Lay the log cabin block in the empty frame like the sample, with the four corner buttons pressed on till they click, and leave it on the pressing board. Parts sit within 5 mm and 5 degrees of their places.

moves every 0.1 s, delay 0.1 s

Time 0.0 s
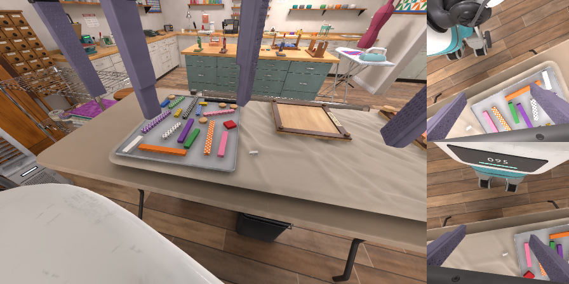C543 R524519288500600500414500551128e571468231 L463526308500600500414500551128e396479281 E530543

hold
B500500505
B500500518
B500500535
B500500550
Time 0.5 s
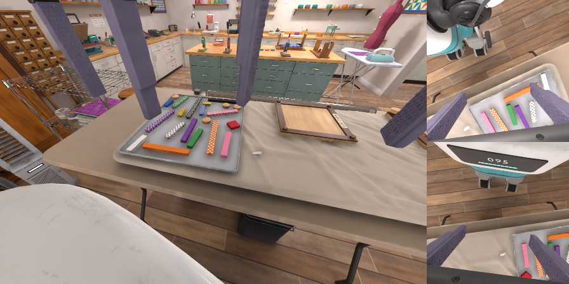C543 R524519288500600500414500551128e571468230 L463526308500600500414500551128e397479282 E530543

L498500500 B500500559
R499500500 B500500564
B500500563
B500500557
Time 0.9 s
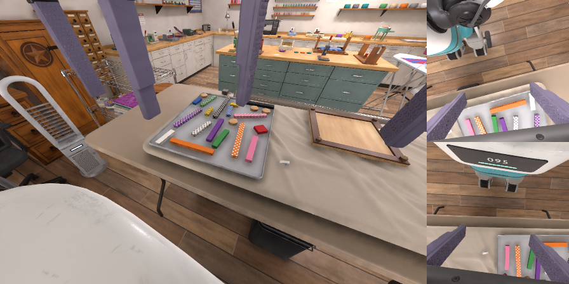C543 R524519288500600500414500551128e571468229 L463526308500600500414500551128e397479283 E530543

B500500546
B500500531
L501500500 B500500515
R501500500 L502500500 B501500507
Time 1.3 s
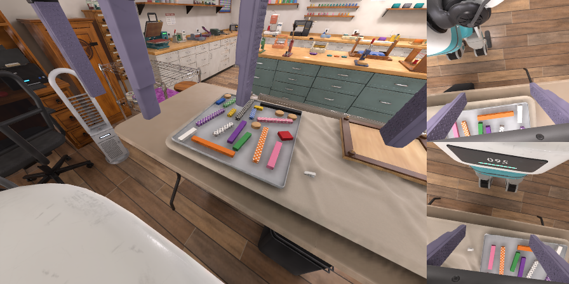C543 R524519288500600500414500551128e571468231 L463526308500600500414500551128e396479281 E530543

B503500511
B506500521
B510500532
L499500501 B512501542
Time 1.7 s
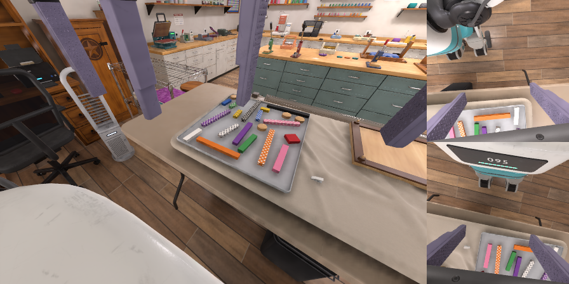C543 R524519288500600500414500551128e570468230 L463526308500600500414500551128e396479282 E530543

B514501551
L499500500 B516501558
B518501564
R500500501 B519501569
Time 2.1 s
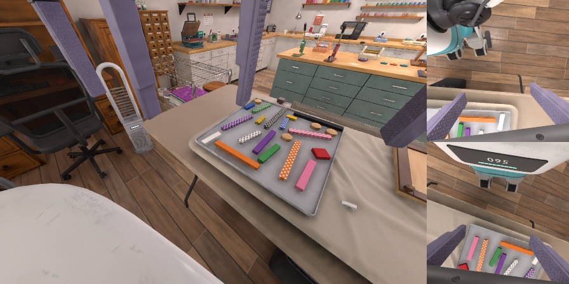C543 R524519288500600500414500551128e570468228 L463526308500600500414500551128e397479282 E530543

L499500500 B520501573
R499500500 B521501576
B522502578
B522502578
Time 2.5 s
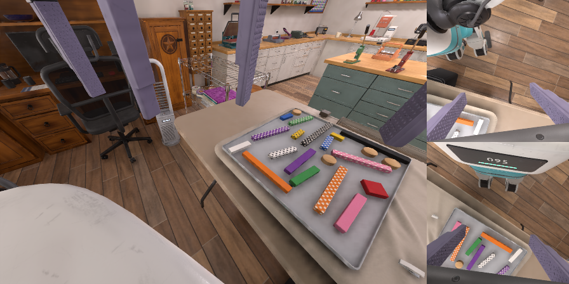C543 R524519288500600500414500551128e570468228 L462526308500600500414500551128e397479283 E530543

B521501577
B520501574
B520501570
B518501564
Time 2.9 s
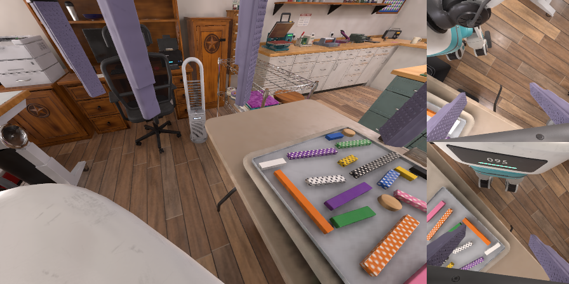C543 R524519288500600500414500551128e570468228 L462526308500600500414500551128e397479282 E530543

B516501558
B514501551
R500500499 L500500499 B512501543
L501500500 B510500534
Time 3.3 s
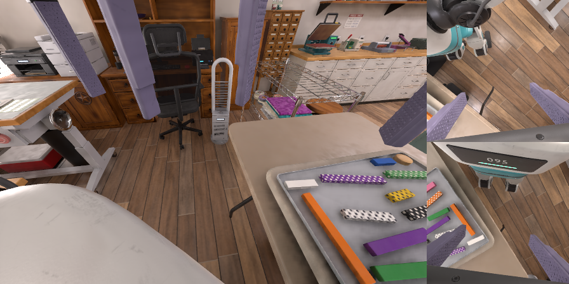C543 R524519288500600500414500551128e570468230 L463526308500600500414500551128e396479282 E530543

B507500524
B504500514
hold
L500500500
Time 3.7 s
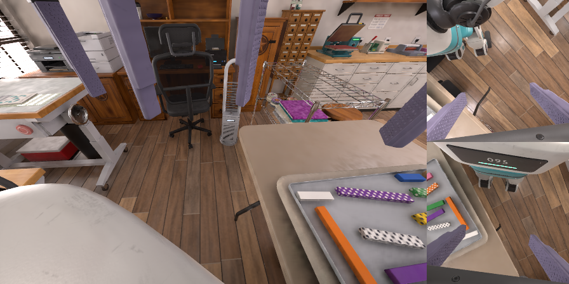C543 R524519288500600500414500551128e570468231 L463526308500600500414500551128e396479281 E530543

R501500500 L501500500
R501500500
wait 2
E500498
E500486
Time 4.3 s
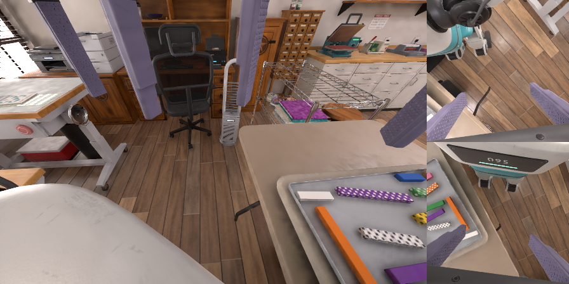C543 R524519288500600500414500551128e571468231 L463526308500600500414500551128e396479281 E530543

E500466
E500441
E499417
E455436
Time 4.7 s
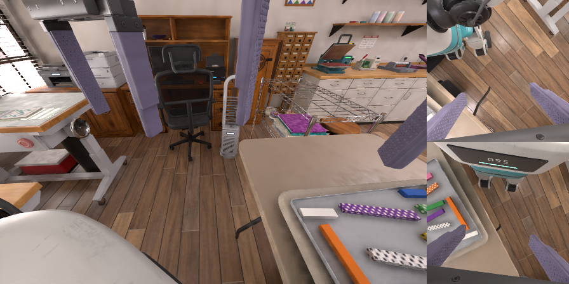C536 R524521287500600500414500551128e571470230 L463528307500600500414500551128e396481279 E530536

E407463
E365487
E343496
E332499
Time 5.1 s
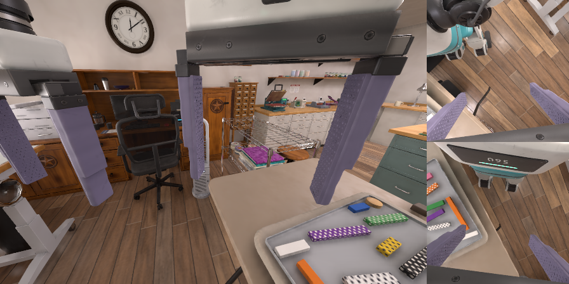C523 R506525290500600500402500521128e568474250 L442532290500600500402500521128e387485243 E512523

E327500
E328500
E334500
E346500
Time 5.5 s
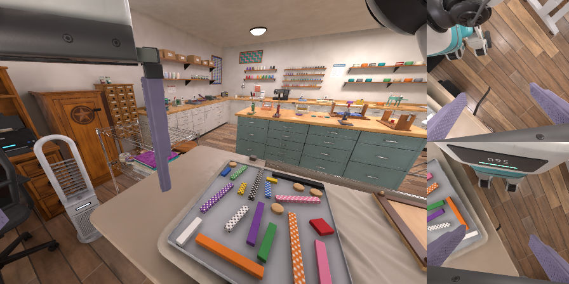C523 R464525279500600500414500449128e536474292 L417532235500600500414500449128e409485163 E469523

E393532
E442562
E478576
E493565
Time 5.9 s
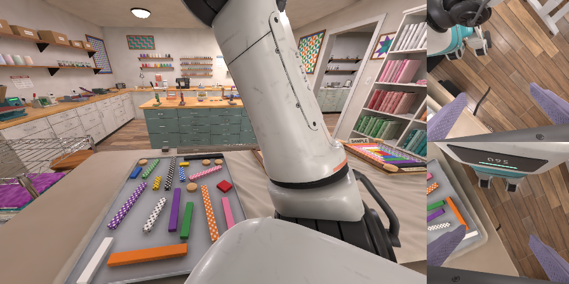C529 R445523255500600500452500412128e500473303 L427530193500600500452500412128e457483127 E438529

E498542
hold
hold
hold
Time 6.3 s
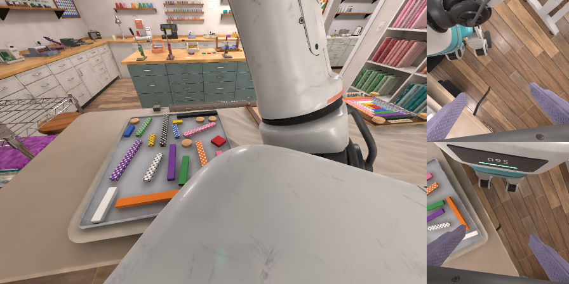C542 R445520256500600500454500411128e498469306 L428526194500600500454500411128e459479129 E437542

hold
hold
hold
R504503507500503500460 L493500493
R508508514500507500460 L486500485
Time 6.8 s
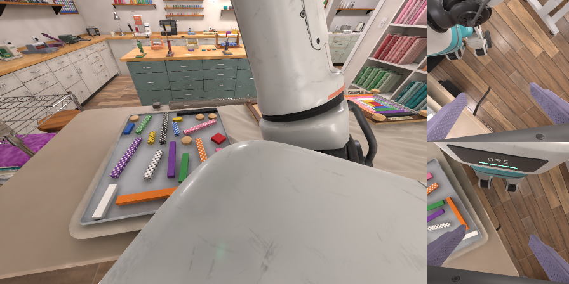C543 R445520256500600500454500411128e498469306 L427526194500600500454500411128e459479129 E437543

R513512522500512500460 L478500478
R517514529500515500460e524500525 L471500471
R519516533500517500461e528501526 L467500467
R520517534500517500500e524507530 L467500466
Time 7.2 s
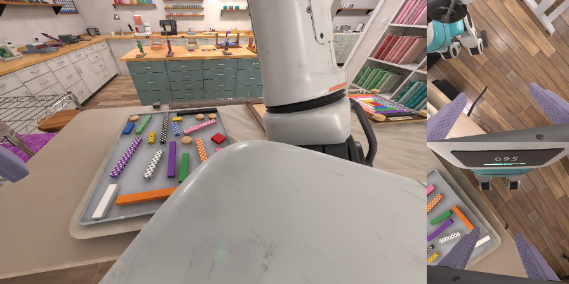C543 R451525267500600500437499422063e506468315 L416526183500600501454501411128e455485124 E437543

R520517534500517499500e521512533 L469501468
R521517535500518499500e522513531 L472501472
R521517535501518500500e521517532 L479500479
R521517534501518500500 L487499487
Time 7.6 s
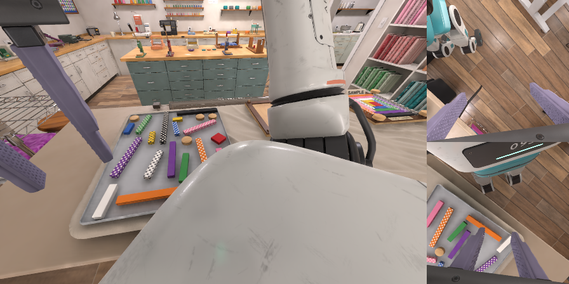C543 R460533283500600499418499442053e517473329 L403526169501600501454501411128e451491121 E437543

R520518535500518499500 L493499494
R520517535500517499500e523524528 L498500498
R520517535501517500500
R520518535501518500500 L500500500
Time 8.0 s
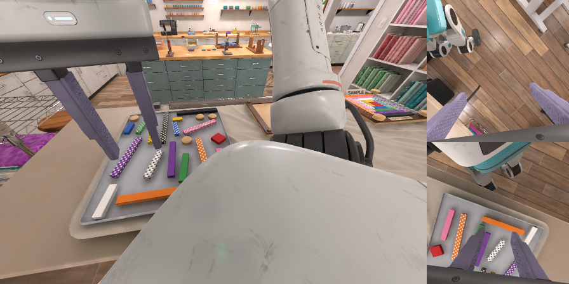C543 R469541298499600499406499466053e528483342 L401526167500600500454500411128e450492120 E437543

R521517534500518499500
R521517534500517499500e524532520
R520517535501518499500e524534518
R520518535501518500500
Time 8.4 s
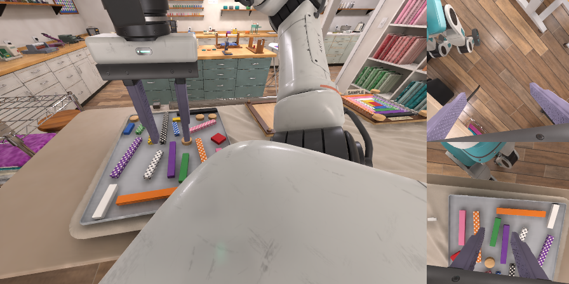C543 R479549314500600499400500494053e540496352 L401526167500600500454500411128e450492120 E437543

R520518534501517500500
R520517534501517499500
R520517534501518499500
R520518535500518500500
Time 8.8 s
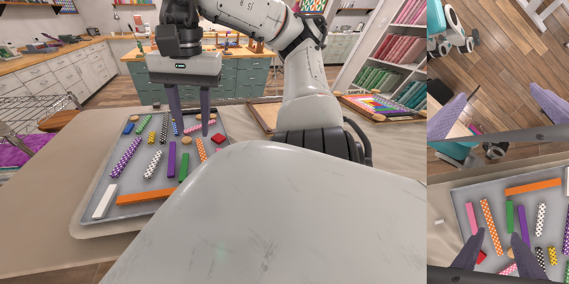C543 R488557329500600500402500521053e552512357 L401526167500600500454500411128e450492120 E437543

R520519534500518500500
R518519531501517499500
R511513521501511499500
R504505509
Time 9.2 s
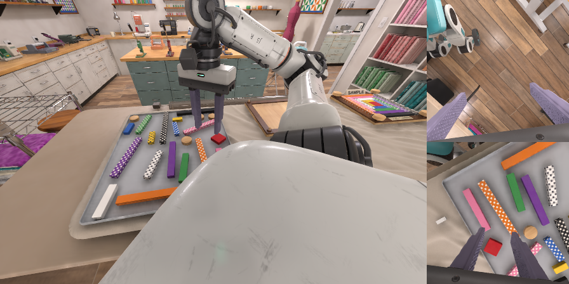C543 R496565343500600499411500546053e561530357 L401526167500600500454500411128e450492120 E437543

hold
R500500500501500500500
hold
hold
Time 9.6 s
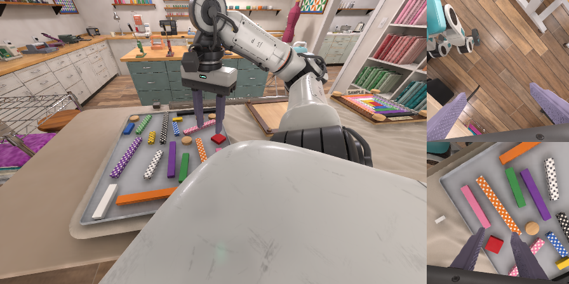C543 R497566344500600500412500547053e562532357 L401526167500600500454500411128e450492120 E437543

hold
R499495499
R499491500
R499492500e499494499
Re501494499 Le500500500
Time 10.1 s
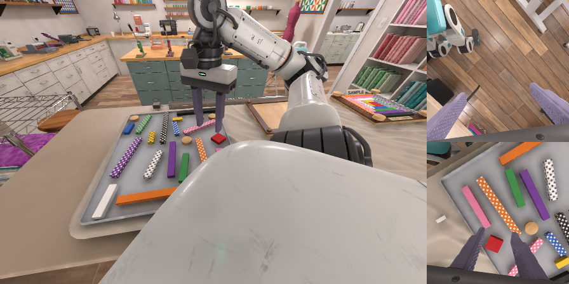C543 R496564344500600500412500547053e562531357 L401526167500600500454500411128e450492120 E437543

R500499500
hold
hold
hold
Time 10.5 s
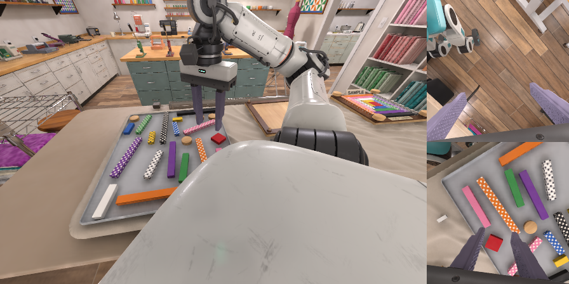C543 R496563344500600500412500547053e562530357 L401526167500600500454500411128e450492120 E437543

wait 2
R499501499499500500500
R498502499498500501500
R498503499498500501500
R499503498498500501500
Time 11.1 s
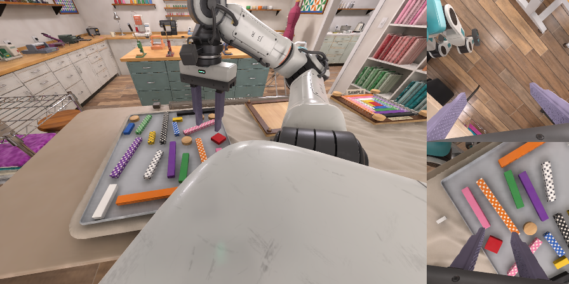C543 R496564344499600498412500547053e562530357 L401526167500600500454500411128e450492120 E437543

R498503497497500501500
R498503497496500501500
R498504498496500501500
R498505498496501502500
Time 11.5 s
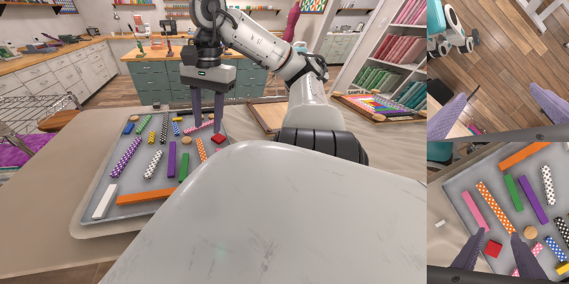C543 R495565343498600493412501547053e563532357 L401526167500600500454500411128e450492120 E437543

R499505497496501502500
R500505498496501502500e505507498 Le500500500
R500505499495502502500
R501506499495503502500
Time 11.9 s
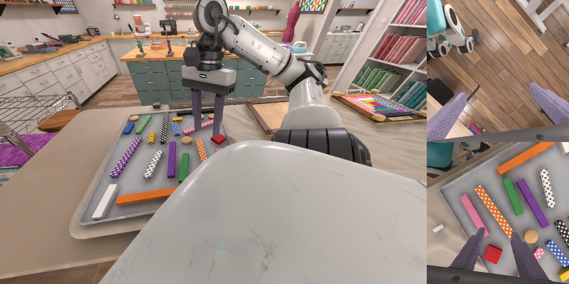C543 R494567342495599487413502548053e564536356 L401526167500600500454500411128e450492120 E437543

R502505499495503502500
R502504500495503502500e509504495 Le500500500
R503504502496504501500e511502495
R505504503496504501500e512501495
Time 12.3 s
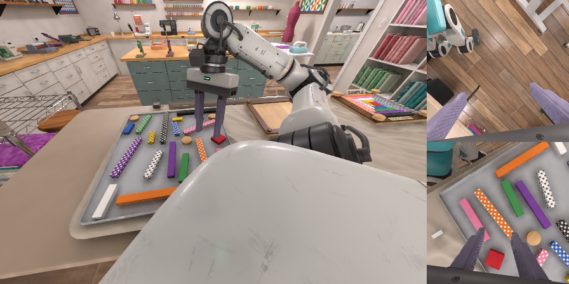C543 R495570342491598480415503553053e567539355 L401526167500600500454500411128e450492120 E437543

R506503503496505502500e512501493
R507503504497505501500e512500493
R507502506498505500500e513498493
R508501507499506500500e513495492
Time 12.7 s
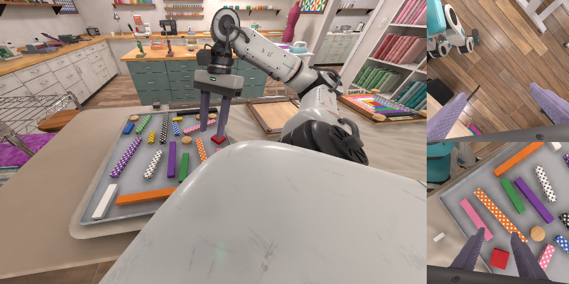C543 R498571343488596475419504559053e573540352 L401526167500600500454500411128e450492120 E437543

R509500507499506500500e514493491 Le500499500
R510499508500505500500e513492492
R510498509501505499500e511490492 Le500500501
R509496509502505499500e510486492 Le500500501
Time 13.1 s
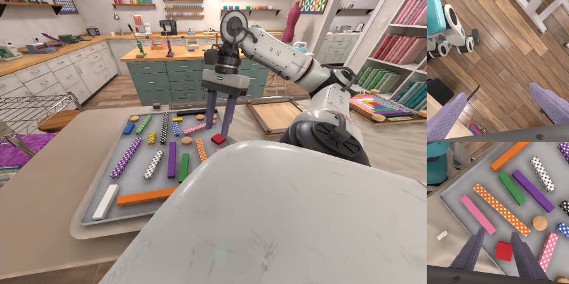C543 R502571347485596476424505565053e578537348 L401527167500600500454500411128e450492120 E437543

R509495509502505498500e510484491
R509494509503504498500e508484492
R508493509503503498500e506483493
R506493509503503498500e503480494
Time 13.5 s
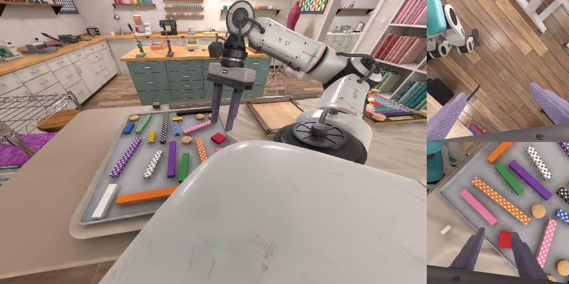C543 R506568351486597481429504571053e582530344 L401526167500600500454500411128e450492121 E437543

R505493508504503497500e501480495
R504492508505502497500e500480495
R503491507504501497500e500480495
R501491506504500498500e498481496
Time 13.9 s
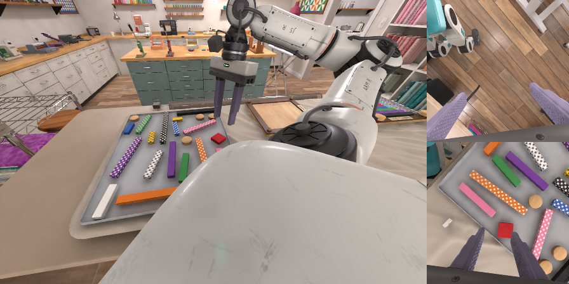C543 R508564355490599487432503573053e583521342 L401526167500600500454500411128e450492120 E437543

R499492506504499498500e497483497
R498492505504499497500e495482498
R498493504504499497500e494483498
R497494503503499498500e494485498
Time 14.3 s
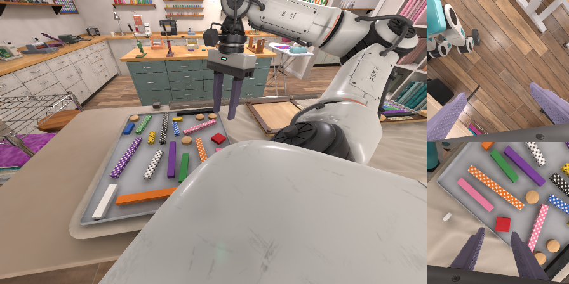C543 R508561357495600493431501573053e582513340 L401526167500600500454500411128e450492120 E437543

R496494502503499498500e494487499
R496494502503498498500e494488499
R496496502502498498500e494488499
R496497501502499499500e495492500
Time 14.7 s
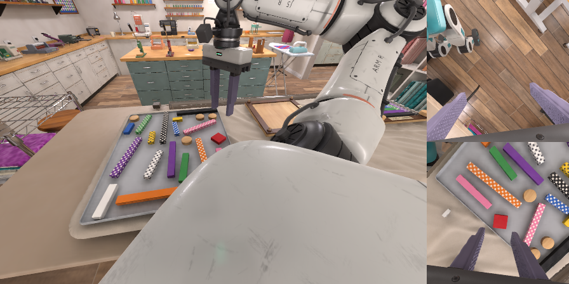C543 R506558358498600498429500571053e579506340 L401526167500600500454500411128e450492121 E437543

R497497501502499499500e496494500
R497498500501499499500e496495500
R497498500e497496500
R499499500500499500500
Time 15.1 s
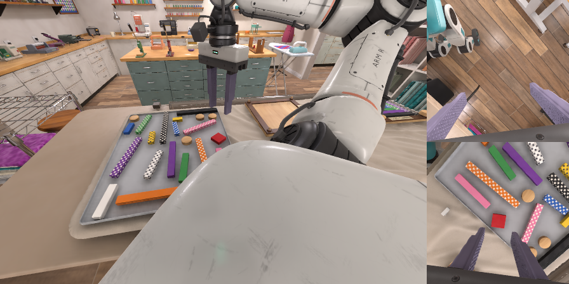C543 R505557358500600500429500570053e577503340 L401526167500600500454500411128e450492120 E437543

hold
hold
hold
R500508500
R500516500
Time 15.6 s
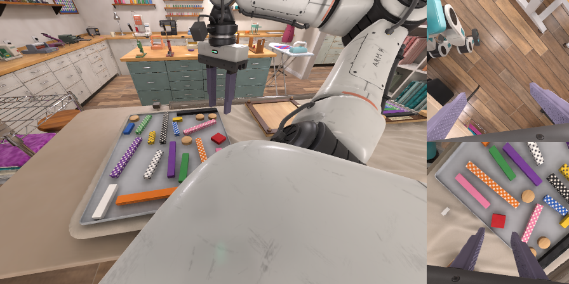C543 R505557358500600500428500569053e576503340 L401526167500600500454500411128e450492120 E437543

R499525500
R500531501
R500532500
R500529500
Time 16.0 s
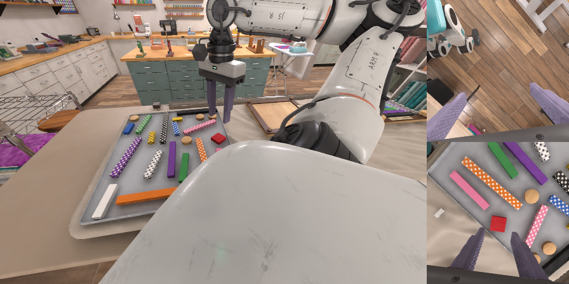C543 R505567358500600500428500569053e577506341 L401526167500600500454500411128e450492120 E437543

R500522500501500500500
R500514500
R500506500
R500501500
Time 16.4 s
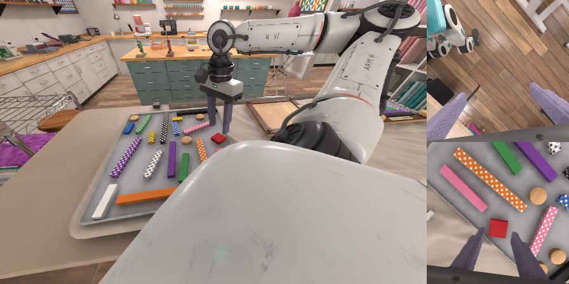C543 R505578358500600500428500569053e578508341 L401526167500600500454500411128e450492120 E437543

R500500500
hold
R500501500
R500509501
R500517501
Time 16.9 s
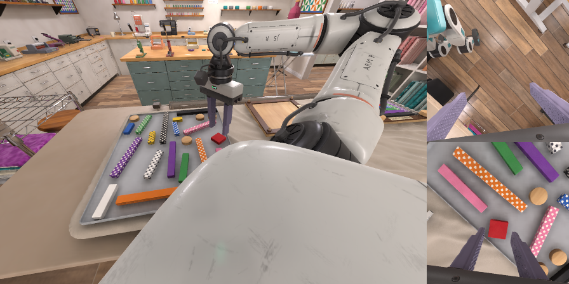C543 R504579358500600501428500569053e578508341 L401526167500600500454500411128e450492120 E437543

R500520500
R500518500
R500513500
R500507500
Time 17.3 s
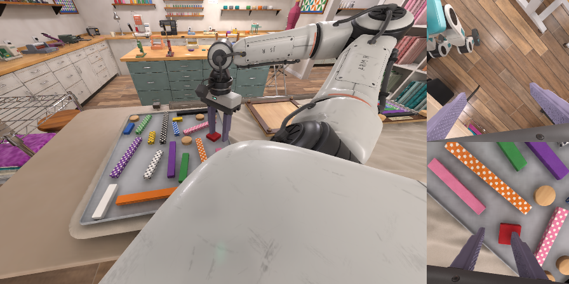C543 R504587359500600500428500569053e577509342 L401526167500600500454500411128e450492120 E437543

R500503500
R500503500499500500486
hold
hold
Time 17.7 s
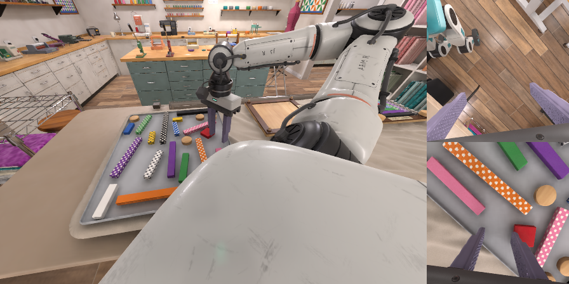C543 R504587359499600501428499569053e577509342 L401526167500600500454500411128e450492121 E437543

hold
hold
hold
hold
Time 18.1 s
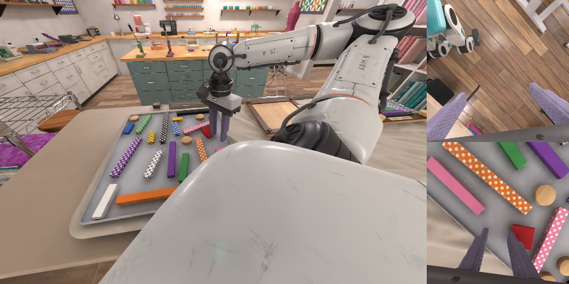C543 R504587359499600501428499569039e577509342 L401526167500600500454500411128e450492121 E437543

hold
R500497499
R499491500
R495482504500501499500
R491478508500501499514
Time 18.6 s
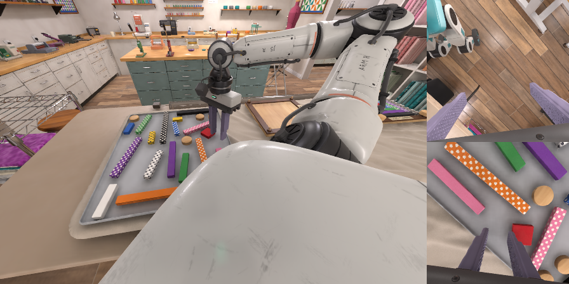C543 R504584359500600500428500569039e577509342 L401526167500600500454500411128e450492120 E437543

R484485513
R481493516499500499500
R484498514
R489500509
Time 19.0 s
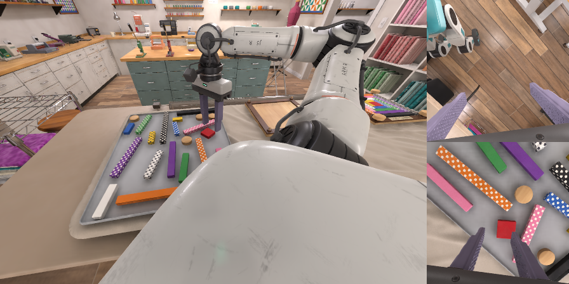C543 R497579365501600499429501570053e571514349 L401526167500600500454500411128e450492120 E437543

R494500504
hold
hold
R499508501501498501500
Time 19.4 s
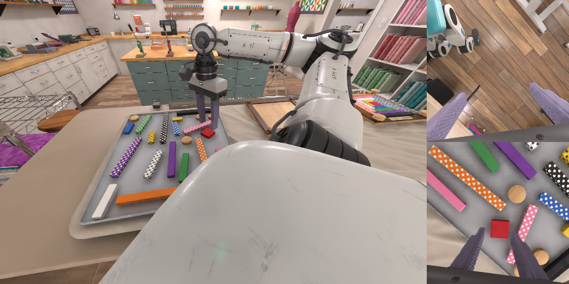C543 R495579366501600499429501570053e568519352 L401526167500600500454500411128e450492120 E437543

R498516501501496501500
R498519501501495501500
R498518500500496501500
R499512500500497500500
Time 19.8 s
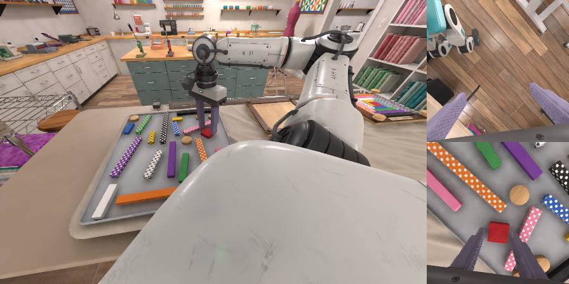C543 R494585367500600500425500566053e568519352 L401526167500600500454500411128e450492120 E437543

R500507500500499500500
hold
hold
hold
R500500500500500500486
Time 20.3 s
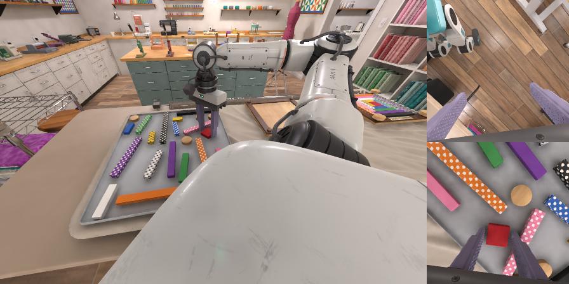C543 R494588367500600500424499565053e568519352 L401526167500600500454500411128e450492120 E437543

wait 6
R500500500500500500495
hold
hold
R500492500
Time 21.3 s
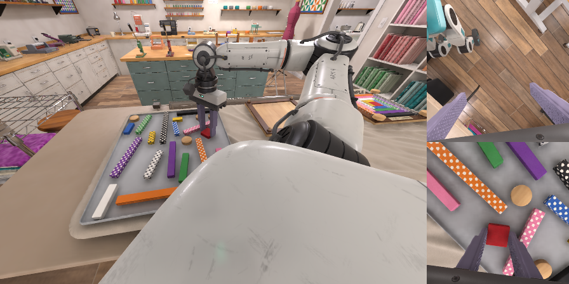C543 R494588367500600500424499565043e568519352 L401526167500600500454500411128e450492120 E437543

R503483501
R513478505500504500500
R526478511500507500500
R539485516500509500500
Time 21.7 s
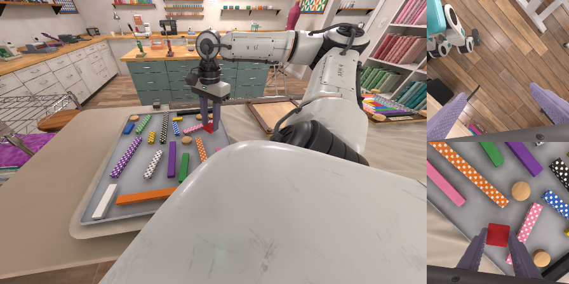C543 R498581368499600500426499568043e570516350 L401526167500600500454500411128e450492120 E437543

R547494519500511499500
R550498521500512499500
R550499521500512499500
R550499521500512499500
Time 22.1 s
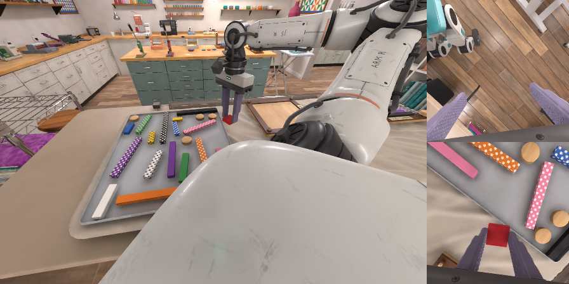C543 R519578377499600500439500579043e581505337 L401526167500600500454500411128e450492120 E437543

R550499521500511499500
R550499521500511499500
R550499521500512499500
R550500521501512499500
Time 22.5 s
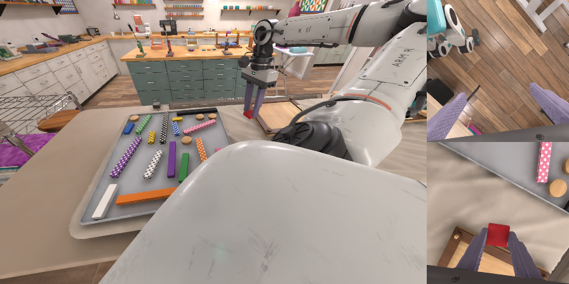C543 R541577386500600499454500589043e587503328 L401526167500600500454500411128e450492120 E437543

R550500521501512499500
R550501521500512499500
R549502521500511499500
R545504519501510499500
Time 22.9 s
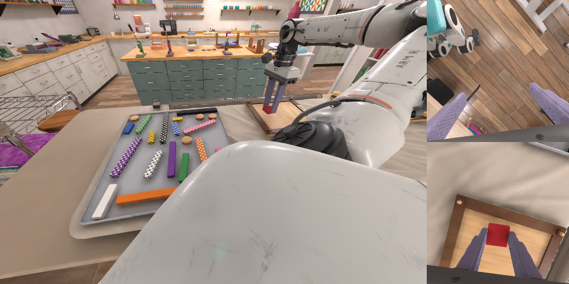C543 R564578396500600499471501596043e589503325 L401526167500600500454500411128e450492120 E437543

R539504516501509499500
R528504512500507499500
R518503508500504499500
R509501504
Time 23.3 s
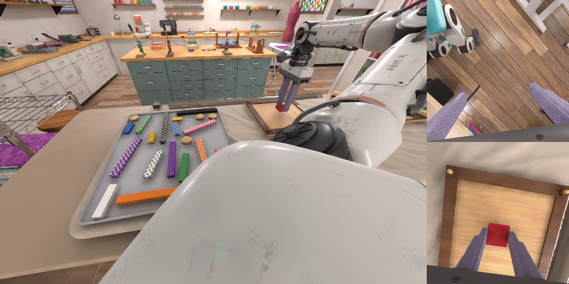C543 R579579402500600500483500599043e589506328 L401526167500600500454500411128e450492120 E437543

R502500501500501500500
hold
hold
R500508501
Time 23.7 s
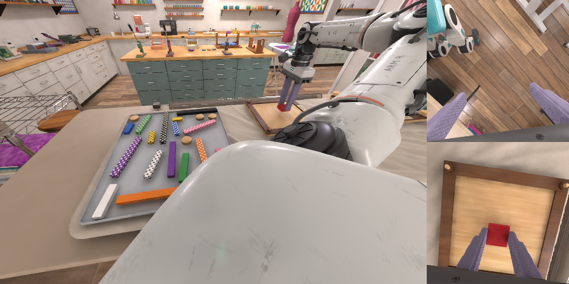C543 R581579402500600500484500599043e589506328 L401526167500600500454500411128e450492120 E437543

R501516502501500500500
R501516502
R501511501
R500506500
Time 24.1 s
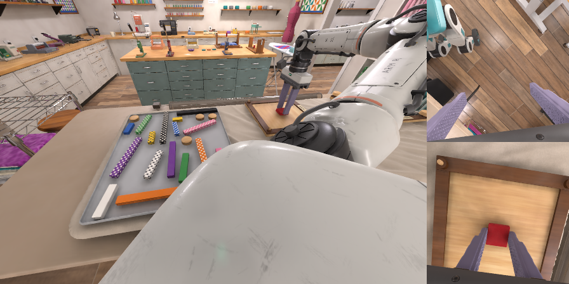C543 R581585403500600500484500599043e590508329 L401526167500600500454500411128e450492120 E437543

R500503500500500500510
R500502500500500500506
hold
hold
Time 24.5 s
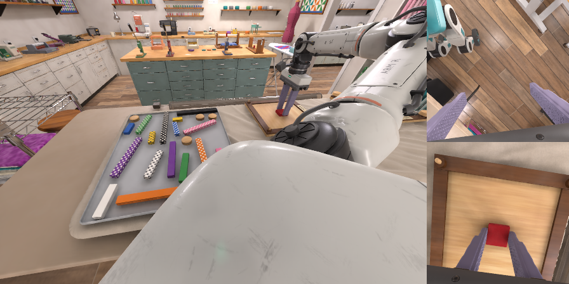C543 R581586403500600501484499599044e590508329 L401526167500600500454500411128e450492121 E437543

hold
R500500500
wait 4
R500492500
R497484500500501500500
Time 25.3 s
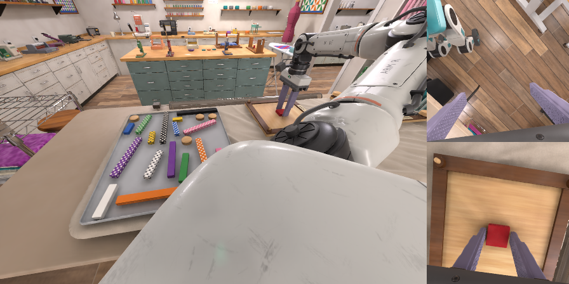C543 R581587403500600501484500599049e590508329 L401526167500600500454500411128e450492120 E437543

R486479498500506500500
R473479497500511500503
R461486496500515500500
R453494495500517501500
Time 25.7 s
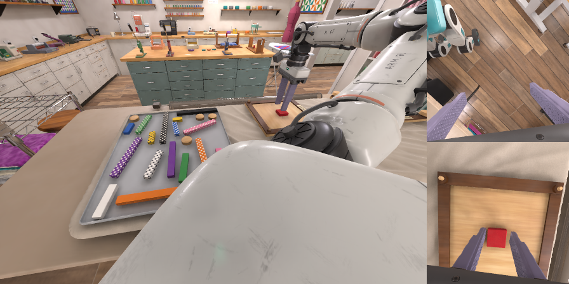C543 R575578403500600501493499600049e588505328 L401526167500600500454500411128e450492121 E437543

R449498495500517501500
R449499495500517500500e489497511
R449500495500518501500e487498513
R449500495500518501500e484497514
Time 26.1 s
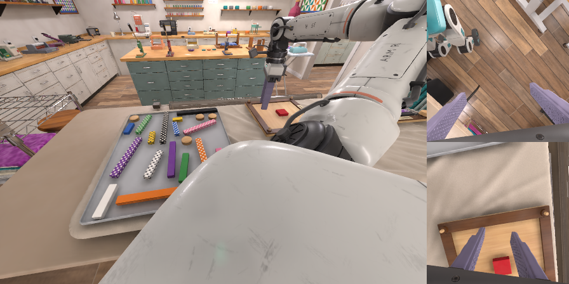C543 R553576400501600501519499598052e583501332 L401526167500600500454500411128e450492121 E437543

R449500495500517501500
R449500495500517501500
R449499496500518501500
R450499496500518501500
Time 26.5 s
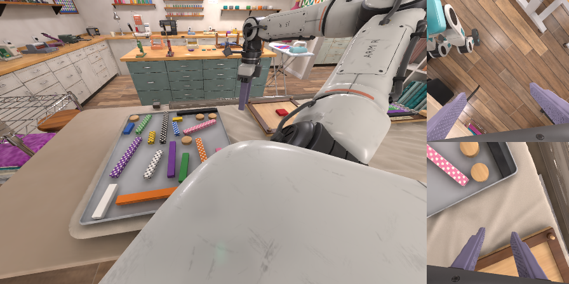C543 R530576398501600501545499589052e575500339 L401526167500600500454500411128e450492121 E437543

R450500495500518501500
R449500495500518501500
R449499496500517501500
R449499496500517501500
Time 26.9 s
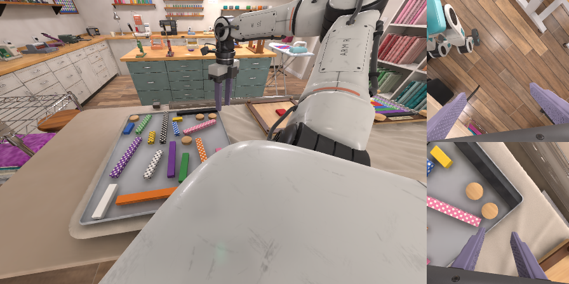C543 R507576396501600500568499574052e563500347 L401526167500600500454500411128e450492121 E437543

R449499496501518501500
R449499496501518501500
R449500496500517501500
R449501496500517501500
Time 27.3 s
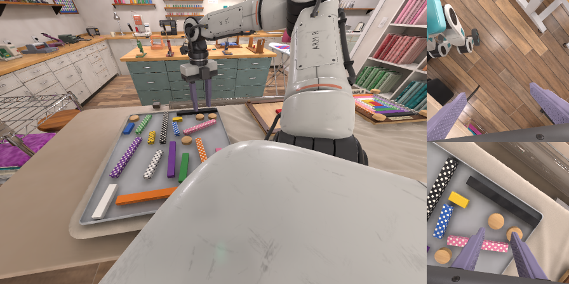C543 R485576394501600500585499553052e545496351 L401526167500600500454500411128e450492121 E437543

R453503496501516501500
R460503497501514501500
R470503498500510502500
R480502498500506501500
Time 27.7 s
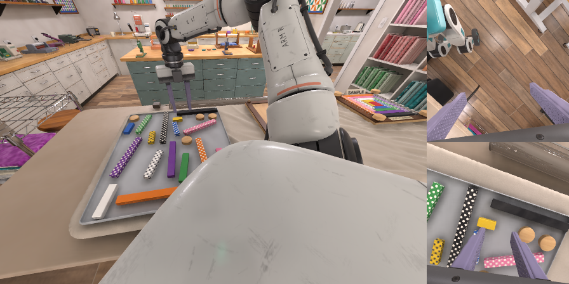C543 R464577392501600500595499531052e525494351 L401526167500600500454500411128e450492121 E437543

R491501499
R497500500501501501500
hold
hold
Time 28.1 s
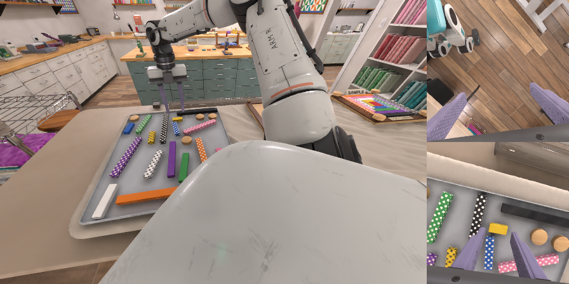C543 R459578391500600500597500525052e520494350 L401526167500600500454500411128e450492121 E437543

hold
hold
R500508502
R500517503499501500500
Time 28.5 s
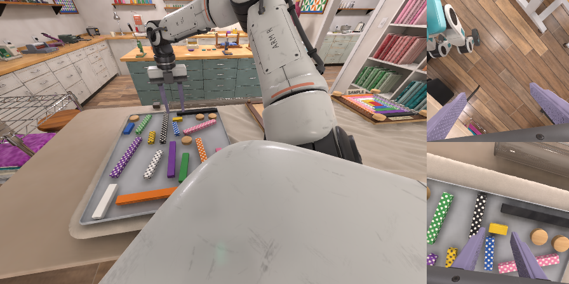C543 R459578392500600501597500525052e520494350 L401526167500600500454500411128e450492121 E437543

R500520502499502500500
R500519501500502500500e499509506
R501513500
R500507501
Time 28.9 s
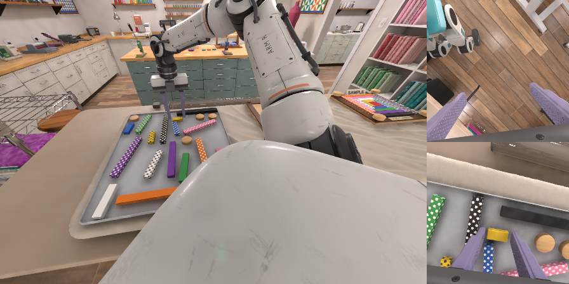C543 R459587392500600500597500523052e519498352 L401526167500600500454500411128e450492121 E437543

R500503500
R500501500
hold
R500500500500500500487
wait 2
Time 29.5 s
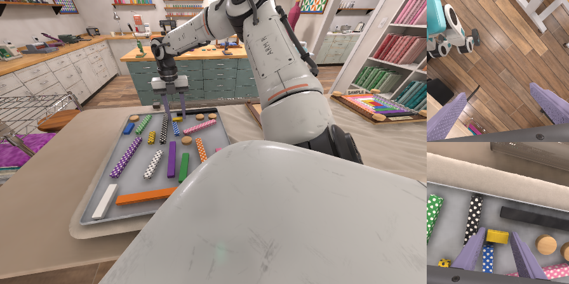C543 R459588392500600500597500523052e519498353 L401526167500600500454500411128e450492120 E437543

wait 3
R500500500500500500495
hold
hold
R500492500
R502484500500499500500
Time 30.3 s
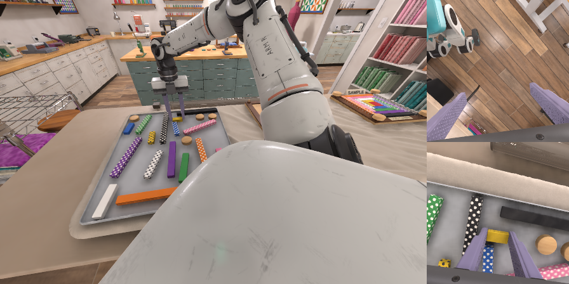C543 R459588392500600500597500523043e519498353 L401526167500600500454500411128e450492120 E437543

R512479501500495500500
R525479502500490500500
R536486504500486500500
R544493504499483499500
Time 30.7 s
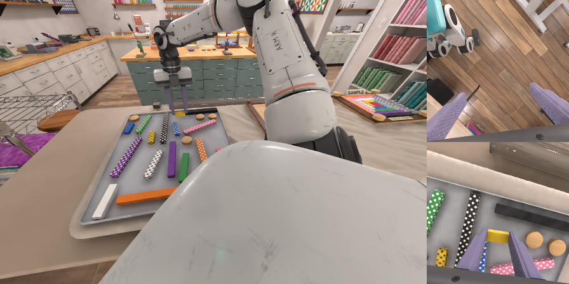C543 R465580393500600500595500531043e526495352 L401526167500600500454500411128e450492121 E437543

R547498504499482499500
R548499504500482499500
R548500504500483499500
R547500504500483499500
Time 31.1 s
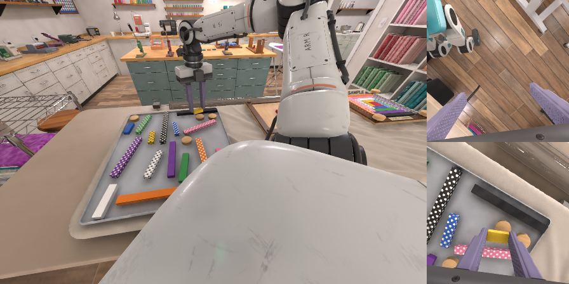C543 R485578395499600500584500555043e546498352 L401526167500600500454500411128e450492120 E437543

R547499504500482499500
R548499504500482499500
R549500503500482499500
R549499504500482498500
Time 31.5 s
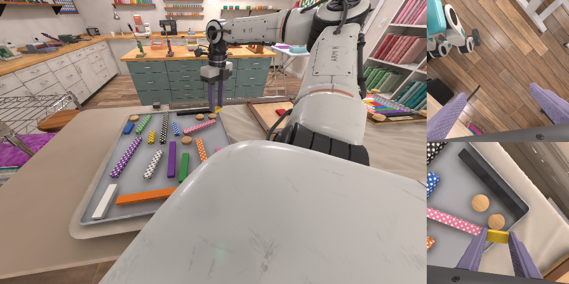C543 R505578396499600500565501576043e565506349 L401526167500600500454500411128e450492120 E437543

R549498504500483498500
R549499504500483499500
R548499504500482500500
R548499505500482499500
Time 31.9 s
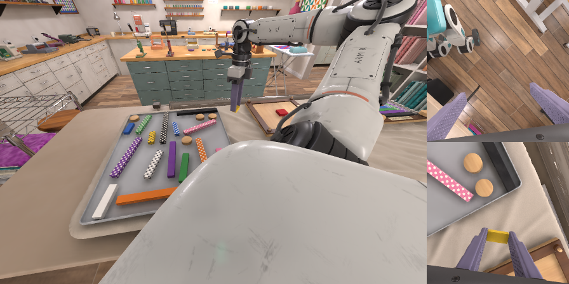C543 R527578398500600500542500591043e576504341 L401526167500600500454500411128e450492120 E437543

R548499505500482499500
R548500504500482499500
R547501504500482499500
R546502504500483499500
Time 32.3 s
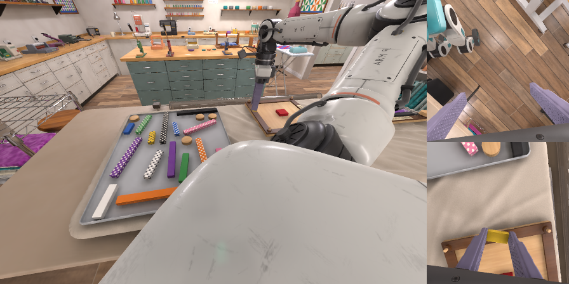C543 R548578400500600500516500599043e584504333 L401526167500600500454500411128e450492120 E437543

R542503504500484499500
R537504503500486500500
R528504502500490500500
R518502502500493499500
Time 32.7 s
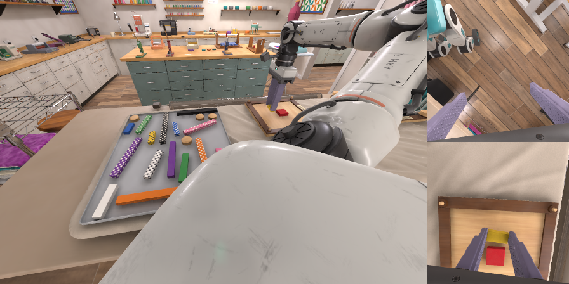C543 R567579401499600500491500600043e588506329 L401526167500600500454500411128e450492120 E437543

R508501501500496499500
hold
hold
hold
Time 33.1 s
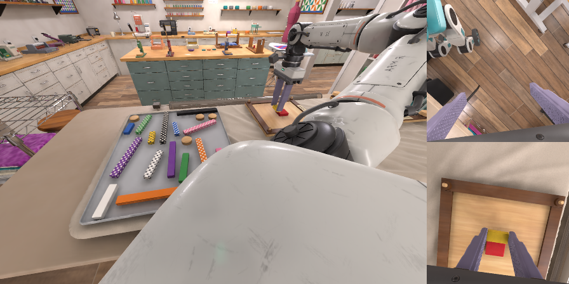C543 R572580402500600500485500599043e589507329 L401526167500600500454500411128e450492120 E437543

R499505500
R499510500
R499510500501499500500
R500508500
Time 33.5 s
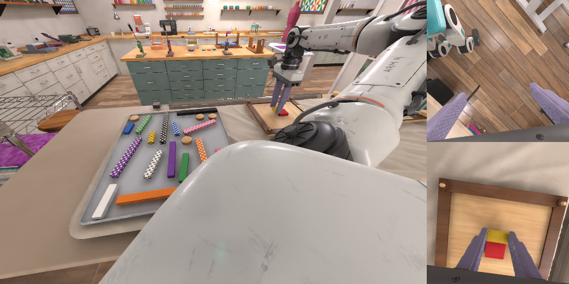C543 R571583402500600500484500599043e589507329 L401526167500600500454500411128e450492120 E437543

R501507500
R501508500
R501507500
R501503500500500500510
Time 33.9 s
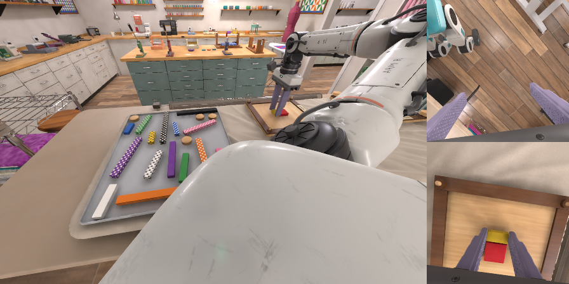C543 R572586401500600501484499599043e590508329 L401526167500600500454500411128e450492120 E437543

R501501500500500500506
hold
hold
hold
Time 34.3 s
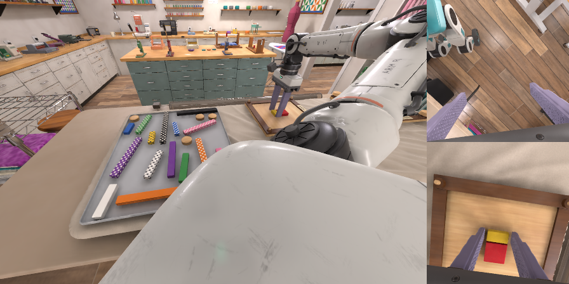C543 R572587402500600501484500599053e590508329 L401526167500600500454500411128e450492120 E437543

hold
hold
hold
R500492500
R497483499
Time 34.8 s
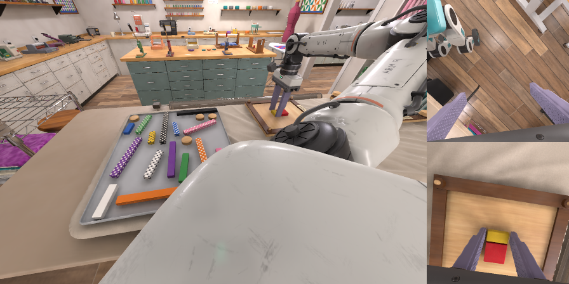C543 R572586401500600501484499599049e590508329 L401526167500600500454500411128e450492120 E437543

R486479495
R473480491500500500526
R461487488
R453494486499499500500
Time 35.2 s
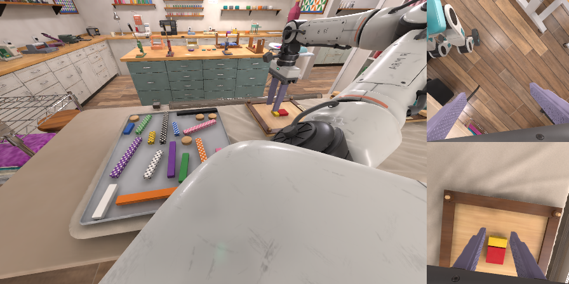C543 R563577399500600501484499599049e589505328 L401526167500600500454500411128e450492120 E437543

R450499484
R450500484
R450500484
R450500484
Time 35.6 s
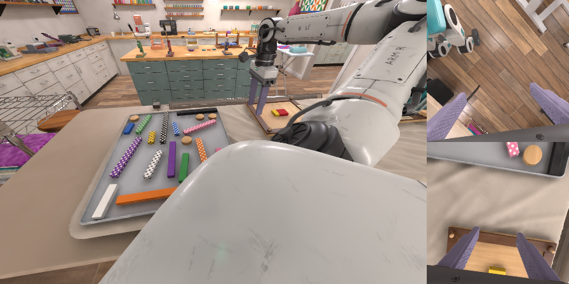C543 R541577392501600500483500599075e585502330 L401526167500600500454500411128e450492121 E437543

R451499485e488506517
R451499485500499501500
R450500485
R450500484
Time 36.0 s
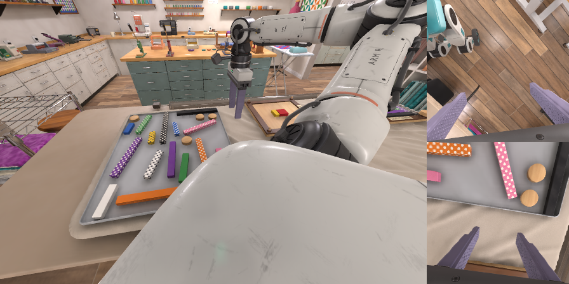C543 R519576385501600500482500598075e579504338 L401526167500600500454500411128e450492120 E437543

R450500484
R451499485
R455499486e471512522
R459499488500499501500e470494513
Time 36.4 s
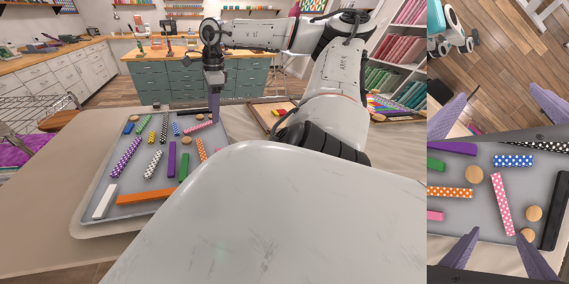C543 R497576378501600500482500598075e568510349 L401526167500600500454500411128e450492120 E437543

R458498488e465475505
R452498486e458468501
R449499484
R448499484
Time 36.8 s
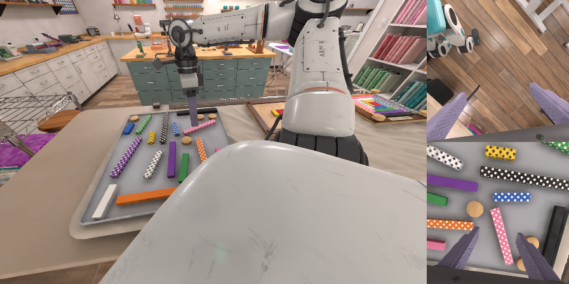C543 R478576372501600500482500598075e552502353 L401526167500600500454500411128e450492120 E437543

R448499485500499502500
R448500485
R451502485
R456503487500499501500e460501496
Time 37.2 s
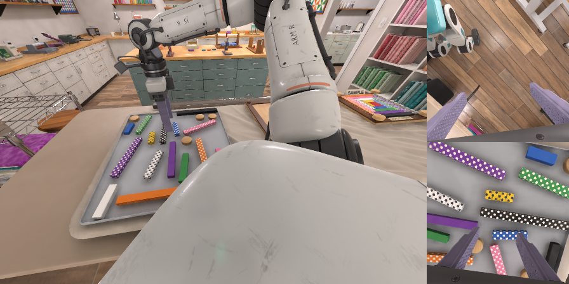C543 R456577365501600500481500598075e530494351 L401526167500600500454500411128e450492120 E437543

R464503490e470509501
R475503493e480509501
R485501496
R494500498
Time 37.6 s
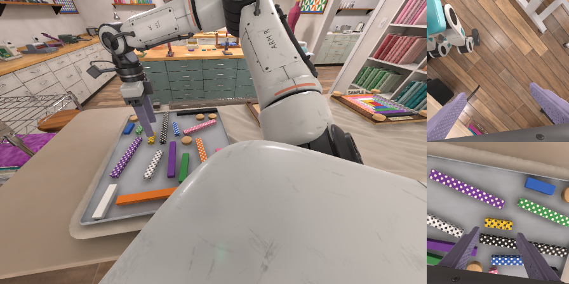C543 R442578361501600500480500598075e515495350 L401526167500600500454500411128e450492120 E437543

hold
hold
hold
hold
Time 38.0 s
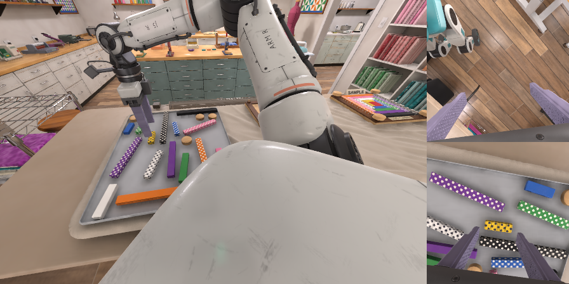C543 R441578360500600500480500598075e514496350 L401526167500600500454500411128e450492120 E437543

R500508500500499500500
R500517501
R500521501500499500500
R500520500
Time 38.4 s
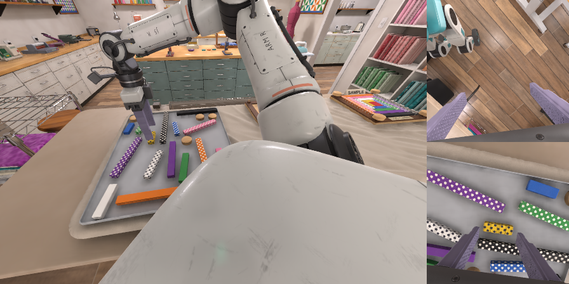C543 R441583361500600500479500598075e513497350 L401526167500600500454500411128e450492121 E437543

R500513500
R500507500
R500503500
hold
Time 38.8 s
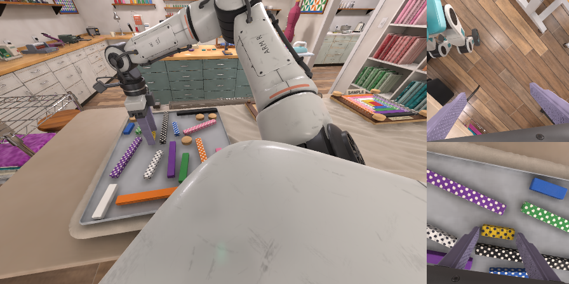C543 R441588361500600500479500598075e512499351 L401526167500600500454500411128e450492121 E437543

R500500500500499501486
hold
R500500500500500500500
hold
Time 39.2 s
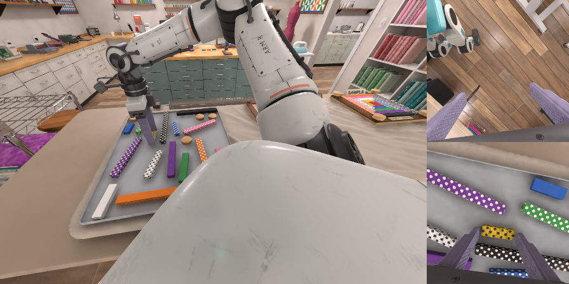C543 R441588361499600500478500598075e513499352 L401526167500600500454500411128e450492120 E437543

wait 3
R500500500500500500495
hold
hold
R500492500
R502483501500501500500
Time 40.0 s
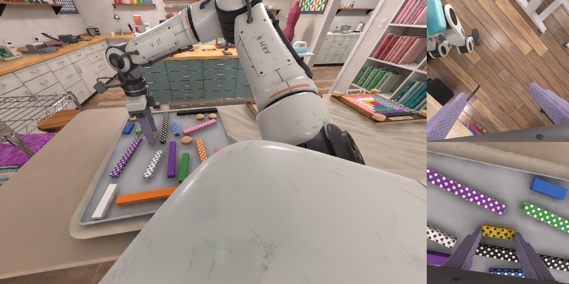C543 R441588361500600500478500598065e513499351 L401526167500600500454500411128e450492120 E437543

R514478503500505500500
R528478506500510500500
R542485510500515500500
R550494512500517499500e549506507
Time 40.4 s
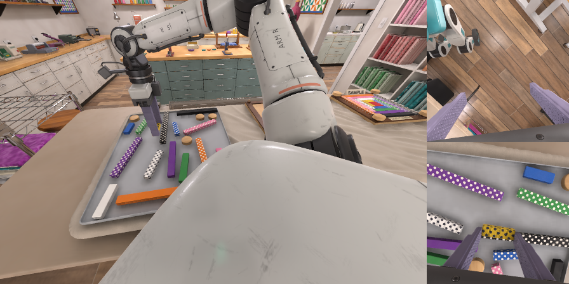C543 R450579363499600500489499599065e521495351 L401526167500600500454500411128e450492121 E437543

R553499512500517499500
R554500513500518499500
R554500513500518499500
R552500512500517499500
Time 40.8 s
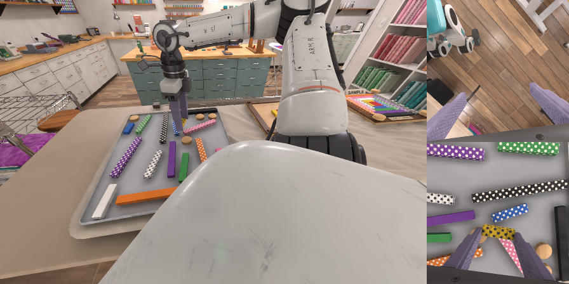C543 R473578368498600500517500599065e545501354 L401526167500600500454500411128e450492121 E437543

R541500509500514498500e536538503
R529500507500510498500e522535503
R524500506500508498500e516525500
R523500506500507499500e516511495
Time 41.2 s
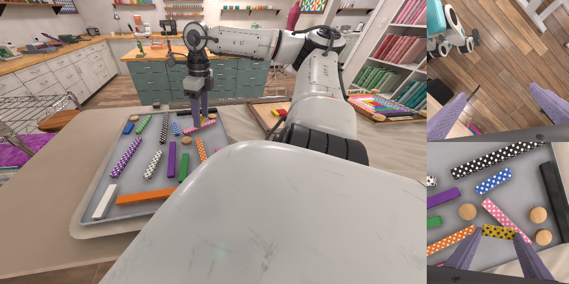C543 R489578372499600500535500594065e562517355 L401526167500600500454500411128e450492120 E437543

R527500506500508499500e520487486
R536500508500512499500e525469476
R543499510500515499500
R548499511500516500500
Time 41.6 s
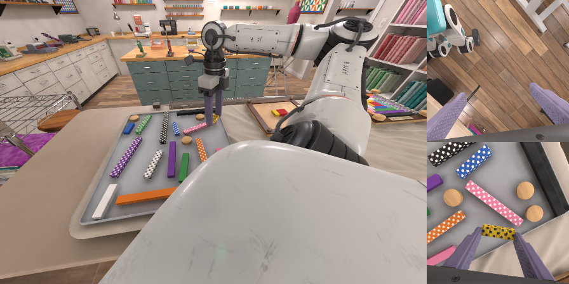C543 R503578375500600500549500587065e571514349 L401526167500600500454500411128e450492120 E437543

R552500512500517500500
R554500512500518499500
R554499512500518499500
R553499512500518499500e518497476
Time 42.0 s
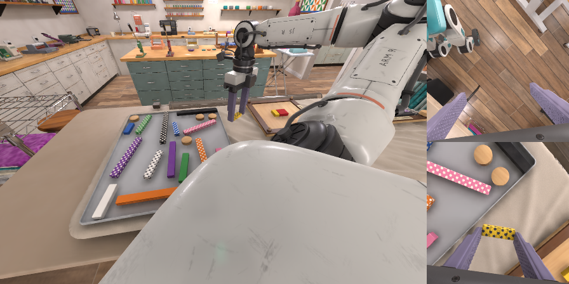C543 R526578380499600500571500571065e583504334 L401526167500600500454500411128e450492120 E437543

R553500512500518499500e516501480
R553500513500517499500
R553500513500517499500
R552501512500518499500
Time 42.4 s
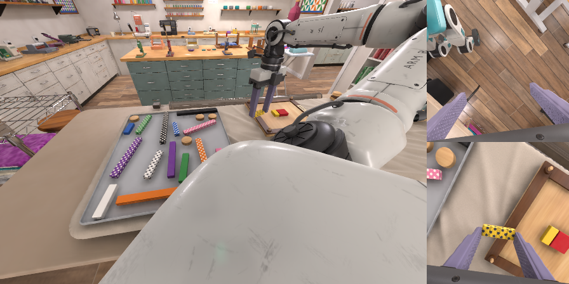C543 R550578386499600500587501549065e590503324 L401526167500600500454500411128e450492120 E437543

R552502512500518499500
R548503511500516499500
R542504510500514499500
R531504508501510499500
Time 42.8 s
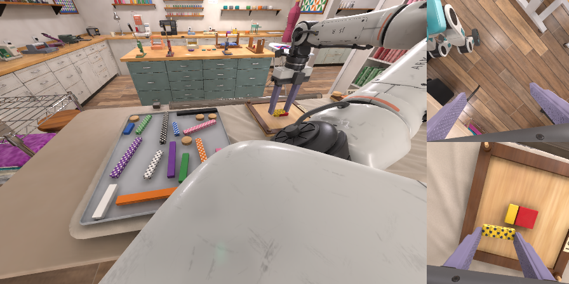C543 R572579391499600499597501524065e593502319 L401526167500600500454500411128e450492120 E437543

R520503505501507499500
R510502502
R503500501
hold
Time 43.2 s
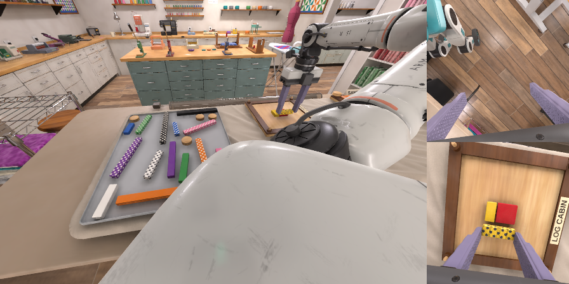C543 R580580392500600500599500516065e593503319 L401526167500600500454500411128e450492120 E437543

hold
R500506500
R500510500
R500510500
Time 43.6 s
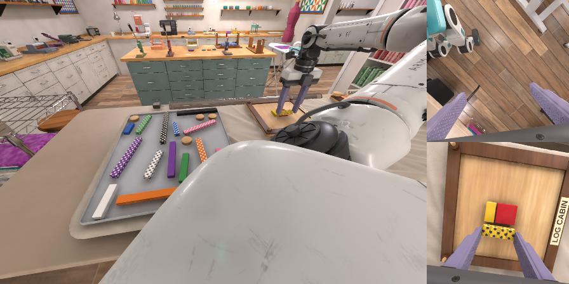C543 R580581393500600500599500516065e593503319 L401526167500600500454500411128e450492120 E437543

R500508500500499501500
R500508501
R500508501
R500506501
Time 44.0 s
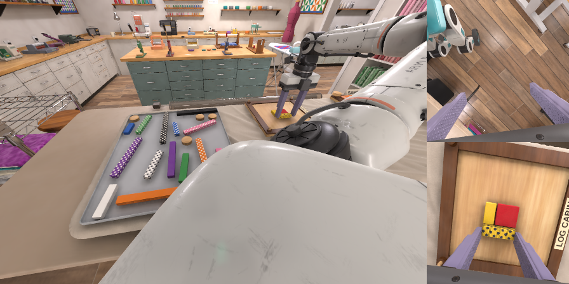C543 R580585393499600500599501517065e594505320 L401526167500600500454500411128e450492120 E437543

R500503501500500500510
R500501501500500500506
hold
hold
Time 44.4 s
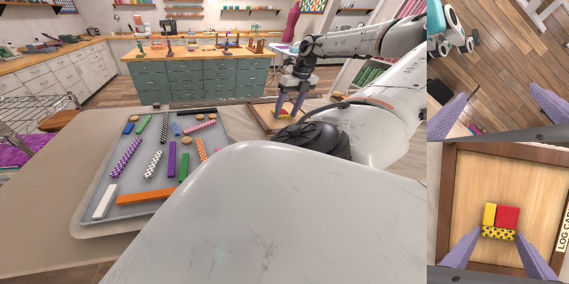C543 R580587393499600500599501517072e594505320 L401526167500600500454500411128e450492120 E437543

hold
hold
R499491500
R499484500e501499498
R500488499e505508498
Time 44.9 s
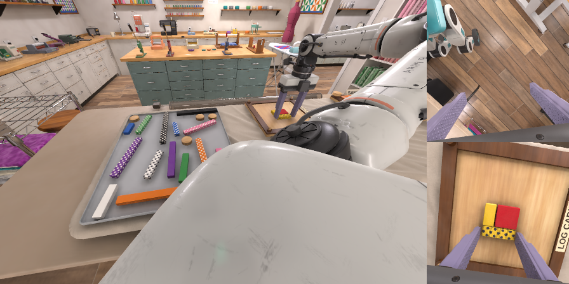C543 R580585393499600500599501517071e594505320 L401526167500600500454500411128e450492120 E437543

Re507516500
Re507519502
Re507520502
R499499500500500499460e508524502
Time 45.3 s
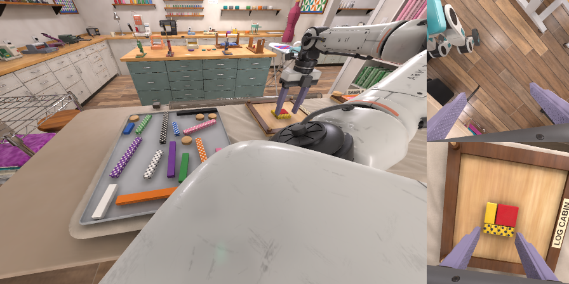C543 R580582393499600500599501517071e596509320 L401526167500600500454500411128e450492120 E437543

R487493499e502512504
R472484497500501500500e497500506
R459486495
R450494494499501500500
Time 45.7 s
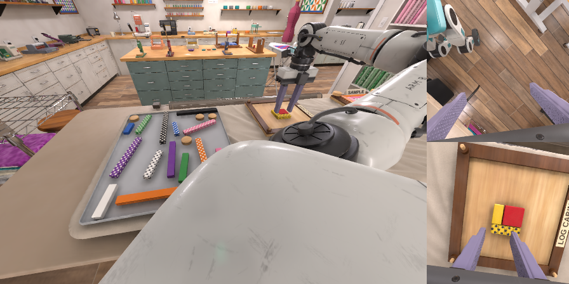C543 R574578392500600500599500516039e597515321 L401526167500600500454500411128e450492120 E437543

R446499495499502500500
R444500494
R445499494500501501500
R445499494500501501500e484507524
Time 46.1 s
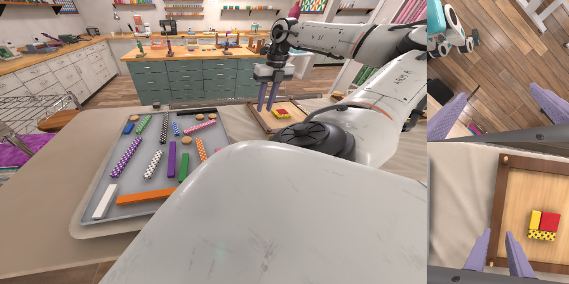C543 R550577390501600500599499514031e592513328 L401526167500600500454500411128e450492120 E437543

R445500494500501500500e481510527
R446500494500501500500e477512529
R446500494500502501500
R445500494
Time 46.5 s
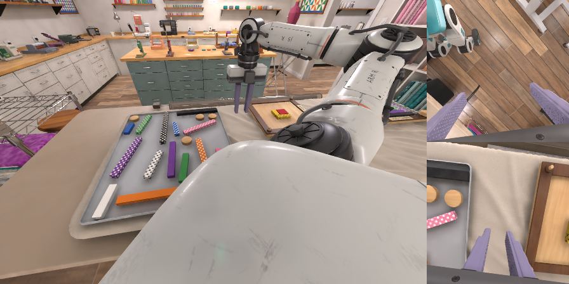C543 R526577387501600500599499512031e583517340 L401526167500600500454500411128e450492120 E437543

R445500494500501500500
R446500495500501500500
R451500495500501501500
R456500495500501501500e454535520
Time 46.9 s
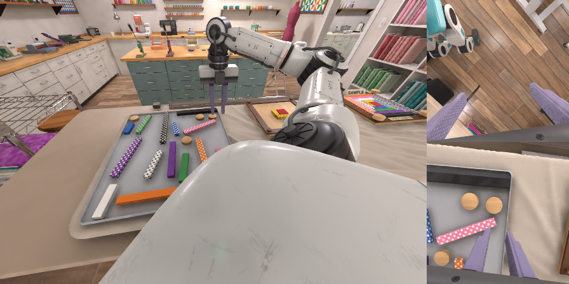C543 R501576385501600500599499510031e566531355 L401526167500600500454500411128e450492120 E437543

R457500495e457519514
R452500495500501500500e455504512
R447499495e451499509
R445498494501501500500e450496506
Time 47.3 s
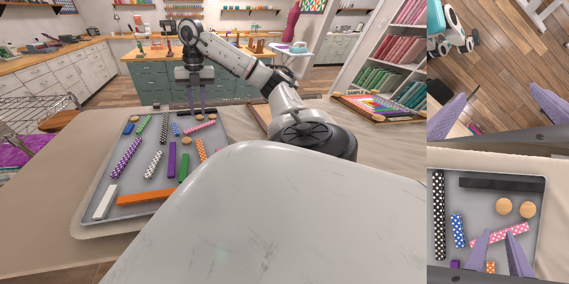C543 R481577382500600499600500509031e546540362 L401526167500600500454500411128e450492120 E437543

R445500493e453492502
R445500494500501501500e455488499
R445500494500502501500e455482495 Le500500499
R445500494e455481491
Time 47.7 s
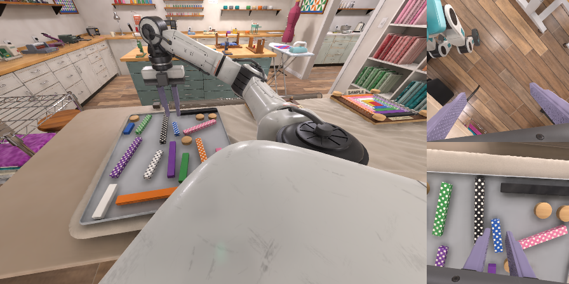C543 R456576380501600499600499507031e523537363 L401526167500600500454500411128e450492120 E437543

R445499495501501501500e452485486
R445501494
R446503494500501501500
R452505495
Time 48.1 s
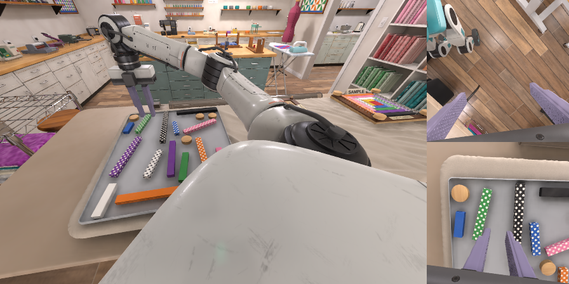C543 R432575377501600500600499505031e500529357 L401525167500600500454500411128e450491121 E437543

R458506496501501501500
R469505497
R479504498
R490503500500500501500
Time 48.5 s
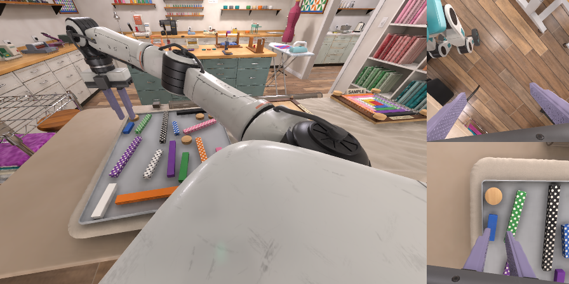C543 R414577375501600500600499503031e479525343 L401525167500600500454500411128e450491121 E437543

hold
R499501501
hold
hold
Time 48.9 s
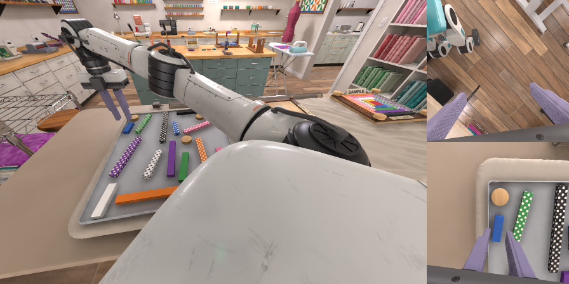C543 R411577375500600500600500503031e475524338 L401525167500600500454500411128e450491121 E437543

R500509500
R501517500
R500520500
R500519501
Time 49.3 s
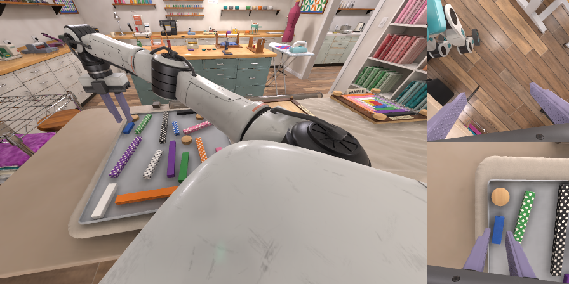C543 R411581375500600500600500503031e477527340 L401525167500600500454500411128e450491121 E437543

R500514500
R500507500500499501500
hold
R500501500500500500500
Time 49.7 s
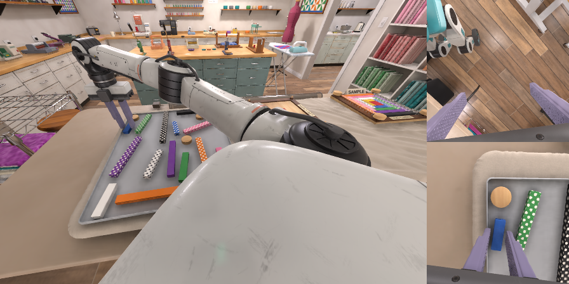C543 R411587375500600500600500504031e479530343 L401525167500600500454500411128e450491121 E437543

hold
R500500500500500500486
hold
hold
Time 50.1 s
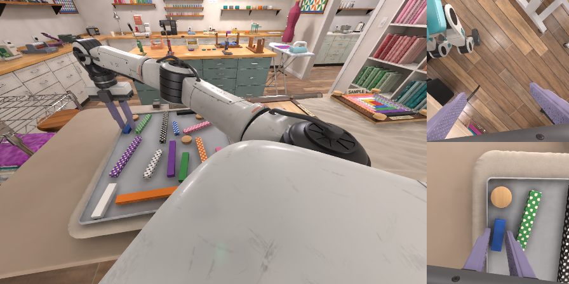C543 R411587375500600500600500504031e479531343 L401525167500600500454500411128e450491121 E437543

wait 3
R500500500500500500495
hold
hold
R500492500
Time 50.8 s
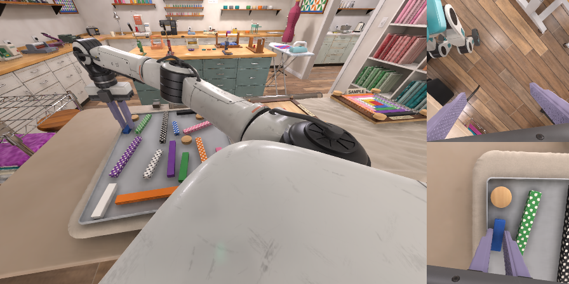C543 R411587375500600500600500504021e479531343 L401525167500600500454500411128e450491121 E437543

R502483500
R514477502
R529478504
R543486507499499500500
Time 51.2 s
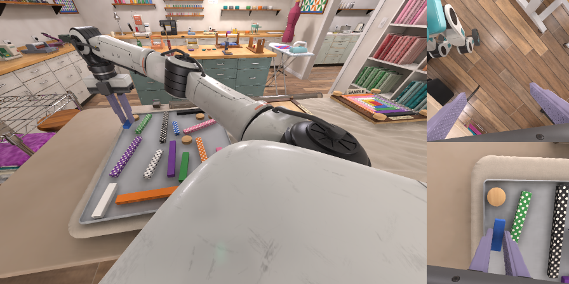C543 R416580376500600501600500504021e482528345 L401525167500600500454500411128e450491121 E437543

R552495508
R555499508499499499500
R555500508e555503520
R556500508499499499500
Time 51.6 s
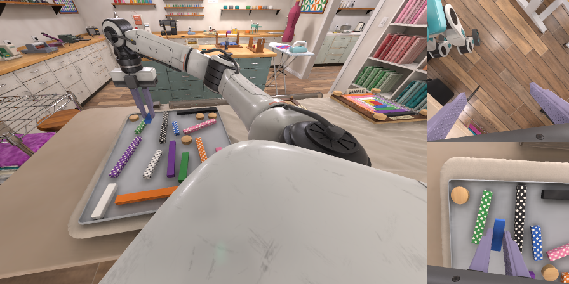C543 R438577379499600501600501506021e505531359 L401525167500600500454500411128e450491121 E437543

R556501508
R555501508499499499500
R554500508
R555500508499499499500
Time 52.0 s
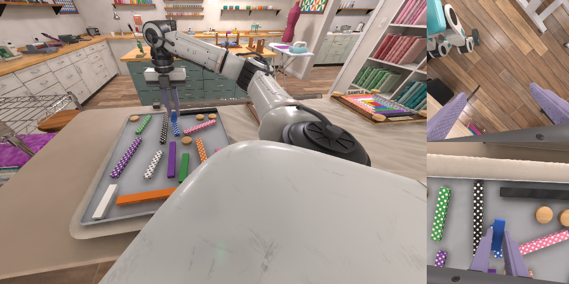C543 R462578383499600501600501507021e529533363 L401526167500600500454500411128e450492120 E437543

R555500508499498499500
R554499508
R554499508500499500500
R554500508
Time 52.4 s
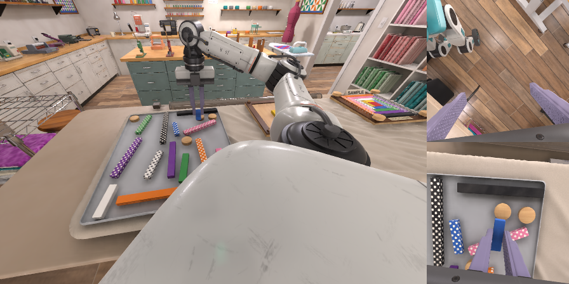C543 R487578386500600500600500509021e551534361 L401526167500600500454500411128e450492120 E437543

R554500509500499499500
R554499509
R554499508e535503481
R554500508500499500500e532504480
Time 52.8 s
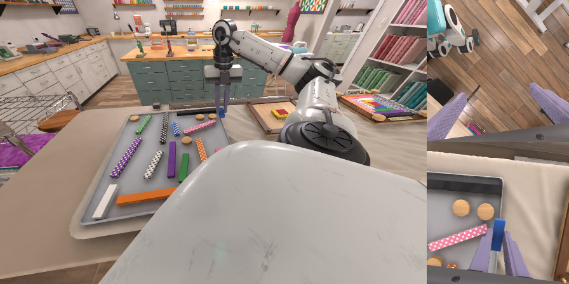C543 R511578390500600500599500510021e570534353 L401526167500600500454500411128e450492120 E437543

R554500508e530500477
R554500508499499499500e528492476
R554500508e525483476
R554500509500499500500e524477473
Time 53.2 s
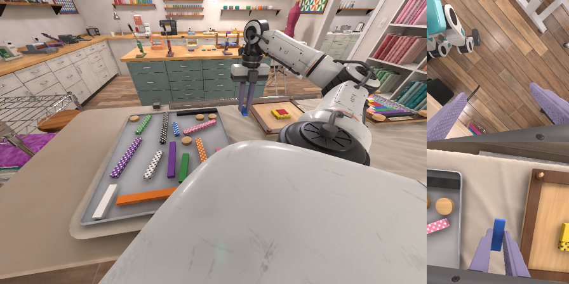C543 R535578393500600499599500512021e584534343 L401527167500600500454500411128e450492120 E437543

R554499509501499500500e520473473
R554498508501499499500e515479477
R554499508
R554502509500499500500
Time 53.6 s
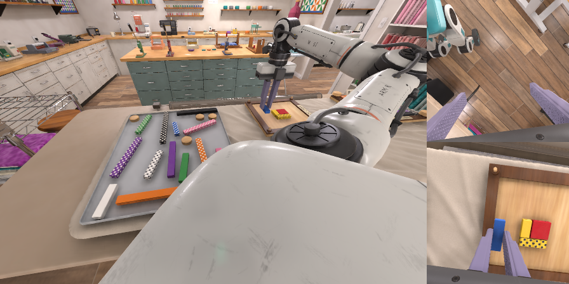C543 R560577397500600500599500513021e592523332 L401526167500600500454500411128e450492121 E437543

R553503509500498500500
R548504507
R542505506
R531504505
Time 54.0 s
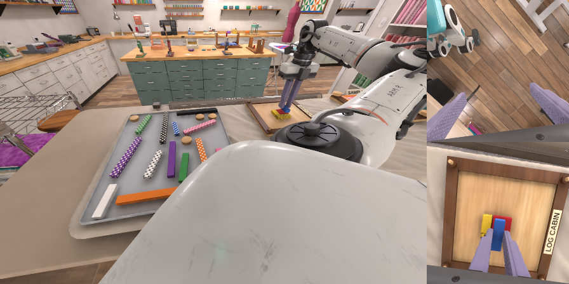C543 R582578400499600500599501515021e595522328 L401526167500600500454500411128e450492120 E437543

R520503503
R510502502
R503500501
hold
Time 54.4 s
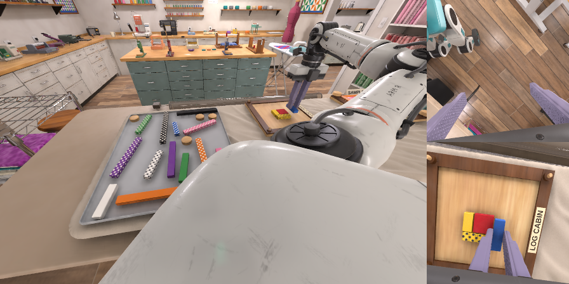C543 R590580402500600500599500515021e595522328 L401526167500600500454500411128e450492120 E437543

hold
R500505500500499500500
R500510500e502507499
R499510500
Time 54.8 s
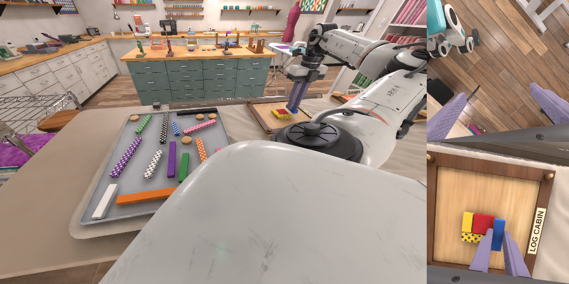C543 R590581402500600500599500516021e595523328 L401526167500600500454500411128e450492121 E437543

R499507500
R499505500
R499505500
R499504500
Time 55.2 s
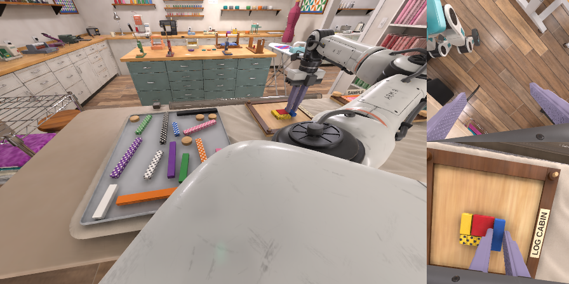C543 R590584402500600500599500516021e596525327 L401526167500600500454500411128e450492120 E437543

R499502500501500500510
R499501499500500500506
R500500499500500500500
hold
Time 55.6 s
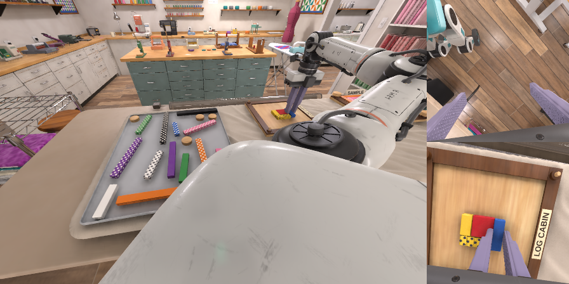C543 R589585402500600500599500516022e596525327 L401526167500600500454500411128e450492120 E437543

hold
hold
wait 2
R500492500
R497484499500500500504
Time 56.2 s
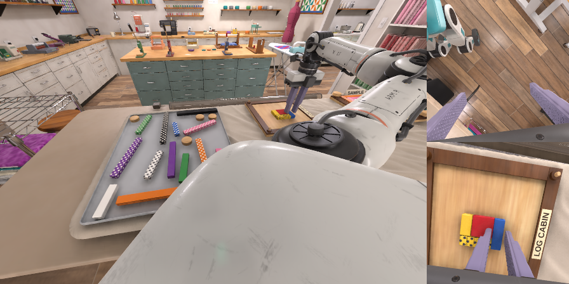C543 R589585402500600500599500516027e596525327 L401526167500600500454500411128e450492120 E437543

R482481496500499500500
R467484493
R456490491500498500500
R449496489e497501505
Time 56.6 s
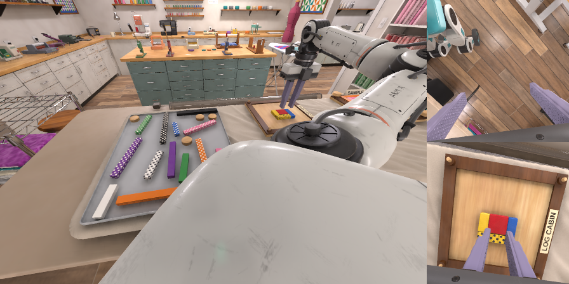C543 R579578400500600501599499517031e596522327 L401526167500600500454500411128e450492120 E437543

R447500489499498500500e495504508
R447500489499498501500e493503511
R446500489499498501500e491502513
R446499488500498501500e488503517
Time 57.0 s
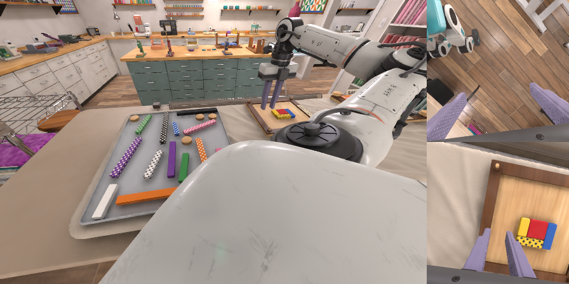C543 R556577395500600500598500520031e594523330 L401526167500600500454500411128e450492120 E437543

R447499488500498500500e485503519
R447500489500498500500e482506522
R447500489499498501500
R447499489499498501500
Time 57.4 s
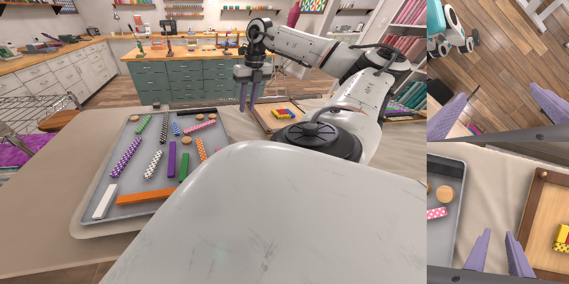C543 R532577389501600501597499523031e587525339 L401526167500600500454500411128e450492120 E437543

R447500488500498501500
R447500489500498501500
R447499489500498500500
R447500489500498500500
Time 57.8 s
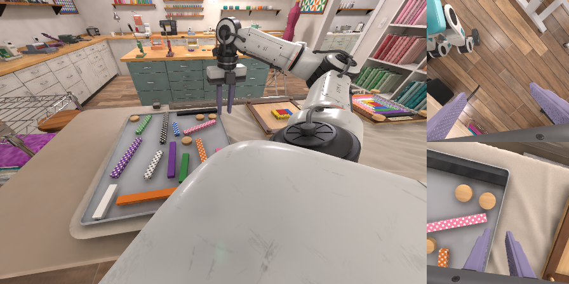C543 R508576384500600500596500526031e574529350 L401526167500600500454500411128e450492120 E437543

R447500489500498501500
R447500489500498501500
R447501489500498500500
R447502489500498500500e451511510
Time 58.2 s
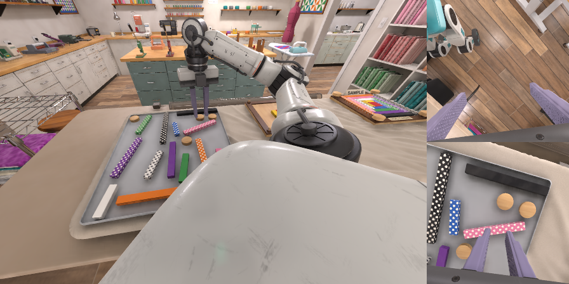C543 R484577379500600500596500529031e554538360 L401526167500600500454500411128e450492120 E437543

R452504489500498501500e460500506
R459504491500498501500e468492503 Le500500501
R470504494e477491502
R480503496
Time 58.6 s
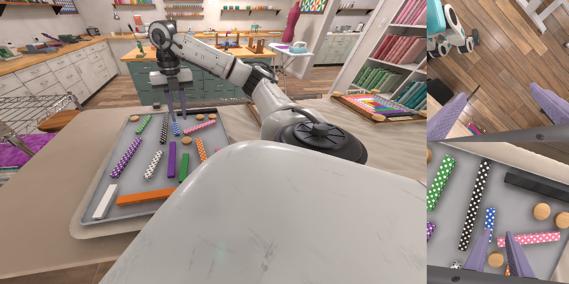C543 R464578375500600499595500532031e534539363 L401526167500600500454500411128e450492120 E437543

R490501498
hold
hold
hold
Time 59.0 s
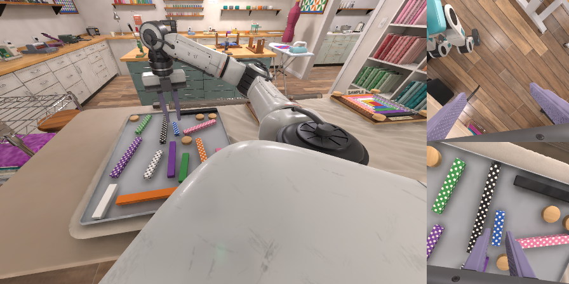C543 R460578374500600500595500532031e530537364 L401526167500600500454500411128e450492121 E437543

R500509500
R500518501501499500500
R500520501
R500518500
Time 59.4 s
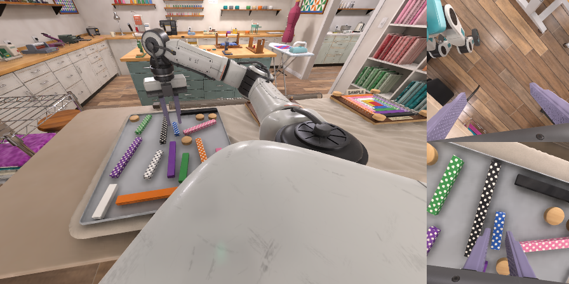C543 R460583375500600501594500533031e531538363 L401526167500600500454500411128e450492121 E437543

R500513500
R500508500
hold
hold
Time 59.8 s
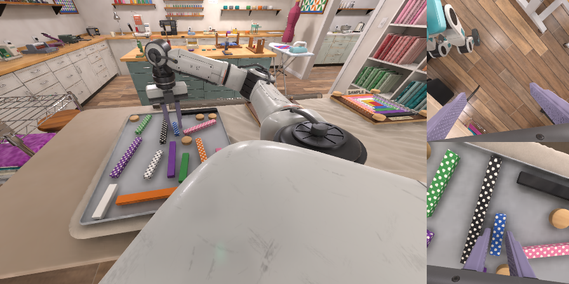C543 R460588374500600501594500533031e532540363 L401526167500600500454500411128e450492121 E437543

R500500500500500500486
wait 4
R500500500500500500495
hold
hold
R500492500
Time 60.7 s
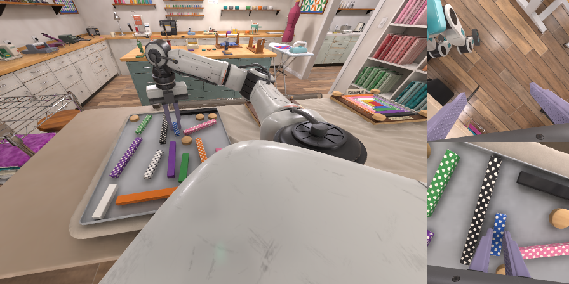C543 R460588374500600501594500533021e532540363 L401526167500600500454500411128e450492121 E437543

R502484501
R513478504500495500500
R525478508500490500500
R538485512500487500500
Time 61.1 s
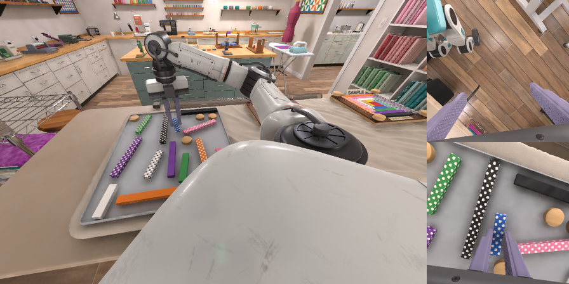C543 R463582375500600501593500536021e534539363 L401526167500600500454500411128e450492121 E437543

R547494515500485499500
R550498515499484499500
R550499516499483500500
R550500516500483500500
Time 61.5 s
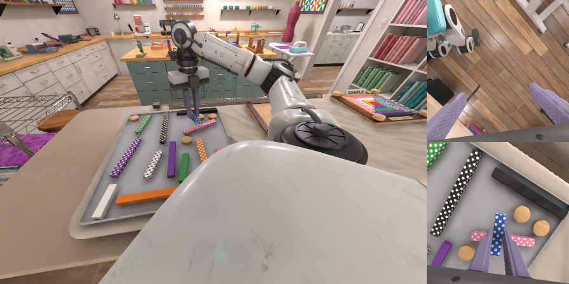C543 R482578381500600501583500556021e550536361 L401526167500600500454500411128e450492120 E437543

R550500516500483499500
R549499515500483499500
R550499516500483499500
R550500516500483500500
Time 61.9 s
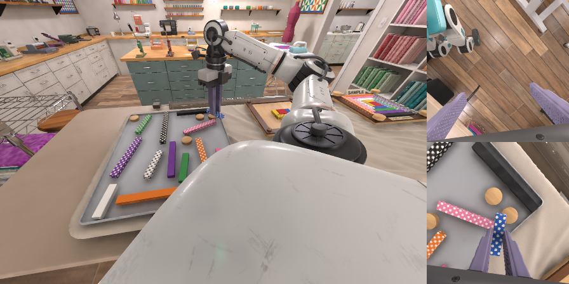C543 R504578388500600500566500575021e568533354 L401526167500600500454500411128e450492120 E437543

R550500516500484500500
R550499515500484499500e523498483
R549499516500483499500
R549500516500483500500e518491483
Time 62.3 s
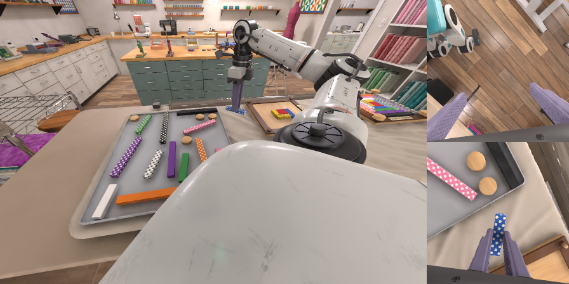C543 R527578395500600500545500589021e580531346 L401526167500600500454500411128e450492120 E437543

R550501515500483499500e516485483
R550499516501483499500e512486486
R549499517501483500500
R550501516500483500500
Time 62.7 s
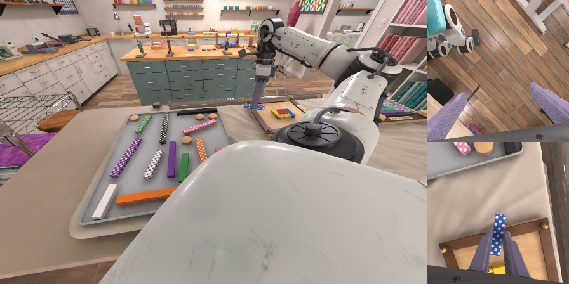C543 R549577402500600500520500598021e587526339 L401526167500600500454500411128e450492121 E437543

R549503515500483499500
R544504514501484499500
R538504513501487499500
R529504509500490499500
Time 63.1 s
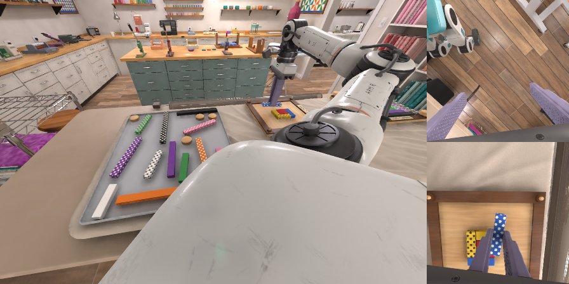C543 R570578409499600500495500600021e588525337 L401526167500600500454500411128e450492120 E437543

R519503506500493499500
R509501503
R502500501
hold
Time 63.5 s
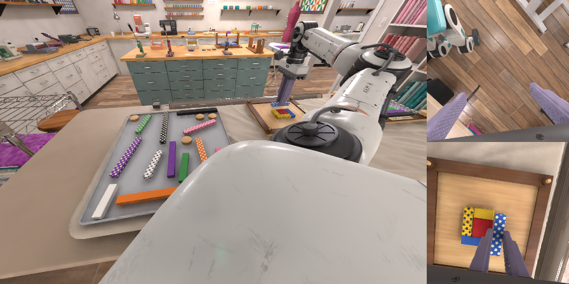C543 R580580412500600500485500599021e587525338 L401526167500600500454500411128e450492120 E437543

hold
R499505500
R499509499
R500509499
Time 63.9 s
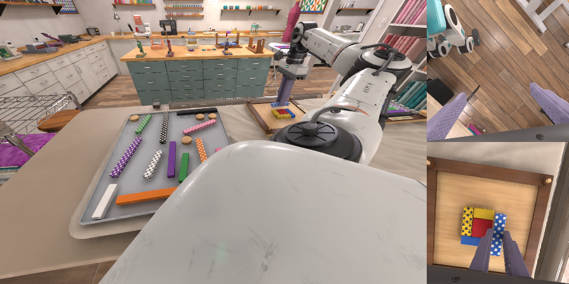C543 R580581412500600500485500599021e588525338 L401526167500600500454500411128e450492121 E437543

R500507499501499501500
R500506499
R500504499500500500500
R500503499
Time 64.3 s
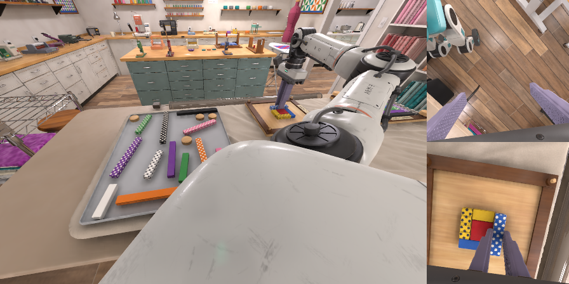C543 R580584411500600501484499599021e589525337 L401526167500600500454500411128e450492121 E437543

R500502499500500500510
R500501500500500500506
hold
R500500500
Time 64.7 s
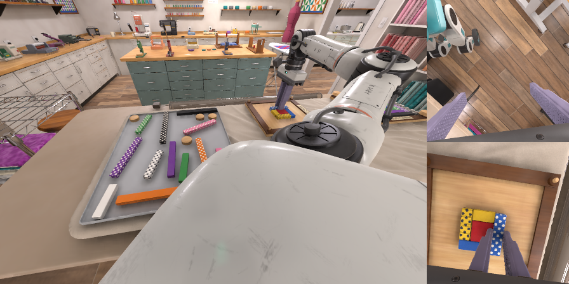C543 R580585411500600500484500599021e589526337 L401526167500600500454500411128e450492121 E437543

hold
hold
hold
hold
R500492500e500503500
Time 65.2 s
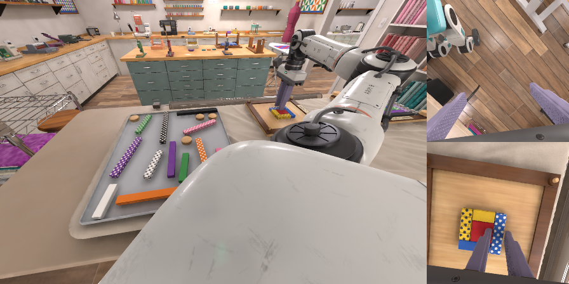C543 R580585411500600500484500599027e589526337 L401526167500600500454500411128e450492121 E437543

R497484498
R486482489
R475484480500501500540
R465490473500501500540
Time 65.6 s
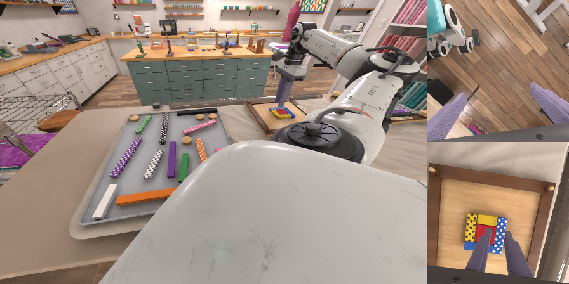C543 R575579408500600501484499599027e590526336 L401526167500600500454500411128e450492120 E437543

R460496469499501500540
R458499468499501501540e506490489
R457500468499501501540
R457500468499501501532
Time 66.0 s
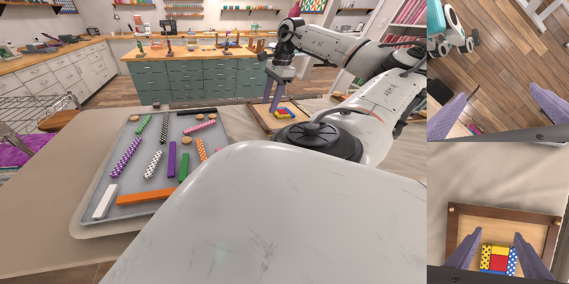C543 R558577395500600501486499599067e594522330 L401526167500600500454500411128e450492120 E437543

R457500468
R457500468500501501500
R457500468e495503508
R456500468499501501500
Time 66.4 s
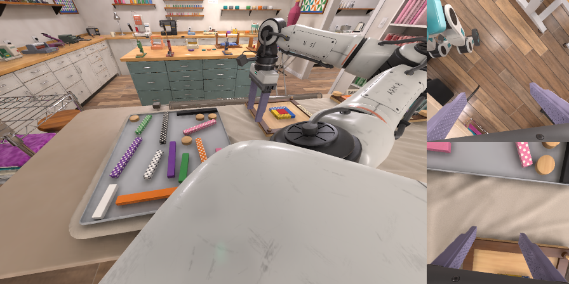C543 R539577380500600501487499599095e594521329 L401526167500600500454500411128e450492121 E437543

R456500468
R457500468
R458500468499501500500
R458500468
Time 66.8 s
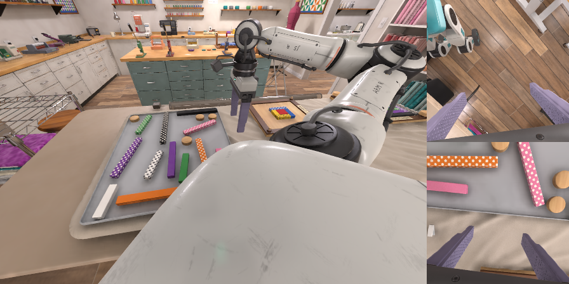C543 R520577366500600501488499599097e589522336 L401526167500600500454500411128e450492120 E437543

R457500468499501501500e470515530
R457500468
R457499468500501501500
R457500468
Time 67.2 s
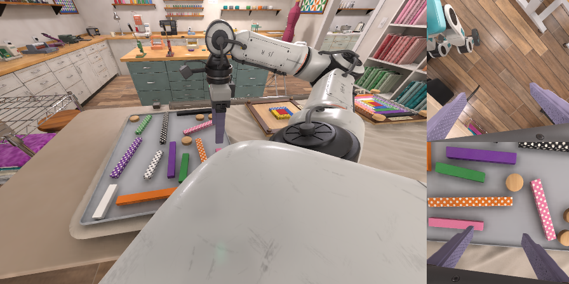C543 R501577352500600501490499599097e575528349 L401526167500600500454500411128e450492120 E437543

R457500468499501500500
R458500468499501500500e437523522
R457500468499501501500e439513514
R457499467500501501500e440501508
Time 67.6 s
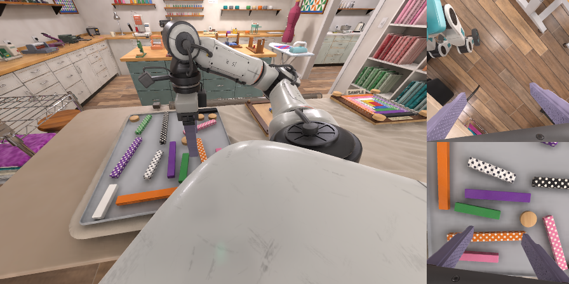C543 R482576337500600500491500600097e549539361 L401526167500600500454500411128e450492120 E437543

R457499467500501500500e444490503 Le500499500
R457500468e449483498 Le500499500
R458500468499501501500e453479494
R458500468e455476490
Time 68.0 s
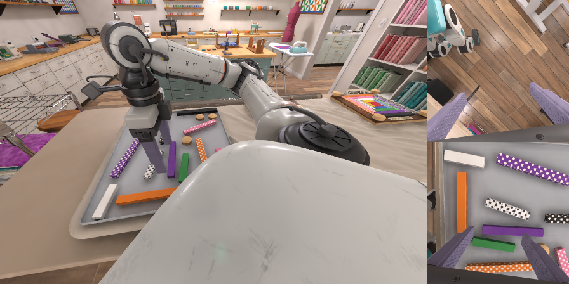C543 R462576323501600501493499600097e523536363 L401526167500600500454500411128e450492121 E437543

R457500468499501501500e454479486
R457501468e454487483
R458503468499501501500
R462505471
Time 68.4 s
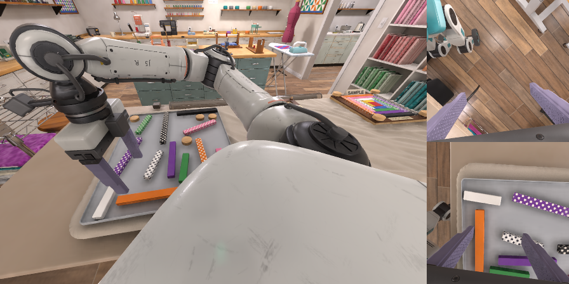C543 R444577309501600500494500600097e501527357 L401526167500600500454500411128e450492121 E437543

R466505475
R475504481
R484503488500501501500
R492502494
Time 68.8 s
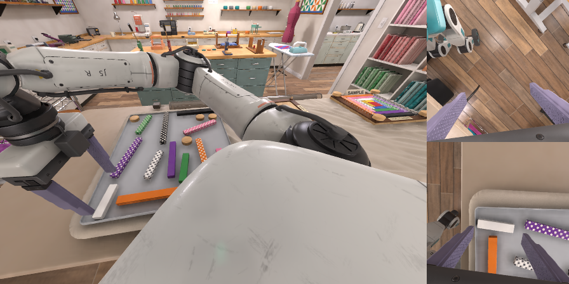C543 R431578299501600500495500600097e486526348 L401526167500600500454500411128e450492121 E437543

hold
hold
hold
R500508500
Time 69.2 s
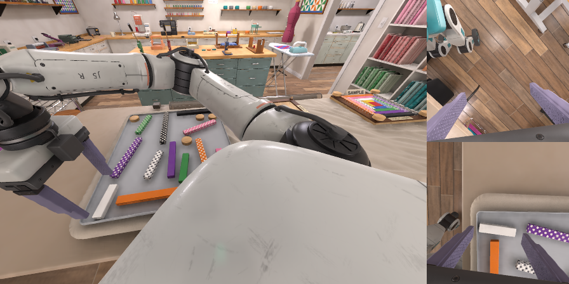C543 R429579298500600500496500600097e484526347 L401526167500600500454500411128e450492120 E437543

R499517500
R499520500
R500519500499499501500
R500513500
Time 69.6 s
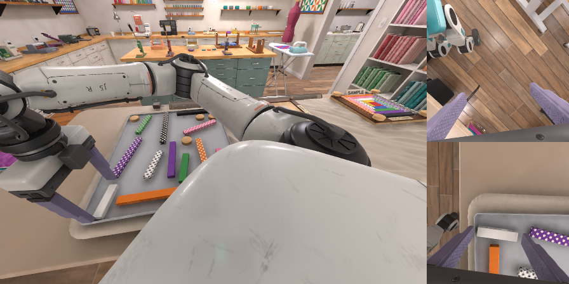C543 R429586298500600500495500600097e484529347 L401526167500600500454500411128e450492120 E437543

R500507500500500500500
R500503500
hold
R500500501500500500486
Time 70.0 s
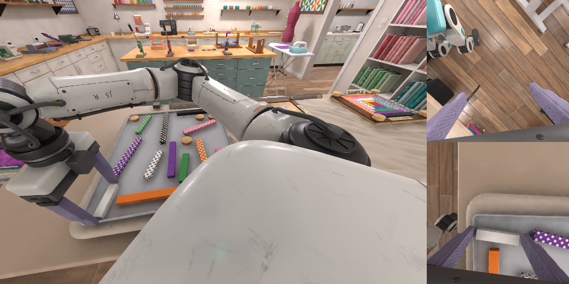C543 R429589298499600500495500600097e485532348 L401526167500600500454500411128e450492120 E437543

hold
R500500500
hold
hold
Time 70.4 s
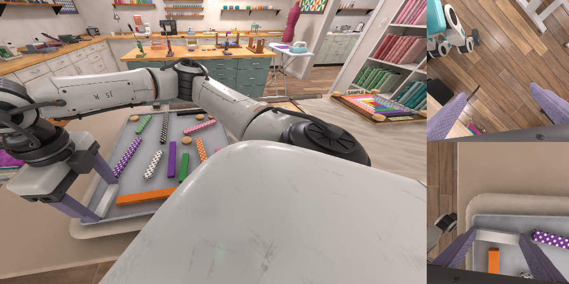C543 R429589298499600500495500600087e485532348 L401526167500600500454500411128e450492120 E437543

hold
R500500500500500500495
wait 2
R500492500
R502483501
R510478508
R521478516
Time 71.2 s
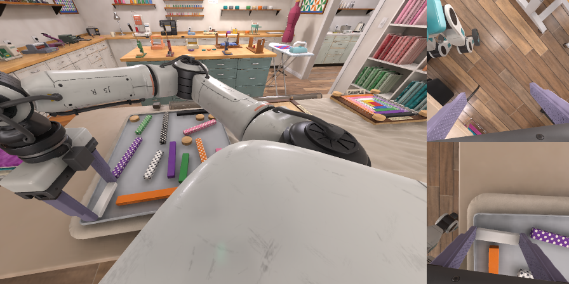C543 R429585298499600500495500600087e485530348 L401526167500600500454500411128e450492120 E437543

R532486524500499500500
R539494529
R542498531500499499500
R542500532
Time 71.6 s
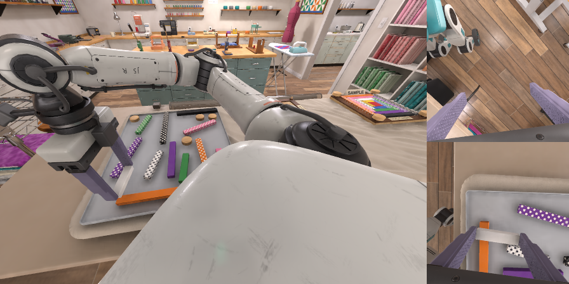C543 R442579308498600500494500600087e499528356 L401526167500600500454500411128e450492120 E437543

R542500532500499499500
R542500531500499499500
R542500531500499499500
R542500531
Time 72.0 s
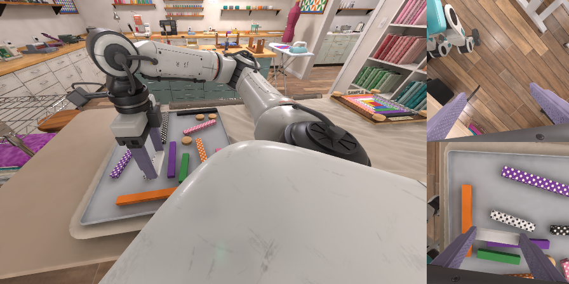C543 R461578322498600500493500600087e522531363 L401526167500600500454500411128e450492120 E437543

R542500531501499499500
R541499532
R541499532500499499500
R542500531
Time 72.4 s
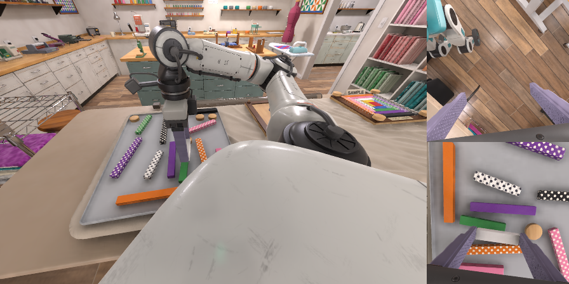C543 R480578336499600500491500600087e548533362 L401526167500600500454500411128e450492120 E437543

R542500531
R541499531501499499500
R541499531e539507478 Le501500500
R541500532500499499500
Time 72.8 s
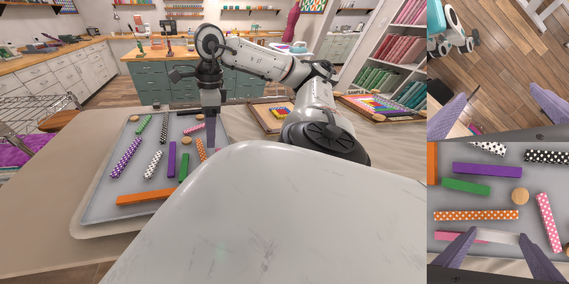C543 R499578350499600500490500599087e570534353 L401526167500600500454500411128e450492120 E437543

R541500532500499500500e533501476
R542500531e531490473 Le500499500
R542499531501499499500e527482473
R541499531e523478474
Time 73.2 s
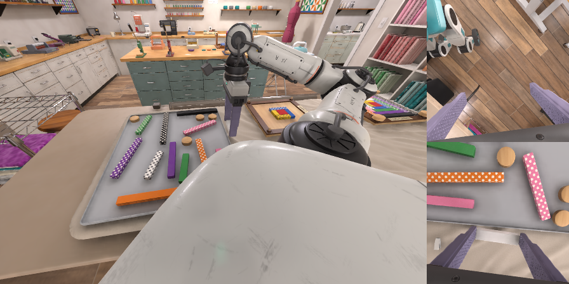C543 R517578364499600499489501599087e585535341 L401527167500600500454500411128e450492120 E437543

R541499532501499500500e516475477
R541499532501499500500e512481481
R541500531e507483486
R541501531501499499500
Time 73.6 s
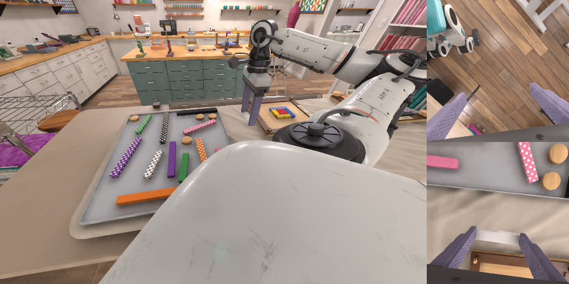C543 R536577378499600499487501599087e593525331 L401526167500600500454500411128e450491121 E437543

R542501532501498499500
R541503531
R537505528
R532505524
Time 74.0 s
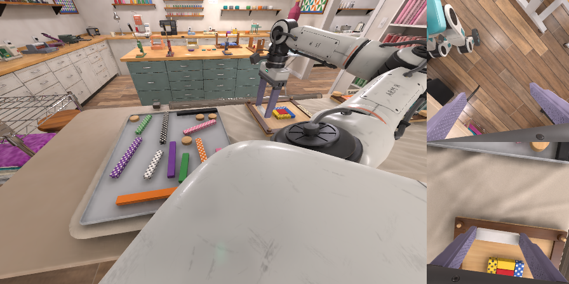C543 R555578392499600500485500599087e594522329 L401526167500600500454500411128e450491121 E437543

R523504518
R515503512500499500500
R507502506
hold
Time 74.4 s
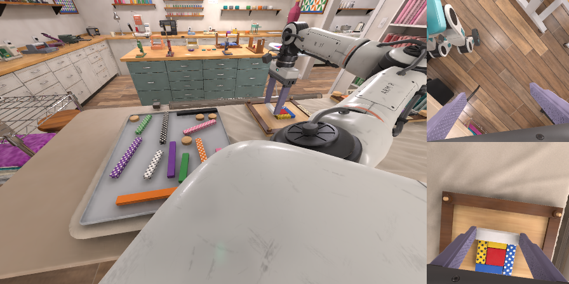C543 R566580400499600500485500599087e593522331 L401526167500600500454500411128e450492121 E437543

R499500500501500499500
hold
hold
R500505500
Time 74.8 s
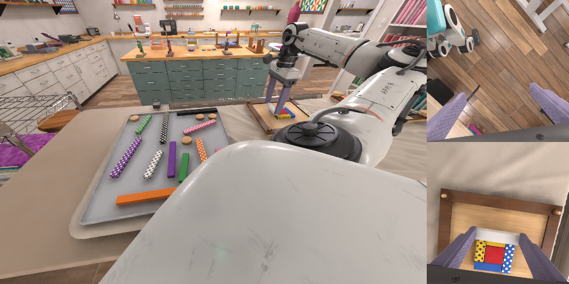C543 R566580401500600501485500599087e593522331 L401526167500600500454500411128e450491121 E437543

R499510500e501507501
R499510500e501507501
R500508500499499501500e500501500
R501508500
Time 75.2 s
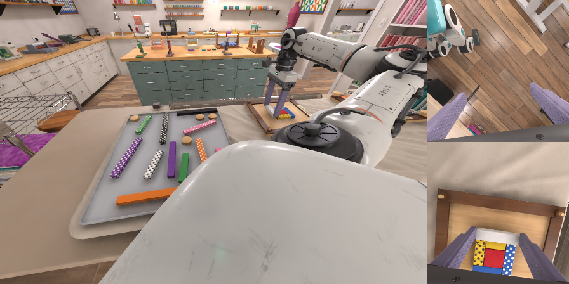C543 R566583401500600500485500599087e593524331 L401526167500600500454500411128e450491120 E437543

R501508500500500500500
R501506500
R501503500500500500510
R501501500500500500506
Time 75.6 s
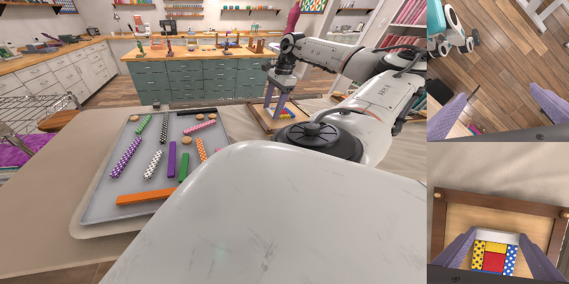C543 R567586401500600500484500599087e593524331 L401526167500600500454500411128e450491121 E437543

hold
hold
hold
hold
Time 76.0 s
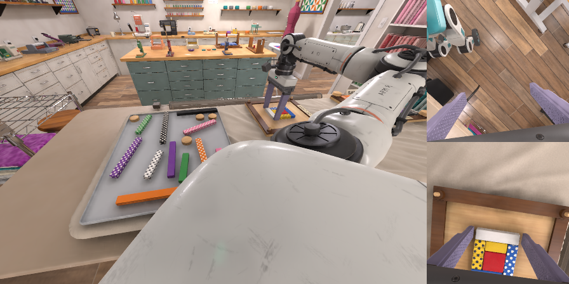C543 R567587401500600500484500599093e593524331 L401526167500600500454500411128e450491121 E437543

hold
hold
R499492500
R497484499
R488480492500501500500
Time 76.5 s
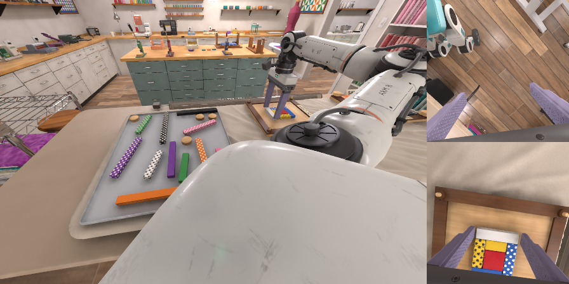C543 R566584401499600500484500599093e593523331 L401526167500600500454500411128e450491120 E437543

R477480485500502500526e501498498
R467486479500503500500e501501499
R460494475500503500500
R457498472500503500500
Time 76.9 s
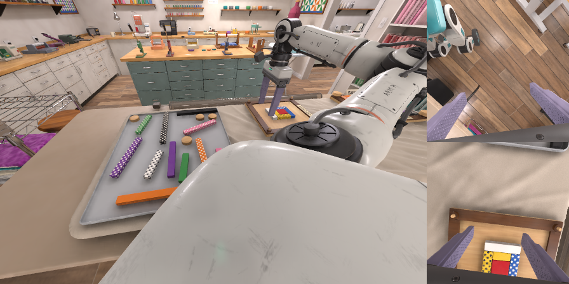C543 R555577393500600500487500599107e594522330 L401526167500600500454500411128e450491121 E437543

R457500472499503500500
R457500472499502501500
R456500472499502501500
R457500472499503501500e489505515
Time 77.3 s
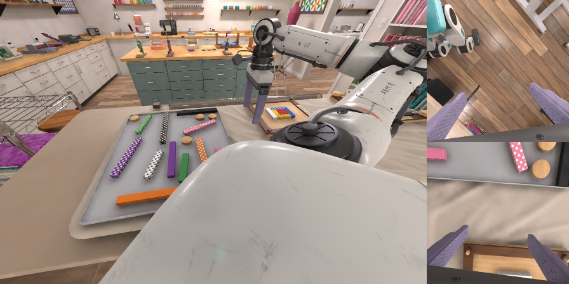C543 R536577381500600500491500600119e592522332 L401526167500600500454500411128e450491121 E437543

R457500473500503500500e485506519
R457499473500503500500e481507522
R457499472499503501500
R457499473499503501500
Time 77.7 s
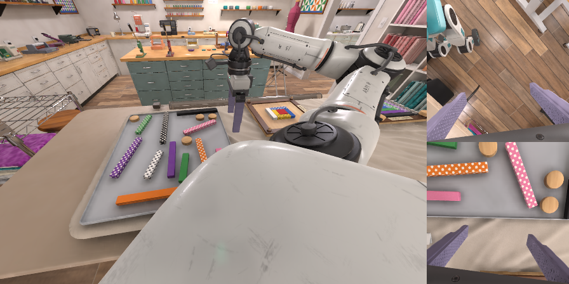C543 R516576369501600501496499600119e586524340 L401526167500600500454500411128e450491121 E437543

R456500473500503501500
R456500472500503500500
R457500472499503500500
R457500473499503501500
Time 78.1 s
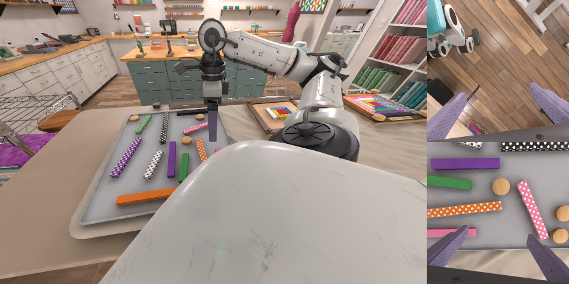C543 R497576356501600501500499600119e571530353 L401526167500600500454500411128e450491121 E437543

R457499473500503501500
R457499473500502500500e440518516
R457500472500502500500e442510510
R457502472500503501500e447504505
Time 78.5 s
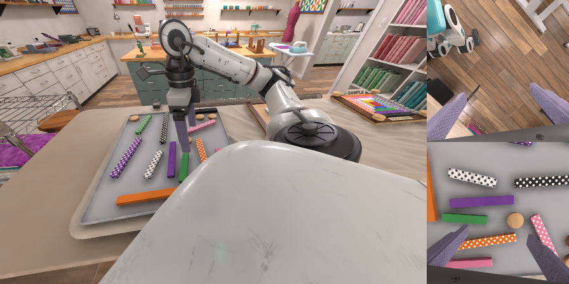C543 R477576344500600500504500600119e546540362 L401526167500600500454500411128e450492120 E437543

R458503472499503501500e451497501
R461504475499503501500e459493499
R466504479500502500500e467488498
R475504485500501500500e477487498
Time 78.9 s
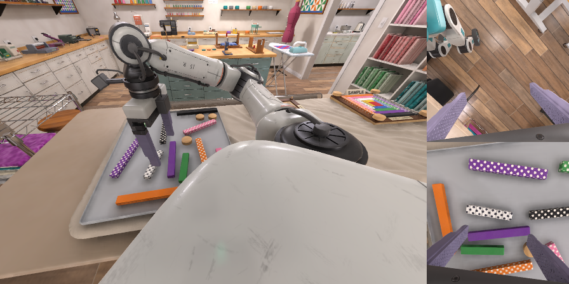C543 R460577332500600500509500600119e524539363 L401526167500600500454500411128e450491121 E437543

R484503490500501501500e486491498
R493502495e496495498
R498500498
hold
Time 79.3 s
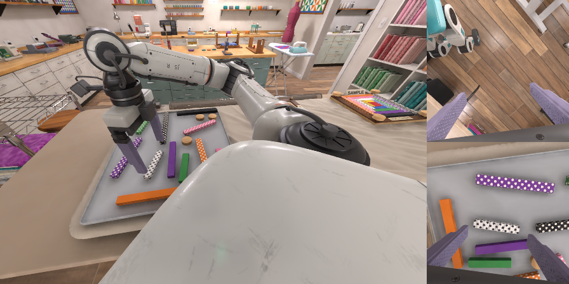C543 R453579329500600501510499599119e516535362 L401526167500600500454500411128e450491120 E437543

hold
R500508499e504501501
R500517498e506498501
R500520499
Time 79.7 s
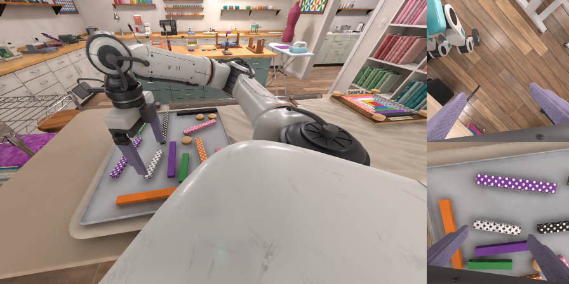C543 R453581328500600500510500599119e517535362 L401526167500600500454500411128e450491121 E437543

R500519499499501501500
R500514500
R500507500500500500500
R500503500
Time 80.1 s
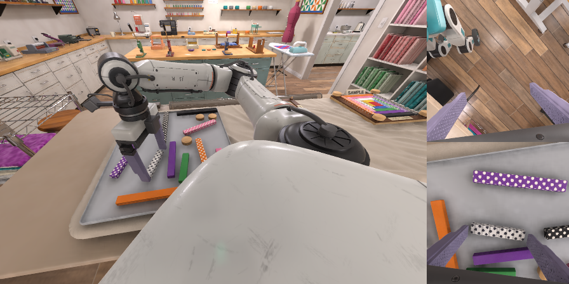C543 R453588328499600500511500599119e519536362 L401526167500600500454500411128e450491120 E437543

hold
R500500500
R500500500500500500486
hold
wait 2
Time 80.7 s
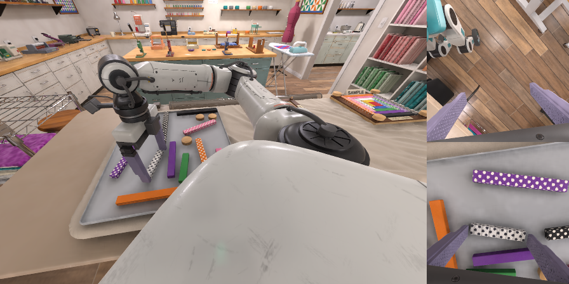C543 R453589328500600500511500599115e519537362 L401526167500600500454500411128e450491121 E437543

hold
hold
R500500500500500500495
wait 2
R500492500
R502483501500501500500
R513478506500504500500
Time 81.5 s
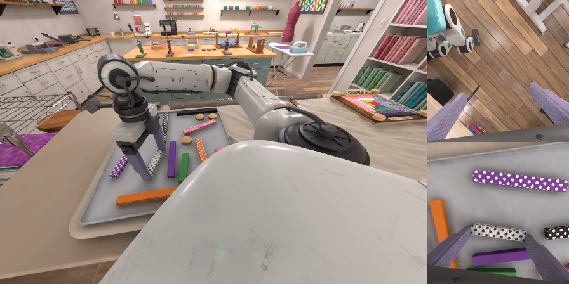C543 R453587328500600500511500599109e518536362 L401526167500600500454500411128e450491120 E437543

R526479512500508500500
R538486517500512500500
R546494521500514499500
R548498523500514499500
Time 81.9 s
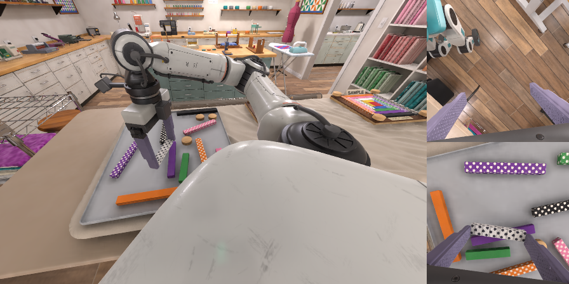C543 R464579333499600500522500597109e529534364 L401526167500600500454500411128e450491121 E437543

R549500523499514499500
R549500523500514499500
R548499522500514499500
R548499522500514499500
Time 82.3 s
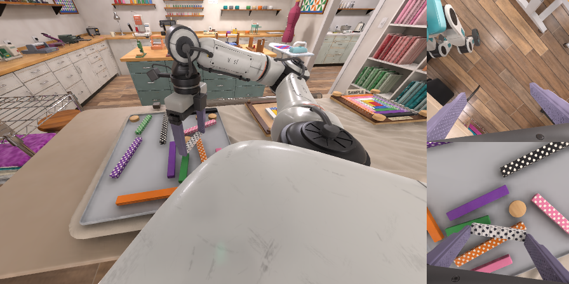C543 R486578343499600500543501590109e556534359 L401526167500600500454500411128e450491120 E437543

R548500523500514499500
R549500523500514499500e546503471
R549499522500514500500e543502466
R548499522500514500500e539491463
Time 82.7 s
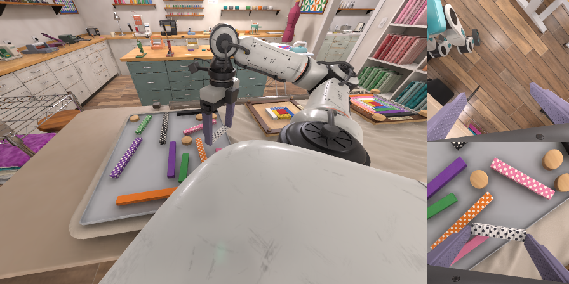C543 R507578353499600499562501579109e579535347 L401526167500600500454500411128e450492121 E437543

R548500523501515499500e535481461
R548500523501515499500e529474460
R548499523500514499500e522476464
R549498523500514499500e516487471
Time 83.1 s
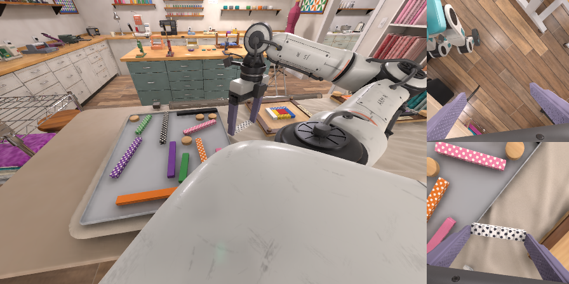C543 R529578363499600500578501563109e595527330 L401526167500600500454500411128e450491121 E437543

R549499523501514499500e513497476
R548500523501514499500
R548500523500514499500
R548501523501514499500
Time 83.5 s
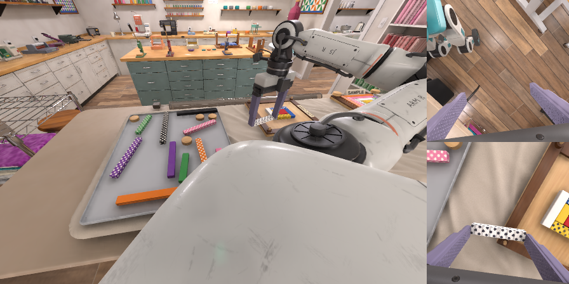C543 R551578373499600500590501544109e601524318 L401526167500600500454500411128e450491121 E437543

R547503522501514499500
R544504520500513499500e502502496
R538504518500511500500
R527504514501508499500
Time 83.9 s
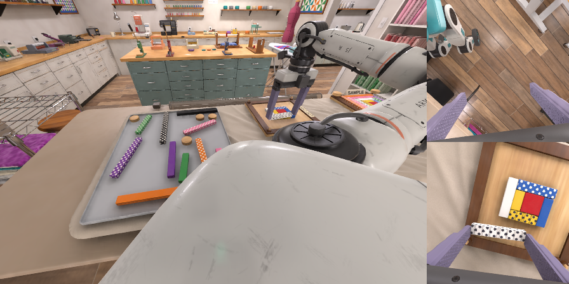C543 R572578383500600500597501524109e602523315 L401526167500600500454500411128e450492121 E437543

R517503509501505499500
R508502504
R502500501500501500500
hold
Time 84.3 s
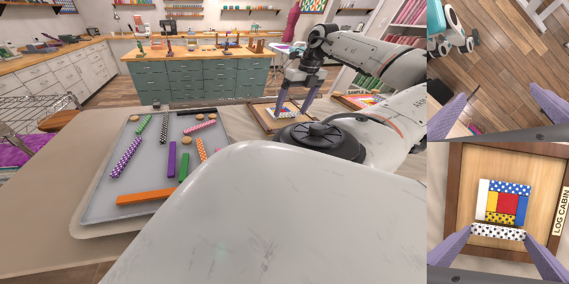C543 R581580387500600500599500516109e602524316 L401526167500600500454500411128e450491121 E437543

R499500500
R499501500
R499505500
R499510500
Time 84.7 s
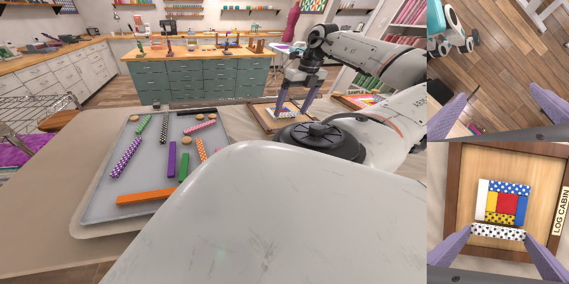C543 R581580387500600500599500515109e602524316 L401526167500600500454500411128e450491121 E437543

R500510501
R501508501
R500508501500499500500
R500508501
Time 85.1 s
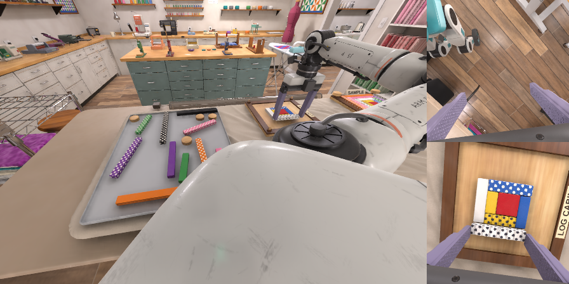C543 R581584387500600500599500515109e602524316 L401526167500600500454500411128e450491121 E437543

R500506501
R500503501500500500510
R500501500500500500506
hold
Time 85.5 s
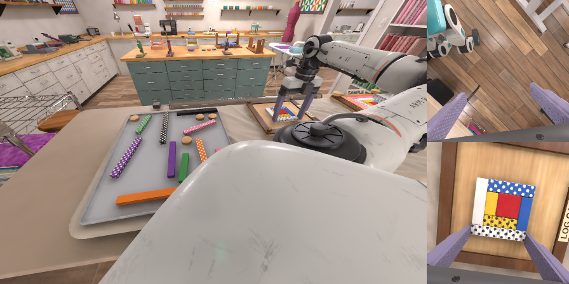C543 R581586388500600500599500516109e602525316 L401526167500600500454500411128e450491121 E437543

hold
hold
R500500500
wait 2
R499492500
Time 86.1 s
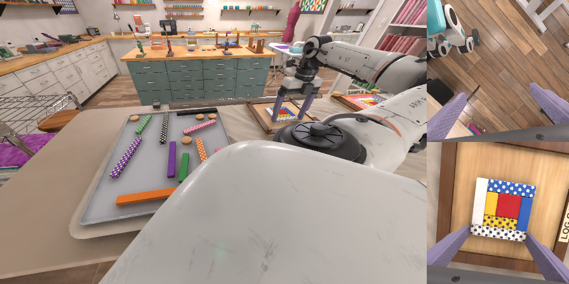C543 R581587388500600500599500516115e602525316 L401526167500600500454500411128e450491121 E437543

R497484499e500499499
R488479493500501500500
R477479486500501500460
R467486479500501499460
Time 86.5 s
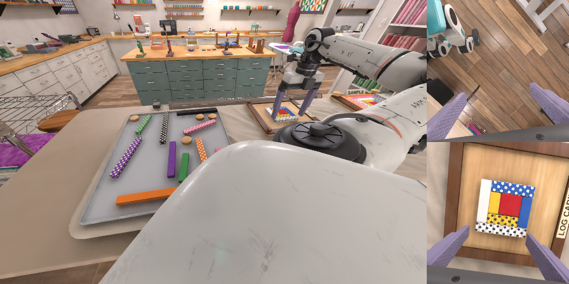C543 R578581386500600500599500516115e602524316 L401526167500600500454500411128e450491121 E437543

R460494475500502500460
R457498474e500501500
R457500474499501501460e499502504
R456500474499501501460e497499507
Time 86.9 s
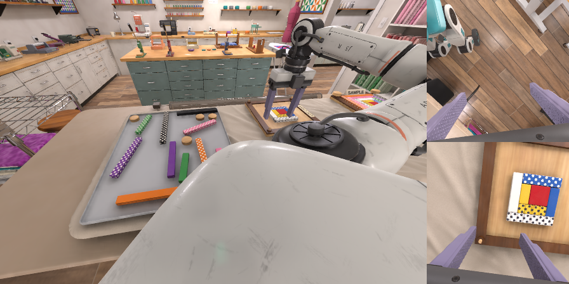C543 R562577376501600501599499514076e602522314 L401526167500600500454500411128e450491121 E437543

R456500473500502501460e495499510
R456500473500502500479e493500515
R456499474
R456500474499501501500
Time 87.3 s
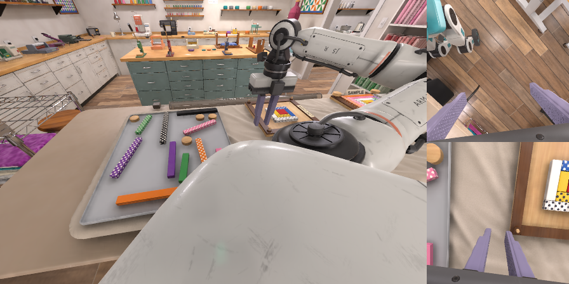C543 R542577364501600501599499511028e600522319 L401526167500600500454500411128e450492121 E437543

R457500474
R457500473499502501500
R456499474e475506536
R456499474499501501500e468511540
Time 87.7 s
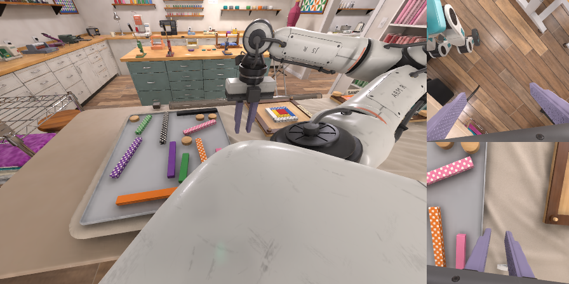C543 R523576353501600501600499509028e593521330 L401526167500600500454500411128e450491121 E437543

R457500474500502501500
R457500474
R456500474499502500500
R456502474
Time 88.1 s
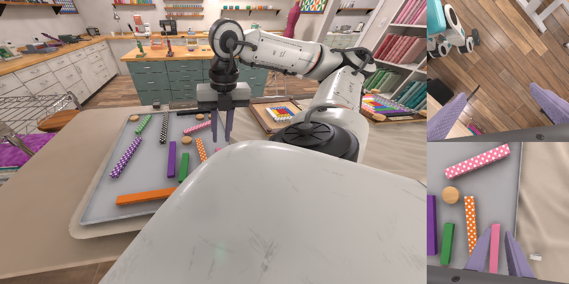C543 R503576341500600501600500507028e575527349 L401526167500600500454500411128e450491121 E437543

R457503474499501501500e427533527
R461504476500502501500e437520516
R466504479e448507508
R475504484e467500504
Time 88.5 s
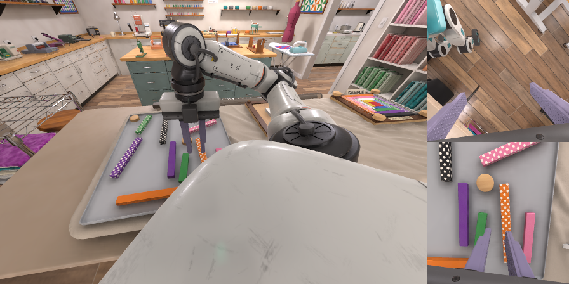C543 R485577330501600501600499504028e544541362 L401526167500600500454500411128e450491121 E437543

R483503490e480496501
R492501495
hold
hold
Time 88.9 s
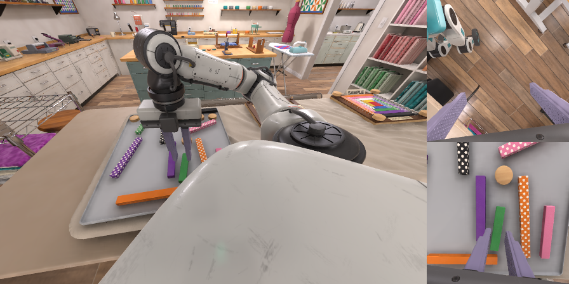C543 R477578325501600501600499504028e533540363 L401526167500600500454500411128e450491121 E437543

hold
hold
R500509500e506498500
R500517500500501500500e510497500
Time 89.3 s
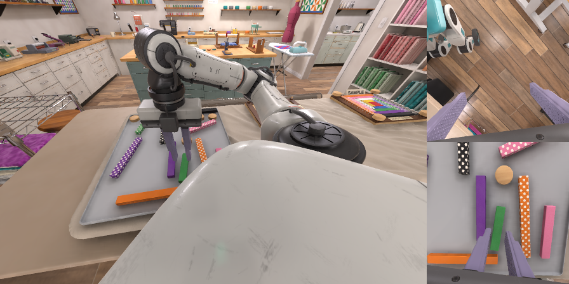C543 R477578325500600501600500504028e534540363 L401526167500600500454500411128e450491121 E437543

R500519500
R500518500
R500514500
R500507500
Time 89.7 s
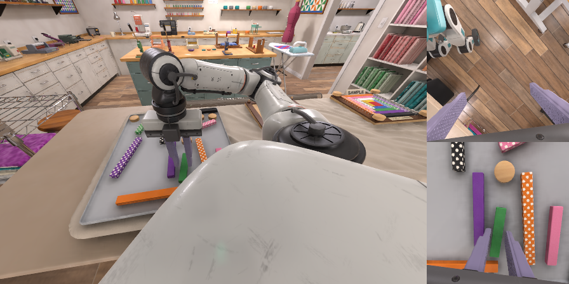C543 R477586325500600501600500503028e537541363 L401526167500600500454500411128e450491121 E437543

R500503500
hold
hold
R500500500499500500488
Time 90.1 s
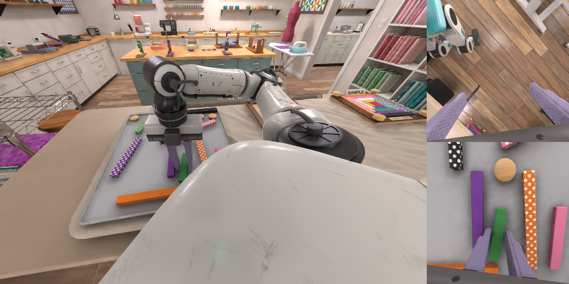C543 R477588325500600501600500503028e538541363 L401526167500600500454500411128e450491121 E437543

hold
hold
hold
hold
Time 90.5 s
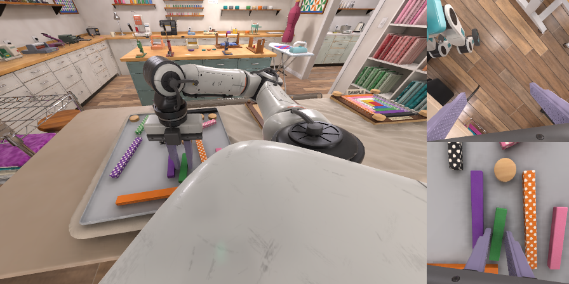C543 R477588325500600500600500503021e538541363 L401526167500600500454500411128e450491121 E437543

hold
R500500500500500500495
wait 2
R500491500
R502482501
R512478508
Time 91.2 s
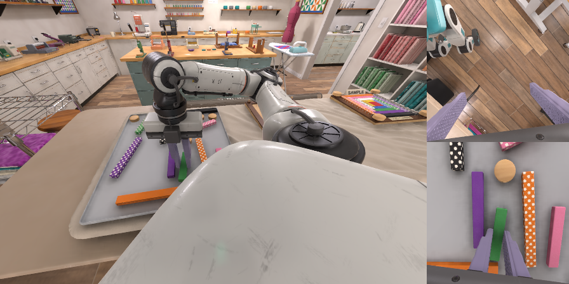C543 R477586325500600500600500503021e538541363 L401526167500600500454500411128e450491121 E437543

R524478516500499500500
R536486523
R543494527501499500500
R545498529501498500500
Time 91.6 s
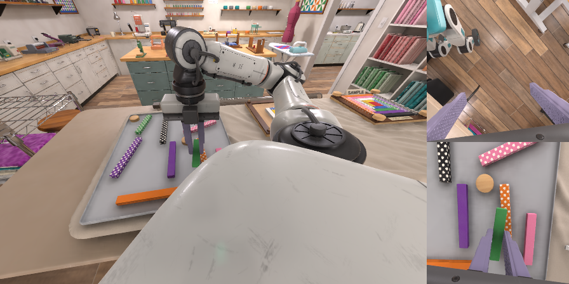C543 R489578333499600500600501504021e551536361 L401526167500600500454500411128e450491121 E437543

R545500530500498499500
R546500530500499499500e555489463
R546499530
R545499530501499500500
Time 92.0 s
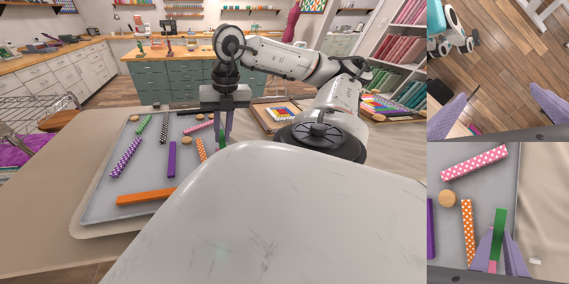C543 R509578346499600500600501507021e580530346 L401526167500600500454500411128e450491121 E437543

R545500530500498499500e532487462
R545499530500498499500e526486464
R545499530e521488467
R546499530501498500500e515488471
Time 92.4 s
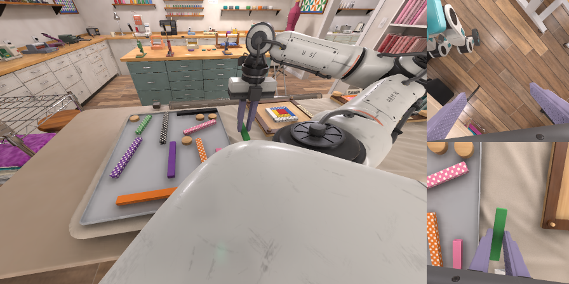C543 R529578359499600499600501508021e595525329 L401526167500600500454500411128e450491121 E437543

R546500530
R545500530501498499500
R544499530
R545499530501499499500
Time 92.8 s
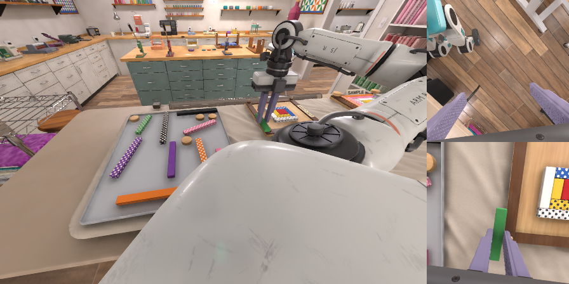C543 R550577373499600500599501511021e600522319 L401526167500600500454500411128e450492121 E437543

R545499530501498499500e501503499
R545500530e499504504
R544501530
R544501530501498500500
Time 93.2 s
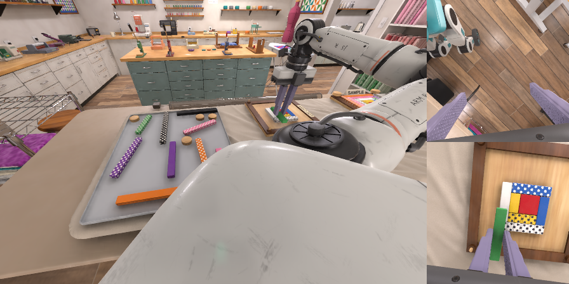C543 R571577386499600500599501513021e601523318 L401526167500600500454500411128e450492121 E437543

R543502530
R540504528
R534505525500499499500
R524504519e491504516
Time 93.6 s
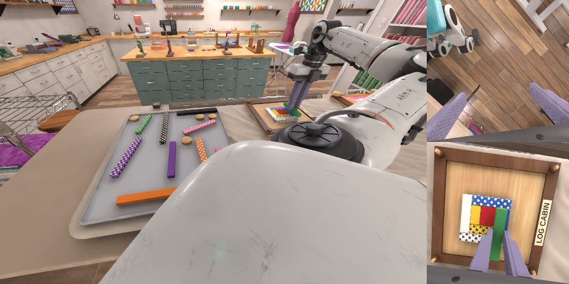C543 R589579398498600500599502514021e598523323 L401526167500600500454500411128e450492120 E437543

R515503512501499499500
R507501506501499499500
R502500502
hold
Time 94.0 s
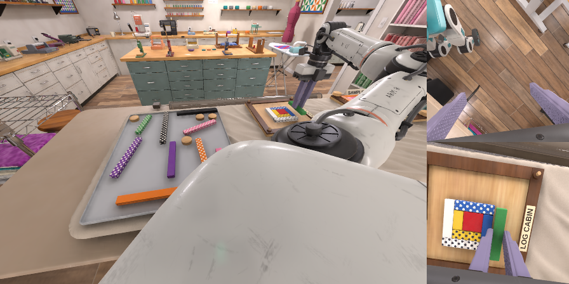C543 R596579402499600500599501515021e595524328 L401526167500600500454500411128e450491121 E437543

hold
hold
hold
R499506501
R499511501
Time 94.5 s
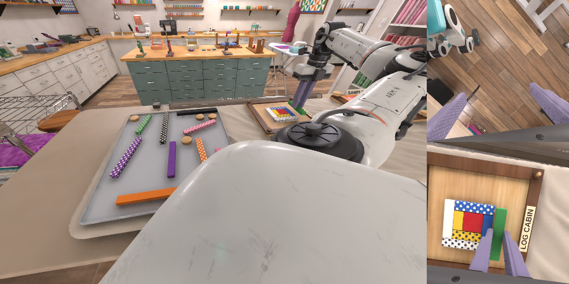C543 R596580403500600501599500515021e595524328 L401526167500600500454500411128e450491121 E437543

R499510500
R500507500
R500505500
R499504500
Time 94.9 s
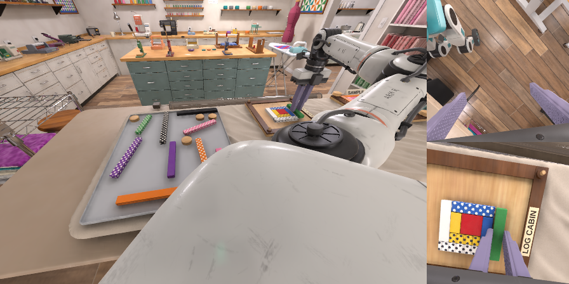C543 R595584403500600500599500516021e596525328 L401526167500600500454500411128e450491121 E437543

R499503500
R499503499499500500510
R499502499499500500506
hold
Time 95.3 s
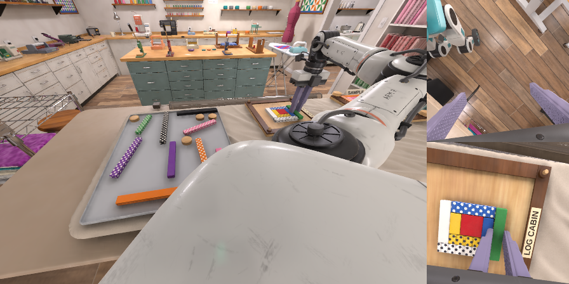C543 R595585403499600500599501516021e596525328 L401526167500600500454500411128e450491121 E437543

hold
hold
hold
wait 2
R500492500
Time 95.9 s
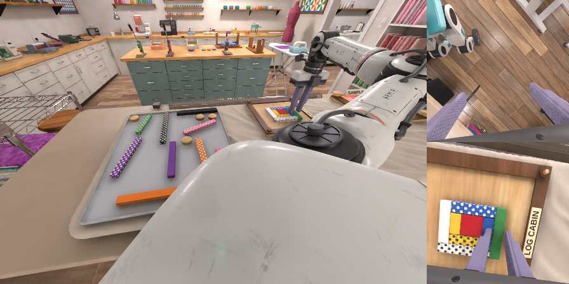C543 R595585402500600500599501516027e596525328 L401526167500600500454500411128e450491121 E437543

R497484500
R484481499
R469483496500501500504
R457490495500502500500e499500502
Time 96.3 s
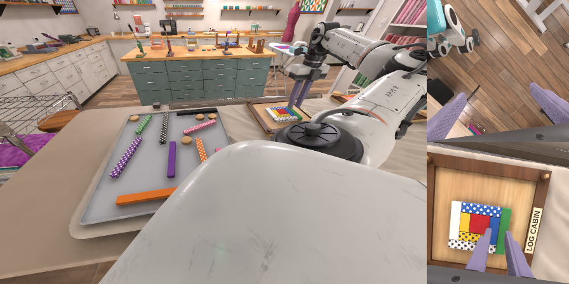C543 R590579402500600500599500515027e595523328 L401526167500600500454500411128e450491121 E437543

R451496494500502500500
R449499495500502500500
R449500494500502500500
R448500494
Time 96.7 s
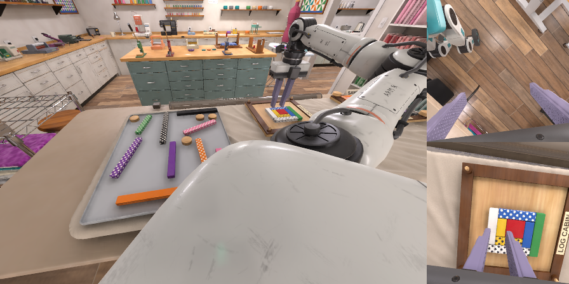C543 R568577400501600500599499512031e594523330 L401526167500600500454500411128e450491121 E437543

R448500494500502501500e489506516
R449500494
R449499494500502501500
R449500494499502500500
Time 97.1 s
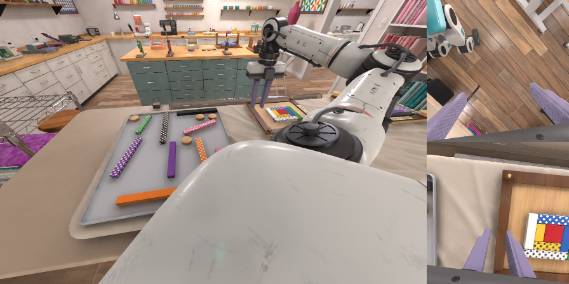C543 R545577397500600501600500510031e589524336 L401526167500600500454500411128e450492120 E437543

R448500494500502500500
R448500494
R449499494500502501500
R449500495
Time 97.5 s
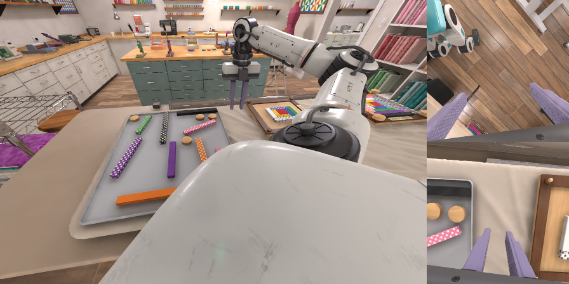C543 R522577394501600501600499507031e579527346 L401526167500600500454500411128e450492121 E437543

R449500494500502500500
R449500494500502500500
R448499494500502500500
R448499495
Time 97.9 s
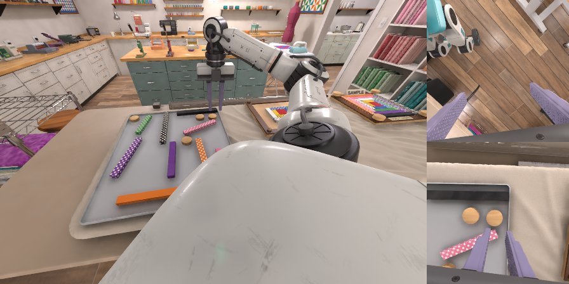C543 R499576392501600500600499504031e563534357 L401526167500600500454500411128e450492120 E437543

R449500495500502501500e453512513
R449500494e454506509
R449499494500502500500e453500506
R448500494e453495503
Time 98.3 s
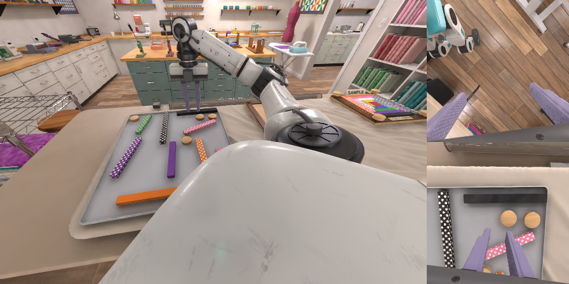C543 R476576389500600500600500501031e541540363 L401526167500600500454500411128e450491121 E437543

R448500494501501501500e458491500
R449500494501502501500e459485497 Le500500500
R449500494e458481494 Le500500501
R449501494501502501500e455482491
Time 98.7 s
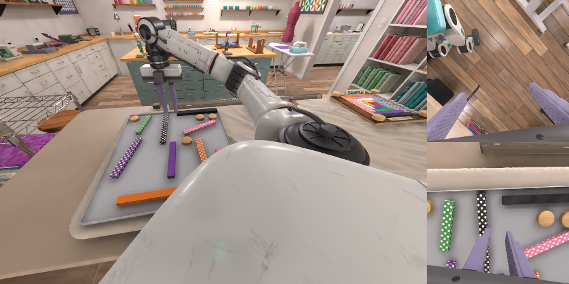C543 R453576387501600500600499498031e521536363 L401526167500600500454500411128e450491120 E437543

R449502495501502501500
R454504495500502501500
R460506495
R470504497
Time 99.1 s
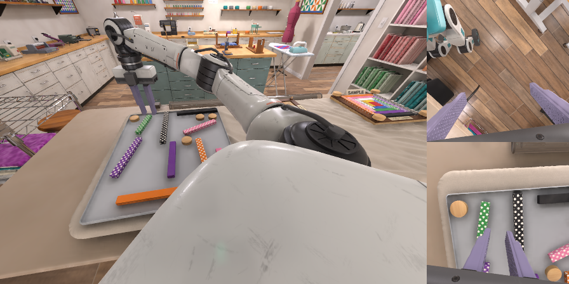C543 R432577384501600500600499495031e500530357 L401526167500600500454500411128e450491121 E437543

R480503498
R491502499501501500500
R497501500
R500500501
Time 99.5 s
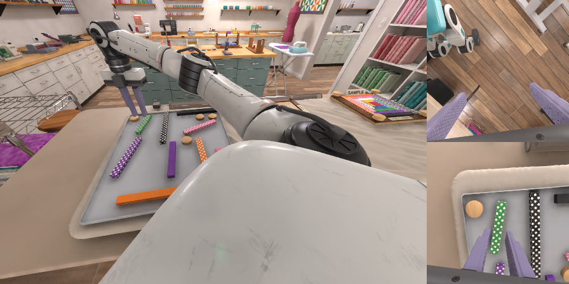C543 R424578383501600500600499494031e489528351 L401526167500600500454500411128e450491121 E437543

hold
hold
hold
R500509500
R500517500500500501500
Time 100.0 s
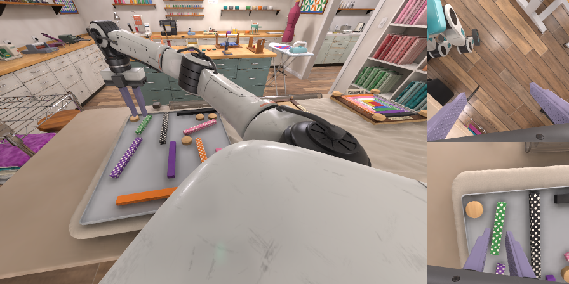C543 R424578383501600501600499494031e489528351 L401526167500600500454500411128e450491121 E437543

R501520500
R500519500499499501500
R500514500
R500508500500500500500
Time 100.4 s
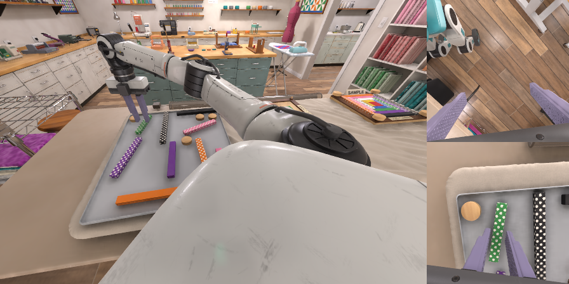C543 R424586383500600500600500495031e492533353 L401526167500600500454500411128e450491121 E437543

hold
hold
R500500500500500500486
hold
hold
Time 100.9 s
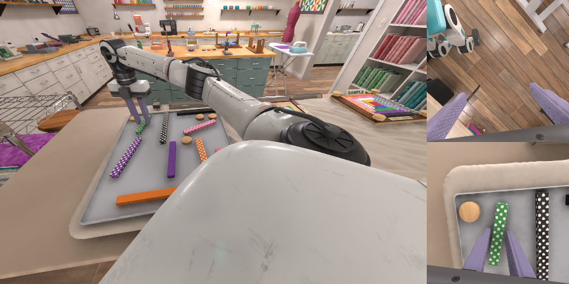C543 R424588383500600500600500495031e492534353 L401526167500600500454500411128e450491121 E437543

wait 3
R500500500500500500495
hold
hold
R500492499
R502483500
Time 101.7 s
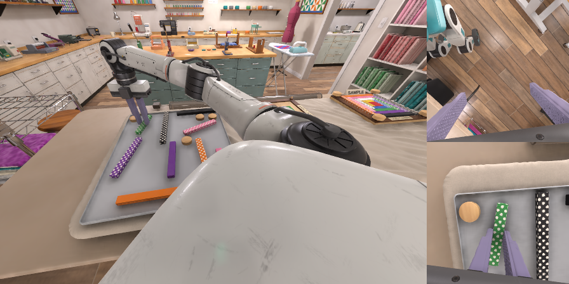C543 R424588383500600500600500495021e492534353 L401526167500600500454500411128e450491121 E437543

R512478503500504500500
R525478506500508500500
R539485509500510500500
R548494510499512500500
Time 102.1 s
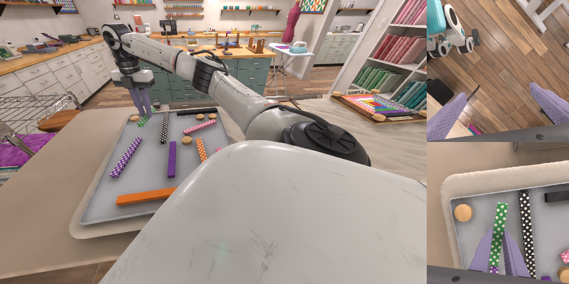C543 R432579385499600501599501487021e497531355 L401526167500600500454500411128e450491121 E437543

R551499511499513500500
R551499511499513499500
R550499511499512499500
R550500511499512499500
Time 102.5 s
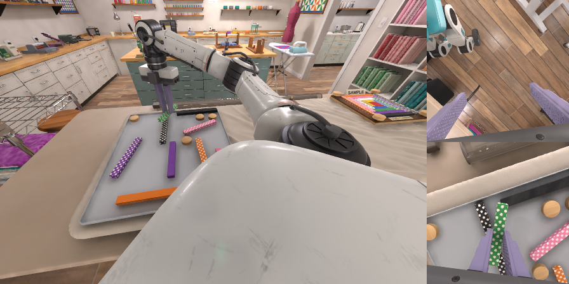C543 R454578390499600501595501468021e519533362 L401526167500600500454500411128e450491121 E437543

R551500511499513500500
R550500511500513500500
R550500511500512499500
R550499511499512499500
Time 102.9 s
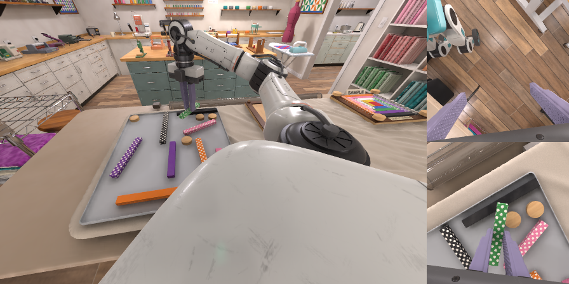C543 R477578395499600501587501450021e539534363 L401526167500600500454500411128e450491121 E437543

R550499511499513500500
R551500511500513500500
R551500511500513499500
R550499511500513499500
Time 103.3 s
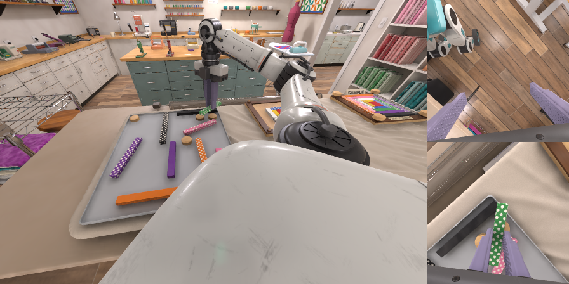C543 R500578400499600500575501434021e556535359 L401526167500600500454500411128e450491121 E437543

R550499511500512500500
R550500511500512500500
R550500511500513499500
R550499512500513499500
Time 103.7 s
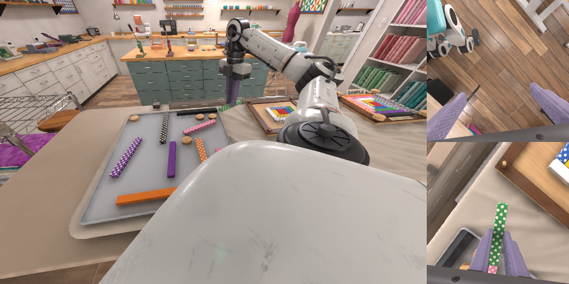C543 R522577405499600500561500420021e570534353 L401526167500600500454500411128e450491121 E437543

R550499512500512500500e518502489
R551500511500512500500
R551501511500513499500e514495489
R550500511500513499500e513486488
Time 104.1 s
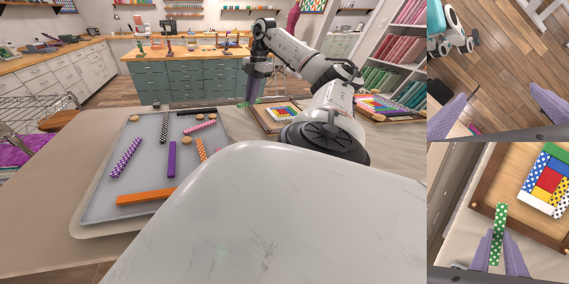C543 R545577410499600500544500410021e578534348 L401526167500600500454500411128e450491121 E437543

R550501511501513499500e511484490
R549502511501512499500e508490491
R545503510500511500500
R539504509500510500500
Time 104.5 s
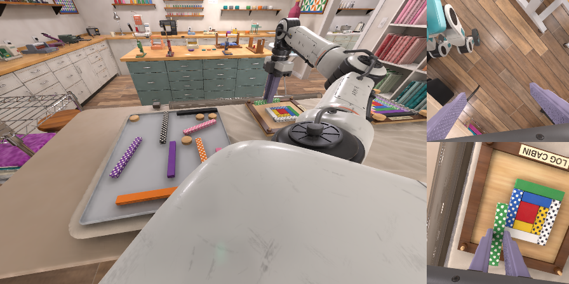C543 R567578414500600500526500403021e583529343 L401526167500600500454500411128e450491121 E437543

R528504507501508499500
R519503505501505499500
R510501502500502499500
hold
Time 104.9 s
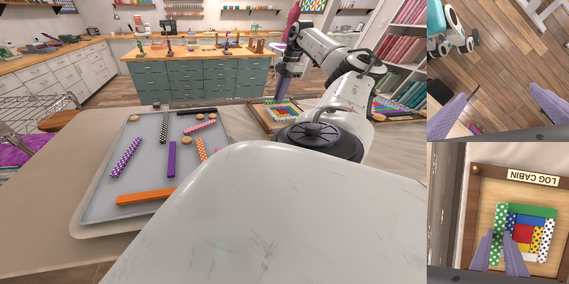C543 R579579417500600500515500401021e583528343 L401526167500600500454500411128e450491121 E437543

hold
R500505500
R501510500
R500510500
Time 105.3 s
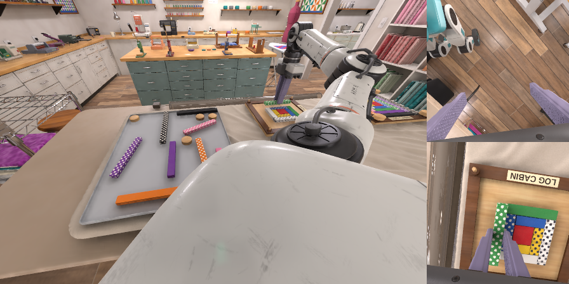C543 R579581417500600500516500401021e583528344 L401526167500600500454500411128e450491121 E437543

R500507500
R500506499
R500505499
R500503499
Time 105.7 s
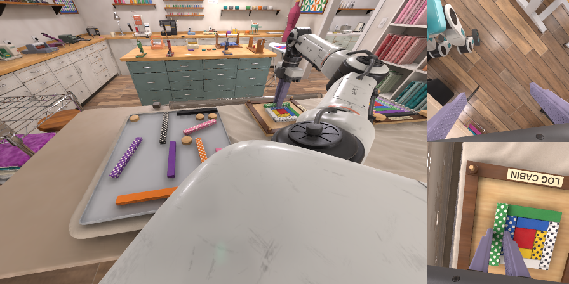C543 R579584417500600500515500401021e584528343 L401526167500600500454500411128e450491121 E437543

R500502499500500501510
R500501499500500500506
R500500500
hold
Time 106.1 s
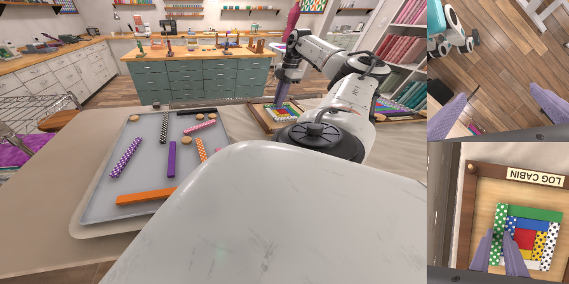C543 R579585416500600500516500401021e584529342 L401526167500600500454500411128e450491121 E437543

hold
hold
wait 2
R500492500
R498484498500499500500
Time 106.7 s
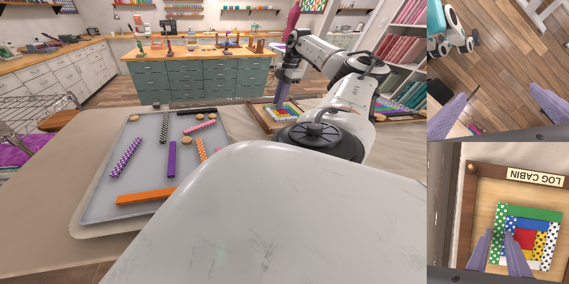C543 R579584417500600500515500401027e584529342 L401526167500600500454500411128e450491121 E437543

R492478492500494500500
R485476485500488500504
R476482476500484500500e514487483
R469491469500482500500e517480477
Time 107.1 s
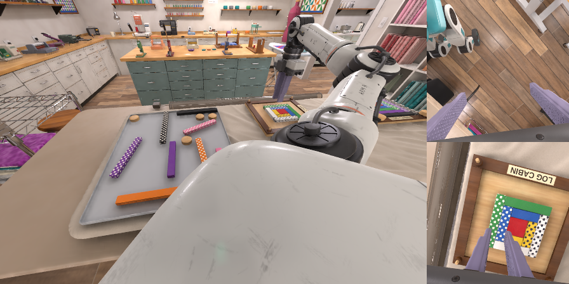C543 R574575412500600501528500404027e585526341 L401526167500600500454500411128e450491121 E437543

R466498466499482501500e515486479
R465500466499483501500e511495485
R465500467499482501500e509500488
R464500466499482501500e507502491
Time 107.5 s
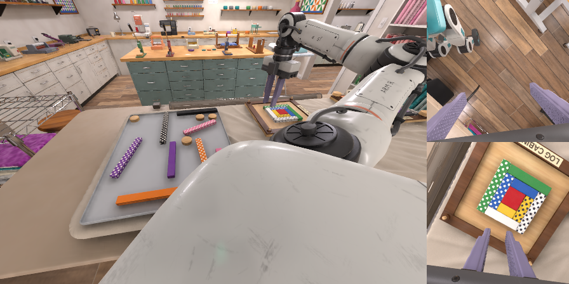C543 R559574397501600501553500415031e592521332 L401526167500600500454500411128e450491121 E437543

R465500466499482501500e504508497
R465500466499482501500e503510499
R465500467499482501500
R465500466499482501500
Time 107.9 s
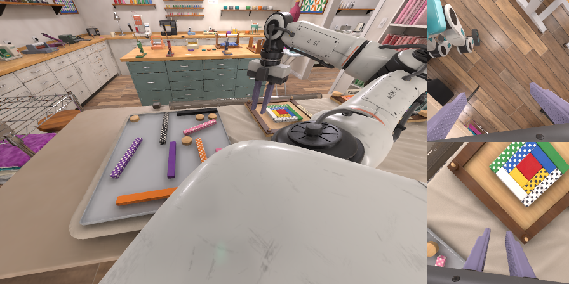C543 R544574382500600501575500433031e594523329 L401526167500600500454500411128e450491121 E437543

R465500466499482501500
R465500467499482500500
R465500466499482500500e489505515
R465500466499483501500e487507517
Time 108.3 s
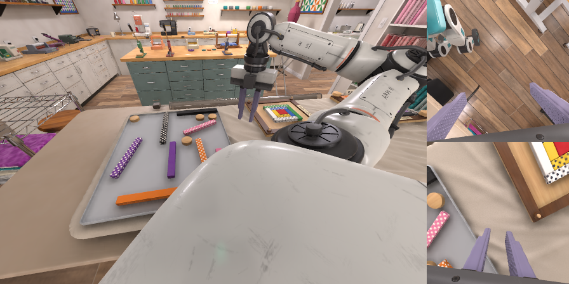C543 R528574367501600501590500457031e593524332 L401526167500600500454500411128e450491121 E437543

R465499467499483501500e484507520
R465499467499482501500e480507523
R465500467499482501500e474508526
R465500467499482500500
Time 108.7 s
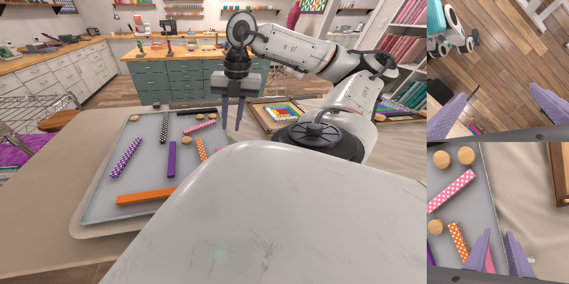C543 R513573352500600500598500483031e585527341 L401526167500600500454500411128e450491121 E437543

R466500466499482500500
R466500467499483501500
R465500467500483501500
R465500466500482500500
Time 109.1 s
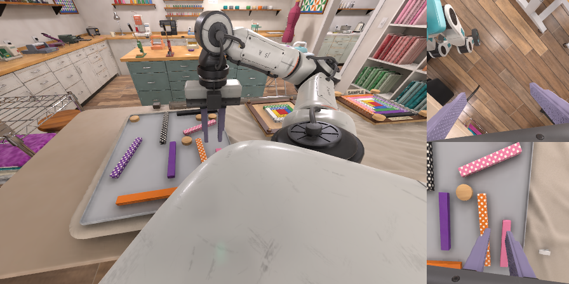C543 R497573337500600500599500510031e568532354 L401526167500600500454500411128e450491121 E437543

R465502467499482500500
R466503467499482500500e442506511 Le501500500
R469504470499484501500e451496506 Le498502500
R473504474499486501500e460493502
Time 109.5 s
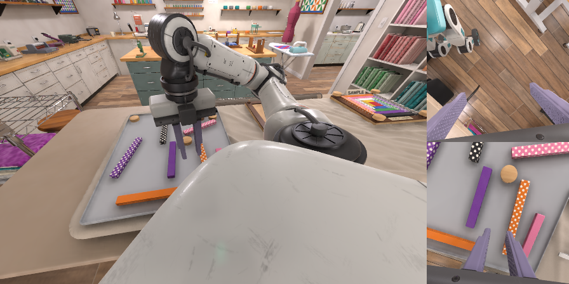C543 R482574323500600500593500537031e540538363 L401526167500600500454500411128e450491120 E437543

R480504480499490500500e473491500 Le498501500
R487502487500493501500e483492499
R494501494e495496500
Re501498500
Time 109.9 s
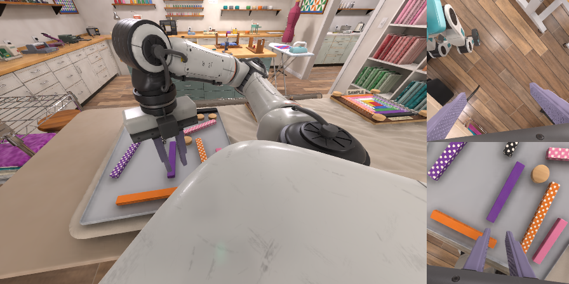C543 R474575315500600500587500550031e526534363 L401526167500600500454500411128e450492120 E437543

hold
hold
B499500499
B496500490
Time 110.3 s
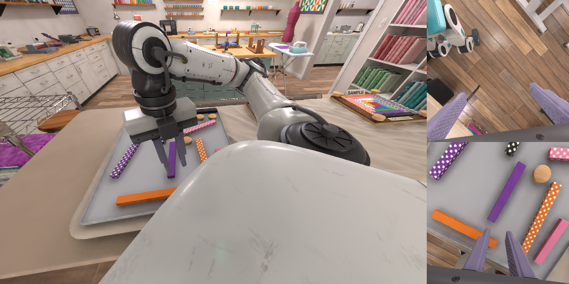C543 R474576315499600500587501550031e526534363 L401527167500600500454500411128e450492120 E437543

B491500474
L501499501 B485501457
R502500501 B481501445
L500500501 B478501439
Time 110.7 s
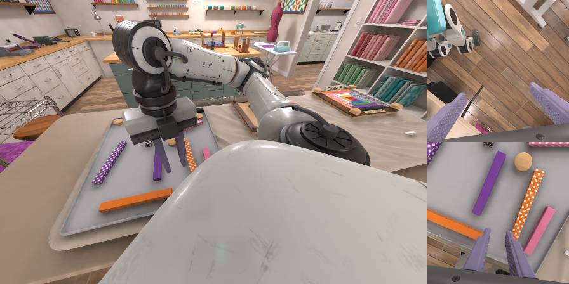C543 R474576315500600500587501550031e522534364 L401526167500600500454500411128e451492119 E437543

B479501440
B482501448
B486501461
R499500499500500499500 L499500499 B492500477
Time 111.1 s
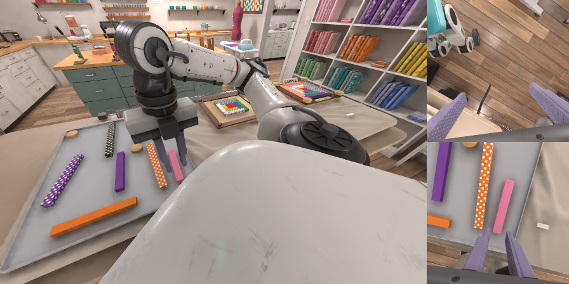C543 R474576315499600500587501550031e524534364 L401526167500600500454500411128e450492120 E437543

R499500499 L500500498 B502500491
R498500500 B516500495
B531500489
B540499484
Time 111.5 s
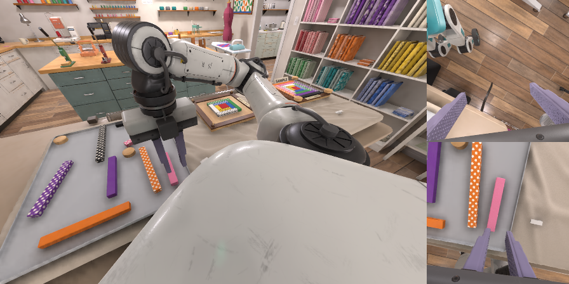C542 R474576315500600500587500550031e526534363 L401526167500600500454500411128e451492120 E437543

B539499484
B528500489
hold
hold
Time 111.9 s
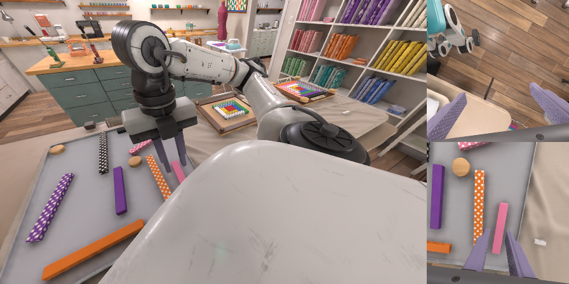C543 R474576315500600499587500550031e527534363 L401527167500600500454500411128e451492120 E437543

hold
hold
hold
hold
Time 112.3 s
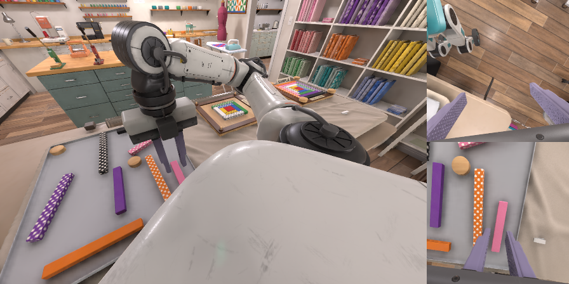C543 R474576315500600500587500550031e526534363 L401526167500600500454500411128e450492120 E437543

hold
hold
R500501500
R501508500e504500500
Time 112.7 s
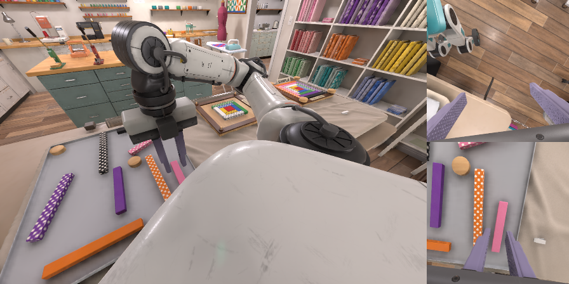C543 R474576315500600500587500550031e526534363 L401526167500600500454500411128e450492120 E437543

R502515501e509499500
R502517502500501500500e509500500
R501517501
R501517500
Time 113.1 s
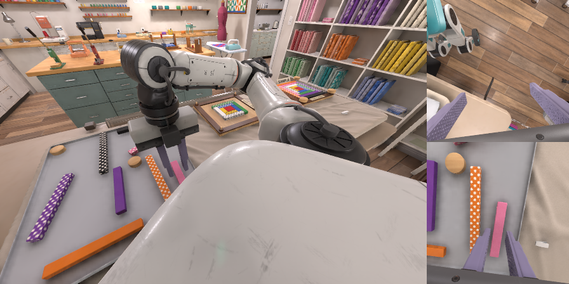C543 R475582315500600500587500549031e529535363 L401527167500600500454500411128e450492120 E437543

R500516500
R499512500
R500507500
hold
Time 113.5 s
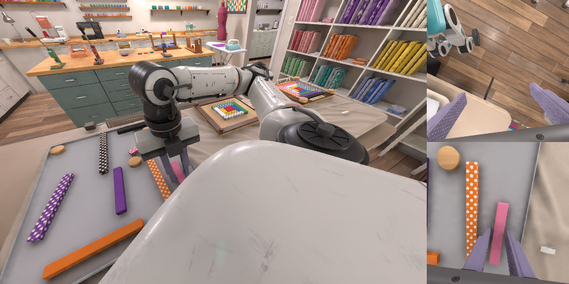C543 R475589315500600500587500549031e530537364 L401527167500600500454500411128e450492120 E437543

R500501500
R500500500500500500486
R500500500
hold
hold
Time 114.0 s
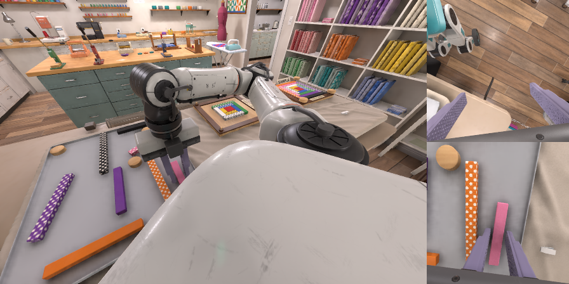C543 R475589315500600500587500549027e530537364 L401527167500600500454500411128e450492120 E437543

hold
hold
R500500500500500500495
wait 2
R500492500
R501483502
R504478513
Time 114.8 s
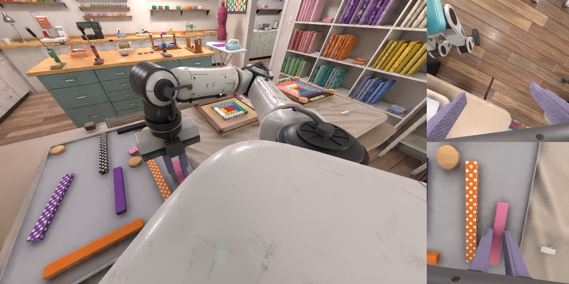C543 R475588315500600500587500549021e530537364 L401527167500600500454500411128e450492120 E437543

R508479526
R512486539
R515494547501500500500
R516498550
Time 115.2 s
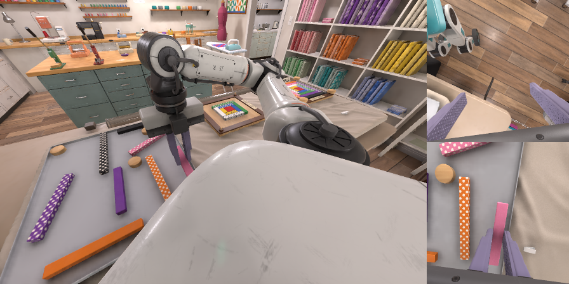C543 R478579326500600499587500549021e540535363 L401527167500600500454500411128e450492120 E437543

R516499550
R516499550
R515499550
R515499550
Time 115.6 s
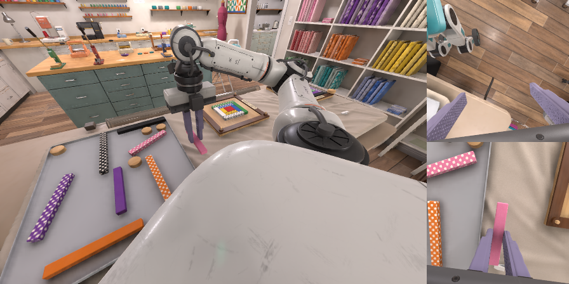C543 R485579348500600499587500549021e556535359 L401527167500600500454500411128e450492120 E437543

R516499550
R516499551
R515500551
R515501550
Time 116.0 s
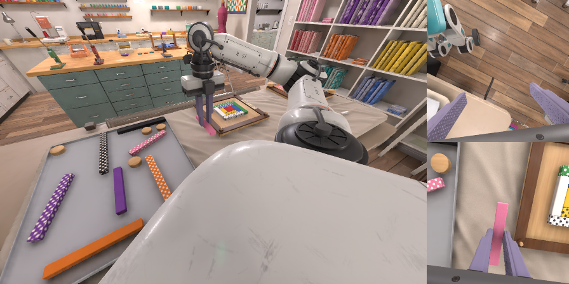C543 R493578371500600499587501549021e563534357 L401527167500600500454500411128e450492120 E437543

R515502549
R513504545
R510505539
R507504529
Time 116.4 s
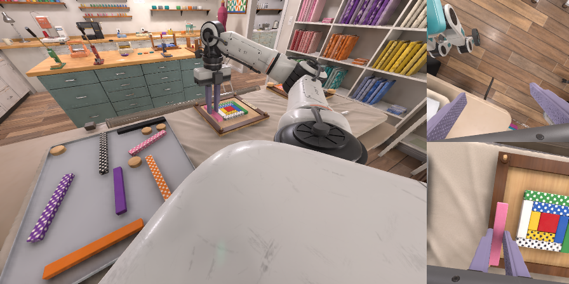C543 R500579392500600499587501549021e562535357 L401527167500600500454500411128e450492120 E437543

R504503519
R501501509
R500500503
hold
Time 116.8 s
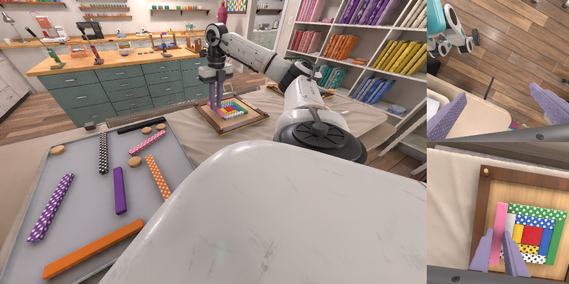C543 R502580401500600500587500549021e560535358 L401527167500600500454500411128e450492120 E437543

hold
R499505499
R499510499500501500500
R499510499
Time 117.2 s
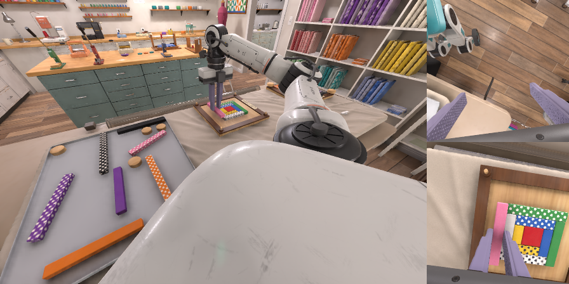C543 R502582402500600500587500549021e560535358 L401527167500600500454500411128e450492120 E437543

R500508499
R500506500
R501504501
R501503501
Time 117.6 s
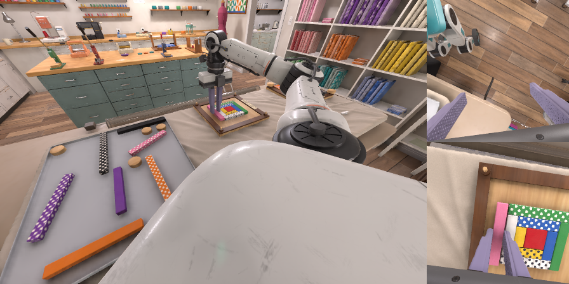C543 R502585401500600500588500548021e561535358 L401527167500600500454500411128e450492120 E437543

R501502500500500500510
R501501500500500500506
hold
hold
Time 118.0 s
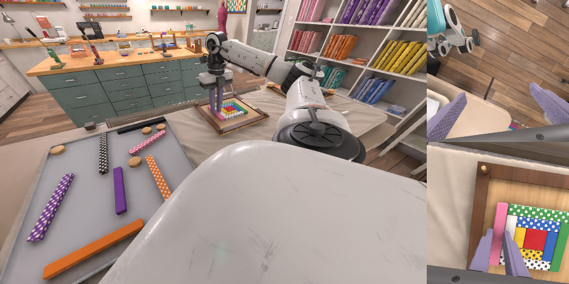C543 R503586402500600500588500548021e561535358 L401527167500600500454500411128e450492120 E437543

hold
hold
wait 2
R499492500
R497484498500501500500
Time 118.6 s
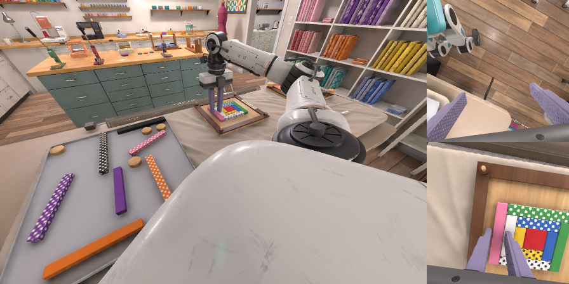C543 R503586402500600500588500548027e561535357 L401527167500600500454500411128e450492120 E437543

R489482491500507500500
R478484484500513500504
R469489478500516500500
R465495475500517500500e481499506 Le500500501
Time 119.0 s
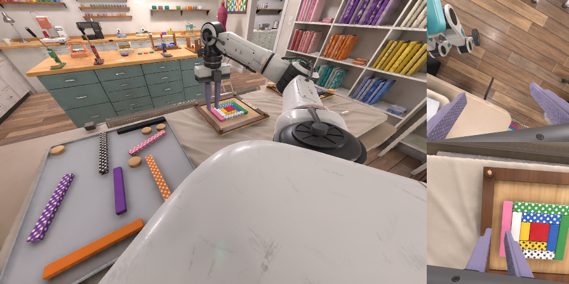C543 R497579398500600500592500539027e557535359 L401527167500600500454500411128e450492120 E437543

R464498473500518500500
R464499473499519501500
R464500473499519500500
R463499473500519500500
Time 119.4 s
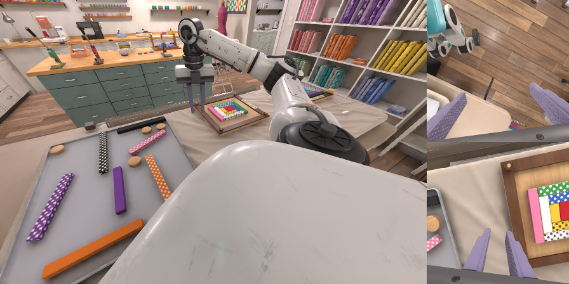C543 R482577386500600501599500512031e548535362 L401526167500600500454500411128e450492120 E437543

R463499473500519501500
R463499473500518501500
R463500473499518500500
R463501473499519500500
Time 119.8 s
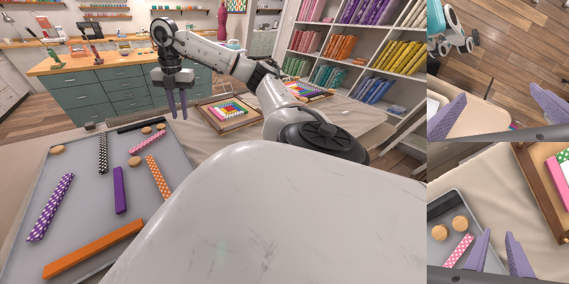C543 R465576374500600501599500483031e535535363 L401526167500600500454500411128e450492120 E437543

R464502473500519500500e470492498 Le500500500
R465502474500518501500e472491497
R467503476500517501500e470496495
R471505479500515500500e475496495
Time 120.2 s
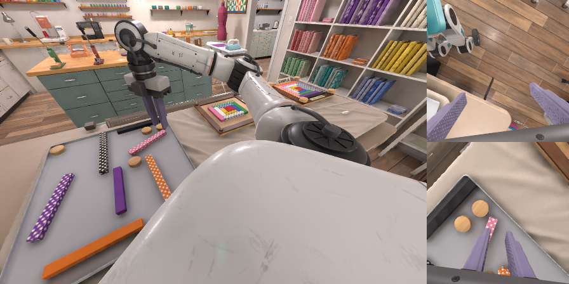C543 R449577362500600501590500456031e520534363 L401527167500600500454500411128e450492120 E437543

R479503485500511500500e484493496
R487502490499507501500e489492497
R494502495e497500499
Re500502500
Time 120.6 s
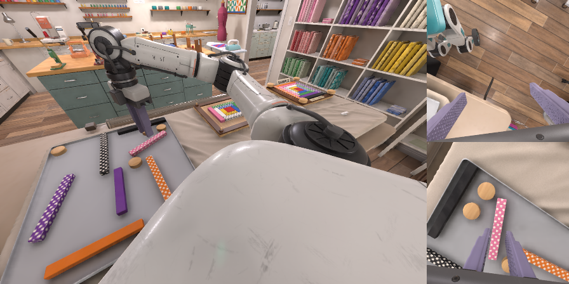C543 R439579355500600500581500441031e511531361 L401527167500600500455500411128e450492120 E437543

hold
hold
R500508501
R501517501
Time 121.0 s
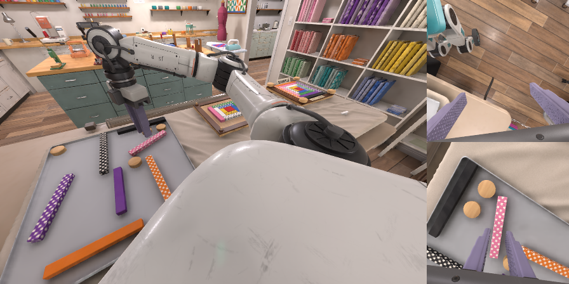C543 R438579355500600500581500441031e511532361 L401527167500600500454500411128e450492120 E437543

R501520501
R501518501501500500500
R500513500
R500508500
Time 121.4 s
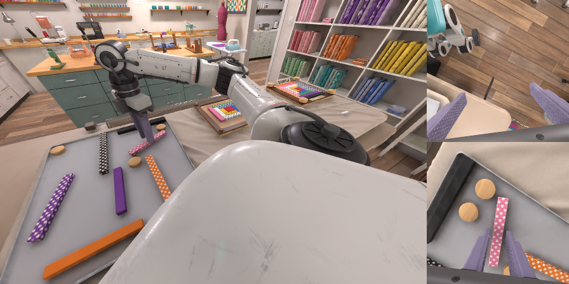C543 R439587355500600501581500441031e512535361 L401527167500600500454500411128e450492120 E437543

hold
hold
R500499500500500500486
hold
R500500500
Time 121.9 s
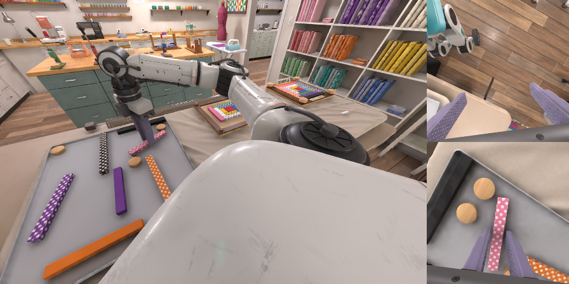C543 R439589355500600501581501441031e513536361 L401527167500600500454500411128e450492120 E437543

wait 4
R500500500500500500495
hold
hold
R500493500
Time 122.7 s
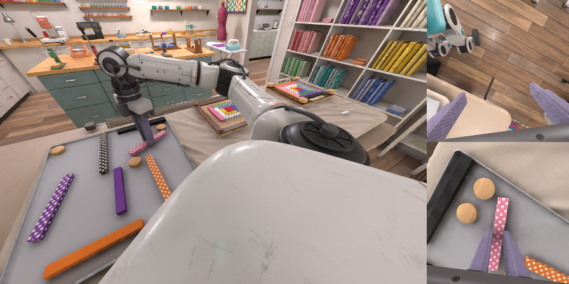C543 R439589355500600501581501441021e513536361 L401527167500600500454500411128e450492120 E437543

R501484501
R510478504500502500500
R522478509500503500500
R534485515499505500500
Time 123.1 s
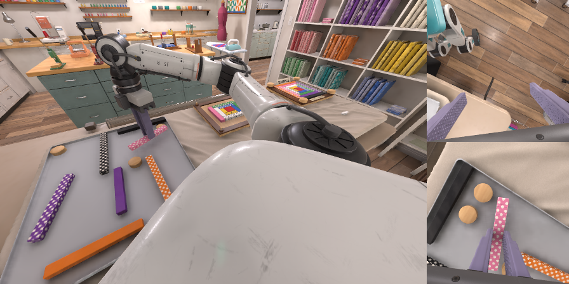C543 R442582356500600501579501439021e514533362 L401527167500600500454500411128e450492120 E437543

R543494518499506500500
R546498519500506499500
R546499519500507499500
R545499519500507499500
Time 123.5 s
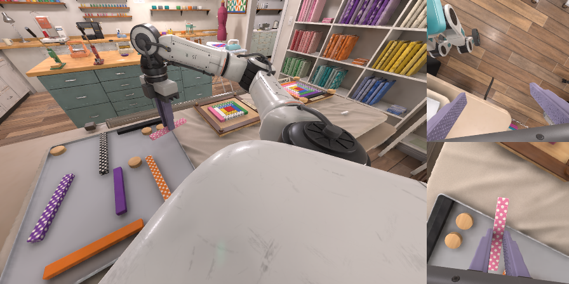C543 R461579364499600501574501432021e531533363 L401527167500600500454500411128e450492120 E437543

R545499520500506499500
R545500520499506500500
R545500519499506500500
R545499519500506499500
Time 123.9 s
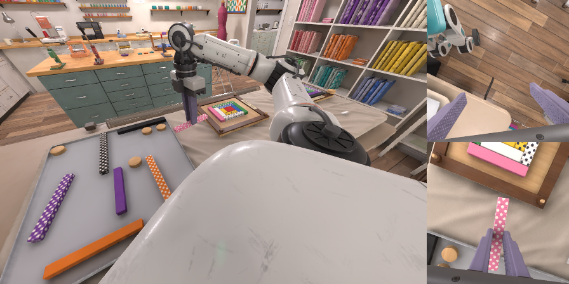C543 R481579373499600500567500425021e550534361 L401527167500600500454500411128e450492120 E437543

R545499519500507499500
R545499520500507499500
R546500520500506500500e531504485
R546501519500506500500e528505486
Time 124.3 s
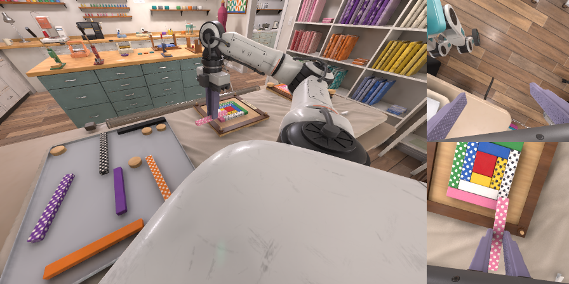C543 R501578382500600500559500419021e566534356 L401527167500600500454500411128e450492120 E437543

R544502519500506499500e525504485
R540504518501506499500e521502486
R535505515501505499500e518502488
R526504511500504500500e512501491
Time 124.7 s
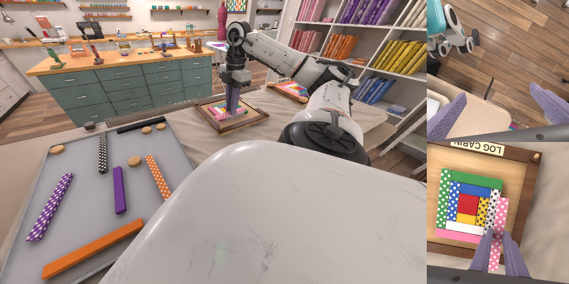C543 R520579390500600500551500414021e577535349 L401526167500600500454500411128e450492120 E437543

R517502508500503500500e507500495
R508501504e503500498
Re500501500
hold
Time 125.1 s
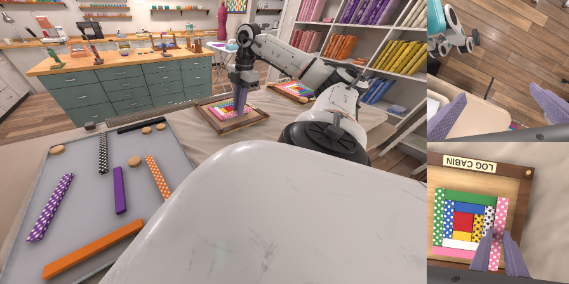C543 R527580393500600500548500412021e581536346 L401526167500600500454500411128e450492120 E437543

hold
R500505500
R501510500
R501510500
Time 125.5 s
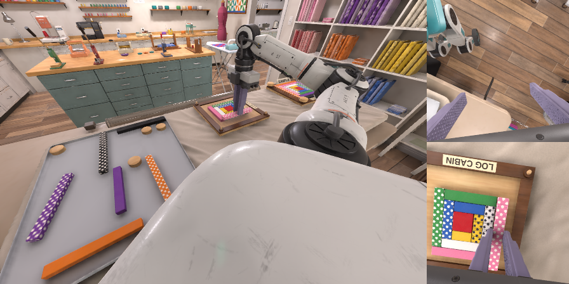C543 R527581393500600500548500412021e581536346 L401526167500600500454500411128e450492120 E437543

R500507500
R500505500
R499505501
hold
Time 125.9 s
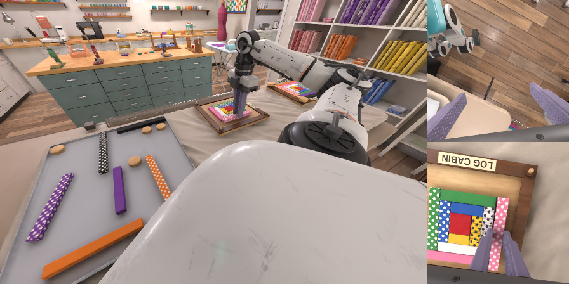C543 R527584393500600500548500412021e582536345 L401526167500600500454500411128e450492120 E437543

R500502501500500500510
R500501501500500500506
hold
hold
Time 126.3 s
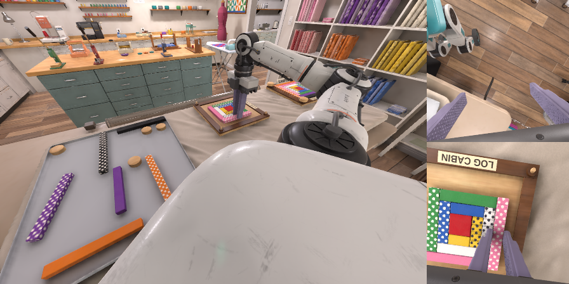C543 R527585393500600500548500412030e582536345 L401526167500600500454500411128e450492120 E437543

hold
hold
hold
hold
R500492499
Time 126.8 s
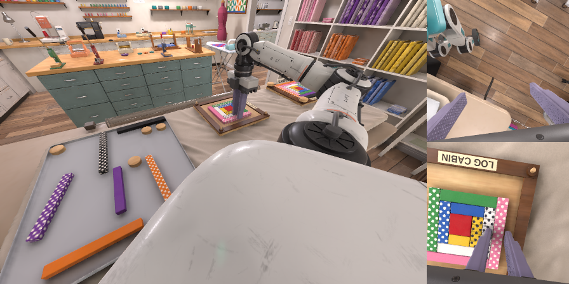C543 R527585393500600500548500412027e582536345 L401526167500600500454500411128e450492120 E437543

R497484497500499500504
R487482489500494500500
R476484479500487500500
R468490470500483500500
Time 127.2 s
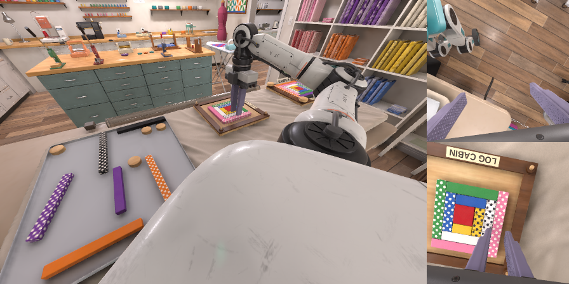C543 R523579390500600500554500416027e580535346 L401526167500600500454500411128e450492120 E437543

R464496466500482500500
R462499464499482500500
R461500464499481500500
R462500464499481500500
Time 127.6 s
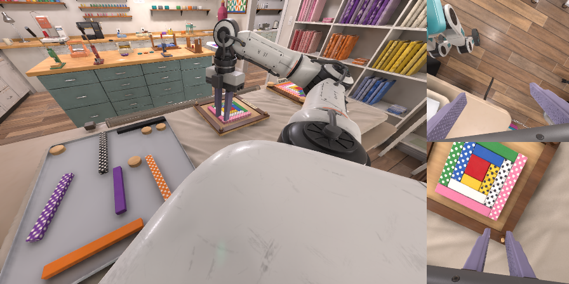C543 R506577374500600500575500434031e574535350 L401526167500600500454500411128e450492120 E437543

R462499464499482500500
R462499465500482501500
R462499465499481501500
R462500464499481500500e462495513
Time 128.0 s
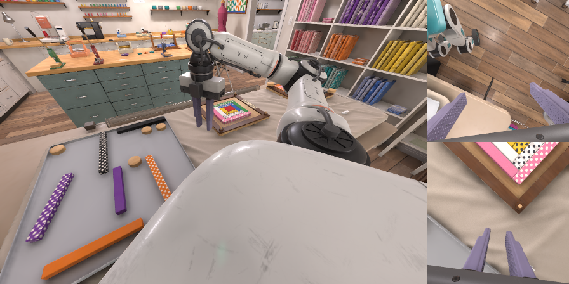C543 R489577359500600501591500459031e562534357 L401526167500600500454500411128e450492120 E437543

R461500464500482500500e458493511
R461499465500482501500e457494509
R462499465499481501500
R462499465499481500500
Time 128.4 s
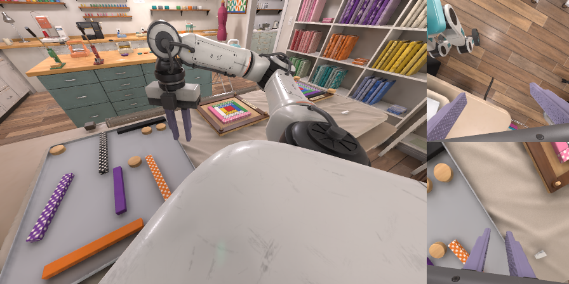C543 R472576343500600500599500486031e543532363 L401526167500600500454500411128e450492120 E437543

R462500464499482500500
R461500464500482501500
R461500465500482501500
R462501465499481501500e455490489
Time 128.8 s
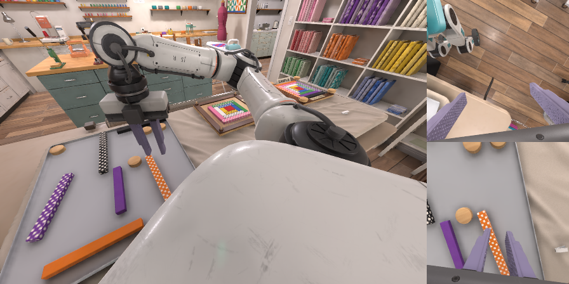C543 R455576327500600500599500515031e520530363 L401526167500600500454500411128e450492120 E437543

R463503465499482501500e459485486
R466504468500484501500
R470504473500485501500
R478504480500489501500
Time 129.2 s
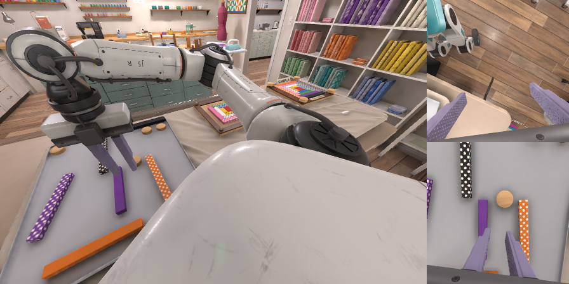C543 R439578312500600500591500541031e500526356 L401526167500600500454500411128e450492120 E437543

R486503487500493501500
R493501494
hold
R500500500
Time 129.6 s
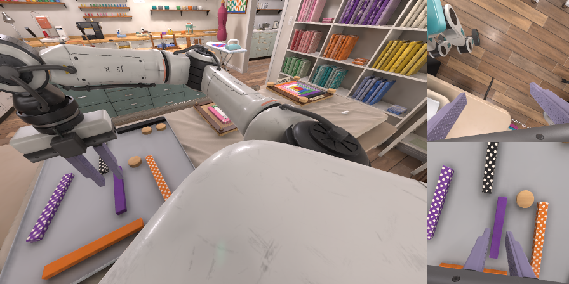C543 R434579307500600500587500549031e492526352 L401526167500600500454500411128e450492120 E437543

hold
R500501500
R500508500
R500516501
R500520501
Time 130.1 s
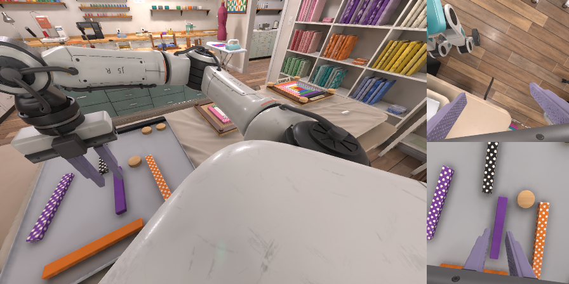C543 R434580307500600500587500549031e492527352 L401526167500600500454500411128e450492120 E437543

R500518500
R500513500
R500507500
R500503500
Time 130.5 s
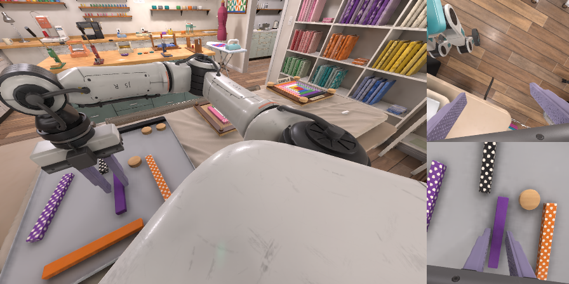C543 R434588307500600500587500549031e492531353 L401526167500600500454500411128e450492120 E437543

hold
hold
R500500500500500499486
hold
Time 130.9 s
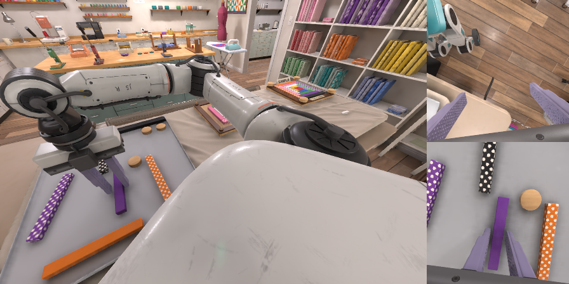C543 R434589307500600500587500549031e492531353 L401526167500600500454500411128e450492120 E437543

hold
hold
hold
hold
R500492500500500501495
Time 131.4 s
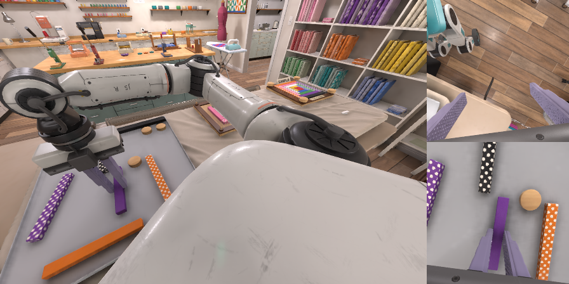C543 R434589307500600500587500549021e492531353 L401526167500600500454500411128e450492120 E437543

R502483502
R510478510500500500500
R519478521
R528485530
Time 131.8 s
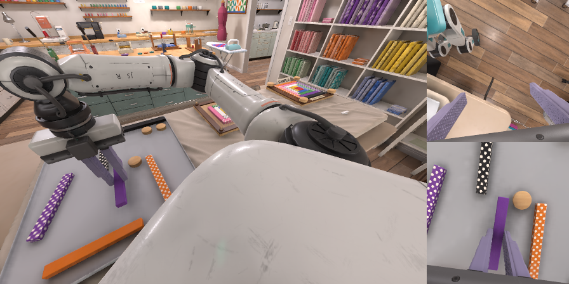C543 R437581310500600500587500549021e495528354 L401526167500600500454500411128e450492121 E437543

R535494537
R537499539
R537500539
R537500539
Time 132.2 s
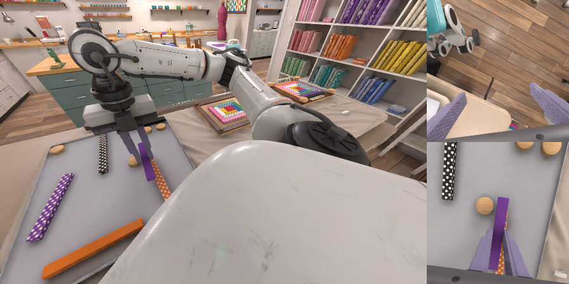C543 R452578326499600500587501549021e513529361 L401526167500600500454500411128e450492120 E437543

R537499539
R537499539
R536500539
R536500539
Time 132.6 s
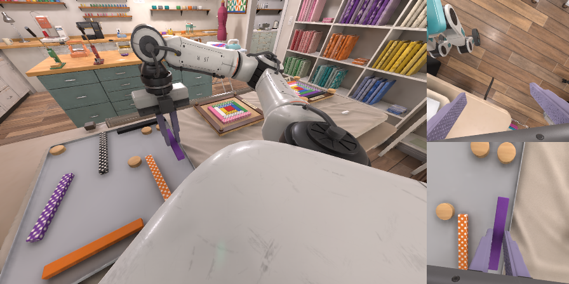C543 R468578344499600500587501549021e536532363 L401526167500600500454500411128e450492120 E437543

R537500539
R537499539
R536499539
R536500539
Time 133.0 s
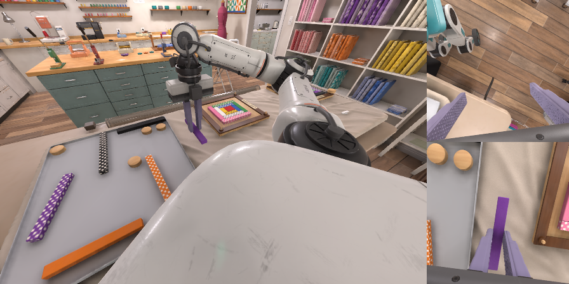C543 R485578361499600499587501549021e555534360 L401526167500600500454500411128e450492120 E437543

R537500540
R537499539
R536499539
R536499539e516503492
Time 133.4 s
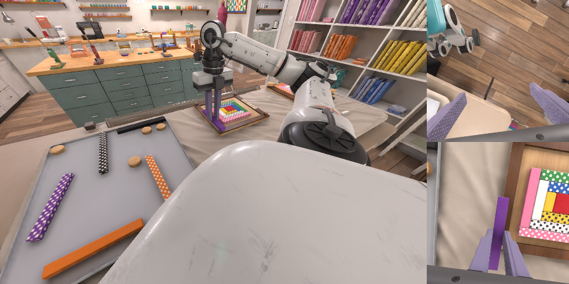C543 R501578379499600499587501549021e567535355 L401526167500600500454500411128e450492120 E437543

R536500539501501500500e512503494
R536500539e509502495
R537500540e505501498
R537501540e501500500
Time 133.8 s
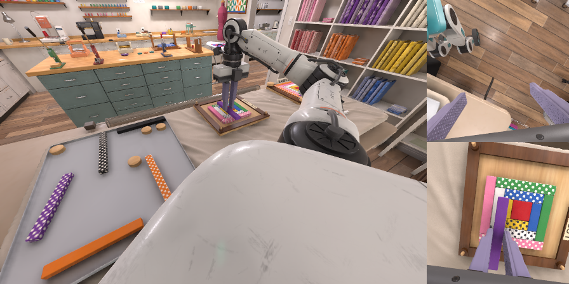C543 R518577396499600499588501548021e573535352 L401526167500600500454500411128e450492121 E437543

R535502538e498499502
R532504535e495499503
R528505531e493499505
R520504523e493499504
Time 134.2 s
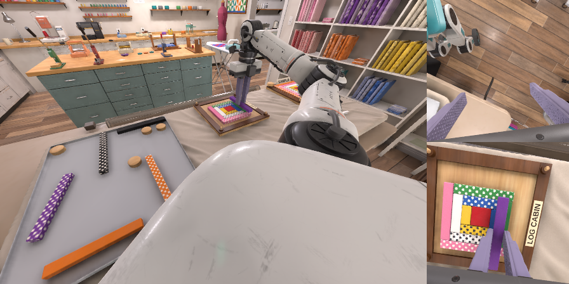C543 R533579412499600499588501548021e572535352 L401526167500600500454500411128e450492120 E437543

R512502515
R505501508
R501500503
hold
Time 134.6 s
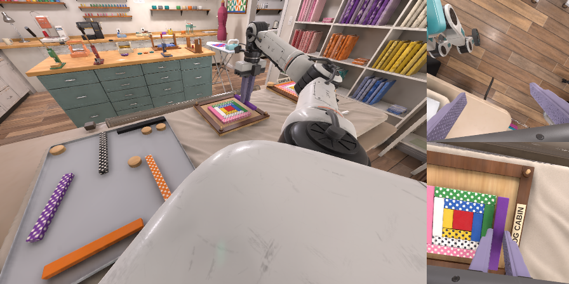C543 R538580418499600500588501548021e570535353 L401526167500600500454500411128e450492120 E437543

hold
R499505500
R498510500
R498509500
R499507500
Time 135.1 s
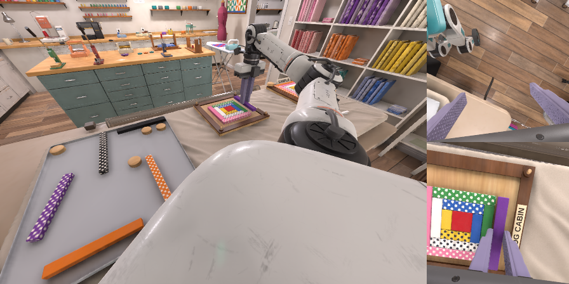C543 R538582418500600500588500548021e570535353 L401526167500600500454500411128e450492120 E437543

R500506499
R499504499
R499503500
R499502500500500500510
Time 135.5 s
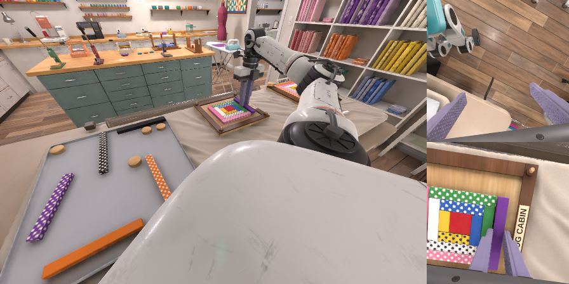C543 R538585418499600500588500548021e571535353 L401526167500600500454500411128e450492120 E437543

R499501500500500500506
hold
hold
hold
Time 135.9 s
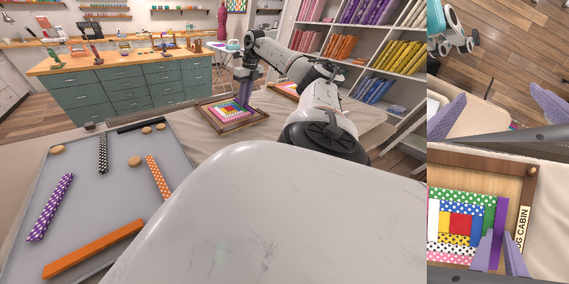C543 R537585418499600500588500548026e571535353 L401526167500600500454500411128e450492120 E437543

hold
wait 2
R500492499
R497484497500500500504
R485482490
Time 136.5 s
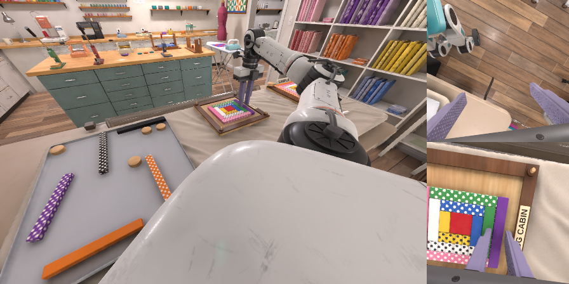C543 R537584418499600500588500548027e571535353 L401526167500600500454500411128e450492120 E437543

R473484481499501499500
R464490473499502499500
R459497469500502500500
R457500468500502500500
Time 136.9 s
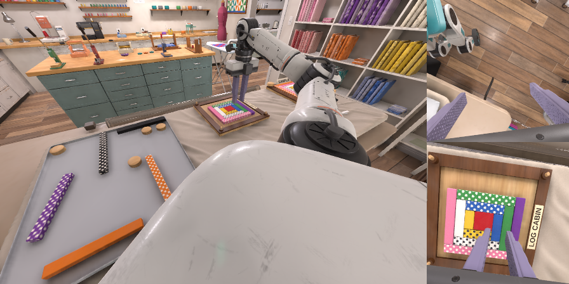C543 R527577410500600500588500547031e569535354 L401526167500600500454500411128e450492120 E437543

R456500468499502501500
R456499468499502501500
R456500468499502500500
R456500468499502500500
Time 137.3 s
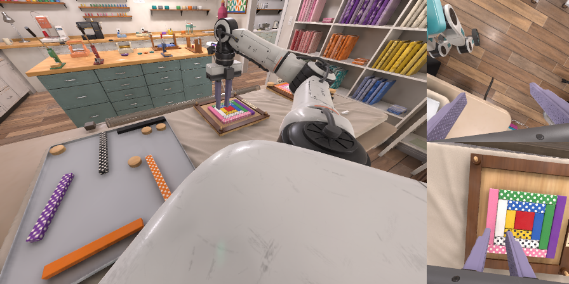C543 R507577396500600500590500544031e566534355 L401526167500600500454500411128e450492120 E437543

R456500468499502501500
R457499468500502501500e475497508
R457499468500502500500e471495508
R456500468499502500500e468496508
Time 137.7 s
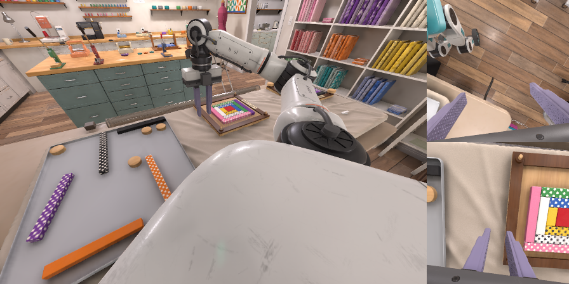C543 R488577382500600500591500541031e555534360 L401527167500600500454500411128e450492120 E437543

R456500468499502501500e465496507
R456499468500502501500e464494505
R457499469500502500500e459496504
R457499469e457496501
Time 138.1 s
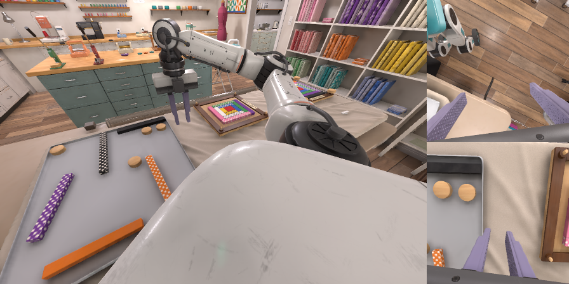C543 R468577367500600500592500538031e539531363 L401526167500600500454500411128e450492120 E437543

R456501468499502501500
R456499468500502501500
R457499468500502501500
R457500469500502500500
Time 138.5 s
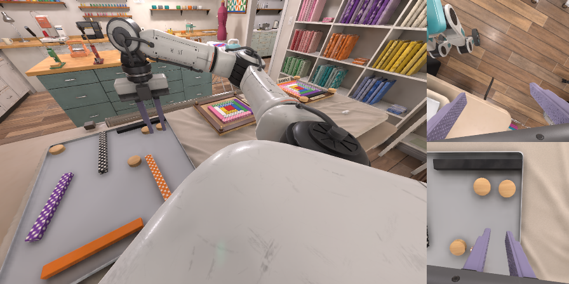C543 R448576353500600500593500536031e520529362 L401526167500600500454500411128e450492121 E437543

R456500469500502500500
R456500468500502501500
R457500468500502501500
R457499468
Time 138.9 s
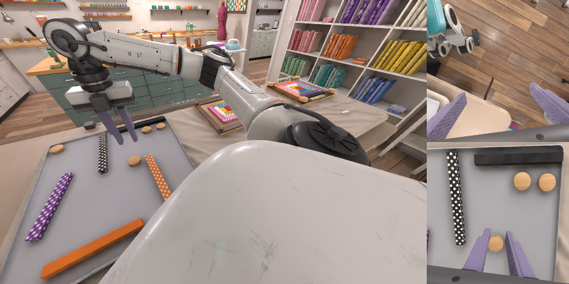C543 R429576339501600500595499533031e499527356 L401526167500600500454500411128e450492121 E437543

R456500468500502501500
R456501469500502501500
R457503470500502501500
R461504472
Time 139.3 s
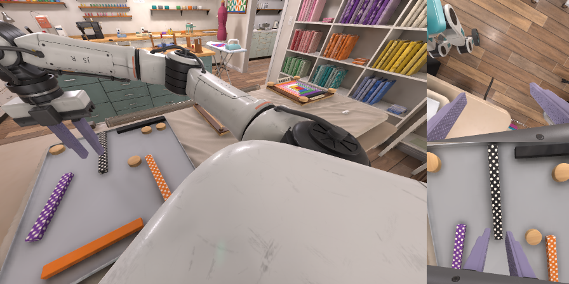C543 R409576325501600500595499530031e480526343 L401526167500600500454500411128e450492121 E437543

R466504475500501501500
R475503482500501501500
R483503489
R491502495
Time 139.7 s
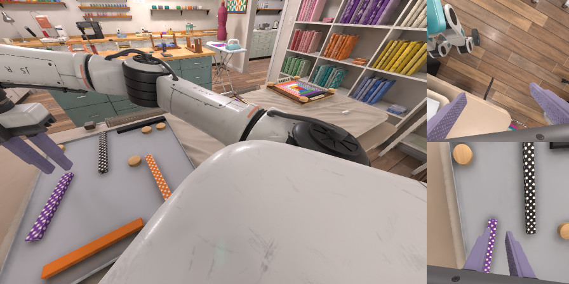C543 R395578314501600499596499528031e467525328 L401526167500600500454500411128e450492121 E437543

hold
hold
hold
R500508501
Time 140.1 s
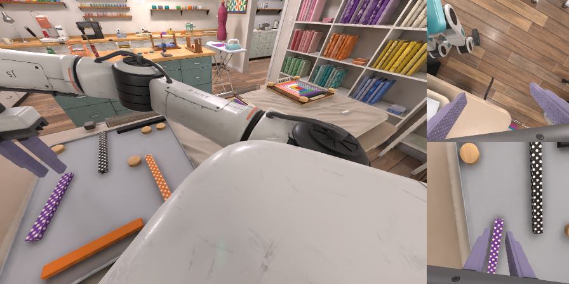C543 R392578312500600500596500528031e465525325 L401526167500600500454500411128e450492121 E437543

R500516501
R501520501501501500500
R500518501
R500513500
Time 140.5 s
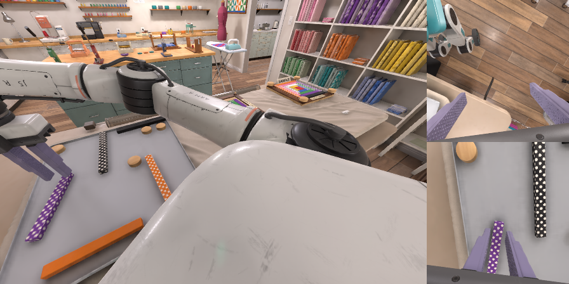C543 R392584313500600500596500527031e465528326 L401526167500600500454500411128e450492121 E437543

R500507500
R500503501
hold
R500500500
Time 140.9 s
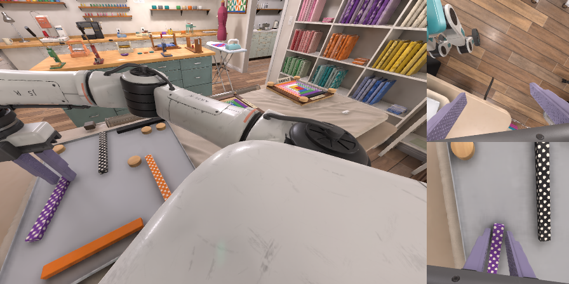C543 R392588313500600500596500527031e466530327 L401526167500600500454500411128e450492121 E437543

R500500499500500500486
hold
hold
hold
hold
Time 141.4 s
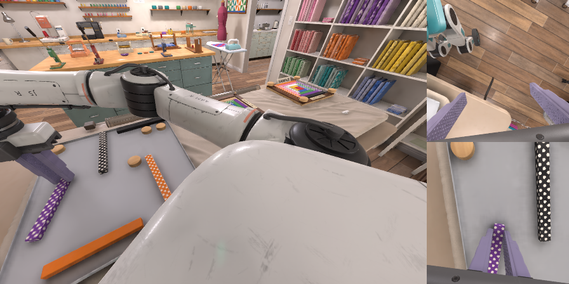C543 R392588313500600500596500527021e466530327 L401526167500600500454500411128e450492121 E437543

hold
R500500500500500500495
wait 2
R500492500
R501483502500499500500
R509478510500495500500
R519478520500490500500
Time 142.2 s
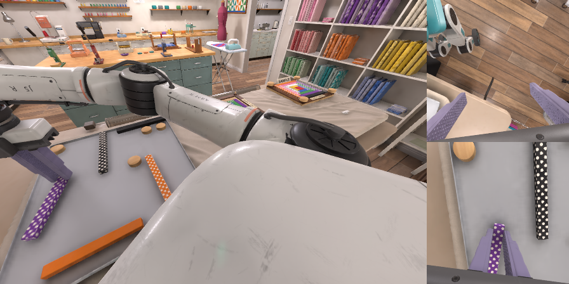C543 R393584313500600501596500528021e466528327 L401526167500600500454500411128e450492121 E437543

R528485529499485500500
R535494536499483499500
R537499538500482499500
R536500538500482499500
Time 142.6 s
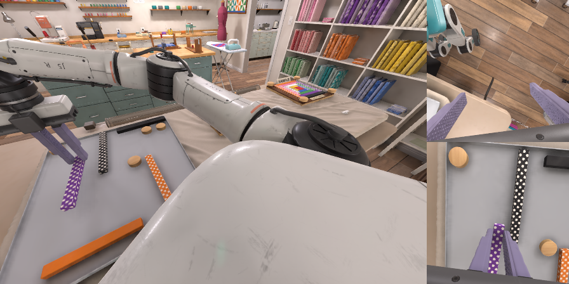C543 R404578325499600500588500547021e476526340 L401526167500600500454500411128e450492121 E437543

R536500538500482499500
R537500538500482499500
R537499538500482499500
R536499538500482500500
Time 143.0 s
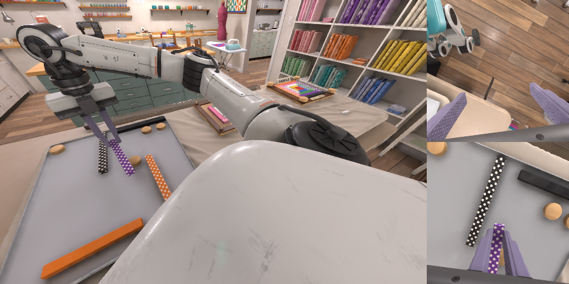C543 R421578342500600501572500570021e493528353 L401526167500600500454500411128e450492121 E437543

R536500538500482500500
R537500538500482499500
R536499538500482499500
R536499538500482499500
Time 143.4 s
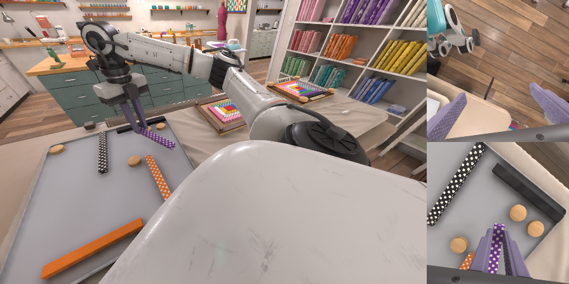C543 R437578359499600500549500587021e510530360 L401526167500600500454500411128e450492121 E437543

R536500538500482499500e531500506
R536500538500482500500e532498504
R536500538500482500500
R536499538500482499500
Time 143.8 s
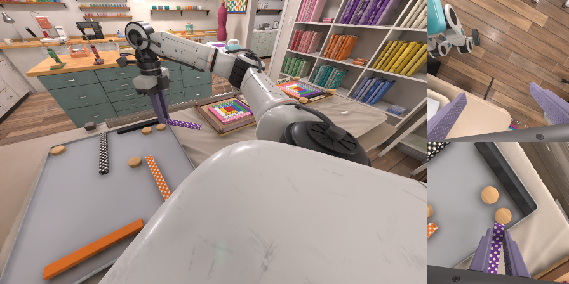C543 R453578376500600500523500597021e525530363 L401527167500600500455500411128e450492120 E437543

R536499538501482499500
R537500538501482500500
R537499538500481500500
R536500538500481499500
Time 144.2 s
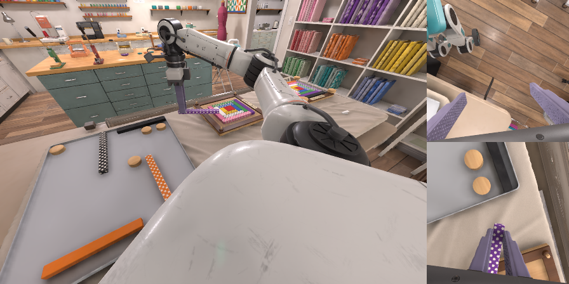C543 R470577393500600500496500600021e535531363 L401526167500600500454500411128e450492121 E437543

R535501538501482499500
R535502538501482500500
R532504534501483500500
R528505530501486500500
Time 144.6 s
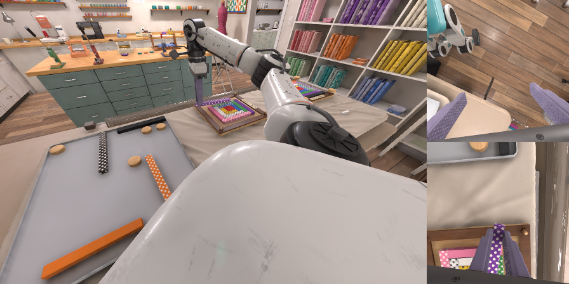C543 R486578410500600499468501595021e540531363 L401526167500600500454500411128e450492120 E437543

R521504522501489499500
R513502514500492499500
R506501507
R502500502
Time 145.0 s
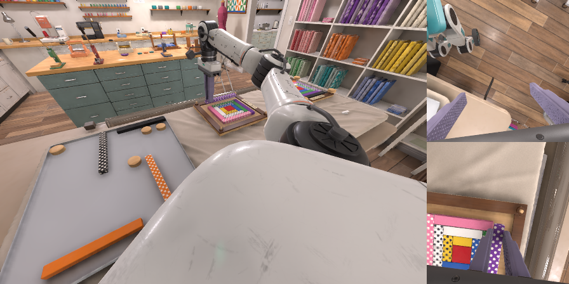C543 R496580420500600499452501588021e540531363 L401526167500600500454500411128e450492120 E437543

R500500500501500500500
hold
hold
R499504499
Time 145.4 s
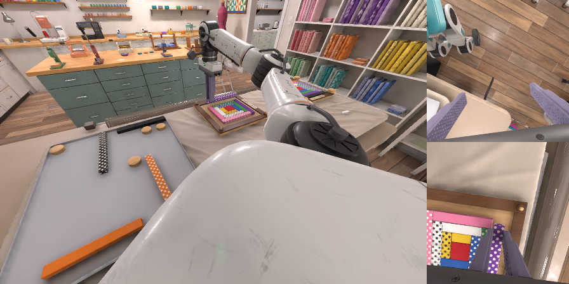C543 R496580421500600500452500588021e540531363 L401526167500600500454500411128e450492121 E437543

R498509498
R498510498
R500508499
R500505499
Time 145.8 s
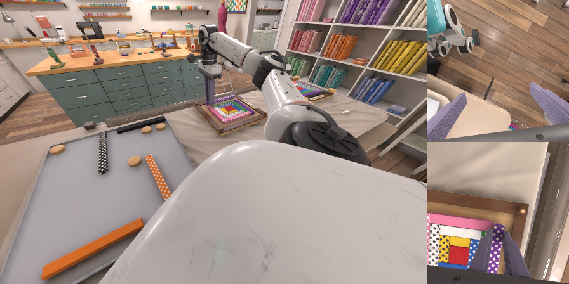C543 R495583420500600500452500588021e541532363 L401526167500600500454500411128e450492120 E437543

R500504499
R500503499
R501503499500500501510
R501501500500500501506
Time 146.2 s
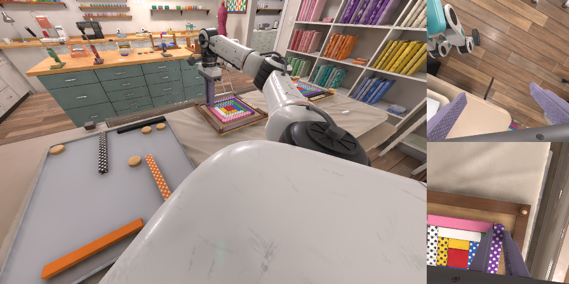C543 R496585420500600500452500588021e542533363 L401526167500600500454500411128e450492121 E437543

R500500500
hold
hold
hold
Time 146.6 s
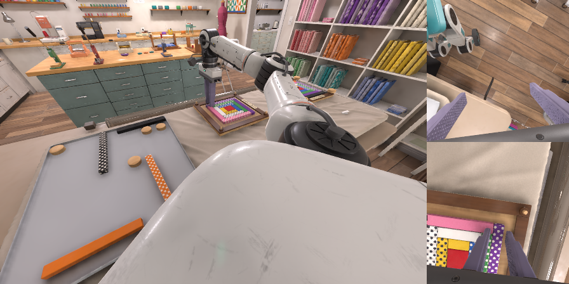C543 R496585420499600500452500588028e543533363 L401526167500600500454500411128e450492121 E437543

hold
hold
R500491499
R499483496500500500504
R494481483
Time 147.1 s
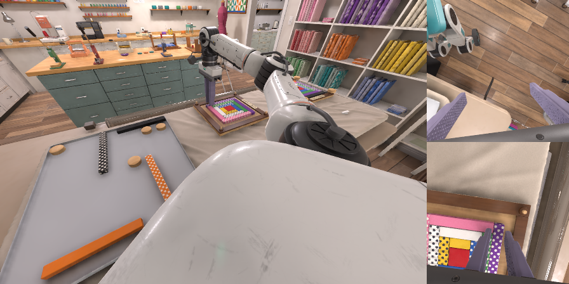C543 R496582419499600500452500588027e542533363 L401526167500600500454500411128e450492120 E437543

R488484469
R484491458
R481497451e514499497
R480499448
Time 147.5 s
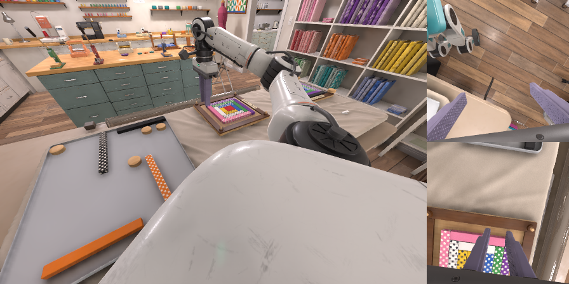C543 R490577405499600501452499588031e547532362 L401526167500600500454500411128e450492121 E437543

R479500448
R479500448
R480500447
R480500447
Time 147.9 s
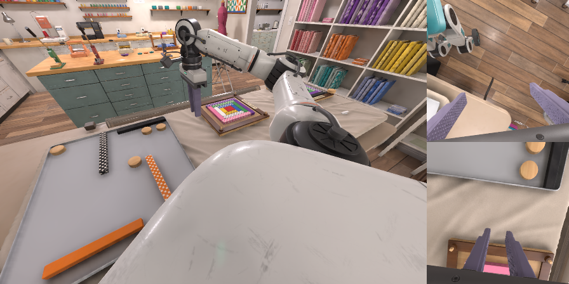C543 R481577382499600501452499588031e550533361 L401527167500600500454500411128e450492120 E437543

R479500448
R479500448498499500500
R479500448e478495503
R479500448e475494503
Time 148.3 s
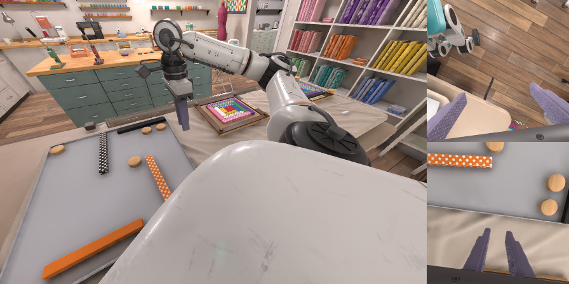C543 R472577359500600501451499587031e544532362 L401527167500600500454500411128e450492120 E437543

R479500448499500500500e470494502
R480500448e467495501
R480500449e463495499
R479500449e459492496
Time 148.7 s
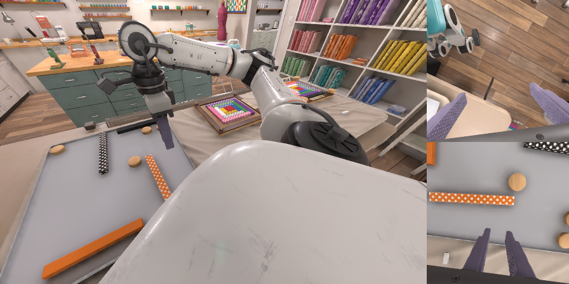C543 R462576336500600500451500587031e531530363 L401526167500600500454500411128e450492120 E437543

R479500449
R480499448
R480499448
R480499449
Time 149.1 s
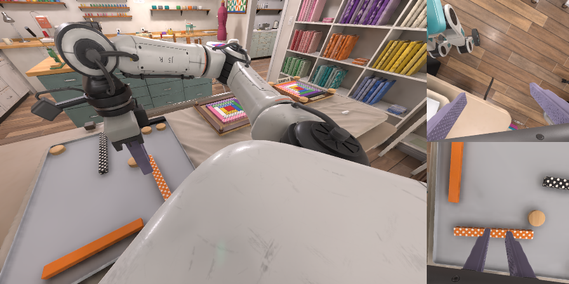C543 R453576312500600500451500587031e512526360 L401526167500600500454500411128e450492120 E437543

R480500449
R480502449
R480503450e458491471
R482503454500499500500
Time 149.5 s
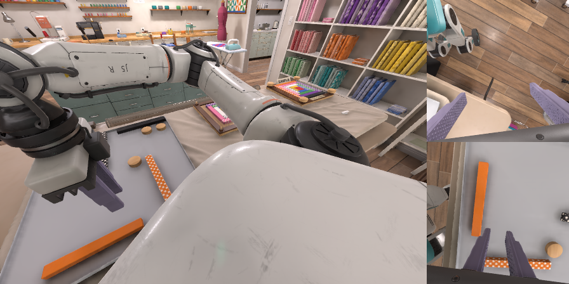C543 R444577290500600500451500587031e490523351 L401526167500600500454500411128e450492121 E437543

R484504460
R488504471
R492503482
R496502491
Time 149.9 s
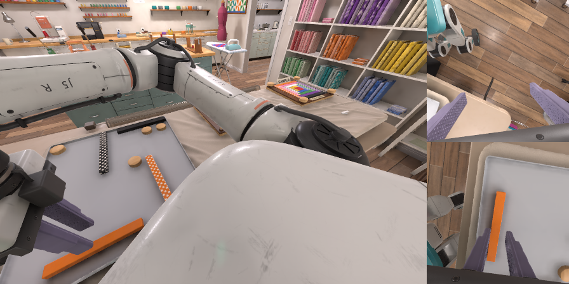C543 R438578274501600501450500587031e476521338 L401526167500600500454500411128e450492121 E437543

hold
hold
hold
R500508501
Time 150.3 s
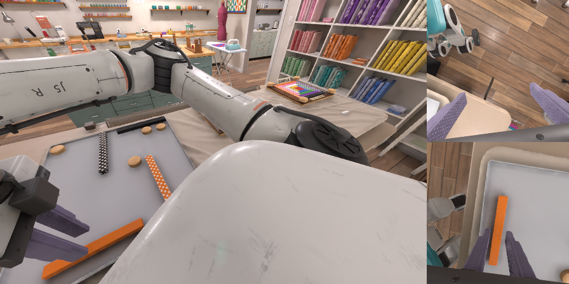C543 R437579273500600500450500587031e474521337 L401526167500600500454500411128e450492120 E437543

R500517501
R500520501499501501500
R500518500
R500513500500500500500
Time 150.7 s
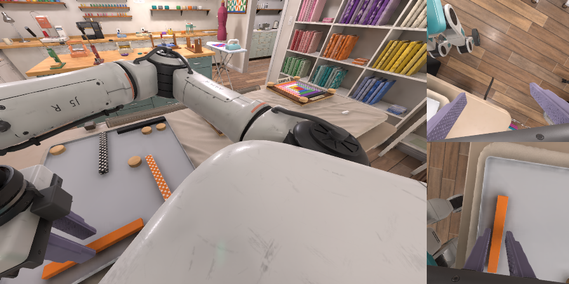C543 R437586273500600500451500587031e475524338 L401526167500600500454500411128e450492120 E437543

R500507500
R500503500
hold
hold
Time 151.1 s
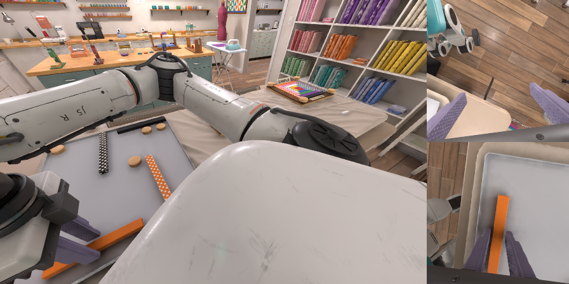C543 R437589273500600500451500587031e475526338 L401526167500600500454500411128e450492120 E437543

R500500500500500500486
hold
hold
hold
hold
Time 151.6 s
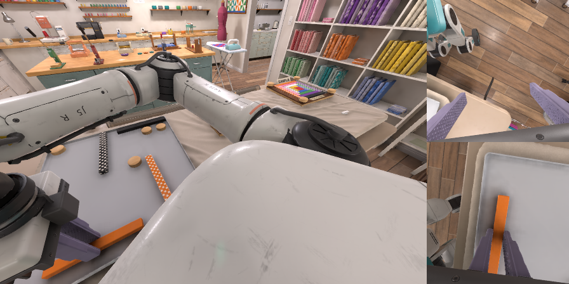C543 R437589273500600500451500587021e475526338 L401526167500600500454500411128e450492120 E437543

hold
R500500500500500500495
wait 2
R500492500
R501483502500501500500
R506478513500505500500
R511478526500510500500
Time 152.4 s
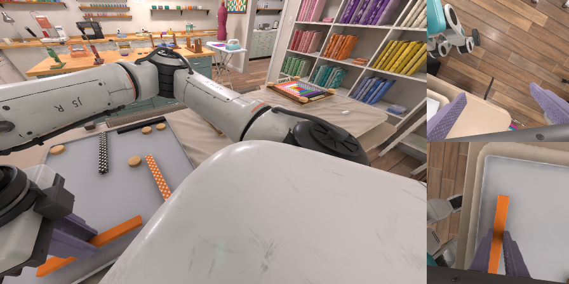C543 R438584274500600500452500588021e475524338 L401526167500600500454500411128e450492121 E437543

R518485538500514500500
R521494546500516499500
R522498549500517499500
R523500548500517499500
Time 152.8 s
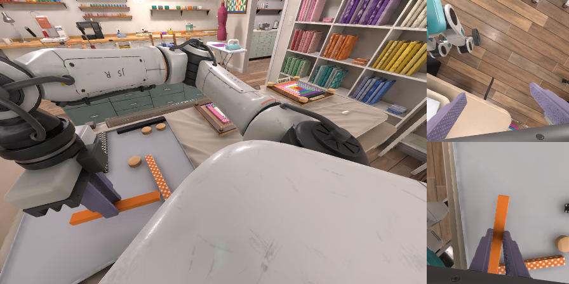C543 R446578292499600499473501596021e489523349 L401526167500600500454500411128e450492120 E437543

R523500548501517500500
R523499549501517499500e548503518
R522499549500517499500e549503514
R522500549500517500500e549505510
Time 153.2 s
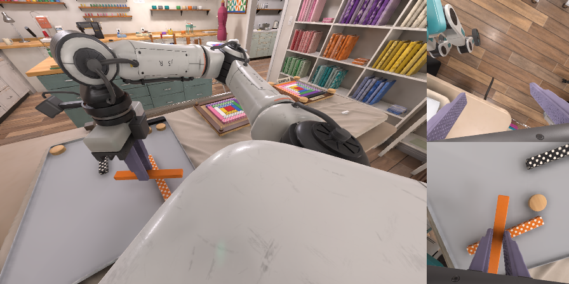C543 R456578313500600499499501600021e510525360 L401526167500600500454500411128e450492120 E437543

R523500549501517500500
R523499549501517499500
R522499549501517499500
R522499549501517500500
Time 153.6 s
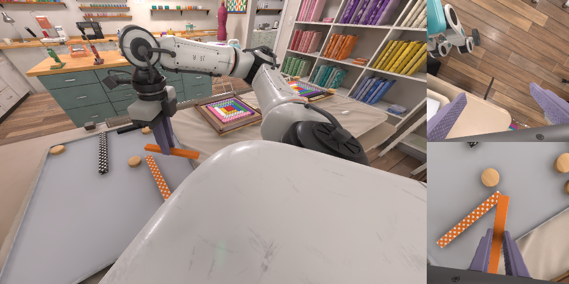C543 R466578335500600499526501597021e532528363 L401526167500600500454500411128e450492120 E437543

R522499549501517500500
R522500549501518499500
R522500548501518499500
R522499549501517500500
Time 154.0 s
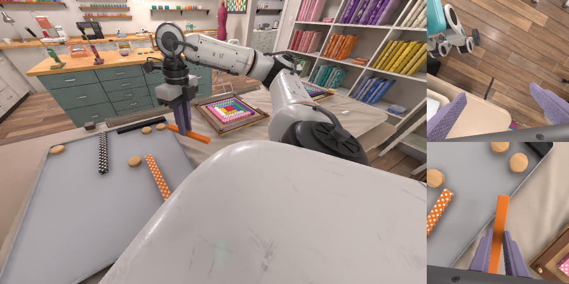C543 R476578357500600499551501586021e547531362 L401526167500600500454500411128e450492120 E437543

R522499549501517500500
R522500549501517500500
R522501549501517500500
R522502548501516500500
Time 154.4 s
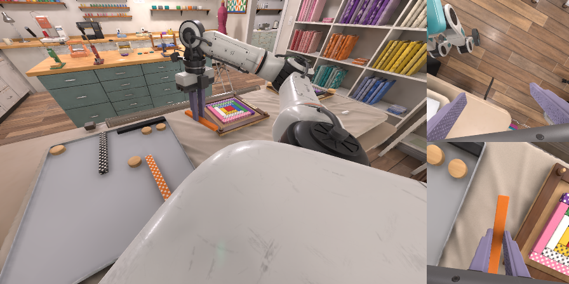C543 R487578379499600500572501569021e555533360 L401526167500600500454500411128e450492120 E437543

R520504544501515499500
R517505538501514499500
R511504528501510500500
R507502518501506500500
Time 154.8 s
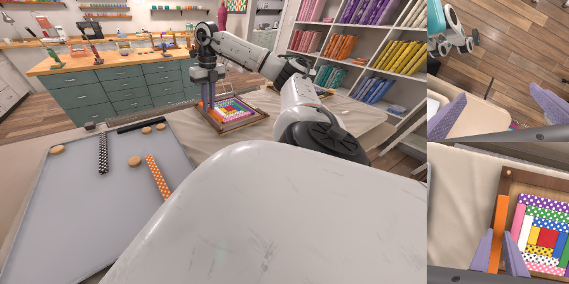C543 R495579397500600499586500552021e556534359 L401526167500600500454500411128e450492120 E437543

R503501509
hold
R499500500
hold
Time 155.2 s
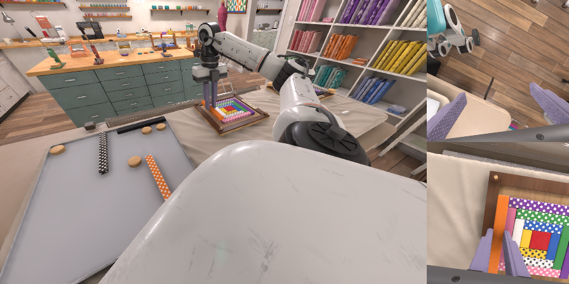C543 R497580401500600500587500549021e556534360 L401526167500600500454500411128e450492120 E437543

hold
R499505499500501500500
R499510499
R500510499
R500507500
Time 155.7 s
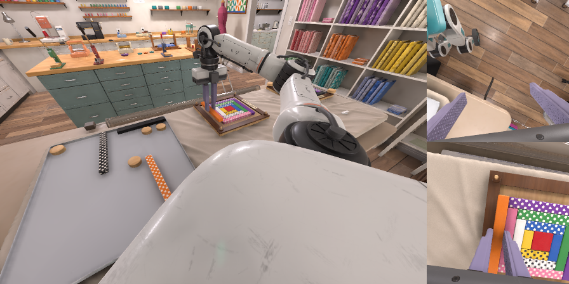C543 R496582401500600500588500548021e556534359 L401526167500600500454500411128e450492120 E437543

R501504501
R502502501
R502503501
R501504500
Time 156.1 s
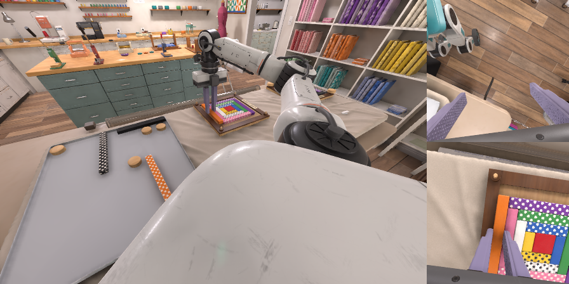C543 R497584401500600500588500548021e557534359 L401526167500600500454500411128e450492120 E437543

R500503500
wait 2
R500500500500500500510
R500500500500500500506
hold
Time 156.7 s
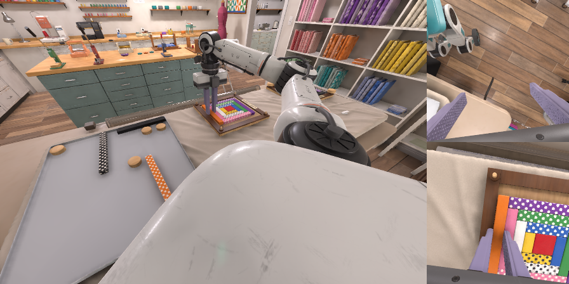C543 R497586401500600500588500548021e557535359 L401526167500600500454500411128e450492120 E437543

hold
hold
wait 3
R500491499
R498483497
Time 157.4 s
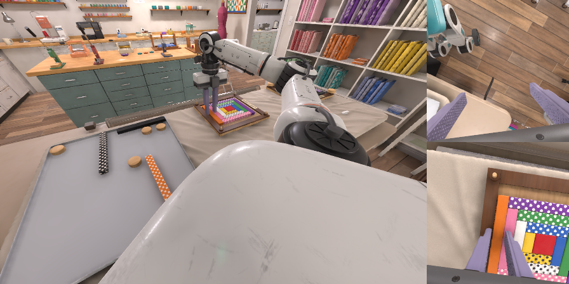C543 R497586401500600500588500548027e557535359 L401526167500600500454500411128e450492120 E437543

R492481485
R486484472500499500504
R481489462500498500500
R478495456499498500500
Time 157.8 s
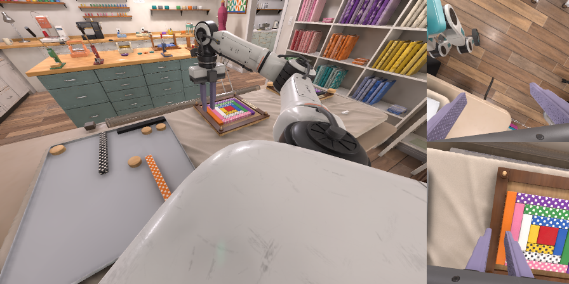C543 R493578394500600501587500548027e556534359 L401526167500600500454500411128e450492120 E437543

R477499453499498500500e494496501
R476500453e492495501
R476499453499498501500e488495503
R477499453
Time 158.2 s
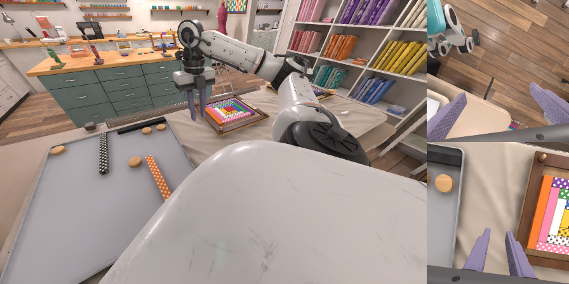C543 R483577374500600501586500551031e554533360 L401527167500600500454500411128e450492120 E437543

R477500453499498500500
R476500453499498500500
R476499453499498500500
R476500454499498500500
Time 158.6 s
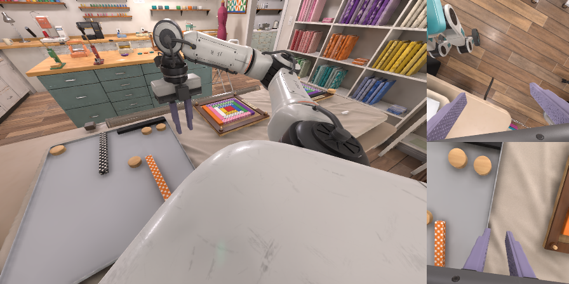C543 R473577353500600501585500553031e544531362 L401527167500600500454500411128e450492120 E437543

R476501454e465490501
R477502454499498501500
R479503458
R482505464499499500500
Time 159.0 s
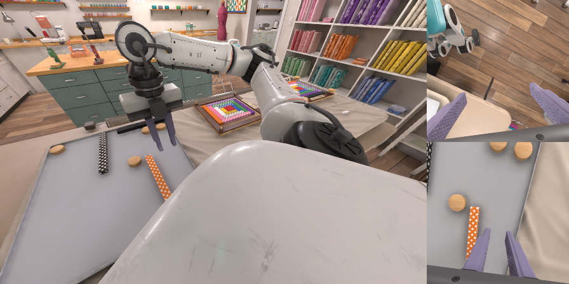C543 R462576333500600500583500556031e529527363 L401526167500600500454500411128e450492120 E437543

R487504473499499500500
R491503482
R496501492
R499500498
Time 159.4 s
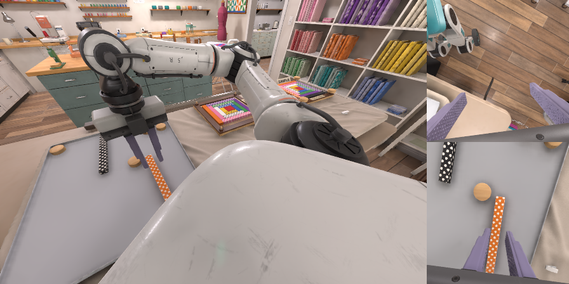C543 R456578320500600500582500557031e517526362 L401526167500600500454500411128e450492121 E437543

hold
hold
R500509501500499500500
R499518501
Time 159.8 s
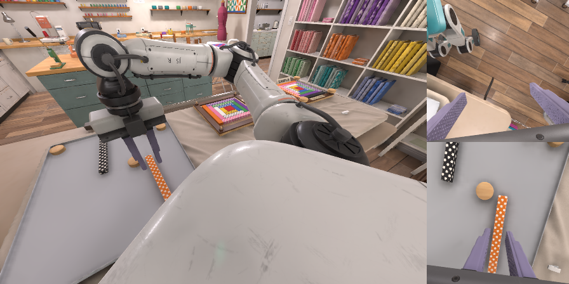C543 R456579319499600500582501557031e517526362 L401526167500600500454500411128e450492121 E437543

R499520501
R500519501501500500500
R500514500
R500507500
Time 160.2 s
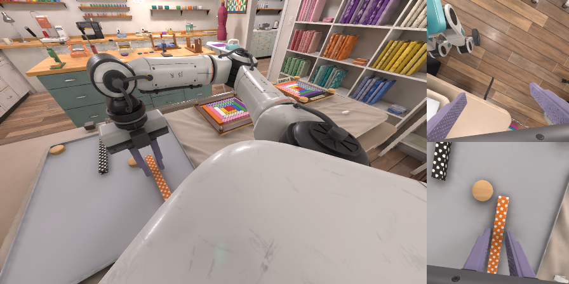C543 R456587320500600500582500558031e517529362 L401526167500600500454500411128e450492120 E437543

hold
R500501500
R500500500500500500486
R500500500
hold
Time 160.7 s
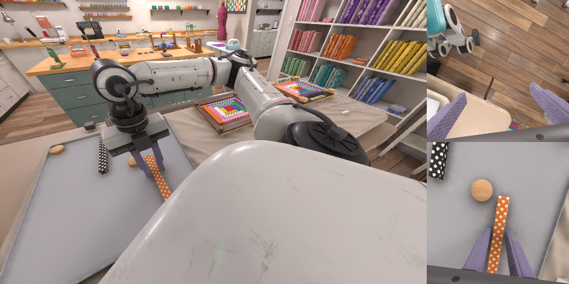C543 R456588320500600500582500558031e517530362 L401526167500600500454500411128e450492120 E437543

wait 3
R500500500500500500495
hold
hold
R500492500
R501484501500499500500
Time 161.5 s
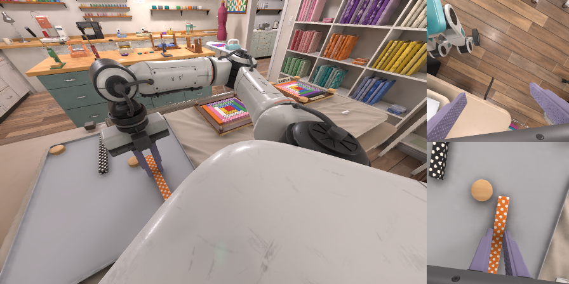C543 R456588320500600500582500558021e517530362 L401526167500600500454500411128e450492120 E437543

R507479506500495500500
R514479513500490500500
R522485521500486499500
R527493526500484499500
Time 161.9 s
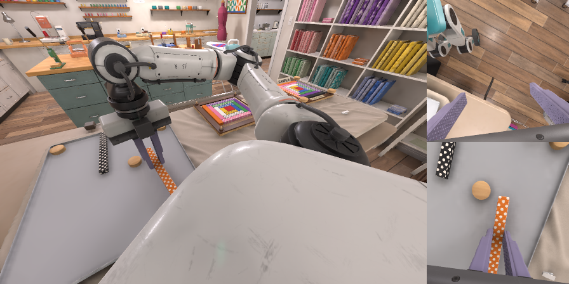C543 R459580323499600500577500564021e521527362 L401526167500600500454500411128e450492121 E437543

R529497527500483500500
R530499528500483500500
R529500528500483499500
R529500527500482499500
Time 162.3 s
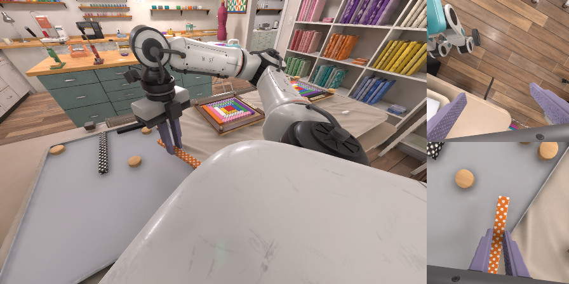C543 R471578335499600500558501581021e539530363 L401526167500600500454500411128e450492120 E437543

R529499527501482499500
R529499528501483500500
R529499528500483500500
R529499527500482499500
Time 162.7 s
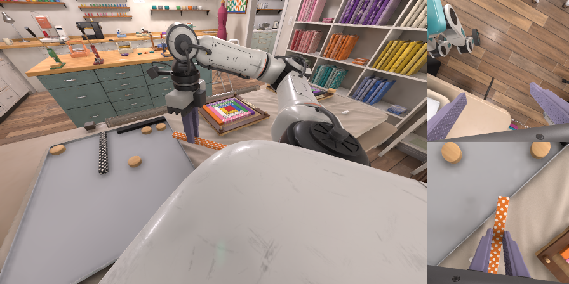C543 R484578347499600500534500594021e555533360 L401526167500600500454500411128e450492120 E437543

R528499527501482499500
R529500528501482500500
R529500528500482500500
R529499527500482499500
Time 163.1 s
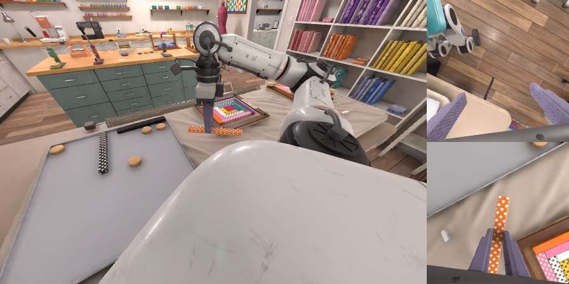C543 R497577359499600500507500600021e569535354 L401526167500600500454500411128e450492120 E437543

R529500528501483499500e516507489 Le500499500
R529501528501483500500
R528502527500482500500
R528503526500482499500e513498491
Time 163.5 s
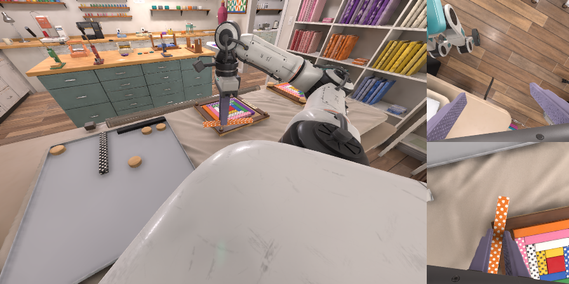C543 R510578372499600500481500598021e577538349 L401526167500600500454500411128e450492120 E437543

R526503525501484499500e513493491
R523504522501486500500e511491492
R517503516501490500500e507492494 Le500499500
R511502510500493500500e503493496
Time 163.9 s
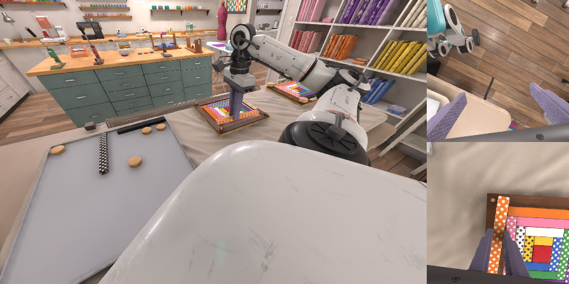C543 R522580382500600499457500590021e582536344 L401527167500600500454500411128e450492120 E437543

R505501505
hold
R500499500501500499500
hold
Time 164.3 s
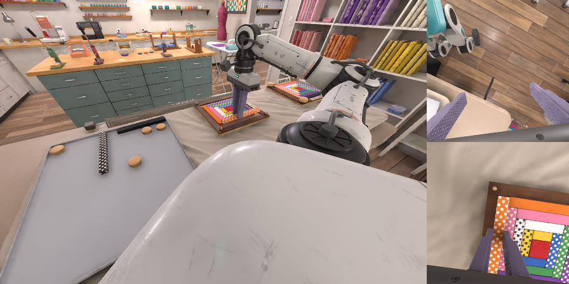C543 R525580385500600499452500588021e584534343 L401526167500600500454500411128e450492120 E437543

R499500500500500500500
R499501500
R499506500
R499510499
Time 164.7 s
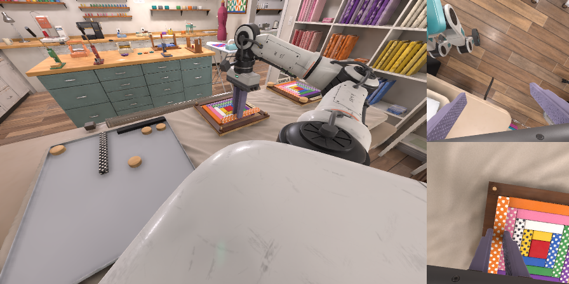C543 R525580385500600500452500588021e583534343 L401526167500600500454500411128e450492120 E437543

R500510499500500501500
R500507500
R499504501
R498503502
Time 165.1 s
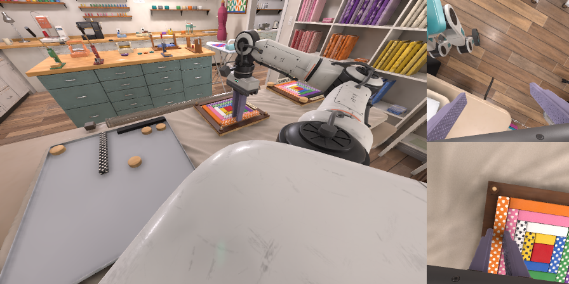C543 R525584385499600500452500588021e584534342 L401526167500600500454500411128e450492120 E437543

R498503501
R499504500
R500503500
hold
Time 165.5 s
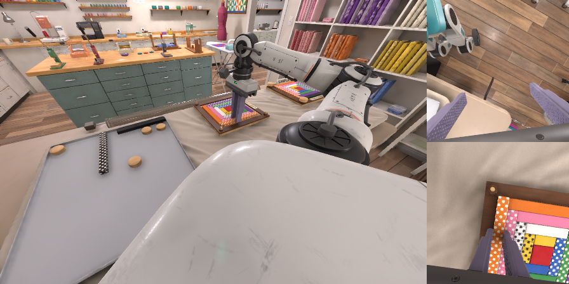C543 R524585386499600500452500588021e584534343 L401526167500600500454500411128e450492120 E437543

hold
R500501500500500499510
R500501500500500499506
hold
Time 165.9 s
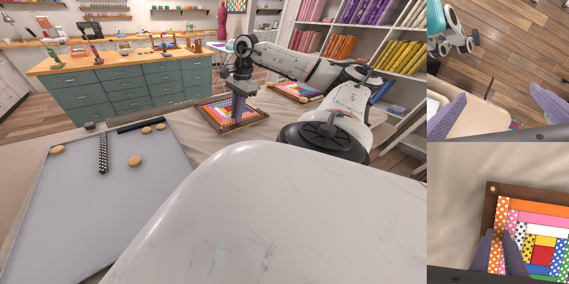C543 R524585386499600499452500588021e584534343 L401526167500600500454500411128e450492120 E437543

hold
hold
hold
hold
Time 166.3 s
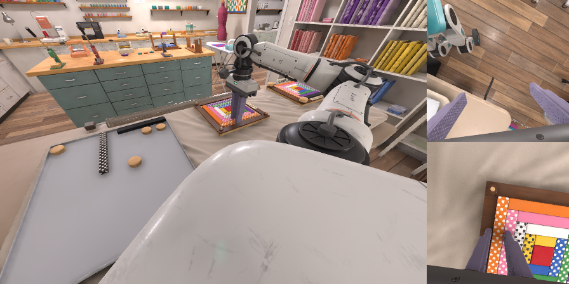C543 R524586386500600500452500588027e584534343 L401526167500600500454500411128e450492120 E437543

hold
R500492500
R497484500
R483481499
R467483498500500500504
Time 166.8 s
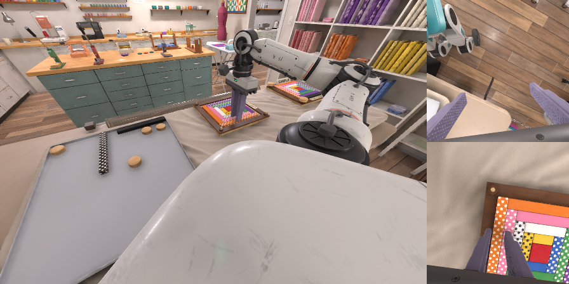C543 R524582386500600500452500588027e583534344 L401526167500600500454500411128e450492120 E437543

R455490497
R449496497
R447499497
R446500497
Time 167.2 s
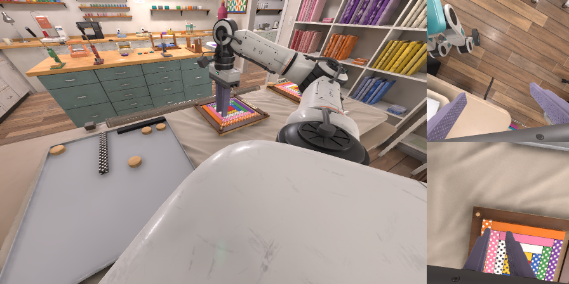C543 R505577384500600499452500588031e569534354 L401526167500600500454500411128e450492120 E437543

R446499497
R447499497e454501513
R447499496e454498510 Le500499500
R447499497501499501500e451497507
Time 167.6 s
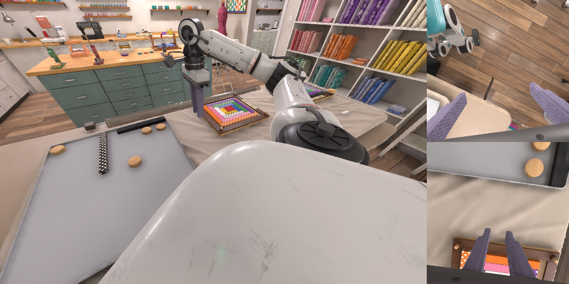C543 R481577383500600499452501588031e548535362 L401527167500600500454500411128e450492120 E437543

R446499497e452497503
R446499497e449497500
R447500497501500500500
R447500497
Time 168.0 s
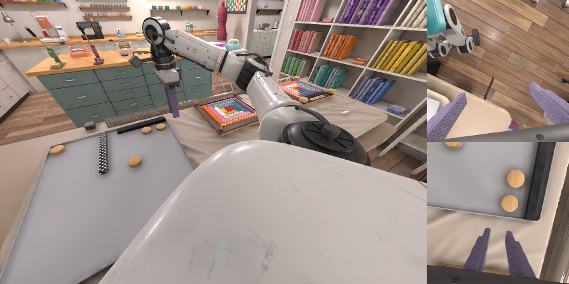C543 R457576382500600500451500587031e526534363 L401527167500600500454500411128e450492120 E437543

R447501497
R448502497
R452504497
R458505498
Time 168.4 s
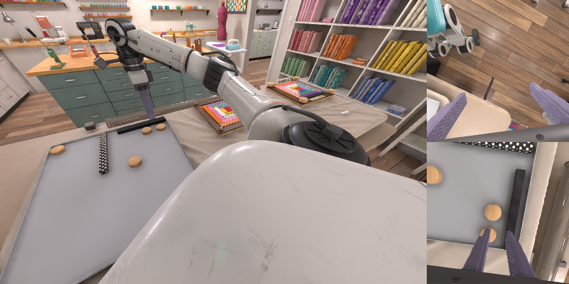C543 R434577380501600500451501587031e501531357 L401527167500600500454500411128e450492120 E437543

R469504499
R480503500
R490502501
hold
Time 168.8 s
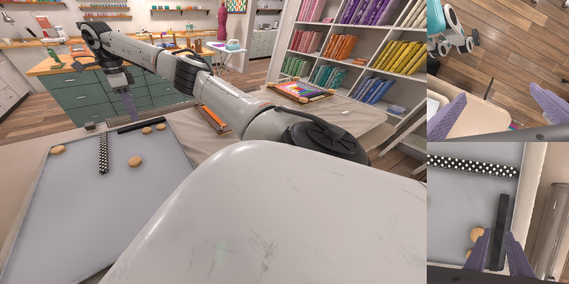C543 R420579379501600500451500587031e486529348 L401527167500600500454500411128e450492120 E437543

R500500501
hold
R500501500
R500509500
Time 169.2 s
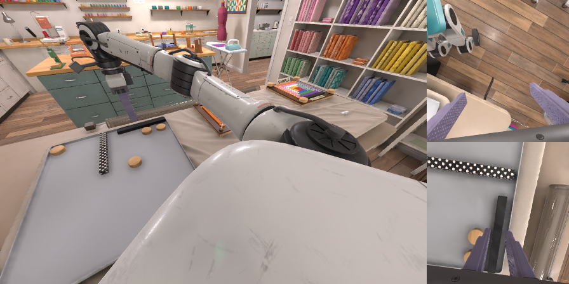C543 R419579379500600500451500587031e485528348 L401527167500600500454500411128e450492120 E437543

R500516500
R500519501
R500519500
R499514500
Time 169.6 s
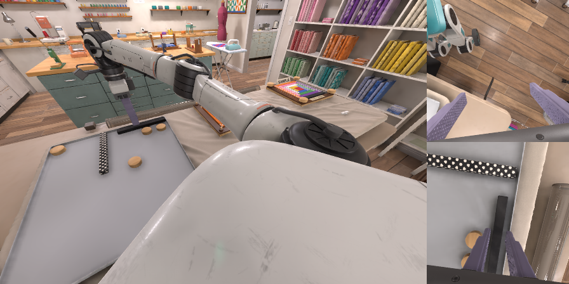C543 R419585379500600500451500587031e486532349 L401527167500600500454500411128e450492120 E437543

R499508500
hold
hold
R501500500500499500486
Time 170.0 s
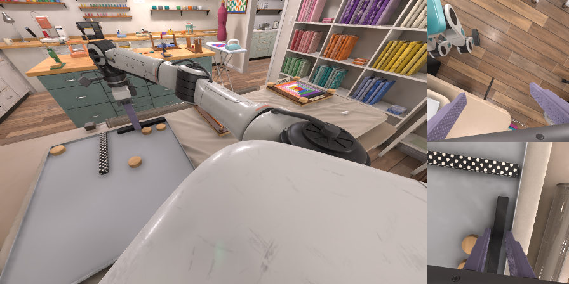C543 R418589379500600500451500587031e486534349 L401527167500600500454500411128e450492120 E437543

hold
R500500500
hold
hold
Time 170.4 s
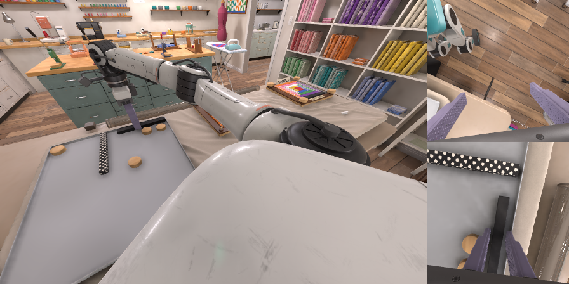C543 R419589379500600500450500587031e486534349 L401527167500600500454500411128e450492120 E437543

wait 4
R500500500500500500495
hold
hold
R500491500
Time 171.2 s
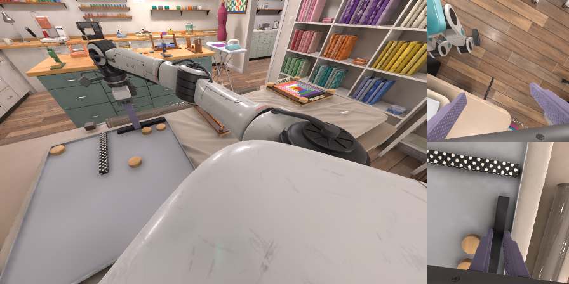C543 R418589379500600500450500587021e486534349 L401527167500600500454500411128e450492120 E437543

R502482501500501500500
R514478505500506500500
R528479510500512500500
R540486516499516501500
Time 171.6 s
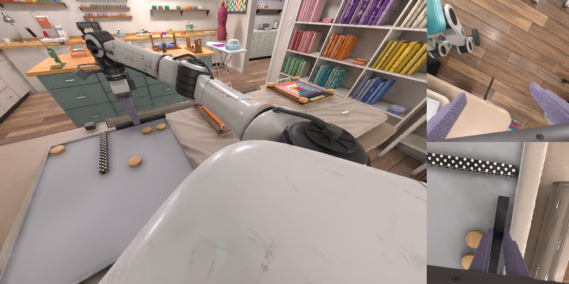C543 R421583380500600501454499589021e489531351 L401527167500600500454500411128e450492121 E437543

R548494519499518500500
R551499519499518500500
R551499518500518499500
R551500519500519499500
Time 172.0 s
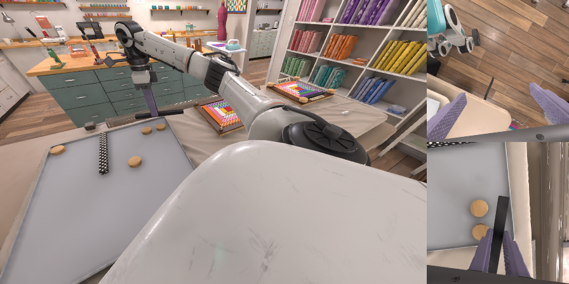C543 R441579388499600501478499598021e508533360 L401527167500600500454500411128e450492120 E437543

R551500519499519500500
R551499519499519500500
R551499519500519499500
R550499519500519499500
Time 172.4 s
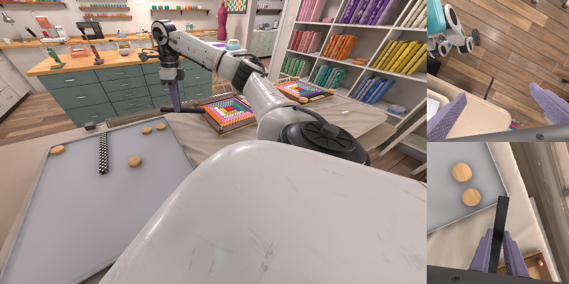C543 R464578396499600500508500600021e528534363 L401527167500600500454500411128e450492120 E437543

R550500519500519500500
R551500520500518500500
R551499520500518500500
R551499519500519499500
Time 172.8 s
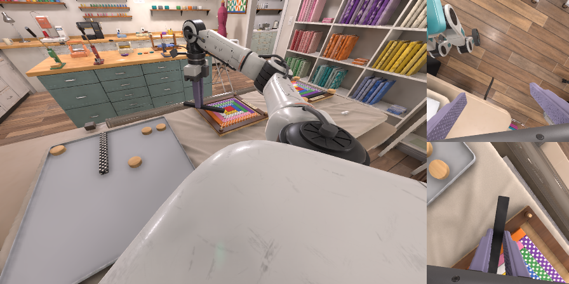C543 R487578405499600501536500593021e544535362 L401527167500600500454500411128e450492120 E437543

R551500519500519499500
R551500519500519500500
R551500520500519500500
R550501520500518500500
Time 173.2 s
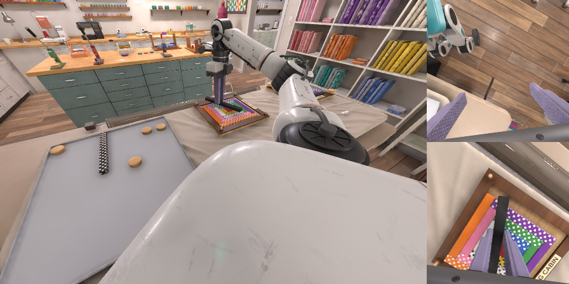C543 R510578413499600500562500578021e557534359 L401527167500600500454500411128e450492120 E437543

R549502519500518499500
R546503517500517499500
R540504515501515500500
R529504512501511500500
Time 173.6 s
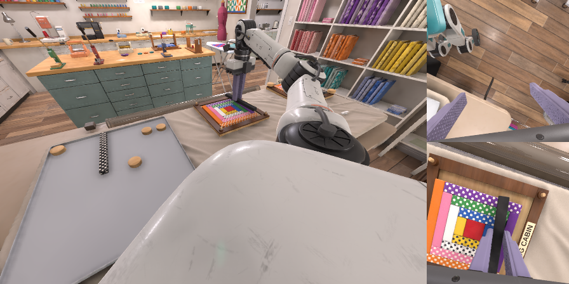C543 R531579422500600500581501558021e562534357 L401527167500600500454500411128e450492120 E437543

R519503507500507499500
R509501503
R502500501
hold
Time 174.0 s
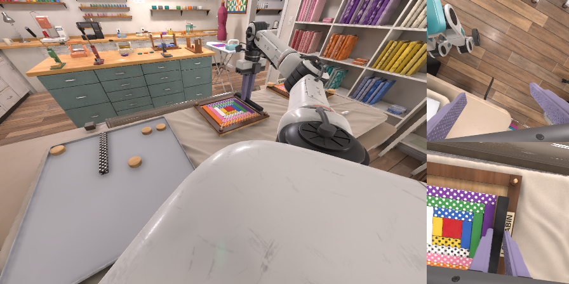C543 R541580425500600500588500548021e563534357 L401527167500600500454500411128e450492120 E437543

hold
R499505501
R498510501
R499510500
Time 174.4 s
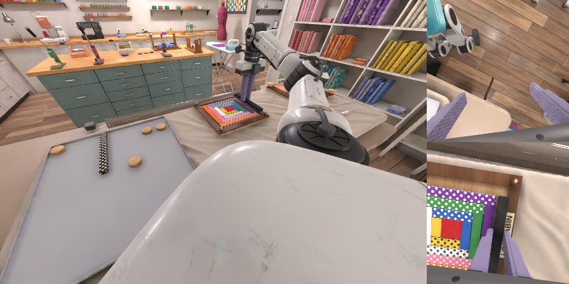C543 R540582426500600500588500548021e563534357 L401527167500600500454500411128e450492120 E437543

R500507500
R499503499
R498502498
R498503499
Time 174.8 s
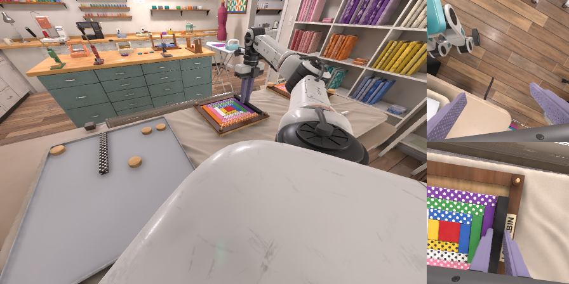C543 R540584425500600500588500548021e564534356 L401527167500600500454500411128e450492120 E437543

R499505500
R500504500500500501500
R500501500
hold
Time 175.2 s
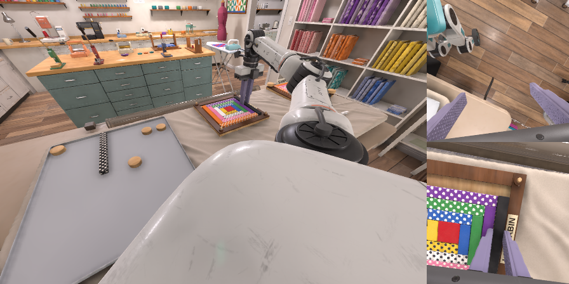C543 R540586425499600500588500548021e565534356 L401527167500600500454500411128e450492120 E437543

hold
R500500500500500500510
R500500500500500500506
hold
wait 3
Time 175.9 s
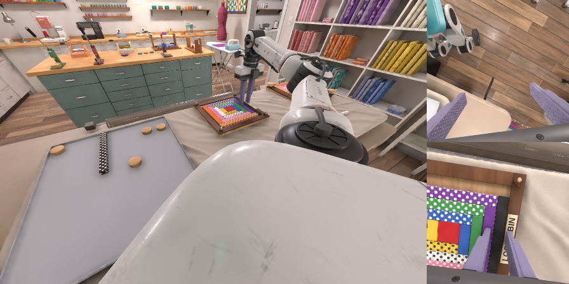C543 R540586425499600500588500548031e565534356 L401527167500600500454500411128e450492120 E437543

hold
hold
R499492500
R497483498
R486481492
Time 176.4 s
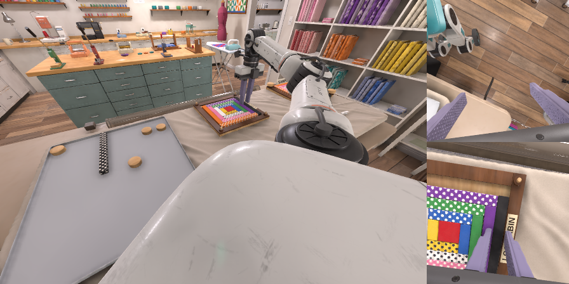C543 R540584425499600500588501548027e565534356 L401527167500600500454500411128e450492120 E437543

R473484486500500499504
R462490481
R456496477
R455499475
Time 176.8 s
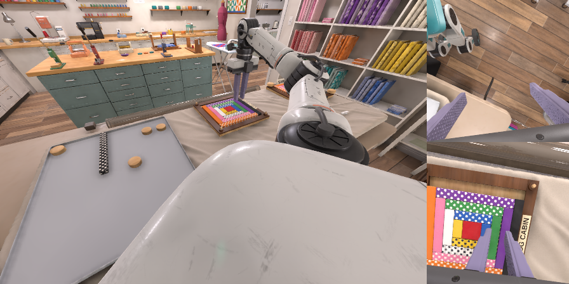C543 R529578420500600501588500548027e563534357 L401527167500600500454500411128e450492120 E437543

R455500475
R454500475
R454500475
R454500475
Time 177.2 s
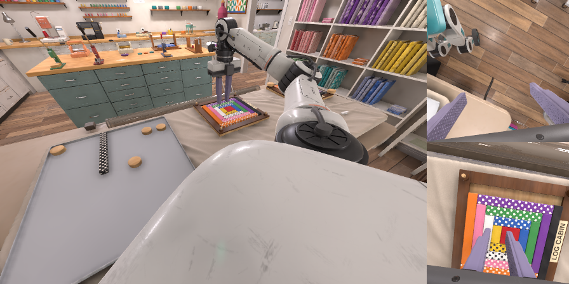C543 R508577408501600501588499548031e559535359 L401527167500600500454500411128e450492120 E437543

R454499476e479498506 Le500501500
R454499476
R455499476
R455500475
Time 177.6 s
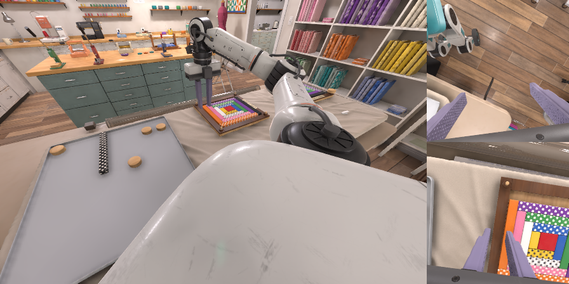C543 R488577398500600501588499548031e549534362 L401526167500600500454500411128e450492120 E437543

R454500475
R454500476
R455500476
R455499476
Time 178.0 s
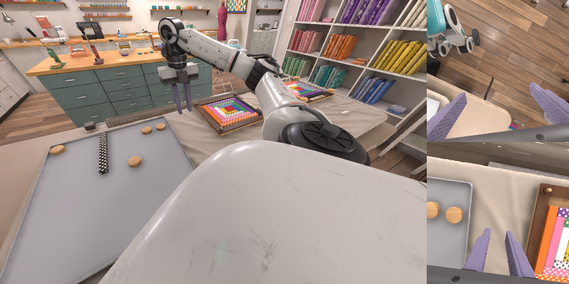C543 R467577387501600500588499548031e534534363 L401526167500600500454500411128e450492120 E437543

R454499476500499501500
R454500475e464492494
R455500476e463489492
R455498476
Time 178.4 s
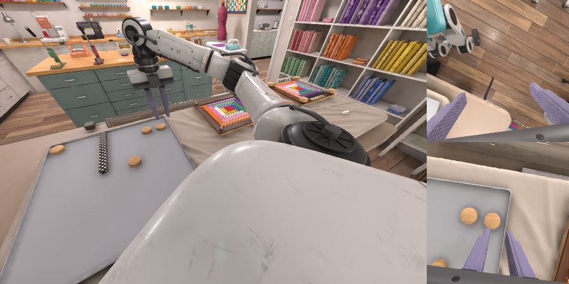C543 R447576375500600500587500549031e517532362 L401526167500600500454500411128e450491121 E437543

R454499475
R454501476
R454500476
R454501476
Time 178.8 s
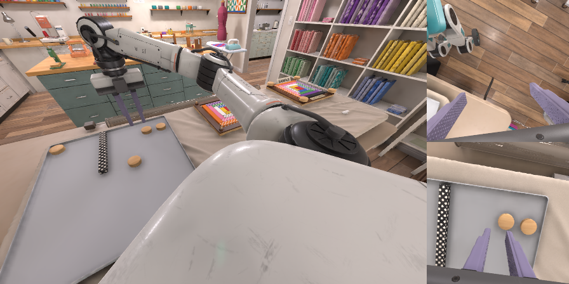C543 R426576365500600500587500549031e498529356 L401526167500600500454500411128e450491121 E437543

R455503476
R459504478
R464504481
R474503487
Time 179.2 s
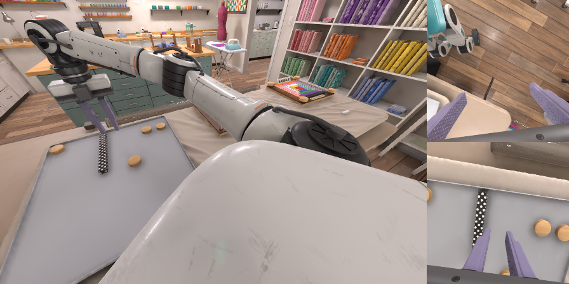C543 R407577354501600500587500549031e479527342 L401526167500600500454500411128e450491121 E437543

R483502492
R492501497
R498501499500500500500
hold
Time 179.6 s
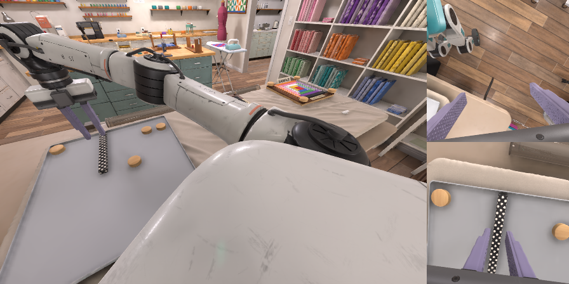C543 R398578350500600500587500549031e470526333 L401526167500600500454500411128e450491121 E437543

hold
R499508503
R498517505
R497521504
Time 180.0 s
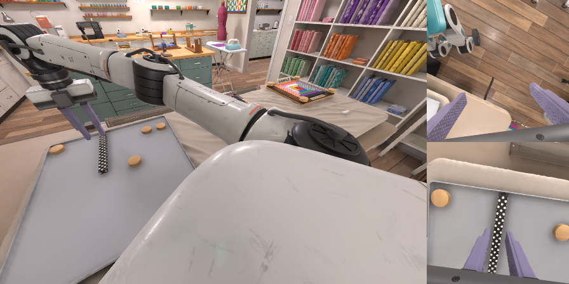C543 R398579350500600500587500549031e470526332 L401526167500600500454500411128e450491121 E437543

R498519502
R499513501
R500507501
hold
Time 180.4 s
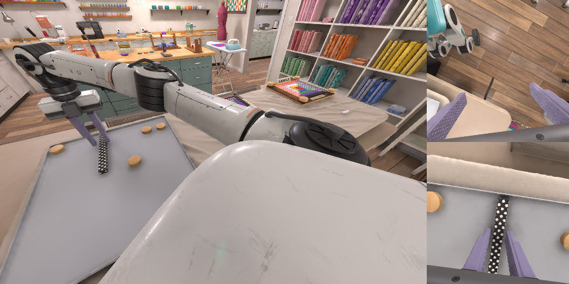C543 R397587351500600500587500549031e469530332 L401526167500600500454500411128e450491121 E437543

hold
hold
R500500500500500501486
hold
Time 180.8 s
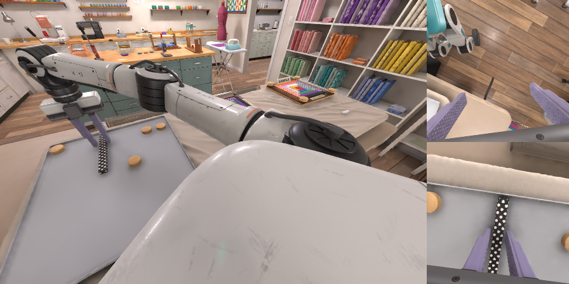C543 R398588351500600500587500549031e470530333 L401526167500600500454500411128e450491121 E437543

hold
hold
hold
hold
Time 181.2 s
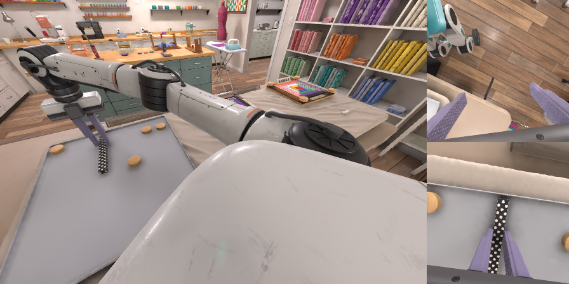C543 R398588351499600500587501549021e470531334 L401526167500600500454500411128e450491121 E437543

hold
R500500500500500500495
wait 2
R500491500
R502483501500499500500
R511478508500494499500
R523478517500489499500
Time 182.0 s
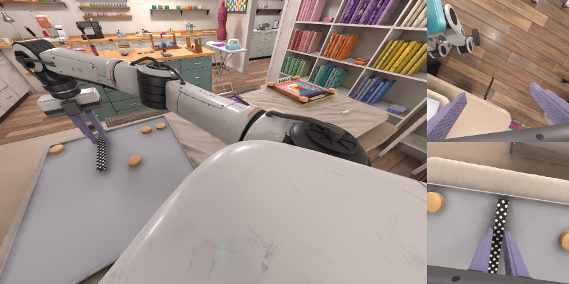C543 R398584352499600500587501550021e470529334 L401526167500600500454500411128e450491121 E437543

R534485526500485500500
R541494531500483500500
R544499533499482500500
R543500532499481500500
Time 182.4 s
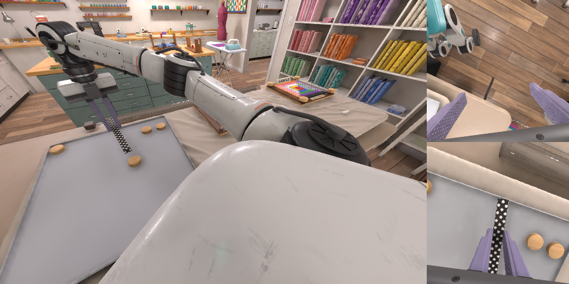C543 R412578362499600501574500567021e484527347 L401526167500600500454500411128e450491121 E437543

R543500532500481499500
R543500533500482499500
R543500533500482499500
R543499533500482499500
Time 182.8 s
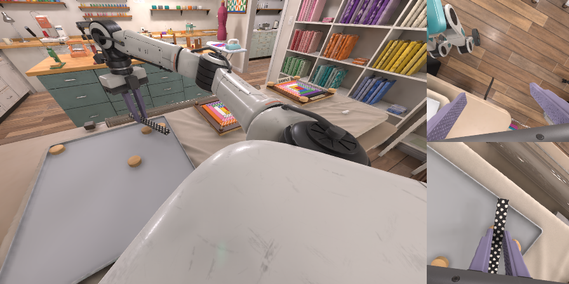C543 R431578377499600500552500586021e502529357 L401526167500600500454500411128e450491121 E437543

R543499533500481500500
R543499532500481500500
R543500532500482499500
R543499533500482499500
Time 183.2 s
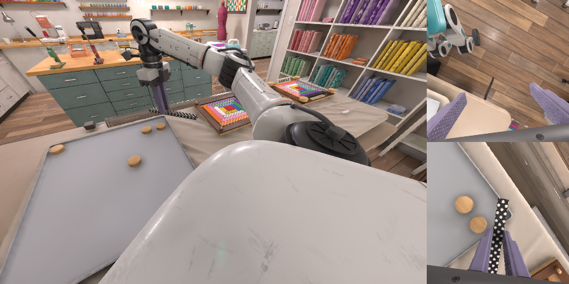C543 R450577391499600500525500597021e517530362 L401526167500600500454500411128e450491121 E437543

R543499533500481500500
R543499533500481500500
R543500533501481499500
R543500533501481499500
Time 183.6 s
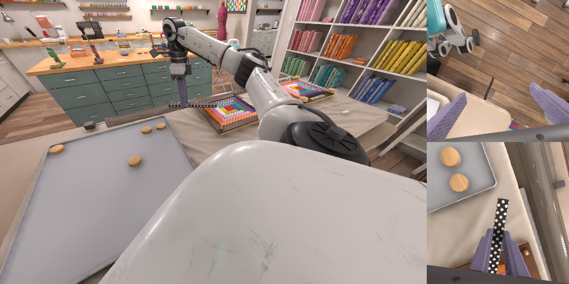C543 R470577406499600499497501600021e528531363 L401526167500600500454500411128e450491121 E437543

R543501532500481500500
R542502532500482500500
R538504530501483499500
R533504526501485499500
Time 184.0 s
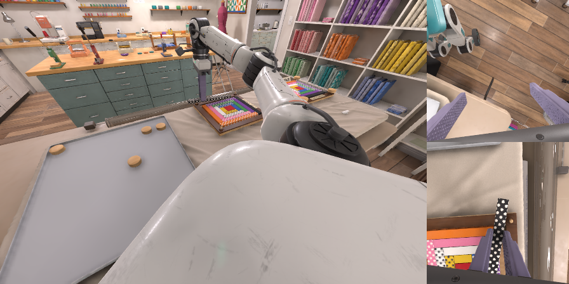C543 R489578420499600499469501595021e533530363 L401526167500600500454500411128e450491121 E437543

R524503519501489499500
R516503512501493500500
R508502506501496500500
R502500502
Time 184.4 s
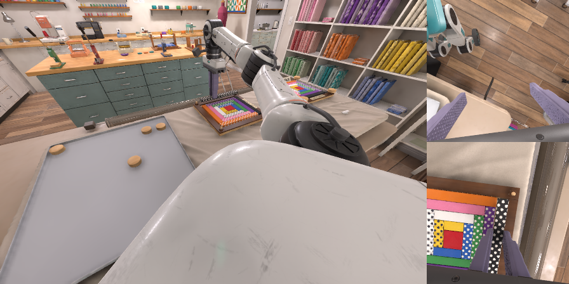C543 R501579429499600500453500588021e533529363 L401526167500600500454500411128e450491121 E437543

hold
hold
R496505498
R493509496500500499500
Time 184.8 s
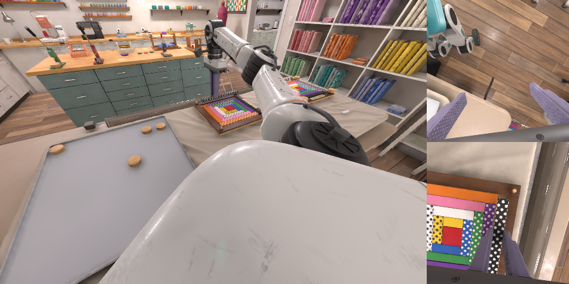C543 R501579430499600500452500588021e533529363 L401526167500600500454500411128e450491121 E437543

R495509497
R498507499
R501504499
R502503498
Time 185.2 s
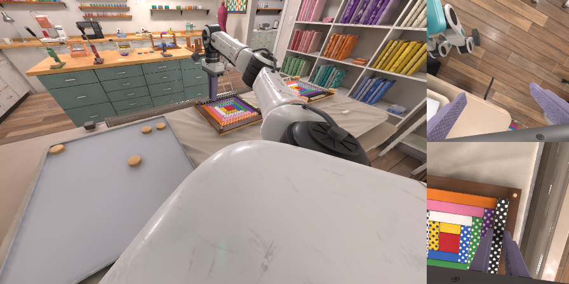C543 R499583429501600500452500587021e533531363 L401526167500600500454500411128e450491121 E437543

R501503498
R500504499
R500503500
hold
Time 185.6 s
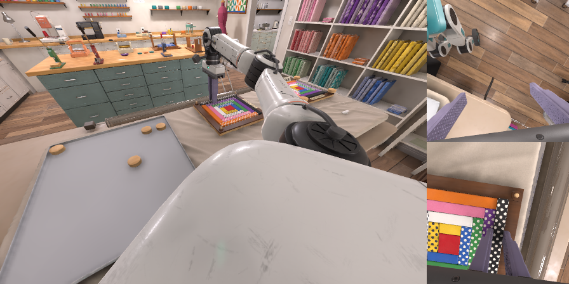C543 R499584428500600500452500588021e535532363 L401526167500600500454500411128e450491121 E437543

hold
R500501500500500500510
R500501500500500500506
hold
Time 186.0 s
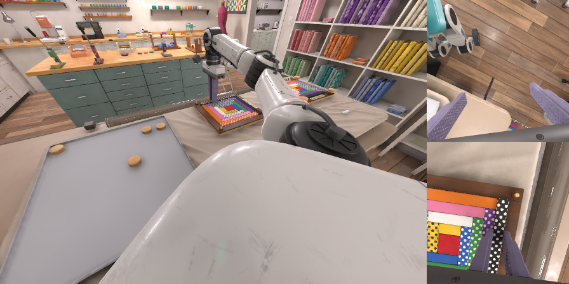C543 R500585428500600500452500588021e535532363 L401526167500600500454500411128e450491121 E437543

hold
hold
hold
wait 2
R500492500
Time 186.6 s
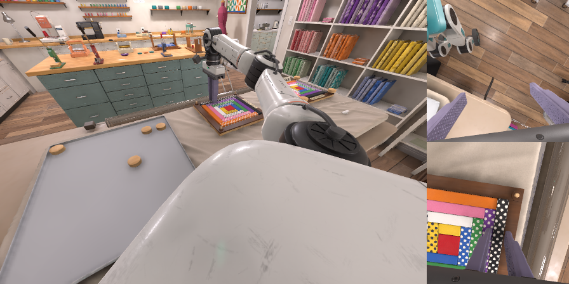C543 R500585428500600500452500588027e535532363 L401526167500600500454500411128e450491121 E437543

R497484498
R487480490
R477482481500501499522
R468489474e499497500
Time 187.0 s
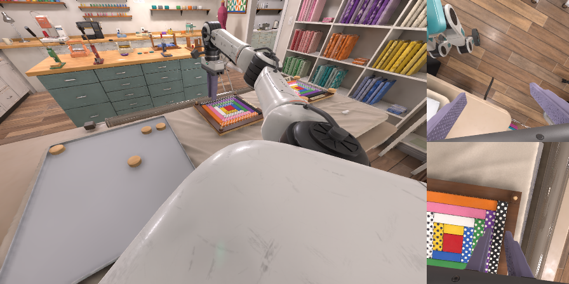C543 R497579426500600500452500588027e534530363 L401526167500600500454500411128e450491121 E437543

R462495470500501500500e499497500
R461499468e496499500
R461500467499502500500e490502500
R460499468
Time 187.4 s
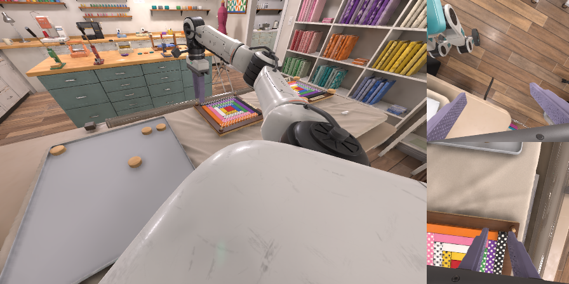C543 R481577413501600501453500588049e533530363 L401526167500600500454500411128e450492120 E437543

R460499468499501501500
R461500467500502501500
R461499468
R460499468499501500500
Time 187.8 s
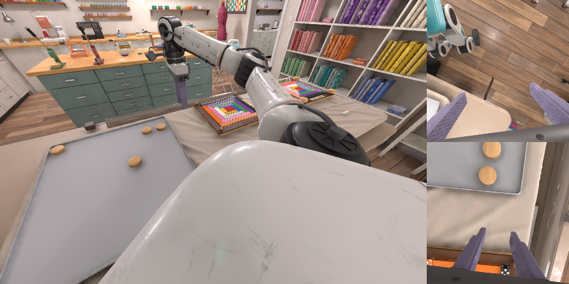C543 R464577399501600501456500590049e526531363 L401527167500600500454500411128e450492120 E437543

R460500468499501500500
R461501468500502500500
R462502468
R464504471500501501500
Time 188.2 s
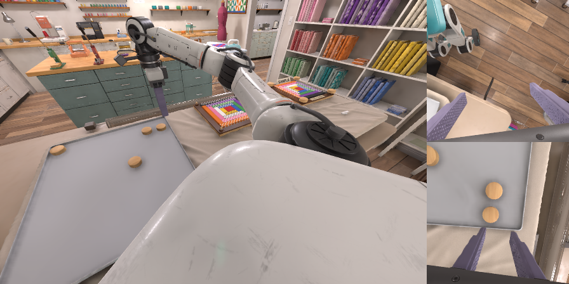C543 R446576385501600500458500591049e514530361 L401527167500600500454500411128e450492120 E437543

R469505476
R478504482
R486502488500501500500
R493501495
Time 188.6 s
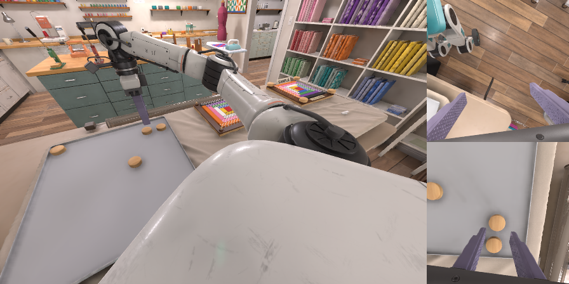C543 R432578373500600500459500591049e503530358 L401527167500600500454500411128e450492120 E437543

hold
R500500500
hold
R500501500
R500509500
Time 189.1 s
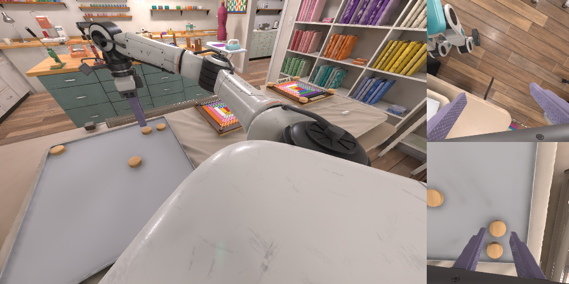C543 R431578372501600500460500591049e501530357 L401527167500600500454500411128e450492120 E437543

R500517500499500501500
R500521500
R500520500
R500514499
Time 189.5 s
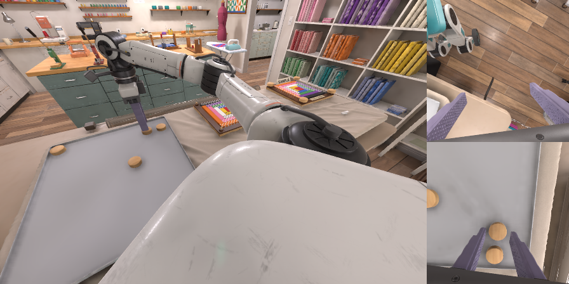C543 R431585372500600500460500591049e503533358 L401527167500600500454500411128e450492120 E437543

R500507500
R500503500
hold
R500500500500500500476
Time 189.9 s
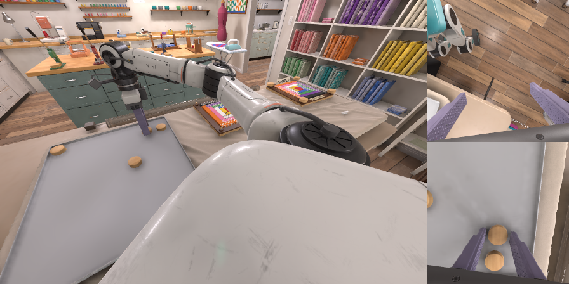C543 R430589372500600500460500591049e503535358 L401527167500600500454500411128e450492120 E437543

hold
hold
hold
hold
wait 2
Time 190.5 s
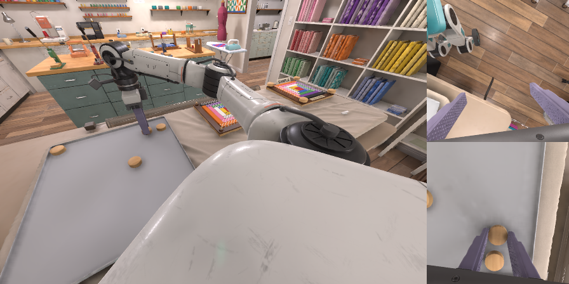C543 R431589372500600500460500591038e503535358 L401527167500600500454500411128e450492120 E437543

hold
R500492500
R502483500
R510475502
R520472505
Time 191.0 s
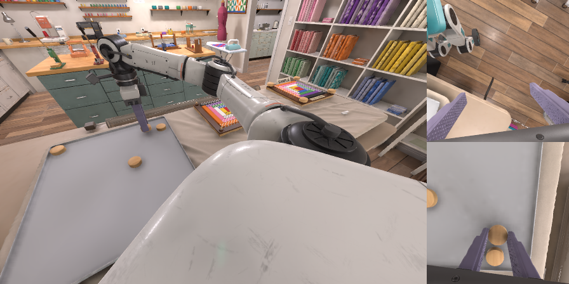C543 R431584372500600500459500591038e503534358 L401527167500600500454500411128e450492120 E437543

R534480507
R545490509
R551497511
R551500511
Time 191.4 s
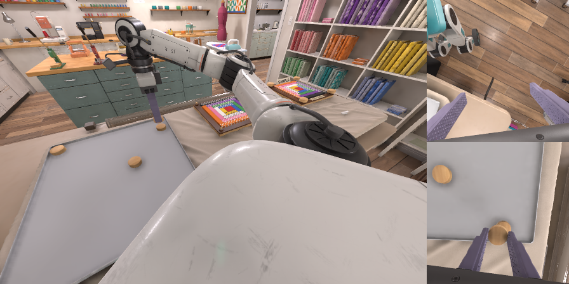C543 R448576376499600500460499591038e516532362 L401527167500600500454500411128e450492120 E437543

R550500510
R550499511
R551499511
R551500510
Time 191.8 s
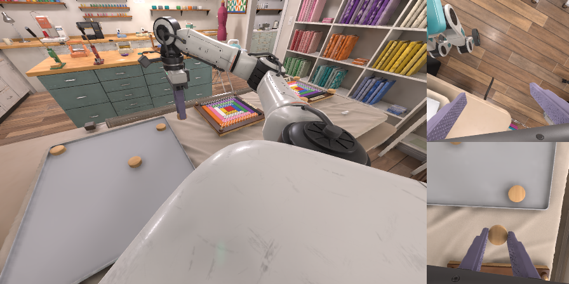C543 R470576380499600500460500591038e537533363 L401527167500600500454500411128e450492120 E437543

R550500511
R550499511
R550499510
R550499511
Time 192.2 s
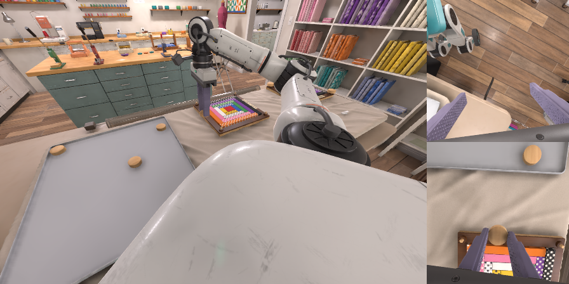C543 R493576385499600500460500591038e557534359 L401527167500600500454500411128e450492120 E437543

R550500511
R550500511e531504484
R550499511e529505483
R550499511
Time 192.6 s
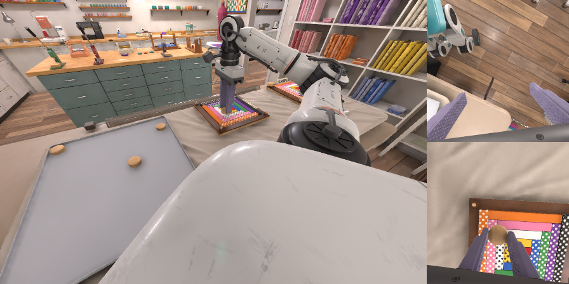C543 R516575390499600500459500591038e573534352 L401526167500600500454500411128e450492120 E437543

R551500510e526495480 Le500500499
R551501510e525487478
R550501511e522480478
R549503511e519477478
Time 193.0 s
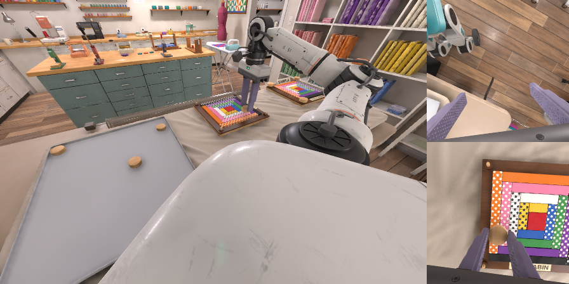C543 R538576394499600499459500591038e584533342 L401527167500600500454500411128e450492120 E437543

R544503510e515481480
R538503509
R529504506
R519503504
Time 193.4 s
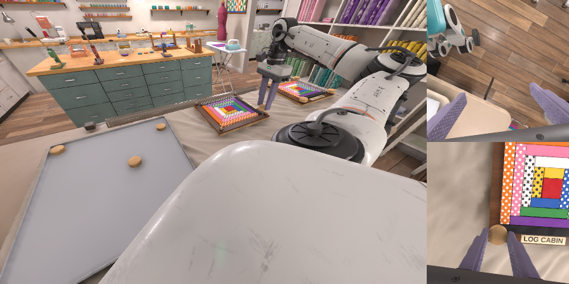C543 R557577399499600499460500591038e591525334 L401526167500600500454500411128e450492120 E437543

R509501502
hold
hold
hold
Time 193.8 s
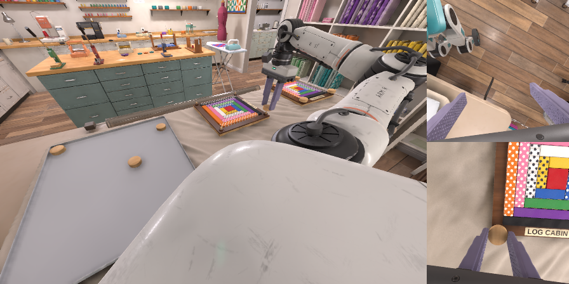C543 R561578399500600500459500591038e592525333 L401526167500600500454500411128e450492120 E437543

R500505500
R499508500
R499507499501500499500
R500505500
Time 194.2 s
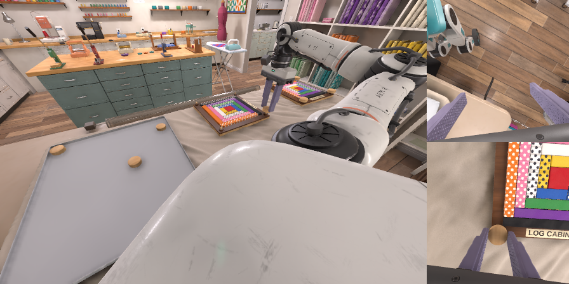C543 R560580399500600500460500591038e592525333 L401526167500600500454500411128e450492120 E437543

R500505500
R500505500
R500505500
R500505500
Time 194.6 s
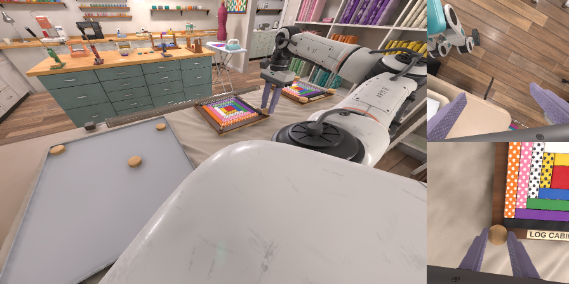C543 R561582399501600500460500591038e593525332 L401526167500600500454500411128e450492120 E437543

hold
R500502500
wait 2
R500504500
R500506500
R500507500
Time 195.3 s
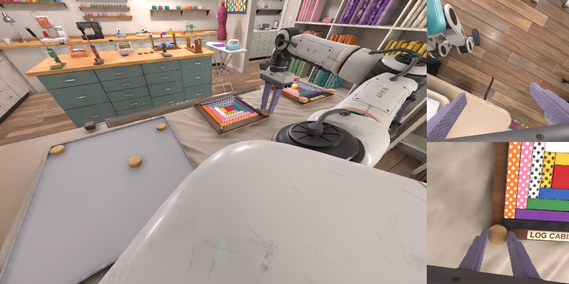C543 R561583399500600501460499591038e593525332 L401527167500600500454500411128e450492121 E437543

R500508500
hold
hold
hold
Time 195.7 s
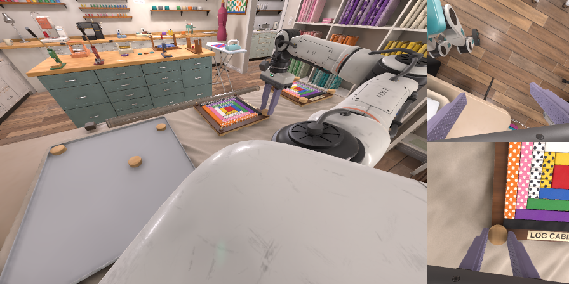C542 R561583400500600501460499592038e593525332 L401527167500600500454500411128e450492121 E437543

R500507500
R500504500
R500501500
R500499500
R500498500
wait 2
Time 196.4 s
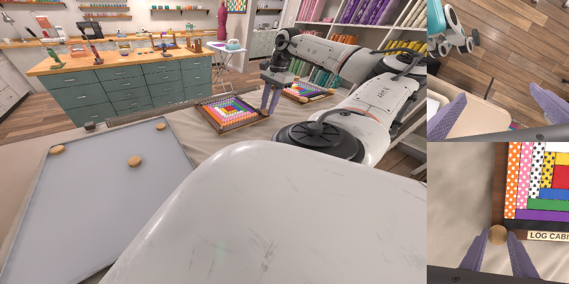C543 R560583399500600501460499591038e593525331 L401526167500600500454500411128e450492120 E437543

R500498500
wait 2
R500499499
R500501499500500500510
R500501499499500500508
R500501499499500500500
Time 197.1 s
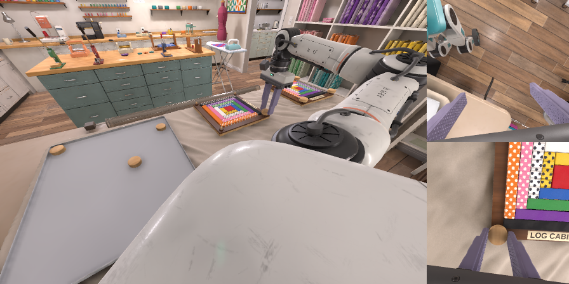C543 R560583399500600501460499591038e593525331 L401526167500600500454500411128e450492120 E437543

R500500500
hold
hold
hold
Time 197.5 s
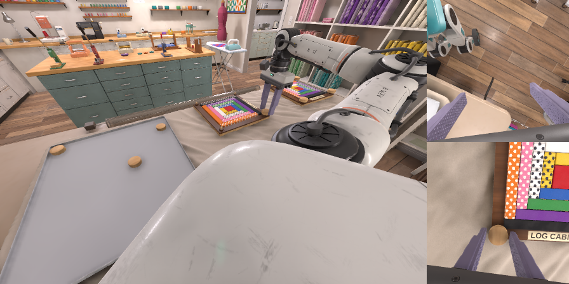C543 R561583399500600500460500591046e593525332 L401526167500600500454500411128e450492120 E437543

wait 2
R499492500
R496484498
R484484491
R470488483500500500509e498493501
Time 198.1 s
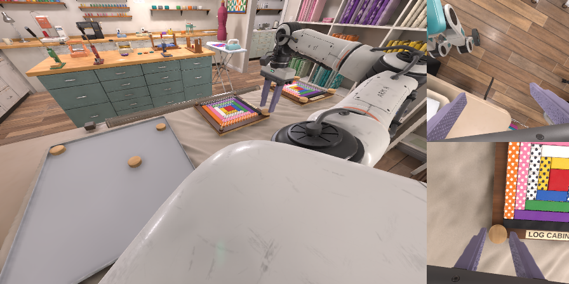C543 R559579398500600500460500592046e593525332 L401526167500600500454500411128e450492120 E437543

R459494478e497493502
R454498475
R453500474
R453500474499500501503
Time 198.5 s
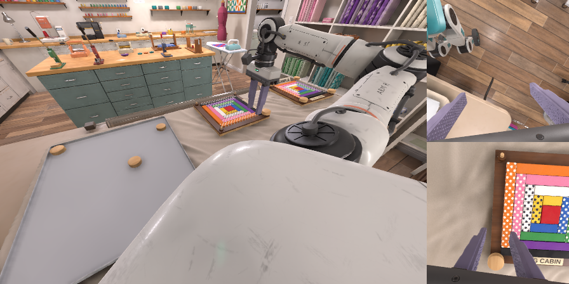C543 R540576388501600501460499591054e591522333 L401526167500600500454500411128e450492120 E437543

R453500474
R453500475
R453500475500500500500
R453500474
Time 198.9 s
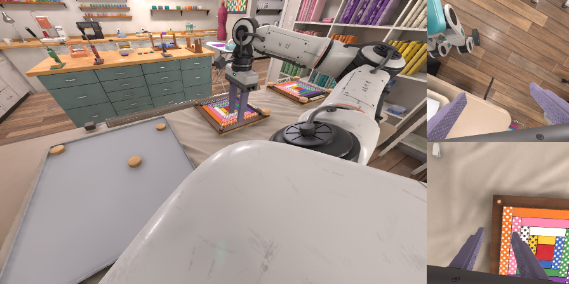C543 R519576377500600501460500591052e585523340 L401526167500600500454500411128e450492120 E437543

R453500474
R453500475
R453500475
R453500474
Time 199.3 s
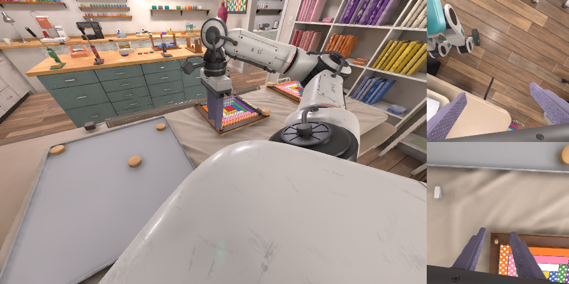C543 R498576365501600501460500591049e571530352 L401526167500600500454500411128e450492120 E437543

R453500474
R453500474e445518516
R453500475e448507511
R453500475e452498507
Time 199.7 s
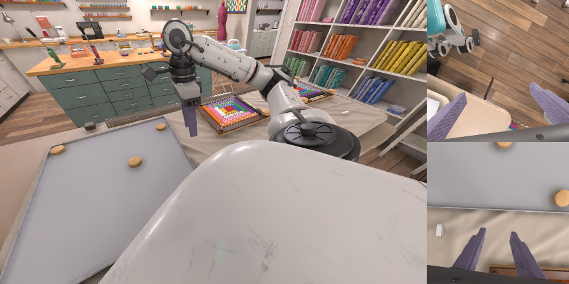C543 R477577354501600500460500591049e547540362 L401527167500600500454500411128e450492120 E437543

R453500474e453492503 Le500501500
R453500474499500501500e454487500
R453501474e457483496 Le500500500
R454503474e458481493
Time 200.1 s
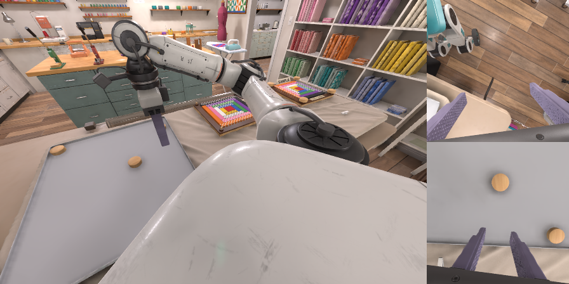C543 R456576342501600500460500592049e525537363 L401527167500600500454500411128e450492120 E437543

R458504477e463480491
R463504480e467486490
R473504485e476494492
R482504491
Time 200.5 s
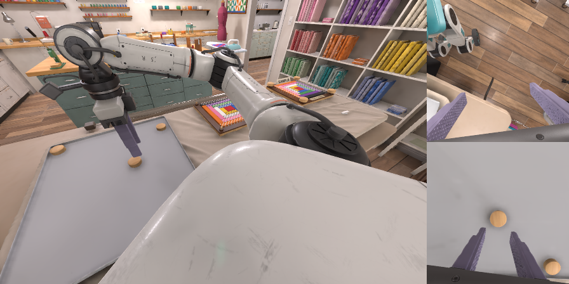C543 R439578333501600500460500592049e507529359 L401526167500600500454500411128e450492121 E437543

R491502496
R497500499500500501500
hold
R500500500
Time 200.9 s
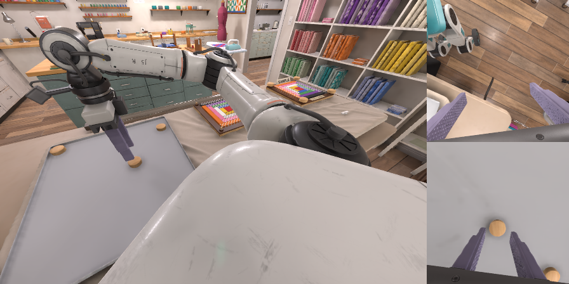C543 R435579331500600500460500592049e503529358 L401527167500600500454500411128e450492120 E437543

R500502500
R500509499
R500517499
R501521499
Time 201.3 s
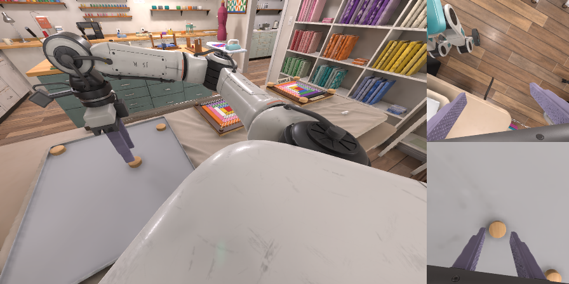C543 R435581331500600500460500592049e503529358 L401527167500600500454500411128e450492120 E437543

R500520499
R500514500
R500507500
R500503500
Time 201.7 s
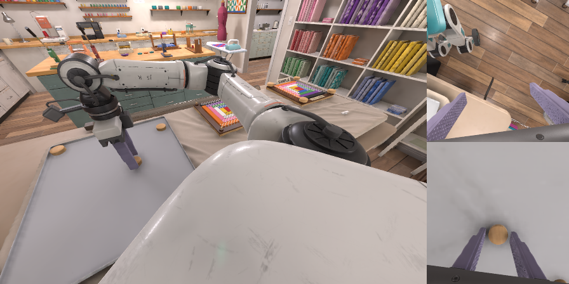C543 R435589330500600500460500592049e504533358 L401527167500600500454500411128e450492120 E437543

hold
hold
R500500500500500500476
hold
hold
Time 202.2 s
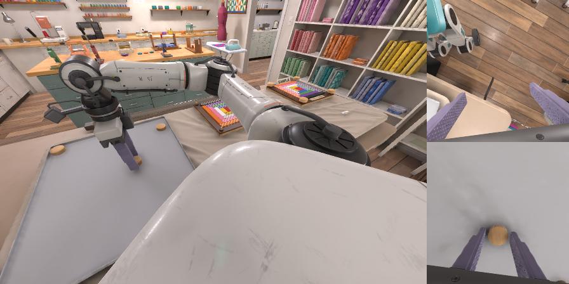C543 R435589330500600500460500592049e504533359 L401527167500600500454500411128e450492120 E437543

hold
hold
hold
R500492500
R501483501
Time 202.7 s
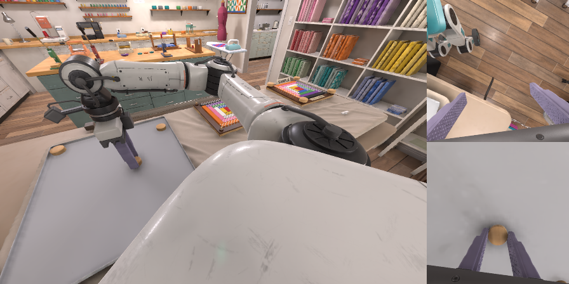C543 R435589330500600500460500592038e504533359 L401527167500600500454500411128e450492120 E437543

R508475504
R516472509
R528479516
R539489521
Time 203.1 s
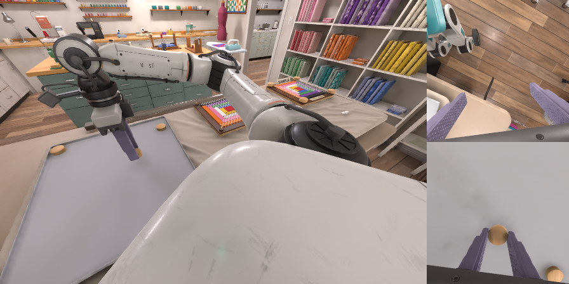C543 R439579332499600500460500592038e507530359 L401527167500600500454500411128e450492120 E437543

R543496524
R543498524
R543499523
R544499523
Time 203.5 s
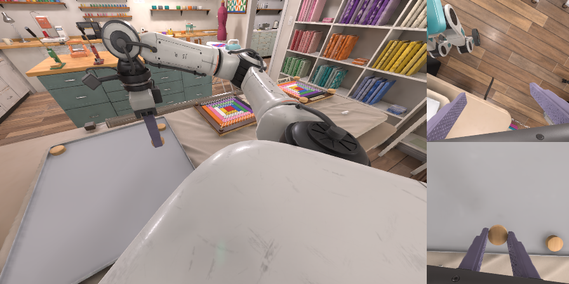C543 R457576342499600500460500592038e526531363 L401527167500600500454500411128e450492120 E437543

R544499524
R543500524
R543500524
R543500524
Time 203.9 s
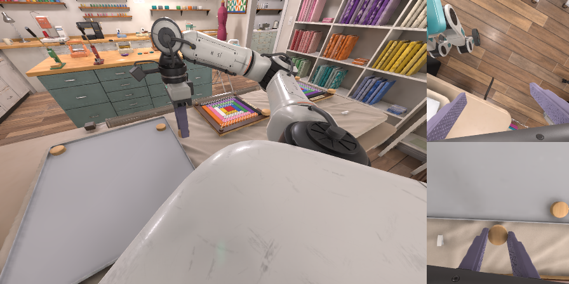C543 R476576353499600500460500592038e547533362 L401527167500600500454500411128e450492120 E437543

R543501524
R542502524
R539503521
R534504518e526505486
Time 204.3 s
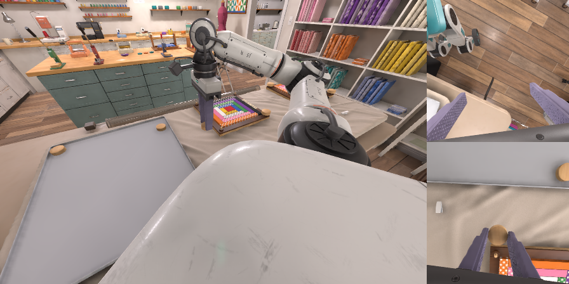C543 R495576364499600500460500591038e566534355 L401527167500600500454500411128e450492120 E437543

R525504514e517505490
R516503509e510503494
R507501505e506501497
Re502500499
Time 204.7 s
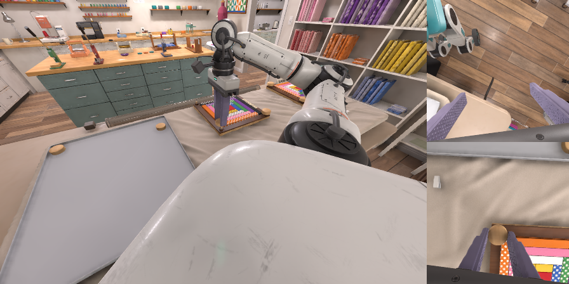C543 R507577370499600500460500592038e575536350 L401526167500600500454500411128e450492121 E437543

R500500500
hold
R500501499
R499505499
R499508498
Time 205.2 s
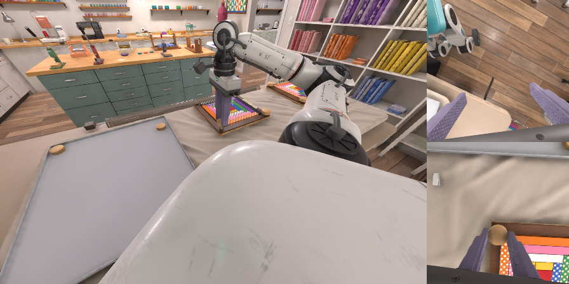C543 R508578370500600500460500592038e575536350 L401526167500600500454500411128e450492121 E437543

R499507499501500500500
R500505500
R500505500
R500505500
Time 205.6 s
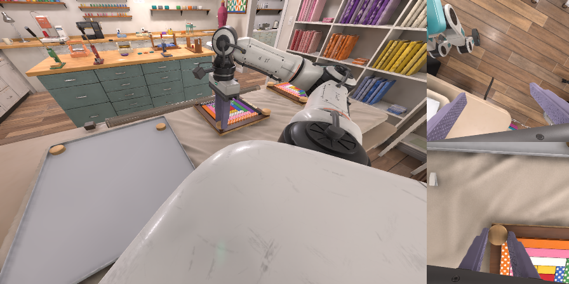C543 R507581370500600501460499592038e576536349 L401526167500600500454500411128e450492121 E437543

R500505500
R500506499
R500504499
hold
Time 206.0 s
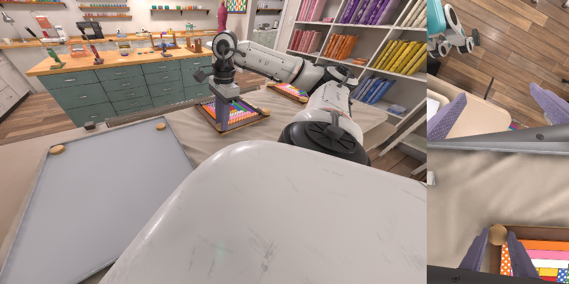C543 R508583370500600501460499592038e577536349 L401526167500600500454500411128e450492120 E437543

hold
R499504500
R499505500
R499507500
R499507499
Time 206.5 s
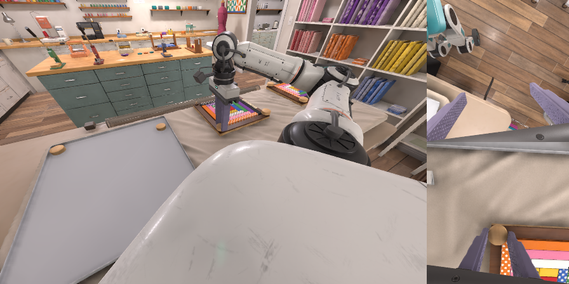C543 R508583370500600501460499592038e577536349 L401526167500600500454500411128e450492121 E437543

hold
hold
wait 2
R499504499
R499501499
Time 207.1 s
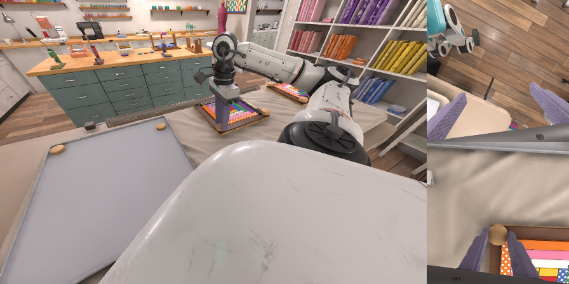C543 R508583370500600502460498592038e577536349 L401526167500600500454500411128e450492121 E437543

R499499499
R499497499
hold
hold
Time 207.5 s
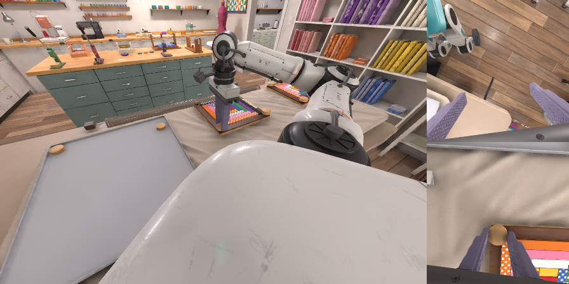C543 R508583370500600501460499592038e577536348 L401526167500600500454500411128e450492120 E437543

hold
R499499499
R499500499499500500510
R500500499499500500507
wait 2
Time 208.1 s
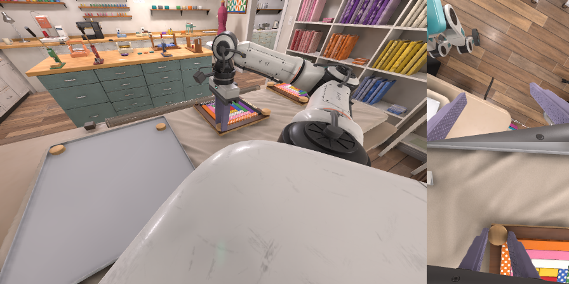C543 R507583370500600502460499592038e577535349 L401526167500600500454500411128e450492121 E437543

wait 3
R500500500
hold
hold
R500492500
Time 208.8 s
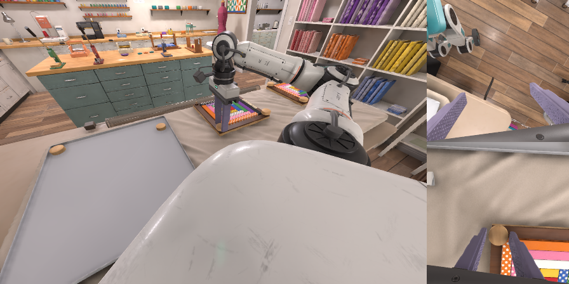C543 R507583370500600501460499592045e577535349 L401526167500600500454500411128e450492121 E437543

R498484501
R489481507500501500500
R479481514500503500510
R468487520500504500500
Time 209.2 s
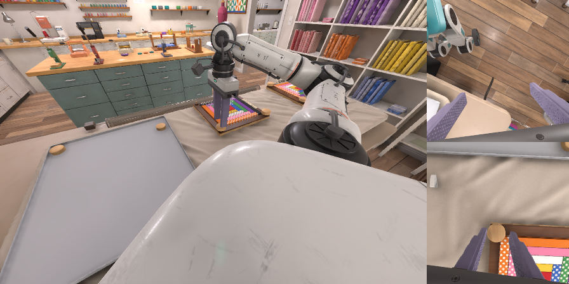C543 R505577371500600501461499592045e573535351 L401526167500600500454500411128e450492121 E437543

R462494524500504500500
R460498526500504499500e457495516
R459499527500504500493e457493513
R459499527501504501500
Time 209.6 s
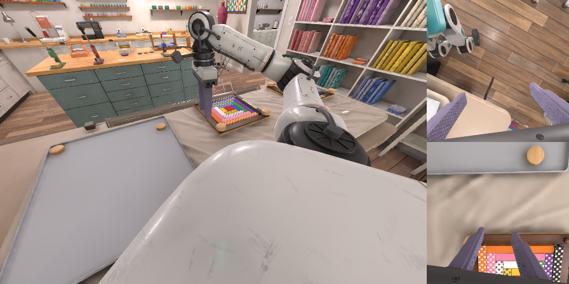C543 R490574381500600500466501594055e556534359 L401526167500600500454500411128e450492120 E437543

R460499527501504500500
R459500527501504500500
R458501527501504500500
R459502527501504501500
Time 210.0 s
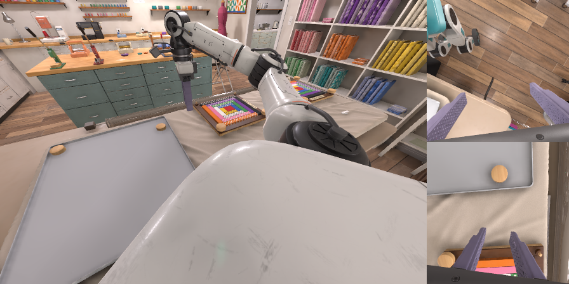C543 R472573393501600499472501596048e535531363 L401526167500600500454500411128e450492120 E437543

R460502527502504501500
R465503525502504500500
R469504521501503500500
R476504517501502501500
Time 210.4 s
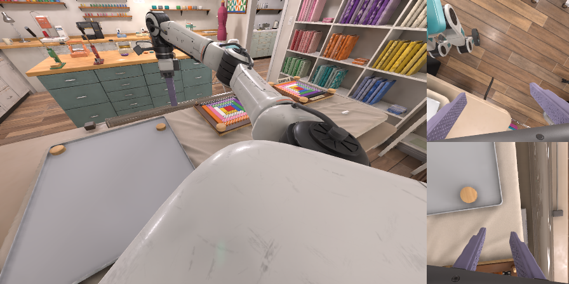C543 R454574404500600499478502598048e511527360 L401526167500600500454500411128e450492120 E437543

R483503513502502501500
R492501508
hold
hold
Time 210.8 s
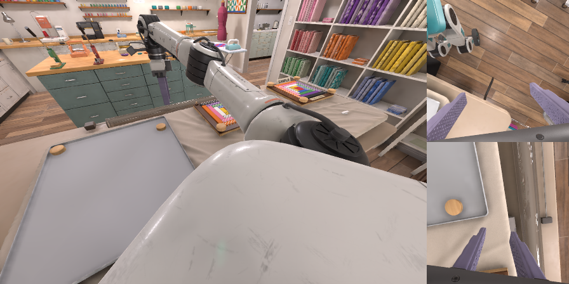C543 R447575409500600499481501598048e494523353 L401526167500600500454500411128e450492120 E437543

hold
hold
B494500505
B482500515
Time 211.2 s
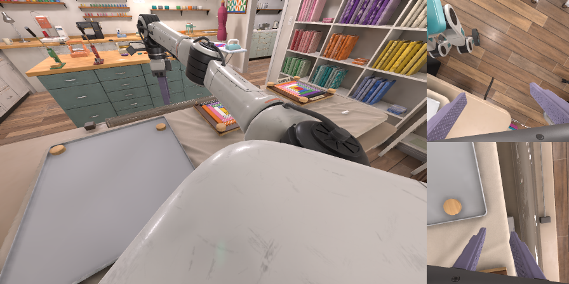C543 R447575409500600500481500598048e494523353 L401526167500600500454500411128e450492120 E437543

R501499499 B468499527
R500497498 L503499497 B456498537
B447498545
B443498549
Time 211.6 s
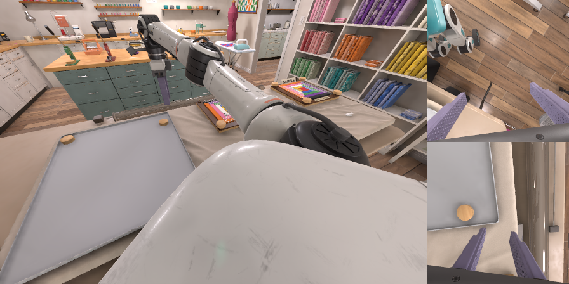C543 R447575409500600499481500598048e494523352 L401526167500600500454500411128e450492120 E437543

L501500499 B442498549
R500500500 B445497547
B452498541
B463499533
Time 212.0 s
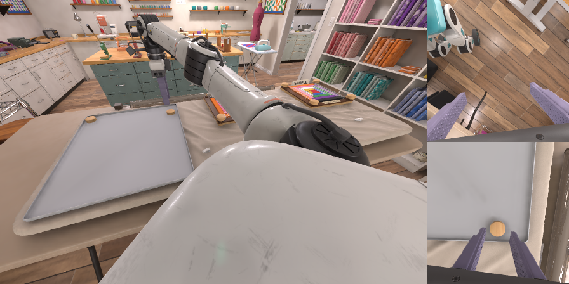C542 R446575409500600500481500598048e493523353 L401527167500600500454500411128e450492120 E437543

L498500502 B475499522
R499502501 B489499510
R501502502 B504500504
R500502502 B519500507
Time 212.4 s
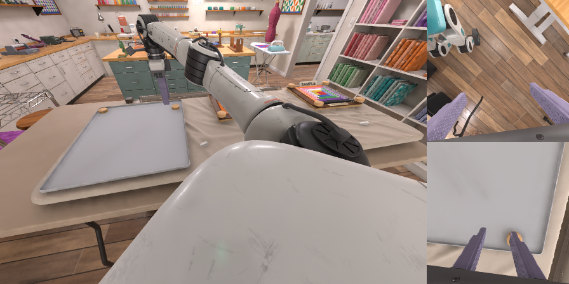C542 R446575409500600500481500598048e493523353 L401526167500600500454500411128e449492121 E437543

B531501514
R497501500500500499500 B542501521
B551501525
R498501500 B557501528
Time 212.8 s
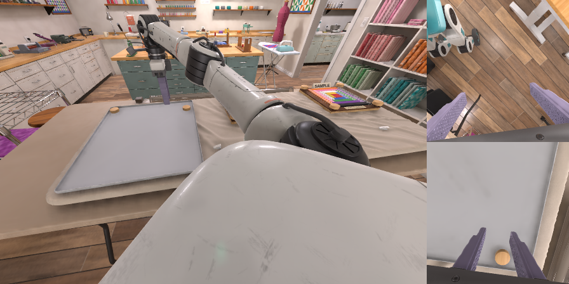C543 R446575409500600500481500598048e493523353 L401526167500600500454500411128e450492120 E437543

B559502529
R499500499 B558502529
B553501526
B546501523
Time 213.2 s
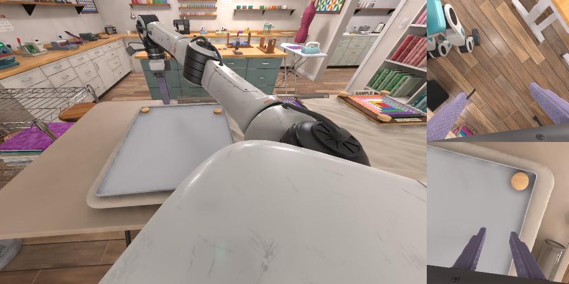C543 R446575409500600500481500598048e493523352 L401526167500600500454500411128e450492120 E437543

B536501518
R502499500 B524501512
B510500505
hold
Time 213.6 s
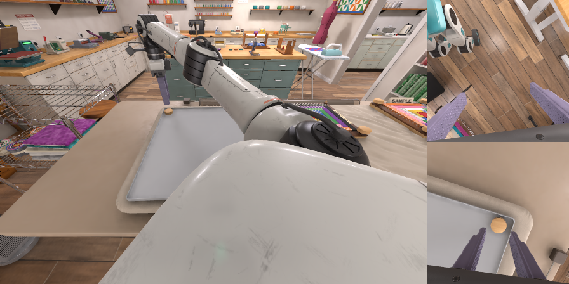C543 R447576409501600500481500598048e494523352 L401527167500600500454500411128e450492120 E437543

hold
hold
hold
hold
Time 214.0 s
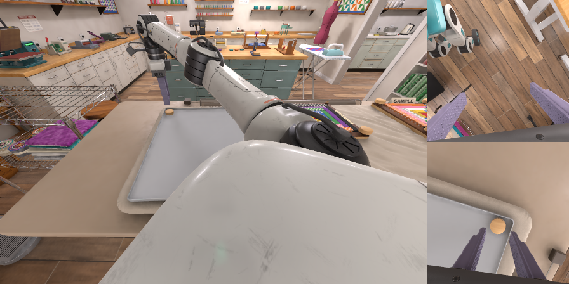C543 R447575409500600500481500598048e493523352 L401526167500600500454500411128e450492120 E437543

hold
R500508500
R499516499
R500519500
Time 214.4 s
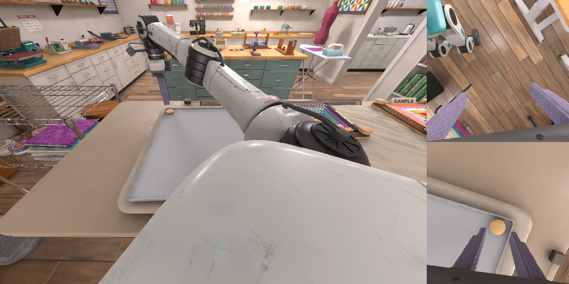C543 R446577409500600500481500598048e494524353 L401526167500600500454500411128e450492121 E437543

R500518500
R499517499
R499517499
R500513500
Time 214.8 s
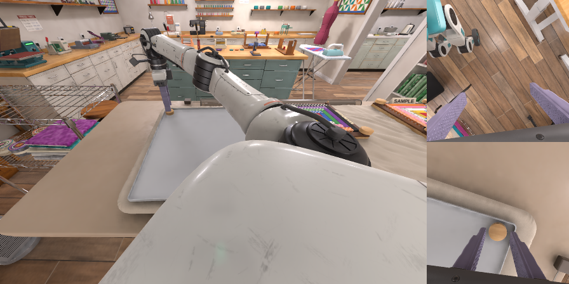C543 R446585409500600500481500598048e498529356 L401526167500600500454500411128e450492120 E437543

R500507501
hold
hold
R500500500500500500476
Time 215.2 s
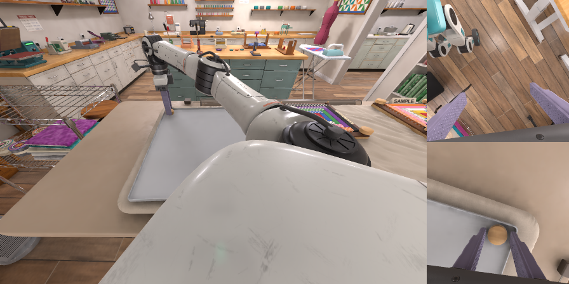C543 R446589409500600500481500598048e499531356 L401526167500600500454500411128e450492120 E437543

hold
hold
hold
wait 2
R500492500
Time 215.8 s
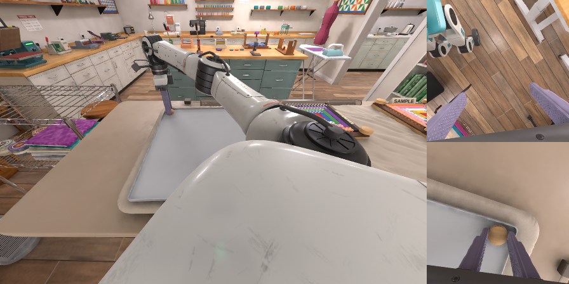C543 R446589409500600500481500598038e499531356 L401526167500600500454500411128e450492120 E437543

R502483500
R510476500
R520473502
R535480504
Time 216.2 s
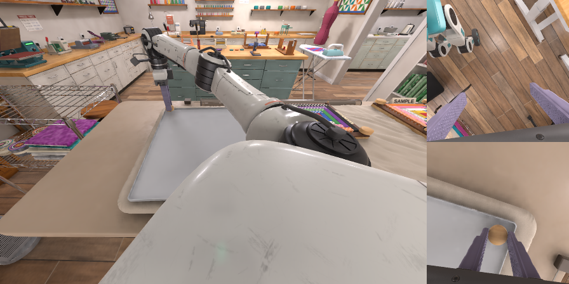C543 R448582409500600500481500598038e500528357 L401526167500600500454500411128e450492120 E437543

R546490505
R551497505
R551499505
R551500505
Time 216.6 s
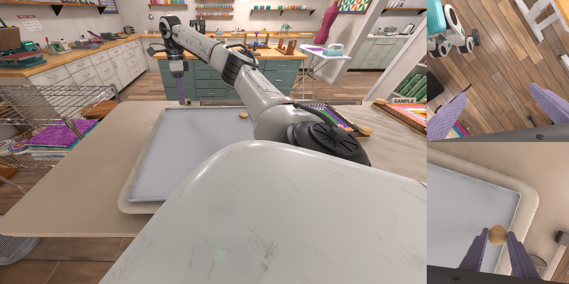C543 R466576411500600500481499598038e521529362 L401526167500600500454500411128e450492120 E437543

R551500505
R551500505
R551499505
R551499505
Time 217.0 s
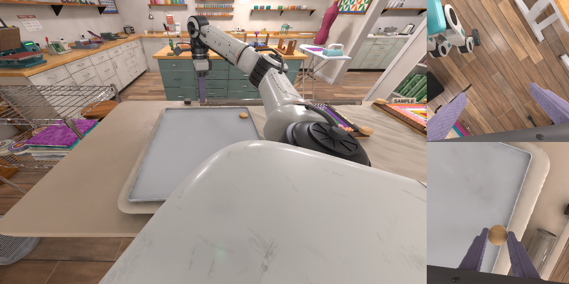C543 R489576413500600500481500598038e540531363 L401526167500600500454500411128e450492120 E437543

R550499505
R550500506
R551500506
R551499505
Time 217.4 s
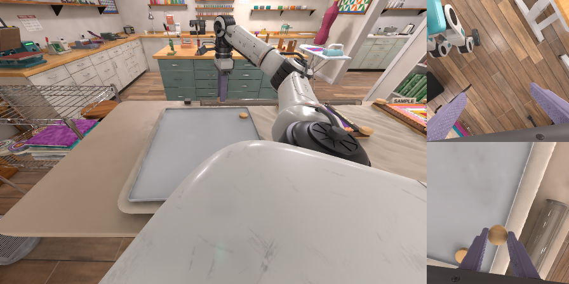C543 R512576416500600500481500598038e556533360 L401526167500600500454500411128e450492120 E437543

R550499505
R551500506
R551500506
R551499505
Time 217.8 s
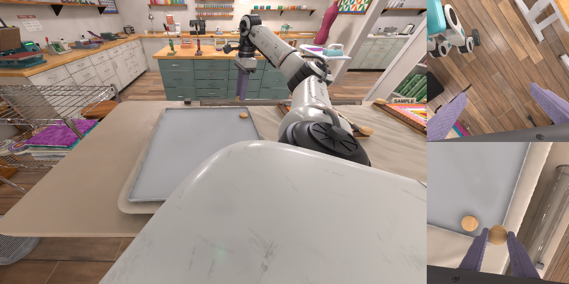C543 R535576418500600500481500598038e566534355 L401526167500600500454500411128e450492120 E437543

R550499505
R550500506
R551500506501501499500e507502496
R551501506e504502499
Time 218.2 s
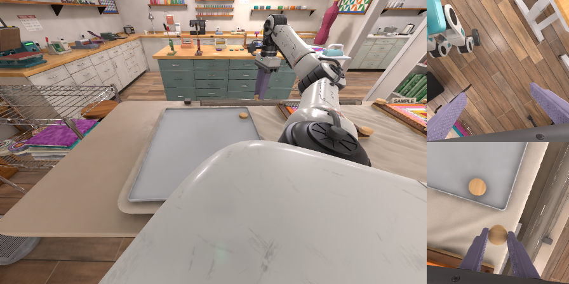C543 R558575420499600499481500598038e572535352 L401526167500600500454500411128e450492120 E437543

R550502506e498500501
R546503506
R540504505
R529503505
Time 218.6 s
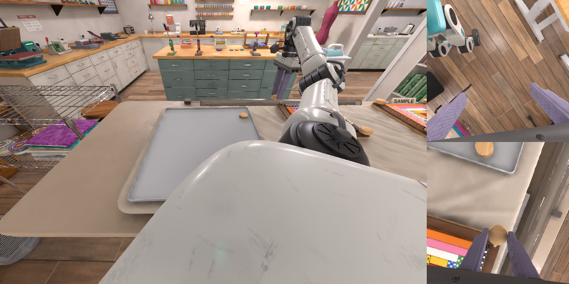C543 R580576422499600500482500598038e571535352 L401526167500600500454500411128e450492120 E437543

R519503504
R509502502
hold
hold
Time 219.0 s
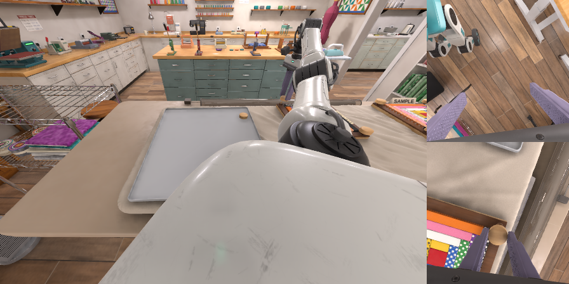C543 R589578423500600500482500598038e567532355 L401526167500600500454500411128e450492120 E437543

hold
R495501502
R491502501
R493504500500500501500
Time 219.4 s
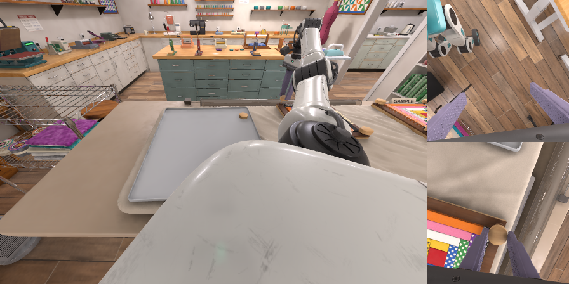C543 R588578424500600500482500598038e566532355 L401526167500600500454500411128e450492120 E437543

R498506499
R499506499
R500505500
R500504500
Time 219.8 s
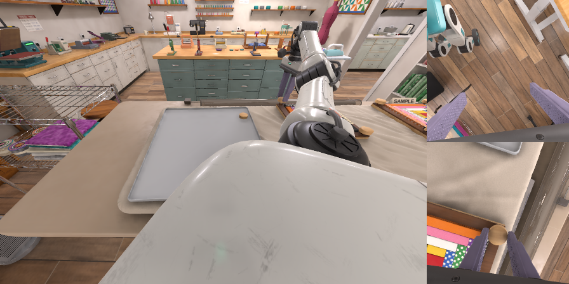C543 R586580424500600500482500598038e570534353 L401526167500600500454500411128e450492120 E437543

R500505500
R500505500
R500505500
R500503500
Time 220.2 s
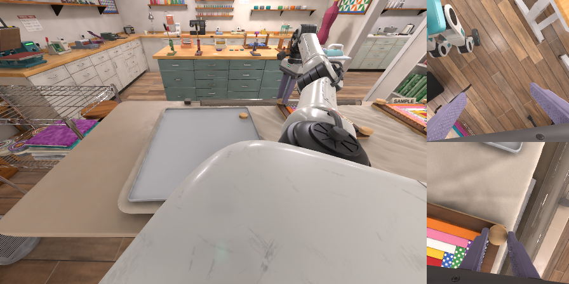C543 R587582424500600500482500598038e571534353 L401526167500600500454500411128e450492120 E437543

hold
hold
R500504501
R500505501
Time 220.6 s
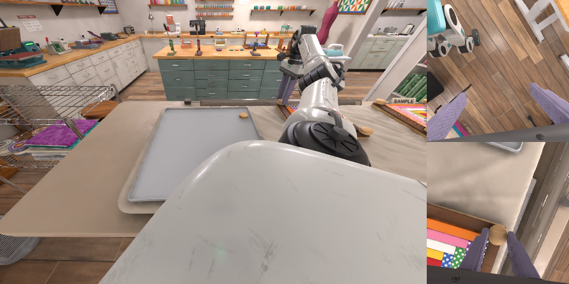C543 R587583424499600501482499598038e571534352 L401527167500600500454500411128e450492120 E437543

R500506501
R499507501
hold
hold
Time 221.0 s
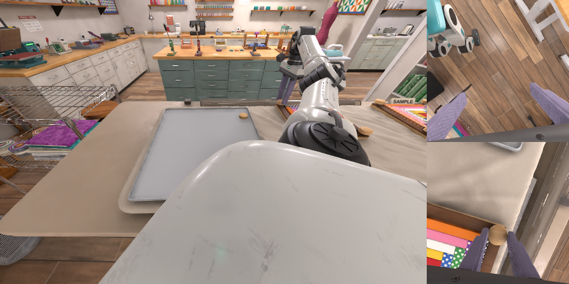C542 R587583424500600501482499598038e572535353 L401527167500600500454500411128e450492121 E437543

hold
R500506501
R500503501
R499500501
R499498501
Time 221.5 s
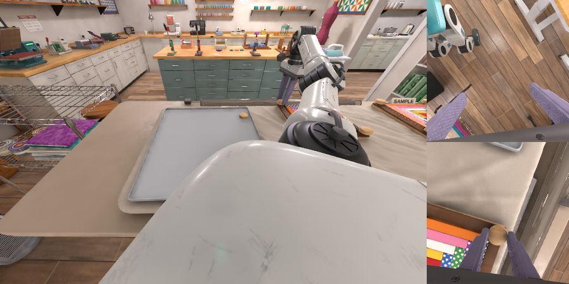C543 R587583424500600501482499598038e572534352 L401527167500600500454500411128e450492120 E437543

R499497500
hold
hold
hold
R499499500
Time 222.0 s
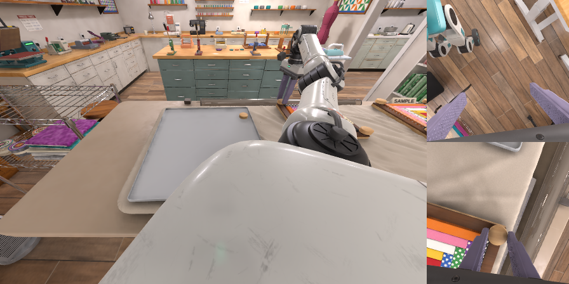C543 R587583424499600501482499598038e571534352 L401526167500600500454500411128e450492120 E437543

R499500500500500500510
R499499499500500500508
R499499499
hold
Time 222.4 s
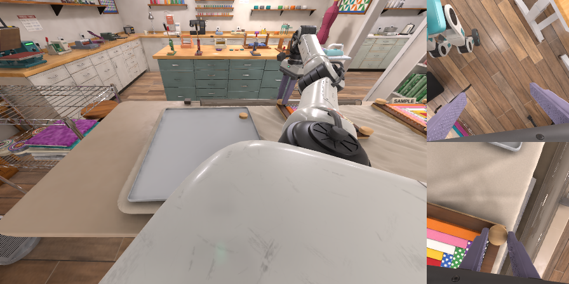C543 R587583424500600501482499598042e571534352 L401526167500600500454500411128e450492120 E437543

hold
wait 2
R500500500
hold
hold
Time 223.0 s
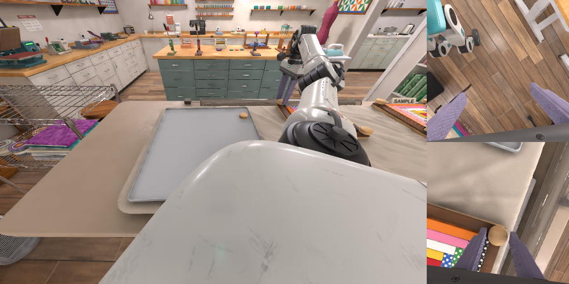C543 R586583424499600501482499598046e571534352 L401526167500600500454500411128e450492120 E437543

hold
R500492500
R497484499
R485484494
R473488488500500499510
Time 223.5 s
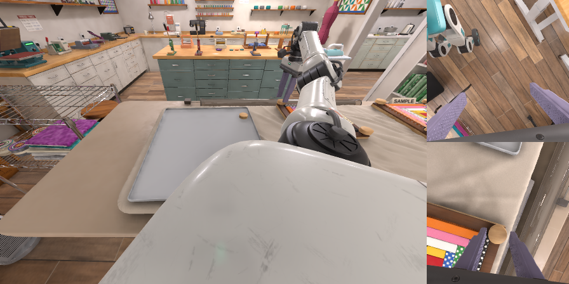C543 R586579424499600501482499598046e570533353 L401526167500600500454500411128e450492120 E437543

R464494482
R456499479e522499484 Le501500500
R452501478e518491486
R452501476499499501492e512489490
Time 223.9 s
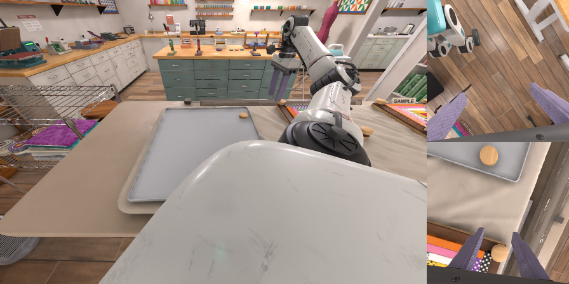C543 R571576417501600501482499598056e579535347 L401526167500600500454500411128e450492120 E437543

R452502477e508487492
R452503478e503485496
R456504479e500490499
R461505481
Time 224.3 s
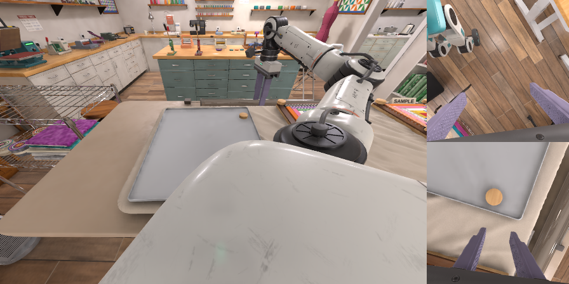C543 R550576407501600501481499598048e583529343 L401526167500600500454500411128e450492120 E437543

R470505486499500501500
R480504491
R489502495
hold
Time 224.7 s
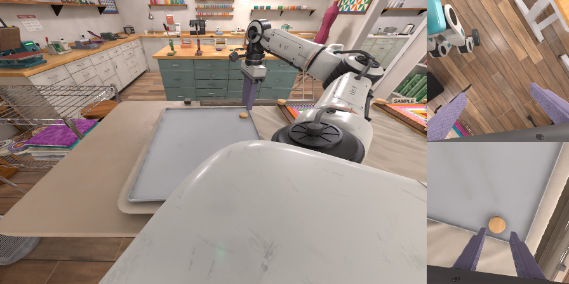C543 R537578401501600500481500598048e582529344 L401526167500600500454500411128e450492120 E437543

hold
hold
hold
R500508500
R499517499
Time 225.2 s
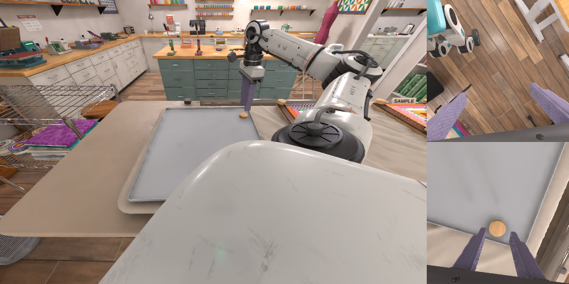C543 R535578401500600500481500598048e582529344 L401526167500600500454500411128e450492120 E437543

R499521499500500501500
R500519500
R501513500
R500507500
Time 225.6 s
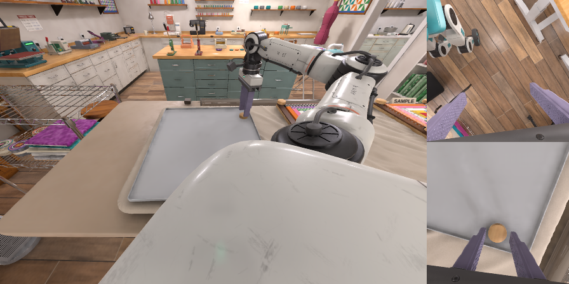C543 R535587400500600500481500598048e583528343 L401526167500600500454500411128e450492120 E437543

R500503500
hold
hold
R500500500500500500477
hold
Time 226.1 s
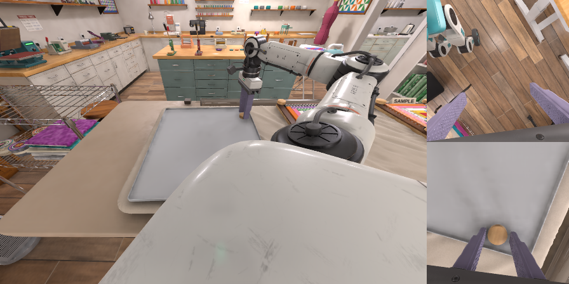C543 R535589400500600500481500598048e583528343 L401526167500600500454500411128e450492120 E437543

hold
hold
hold
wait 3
R500493500
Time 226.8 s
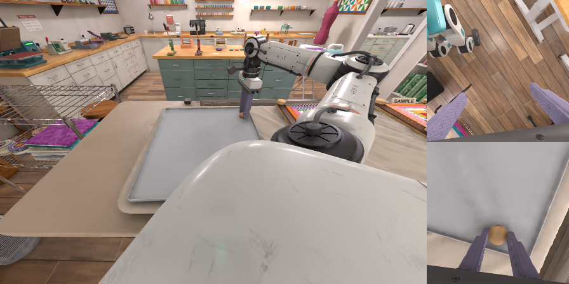C543 R535589400500600500481500598038e583528343 L401526167500600500454500411128e450492120 E437543

R499484500
R499475503
R498469510
R495473523
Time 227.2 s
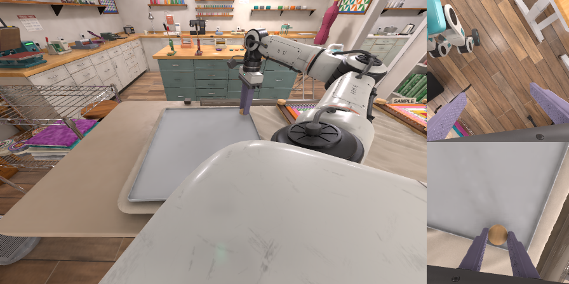C543 R535582401499600500481500598038e582528344 L401526167500600500454500411128e450492120 E437543

R491482536
R489491543500501499500
R489499545
R490503542
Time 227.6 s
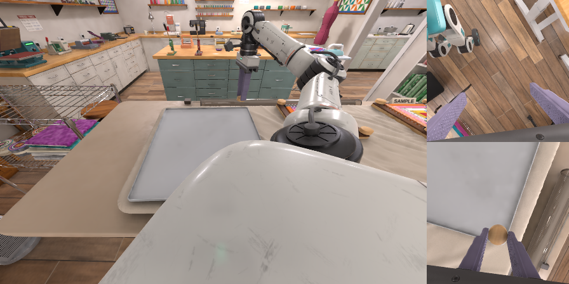C543 R532573415499600499482501598038e567532355 L401526167500600500454500411128e450492120 E437543

R491504536
R493503527
R496502519
R499501511
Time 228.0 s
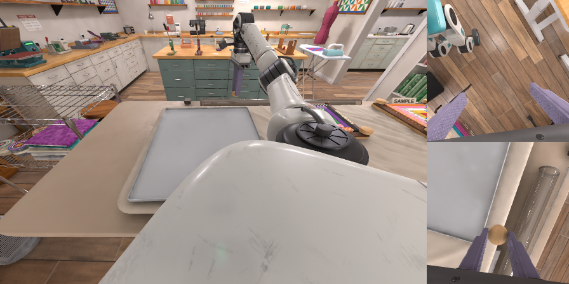C543 R528575430499600498482502598038e544534362 L401526167500600500454500411128e450492120 E437543

hold
hold
hold
B499500500
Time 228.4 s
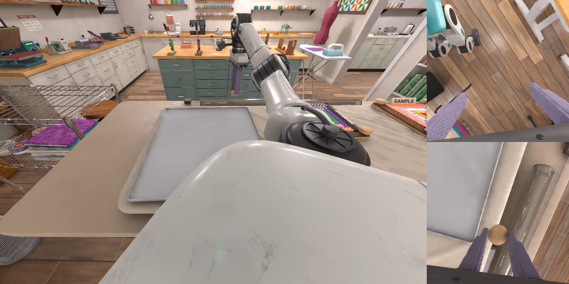C543 R527575432500600500482500598038e540532363 L401526167500600500454500411128e450492120 E437543

B495500502
B487500507
B478500512
B468500516
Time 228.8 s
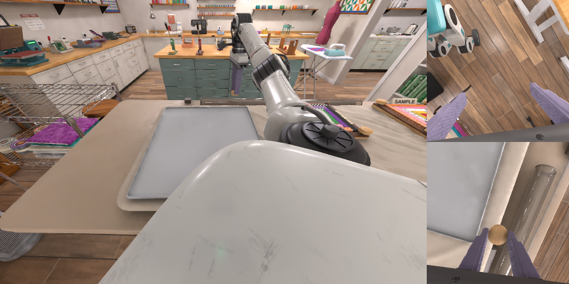C543 R528575432500600500482500598038e541532363 L401526167500600500454500411128e449492121 E437543

B460499520
R500499499 B453499525
B448498528
L501500499 B442498530
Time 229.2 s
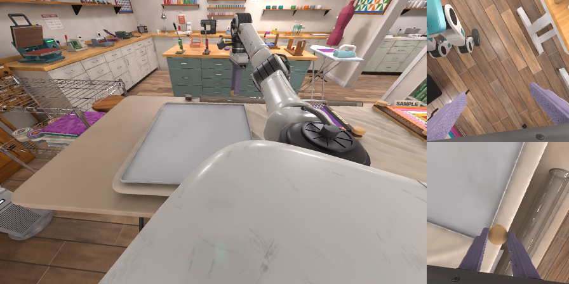C543 R527575432500600500482500598038e540532364 L401526167500600500454500411128e446492122 E437543

B438498532
B435498534
R500500500 B433498536
L500500500 B433498536
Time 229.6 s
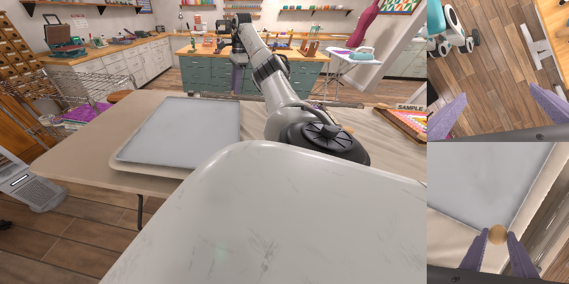C543 R527575432500600500482500598038e539532364 L401526167500600500454500411128e445492123 E437543

B434498535
R500500501 B436498533
B439498532
B444498530
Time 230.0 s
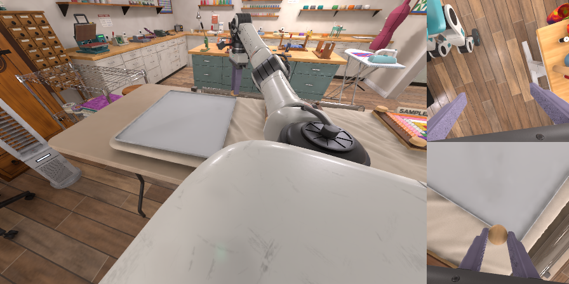C543 R527575432500600500482500598038e539532364 L401526167500600500454500411128e446492123 E437543

B450499527
B456499523
B463499519
B471500515
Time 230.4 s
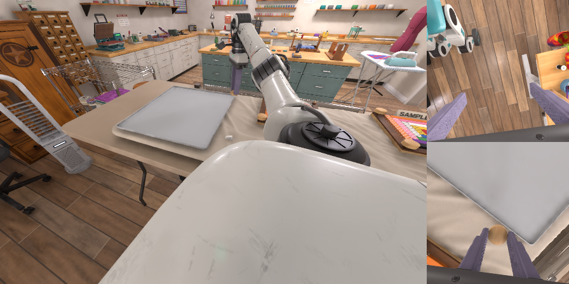C543 R527575432500600500482500598038e539532364 L401526167500600500454500411128e447492122 E437543

R501501500 L499500502 B480500510
B490500506
B498500499
B501500489
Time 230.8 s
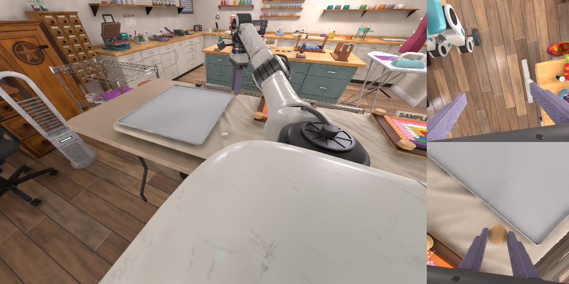C543 R527575432500600500482500598038e541533363 L401526167500600500454500411128e450492121 E437543

R499500501 B500500476
R502500500 B499500464
B499500453
R501500500 L499500501 B500500443
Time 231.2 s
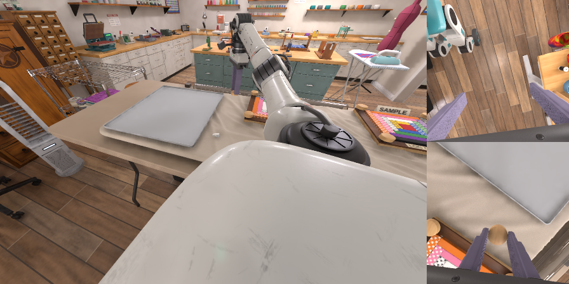C543 R528575432500600500482500598038e538532363 L401526167500600500454500411128e452492119 E437543

R501500501 B500500435
B500500430
R501500500 B500500427
B500500427
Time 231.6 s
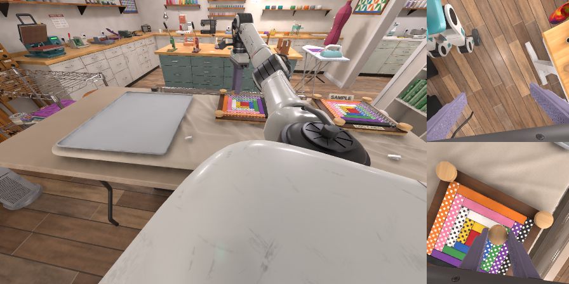C543 R528575432500600500482500598038e537532364 L401526167500600500454500411128e453491119 E437543

L500500501 B500500428
B500500432
L500500500 B500500438
L500500499 B500500447
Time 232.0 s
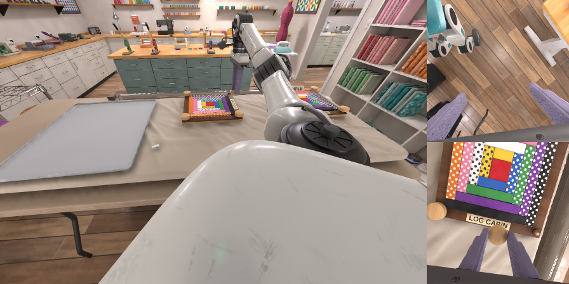C543 R528575432500600500482500598038e538532363 L401526167500600500454500411128e452491119 E437543

B500500457
R499500500 B500500468
R498500500 L500500499 B500500481
R498500499500500499500 B501500493
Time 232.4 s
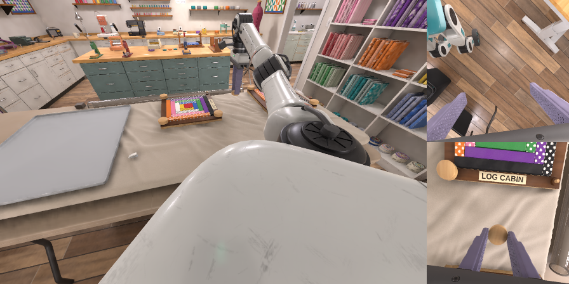C543 R528575432499600500482500598038e540532363 L401526167500600500454500411128e451491120 E437543

R498499499 L500501499 B509500499
L500501499 B522500500
B537500500
B548500499
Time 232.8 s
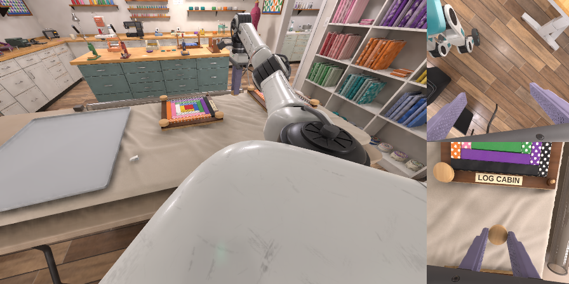C542 R527574432500600500482500598038e542532362 L401526167500600500454500411128e451492120 E437543

B555500499
B558500499
B556500499
B550500498
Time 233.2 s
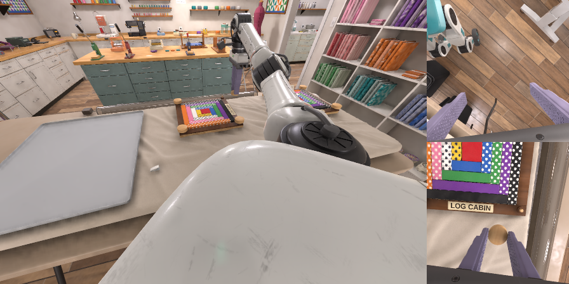C543 R527575432500600500482500598038e543532361 L401526167500600500454500411128e453492119 E437543

R501500500 B541500499
R502500500500500501500 B529500499
B514500500
hold
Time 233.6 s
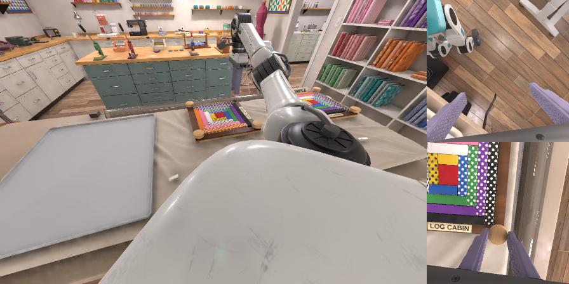C543 R528575432500600499482501598038e542532362 L401527167500600500454500411128e451492120 E437543

hold
hold
R499500500
R499500500
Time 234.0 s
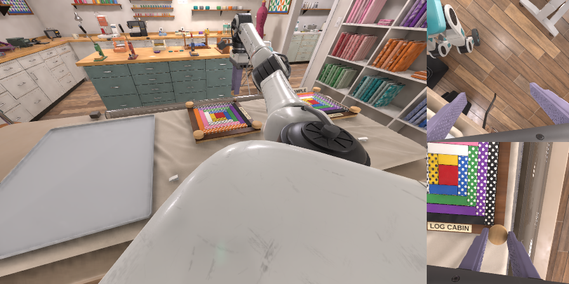C543 R527575432500600500482500598038e540532363 L401526167500600500454500411128e450492120 E437543

hold
hold
hold
R502505501
R504510501
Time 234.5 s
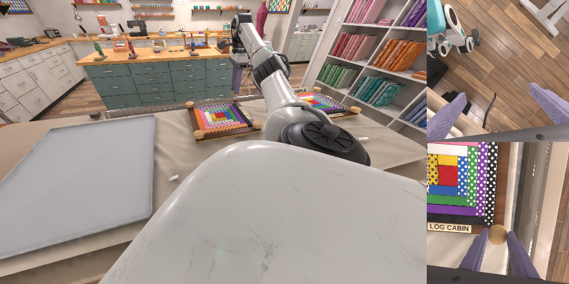C543 R527575432500600500482500598038e541532363 L401526167500600500454500411128e450492120 E437543

R504511501
R503510500
R501508500
R500506500
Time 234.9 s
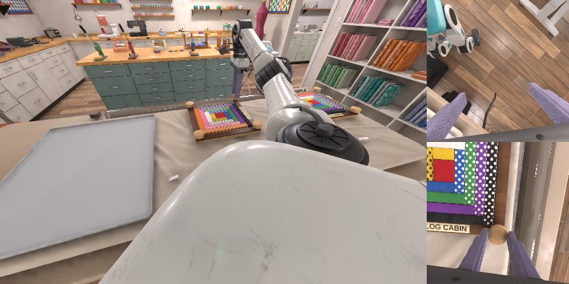C543 R529580433500600500482500598038e543534363 L401526167500600500454500411128e450492120 E437543

R500505500
R501505500
R500505500
R500505500
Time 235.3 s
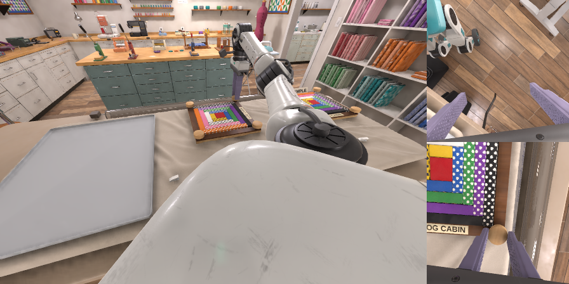C543 R529582433500600500482500598038e544536362 L401526167500600500454500411128e450492120 E437543

hold
hold
hold
R500504500
R500506500
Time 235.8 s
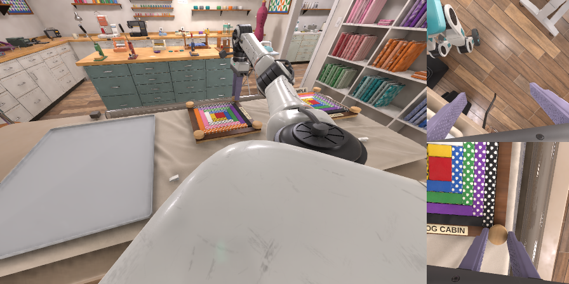C543 R529583433500600500482500598038e545536362 L401526167500600500454500411128e450492120 E437543

R500507500500500500500
R500508501
hold
hold
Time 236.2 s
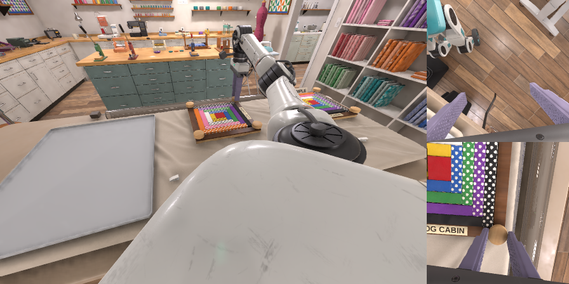C542 R529583433499600501482499598038e546537363 L401527167500600500454500411128e450492121 E437543

hold
R500507500
R500504500
R500501500
R500499500
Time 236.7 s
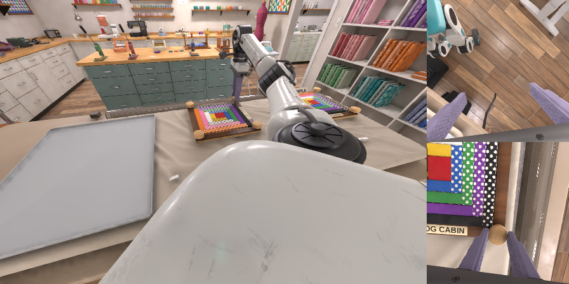C543 R529583433499600501482499598038e546537362 L401526167500600500454500411128e450492121 E437543

R500498500
R500497500
hold
hold
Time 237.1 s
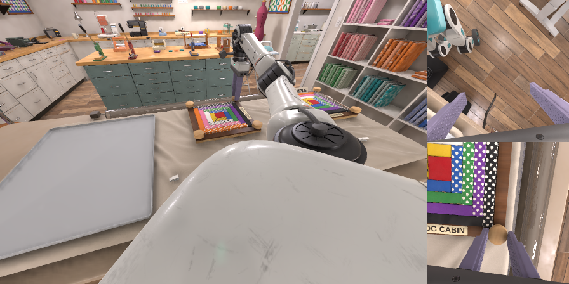C543 R529583433500600500482500598038e545536362 L401526167500600500454500411128e450492120 E437543

hold
R500499500
R500500500500500500510
R500500500500500500508
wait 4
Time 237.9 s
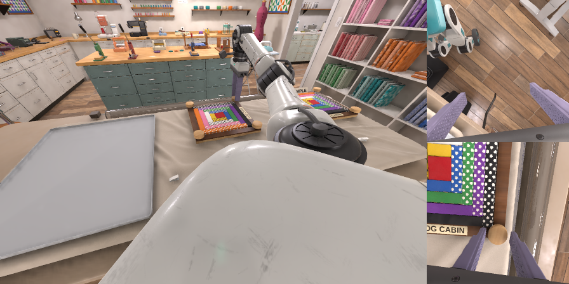C543 R529583433499600500482500598046e545536362 L401526167500600500454500411128e450492120 E437543

hold
hold
R500489499
R500479499
R498477497
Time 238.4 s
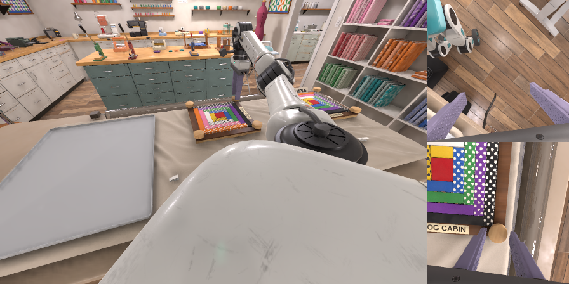C543 R529580433499600500482500598046e545536362 L401526167500600500454500411128e450492120 E437543

R496479494
R495480493500500499500
R495479493500500499520e502489498
R492482489e512486497
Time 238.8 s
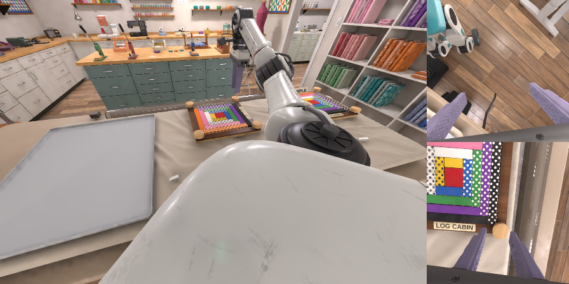C543 R527570430500600500482500598046e543532363 L401526167500600500454500411128e450492120 E437543

R490488484e520491495
R488492482e520494494
R487492482e516494494
R487492481e513494495
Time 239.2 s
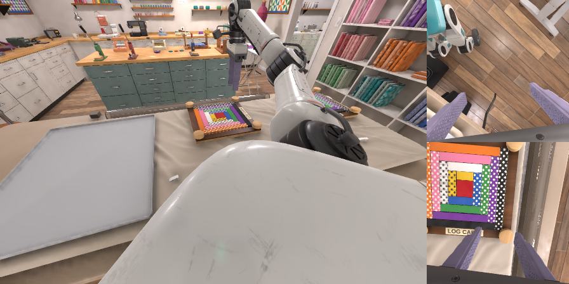C543 R522565424500600501482499598066e550528361 L401527167500600500454500411128e450492120 E437543

R485492478e512494495
R483491475e513492494
R483491474e511492495
R481490472e507491496
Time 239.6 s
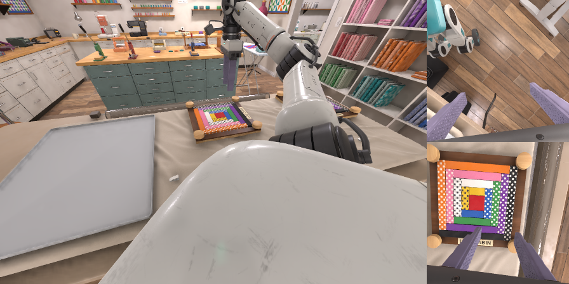C543 R515561413500600501482499598066e556525359 L401527167500600500454500411128e450492120 E437543

R479489469e505489496
R483490474e505491496
R488492482
R494496491
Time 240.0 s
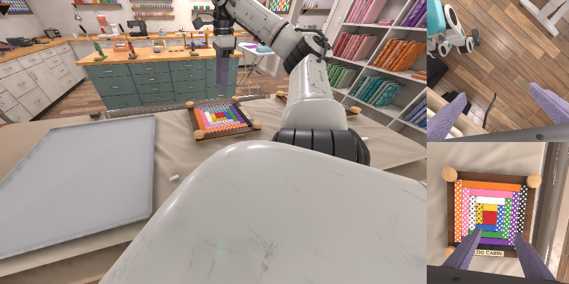C543 R507556402500600501482499598066e559521357 L401526167500600500454500411128e450492121 E437543

R498499497
hold
hold
hold
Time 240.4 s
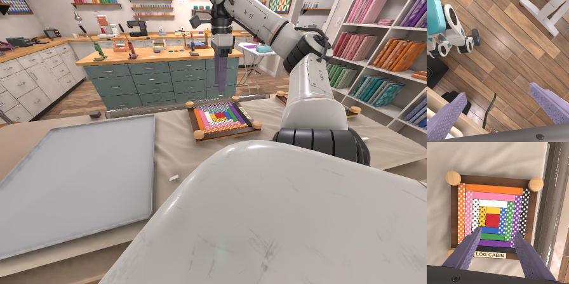C543 R506555400500600500482500598066e558521357 L401527167500600500454500411128e450492120 E437543

hold
hold
hold
hold
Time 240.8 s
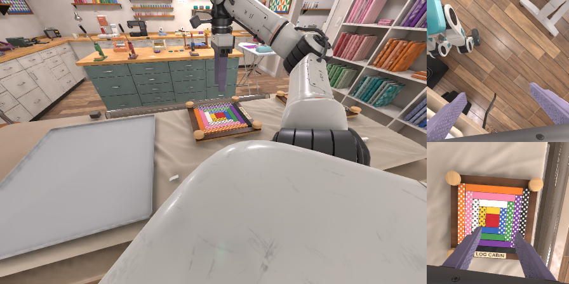C543 R506555400500600500482500598066e558521357 L401526167500600500454500411128e450492120 E437543

done
